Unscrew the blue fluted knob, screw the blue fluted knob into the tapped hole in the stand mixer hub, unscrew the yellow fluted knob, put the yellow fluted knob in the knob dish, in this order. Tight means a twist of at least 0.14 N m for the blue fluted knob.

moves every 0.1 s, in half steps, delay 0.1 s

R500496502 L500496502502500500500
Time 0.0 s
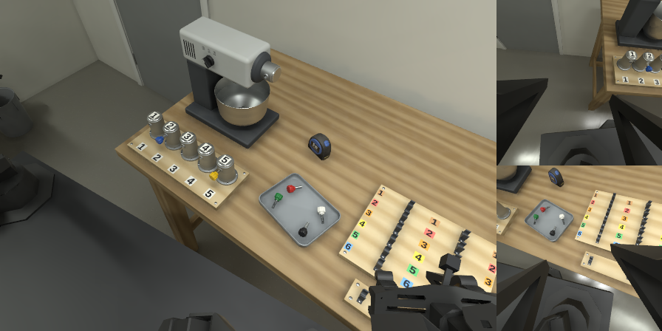C552 R559617288511576564599496487066 L347617410541575552571510430066

L508502510512512504500
L518512524530528513500
L533526545554550523500
L549538559577570535500
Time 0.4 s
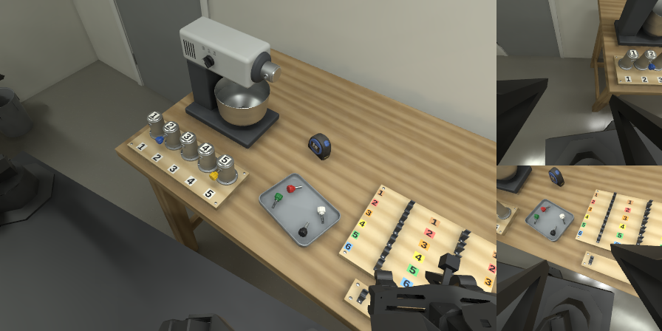C552 R559617288511577563599497487066 L349619413542572555562522424066

L559546565593580546500
L567552563603582554500
L569554553607578560500
L571556541609574564500
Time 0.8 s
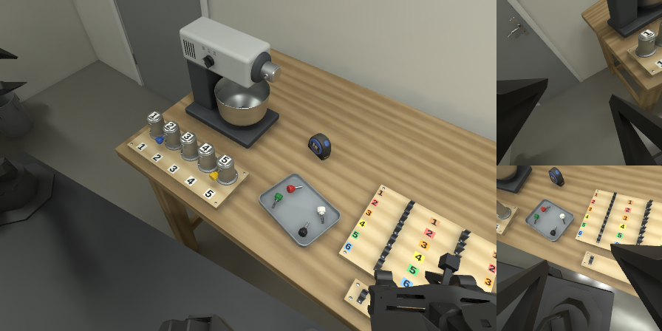C552 R559617288511577563599497487066 L357627423551554567514572432066

L569560529609568570500
L566564519607562574500
L554556509593548568500
L540542503571534553500
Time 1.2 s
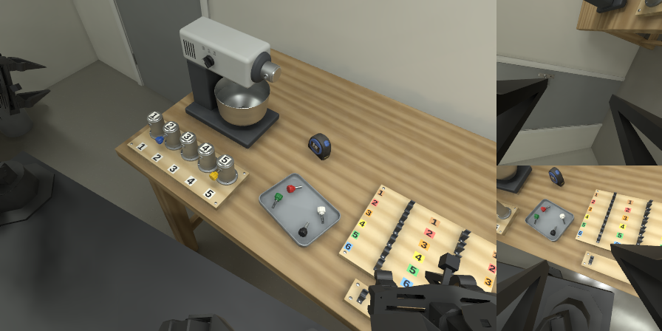C552 R559617288511577563599497487066 L366636428558537573468592479066

L528530501551522541500
L522524498539518533500
L520520498535516531500
L518520498535516531500
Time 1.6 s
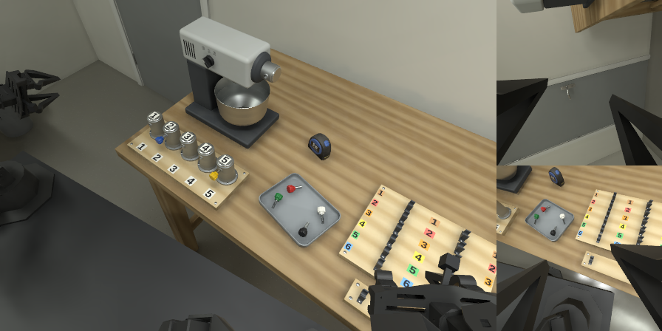C552 R559617288511577563599497487066 L370640428560528575445582514066

L516516498533514531500
R502496500502500498500 L514516498528512527500
L510512500518508518500
hold
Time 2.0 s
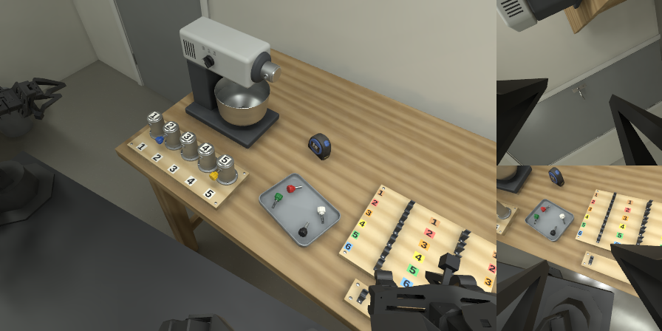C552 R559617288511576564599497486066 L372642427561524575435570530066

L502506502504502506500
hold
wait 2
L502502500
L508500502504502504500
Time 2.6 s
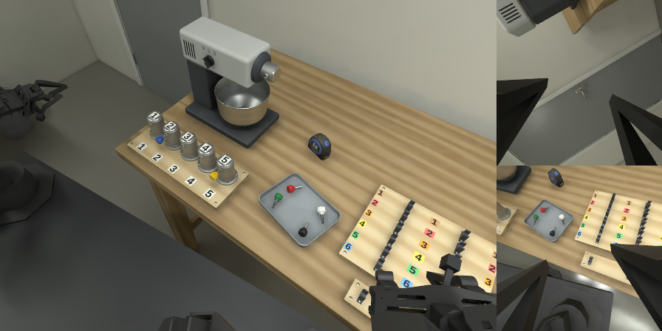C552 R560617288511576564599497486066 L372642427561524575434568532066

L520496506512506512500
L540490513522510522500
L562482519533516535500
L588476522547520545500
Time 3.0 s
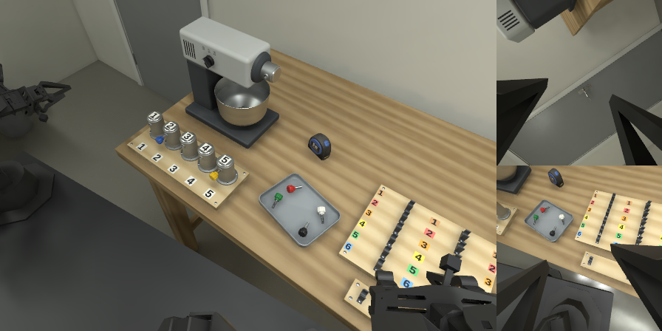C552 R560617288511576564599497486066 L376642428562524574430558541066

L610478516557522555500
L632488504567522567500
L648502487577522577500
L657518463584520588500
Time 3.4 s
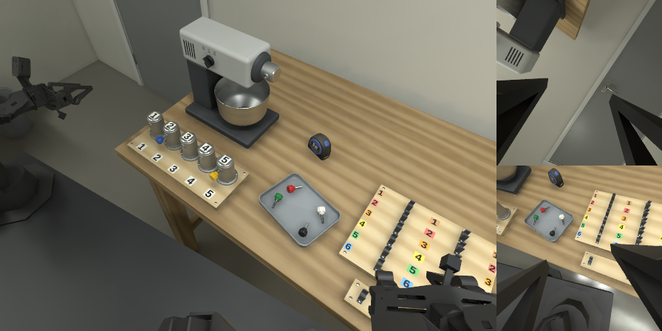C552 R560617288511576564599497486066 L394641430564521574423513563066

L657532435592520594500
L648544407598518598500
L630550382600516598500
L606550368600512594500
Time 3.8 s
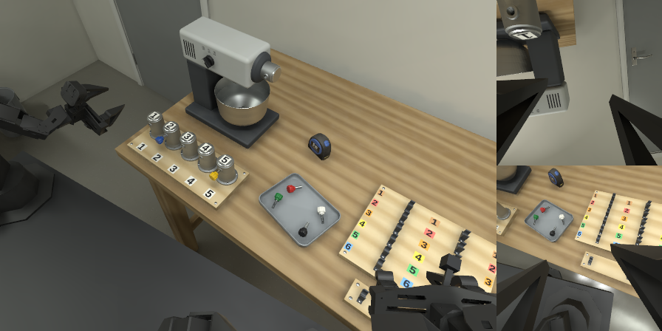C552 R560617288511576564599497486066 L416648419562516577442443558066

L581546361594510584500
L556540369585508570500
L536532387571506555500
L522522412553504539500
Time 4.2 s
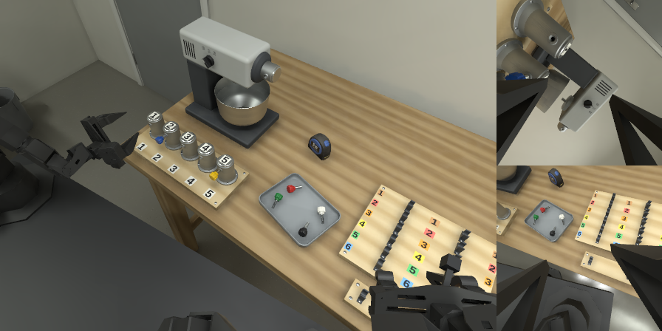C552 R560617288511576564599497486066 L425654402561506579475407526066

L513510442534502523500
hold
hold
hold
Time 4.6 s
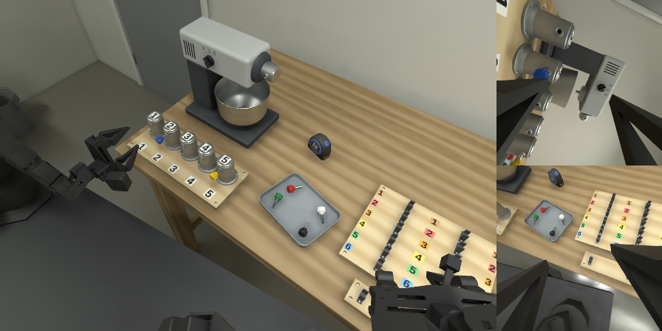C552 R560617288511576564599497486066 L427657393562500579490401508066

hold
L516508502504502500482
L526522510506506504500
L538542521508510508500
L545556529510512510500
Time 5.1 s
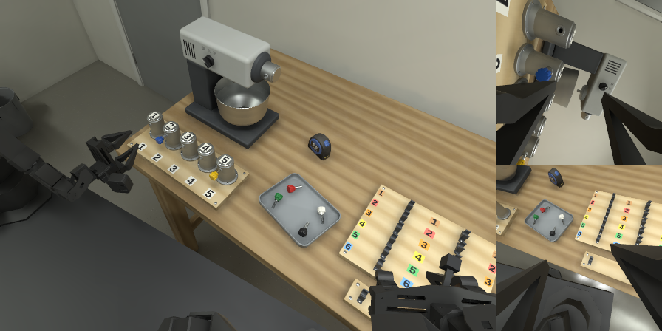C552 R560617288511576564599497486066 L428659393562500578491401507048

L551564537510510512500
L553562541508510510500
L549546541506506508500
L541526537
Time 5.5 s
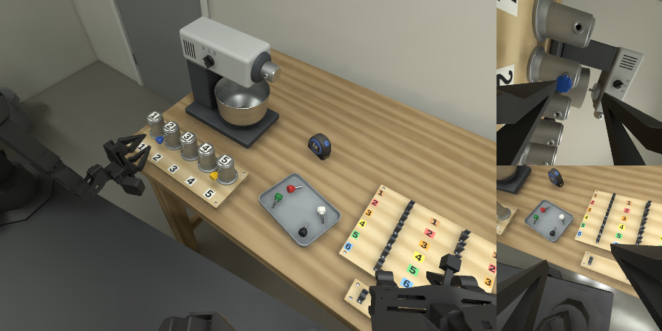C552 R560617288511576564599497486066 L434668398567500575499400502048

L532510527
L522500516
hold
hold
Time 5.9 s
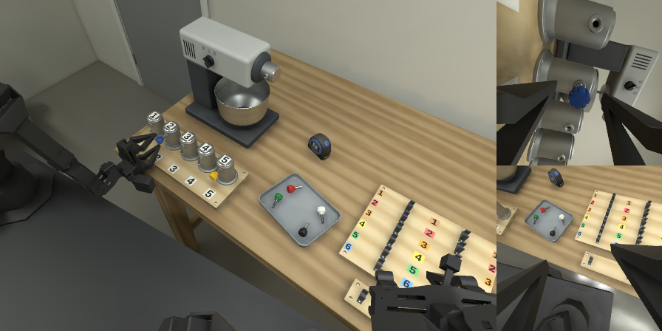C552 R559617288511576564599497486066 L439672403568501574501400501048

L508494502
hold
L508494500500500498485
L510492500
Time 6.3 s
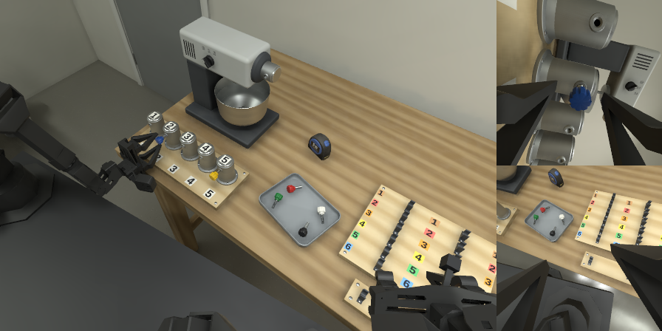C552 R559617288511576564599497486066 L439672403568501574501400501047

L514490500500500496500
hold
R500496502 L512492502500498496475
hold
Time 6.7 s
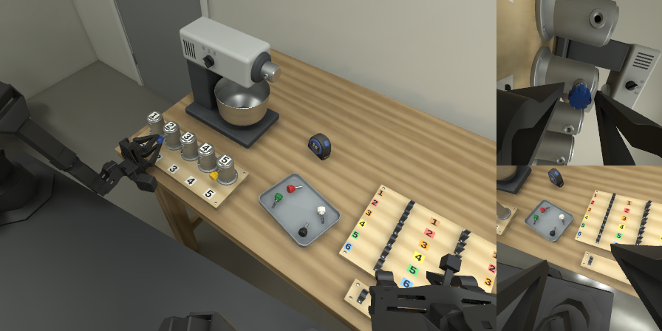C552 R560617288511576564599497486066 L440672403568501574501400501022

hold
hold
L508492500498500494500
L508492500490500486500
L506490500480500474500
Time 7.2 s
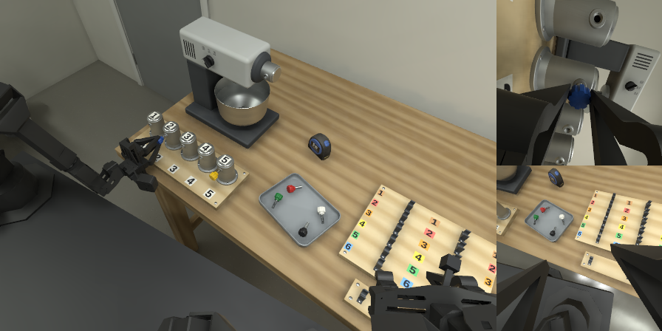C552 R559617288511576564599497486066 L440672403567501574500400501021

L506488502471500463500
L504486502465500457500
L502486502465500455500
L500486502463500455500
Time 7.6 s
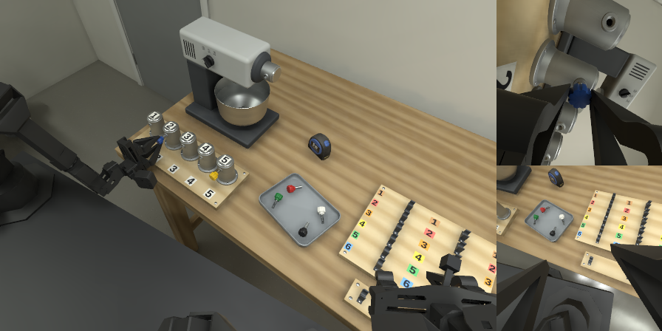C552 R559617288511576564599497486066 L440672403567501574483403517021

L500486504463500455500
L498486504465500455500
L498484504465500455500
L496484504467500459500
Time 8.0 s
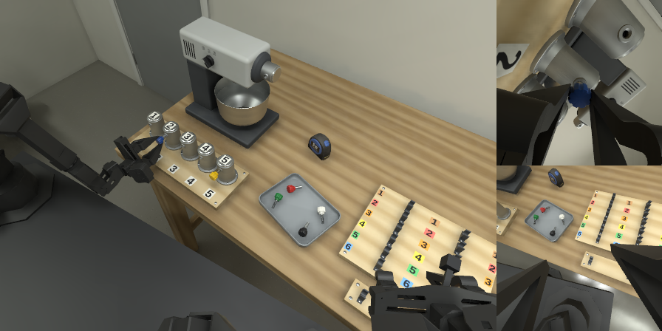C552 R559617288511576564599497486066 L440672403568500574463414535020

L496484504475500470500
hold
hold
L498484502480498476500
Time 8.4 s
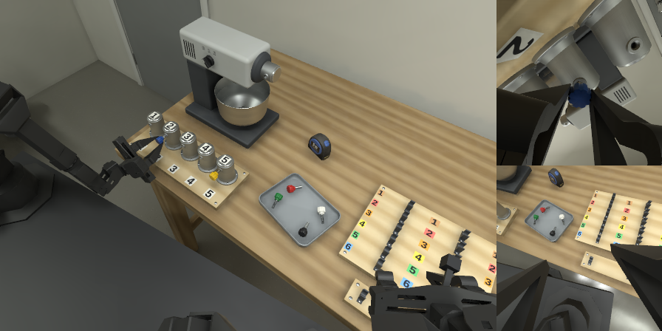C552 R559617288511576564599497486066 L440672403568500573454422543020

L498484502463498457500
L498484504435498427500
L498484504416498404500
L498486502400498388500
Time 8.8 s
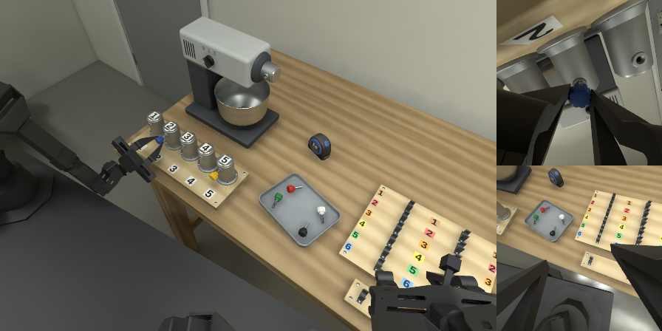C552 R559617288511576564599497486066 L440671403568500573435454560020

L498486502394500382500
L500486502392500380500
L500486500392500380500
L502486500392500380500
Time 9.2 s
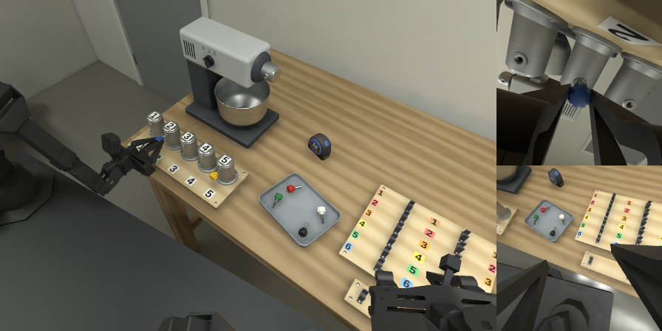C552 R559617288511576564599497486066 L440671403567500574432539562020

L502486498392500380500
L502486498392502380500
L504484498394502380500
L504484498394502378500
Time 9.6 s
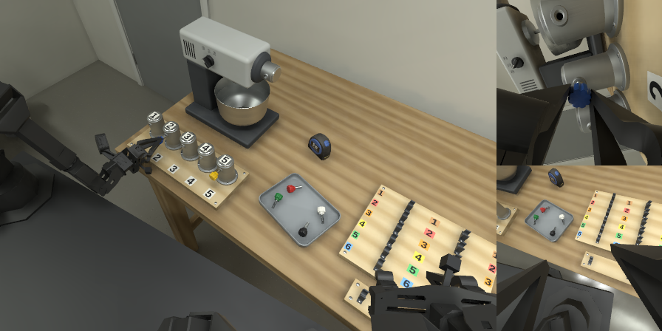C552 R559617288511576564599497486066 L440672403567501574479596518020

L504484498394502378500
L502482498394502378500
L502480498394502378500
L502480498396500378500
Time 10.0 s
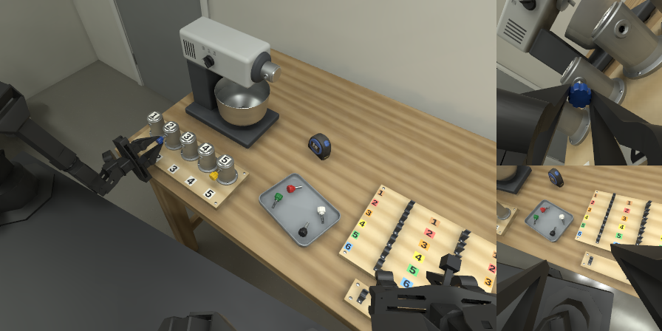C552 R559617288511576564599497486066 L440672403567501574541582461020

L502480498396500378500
L502478498394500378500
L502478500400500384500
L502478500428500413500
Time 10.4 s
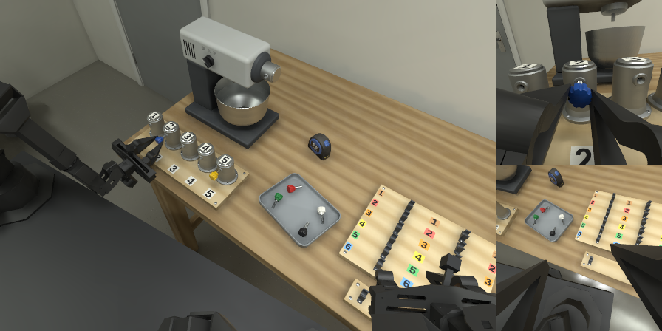C552 R559617288511576564599497486066 L440672403568502574573510433020

hold
L500478502484498476500
hold
hold
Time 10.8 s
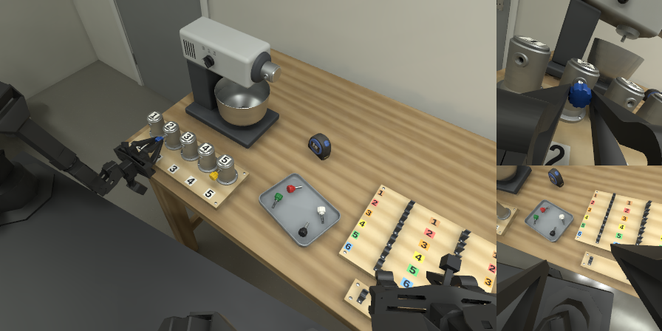C552 R559617288511576564599497486066 L440672403568502573573484433020

L500478502533498529512
L500478502567498565500
L500478500594500596500
L502478500604500606500
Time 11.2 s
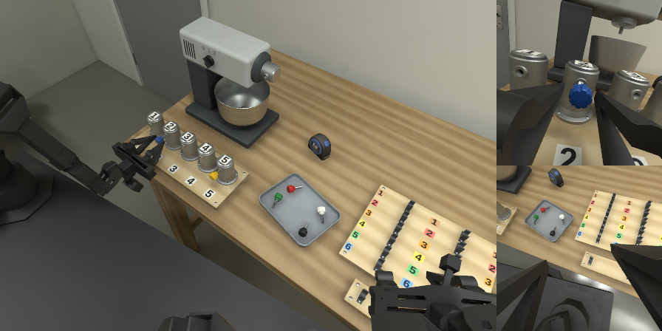C552 R559617288511576564599497486066 L440672403567501574572524434032

L502480498606500610500
L502478498606500610500
L502480498606500612500
L502478498606500612500
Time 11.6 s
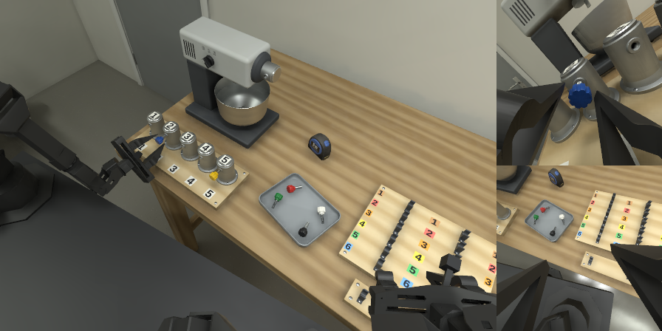C552 R559617288511576564599497486066 L439672403567501574532590470032

L502478498606502612500
L504478498606502612500
L504478498606502610500
L502478500606502610500
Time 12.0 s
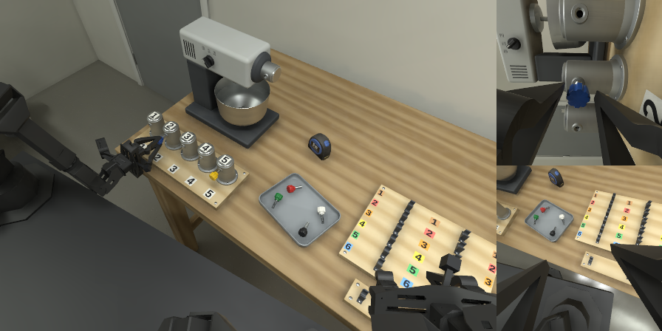C552 R559617288511576564599497486066 L439672403567501574475595521032

L504478500606500610500
L504478500606500610500
L502478500606500612500
L504478500606500610500
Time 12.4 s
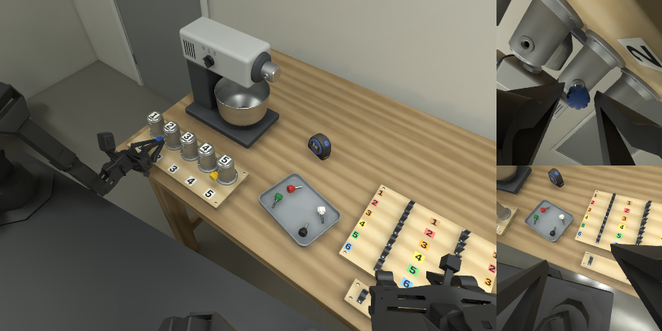C552 R559617288511576564599497486066 L440672403567501574428524565032

L504478500606500610500
L504478500606500610500
L504478500606500610500
L504478500606500610500
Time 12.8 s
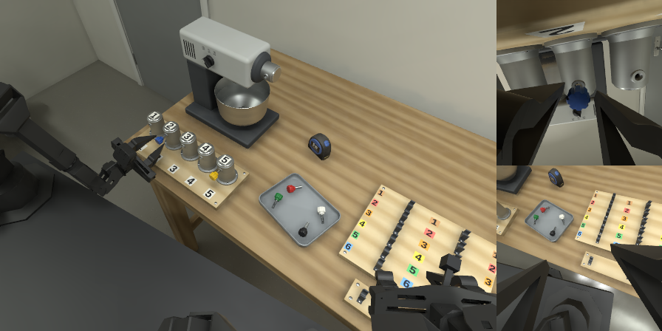C552 R559617288511576564599497486066 L440672403567501574437449559032

L504478498606500610500
L504478498606500610500
L504478498606500610500
L504478498606500610500
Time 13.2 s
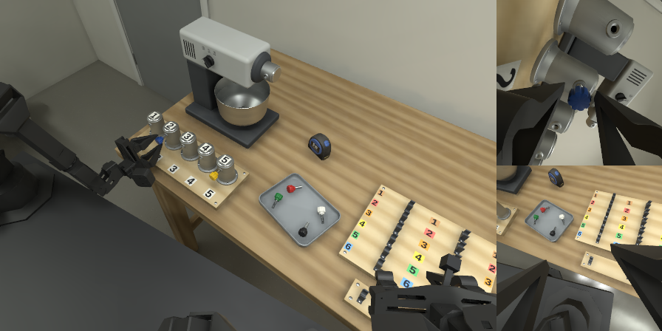C552 R559617288511576564599497486066 L440672403567501574490401511032

L502478500604500610500
L502478500602500606500
L502476500586500590500
L504476500565502565476
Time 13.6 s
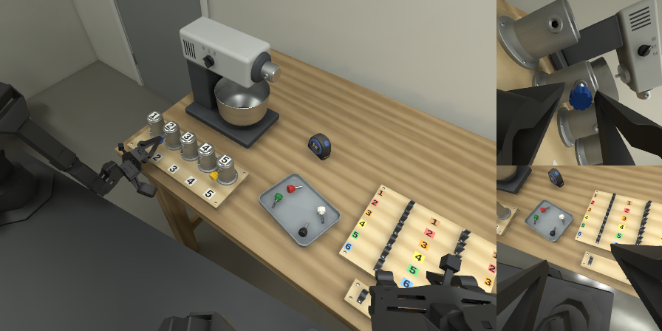C552 R559617288511576564599497486066 L440672403567501574554431452032

L504476500528500523500
L504478500488500482500
L502478502447500437500
L502478502418500406500
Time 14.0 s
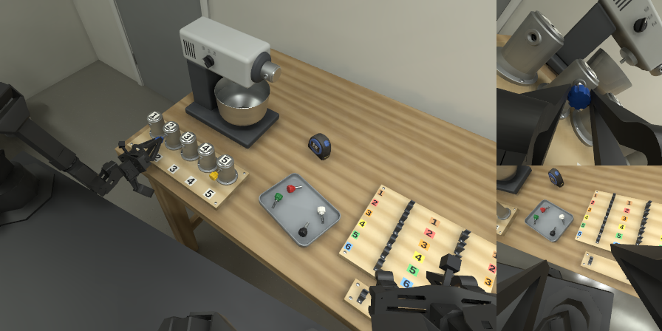C552 R559617288511576564599497486066 L440672403568501574556435449021

L502478500402500386500
L502478500396500380500
L502478500394500378500
L502480500394498378500
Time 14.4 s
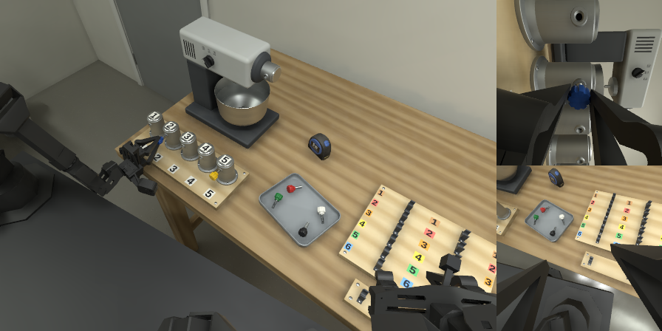C552 R559617288511576564599497486066 L440672403568501574503400499021

L500480500394500378500
L500478500392500378500
L500478500392500378500
L500478500394500378500
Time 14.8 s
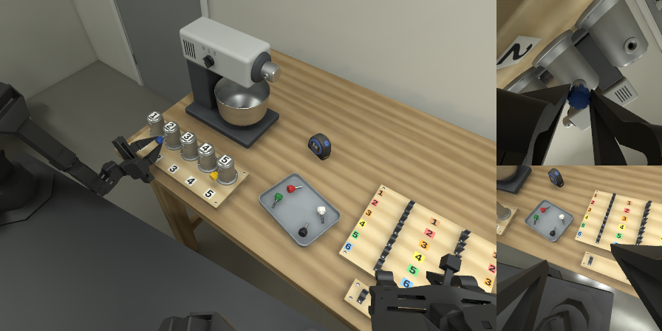C552 R559617288511576564599497486066 L440672403568501574445434552021

L500478500392498378500
L500478500392498378500
L500480500392498376500
L500480500392498376500
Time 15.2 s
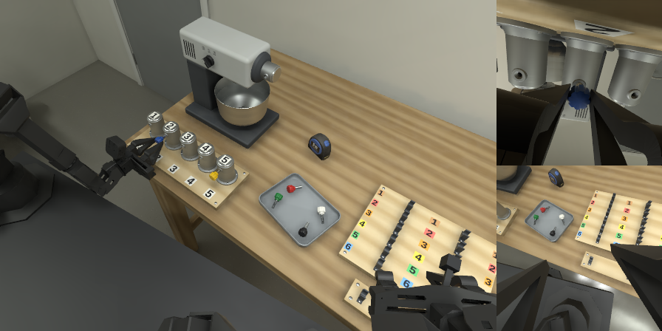C552 R559617288511576564599497486066 L440672403568501574427517567021

L500480500392498376500
L500480500392498378500
L500480500394498378500
L502480500394498378500
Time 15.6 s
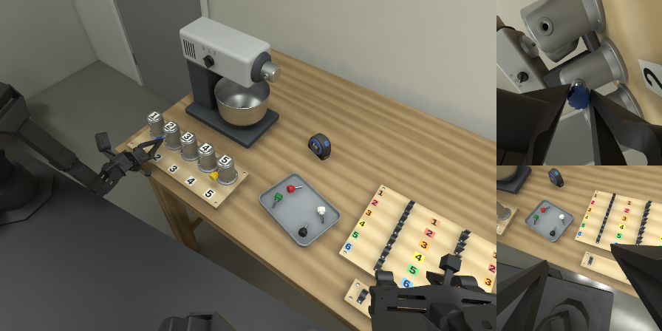C552 R559617288511576564599497486066 L440672403568501574463587533021

L502480500392500378500
L500480500392500378500
L500480500392500378500
L500480500392500378500
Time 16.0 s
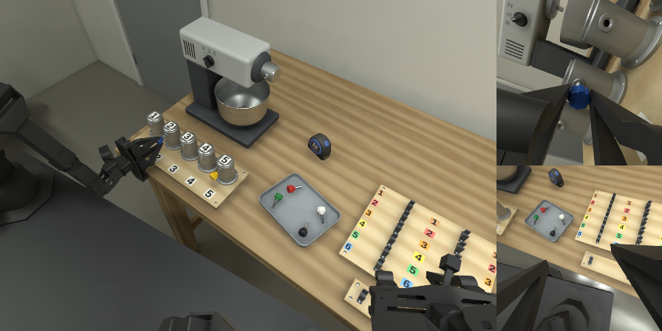C552 R559617288511576564599497486066 L440672403568501574526593475021

L500480500394500378500
L500480500394500378500
L500480500394498378500
L500480500400500384500
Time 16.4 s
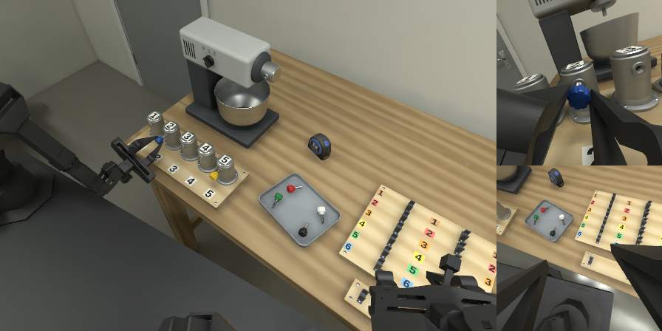C552 R559617288511576564599497486066 L440672403568501574570530435021

L500480500426500415500
L502480500459500449500
hold
hold
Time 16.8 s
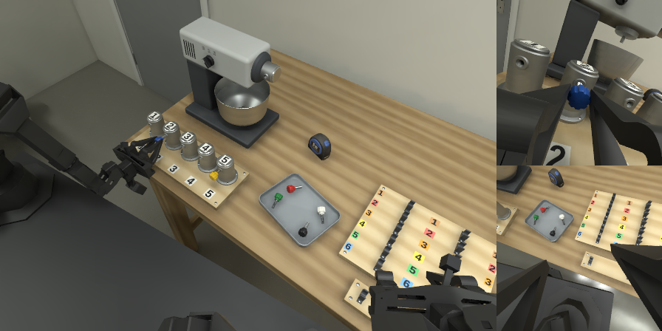C552 R559617288511576564599497486066 L440672403568501574573484433021

L500480500531500529512
L500480502565500565500
L500480502594500598500
L502480502604500608500
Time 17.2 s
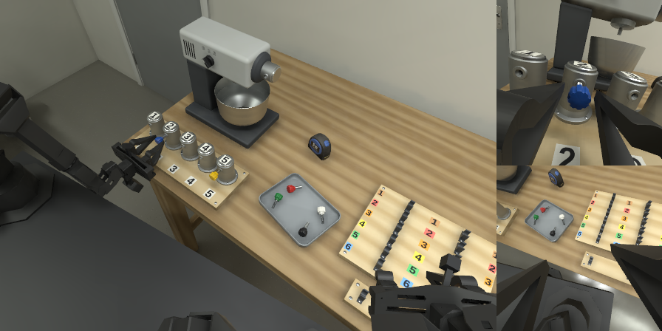C552 R559617288511576564599497486066 L440672403568501574573513433033

L502480502606500610500
L502480500606500610500
L502480500606500610500
L502480500606500612500
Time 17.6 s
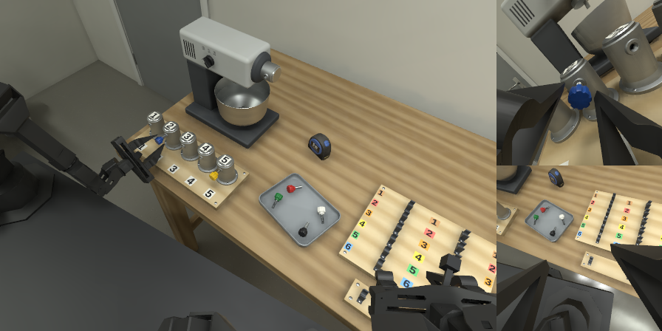C552 R559617288511576564599497486066 L440672403567501574539585463033

L502480500606500612500
L502480500606500612500
L502480500606500610500
L502480500606500610500
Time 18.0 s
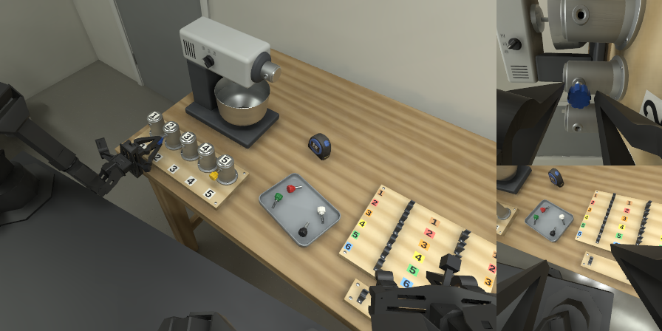C552 R559617288511576564599497486066 L439672403567501574476595521033

L502480500606500610500
L502478500606500612500
L502478500606500612500
L502480500606500612500
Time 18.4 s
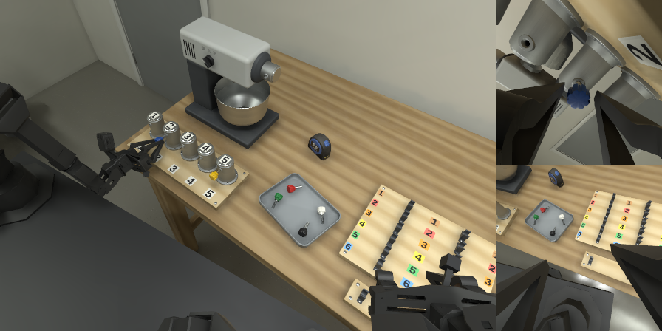C552 R559617288511576564599497486066 L439672403567501574428524565033

L502478498604500610500
L502478498606500610500
L502478498606502610500
L502478498606502610500
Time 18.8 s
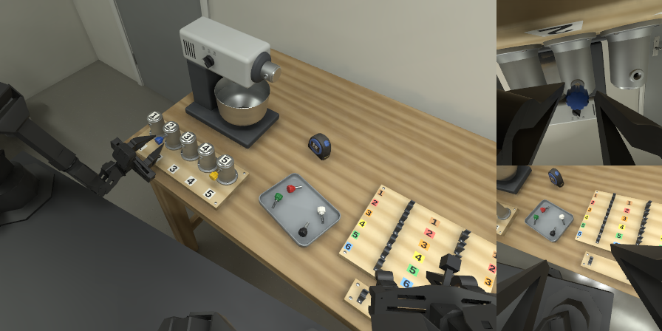C552 R559617288511576564599497486066 L439672403567501574436450558033

L502478498606502612500
L502478498606500612500
L502478500606500612500
L502478498606500610500
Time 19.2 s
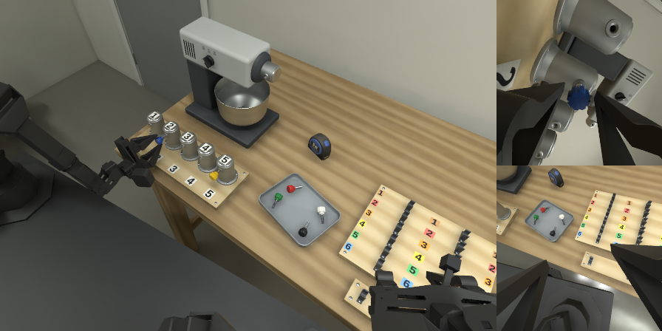C552 R559617288511576564599497486066 L439672403567501574498400503033

L504478498604500610500
L504478498602500606500
L504478500586500590500
L504478500565502565476
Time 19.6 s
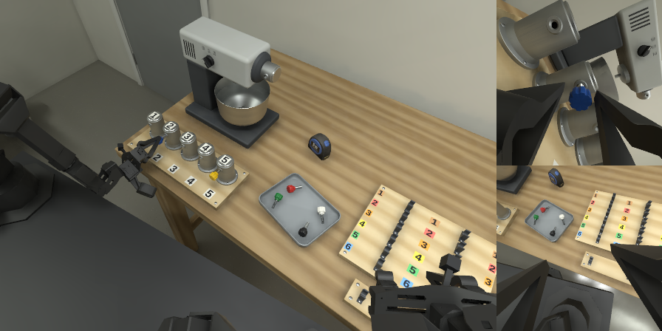C552 R559617288511576564599497486066 L439672403567501574554431452033

L504478500526502522500
L504478500488500482500
L502480500449500439500
L502480500420500407500
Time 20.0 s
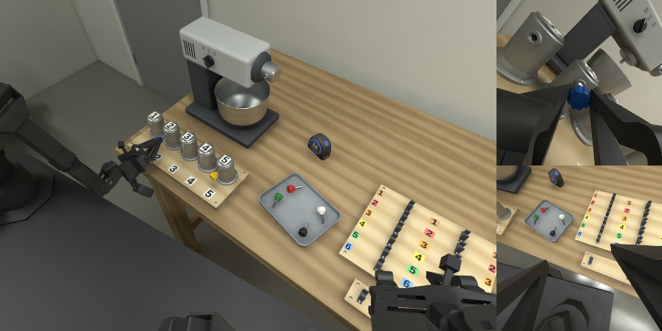C552 R559617288511576564599497486066 L440672403568501574556435449021

L502480500402500388500
L502480500396500380500
L502480500394500378500
L502478500394500378500
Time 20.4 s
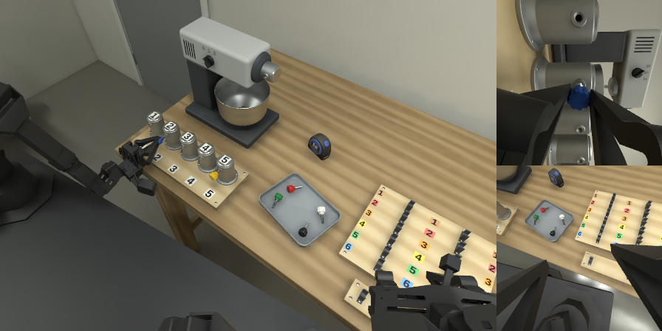C552 R559617288511576564599497486066 L439672403568501574503400499021

L502478500394500378500
L502478500394500378500
L502478500394500378500
L502478500394500376500
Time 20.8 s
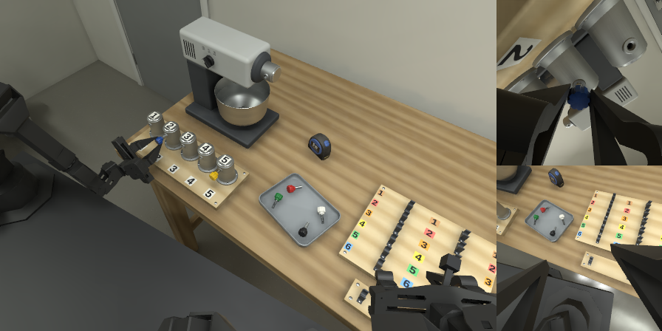C552 R559617288511576564599497486066 L439672403568501574451426546021

L502478500392498376500
L502478502392498376500
L502478502394498376500
L502478502394498378500
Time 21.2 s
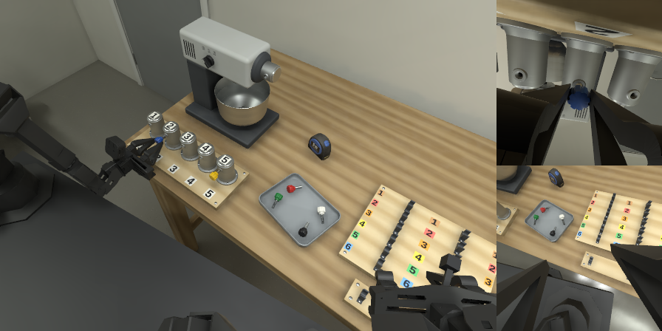C552 R559617288511576564599497486066 L440672402568501574427517566021

L500478502394498378500
L500478504394498376500
L500478504392498376500
L500478504394498378500
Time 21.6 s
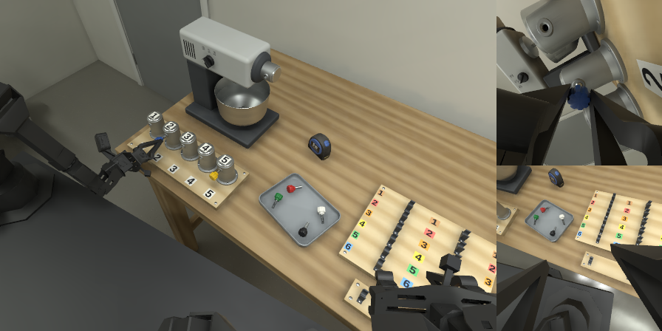C552 R559617288511576564599497486066 L440672402568501574463587532021

L500478504394498378500
L500478504394498378500
L500480504392498376500
L500480504392498378500
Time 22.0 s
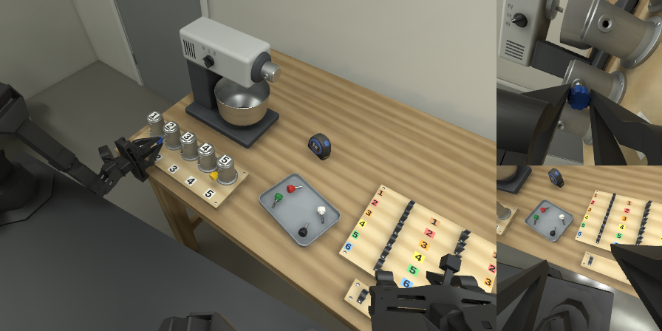C552 R559617288511576564599497486066 L440672402568501574518597482021

L500480504392498378500
L500480502394498378500
L500480502392498378500
L500480502398498384500
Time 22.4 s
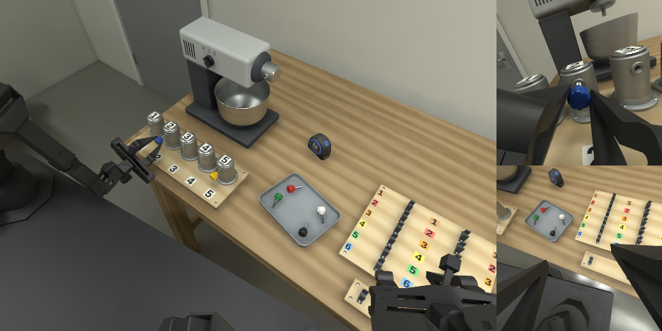C552 R559617288511576564599497486066 L440672402568501574567541438021

L500480502426500415500
L502480502459500449500
hold
hold
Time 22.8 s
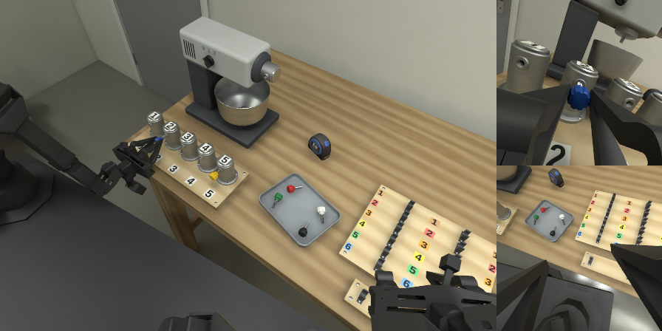C552 R559617288511576564599497486066 L439672402568501574573484433021

L500480502531500529512
L500480502565500565500
L500480504592500598500
L502480502602500608500
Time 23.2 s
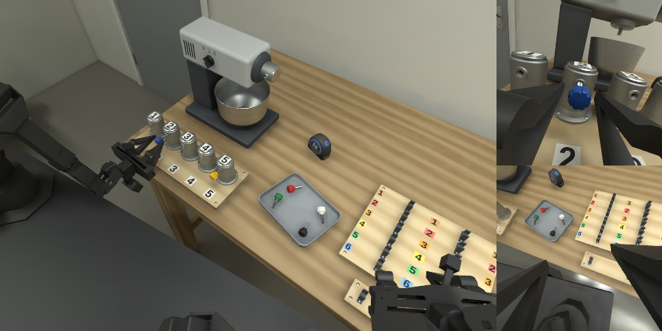C552 R559617288511576564599497486066 L439672403568501574573513433033

L502480502606500610500
L502480502606500610500
L502478502606500610500
L502478500606500612500
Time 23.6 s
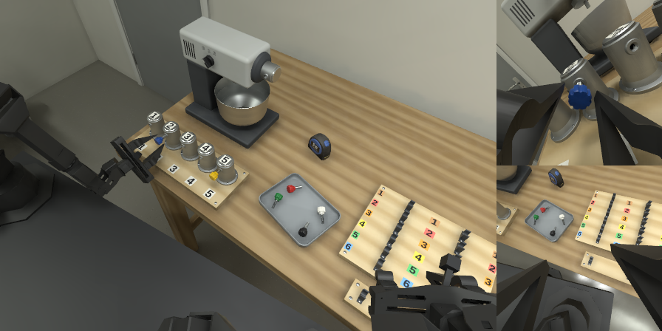C552 R559617288511576564599497486066 L439672403567501574532590470033

L502478500606500612500
L502478500606500610500
L504478498606500610500
L504478498606500610500
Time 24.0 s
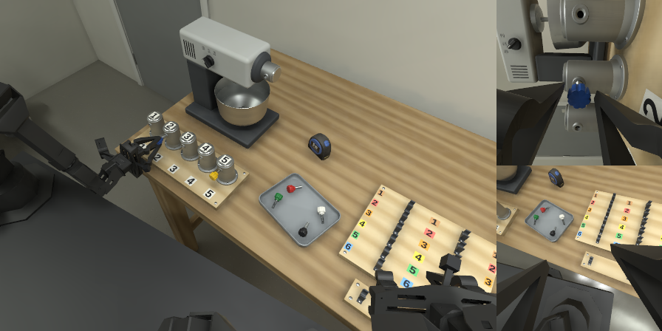C552 R559617288511576564599497486066 L439672403567501574468591528033

L504478498606500610500
L504478496606502610500
L504478496606502610500
L504480498606502610500
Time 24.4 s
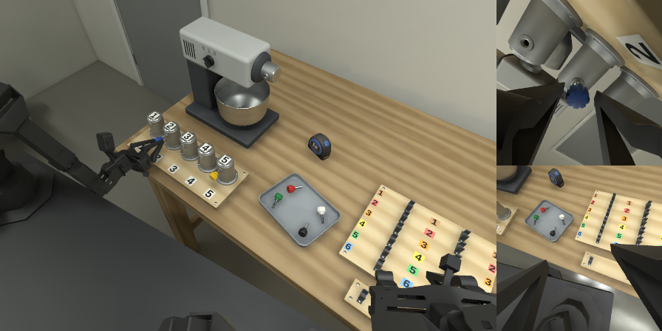C552 R559617288511576564599497486066 L439672403567501574428525565033

L504480498606500612500
L504480498606500612500
L504480500606500612500
L506480498606502610500
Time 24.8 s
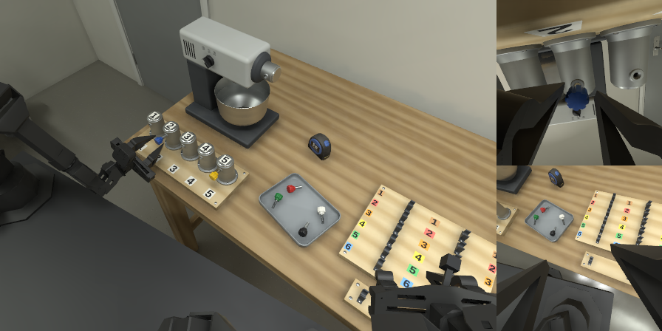C552 R559617288511576564599497486066 L439672403567501574441440554033

L506480500604502610500
L504480500606502610500
L504480500606500610500
L502480500606500610500
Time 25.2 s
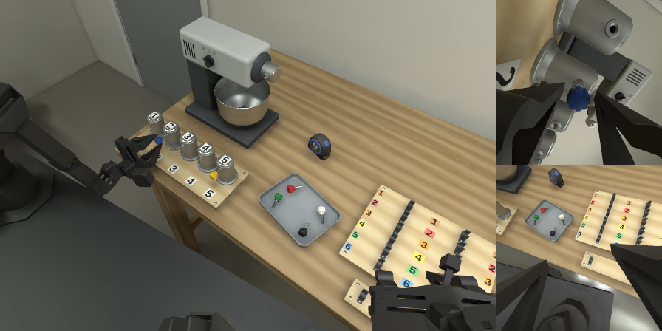C552 R559617288511576564599497486066 L439672403568501574498400504033

L502480500606500610500
L502480498602500608500
L502480498588500592500
L502480498567500567476
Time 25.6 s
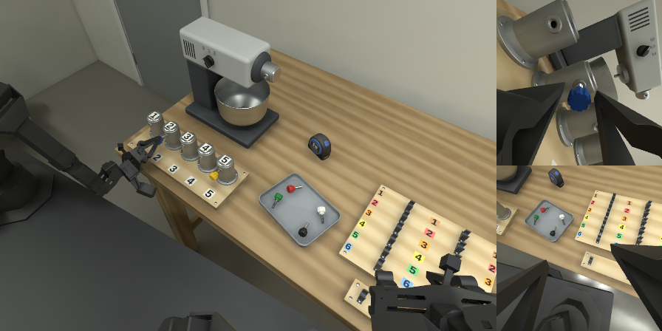C552 R559617288511576564599497486066 L439672403567501574549425456033

L502480498526500522500
L502480498488500482500
L500482500447500439500
L500482500420500407500
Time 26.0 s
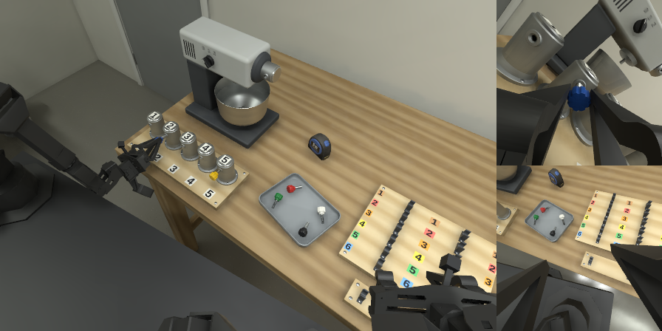C552 R559617288511576564599497486066 L439672403568501574556435449021

L500480500402500388500
L500480500396500380500
L500480500394500378500
L500480500394500378500
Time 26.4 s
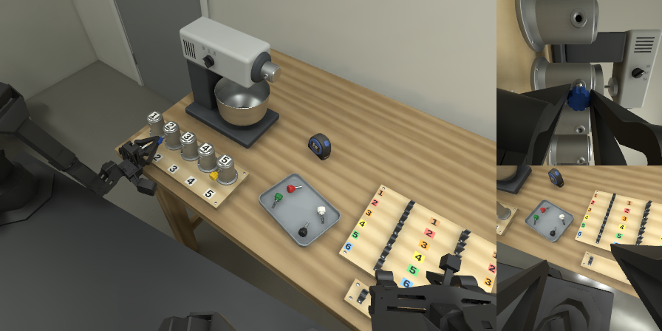C552 R559617288511576564599497486066 L439672403568501574503400499021

L500478500394500378500
L500478500394500378500
L500478500394498378500
L500478500394498378500
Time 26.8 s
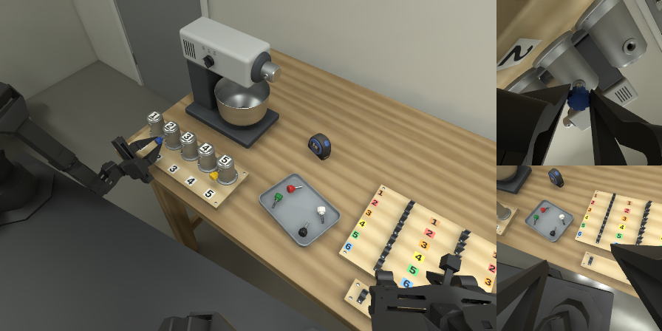C552 R559617288511576564599497486066 L439672403568501574445434552021

L500478500394498376500
L500478500392498376500
L500478502392498376500
L500478502394498376500
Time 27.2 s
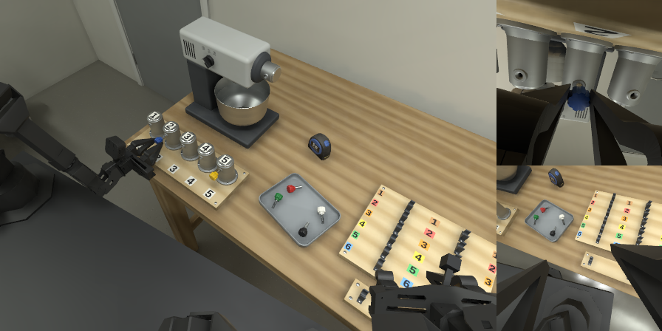C552 R559617288511576564599497486066 L439672402568501573427506568021

L500478502394498376500
L500478502394498378500
L500478504394498378500
L498478504394498378500
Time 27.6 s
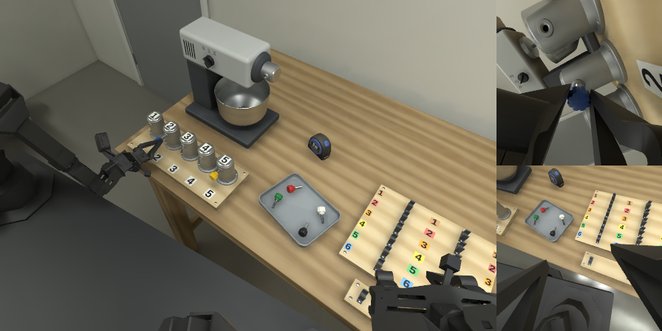C552 R559617288511576564599497486066 L440672402568501573456581539021

L498478502394496378500
L498478502392496378500
L498480502392498378500
L498480502392498378500
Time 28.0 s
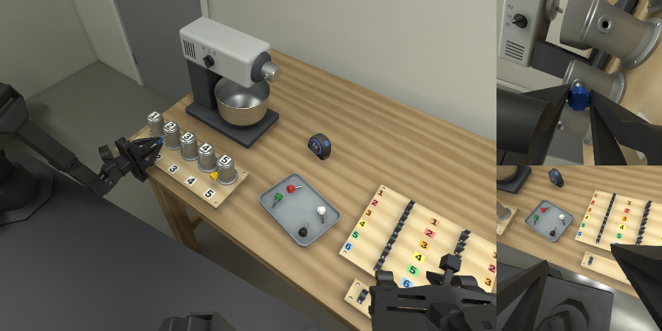C552 R559617288511576564599497486066 L440672402568501573526593475021

L498480502392498378500
L498480502392498378500
L498482502392498378500
L498482502398498384500
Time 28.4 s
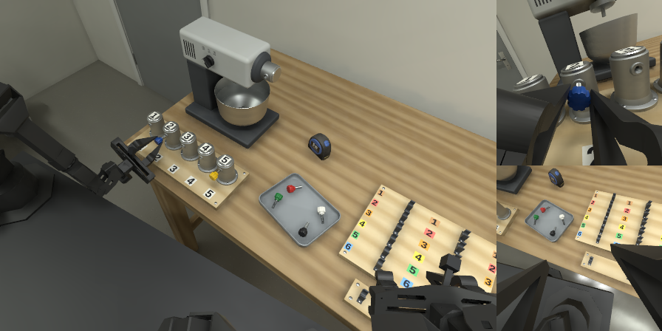C552 R559617288511576564599497486066 L440672402568501573567541438021

L500482502426498415500
hold
hold
hold
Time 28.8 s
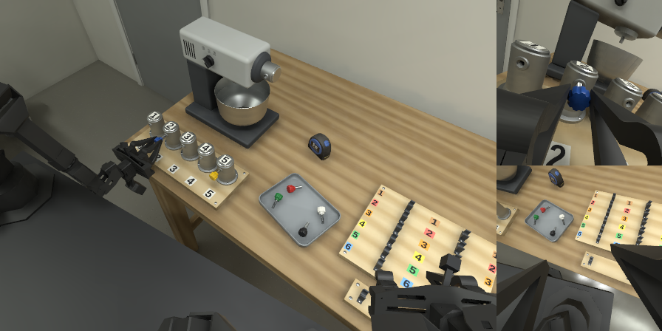C552 R559617288511576564599497486066 L439672402568501574573484433020

L500482500529498529512
L500482502565498565500
L502480500592500596500
L502480498602500608500
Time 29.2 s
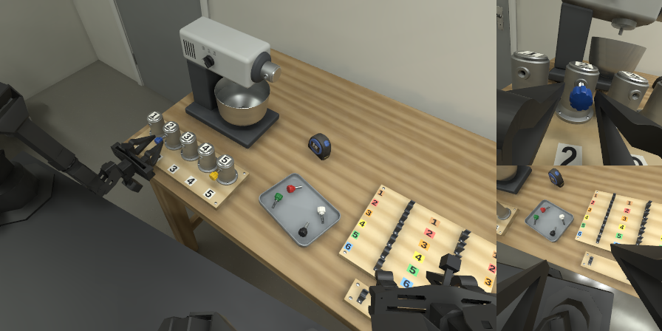C552 R559617288511576564599497486066 L439672403567501574572524435032

L502480498606500610500
L502480498606500612500
L502478498606502612500
L504480498606502612500
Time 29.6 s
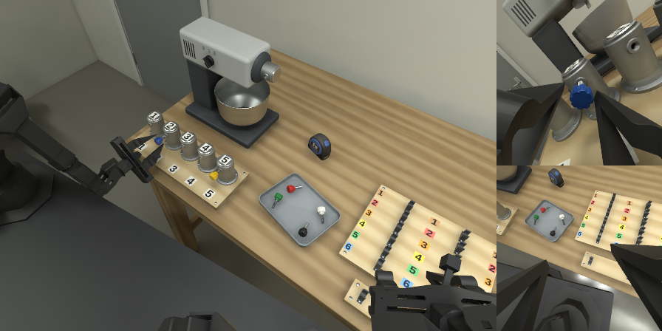C552 R559617288511576564599497486066 L439672403567501574539585464032

L504480498606502612500
L504478498606500610500
L502478500606500610500
L502480500606500610500
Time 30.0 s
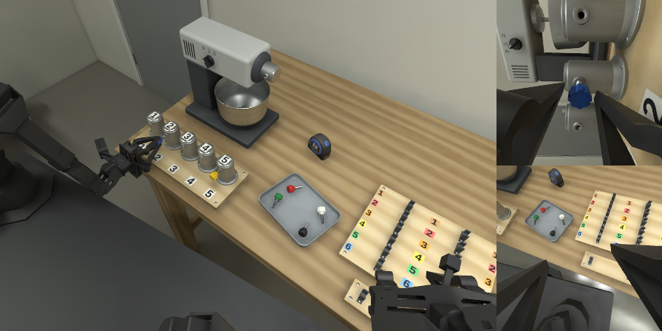C552 R559617288511576564599497486066 L439672403567501574476595521032

L504480500606500610500
L504480500606500612500
L504480500606500612500
L504482500606500612500
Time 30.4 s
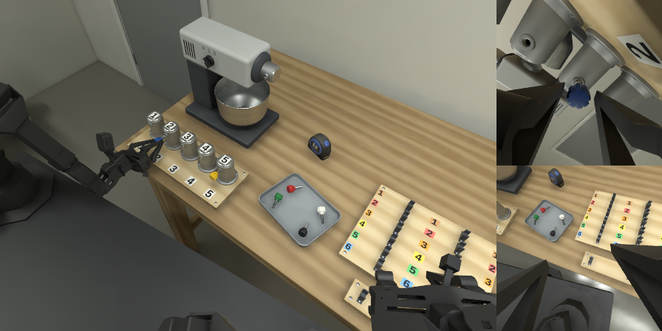C552 R559617288511576564599497486066 L439672403567501574428524565032

L504482500606500612500
L502482500606500610500
L504482500606500612500
L504480498606500612500
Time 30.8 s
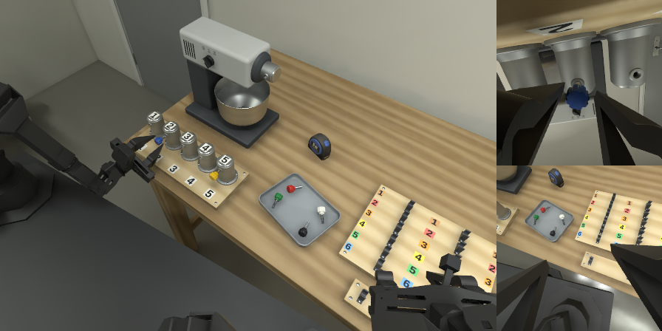C552 R559617288511576564599497486066 L439672403567501574441440554032

L504480498606500612500
L504482498604500610500
L504480498604500610500
L504480498604502610500
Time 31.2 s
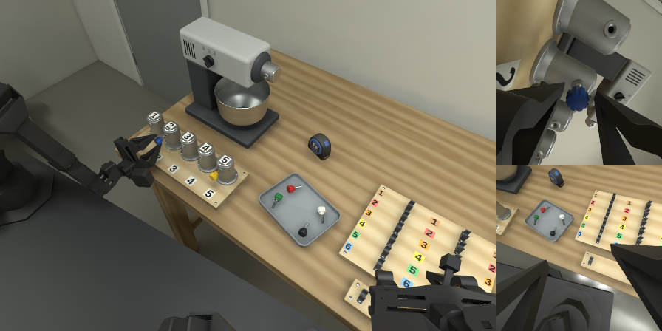C552 R559617288511576564599497486066 L439672403567501574497400503032

L504480498604502612500
L504480498602502608500
L504480500588500592500
L504478500567500565476
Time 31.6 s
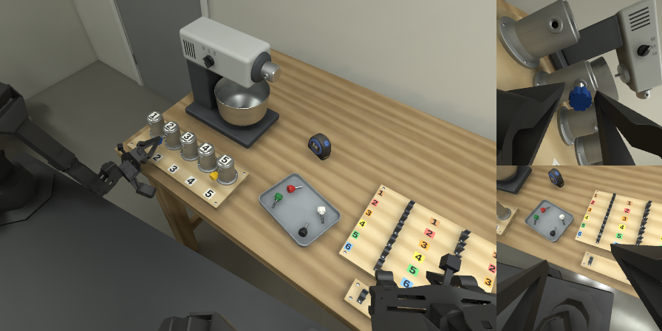C552 R559617288511576564599497486066 L439672403567501574554431452032

L504478500528500523500
L504478500488500480500
L502480502447500437500
L502480500420500407500
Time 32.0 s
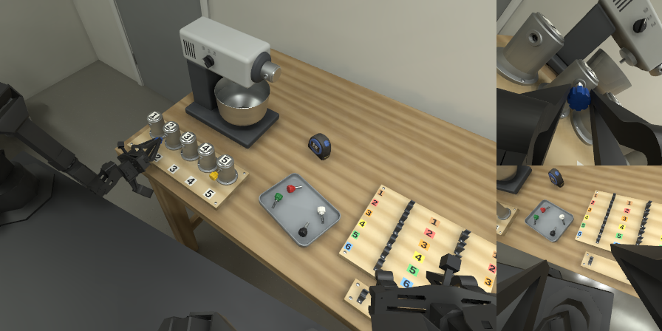C552 R559617288511576564599497486066 L439672402568501574556435449020

L502480500402500388500
L502480500396500380500
L502478500394500378500
L502478500394500378500
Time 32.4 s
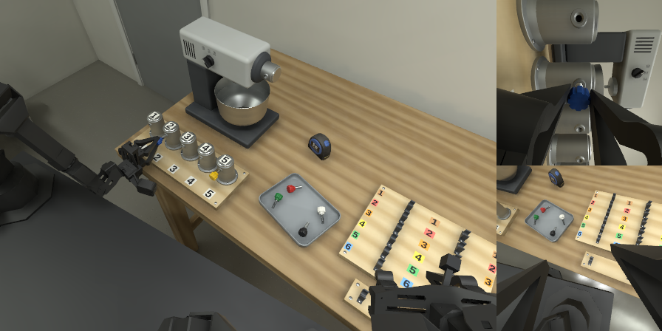C552 R559617288511576564599497486066 L439672402567501574503400499020

L502478500394500378500
L500478500394500378500
L500478500394500376500
L500478500394500376500
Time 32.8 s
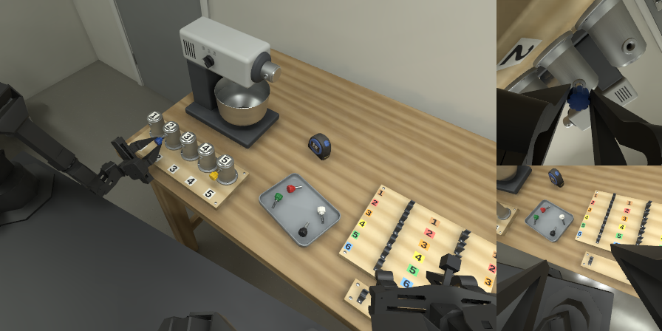C552 R559617288511576564599497486066 L439672402568501574445434552020

L500478500394498378500
L500476500394498378500
L502478500394498378500
L502478500392498376500
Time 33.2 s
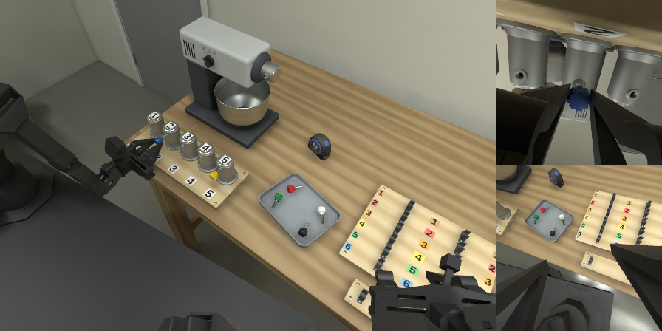C552 R559617288511576564599497486066 L439672402568501574427505568020

L502478502392498376500
L502478502394498376500
L500478502394498378500
L500478502394498378500
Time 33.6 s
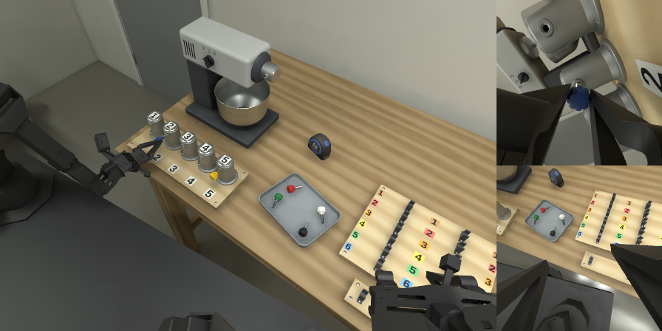C552 R559617288511576564599497486066 L439672402568501573463587533020

L500478502394498378500
L500478502392498378500
L500480504392498378500
L500480504392498378500
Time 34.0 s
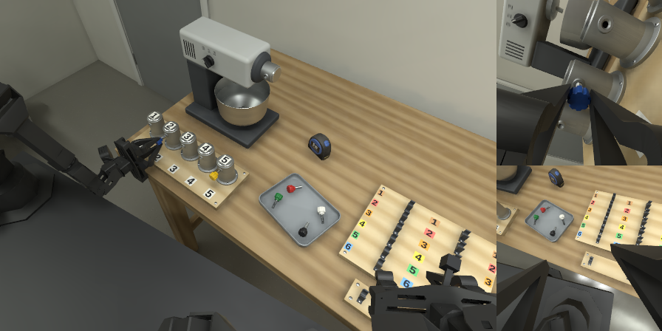C552 R559617288511576564599497486066 L439672402568501573526593475020

L500480504392498378500
L500480504392498378500
L500480504392498378500
L500480504398498384500
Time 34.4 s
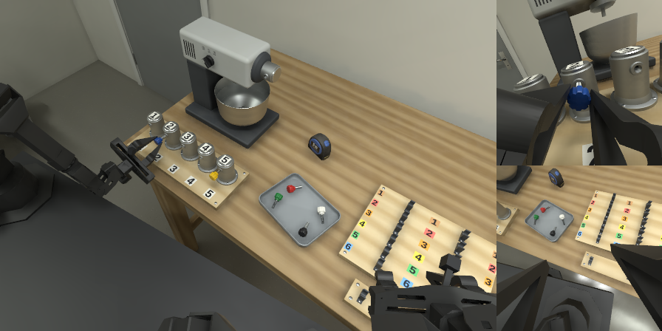C552 R559617288511576564599497486066 L439672402568501573567541438020

L500480504426498415500
hold
hold
hold
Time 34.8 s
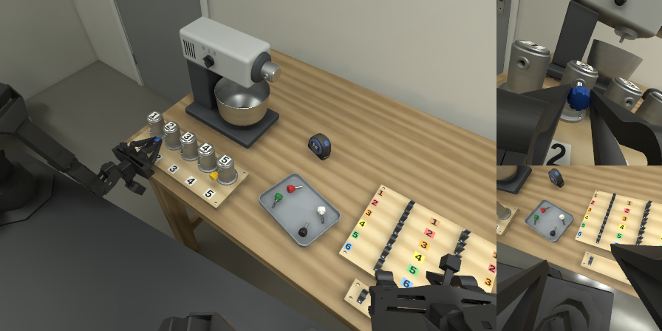C552 R559617288511576564599497486066 L439672402568501574573485433020

L500480502529498529512
L500480502563500565500
L500480502592500596500
L502478502602500606500
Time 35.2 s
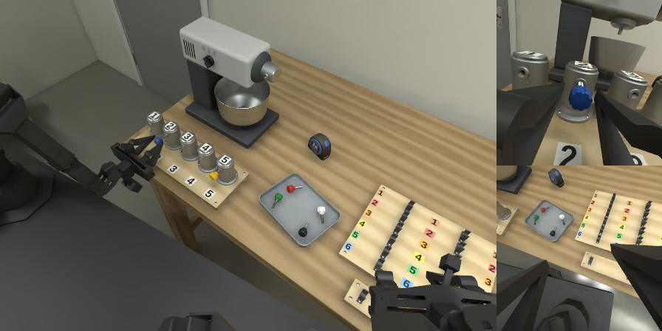C552 R559617288511576564599497486066 L439672402567501574572524434032

L502478502606500610500
L502480502606500610500
L502480500606500610500
L502478500606500610500
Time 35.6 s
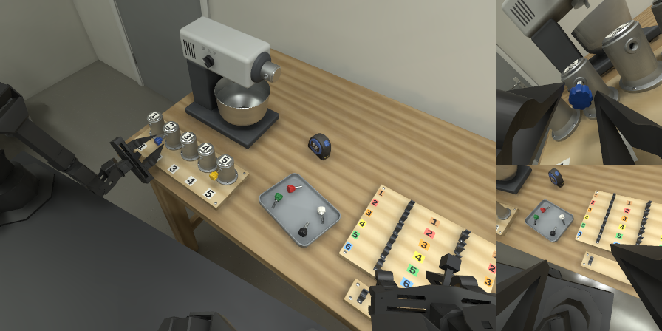C552 R559617288511576564599497486066 L439672402567501574532590470032

L502478500606500612500
L502478500606500612500
L502480500606500612500
L504480500606500610500
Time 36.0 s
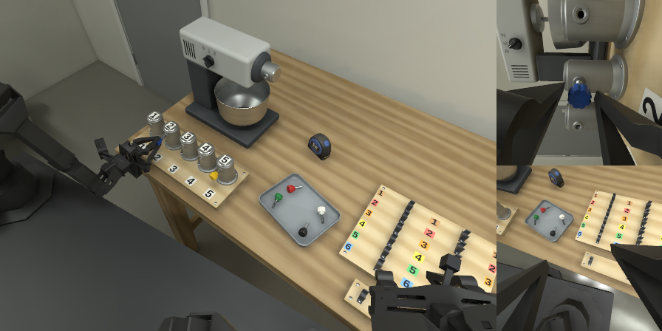C552 R559617288511576564599497486066 L439672403567501574468590528032

L504480500606502610500
L504480500606502610500
L504480500606500612500
L502480500606500612500
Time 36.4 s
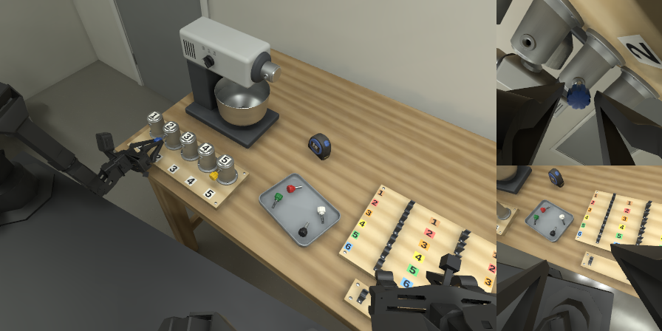C552 R559617288511576564599497487066 L439672403567501574428525565032

L502480500606500612500
L504480498606500612500
L504480498606500610500
L504480498604500610500
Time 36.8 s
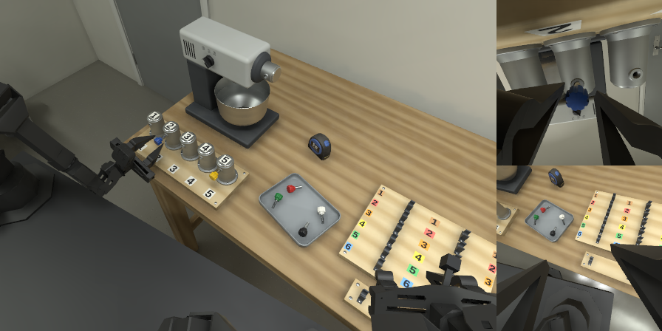C552 R559617288511576564599497487066 L439672403567501574437449558032

L506480498604500610500
L506480498606500610500
L506480498606502610500
L506480498606502610500
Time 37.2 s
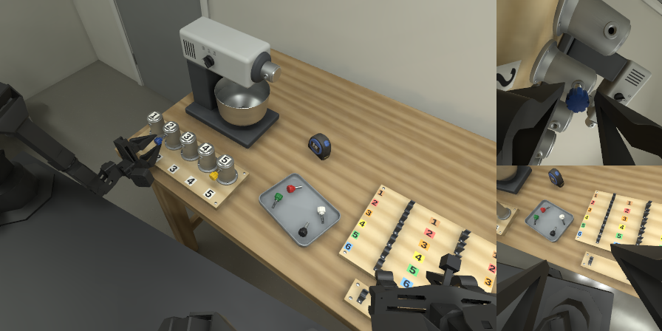C552 R559617288511576564599497487066 L439672403567501574497400504032

L504480498606502612500
L504482498602500608500
L502482498588500592500
L502482498565500567476
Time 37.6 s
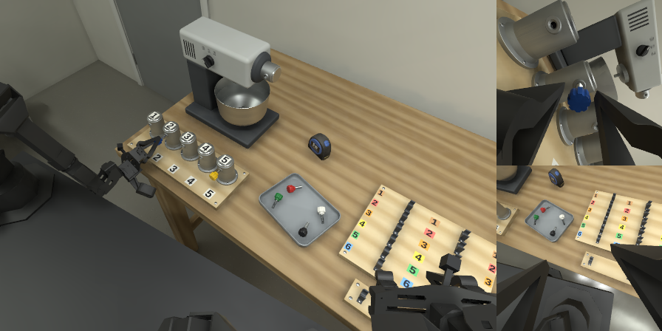C552 R559617288511576564599497487066 L439672403567501574554431452032

L502482498526500524500
L502482498488500482500
L502482498447500439500
L502482500420500407500
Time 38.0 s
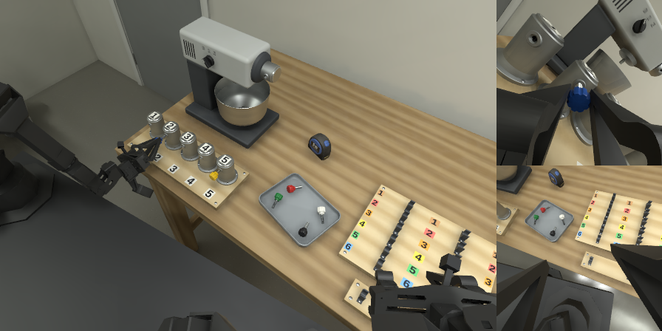C552 R559617288511576564599497487066 L439672402568501574559440446020

L502480498402500388500
L502480498396500380500
L502480500394500378500
L502480500394500378500
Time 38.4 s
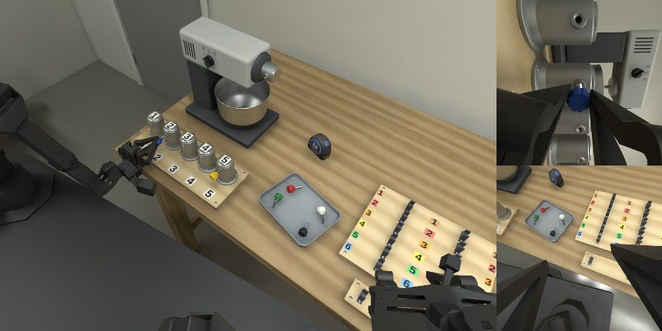C552 R559617288511576564599497487066 L439672402567501574503400499020

L502480500394500378500
L502478500394500376500
L502478500394500376500
L502476500394500376500
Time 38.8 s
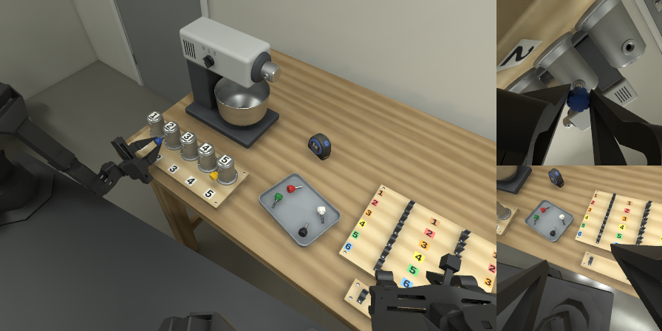C552 R559617288511576564599497487066 L439672402567502574451427547020

L502476502394500376500
L502476502396498378500
L502476502396498378500
L500476504396498378500
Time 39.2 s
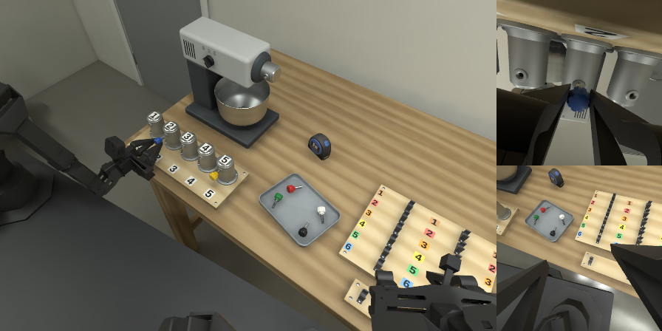C552 R559617288511576564599497487066 L439672402568502573427517567020

L500476504394498376500
L500478504394496376500
L498478504394496376500
L498478504394496378500
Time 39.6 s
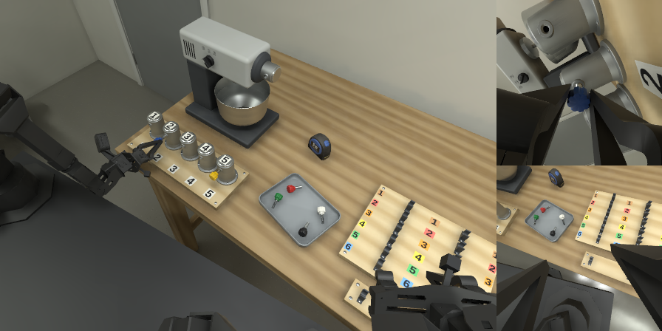C552 R559617288511576564599497487066 L439672402568502573463587532020

L498478504394496378500
L498478504394496378500
L498480504392496378500
L498480504392496378500
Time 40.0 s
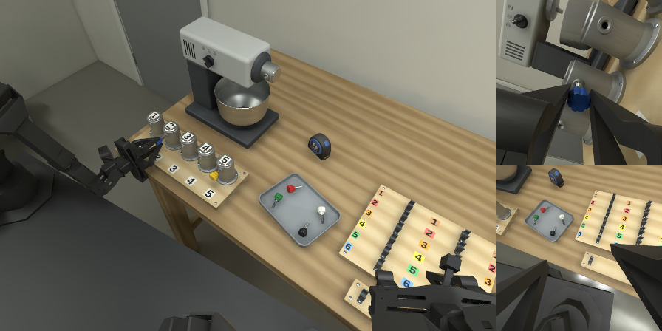C552 R559617288511576564599497487066 L439672402568501573526593475020

L498482504392498378500
L498482504392498378500
L500482502392498378500
L500482502398498386500
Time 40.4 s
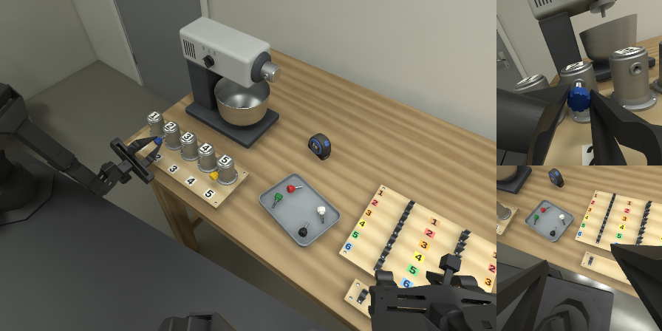C552 R559617288511576564599497487066 L439672402568501573570531435020

L500482502426498415500
hold
hold
hold
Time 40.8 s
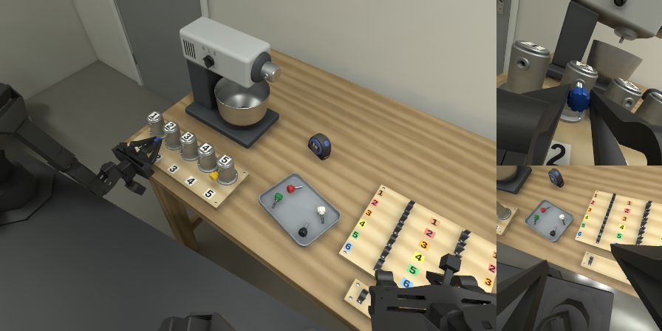C552 R559617288511576564599497487066 L439672402568501574573485433020

L502482502529498529513
L502482502563498565500
L502482500592500596500
L504480500602500608500
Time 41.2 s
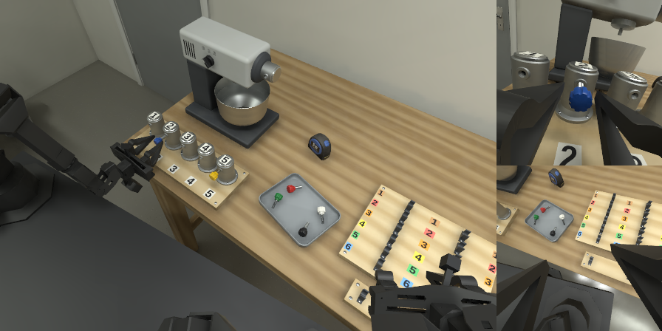C552 R559617288511576564599497487066 L439672402567501574572524435033

L502480500604500610500
L502480500606500612500
L502480500606500610500
L502480500606500612500
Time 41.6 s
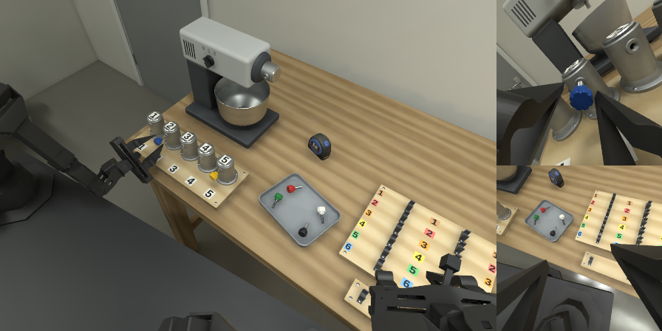C552 R559617288511576564599497487066 L439672402567501574532590470033

L502480500606500612500
L502480500606500612500
L502480502606500612500
L502482502606500612500
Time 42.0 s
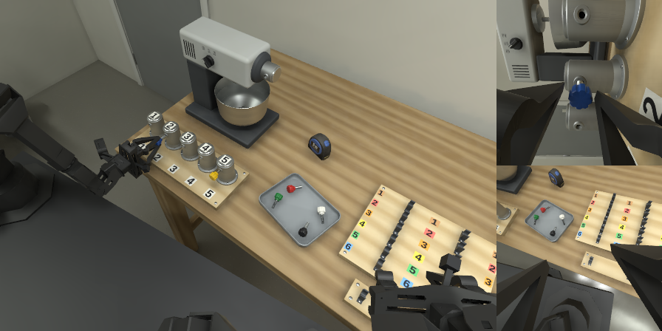C552 R559617288511576564599497487066 L439672402567501574468591528033

L502480502606500612500
L502480500604500610500
L502480500606502612500
L502482500606502612500
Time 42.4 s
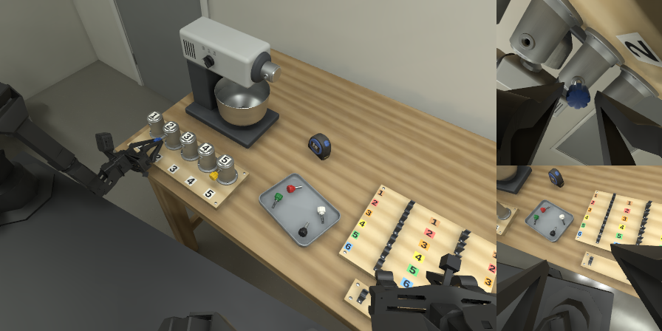C552 R559617288511576564599497487066 L439672403567501574430535563033

L502482500606502612500
L502482500606500612500
L502482500606500612500
L502482500606500612500
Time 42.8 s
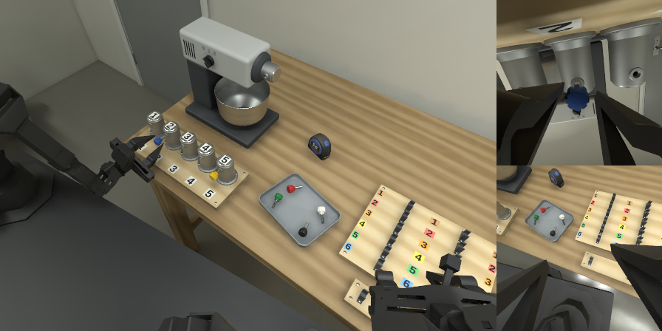C552 R559617288511576564599497487066 L439672403567501574441440554033

L502482500606500612500
L502482500606500612500
L502482500606500612500
L502482500604500610500
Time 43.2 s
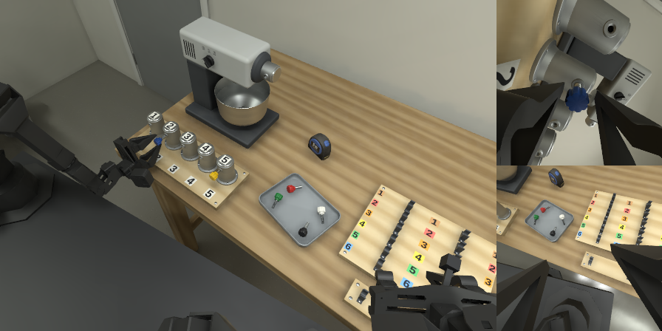C552 R559617288511576564599497487066 L439672402567501574498400503033

L502482500604500610500
L502482500602500608500
L502482502588500592500
L500482502565500567475
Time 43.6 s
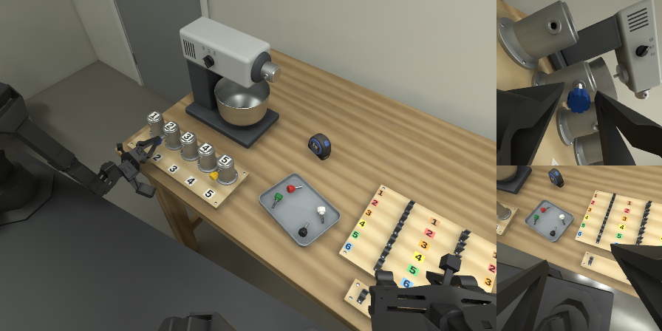C552 R559617288511576564599497487066 L439672403567501574549425456033

L500482502526500524500
L500482500488500482500
L500482500447500439500
L500482500420500409500
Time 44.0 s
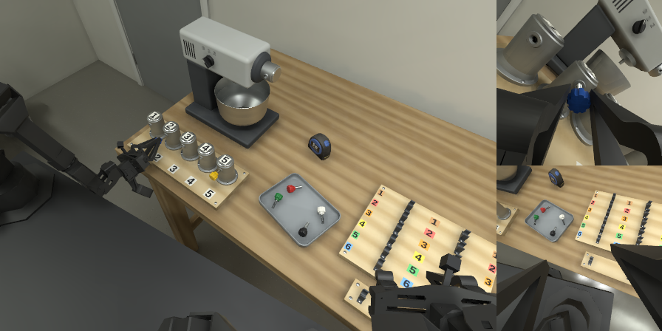C552 R559617288511576564599497487066 L439671402568501574559440446021

L500482500402500390500
L500482500396500382500
L500480498394500378500
L500480498392500378500
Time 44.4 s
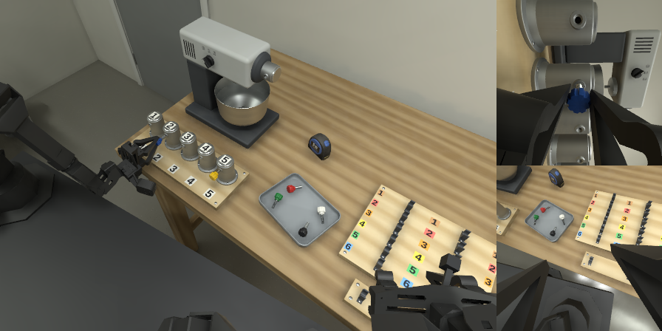C552 R559617288511576564599497487066 L439672403568501574511401491021

L500478498392500376500
L502478498394500376500
L502476500394498376500
L502476500394498376500
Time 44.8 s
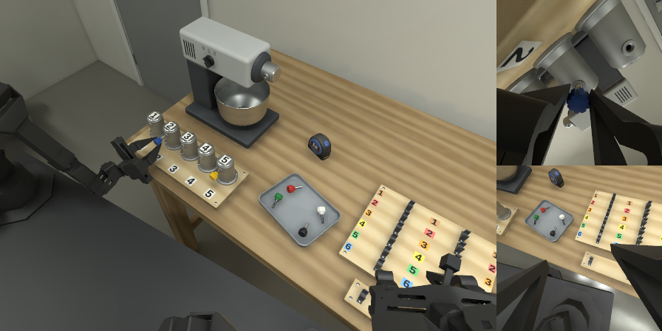C552 R559617288511576564599497487066 L439672402568502574451426547021

L502476500394498376500
L502476500394498376500
L500476500394498376500
L500476502394496376500
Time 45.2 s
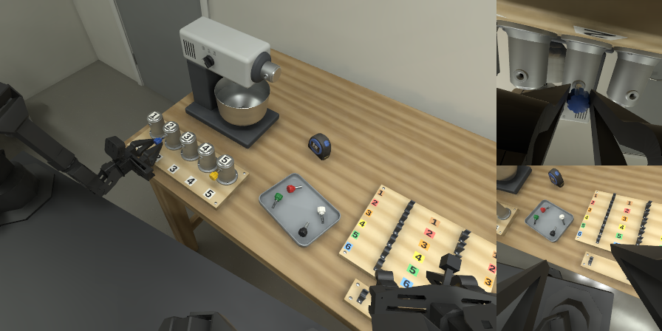C552 R559617288511576564599497487066 L439672402568502573427506568021

L498476502394496376500
L498476502394496376500
L498476502394496376500
L498476504394496378500
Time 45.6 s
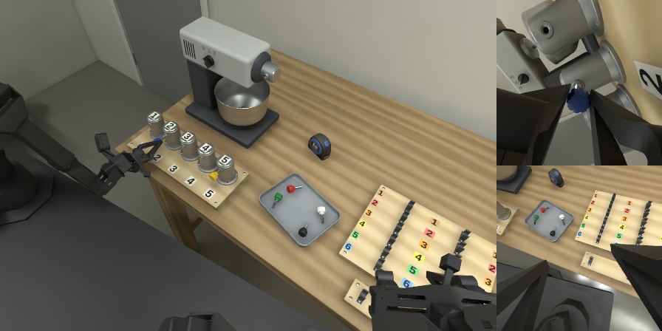C552 R559617288511576564599497487066 L439672402569502573456581539021

L498478504394496378500
L498478504394496378500
L496480504392496378500
L496482504392496378500
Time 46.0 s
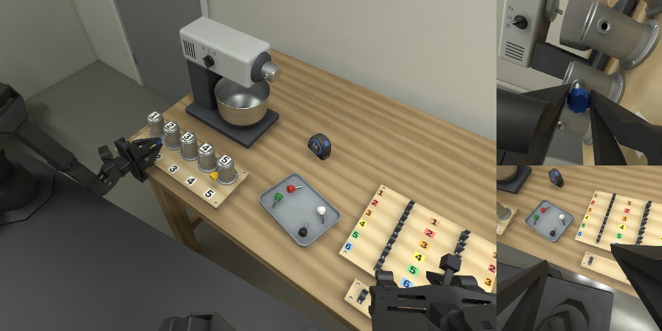C552 R559617288511576564599497487066 L439672402569501573518597482021

L498482504392496378500
L498482504392496380500
L498484502392496380500
L500484502396498386500
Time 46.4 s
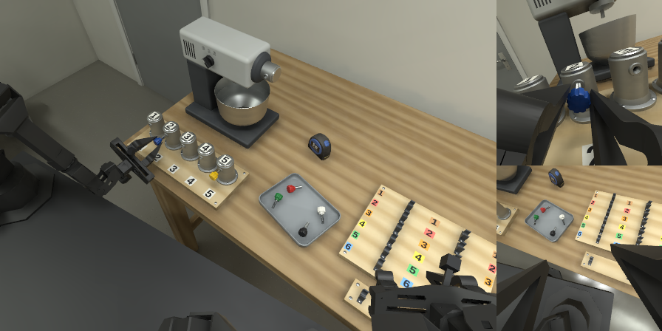C552 R559617288511576564599497487066 L439671402568500573569531435021

L500484500424498415500
hold
L502484500482498478500
hold
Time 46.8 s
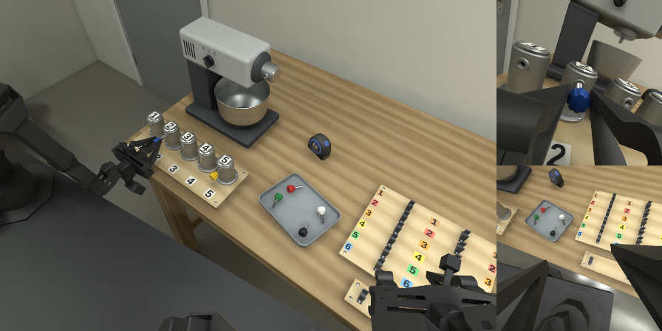C552 R559617288511576564599497487066 L439671402568500573573485433021

L502484500502498498512
L502484500531498531500
L500484500563498567500
L500484500590498596500
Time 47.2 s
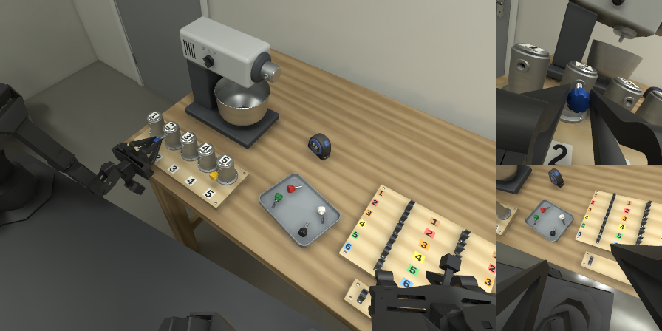C552 R559617288511576564599497487066 L439671402568500574573504432021

L500484500600498606500
L502482498604500610500
L504482498604502612500
L504482498606502612500
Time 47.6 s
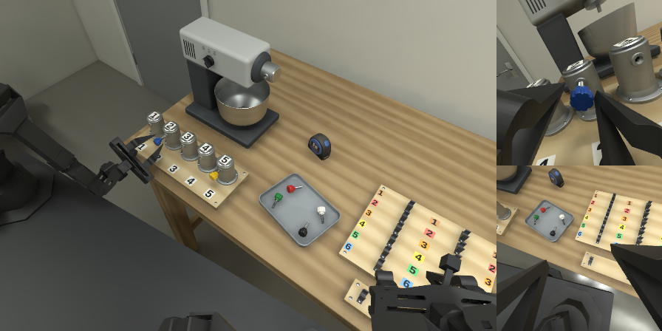C552 R559617288511576564599497487066 L439672402567501574546578458033

L504482498606502612500
L502482500606502612500
L502482500606500612500
L502484502606500612500
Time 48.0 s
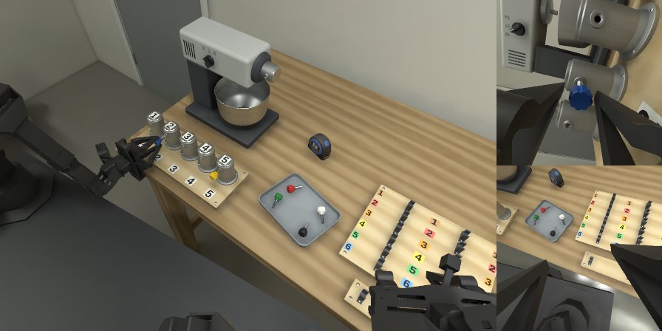C552 R559617288511576564599497487066 L439672402567501574483598514033

L502484502606500612500
L502484502606500612500
L502484502606500612500
L502482500606500612500
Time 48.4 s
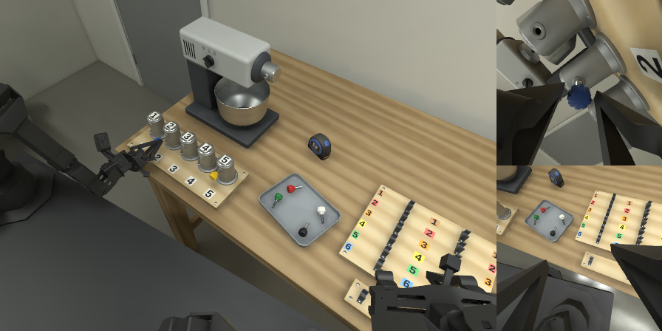C552 R559617288511576564599497487066 L439672402567501574434545560033

L502482500606500612500
L502482500606500612500
L502482498606500612500
L502482498606500612500
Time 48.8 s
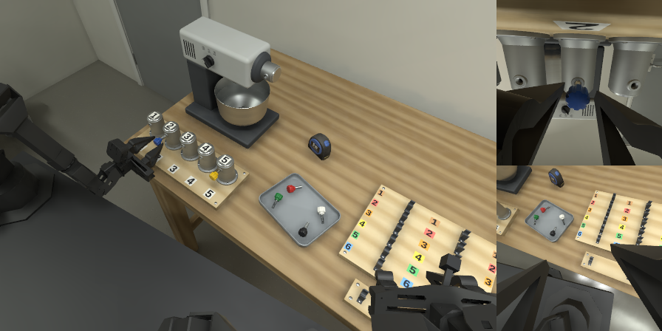C552 R559617288511576564599497487066 L439672402567501574430469564033

L502482498606500610500
L502482496606502610500
L502482496606502610500
L502484496606502612500
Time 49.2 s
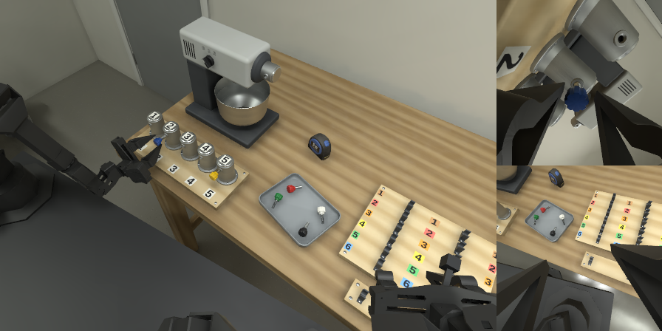C552 R559617288511576564599497487066 L439671402567501574481404518033

L502484498606500612500
L502484498606500612500
L502486498604500610500
L502486498588500594500
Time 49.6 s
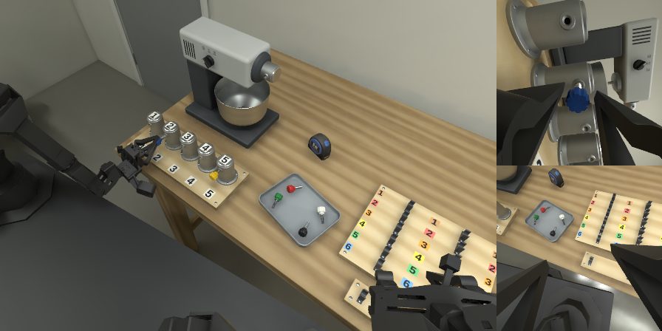C552 R559617288511576564599497487066 L439671402567501574543418462033

L502486498567500569476
L502486498526500524500
L502486500484500480500
L502486500445500437500
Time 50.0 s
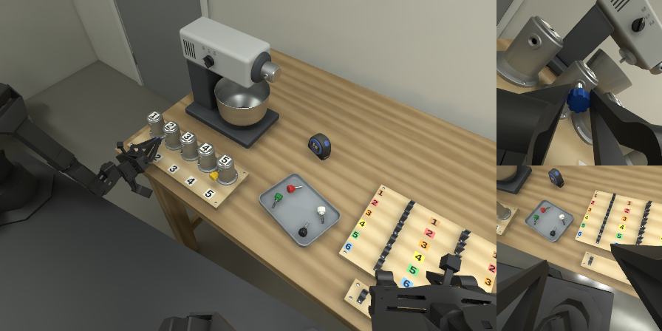C552 R559617288511576564599497487066 L439671402567501574561443445020

L502486500418500404500
L502486500402500388500
L502486500396500380500
L502484500394500378500
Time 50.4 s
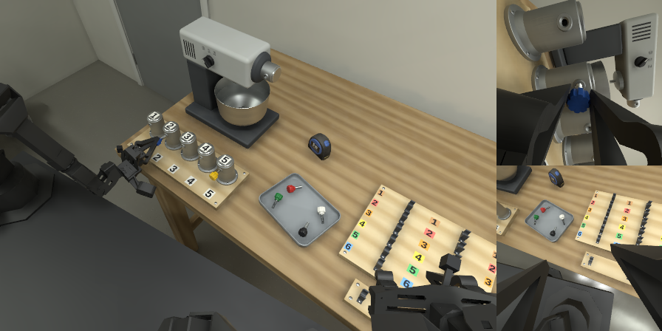C552 R559617288511576564599497487066 L439672402567501574526406478020

L502484498394500378500
L502482498396500378500
L502480498398500382500
L502480498412500396500
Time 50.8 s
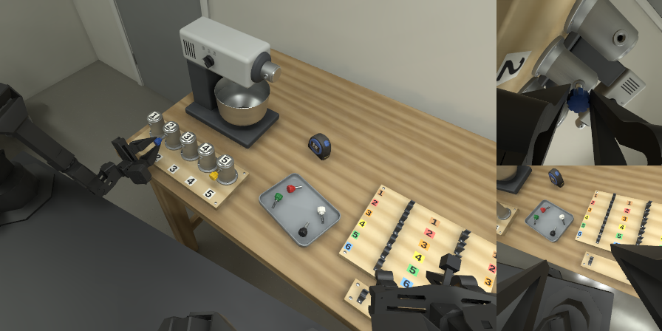C552 R559617288511576564599497487066 L439672402567502574456420542020

L502478500432500415500
L502478500457500443500
hold
hold
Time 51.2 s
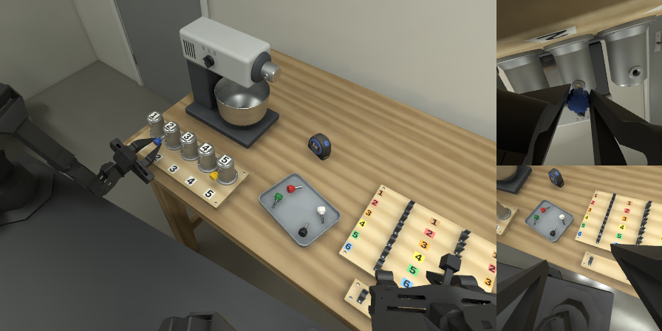C552 R559617288511576564599497487066 L439672402567502574434456561020

hold
L502476502518500510512
L502476502537500531500
L502478502565500563500
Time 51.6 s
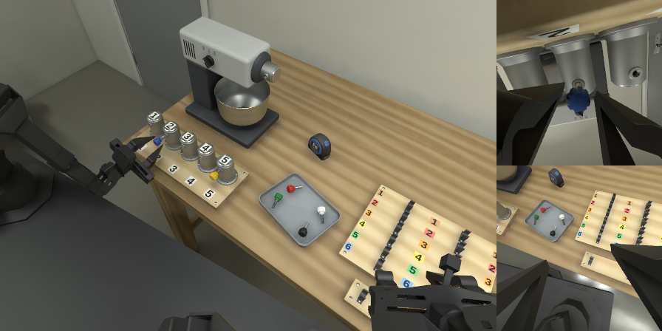C552 R559617288511576564599497487066 L439672402567501574435452560032

L502480500584500586500
L502480500598500602500
L502480500604500608500
L502480498606500610500
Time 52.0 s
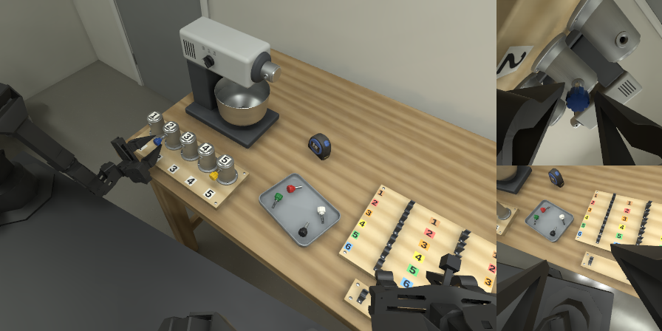C552 R559617288511576564599497487066 L439672402567501574480404520032

L502480498602500608500
L502482498588500592500
L504482498567500569476
L504482498530500527500
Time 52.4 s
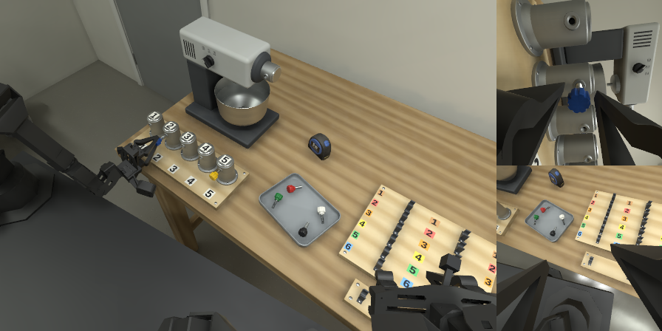C552 R559617288511576564599497487066 L439672402567501574535411469022

L502482498490500484500
L502482496449500439500
L502482496420500407500
L502482498402500388500
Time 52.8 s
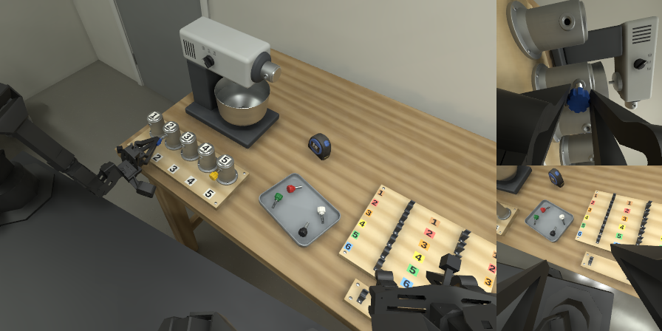C552 R559617288511576564599497487066 L439672402567501574525405479021

L504480498396500380500
L504480498394500378500
L502480498394500378500
L502478498394500376500
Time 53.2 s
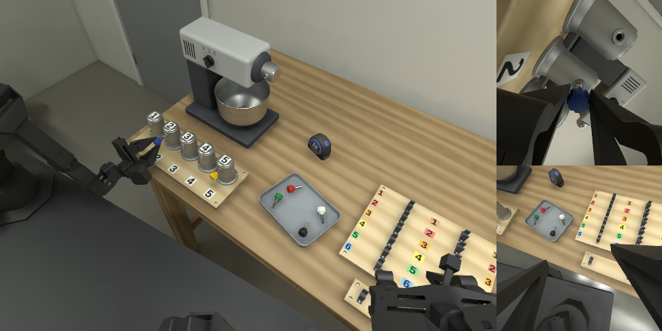C552 R559617288511576564599497487066 L439672402567502574464413534021

L502478498394500376500
L502476498394500376500
L502476500396500376500
L502476500396498378500
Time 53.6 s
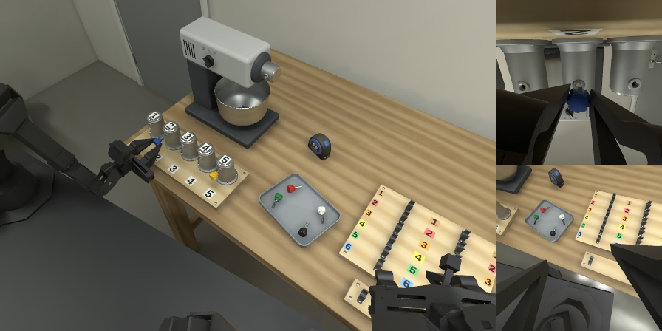C552 R559617288511576564599497487066 L439672402568502574426495568021

L502476502396498376500
L502476502394498376500
L500476502394498376500
L500476502394496378500
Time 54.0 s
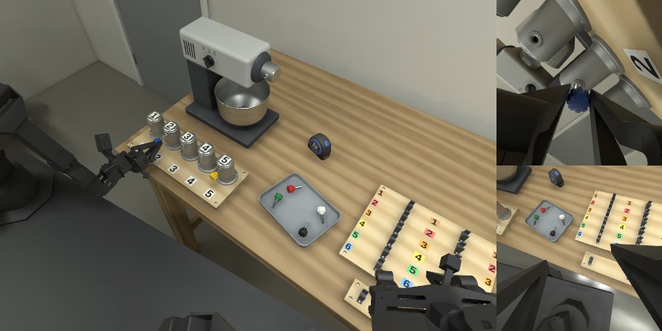C552 R559617288511576564599497487066 L439672402568502573444566550021

L500478504394496378500
L500478504394496378500
L500478504392496376500
L498480504392498376500
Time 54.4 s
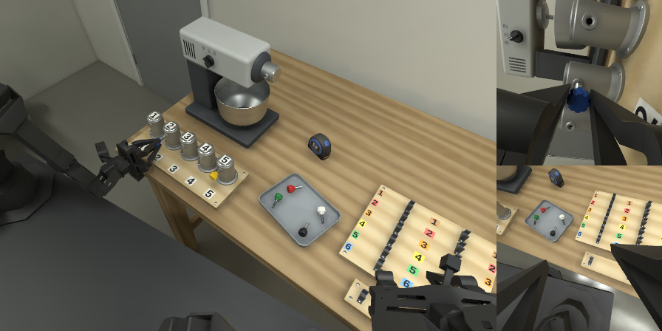C552 R559617288511576564599497487066 L439672401568501573510599489021

L498480504392498378500
L498482504394498378500
L498484504394498380500
L498484504394498380500
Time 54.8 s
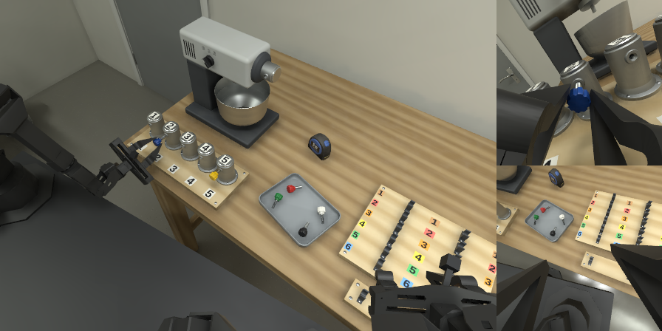C552 R559617288511576564599497487066 L439672401568501573563550441021

L498484504400498386500
L496484500428498417500
L494482498459500451500
L492482494
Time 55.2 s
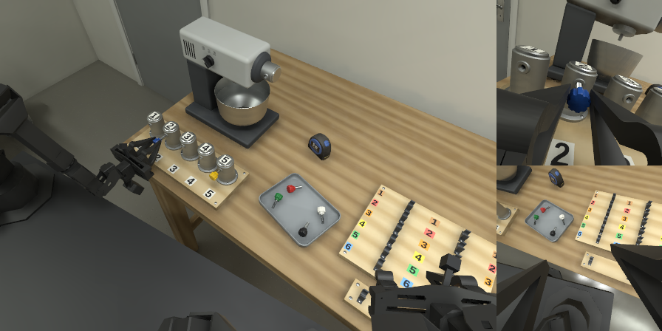C552 R559617288511576564599497487066 L439671401567500574573486433021

L490480492
hold
hold
hold
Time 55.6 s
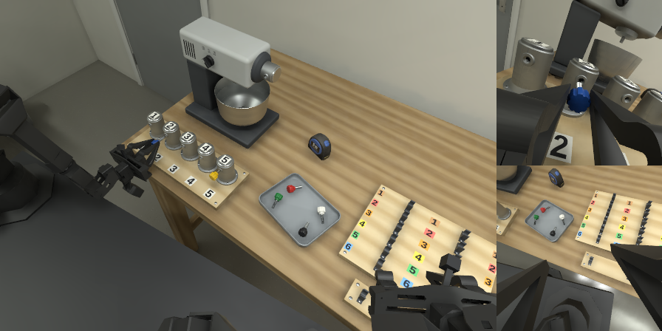C552 R559617288511576564599497487066 L437673401568501574573484433021

hold
L496450492492500486500
L502424484484500478500
L537390473475500464500
L577372463467500453500
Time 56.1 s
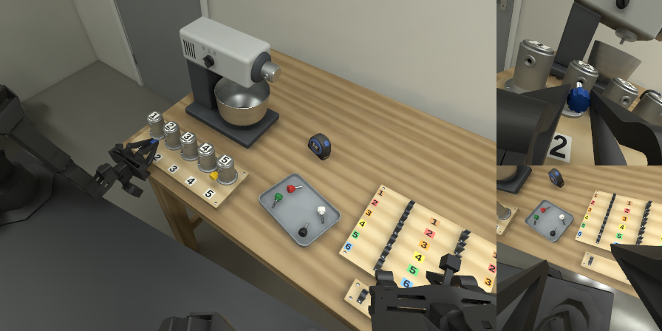C552 R559617288511576564599497487066 L437669400567502574573480434021

L615378468465500449500
L634394478465500451500
L644402487467500453500
L650412493467500455500
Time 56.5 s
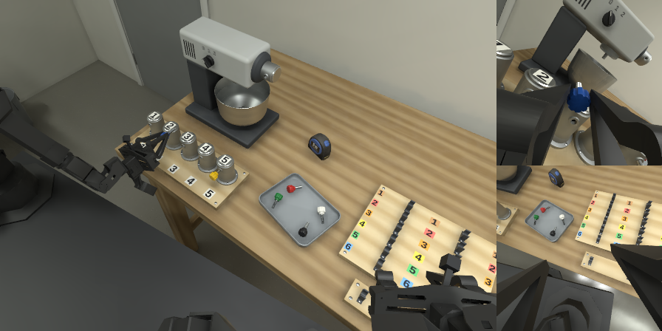C552 R559617288511576564599497487066 L453654395567500574565453441021

L652414497467502457500
L652408501467504455500
L648404507467504453500
L642402513467506453500
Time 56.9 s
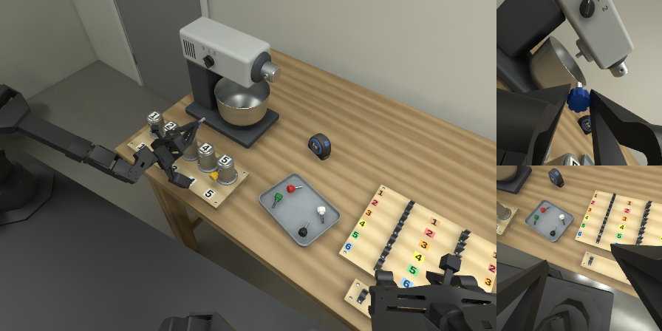C552 R559617288511576564599497487066 L476643394568498574552431450021

L636398523467508451500
L629398534467510449500
L607414546471508455500
L581436552477506466500
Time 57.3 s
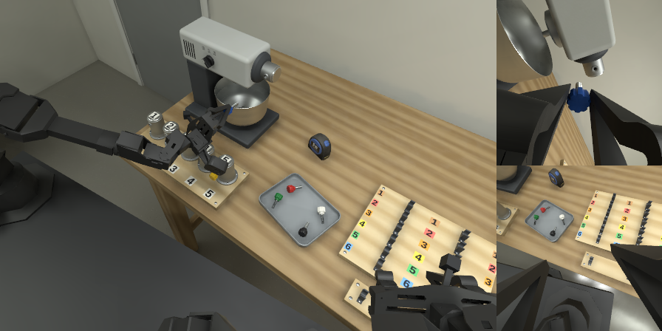C552 R559617288511576564599497487066 L497630397570495571532413463021

L549456547484504476500
L527470535490502484500
hold
hold
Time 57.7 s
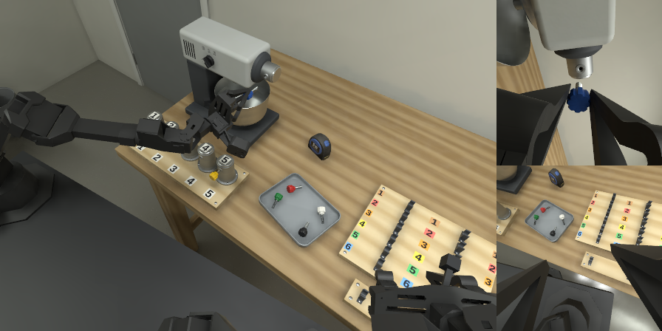C552 R559617288511576564599497487066 L505626404570493571522407470021

hold
L500476502
L500476506498500492500
L506472518496502490500
L513468532494502488500
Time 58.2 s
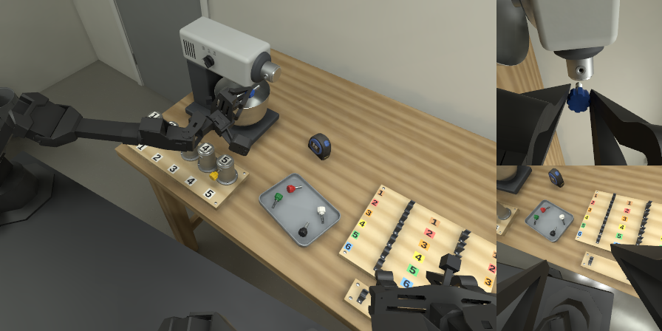C552 R559617288511576564599497487066 L506626404570493571521407471021

L515466538494502486500
L511466536494502488500
L508470526496500490500
L504472516
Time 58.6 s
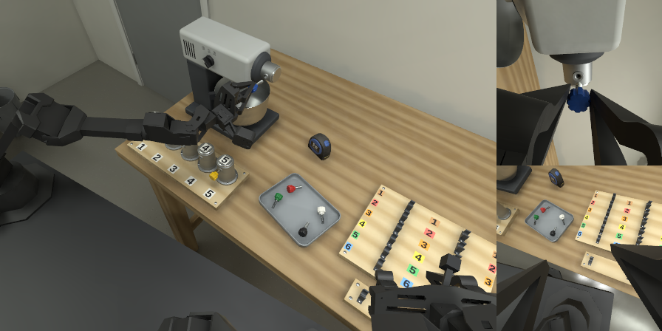C552 R559617288511576564599497487066 L508625409571493570517405473021

hold
L498474506500500494500
hold
hold
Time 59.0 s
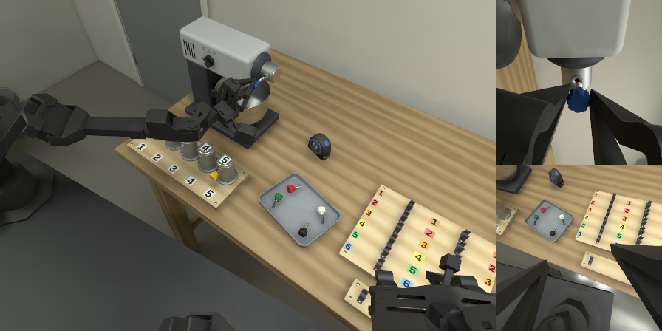C552 R559617288511576564599497487066 L509625410571493570516405475021

L504476512498502490500
L508478520494502488500
L508478522
L506478516496500490500
L502476508
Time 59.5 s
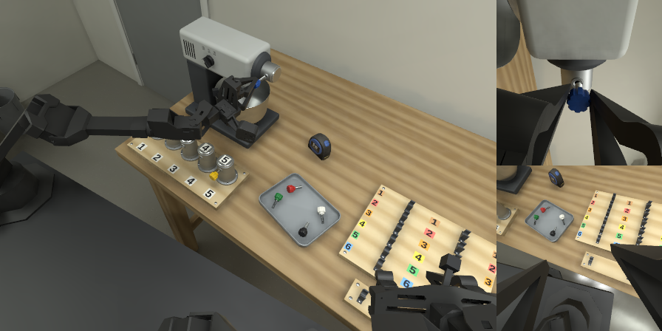C552 R559617288511576564599497487066 L510625412571493570513404477021

hold
hold
hold
L484452494504498494500
L472432481510498496500
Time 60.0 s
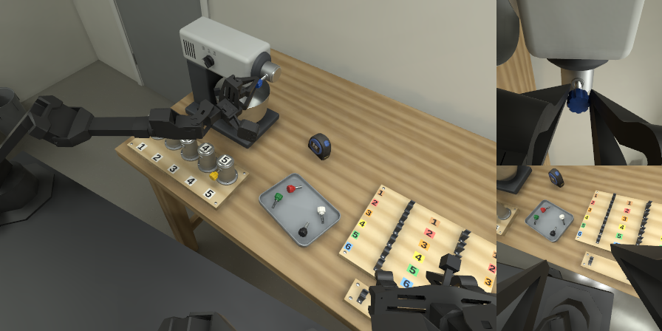C552 R559617288511576564599497487066 L511625412571492570512403477020

L465430467516502504500
L461430459520506510500
L465432469518510510500
L472438487514512506500
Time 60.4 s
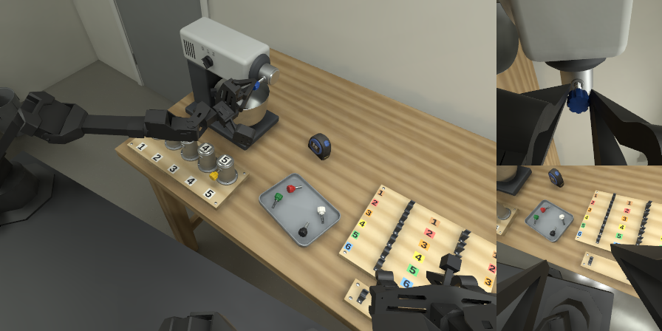C552 R559617288511576564599497487066 L508625409573493568520407468021

L490456502506510500500
L502474512500504496500
L504476514
L504478516496500492500
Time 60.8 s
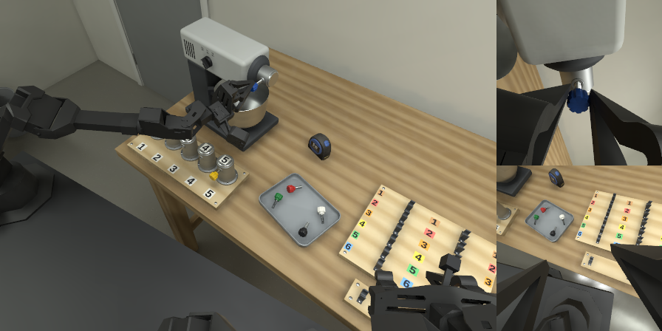C552 R559617288511576564599497487066 L508625408576494565521408466020

hold
hold
hold
L498470508502494498500
L496466500506490502500
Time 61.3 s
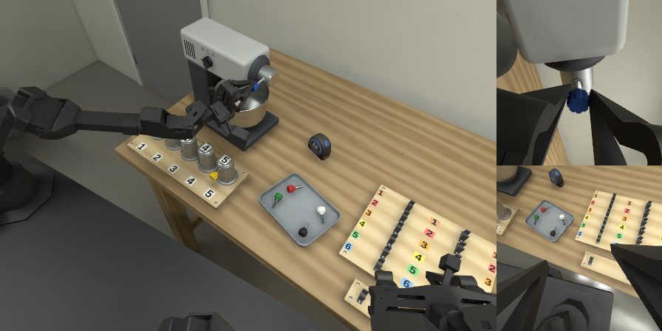C552 R559617288511576564599497487066 L508625409576494565520408467020

L492464498516486512500
L492466498528484523500
L494466498547484541500
L494466498567484561500
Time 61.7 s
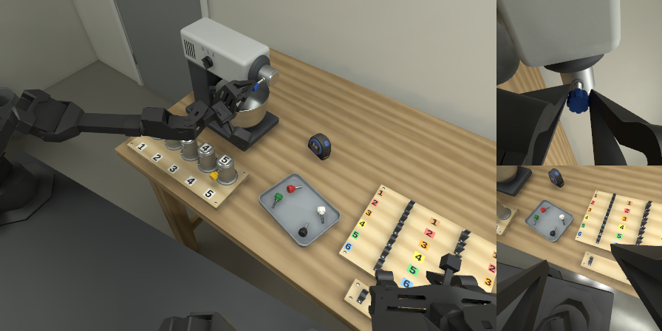C552 R559617288511576564599497487066 L508625409572495569533414460021

L494466496583486580500
L496466494594490590500
L496466494600490596500
L496468492602492598500
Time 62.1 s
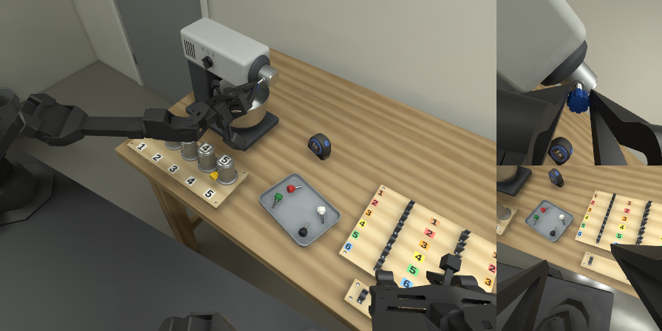C552 R559617288511576564599497487066 L508624409570496571565463434020

L496468494604492600500
L496470494604492600500
L496470494604490600500
L498468496606490600500
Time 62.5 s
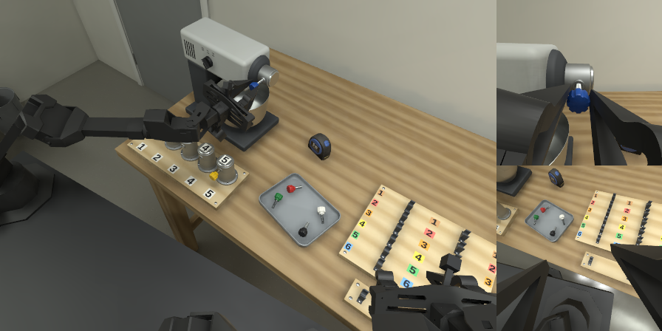C552 R559617288511576564599497487066 L509624408570496571568534435020

L496468496606490602500
L494468498606490602500
L492466498606492602500
L492462500608492602500
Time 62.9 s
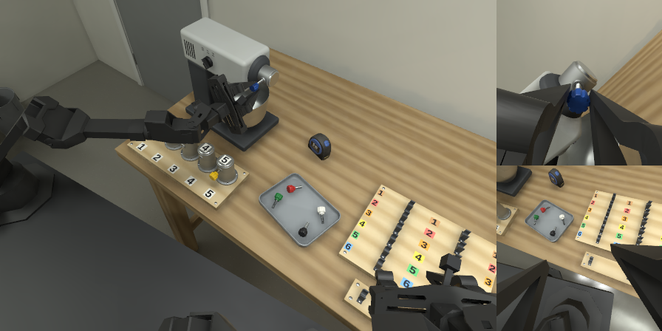C552 R559617288511576564599497487066 L509625408570496571522596484020

L490458502608492602500
L488454504610490602500
L486452504610490602500
L484448504612490604500
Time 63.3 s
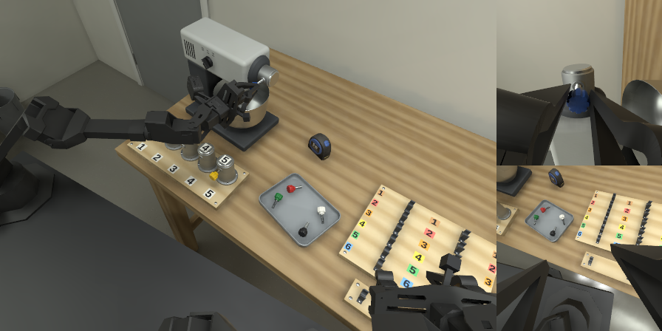C552 R559617288511576564599497487066 L509625408570496571463584540020

L484446506610490604500
L484444506610490602500
L484444506608492602500
L482442504606492602500
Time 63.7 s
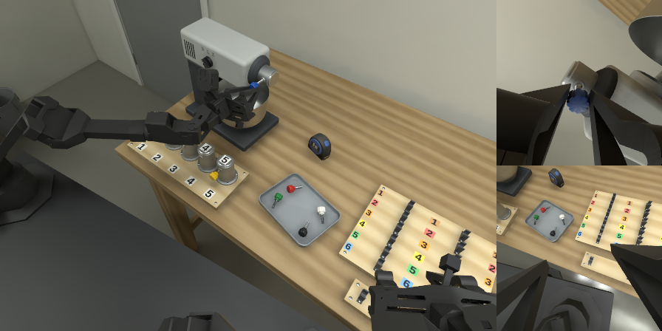C552 R559617288511576564599497487066 L509626408570496572429511570020

L484442504606492602500
L486442502606492600500
L486444502604492600500
L488444502602492596500
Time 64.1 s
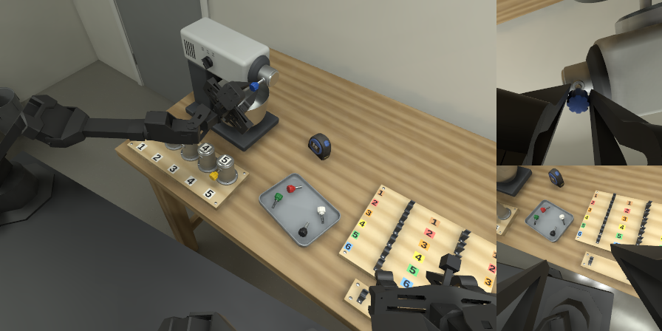C552 R559617288511576564599497487066 L508626409570496572445432549020

L488446500587494582500
L490448500567496561500
L490450500541498535500
hold
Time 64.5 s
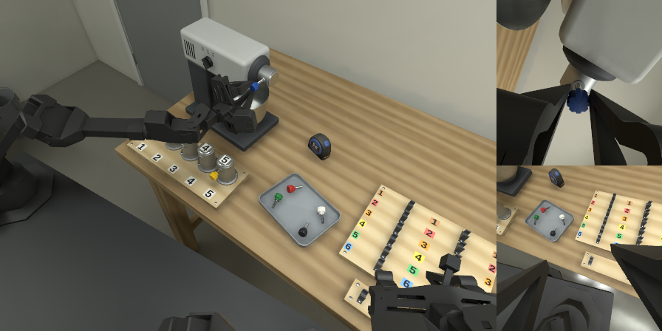C552 R559617288511576564599497487066 L508625409569496572486401507020

hold
L490452500469504459512
L492452500431506423500
L492450500402508392500
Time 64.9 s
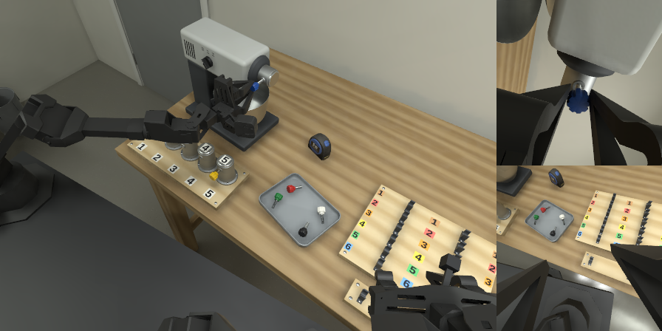C552 R559617288511576564599497487066 L508625409569496572489401505028

L492448500394508382500
L492446500392508378500
L492448500390508378500
L492452500390508378500
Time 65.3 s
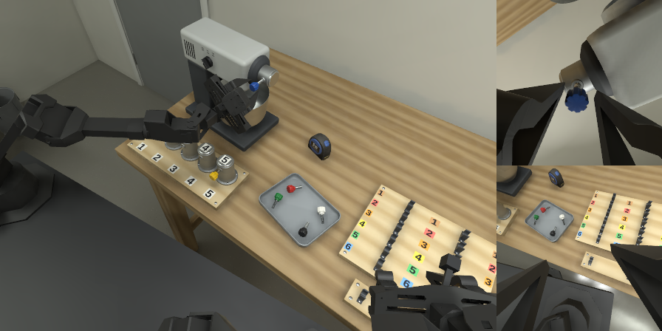C552 R559617288511576564599497487066 L508625409569496572441440554032

L492452500390508378500
L492452500390508378500
L492452502390508378500
L492452502390508378500
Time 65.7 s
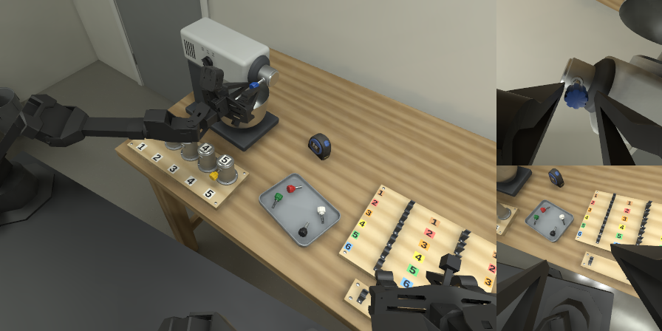C552 R559617288511576564599497487066 L508625409569496572433535566032

L494452502390508378500
L494452502390508378500
L494454500392508378500
L494456500390508378500
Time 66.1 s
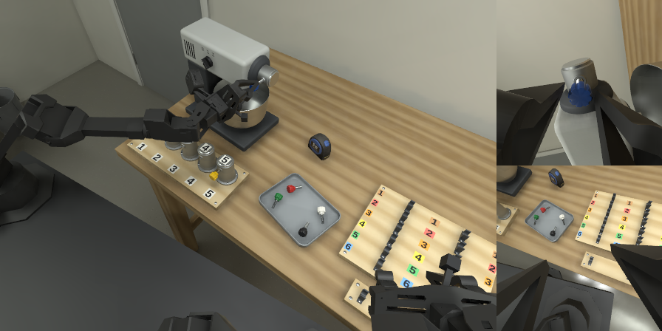C552 R559617288511576564599497487066 L508624409569496572479595525032

L494458500392508378500
L494458500392508378500
L494460500392508380500
L494460500392510380500
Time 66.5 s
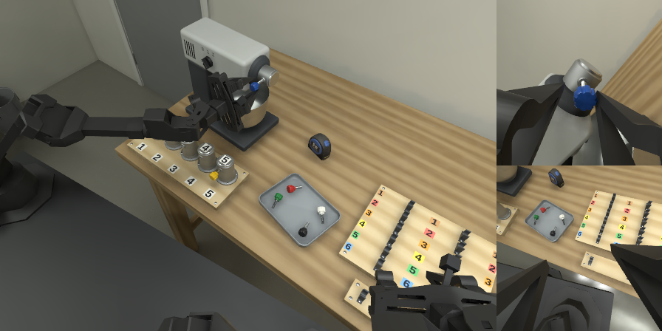C552 R559617288511576564599497487066 L508624409569496572541584465033

L496460500392510380500
L496460502392510378500
L494462502390508380500
L492462504390508380500
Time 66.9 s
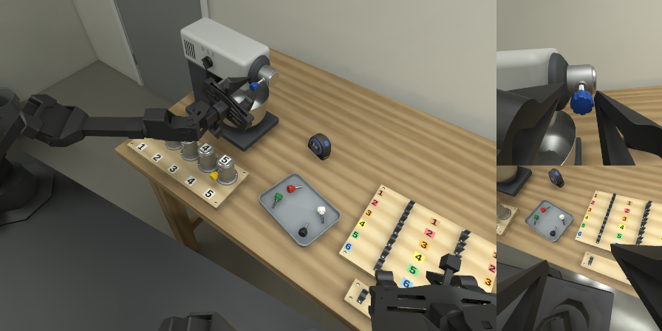C552 R559617288511576564599497487066 L508624409570496572572511431032

L492464502390508380500
L492462502390508380500
L492462502394508384500
L492462502410506400500
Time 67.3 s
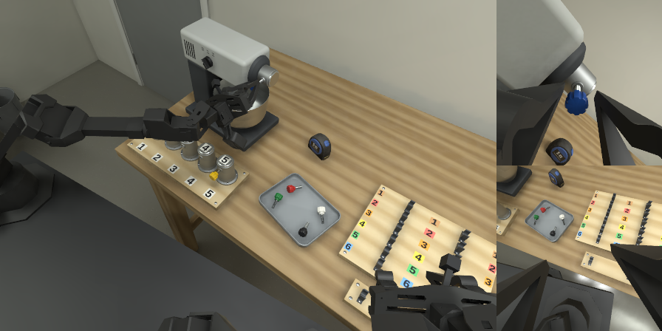C552 R559617288511576564599497487066 L508624409570496572549429449032

L492462502433506423476
L492462502473502463500
L494458500514500504500
L494452498555496547500
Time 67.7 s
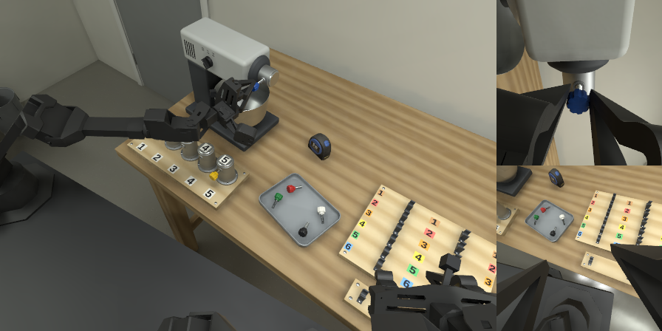C552 R559617288511576564599497487066 L508625409570497572519404477020

L494454498585494578500
L494454498602494596500
L494456498608492602500
L494456500610492606500
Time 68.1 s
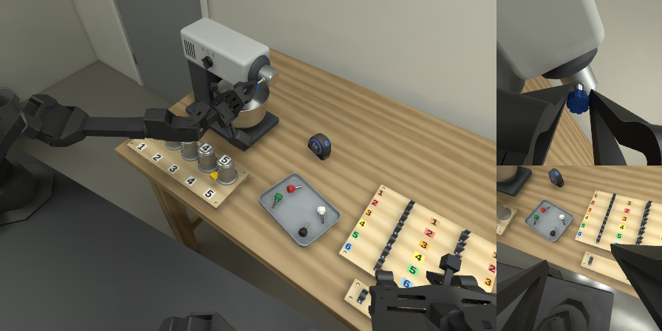C552 R559617288511576564599497487066 L508624409570496572556440442020

L492458500610492606500
L492460502612490606500
L492460502612490606500
L490460504612490606500
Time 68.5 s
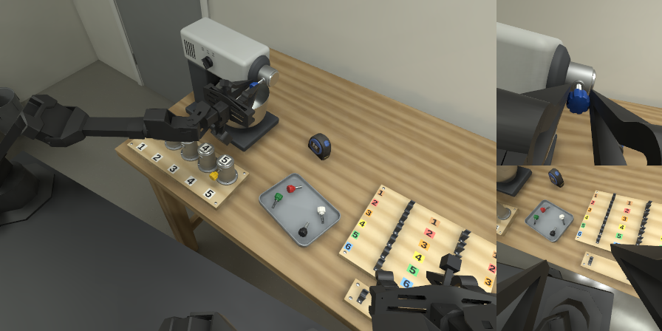C552 R559617288511576564599497487066 L509624408570496571571513431020

L490460506612490606500
L490458508612490606500
L490458510612490606500
L490456510612488604500
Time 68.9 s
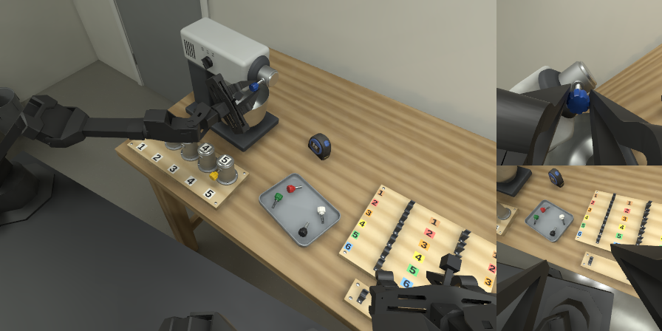C552 R559617288511576564599497487066 L509625408571497571532590472020

L490454512612488604500
L490452512612488604500
L490450512614490604500
L490448512614490604500
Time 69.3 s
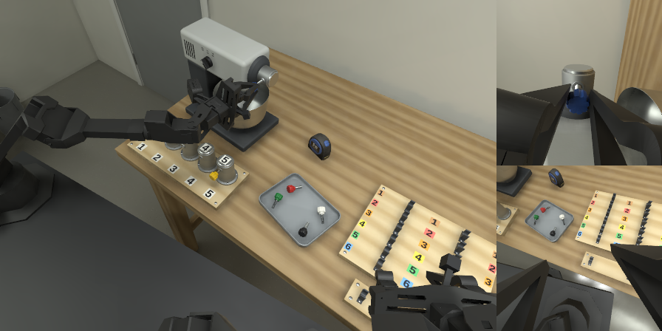C552 R559617288511576564599497487066 L509625408570497571471590532020

L490448512614490604500
L490446510614492604500
L490444510614492604500
L492444508614492604500
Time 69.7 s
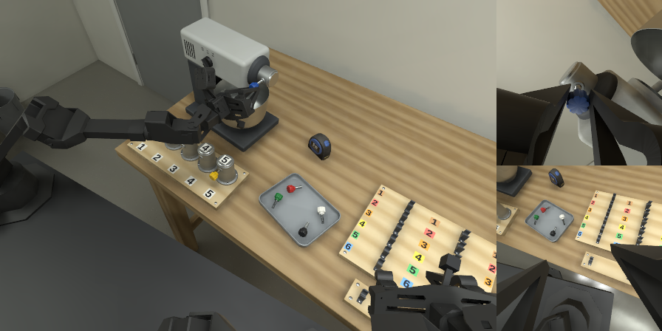C552 R559617288511576564599497487066 L509626408570498572433534566020

L492444508614494604500
L492444506614494604500
L492444504614494604500
L492446502614494606500
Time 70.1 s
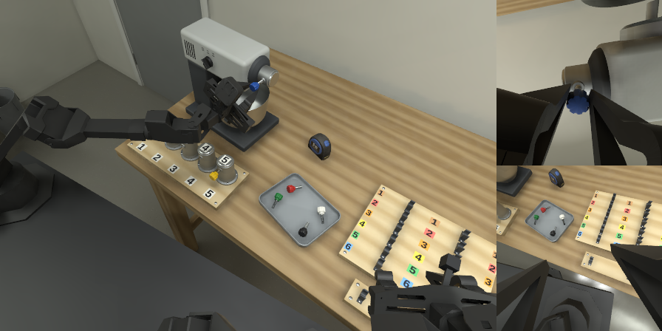C552 R559617288511576564599497487066 L509626409569498572437450559020

L492446500608494600500
L494448500579496569500
L494448498543500535500
L494450498
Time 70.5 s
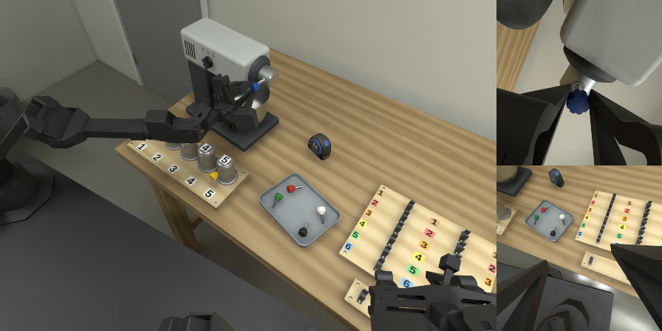C552 R559617288511576564599497487066 L508625409569496572483402512020

hold
L494450498498502488513
L494450498469504457500
L494450500433508423500
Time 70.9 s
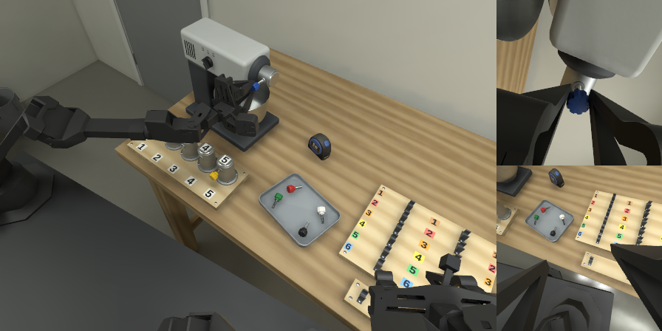C552 R560617288511576564599497487066 L509625409569496572488401506033

L492450500406508394500
L492450502394508382500
L490450504392508378500
L490450502390508378500
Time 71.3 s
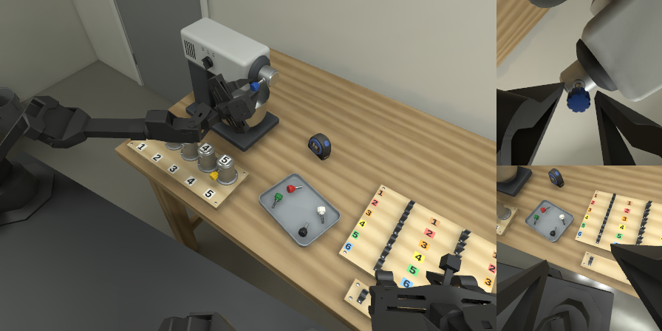C552 R559617288511576564599497487066 L509625409570497572445433550033

L490450502390508378500
L492450502392508380500
L492450502392508378500
L492448502390508378500
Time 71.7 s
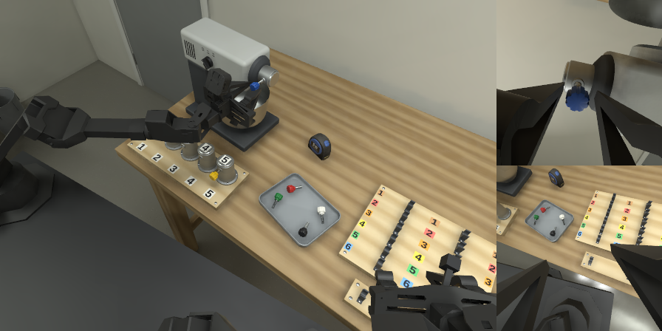C552 R559617288511576564599497487066 L509625409570496572430516569033

L492450500390508378500
L492452500390508378500
L494454500390508378500
L494454500390508378500
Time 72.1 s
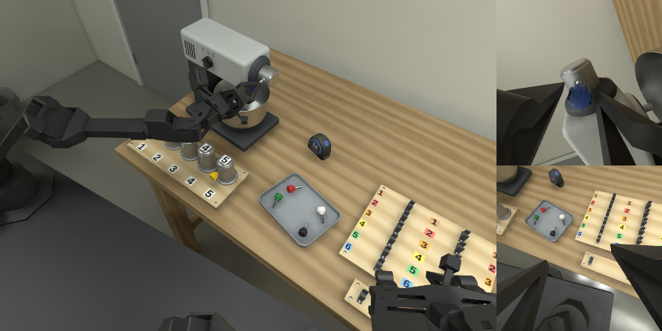C552 R559617288511576564599497487066 L509625409570496572467587537033

L494456500390508378500
L494460500390508380500
L494462500390508380500
L494462500392508380500
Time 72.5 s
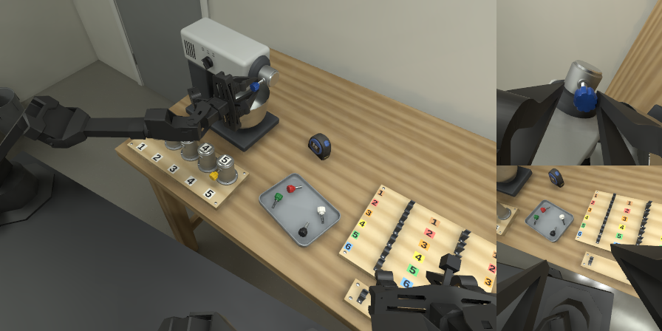C552 R559617288511576564599497487066 L509624409569496572529593477033

L494462500392508380500
L494462500392508380500
L494462500392508380500
L494464500392508380500
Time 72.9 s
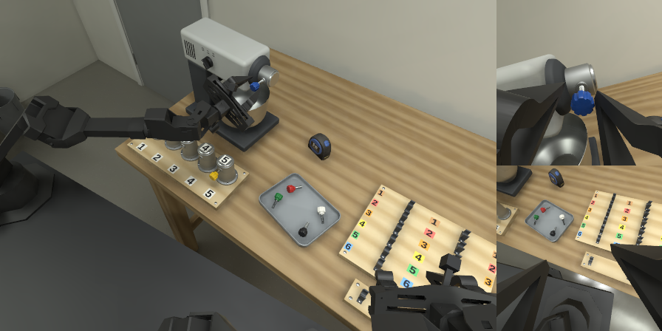C552 R559617288511576564599497487066 L509624409569496572569530435033

L494464500392508380500
L494464500392508380500
L494464498392508380500
L494464498394508382500
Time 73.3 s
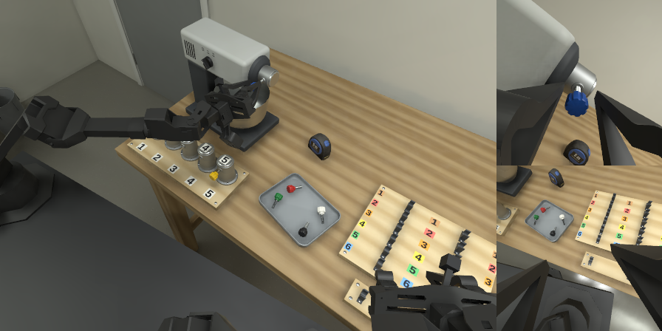C552 R559617288511576564599497487066 L509623409570496572563455437033

L494464498410508398500
L494466500433506423475
L494466500475502466500
L496466498514500506500
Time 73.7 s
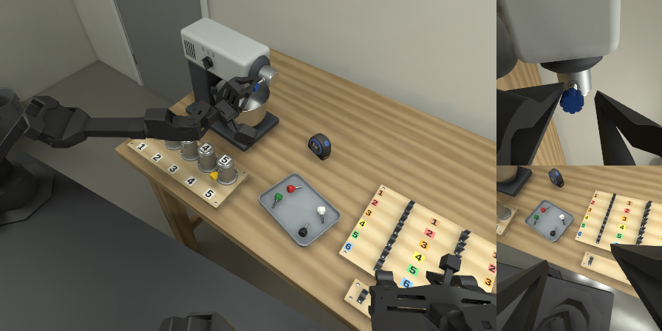C552 R559617288511576564599497487066 L509623409569496572520405475033

L494454496555498547500
L494454496585496578500
L494454496602494596500
L494456496608494604500
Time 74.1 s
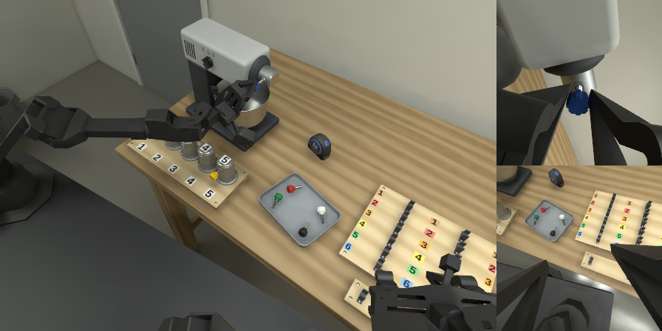C552 R559617288511576564599497487066 L509624410569496572538417459020

L494458496610492606500
L492458498610492606500
L492460498608490606500
L490460500608490606500
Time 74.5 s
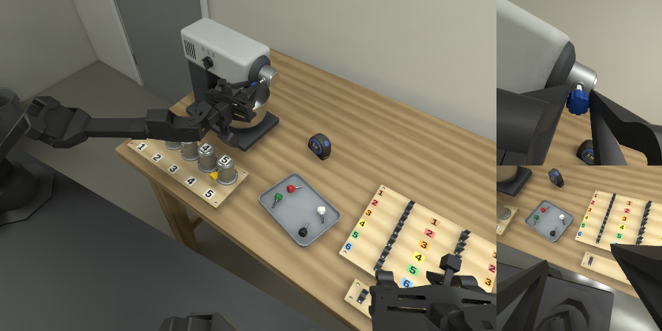C552 R559617288511576564599497487066 L509624409570495571571490430020

L490460502610490606500
L490460504610490606500
L490460506612490606500
L488458508612490606500
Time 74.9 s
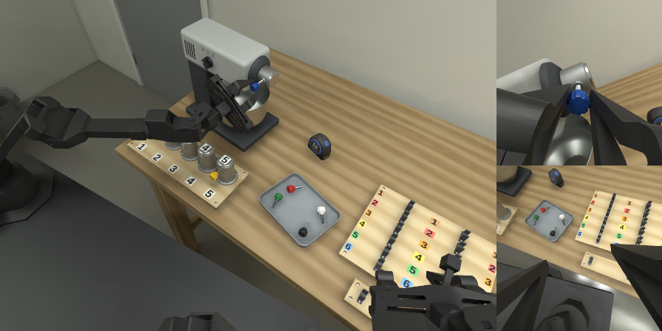C552 R559617288511576564599497487066 L510624408570496571547577457020

L488458508612488606500
L488456510612488606500
L488454510614488604500
L488452510612488604500
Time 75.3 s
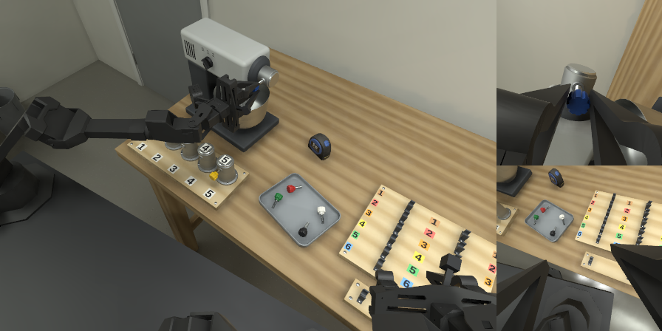C552 R559617288511576564599497487066 L510625408571497571496600509020

L488450510612490604500
L488448510614490604500
L488446510614490604500
L490444510614490604500
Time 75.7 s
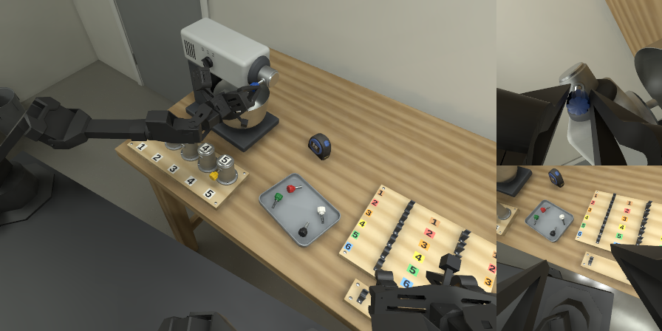C552 R559617288511576564599497487066 L510626408570497571438547563020

L490444508614492604500
L492444506614492604500
L494444504614494604500
L494444504614494604500
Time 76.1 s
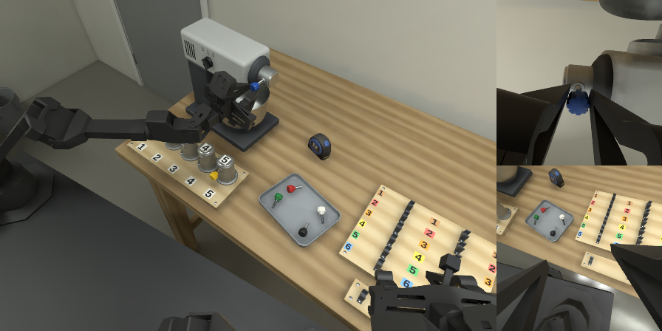C552 R559617288511576564599497487066 L509626409569498572433461563020

L494444502612494604500
L494446500606494598500
L496446500579496569500
L496448498
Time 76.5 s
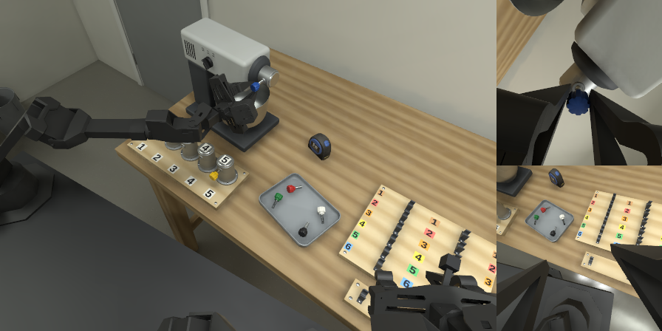C552 R559617288511576564599497487066 L509625409569497572470408525020

hold
hold
L496450498471504457512
L496448498435508421500
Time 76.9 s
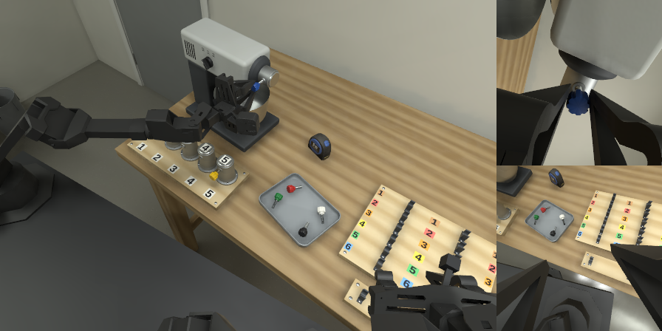C552 R559617288511576564599497487066 L509625410569497572488401508020

L496450498406510390500
L494454500396508382500
L492456502392508380500
L492456502392508380500
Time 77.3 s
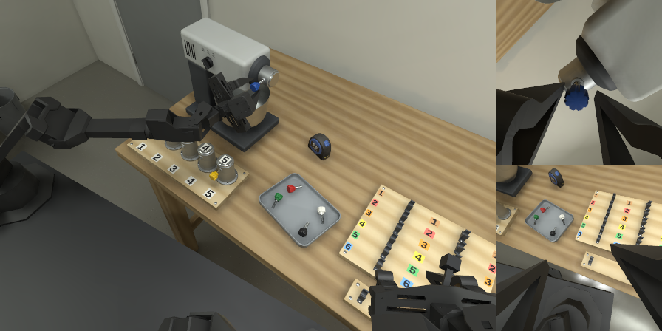C552 R559617288511576564599497487066 L509624409570496572449428546032

L492458502390508380500
L492458502392508380500
L492458502392508380500
L492458500392508380500
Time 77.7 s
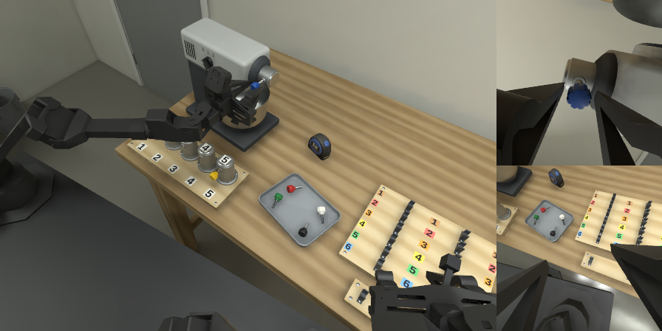C552 R559617288511576564599497487066 L509624409570496572429508570032

L492458500392508380500
L492458500390508380500
L492458500392508380500
L492458500392508380500
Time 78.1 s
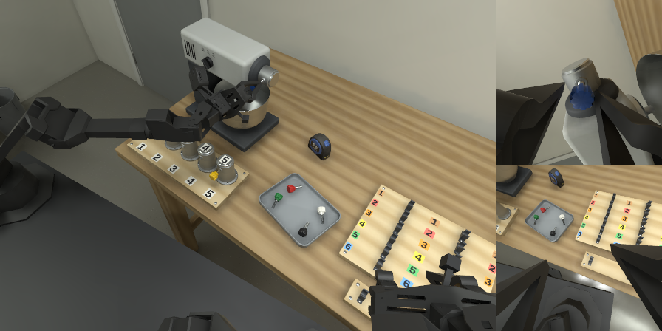C552 R559617288511576564599497487066 L509624409570496572461582542032

L494458500392508380500
L494458500392508380500
L494458500390508380500
L494462500390508380500
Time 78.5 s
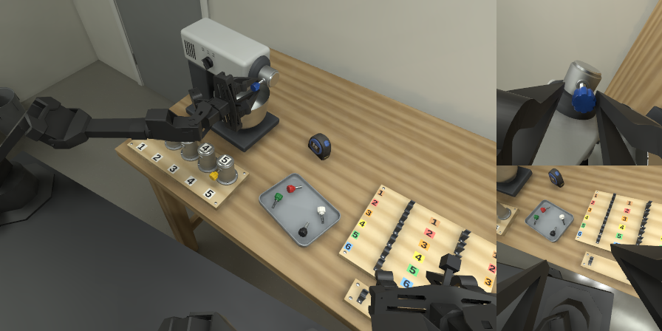C552 R559617288511576564599497487066 L509624409570496572523596484032

L494464500390508380500
L494464500390508380500
L494464500392508380500
L494464500392508380500
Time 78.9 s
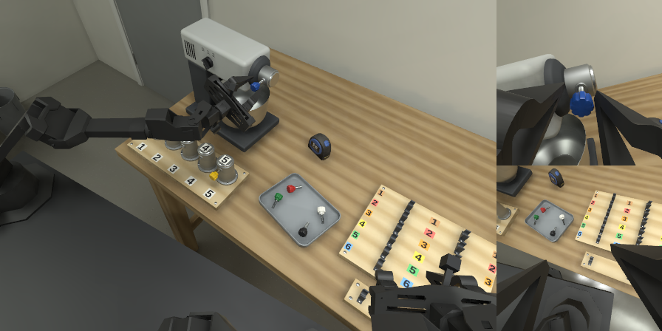C552 R559617288511576564599497487066 L509624409570496572567539437032

L494464500392508380500
L494464500392508380500
L494464500392508380500
L494464500394508384500
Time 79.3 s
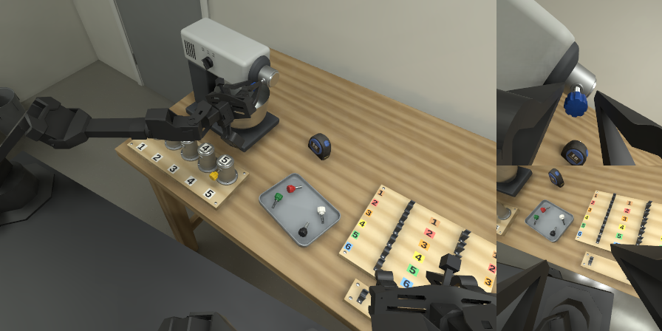C552 R559617288511576564599497487066 L509623409570496572562453437032

L494464500410508398500
L494464498433506423476
L494464500473502465500
L494454496514500504500
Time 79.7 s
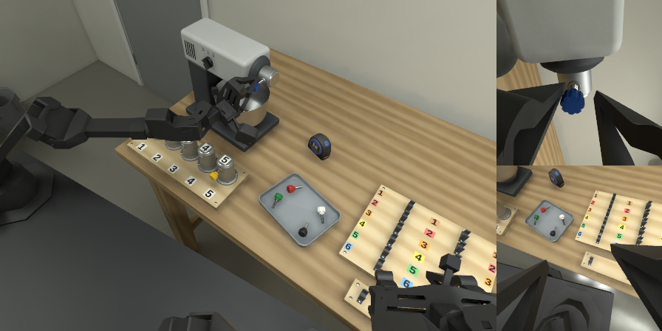C552 R559617288511576564599497487066 L509625410569497572517404479021

L494454494555498547500
L496454494585496578500
L496454494602494596500
L496454496608494602500
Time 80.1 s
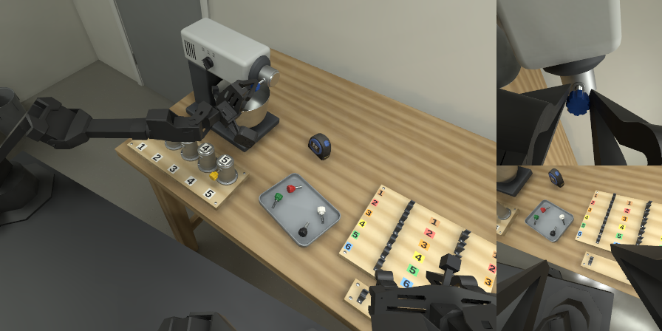C552 R559617288511576564599497487066 L509624410569496572543422454020

L496456496610494604500
L494458498610492606500
L494458500610492606500
L492458500610490606500
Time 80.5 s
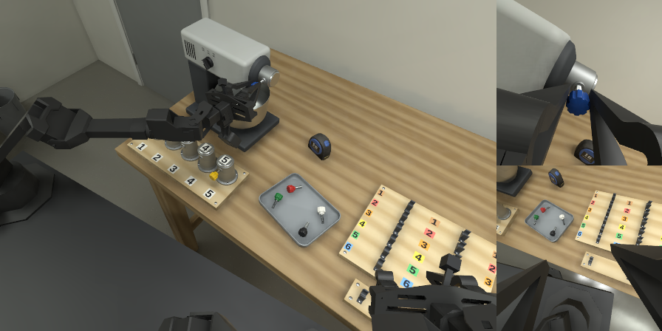C552 R559617288511576564599497487066 L510624409570496571571488430020

L492458502612490604500
L492458502612490604500
L492458504612490606500
L490456506612490606500
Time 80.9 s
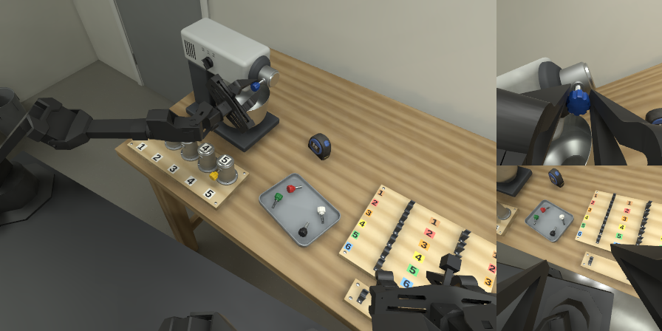C552 R559617288511576564599497487066 L510624409570496571554568450020

L490456506612490606500
L490454506612490604500
L488452506612490604500
L488452506614490604500
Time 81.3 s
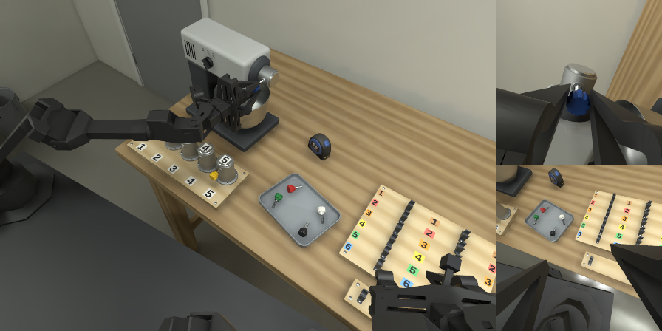C552 R559617288511576564599497487066 L510625408570497571489598515020

L488450506614490604500
L488448506614490606500
L488448504614490606500
L488446504614492606500
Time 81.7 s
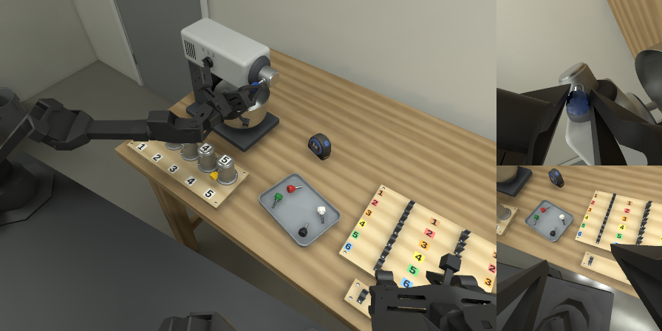C552 R559617288511576564599497487066 L510626409570497572438548562020

L490446502614492604500
L490444502614494604500
L492444500614494604500
L492444498614494606500
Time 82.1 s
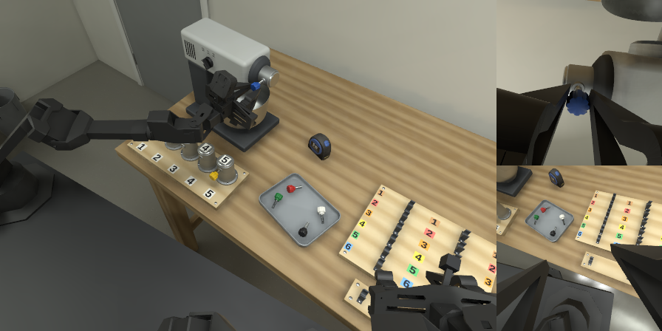C552 R559617288511576564599497487066 L510626409569497572430473566020

L492444498612494606500
L494444496606494600500
L494444496577498569500
L494446496543500535500
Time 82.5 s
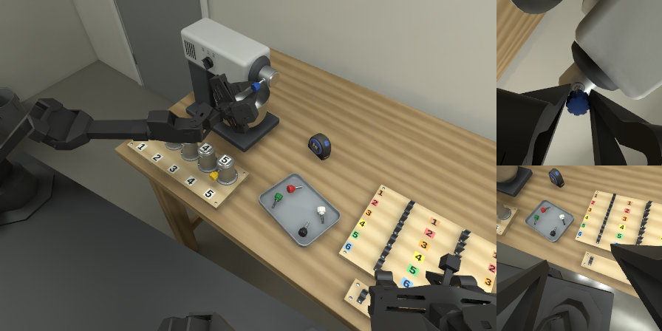C552 R559617288511576564599497487066 L510625410569496573469408525020

hold
hold
L496448494469506457512
L496448496433508421500
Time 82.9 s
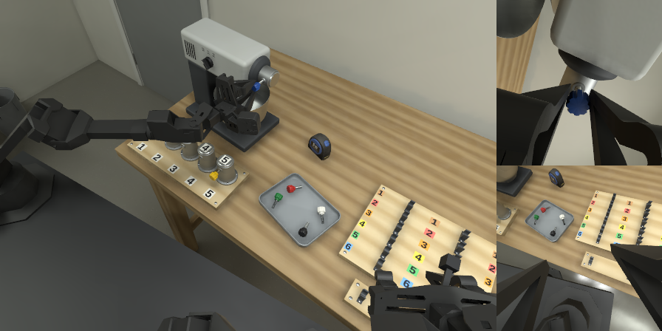C552 R559617288511576564599497487066 L509625410569496573486401508020

L494448496404510390500
L492450498394510382500
L492452498392510378500
L492452498392510380500
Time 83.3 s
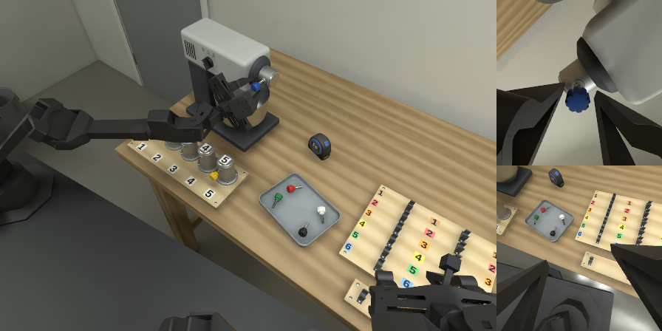C552 R559617288511576564599497487066 L510625409569496572443437552032

L492452498392508380500
L492452498392508380500
L492452498390508378500
L492454498390508378500
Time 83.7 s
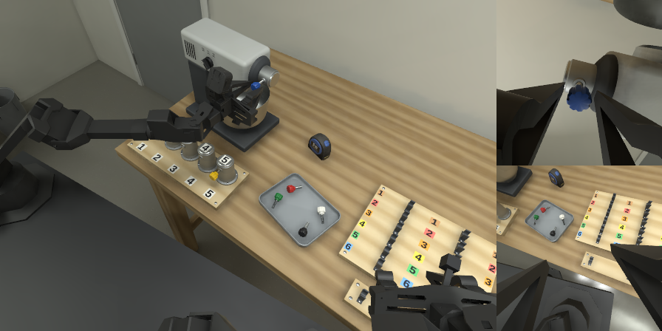C552 R559617288511576564599497487066 L510624409569496572430519569032

L492458498390510378500
L492460498390510378500
L492460498390510380500
L492460498392510382500
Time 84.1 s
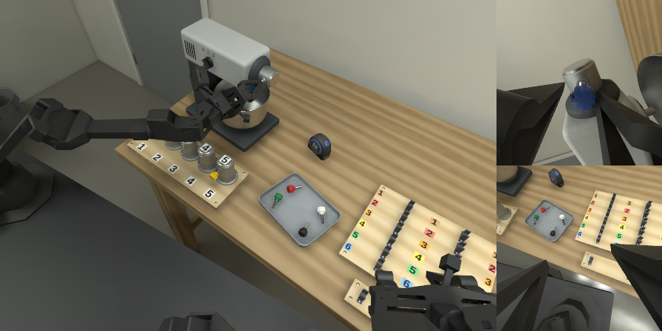C552 R559617288511576564599497487066 L510624409569496572470589534032

L492458498392508382500
L492458498392508380500
L492456498390508380500
L492456496390508378500
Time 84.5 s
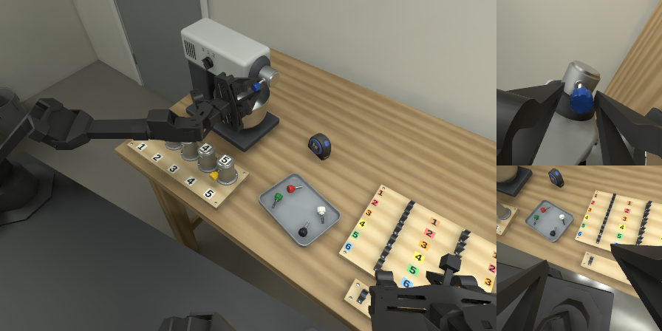C552 R559617288511576564599497487066 L510624409569496572531592475032

L492456496390508378500
L494456498390508378500
L494456498392508380500
L494458500392510380500
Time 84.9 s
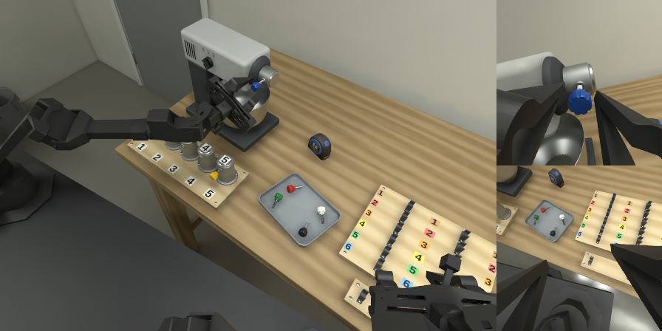C552 R559617288511576564599497487066 L510624409569496572568537437032

L494462498390510380500
L494464498390510380500
L494464498392508380500
L494464500394508384500
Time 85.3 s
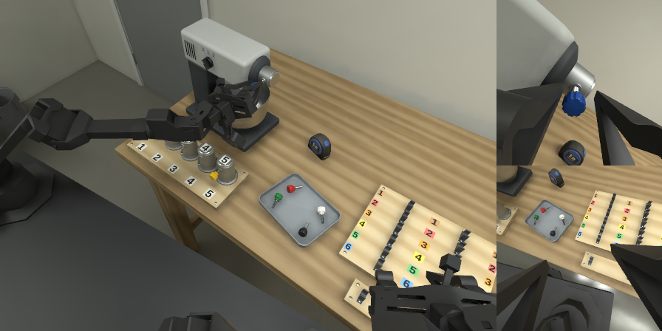C552 R559617288511576564599497487066 L510623409570496572556442442032

L494464500410508400500
L494466496431506423475
L494464494473504463500
L496464492514500506500
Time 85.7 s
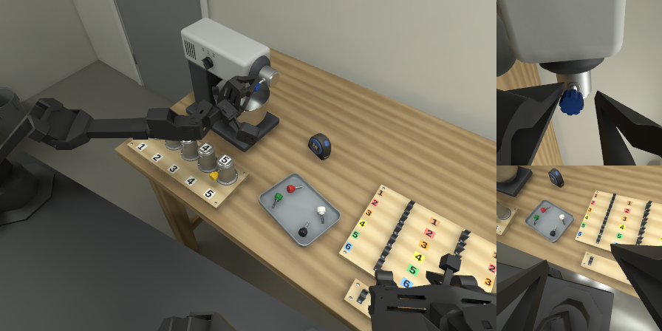C552 R559617288511576564599497487066 L510623410569496572518404477033

L494452490557498547500
L496452490587496578500
L496454492602496596500
L496454492608494604500
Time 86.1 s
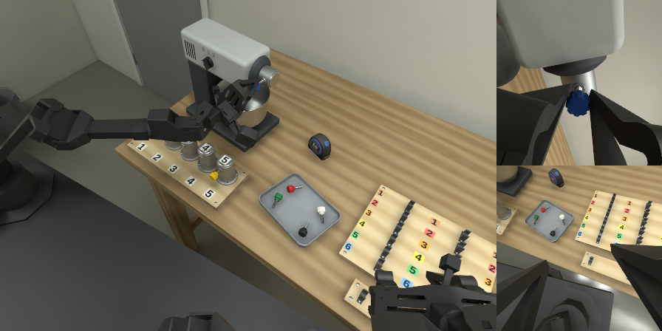C552 R559617288511576564599497487066 L510624410569496572542421456020

L496456492610494606500
L496456494610494606500
L494458494610492606500
L494458494610492606500
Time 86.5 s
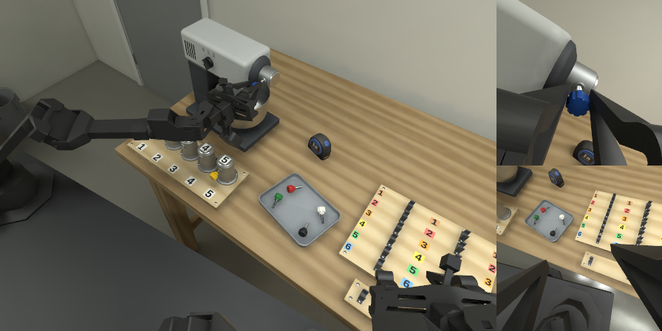C552 R559617288511576564599497487066 L510624410570496572572497430021

L494458496610492606500
L492458498610492604500
L492456498612492604500
L490456500612492604500
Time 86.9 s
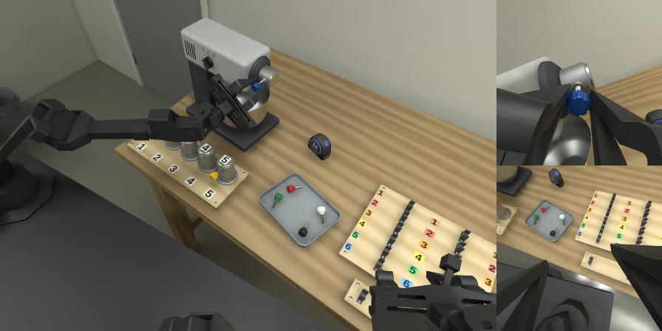C552 R559617288511576564599497487066 L511624409570497571549575455020

L490454500614490606500
L490454500614490606500
L488452500614490606500
L488450500614490606500
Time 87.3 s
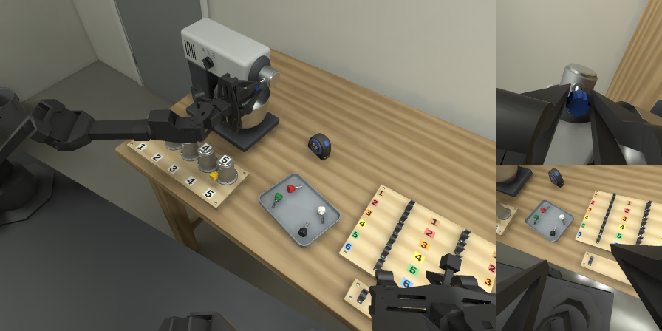C552 R559617288511576564599497487066 L511625409570497571499600506020

L488450500614490606500
L488448500614490606500
L490446500614492604500
L490444498612492604500
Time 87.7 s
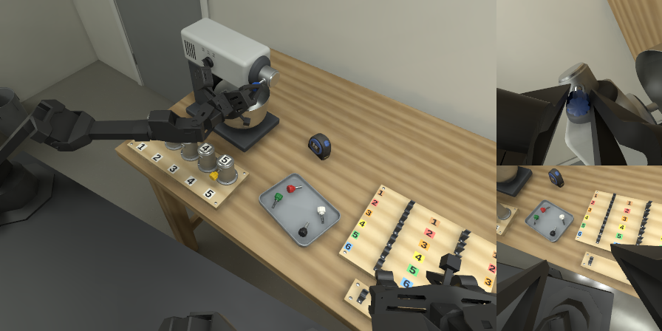C552 R559617288511576564599497487066 L511626409570497572439549562020

L490444498612492604500
L492444496614494604500
L492442496612494604500
L492442496612494604500
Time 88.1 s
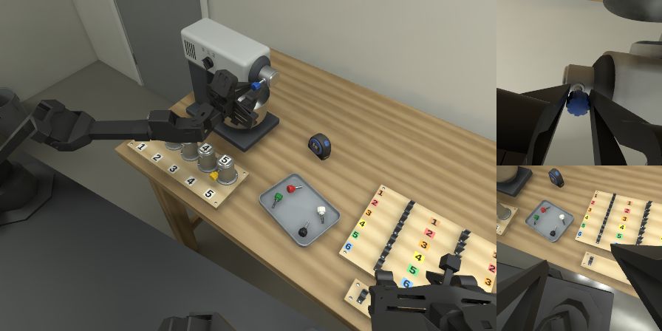C552 R559617288511576564599497487066 L510626410569497572432464564020

L492444494612494604500
L494444492606496598500
L494446492577498569500
L494446492545500537500
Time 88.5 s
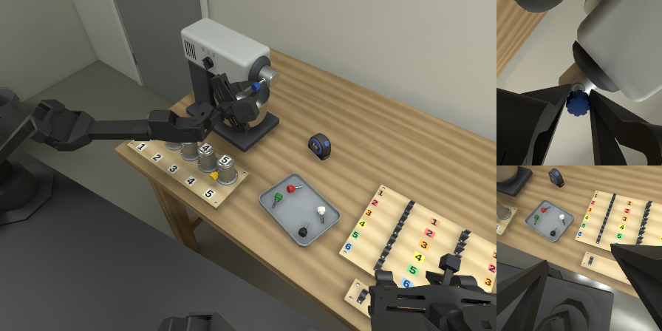C552 R559617288511576564599497487066 L510625410568497573473406520020

hold
L494448490506504496500
hold
hold
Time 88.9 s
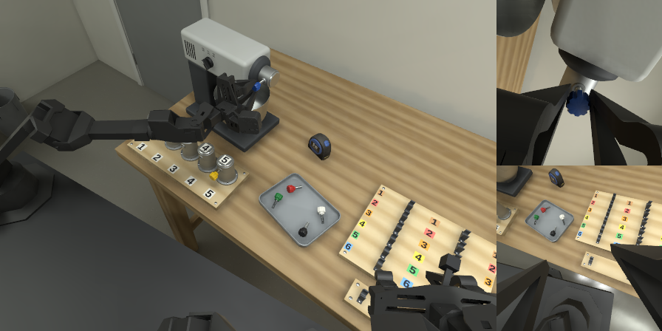C552 R559617288511576564599497487066 L510625410568496573486401508020

L494448490467506455512
L494448490433508421500
L494448492404510392500
L492450494394510382500
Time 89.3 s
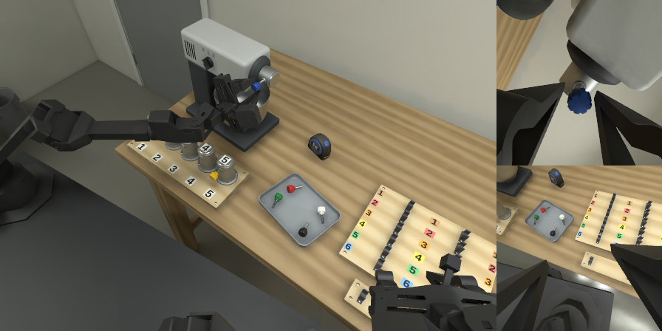C552 R559617288511576564599497487066 L510625410569496572465411529032

L492448496392510378500
L492446498392510378500
L492448498392508378500
L492448498392508378500
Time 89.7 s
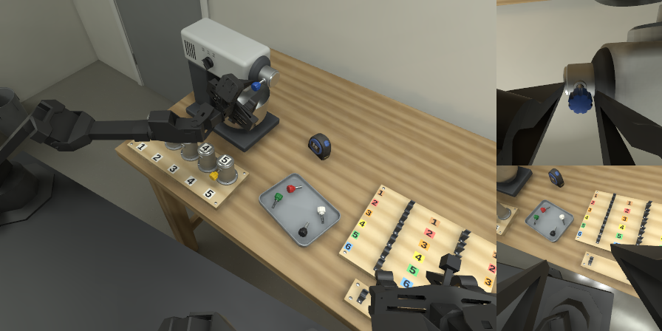C552 R559617288511576564599497487066 L511625409569496572428488569032

L490448498392508378500
L490450500390508378500
L492452500390508378500
L492450498392508378500
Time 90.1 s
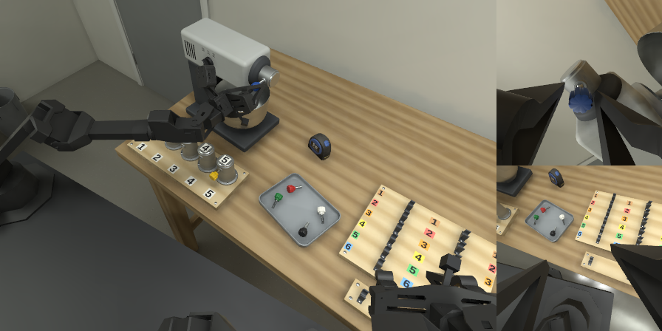C552 R559617288511576564599497487066 L510625409569496572450570552032

L490450498392508378500
L490454498392508378500
L490456498392510380500
L490456498392510380500
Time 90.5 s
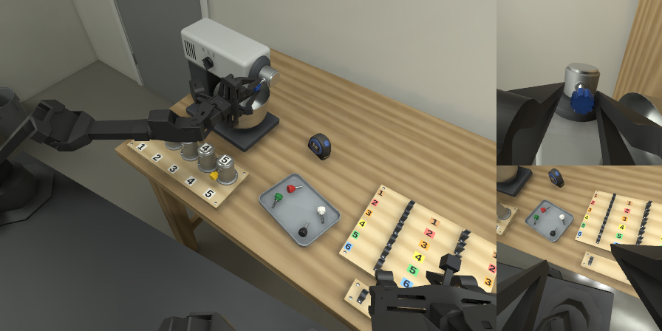C552 R559617288511576564599497487066 L510624409569496572502600504032

L490456496392510380500
L490448496392508380500
L490446496392508380500
L490446496392508380500
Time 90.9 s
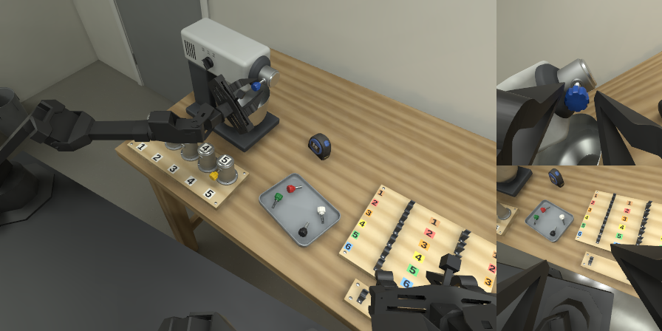C552 R559617288511576564599497487066 L511626409570496572561556444032

L490444496390508378500
L490444498390508376500
L490444498390508376500
L492444498390508376500
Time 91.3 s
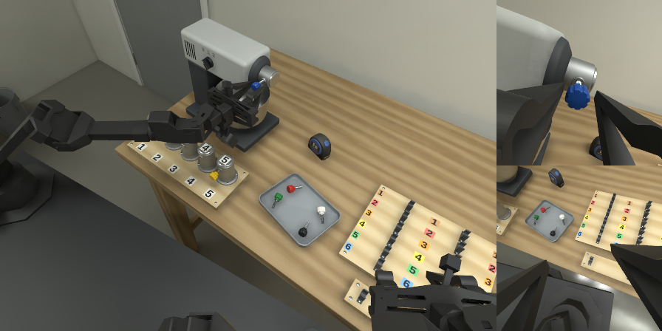C552 R559617288511576564599497487066 L511625409570497572568471433032

L492444498392508378500
L492446498394508380500
L492452498410508398500
L492454498431506421476
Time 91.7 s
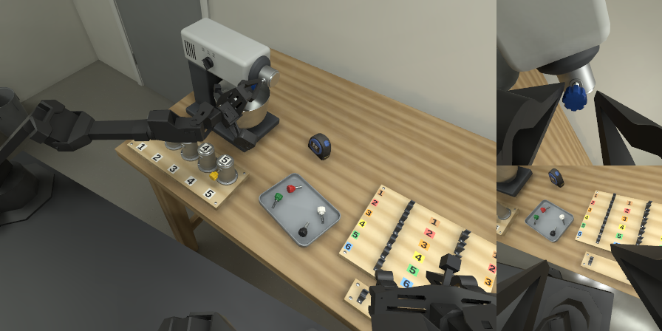C552 R559617288511576564599497487066 L511624409570496572533413463032

L492456498473502463500
L492448496514500504500
L492450496555498547500
L492450496585496576500
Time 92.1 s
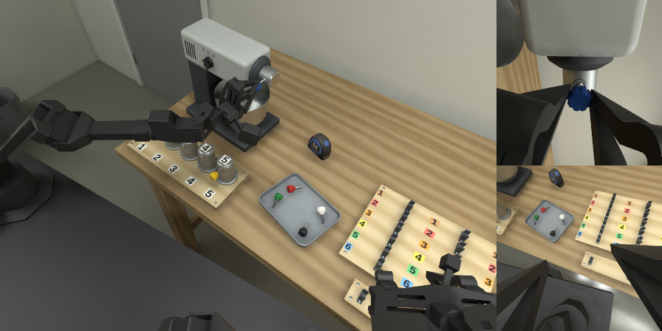C552 R559617288511576564599497487066 L511625409569497572524407473021

L492450496602494594500
L492448496610494602500
L492448496612494604500
L492448496612494606500
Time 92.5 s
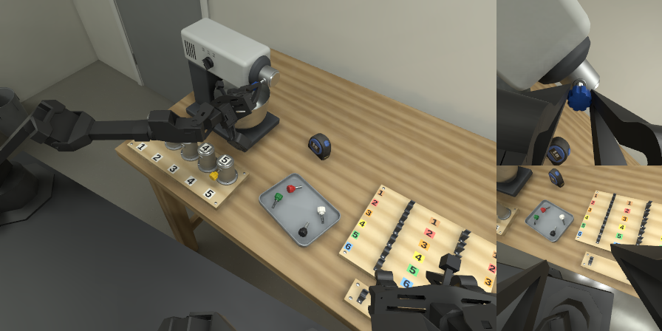C552 R559617288511576564599497487066 L510625409569497572566463435021

L492448496612494606500
L492448496612494606500
L492448496612494604500
L492448494612494604500
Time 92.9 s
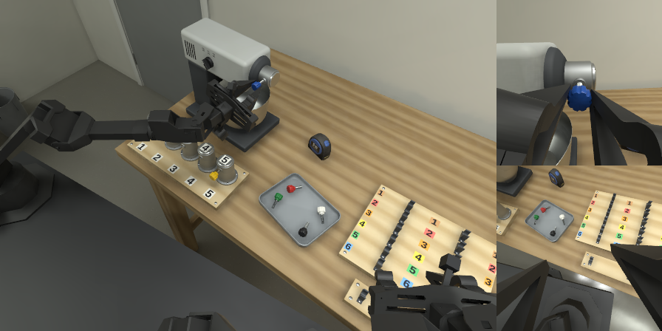C552 R559617288511576564599497487066 L510625410569497572564549441021

L492450494612494606500
L492450494612494606500
L494450494612494606500
L494450494610494606500
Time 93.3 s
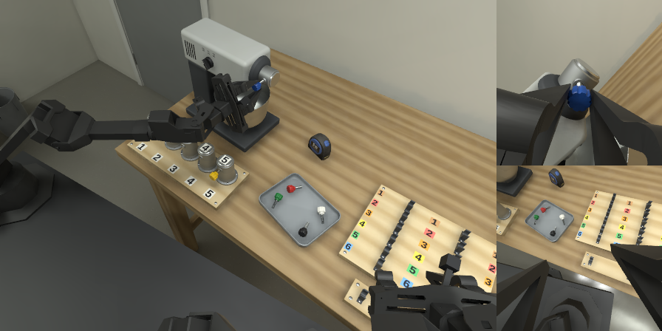C552 R559617288511576564599497487066 L510625410569496572523596483021

L494450494612494606500
L494450494610494606500
L494450494610494606500
L494450494610494606500
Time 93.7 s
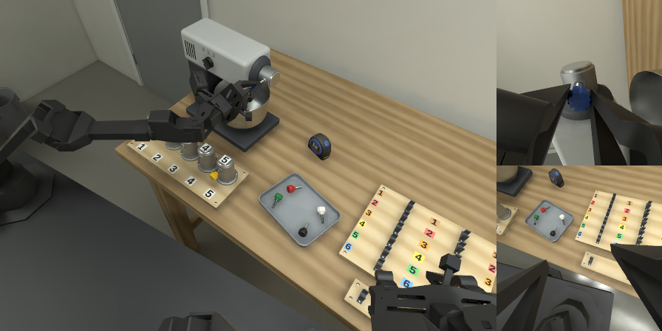C552 R559617288511576564599497487066 L510625410569496572461582542021

L494452494610494606500
L494452496608494604500
L494454496608494604500
L494454496608492604500
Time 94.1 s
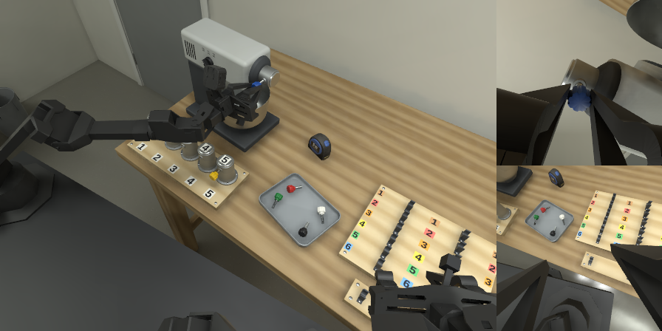C552 R559617288511576564599497487066 L510625410569496572428497569021

L494454496610492606500
L494452496610492606500
L494452496610492606500
L494452496606494600500
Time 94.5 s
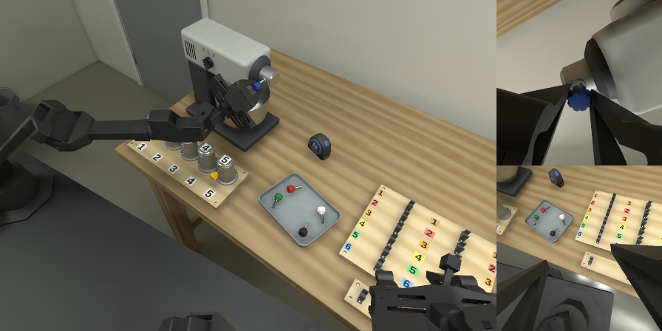C552 R559617288511576564599497487066 L511625409569497572454421540021

L492452496577496569500
L492450496545498535500
hold
hold
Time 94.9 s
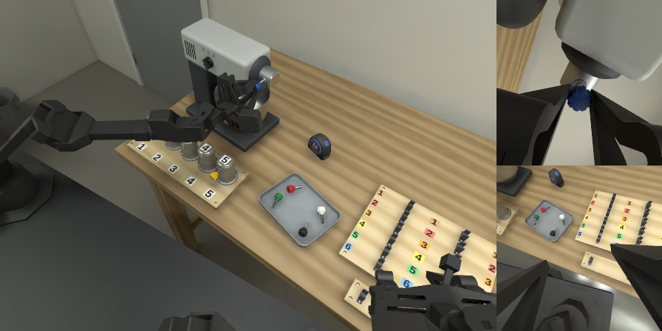C552 R559617288511576564599497487066 L511625409569497572483402512021

L492450496471504457512
L492452496435506423500
L492452494406508392500
L492454494396508384500
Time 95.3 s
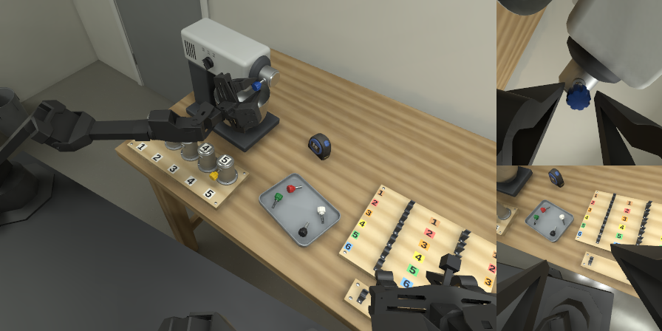C552 R559617288511576564599497487066 L511624409569496572458417537033

L492454494394508380500
L492454496392508380500
L490454498392508380500
L490456500392508380500
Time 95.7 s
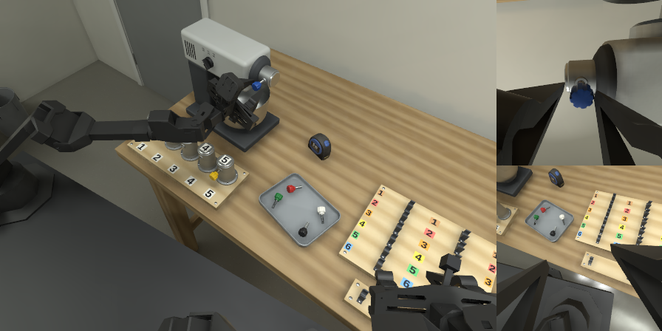C552 R559617288511576564599497487066 L511624409569496572428490569033

L490456500390508380500
L490456500390508380500
L490454500392508380500
L490454500392508380500
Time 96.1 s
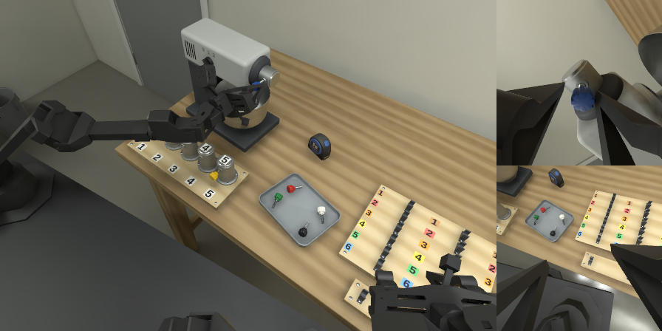C552 R559617288511576564599497487066 L511624409569496572451571551033

L490454500392508378500
L492454500392508378500
L492454500392508380500
L492456500392508380500
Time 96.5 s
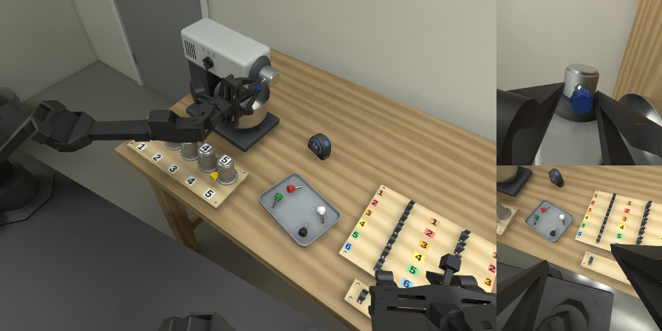C552 R559617288511576564599497487066 L511624409569496572510599496033

L492456500392508380500
L490456502390508378500
L490456502390508378500
L492456502392508380500
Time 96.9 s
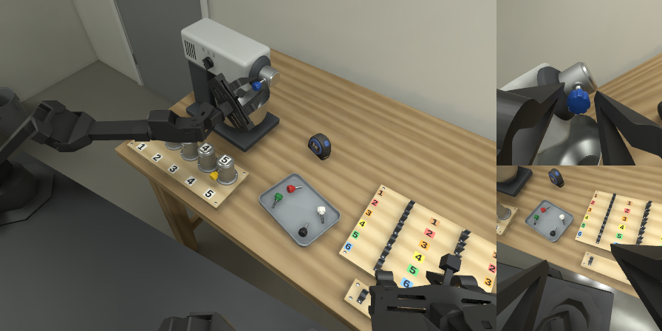C552 R559617288511576564599497487066 L511624409569496572562555443033

L492456502392508380500
L492456500392508380500
L490456500392508380500
L490456500392508380500
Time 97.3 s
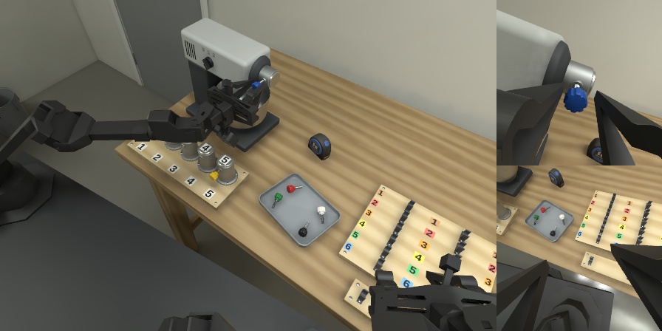C552 R559617288511576564599497487066 L511624409569496572568470433033

L492456500392508380500
L492456500394508382500
L492456500410508398500
L492456500433506421476
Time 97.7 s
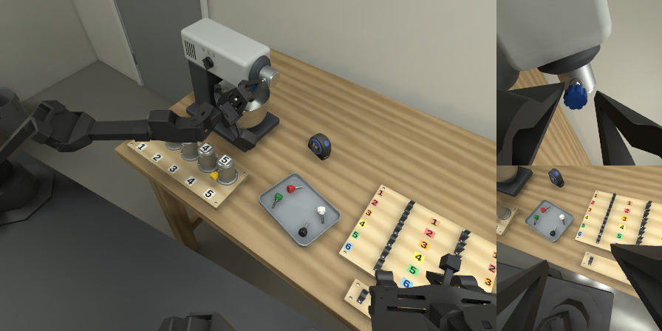C552 R559617288511576564599497487066 L511624409570496572527409469033

L490456502475502464500
L490456502514500506500
L490450502555496547500
L490450500585494578500
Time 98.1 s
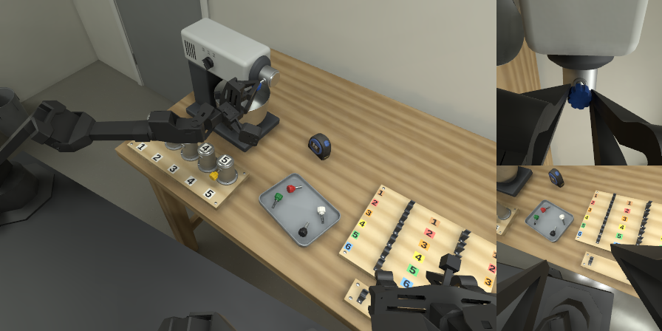C552 R559617288511576564599497487066 L511625409569496572523407473021

L490448500602494596500
L492448500608492604500
L492448500612492606500
L492446500610494604500
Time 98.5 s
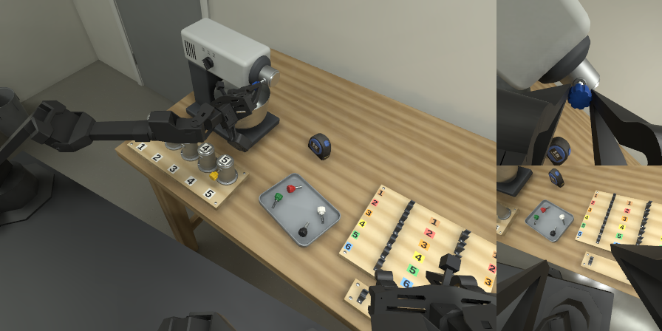C552 R559617288511576564599497487066 L511625409569497572563453438021

L492446500612494604500
L492446500612494604500
L494446498612494606500
L494446498614494606500
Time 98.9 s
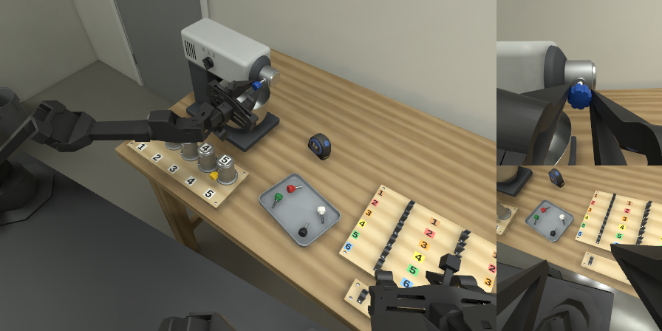C552 R559617288511576564599497487066 L510625410569497573565548441021

L494446496612496606500
L494448496612496604500
L494448494612496604500
L492448494612496606500
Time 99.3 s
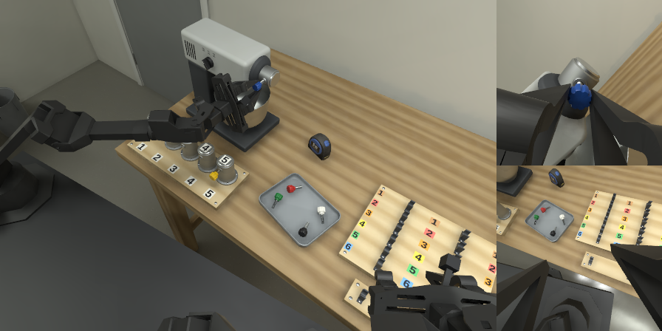C552 R559617288511576564599497487066 L510625410569496573516598490021

L492448494612494606500
L492450494610494608500
L492450494610494606500
L492452496608494606500
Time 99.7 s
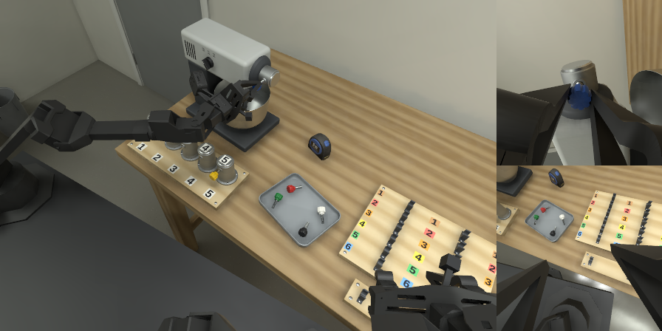C552 R559617288511576564599497487066 L510625410569495573455575548021

L492452496608494606500
L492452496608494606500
L492452496608492608500
L492454496608492606500
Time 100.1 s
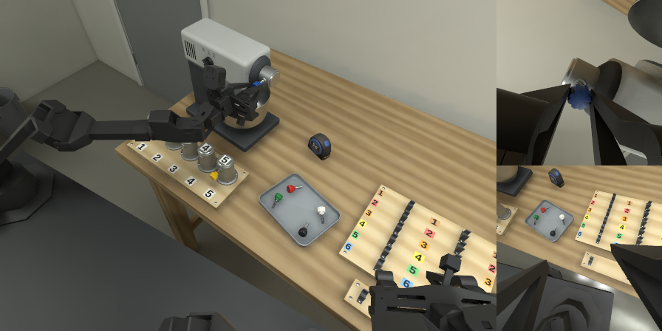C552 R559617288511576564599497487066 L511624410569495572428508569021

L492454496608492606500
L492454498608492604500
L490454498608492606500
L490452498604492600500
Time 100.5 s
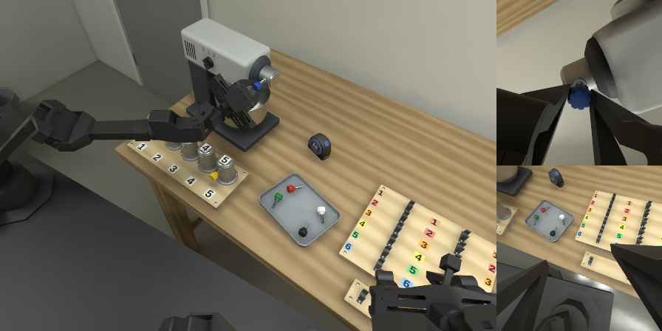C552 R559617288511576564599497487066 L511625409570496572448428546021

L490452498577494569500
L490452498543496535500
hold
hold
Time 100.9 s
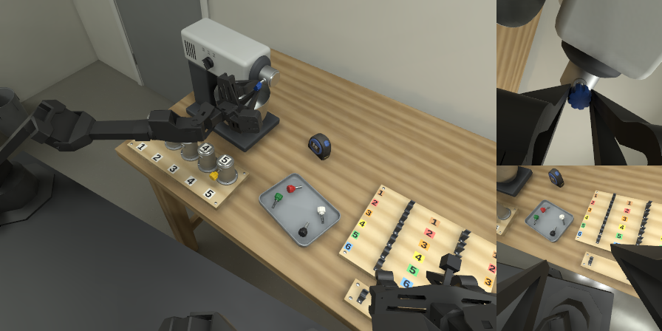C552 R559617288511576564599497487066 L511625409570496571484402511021

L490450500469502459512
L490450500433504423500
L490450500404506392500
L490450500394508382500
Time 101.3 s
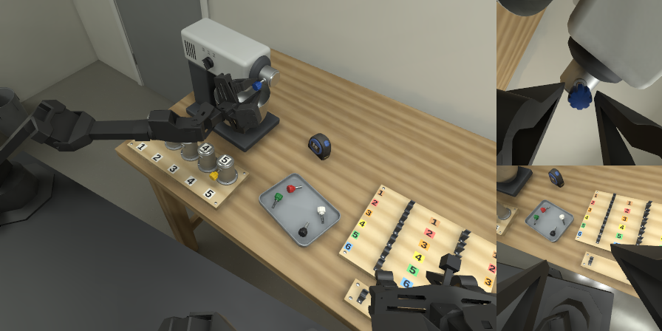C552 R559617288511576564599497487066 L511625409570496571458417536033

L490452500392508380500
L490452500392508380500
L490452500392508380500
L490452500392508380500
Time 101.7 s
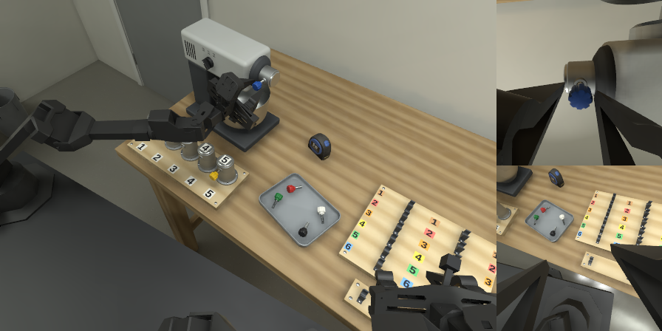C552 R559617288511576564599497487066 L511625409570496572428490569033

L490452500392508380500
L490452500392508380500
L490452500390508378500
L490452500390508378500
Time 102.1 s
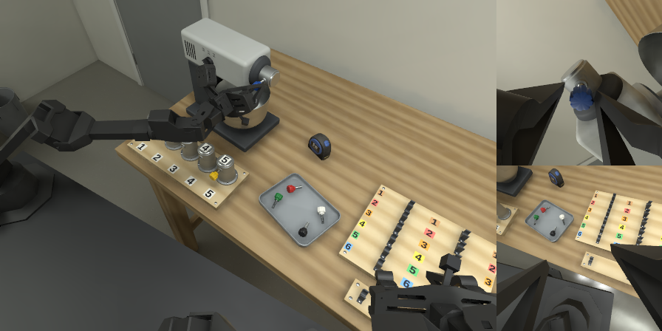C552 R559617288511576564599497487066 L511625409570496572446562556033

L490452500392508380500
L490452500392508380500
L490452500392508380500
L490454500392508380500
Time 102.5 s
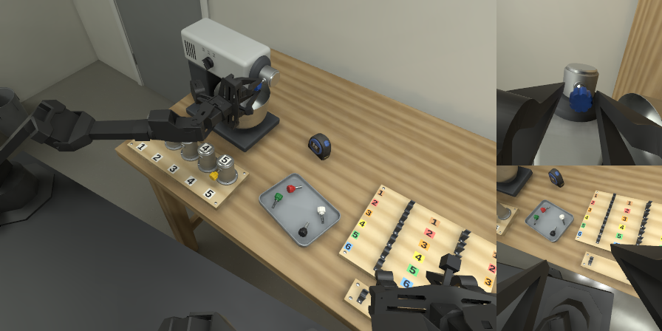C552 R559617288511576564599497487066 L511625409570496572510599495033

L490454500392508380500
L490454500392508380500
L490454500392508380500
L490454500392508380500
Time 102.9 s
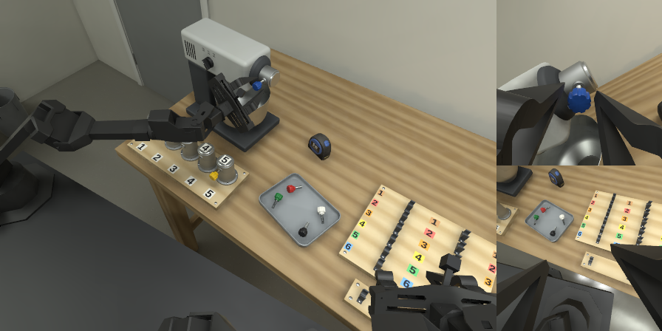C552 R559617288511576564599497487066 L511624409570496572561555443033

L490454500392508380500
L490454500392508380500
L490454500392508382500
L490454500392508382500
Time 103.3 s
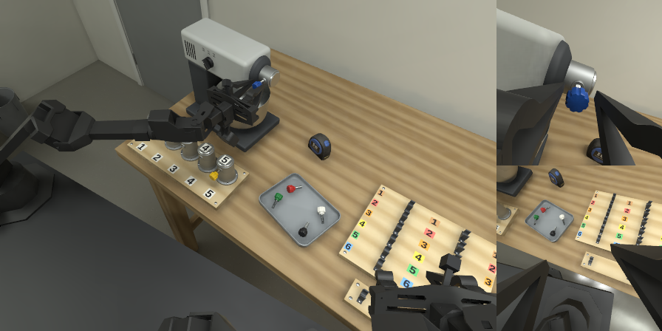C552 R559617288511576564599497487066 L511624409570496572568470433033

L490454500392508380500
L490454500394508382500
L490452500410506398500
L490452500435504425476
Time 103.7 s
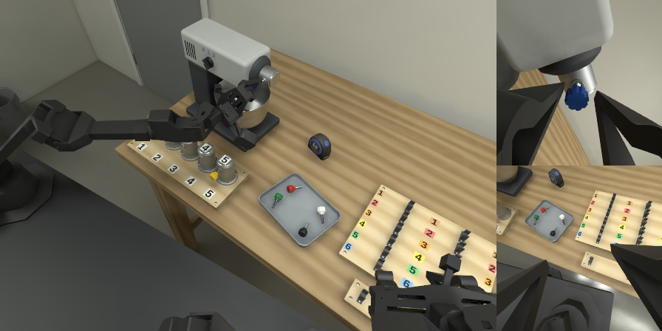C552 R559617288511576564599497487066 L511624409570496572532412464033

L490454500484502476500
L490454500532498525500
L490450500573496565500
L490448500596494590500
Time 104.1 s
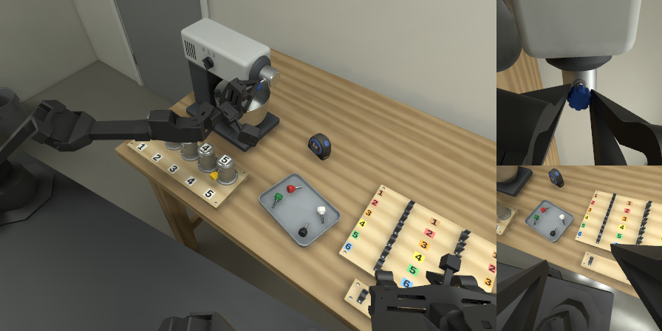C552 R559617288511576564599497487066 L511625409570497572531411466021

L490450500606492600500
L490448500610492604500
L490448500612492604500
L490448500612492604500
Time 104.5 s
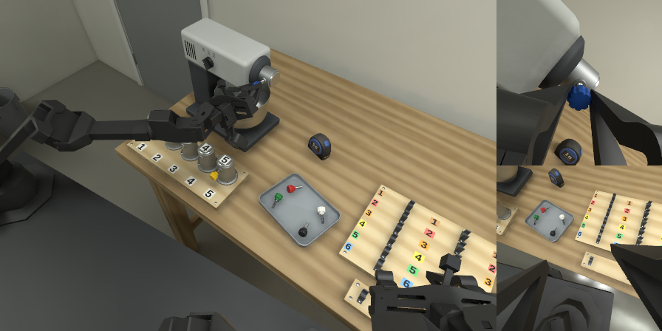C552 R559617288511576564599497487066 L511625410569497572569476432021

L492448500612492606500
L492448500612492606500
L492448500612494606500
L492448498612494604500
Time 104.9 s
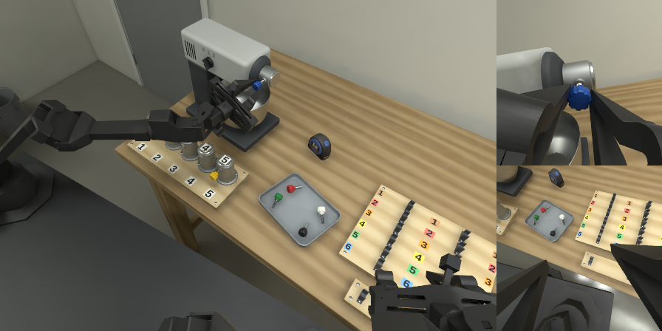C552 R559617288511576564599497487066 L511625410569497572563551442021

L492448498612494604500
L492448498606494600500
L492450498579496571500
hold
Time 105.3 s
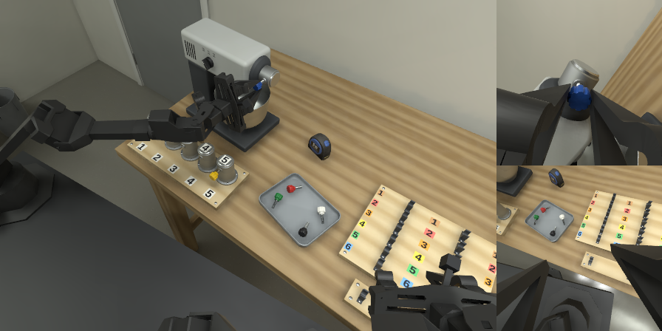C552 R559617288511576564599497487066 L511625410569497572509599496020

L492450498518500508500
hold
hold
L490450498518500506500
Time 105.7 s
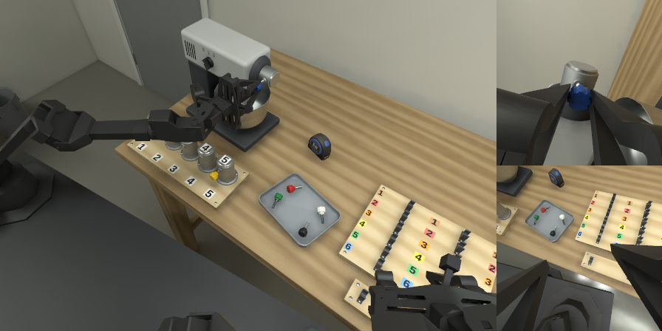C552 R559617288511576564599497487066 L511625410569497572503600502020

L490450498532500521500
L490450498543498533500
L490448498545498539500
L490448498545498539500
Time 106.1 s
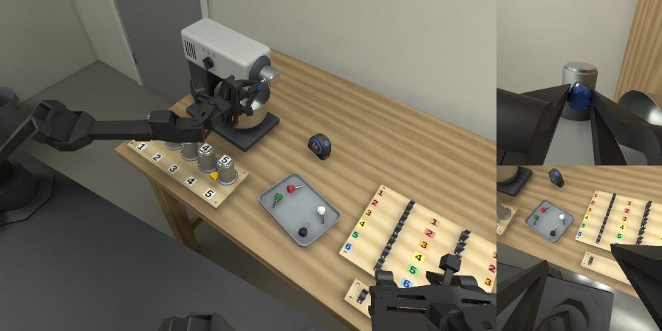C552 R559617288511576564599497487066 L511625410569495572485597521020

L492450496545498539500
L492450496543498539500
L492450496545498539500
L492450496543498539500
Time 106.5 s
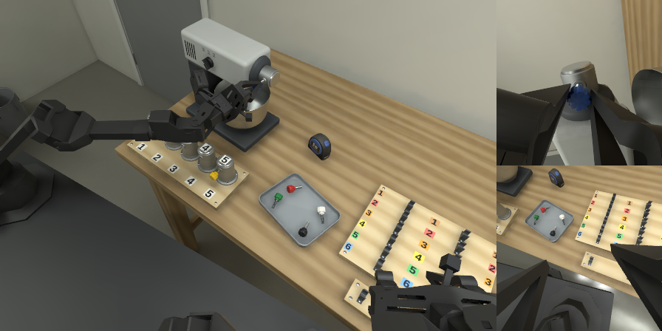C552 R559617288511576564599497487066 L511625410569496572460581543020

L492450498543498537500
L492450498543498539500
L492452498545498539500
L492452498545498539500
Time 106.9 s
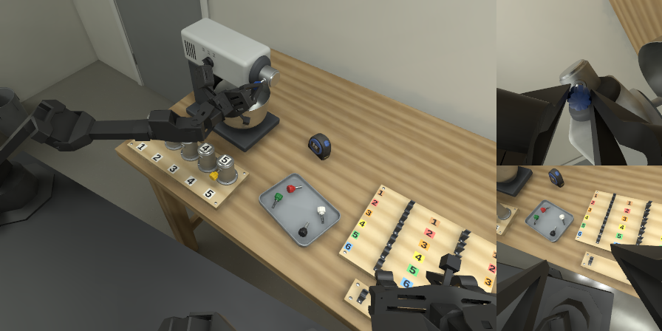C552 R559617288511576564599497487066 L511625410569496572444559558020

L492452496545498537500
L492452496545496537500
L492452498545496539500
L492452496545496539500
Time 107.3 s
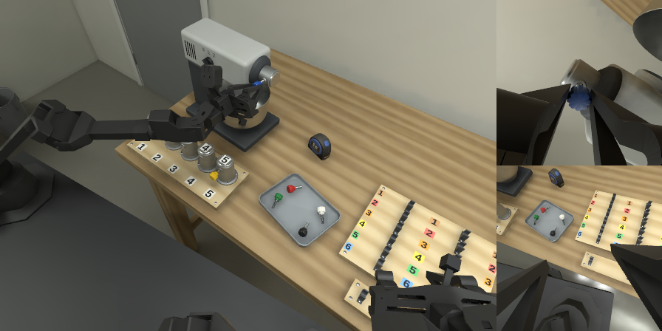C552 R559617288511576564599497487066 L511625410570496572431523568020

L492452498547496539500
L492452498547498539500
L492452498549498539500
L492452498549496541500
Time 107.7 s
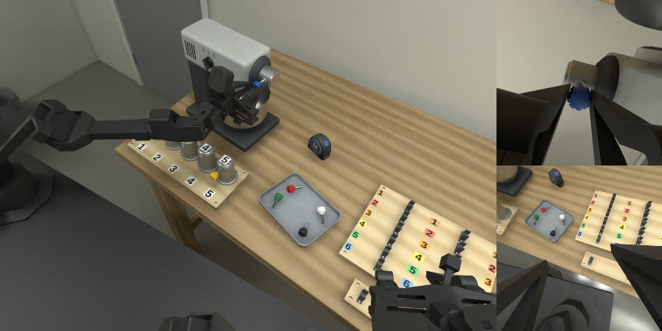C552 R559617288511576564599497487066 L511625410570496572428490569021

L492452498549496539500
L490454498541498533500
L492460500488500480500
hold
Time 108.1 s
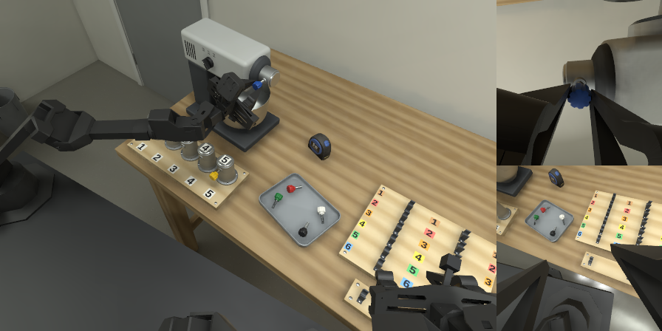C552 R559617288511576564599497487066 L511624410570496571432464564021

hold
hold
hold
L492460500508500502500
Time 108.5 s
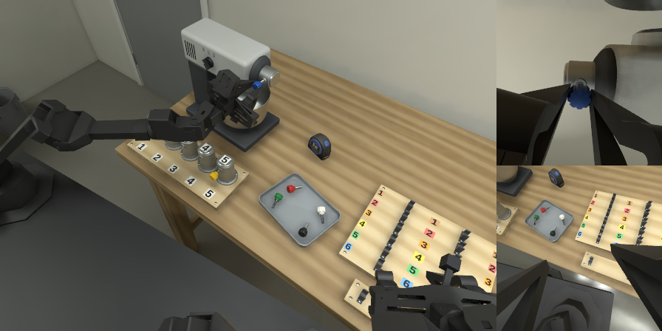C552 R559617288511576564599497487066 L511624410570496572430478567021

L492460500520498512500
L492458500524498516500
L492458502522498514500
hold
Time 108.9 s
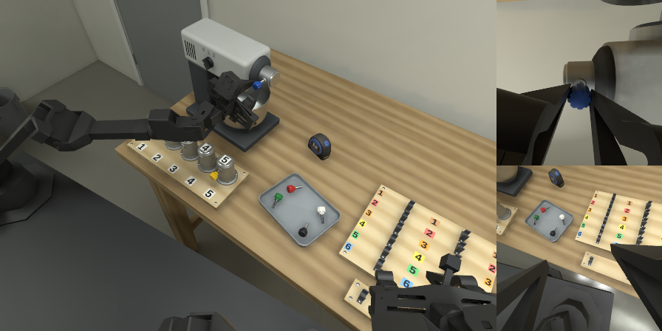C552 R559617288511576564599497487066 L511625410570496572432466565021

hold
L492458502514498506500
L492460502520498512500
L492460502522498512500
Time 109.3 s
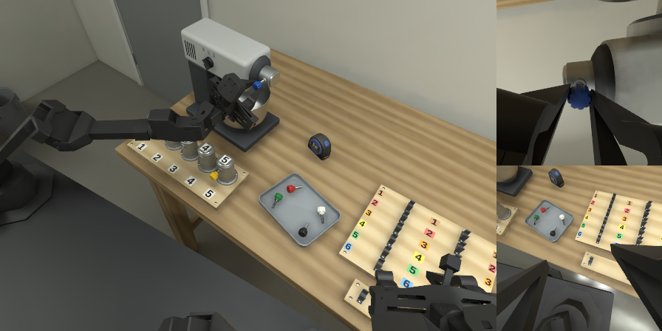C552 R559617288511576564599497487066 L511624410570497572434459563021

L492460502516498508500
hold
hold
L492460502512498504500
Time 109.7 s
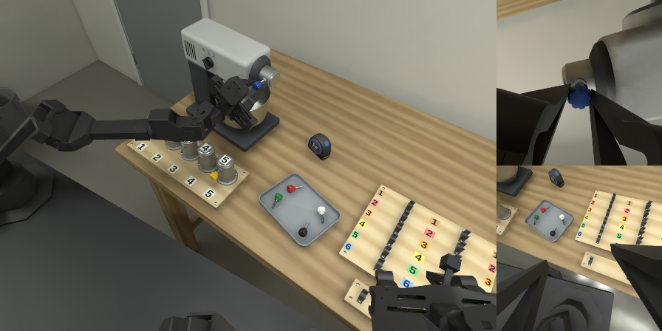C552 R559617288511576564599497487066 L511624410570497572436452560020

L492458502518498510500
L492458502520498512500
L490458500516498508500
L490458502512498502500
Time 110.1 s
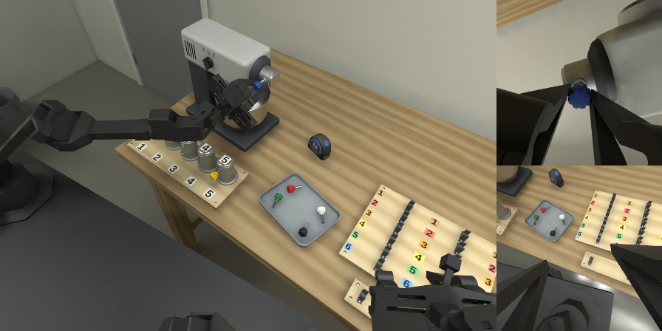C552 R559617288511576564599497487066 L511624409570497572440443556021

hold
hold
L490458502506498496516
hold
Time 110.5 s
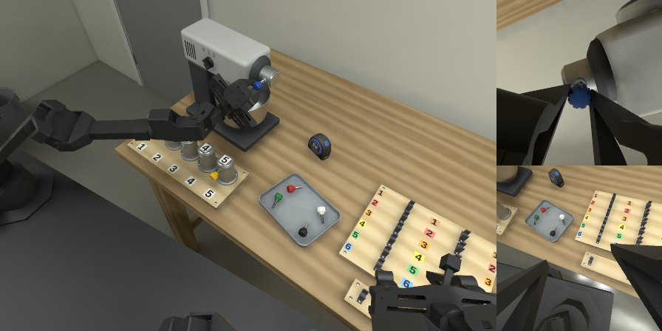C552 R559617288511576564599497487066 L511624409570496572440442555036

hold
L492460500
R500498502 L490458498504500496500
R496508510498498500500 L476452486506500498500
R492522520494496502500 L459444469510500500500
R487540534490494502500 L429430445516498508500
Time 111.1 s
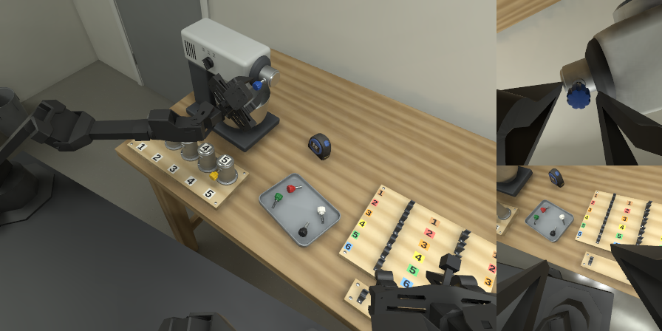C552 R559617289511577563599497487066 L510627409570498572442438554036

R481552544486488500500 L401404430522498510500
R475562556484484496500 L375388436516498510500
R471566563484478494500 L355382453504498506500
R463562569486474488500 L338384477492496502500
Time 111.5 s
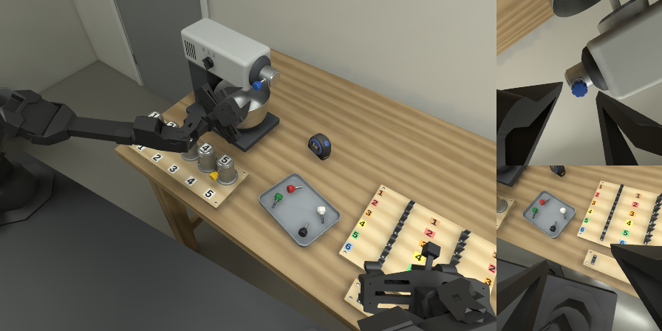C552 R557626295507581558600498491066 L499625400569500572450428548036

R455558575490470484500 L326390493486496498500
R446554581492466480500 L322404501482494498500
R434550587496460476500 L320416505480494496500
R420544589499452472500 L322432507478494496500
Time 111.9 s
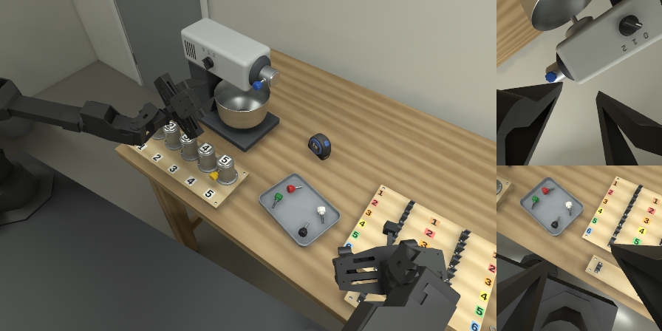C552 R551633304506584555600491503066 L478618398568507573453428550036

R404538590503446468500 L322446509480496498500
R388530594503440464500 L322464509480496498500
R374522596503436456500 L324482509480496498500
R362528595497432444500 L324500513478494498500
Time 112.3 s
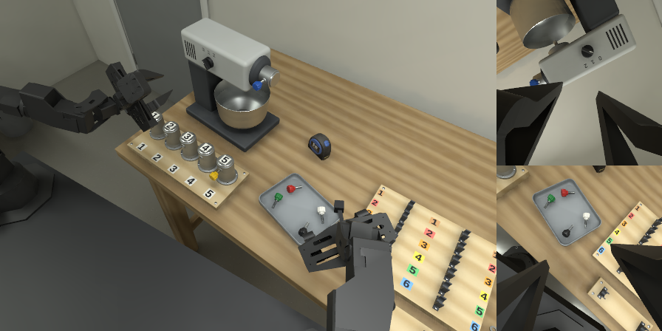C552 R539639318505583556593477527066 L454614399565516574453432557036

R356530595493430430500 L332514517480494498500
R356536599492432414500 L352518517482496498500
R362540605490436398500 L380516514486496498500
R370540614494442384500 L414508508
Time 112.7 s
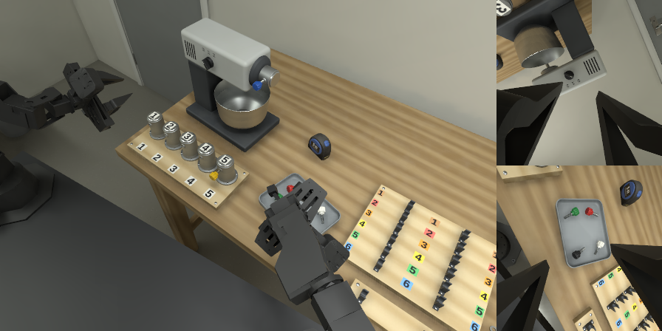C552 R517647334516583554561448560066 L427618401563526573453438563036

R378540618498448374500 L442498505494498496500
R378540620508458370500
R374540616518464372500
R362542597528468379500
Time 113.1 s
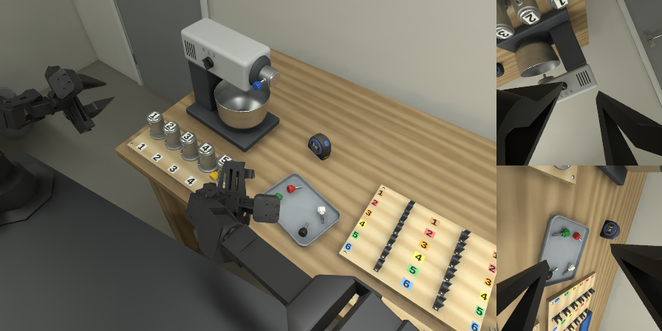C552 R501653349546566559508430571066 L419621402562529573452440564036

R355546577536472387500 L490484502
R365544552538476407500
R385538530533480429500
R422524517525484456500
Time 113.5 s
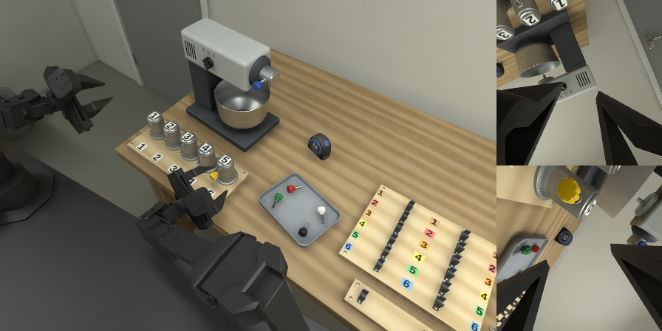C552 R479663363564516575450435556066 L419621402562529573452440564036

R450510509516490474500
hold
hold
R490488502
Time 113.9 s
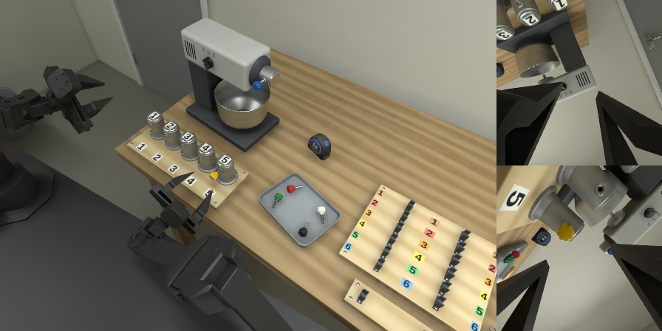C552 R472667364561501579437440549066 L419621402562529573452440564036

hold
R494488504 L492484502
R508498522502500502500
R529516555500502502500
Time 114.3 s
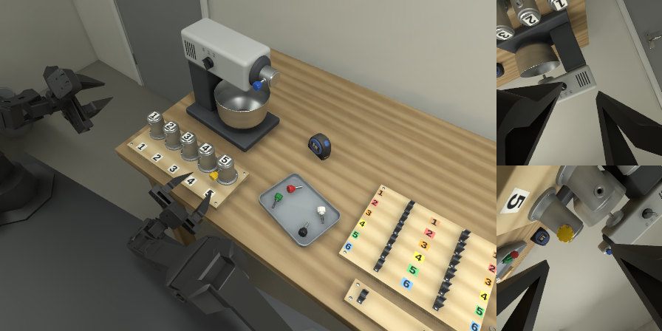C552 R472667364561500579437440549066 L419621402561529573452440564036

R545526573498504502500
R543522567498504502500
R527508543
hold
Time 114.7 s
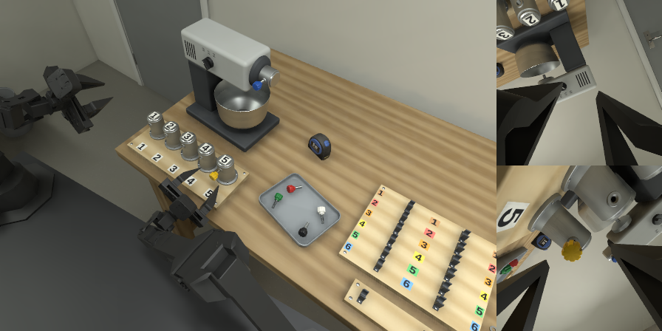C552 R478672372563502578438441551066 L419621402561529573452440564036

hold
R502490512502500502480
R506492514
hold
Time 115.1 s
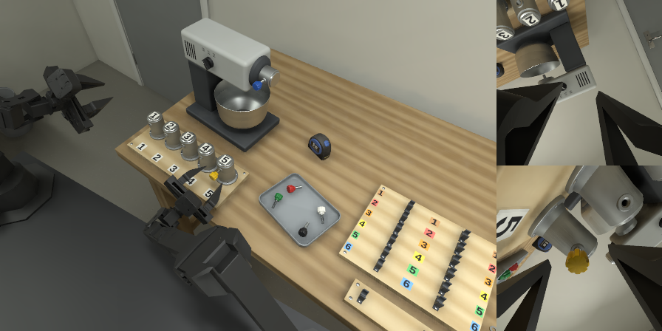C552 R479672373563502578438441552047 L419621402561529573452440564036

R504490512
hold
hold
R498488506
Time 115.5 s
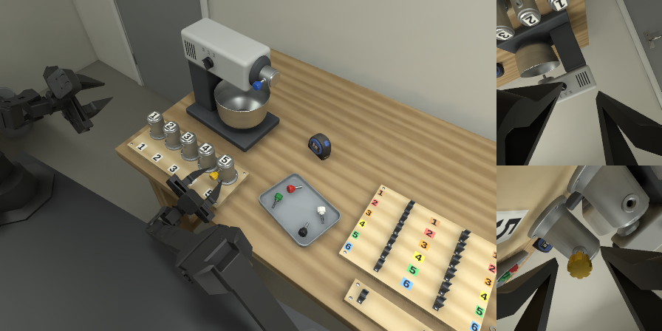C552 R480673374563502578438441552046 L419621402561529573452440564036

hold
hold
R494486500
R490484496506500500500
R488482494
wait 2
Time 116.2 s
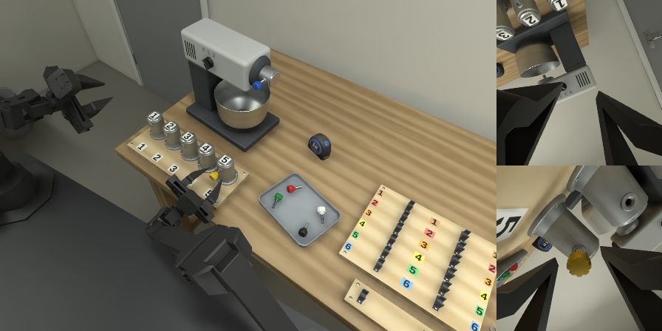C552 R479672373563501578438442552046 L419621402561529573452440564036

hold
R494486500
hold
R494486500504498502487
R494488500
hold
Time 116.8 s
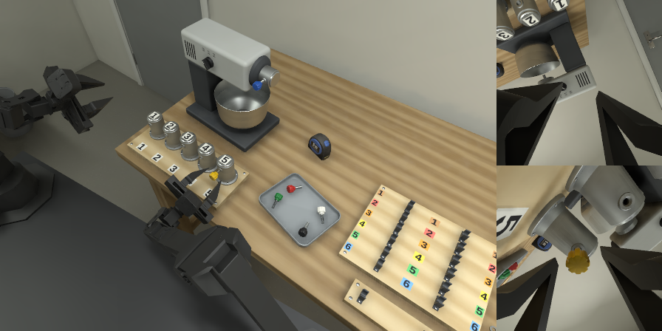C552 R479672373563501578438441552033 L419621402561529573452440564036

hold
hold
hold
R496490500502500500475
hold
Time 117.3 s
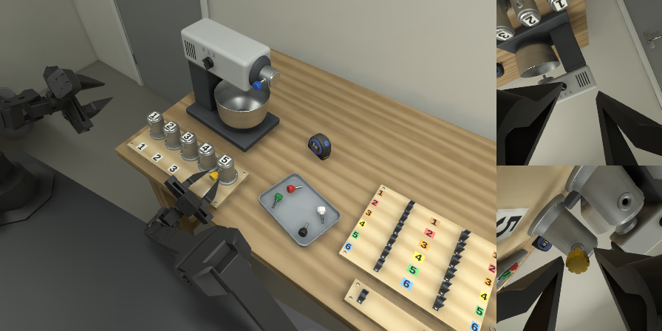C552 R479672373563501578438441551031 L419621402561529573452440564036

R494488502
hold
R494488502502498498500
R494486502494498488500
R494484502484498476500
R496482502475498466500
R496480502471498461500
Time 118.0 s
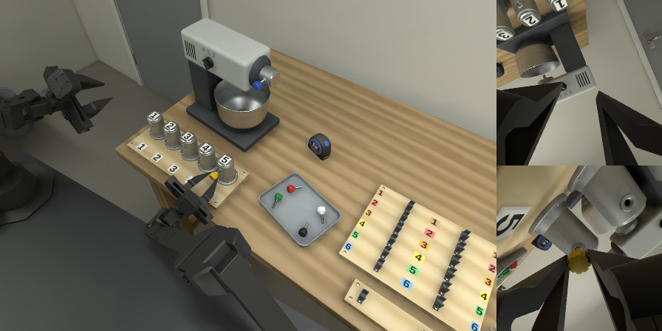C552 R479672373563501577434448554020 L418621402561529573452440564036

R496480502471498459500
R498478502471498461500
R498476502471498461500
R498476502471498461500
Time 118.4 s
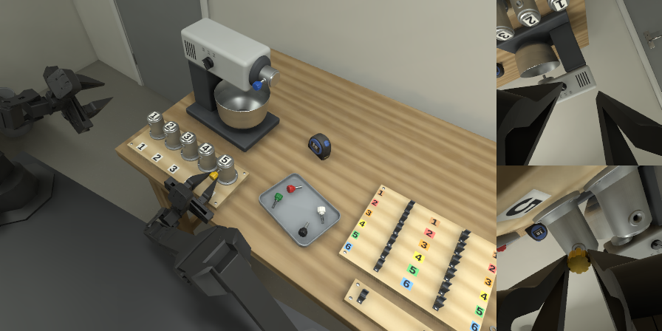C552 R479672373563501578426470560020 L418621402561529573452440564036

R500474502471500463500
R500472502473500465500
R500472502482500476500
hold
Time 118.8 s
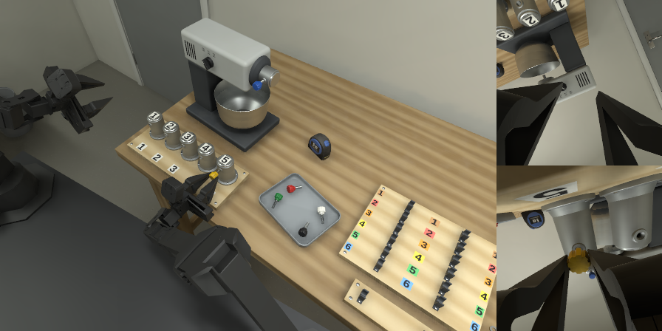C552 R479672373563501578422499563020 L418621402561529573452440564036

hold
R500474502490500486500
R500474502475500466500
R500474502449500435500
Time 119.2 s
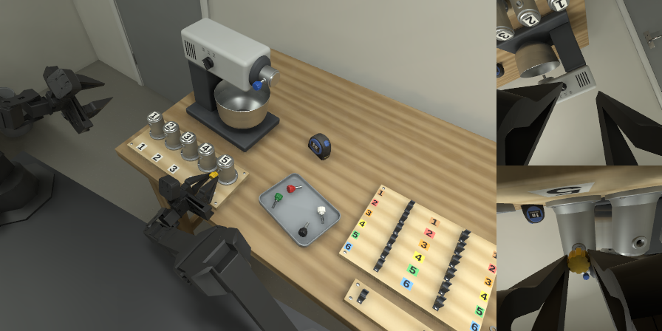C552 R479672373563501578423512562020 L418621402561529573452440564036

R500474502428500409500
R500474504414500390500
R502472504408500384500
R502472502406500382500
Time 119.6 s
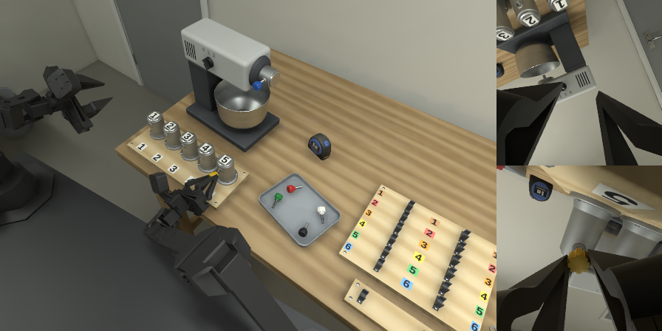C552 R479672373562501578439563548020 L418621402561529573452440564036

R504472502406500382500
R504472502406500380500
R504470502408500380500
R504470502408500380500
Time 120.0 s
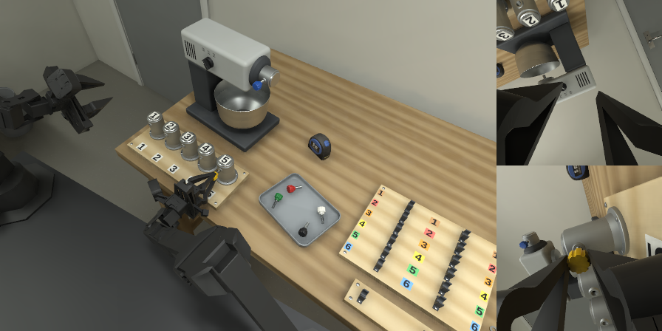C552 R478673373562502578498600499020 L418621402561529573452440564036

R502468502408500380500
R502468502408500380500
R502466502408500380500
R502466502408500380500
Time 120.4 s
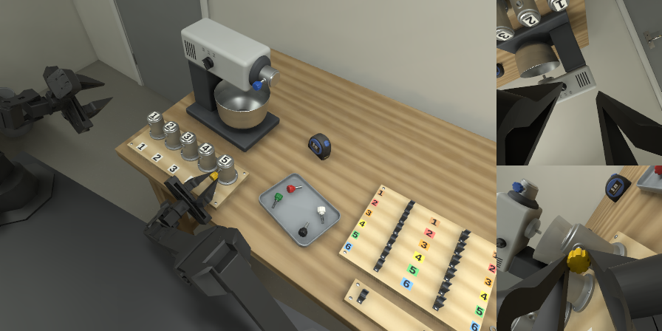C552 R478673373562503578564555447020 L418621402561529573452440564036

R500468504408498380500
R500468504408498380500
R500466504408498380500
R500466504408498380500
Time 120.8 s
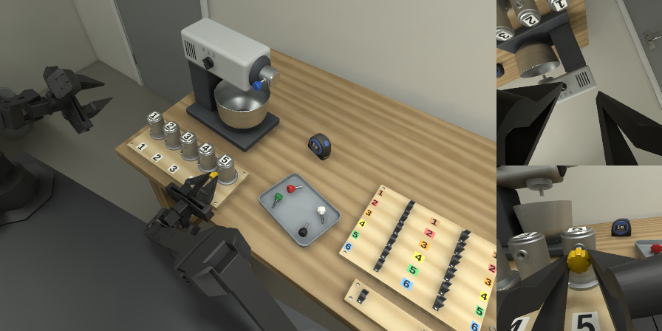C552 R479673373563503578577481439020 L418621402561529573452440564036

R498468504408498380500
R498468506408498380500
R498468506408496380500
R498468506406496380500
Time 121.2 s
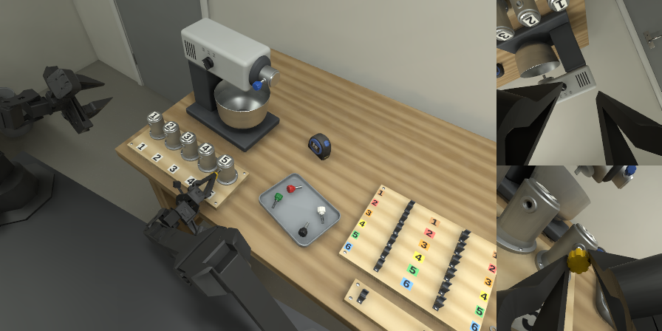C552 R479673373563502577530407478020 L418621402561529573452440564036

R498470506410496384500
R498470506424498403500
R498470504443498427500
R498470504467498457500
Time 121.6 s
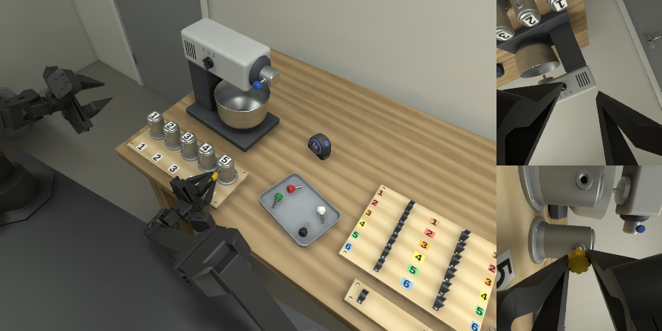C552 R479673373563501577474406523020 L418621402561529573452440564036

hold
hold
R498472504533500539512
R498472504567500579500
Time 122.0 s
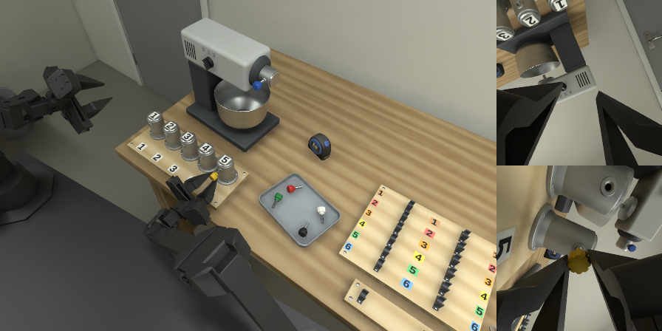C552 R479672373563501577456418537020 L418621402561529573452440564036

R498472504592500612500
R498472504602500622500
R498472504604500624500
R498472504604502626500
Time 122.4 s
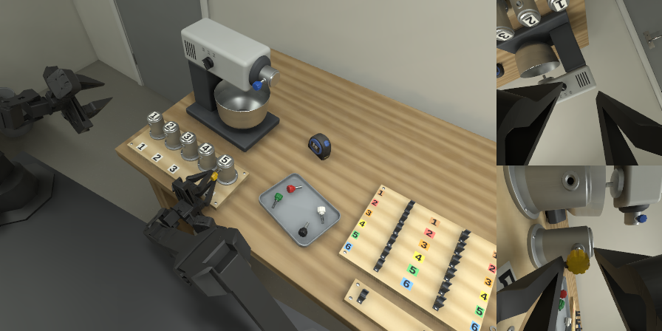C552 R479672373563501578510401493032 L418621402561529573452440564036

R500474504604502626500
R500474502604502626500
R500474502604502626500
R500474504604502626500
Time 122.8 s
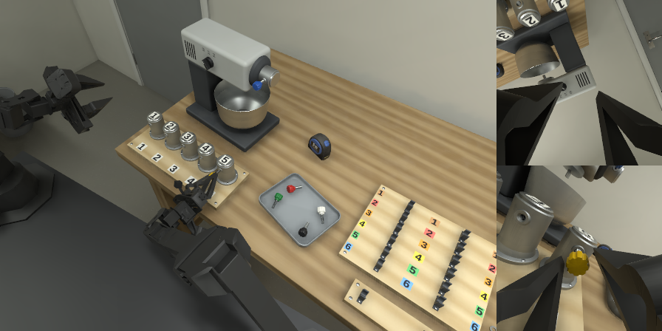C552 R479672373563501578566446447032 L418621402561529573452440564036

R500474504604502626500
R500474504604502626500
R498474504604502626500
R498474504604502626500
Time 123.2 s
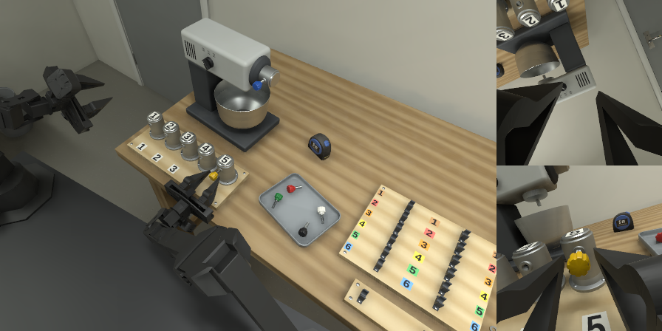C552 R479672373563501578574531440032 L418621402561529573452440564036

R498474504604502628500
R498474504606502628500
R498474504606500628500
R498474506606500628500
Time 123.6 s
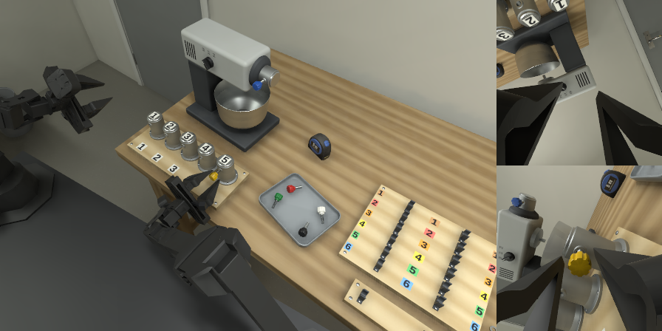C552 R479672373563501578535589470032 L418621402561529573452440564036

R498474504604500626500
R498474504604502626500
R498474504604502626500
R498472504604502626500
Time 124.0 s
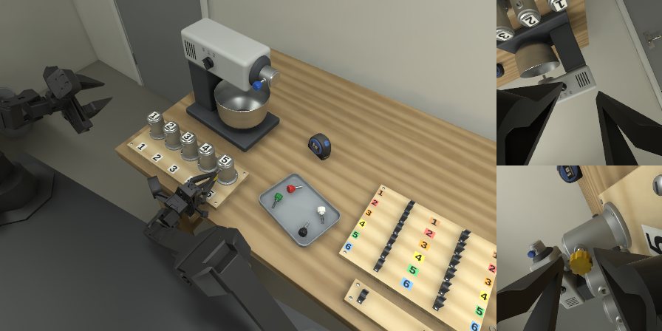C552 R479672373563501578461587531032 L418621402561529573452440564036

R496472504604502626500
R496474506604502626500
R496474504606502628500
R496474504604502624500
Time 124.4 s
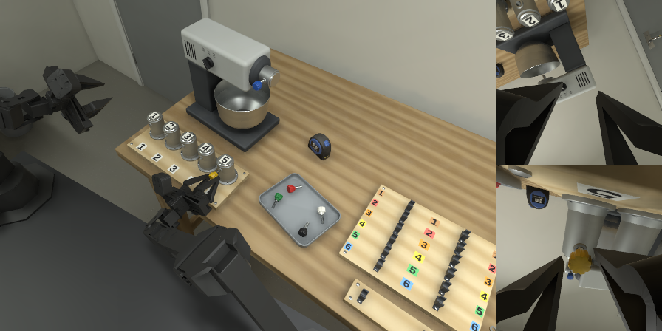C552 R479672373563501578425528560032 L418621402561529573452440564036

R498476504588500608500
R498476504567500581476
R498476504529500535500
R498476504494500490500
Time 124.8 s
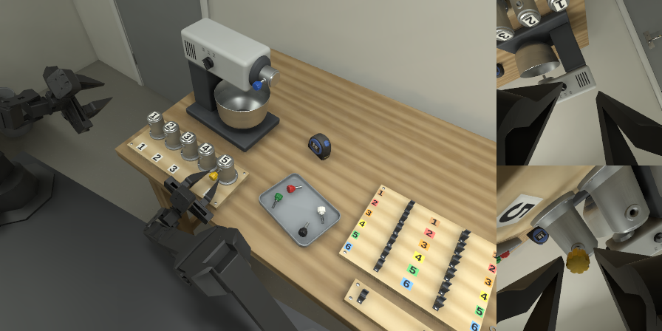C552 R479672373563501578432453556028 L418621402561529573452440564036

R496476504457498445500
R496476504430498411500
R496476504414498390500
R498476504408498384500
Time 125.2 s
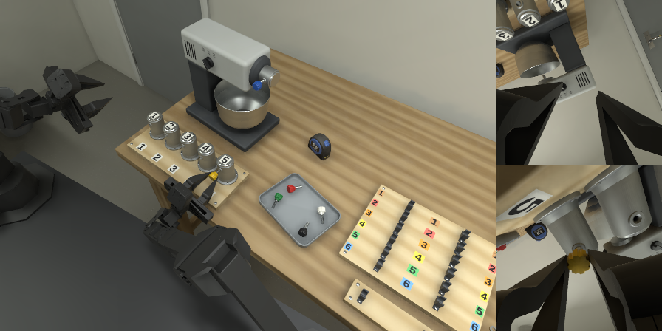C552 R479672373563501578423487563020 L418621402561529573452440564036

R498476504406498382500
R498476504406498380500
R498474504406498380500
R500474504406500380500
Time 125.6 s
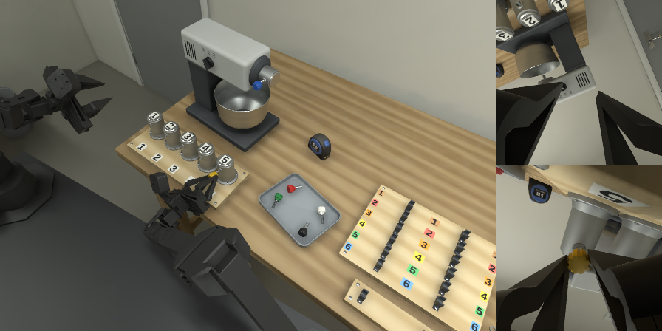C552 R478672373563502578442568545020 L418621402561529573452440564036

R500474504406500380500
R500474502406500380500
R500472502408500380500
R500470502408500380500
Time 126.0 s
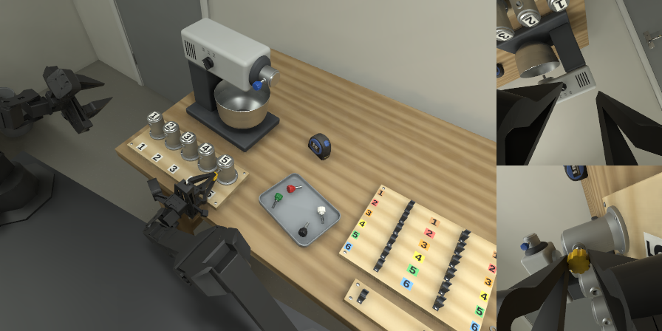C552 R478673373562502578504600494020 L418621402561529573452440564036

R500470502408500380500
R500470502408498380500
R498470502408498380500
R498468502408498380500
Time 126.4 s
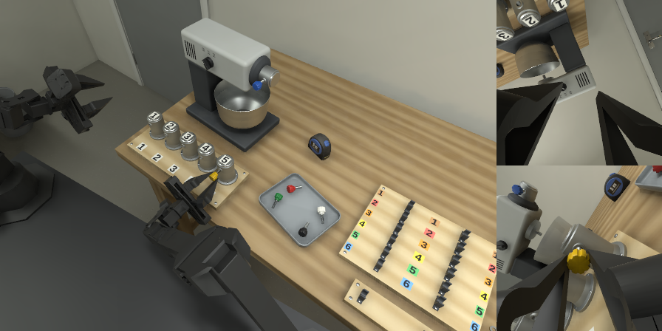C552 R478673373563502578563558448020 L418621402561529573452440564036

R498468502408498380500
R498468502408498380500
R498468504408498380500
R496466504408498380500
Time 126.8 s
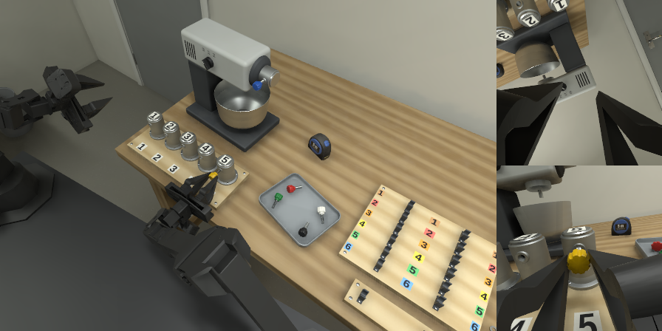C552 R479673373563503578577484438020 L418621402561529573452440564036

R496468504408496380500
R496468504408496380500
R496468506406496380500
R496468506406496380500
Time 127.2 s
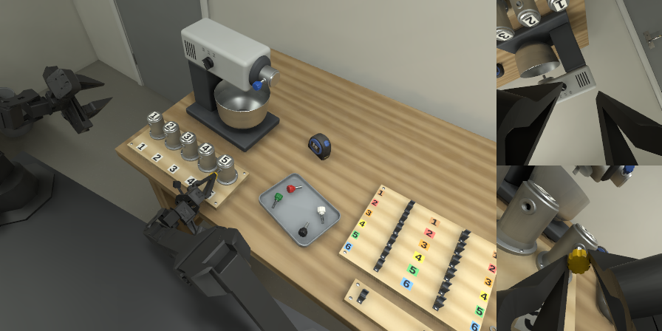C552 R479673373564502577532408476020 L418621402561529573452440564036

R496470506406496380500
R496470506412496388500
R496470506437498421500
R496470506467498457500
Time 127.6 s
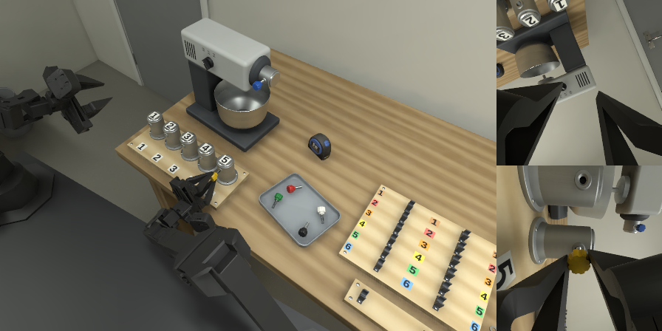C552 R479673373563501577467410529020 L418621402561529573452440564036

R496472506490498486500
hold
R496472506510498508512
R496472504535500541500
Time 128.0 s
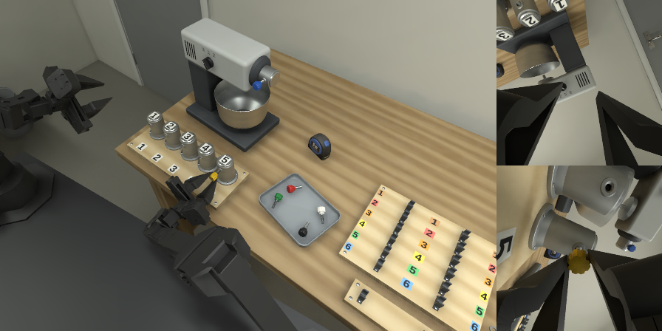C552 R479672373563501577456419538020 L418621402561529573452440564036

R496474504567500579500
R498474504590500610500
R498474504600500622500
R498476504604500624500
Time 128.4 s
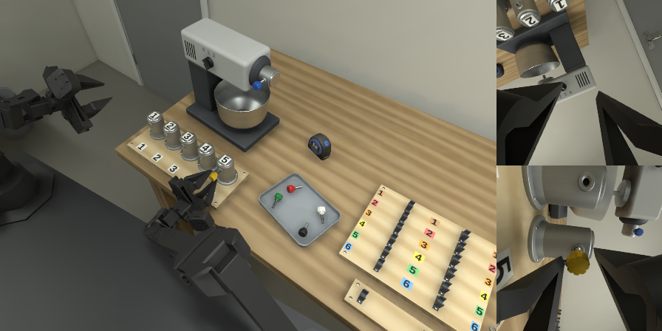C552 R479672373563501577493401507032 L418621402561529573452440564036

R498474504604502626500
R498474504604502626500
R498476504604502626500
R498474504604502626500
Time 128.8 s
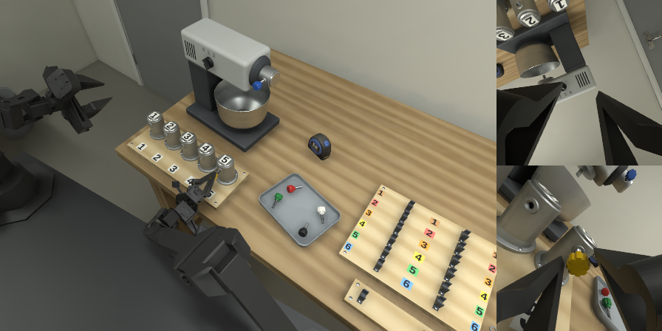C552 R479672373563501578549422462032 L418621402561529573452440564036

R496474504604502626500
R496474504604502626500
R496474504604502626500
R496474504606502628500
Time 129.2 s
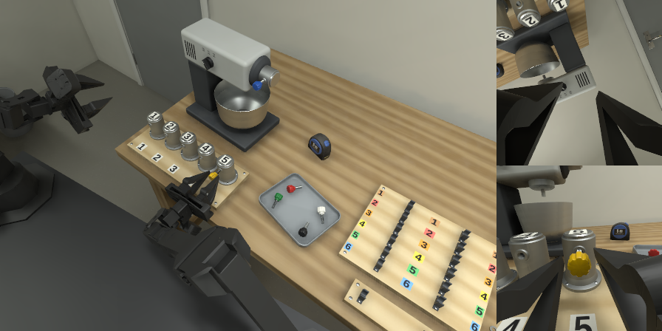C552 R479672373563501578577509437032 L418621402561529573452440564036

R496474506606502628500
R496474504606502628500
R496474504606502626500
R496474504604502626500
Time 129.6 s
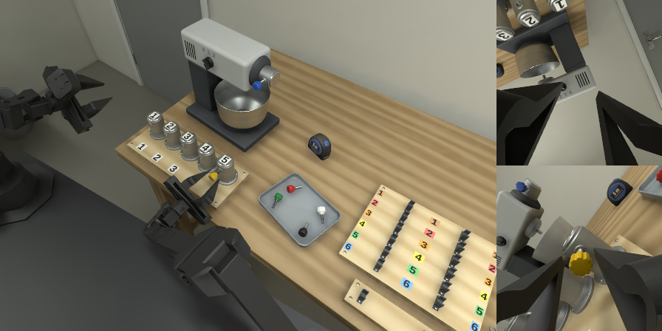C552 R478672373563501578549576459032 L418621402561529573452440564036

R496474504604502626500
R496476504606500628500
R496476504606500628500
R496476504606500628500
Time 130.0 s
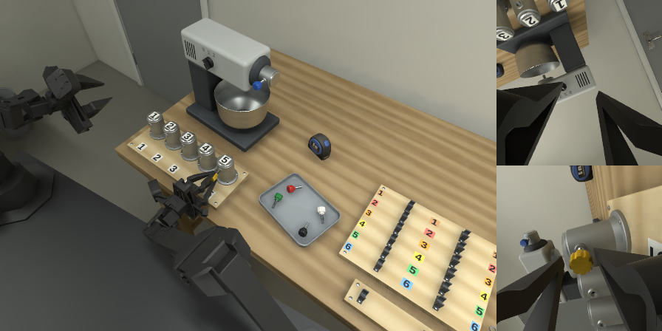C552 R478672373563501578477596518032 L418621402561529573452440564036

R496476502604500626500
R496476502604502626500
R496476502604502626500
R496476502604502626500
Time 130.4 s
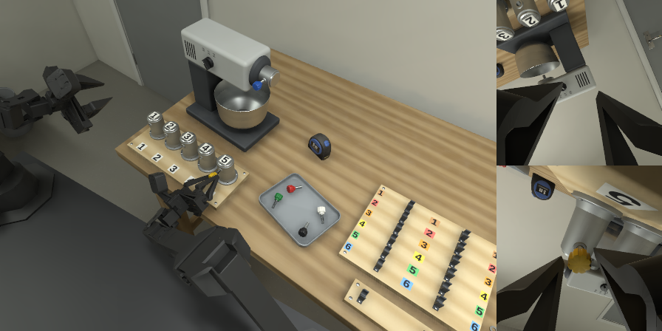C552 R478672373563501578428537558032 L418621402561529573452440564036

R496474504602500624500
R496474504588500606500
R496474504567500581476
R496474504529500535500
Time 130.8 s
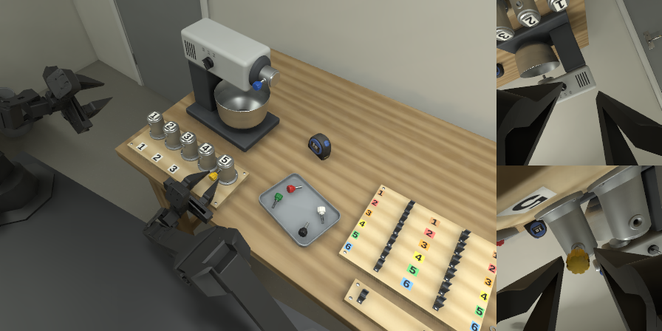C552 R478672373563501577430458558032 L418621402561529573452440564036

R496474504494498490500
R496474504457498445500
R496474504430498411500
R496474504414498392500
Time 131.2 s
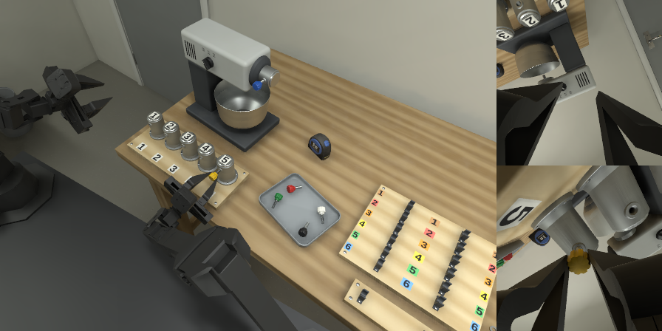C552 R479672373563501577427468561021 L418621402561529573452440564036

R496474502408498384500
R496474504406498382500
R498476504406498382500
R498476502406498380500
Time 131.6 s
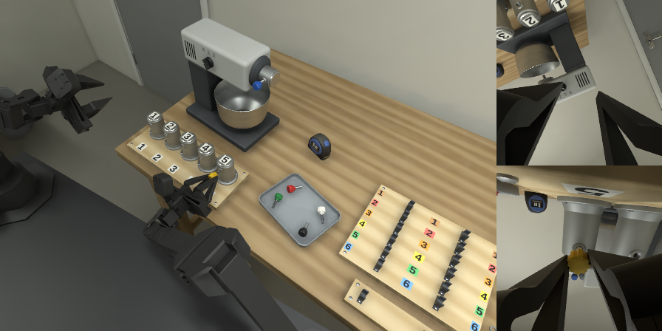C552 R478672373563502578433551554021 L418621402561529573452440564036

R498474502406498380500
R498474502406498380500
R498474502406498380500
R498474502406498380500
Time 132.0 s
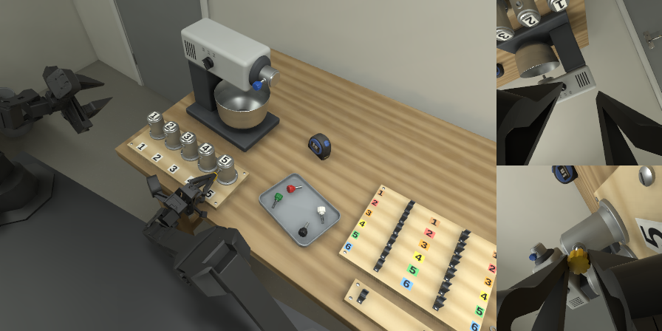C552 R478673373563502578487599508021 L418621402561529573452440564036

R498472502408498380500
R498472502408498380500
R498470502408498378500
R498470502408498378500
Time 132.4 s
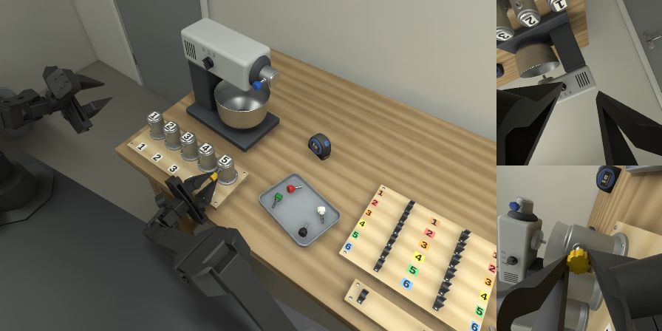C552 R478673373563503578544582462021 L418621402561529573452440564036

R498470502408498378500
R496470502408498378500
R496470504408496378500
R496470504408496378500
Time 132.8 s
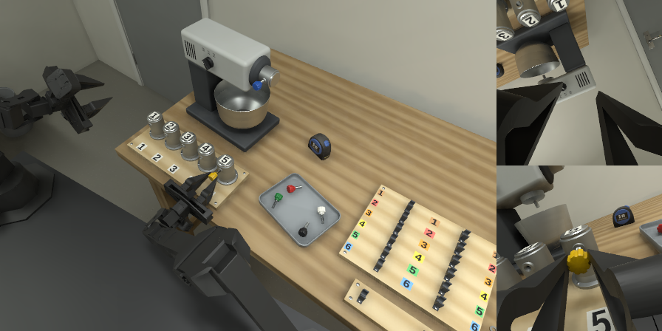C552 R478673373563503577577495437021 L418621402561529573452440564036

R496470504406496380500
R496470504406496380500
R494470504406496380500
R494470504406496380500
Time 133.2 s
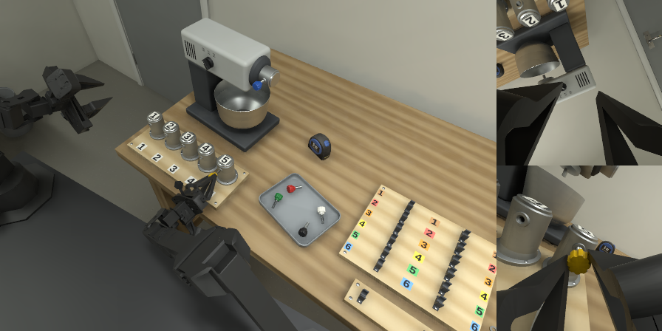C552 R479673373564502577547420464021 L418621402561529573452440564036

R494470504406496380500
R494470504406496380500
R494472506412496386500
R494472506437496419500
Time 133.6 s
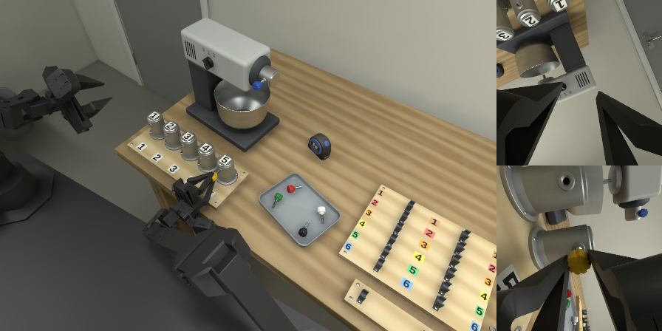C552 R479673373564502577482403517021 L418621402561529573452440564036

hold
R494474504490498486500
hold
hold
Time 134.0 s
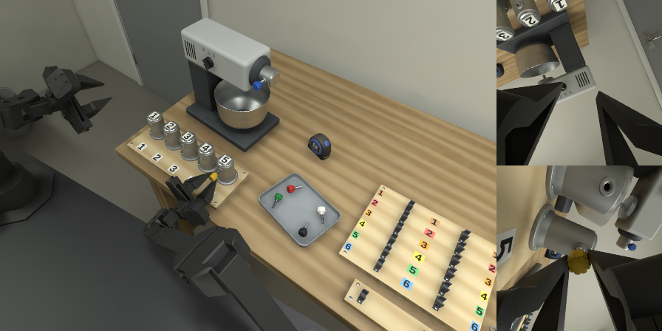C552 R479672373564501577457418537021 L418621402561529573452440564036

R494474504535498541512
R494474504567500579500
R494474504592500612500
R494474504602500622500
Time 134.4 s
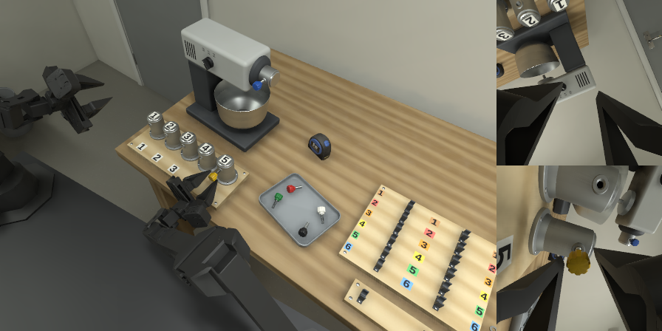C552 R479672373564501577470408526033 L418621402561529573452440564036

R494474504604500626500
R496474504604500626500
R496474504604500626500
R496474504604500626500
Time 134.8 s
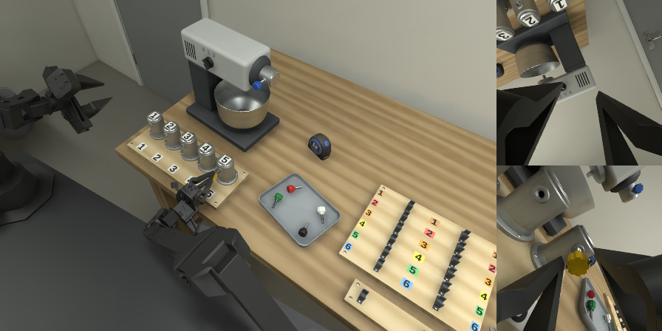C552 R478672373563501577542415467033 L418621402561529573452440564036

R496474504604500626500
R494474504604500626500
R494474504604500626500
R494474504604500626500
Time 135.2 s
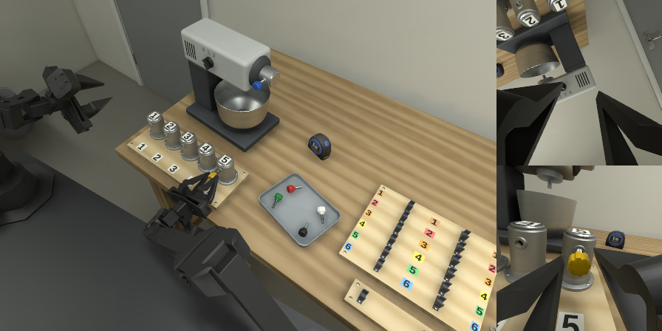C552 R478672373563501578577488437033 L418621402561529573452440564036

R494474504604500626500
R494474504606502626500
R494474504606502626500
R494474504606502628500
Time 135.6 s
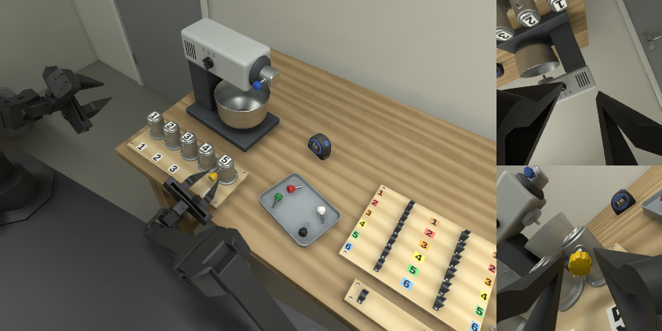C552 R478672373563501578556569453033 L418621402561529573452440564036

R496476504604500626500
R496478504604500626500
R498476504604500626500
R498476504604500626500
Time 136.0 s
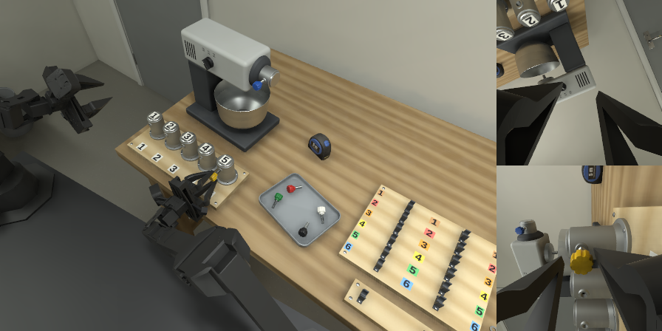C552 R478672373563501578493600504033 L418621402561529573452440564036

R498476504604500626500
R498476504604500626500
R498476502604502626500
R498478502604502626500
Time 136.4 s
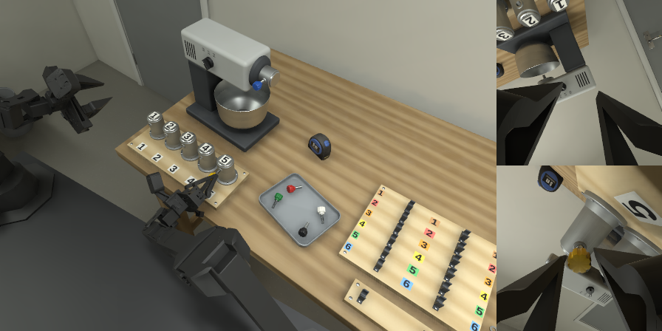C552 R478672373563501578441566547033 L418621402561529573452440564036

R498478502604502626500
R498478502602502624500
R498478502588500606500
R498478502567500581476
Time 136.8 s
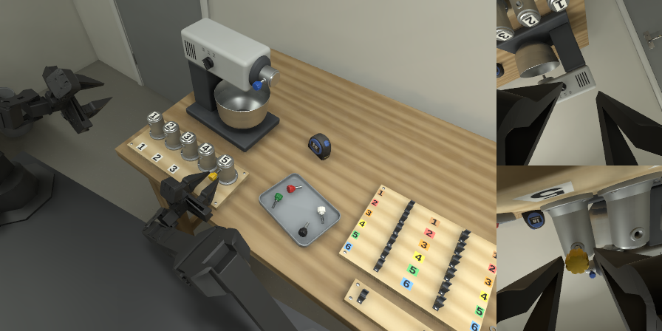C552 R478672373563501578425473561033 L418621402561529573452440564036

R498478502529500535500
R496478502492500490500
R494474504457498443500
R494474504430496411500
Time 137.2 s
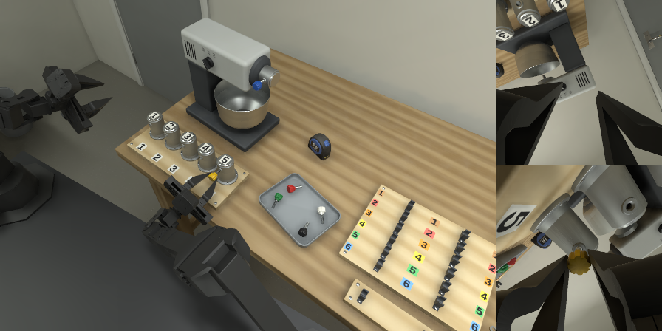C552 R479672373564502577432454557020 L418621402561529573452440564036

R494474504414496390500
R494474504408496384500
R496474504406496382500
R496476504406496380500
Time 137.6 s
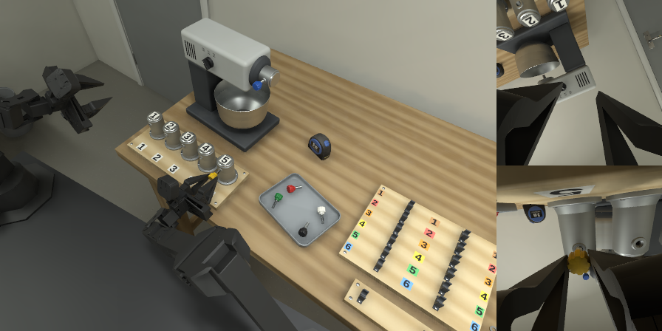C552 R478672373563502577426530560020 L418621402561529573452440564036

R496476504406498380500
R496474504406498380500
R496474504406498380500
R496474504406498380500
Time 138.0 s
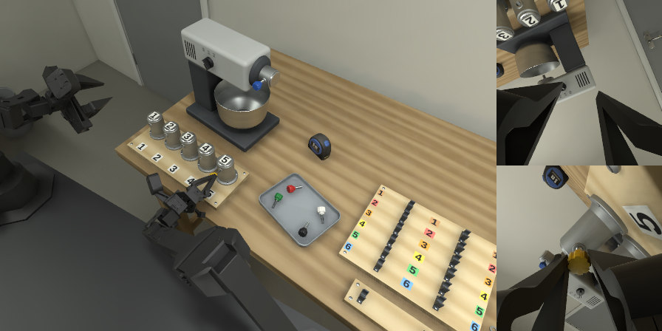C552 R478673373563502578463588528020 L418621402561529573452440564036

R496472504406498380500
R496472504406498380500
R496472504408498380500
R496472504408498380500
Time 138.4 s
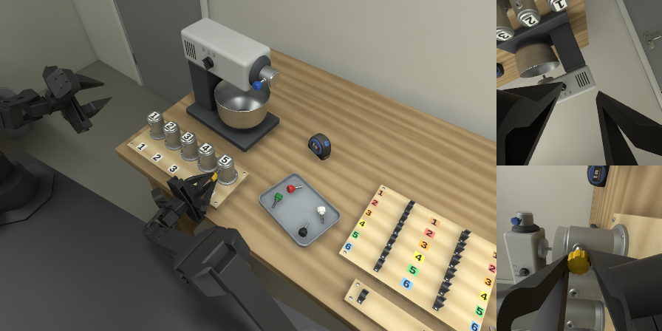C552 R478673373563502578529592474020 L418621402561529573452440564036

R496470504408498380500
R496470502408498380500
R496470502408496380500
R496468502408496380500
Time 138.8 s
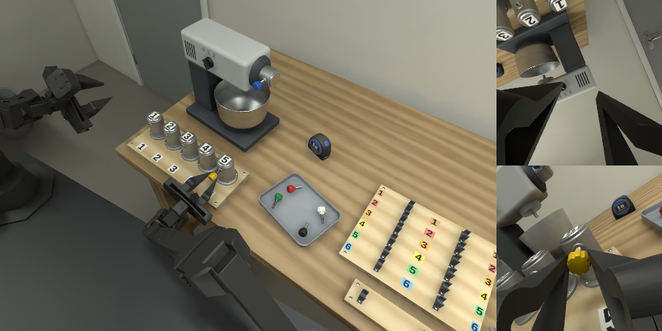C552 R478673373563502577574528439020 L418621402561529573452440564036

R496468502406496380500
R496468502406496380500
R496468504406496380500
R494470504406496380500
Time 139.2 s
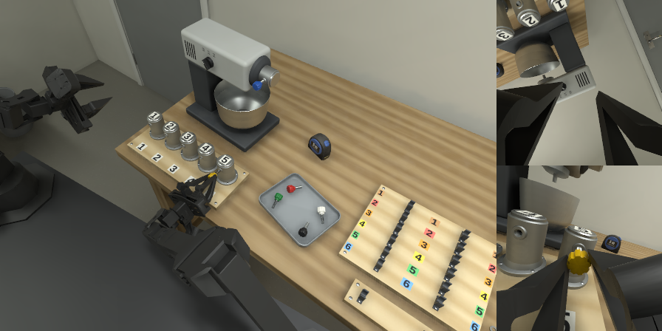C552 R478673373564502577559434453020 L418621402561529573452440564036

R494470504406496380500
R494470504406496382500
R494472504406496382500
R494472504412496388500
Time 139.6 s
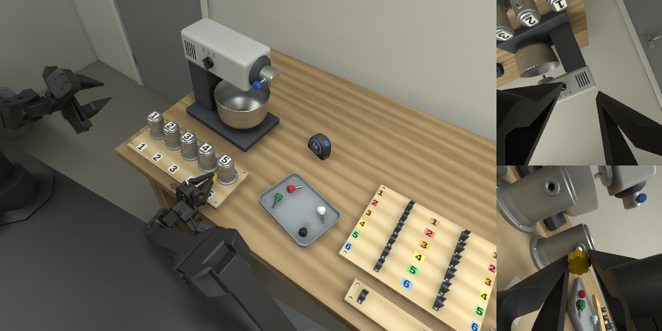C552 R479673372564502577499400503020 L418621402561529573452440564036

R494472504437496421500
R494474504467498457500
hold
R494474504500498498500
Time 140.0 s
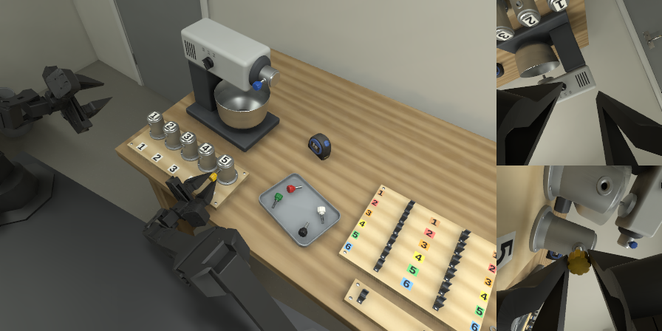C552 R478673372564501577457417537020 L418621402561529573452440564036

R494474504508498508512
R494474504535498541500
R494474504567498579500
R496474502590500608500
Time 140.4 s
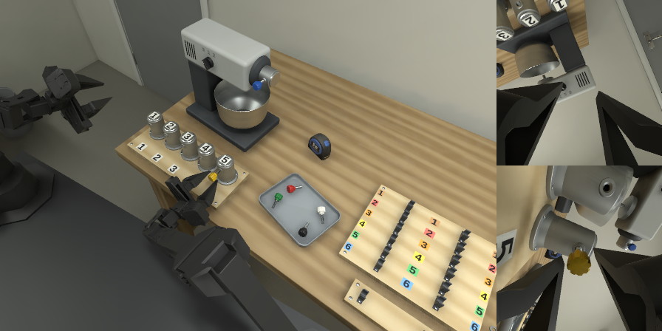C552 R478673373563501577464412531032 L418621402561529573452440564036

R496476502600500620500
R496476502602500624500
R494476502604500626500
R494476504604500626500
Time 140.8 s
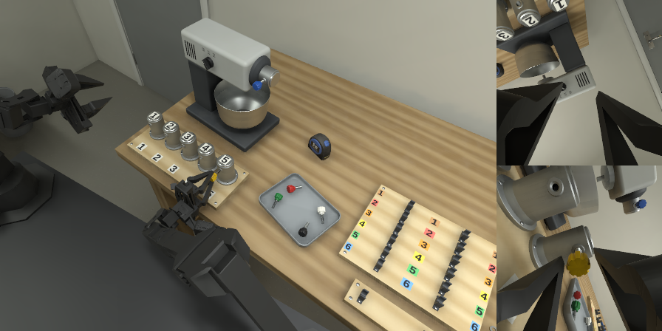C552 R478672373563501577519403486032 L418621402561529573452440564036

R494476504604500626500
R494476504604500626500
R494476504604500626500
R494474504604500626500
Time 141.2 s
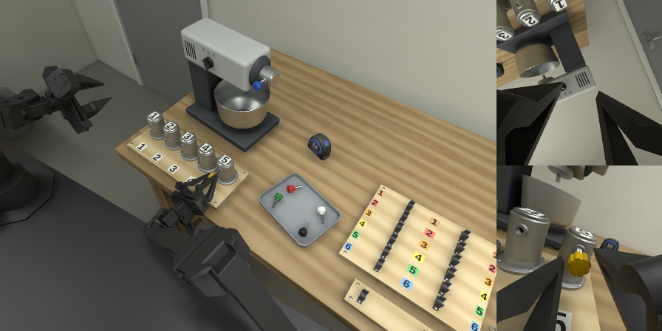C552 R478672373563501577570456444032 L418621402561529573452440564036

R494474504604500626500
R494474502604500626500
R494474502604500626500
R494474502604500626500
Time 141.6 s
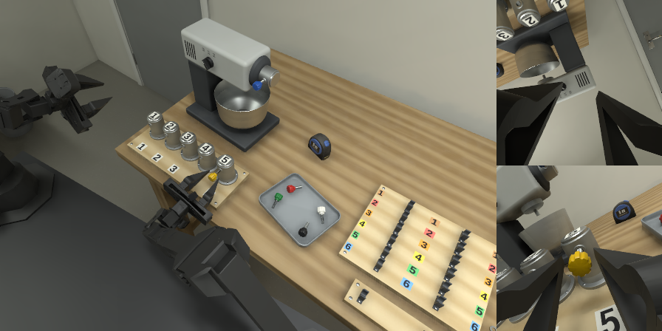C552 R478672373563501577570542442032 L418621402561529573452440564036

R494474502604500626500
R494474502606500628500
R494474502606500628500
R494474502606500628500
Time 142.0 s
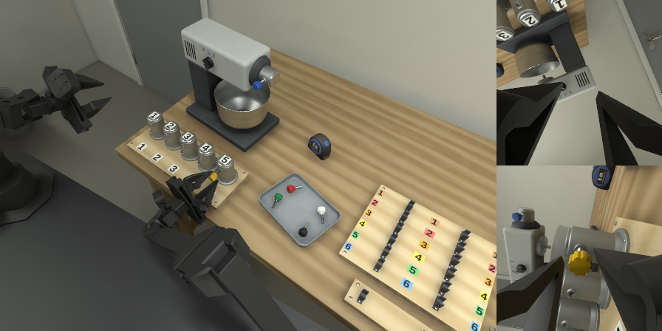C552 R478672373563501577519597483032 L418621402561529573452440564036

R494474502604500626500
R494474502604500626500
R494474504604500626500
R494474504604500626500
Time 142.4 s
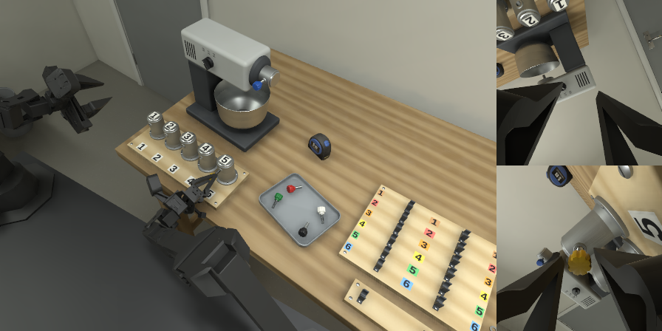C552 R478672373563501577447574542032 L418621402561529573452440564036

R494476504604500626500
R494474504604500626500
R494474502602500624500
R496474502588500606500
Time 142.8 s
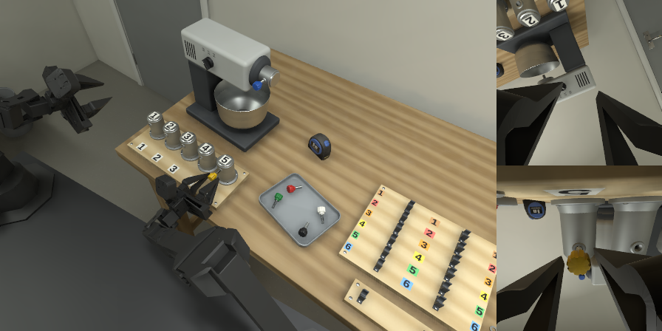C552 R478672373563501577423505563032 L418621402561529573452440564036

R496474502567500581476
R496474502529500535500
R496476502494500490500
R496474504457498445500
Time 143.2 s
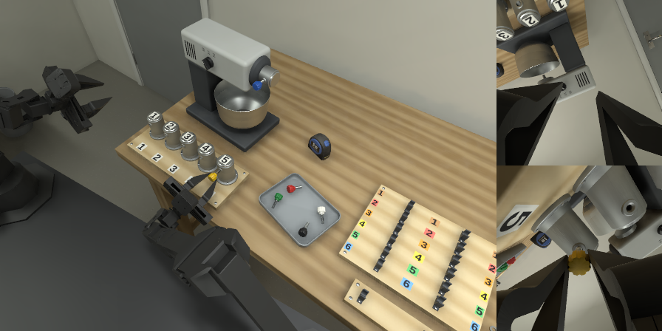C552 R478673373563501577435448555020 L418621402561529573452440564036

R496474504430498413500
R496474504414498392500
R496474504408498384500
R496474504406498382500
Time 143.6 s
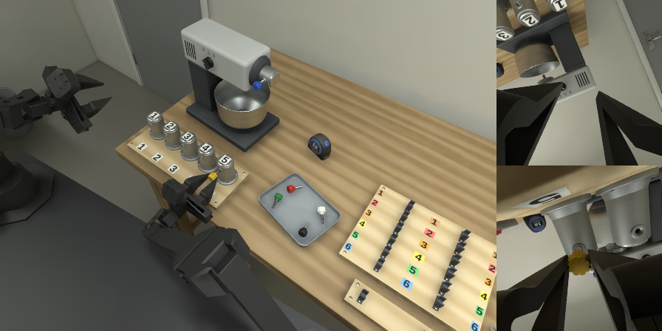C552 R478673373563501577423509563020 L418621402561529573452440564036

R494474504406498382500
R494474504406498382500
R494474504406498380500
R496474504406498380500
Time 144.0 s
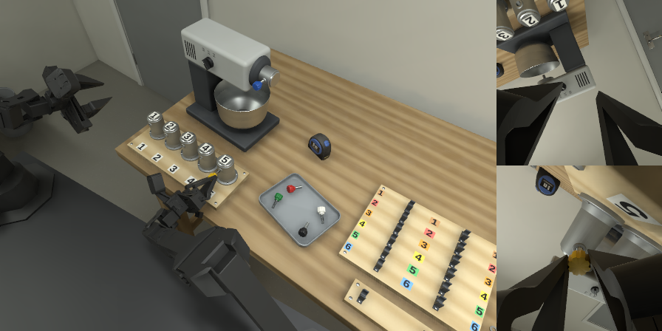C552 R478673373563501578456583535020 L418621402561529573452440564036

R496474504406498380500
R496474504406498380500
R496474504406498380500
R496474502406498380500
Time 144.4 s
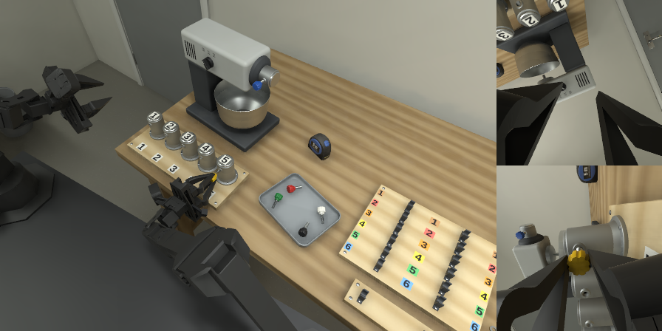C552 R478673373563502578521596481020 L418621402561529573452440564036

R496474502406498380500
R496474504406498380500
R496472504406498380500
R496472504406498382500
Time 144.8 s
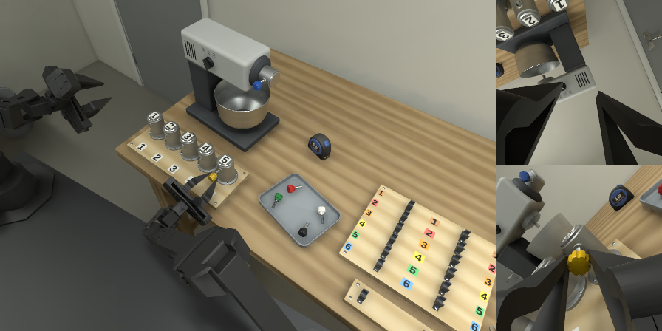C552 R478673372563502577571538441020 L418621402561529573452440564036

R496472504408496382500
R496472504408496382500
R494472504406496380500
R494472502406496380500
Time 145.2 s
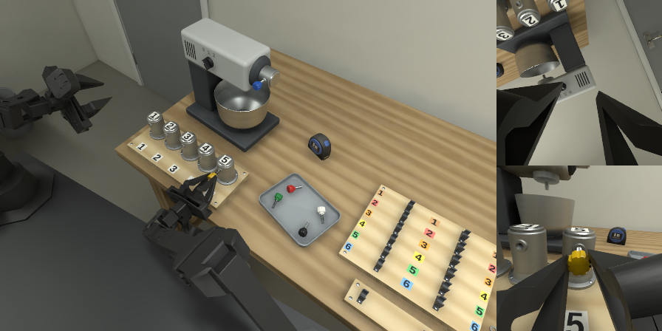C552 R478673372563502577572463442020 L418621402561529573452440564036

R494472502406496380500
R494472502406496380500
R494472502406496380500
R494472504404496380500
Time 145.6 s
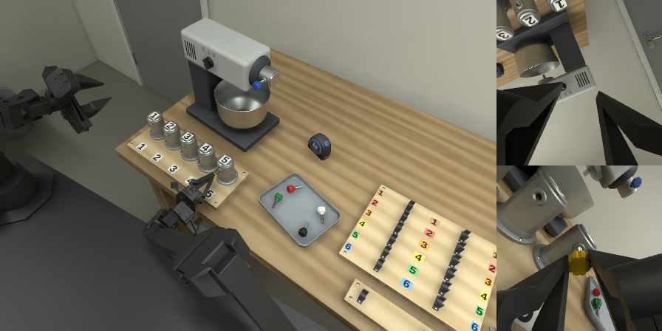C552 R478673372564502577516402489020 L418621402561529573452440564036

R494474504410496386500
R494474504435498419500
R494474504467498455500
hold
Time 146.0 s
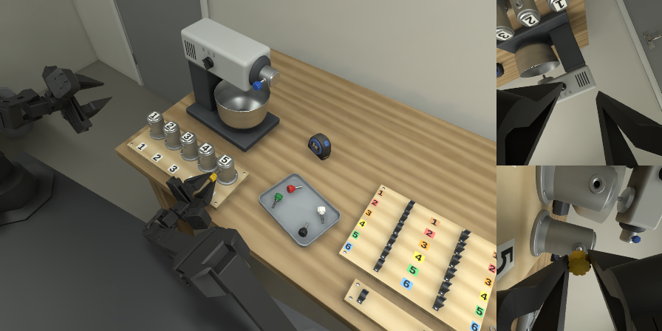C552 R478673372564501577463413533020 L418621402561529573452440564036

hold
R494474504535498541512
R494474504567500579500
R494474504594500612500
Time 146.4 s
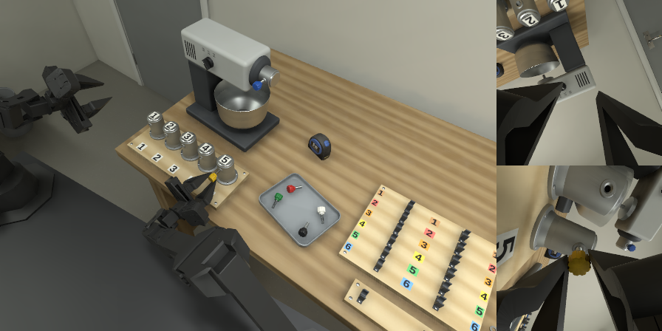C552 R478673372563501577463413532032 L418621402561529573452440564036

R494474504602500622500
R494474504604500624500
R494476504604500626500
R494476504604500626500
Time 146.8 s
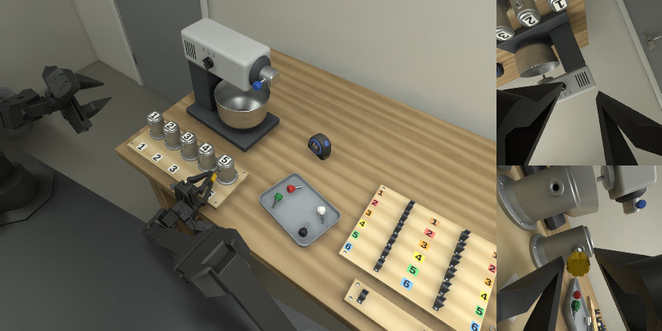C552 R478672372563501577527406480032 L418621402561529573452440564036

R496476502604500626500
R496476504604500626500
R494476504604500626500
R494476504604500626500
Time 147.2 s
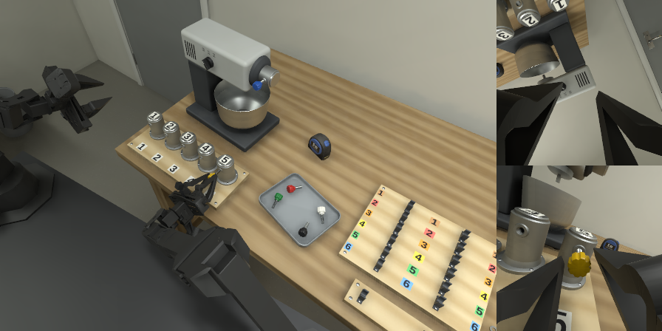C552 R478672372563501577570456444032 L418621402561529573452440564036

R496476504604500626500
R496476504604500626500
R496476504604500626500
R496476504604500626500
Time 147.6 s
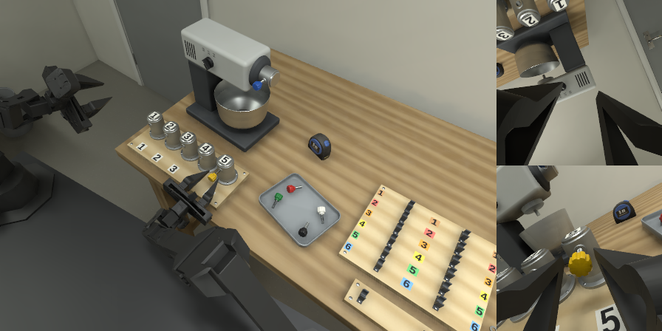C552 R478672372563501578570542442032 L418621402561529573452440564036

R496476504604500626500
R496476504604500626500
R496478504604500626500
R496478504604500626500
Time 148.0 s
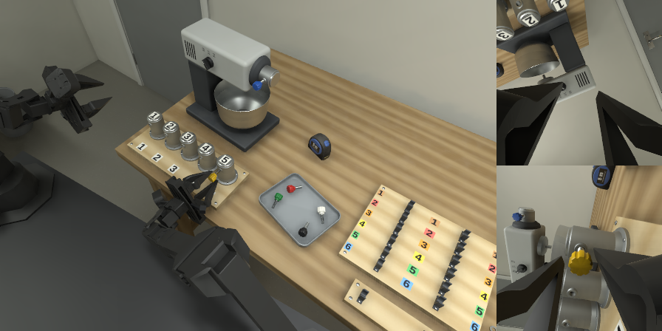C552 R478672373563501578510599490032 L418621402561529573452440564036

R498478504604500626500
R498476502604500626500
R498476502604502626500
R498476502604502626500
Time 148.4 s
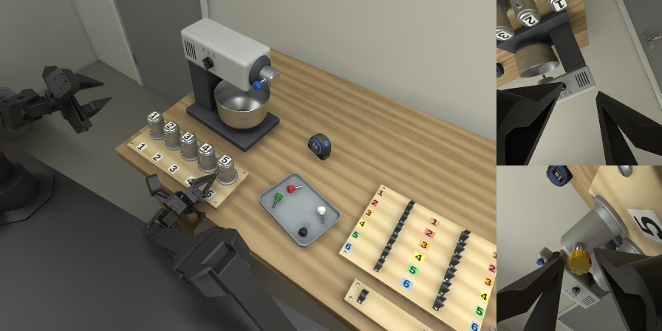C552 R478672373563501578453580537032 L418621402561529573452440564036

R498476502604502626500
R496476502604500626500
R496476502602500624500
R498476502588500606500
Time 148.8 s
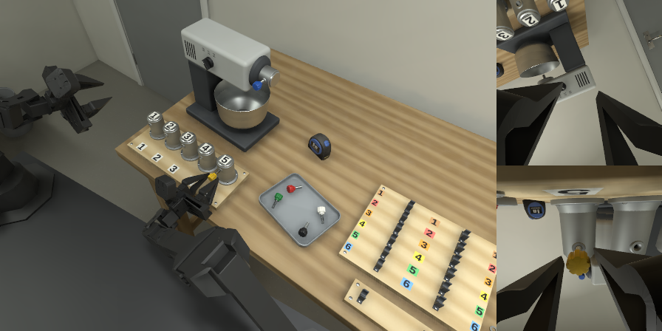C552 R478672373563501578423494563032 L418621402561529573452440564036

R498476502567500581476
R498476502529500535500
R496474504494498490500
R496474504457498443500
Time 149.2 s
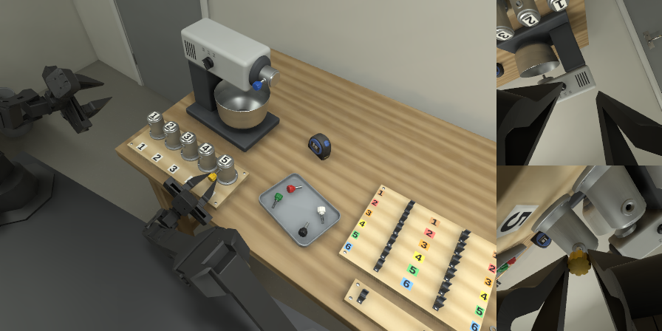C552 R478673372563501577435447554021 L418621402561529573452440564036

R496474504430498411500
R496474502414498390500
R496474502408498384500
R496474502406498382500
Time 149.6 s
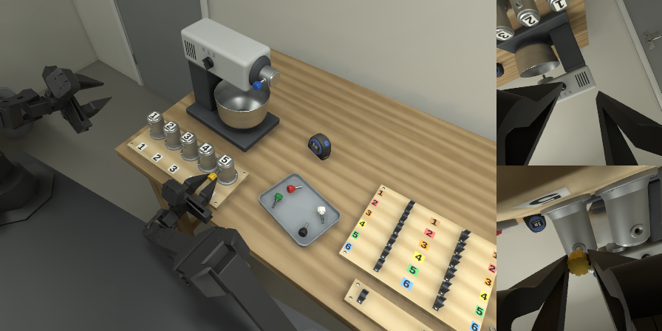C552 R478673372563501577423498563020 L418621402561529573452440564036

R496474502406498382500
R496474502406498380500
R496474502406498380500
R496474502406498380500
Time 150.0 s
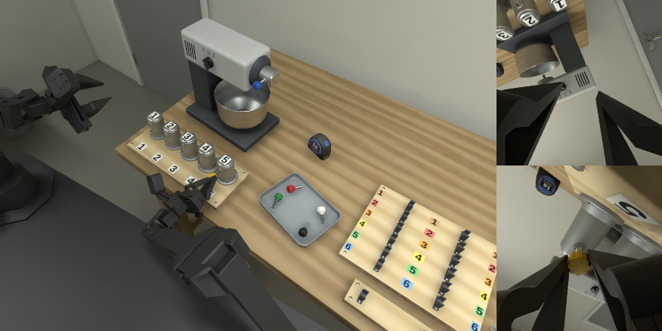C552 R478673372563501578455582535020 L418621402561529573452440564036

R496474502406498380500
R496474502406498380500
R496474502406498380500
R496472502406498380500
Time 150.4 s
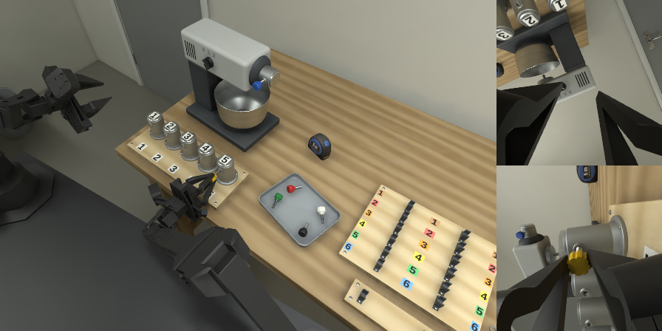C552 R478673372563502578521596481020 L418621402561529573452440564036

R496472502406498380500
R496472502406498380500
R496474502406498382500
R496474502406498382500
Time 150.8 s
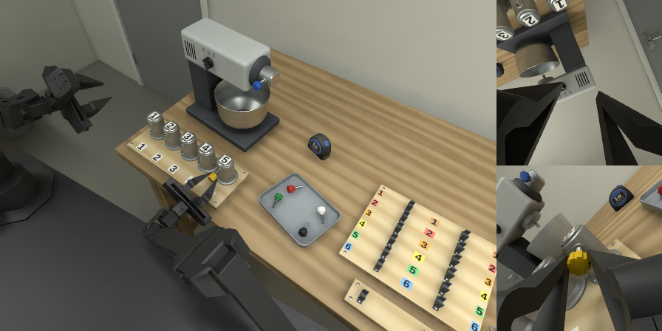C552 R478673372563502577567548444020 L418621402561529573452440564036

R494472502406498382500
R494472504406498380500
R494472504406498380500
R494474504406496382500
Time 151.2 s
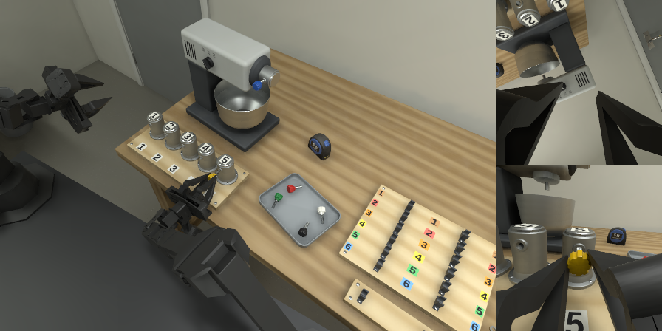C552 R478673372563502577569452445020 L418621402561529573452440564036

R494474504406496382500
R494474504406496382500
R494474504406496380500
R494474504406496382500
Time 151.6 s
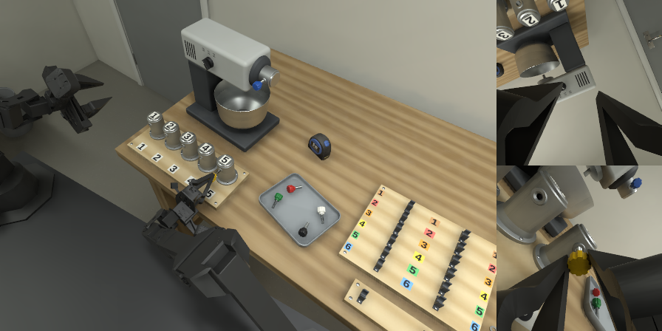C552 R478673372564502577516402489020 L418621402561529573452440564036

R496474504410496388500
R496474504437498419500
R496474504467498455500
hold
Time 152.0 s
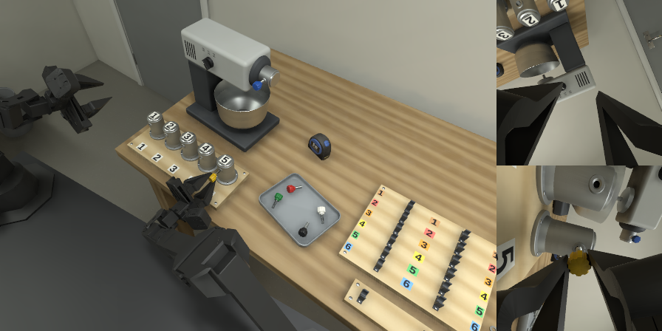C552 R478673372564501577460415535020 L418621402561529573452440564036

hold
R496474504535498539512
R496474506567500579500
R496474504592500612500
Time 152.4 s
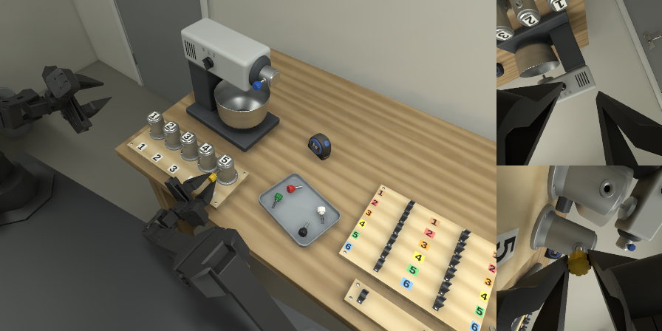C552 R478672372563501577463412531032 L418621402561529573452440564036

R496474504600500622500
R496474504604500626500
R496474504604502626500
R496474504604502626500
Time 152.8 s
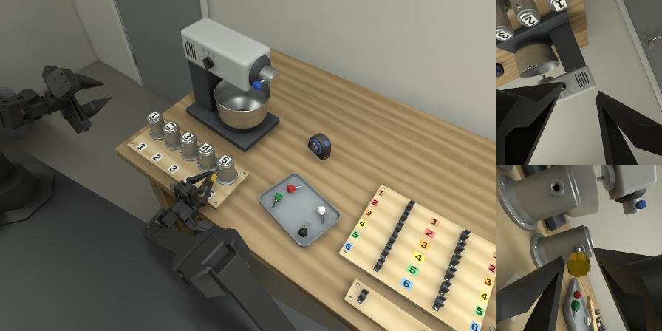C552 R478673372563501578527406480032 L418621402561529573452440564036

R496474504604502626500
R496474504606502628500
R496474502606502628500
R496474502606502626500
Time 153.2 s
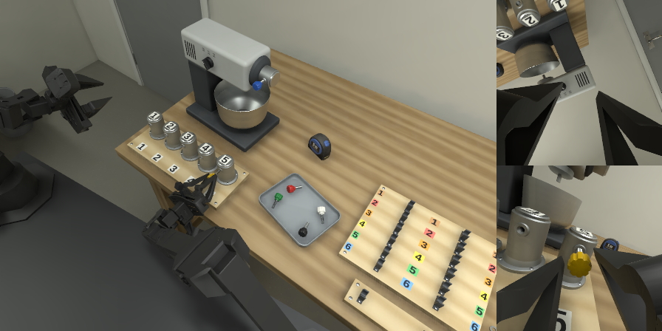C552 R478673372563501578573466441032 L418621402561529573452440564036

R496474502604502626500
R496474502604500626500
R496476502604500626500
R496476504606500628500
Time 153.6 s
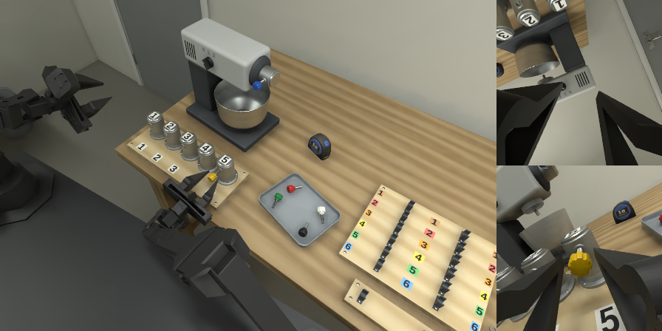C552 R478672372563501577566551445032 L418621402562529573452440564036

R496476504604500626500
R498476504604500626500
R498476504604500626500
R498476504604500626500
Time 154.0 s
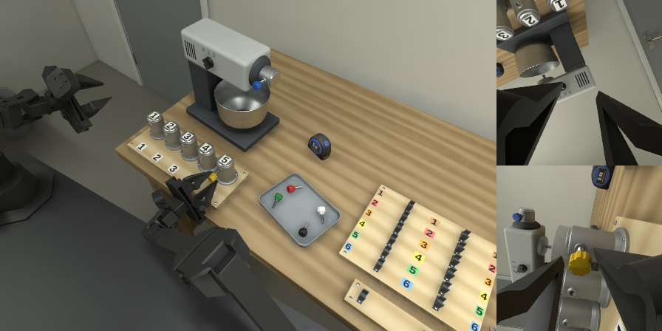C552 R478672372563501578518597484032 L418621402562529573452440564036

R498476502604502626500
R498476502604502626500
R498476502604502626500
R498476502604502626500
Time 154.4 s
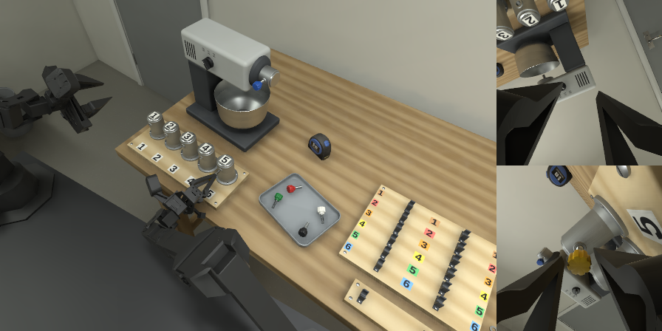C552 R478672372563501578453580537032 L418621402562529573452440564036

R496476502604502626500
R496476502604502626500
R496476502602500622500
R496474502588500606500
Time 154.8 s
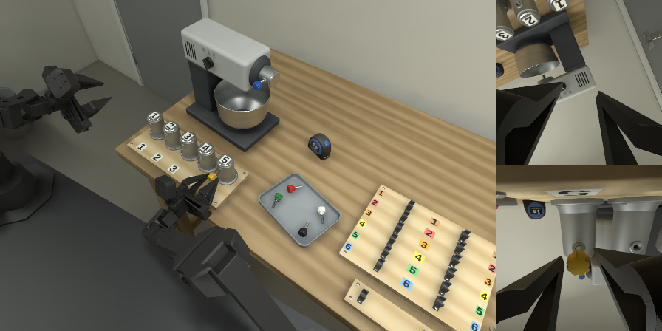C552 R478672372563501578423494563032 L418621402562529573452440564036

R496474502567500581476
R496476502529500535500
R494474502494498490500
R494474502457498445500
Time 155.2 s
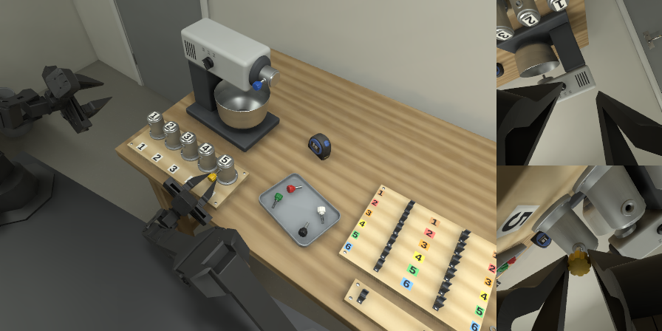C552 R478673372563501577434448555020 L418621402562529573452440564036

R494474504430498411500
R494474504414498392500
R494472504408498384500
R494472504406498382500
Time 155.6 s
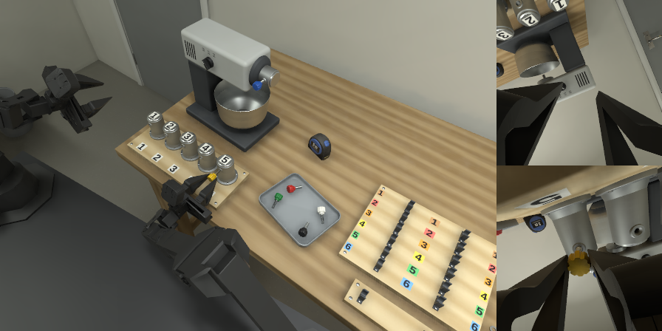C552 R478673372563501577423509563020 L418621402562529573452440564036

R494472504406498382500
R494472504406498382500
R494472504406498382500
R494472504406498382500
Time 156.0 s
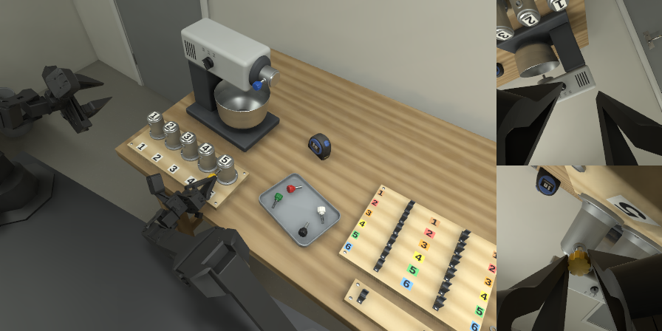C552 R478673372563502577456583534020 L418621402562529573452440564036

R494472504406498382500
R494472504408498382500
R494474504406498382500
R494474504406498382500
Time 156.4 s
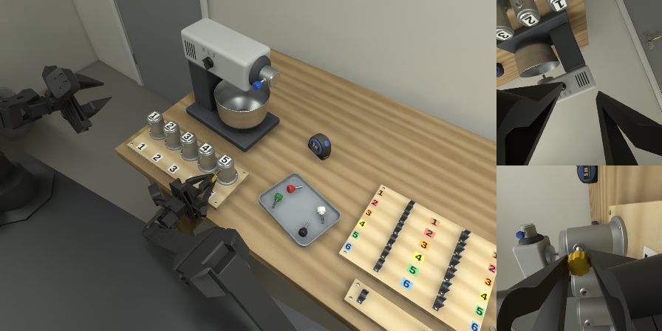C552 R478673372563502577521596480020 L418621402562529573452440564036

R494474504406498382500
R494474502408496382500
R494474504406496382500
R494474504406496380500
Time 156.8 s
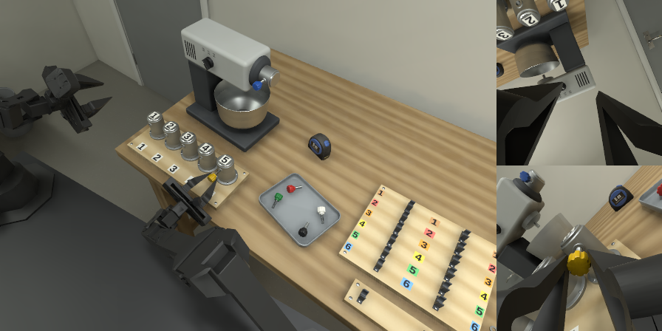C552 R478673372563502577571539441020 L418621402562529573452440564036

R496474504406496380500
R496474504406496380500
R496472504406496380500
R496472504406496380500
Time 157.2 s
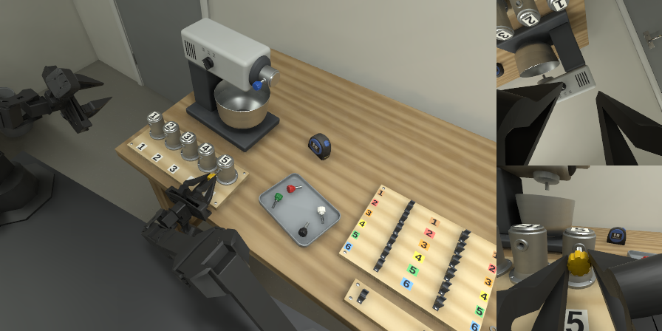C552 R478673372563502577569453445020 L418621402562529573452440564036

R496472504406496380500
R494472504406496380500
R494472504406496380500
R494472504406496380500
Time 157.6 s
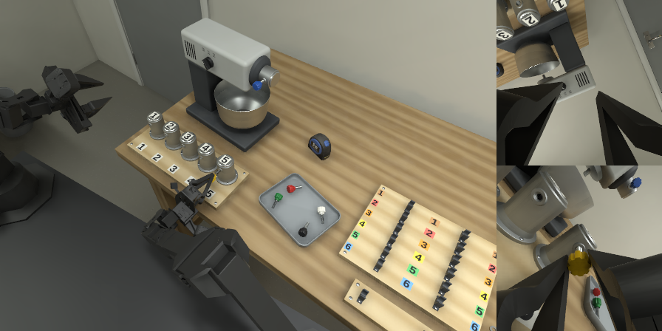C552 R478673372564502577516402489020 L418621402562529573452440564036

R494474504410496386500
R494474504437496419500
R494474504467498455500
hold
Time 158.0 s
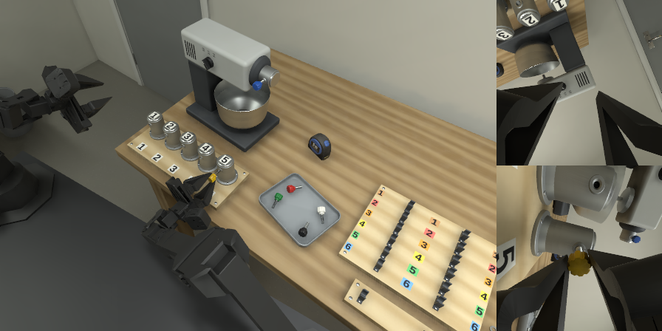C552 R478673372564502577460415535020 L418621402562529573452440564036

hold
R494472504525498528512
R494472504549500557500
R494472504576500589500
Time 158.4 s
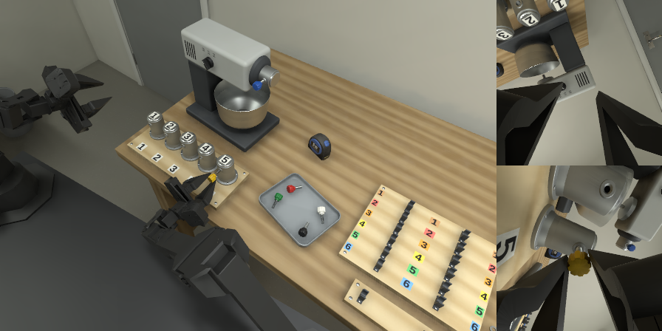C552 R478673372563501577461414534032 L418621402562529573452440564036

R494474502590500610500
R494474502600500620500
R496474502604500624500
R494474502604500626500
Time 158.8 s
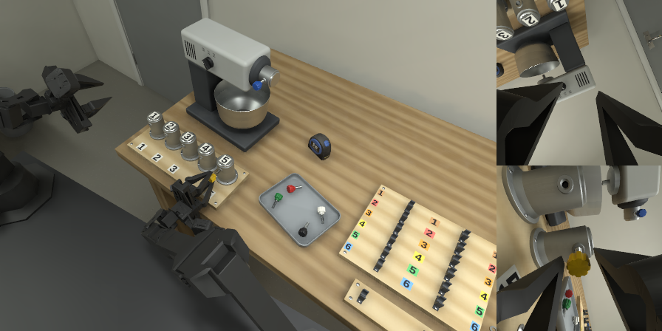C552 R478673372563501577517402488032 L418621402562529573452440564036

R494474504604500626500
R496474504604500626500
R496474504604500626500
R496474504604500626500
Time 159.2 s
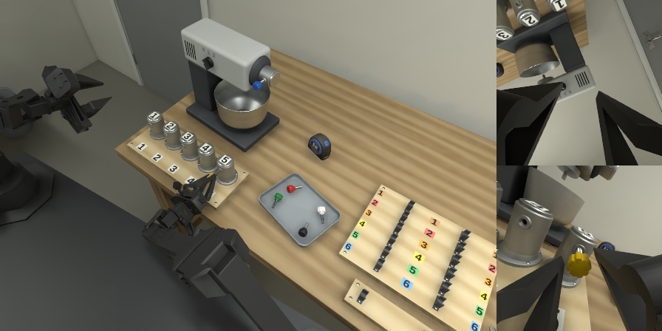C552 R478672372563501577565444448032 L418621402562529573452440564036

R496474504604500626500
R496474504604500626500
R494474504604502626500
R496474504604502626500
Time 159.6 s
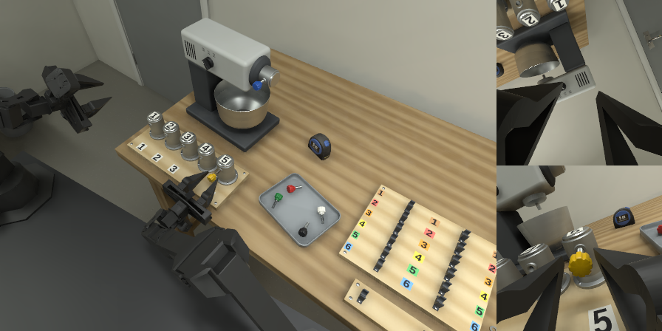C552 R478672372563501578571539442032 L418621402562529573452440564036

R496476504604502626500
R496476502606502628500
R496476502606502628500
R496476502604502626500
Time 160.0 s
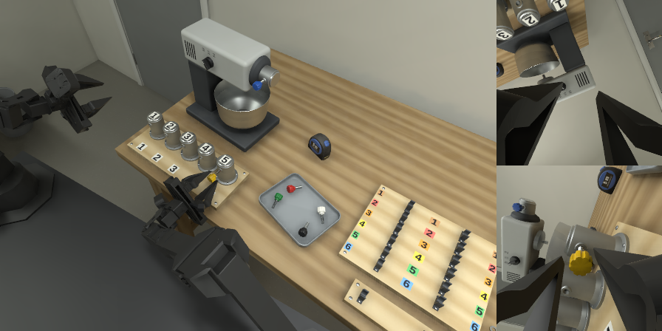C552 R478672372563501578529592475032 L418621402562529573452440564036

R496476502604502626500
R496476502604502626500
R496476502606500628500
R496476502606500628500
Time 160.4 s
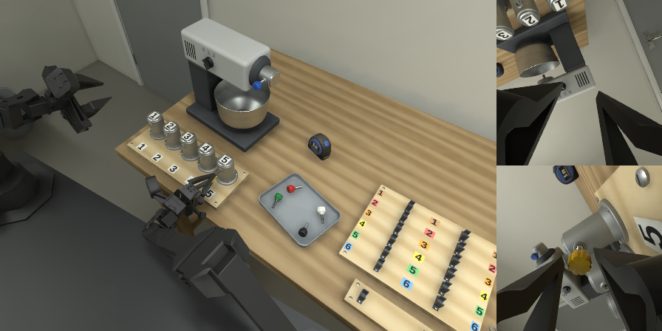C552 R478672372563501578455582535032 L418621402562529573452440564036

R496476502604500624500
R496476502594500614500
R496476502576500593476
R496476502533500541500
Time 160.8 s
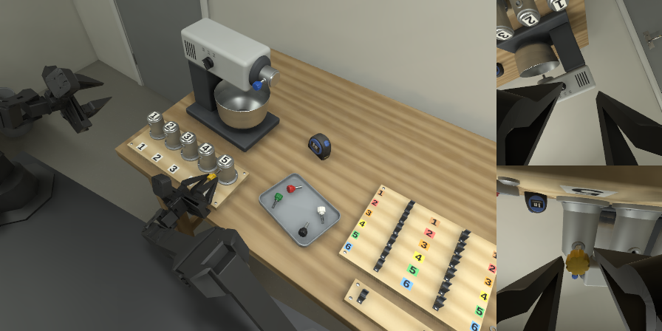C552 R478672372563501578423511563032 L418621402562529573452440564036

R496476504488500484500
R494476504447498433500
R494476504424498403500
R496476504412498388500
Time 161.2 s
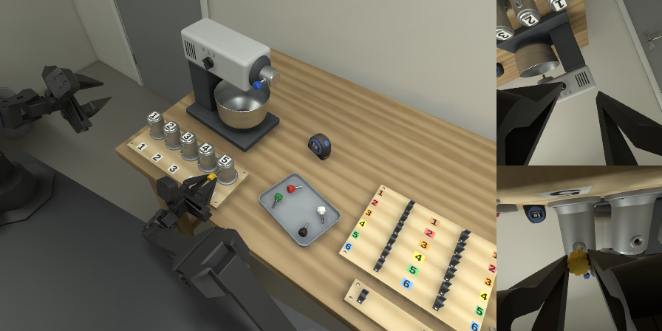C552 R478672372563501577425524561021 L418620402562529573452440564036

R496476504406498382500
R496476504406498380500
R498476502406498380500
R498476502406498380500
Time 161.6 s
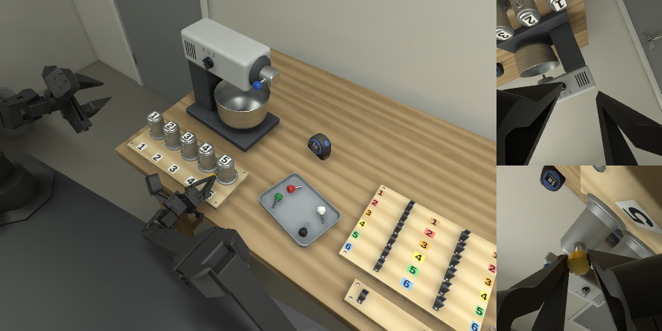C552 R478673372563502578457584533021 L418620402562529573452440564036

R498476504406498380500
R498474504406498380500
R498472502406498380500
R496472502406498380500
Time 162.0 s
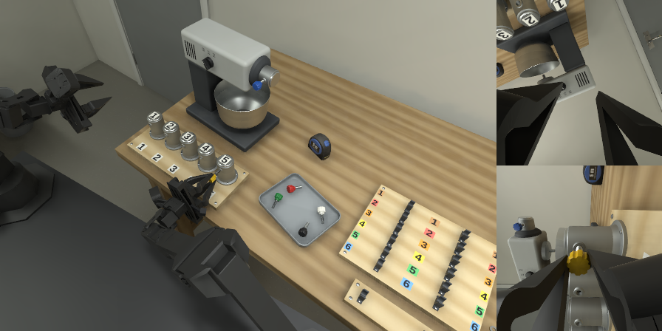C552 R478673372563502578531591473021 L418620402562529573452440564036

R496472502406498380500
R496472504406496380500
R496472504406496380500
R496470502408496380500
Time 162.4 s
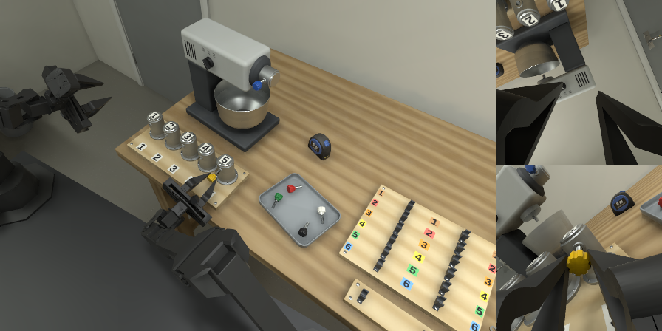C552 R478673372563502577574525438020 L418620402562529573452440564036

R496470502408496380500
R494470502406496380500
R494470504406496380500
R494470502406496380500
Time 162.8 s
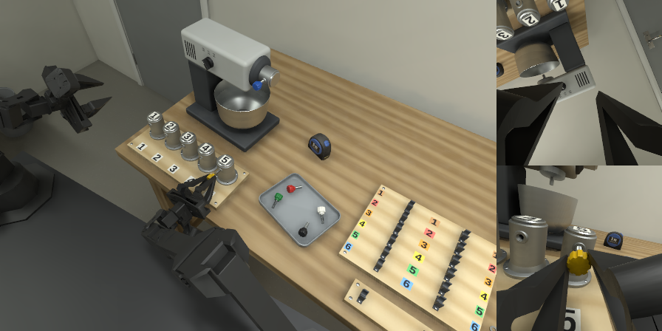C552 R478673372564502577563441450020 L418620402562529573452440564036

R494470502406496380500
R494472502406496382500
R494472502408496382500
R492472502416496392500
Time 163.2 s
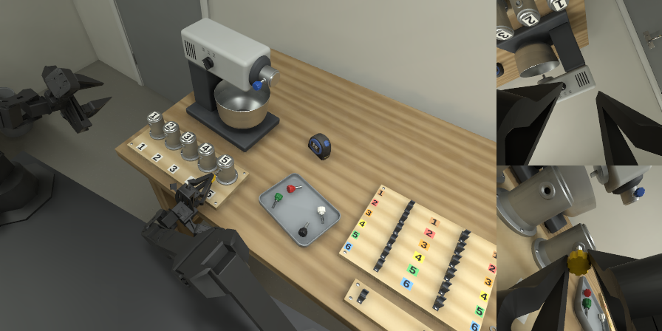C552 R478673372564502577505400498020 L418620402562529573452440564036

R492472502428496409500
R490472498453496439500
R488472494477498470500
R486472492
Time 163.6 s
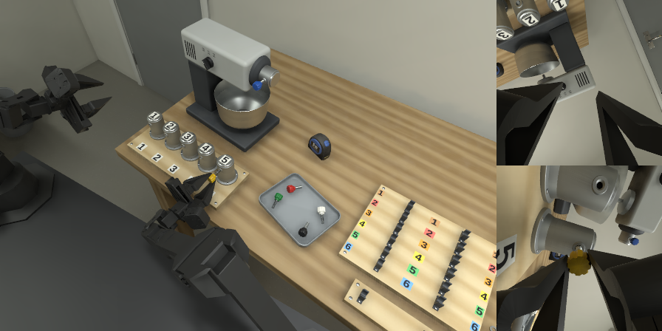C552 R478673372564501577459416536020 L418620402562529573452440564036

R484472490
hold
hold
hold
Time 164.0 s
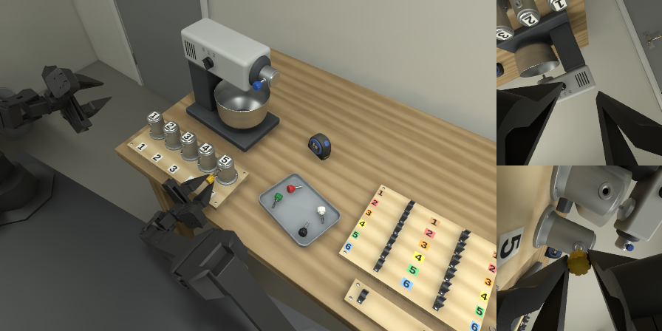C552 R476673371563502577456419538020 L418620402562529573452440564036

R496472500
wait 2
R494440494510500512500
R498410488514500526500
R528380489517502562500
R564364489518502600500
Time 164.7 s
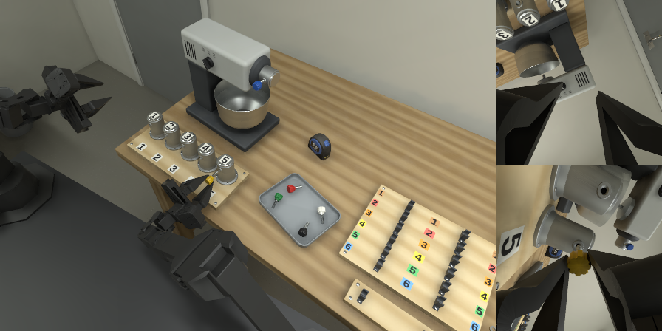C552 R476671370564502577458417537020 L418620402562529573452440564036

R602382486518510630500
R630410476515520642500
R643452465509532644500
R647486455503544642500
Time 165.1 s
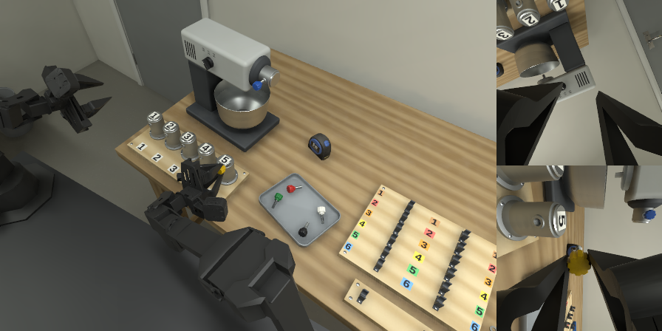C552 R491657367555537575520407531020 L418620402562529573452440564036

R647514453499556638500
R645528455498566634500
R643534465502574628500
R636530477508580620500
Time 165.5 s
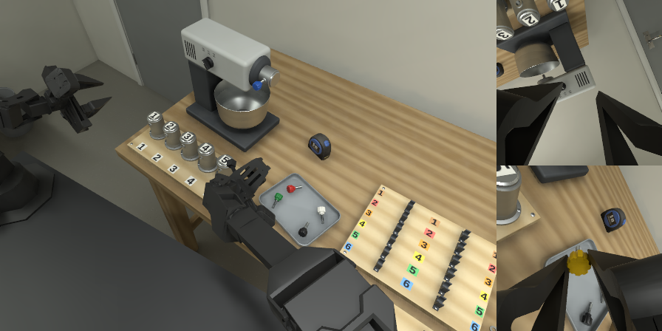C552 R513663360535573558583447517020 L418620402562529573452440564036

R624516490516576600500
R606500498521564576500
R578488503519546550500
R550480505515528530500
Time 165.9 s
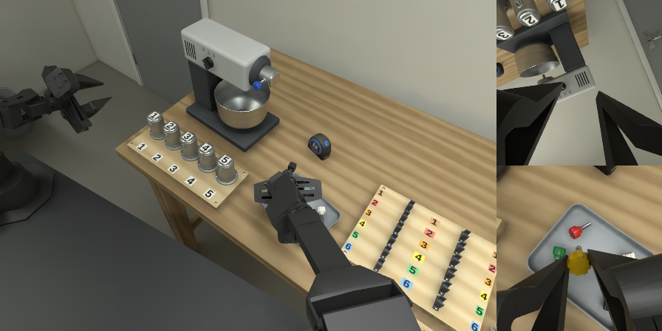C552 R531669358515584551598495480020 L418620402562529573452440564036

hold
hold
hold
hold
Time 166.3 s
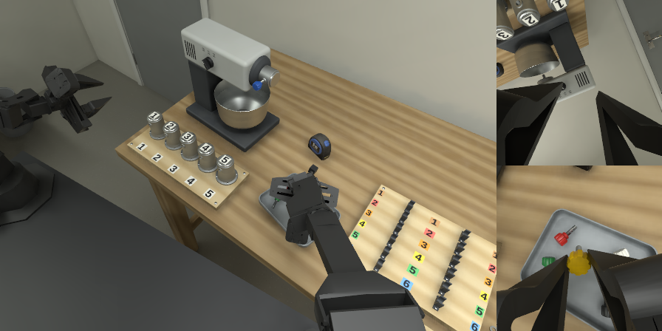C552 R535670358512584552596504471020 L418620402562529573452440564036

R504508504504500500507
R506538506500500500500
R506558508
R506568510
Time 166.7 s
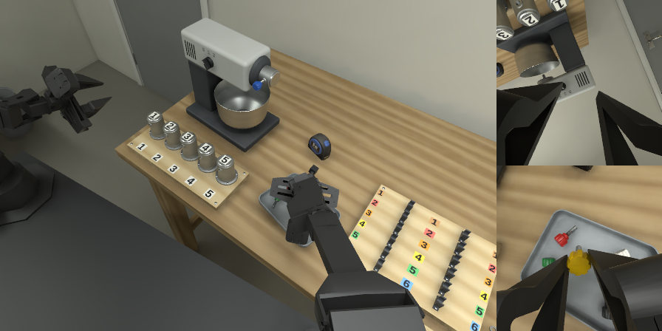C552 R536672359512584553596505471021 L418620402562529573452440564036

R500556504
R494540498
R490518490504498500500
R486502484508498500500
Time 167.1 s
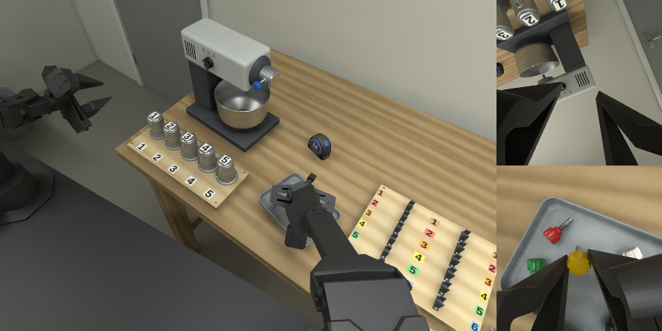C552 R536681359512585552595505470021 L418620402562529573452440564036

R488496484
R490490488
hold
hold
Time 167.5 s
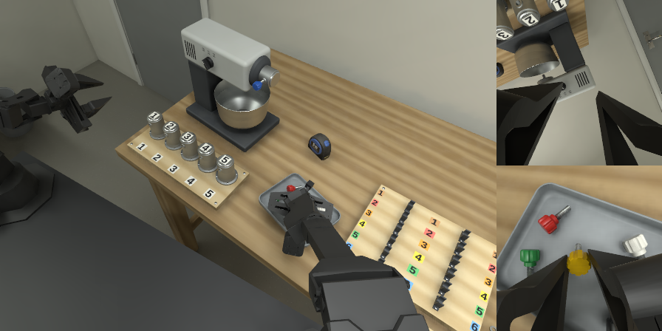C552 R535683356512584552595505471021 L418620402562529573452440564036

hold
hold
R494484498
R492488492
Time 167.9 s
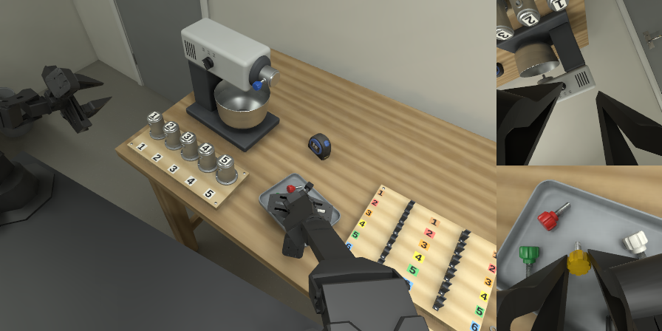C552 R535683356512584552596505471021 L418620402562529573452440564036

R492494490
R490498488
R492510488502498500500
R492522486500498500500
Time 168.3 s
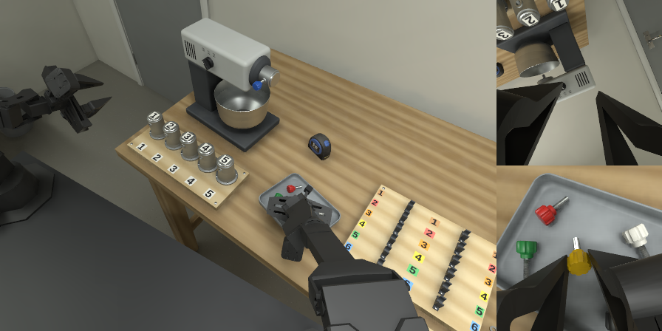C552 R534685354512584553595505470021 L418620402562529573452440564036

R492520490498498500500
hold
hold
hold
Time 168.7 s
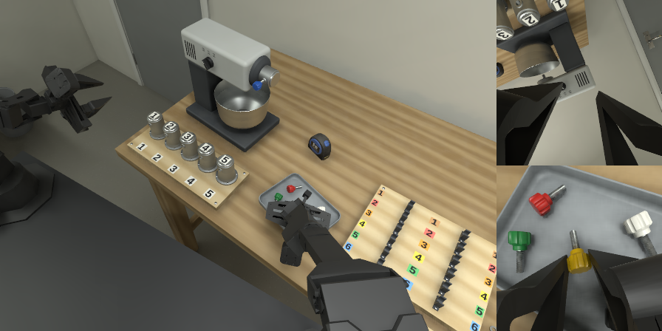C552 R533688353512585552595504471021 L418620402562529573452440564036

R496502498500498500513
hold
hold
hold
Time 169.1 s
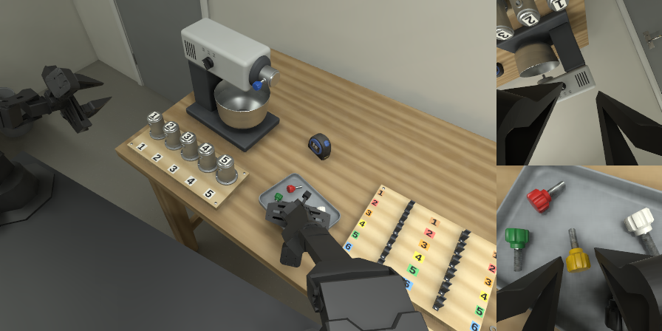C552 R533688352512585552596504471034 L418620402562529573452440564036

R496494502
R496470504506500500500
R494440506508500500500
R492406498510500500500
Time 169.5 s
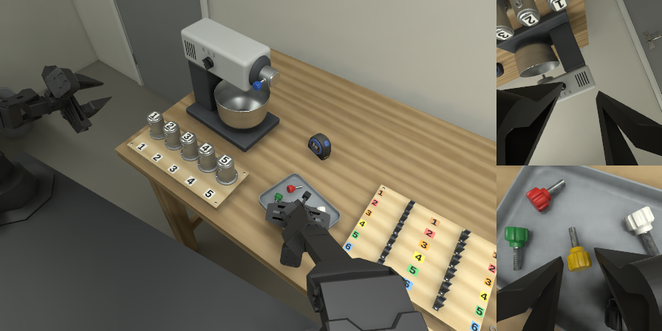C552 R533688352512585551596504471034 L418620402562529573452440564036

R488378490512498502500
R486360480
R484356474
R484364474
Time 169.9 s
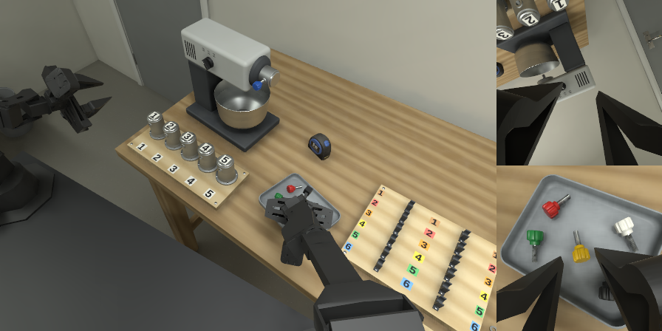C552 R532674349512585552596504472034 L418620402562529573452440564036

R486380478
R490406486
R494430494
hold
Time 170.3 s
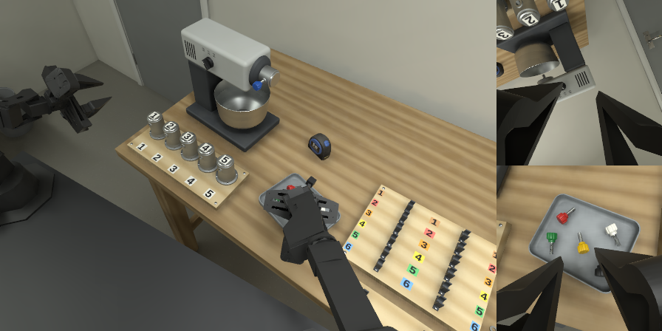C552 R531660345512584552596505471034 L418620402562529573452440564036

hold
hold
hold
hold
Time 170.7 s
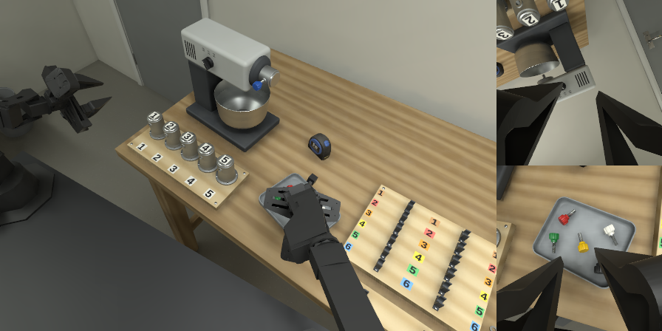C552 R531659344512584552596505471034 L418620402562529573452440564036

hold
hold
hold
hold
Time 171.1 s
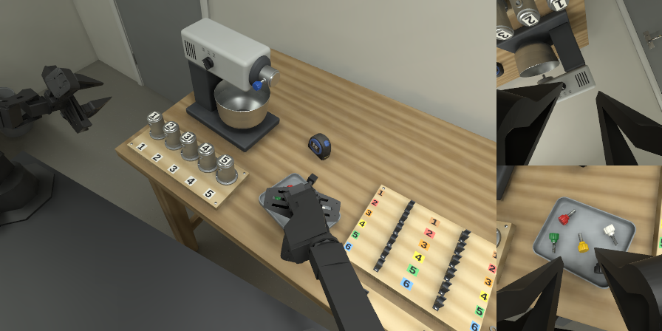C552 R531659344512584552596505471034 L418620402562529573452440564036

hold
hold
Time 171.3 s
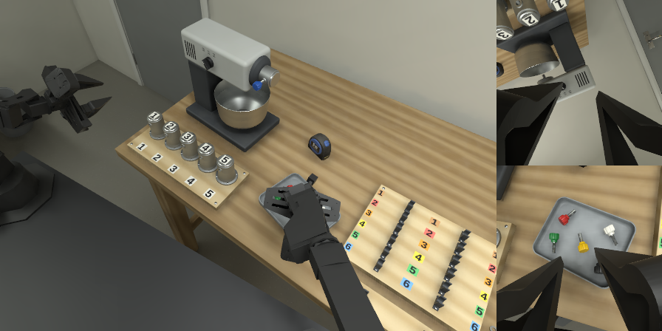C552 R531659344512584552596505471034 L418620402562529573452440564036

hold
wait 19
R498474504
done
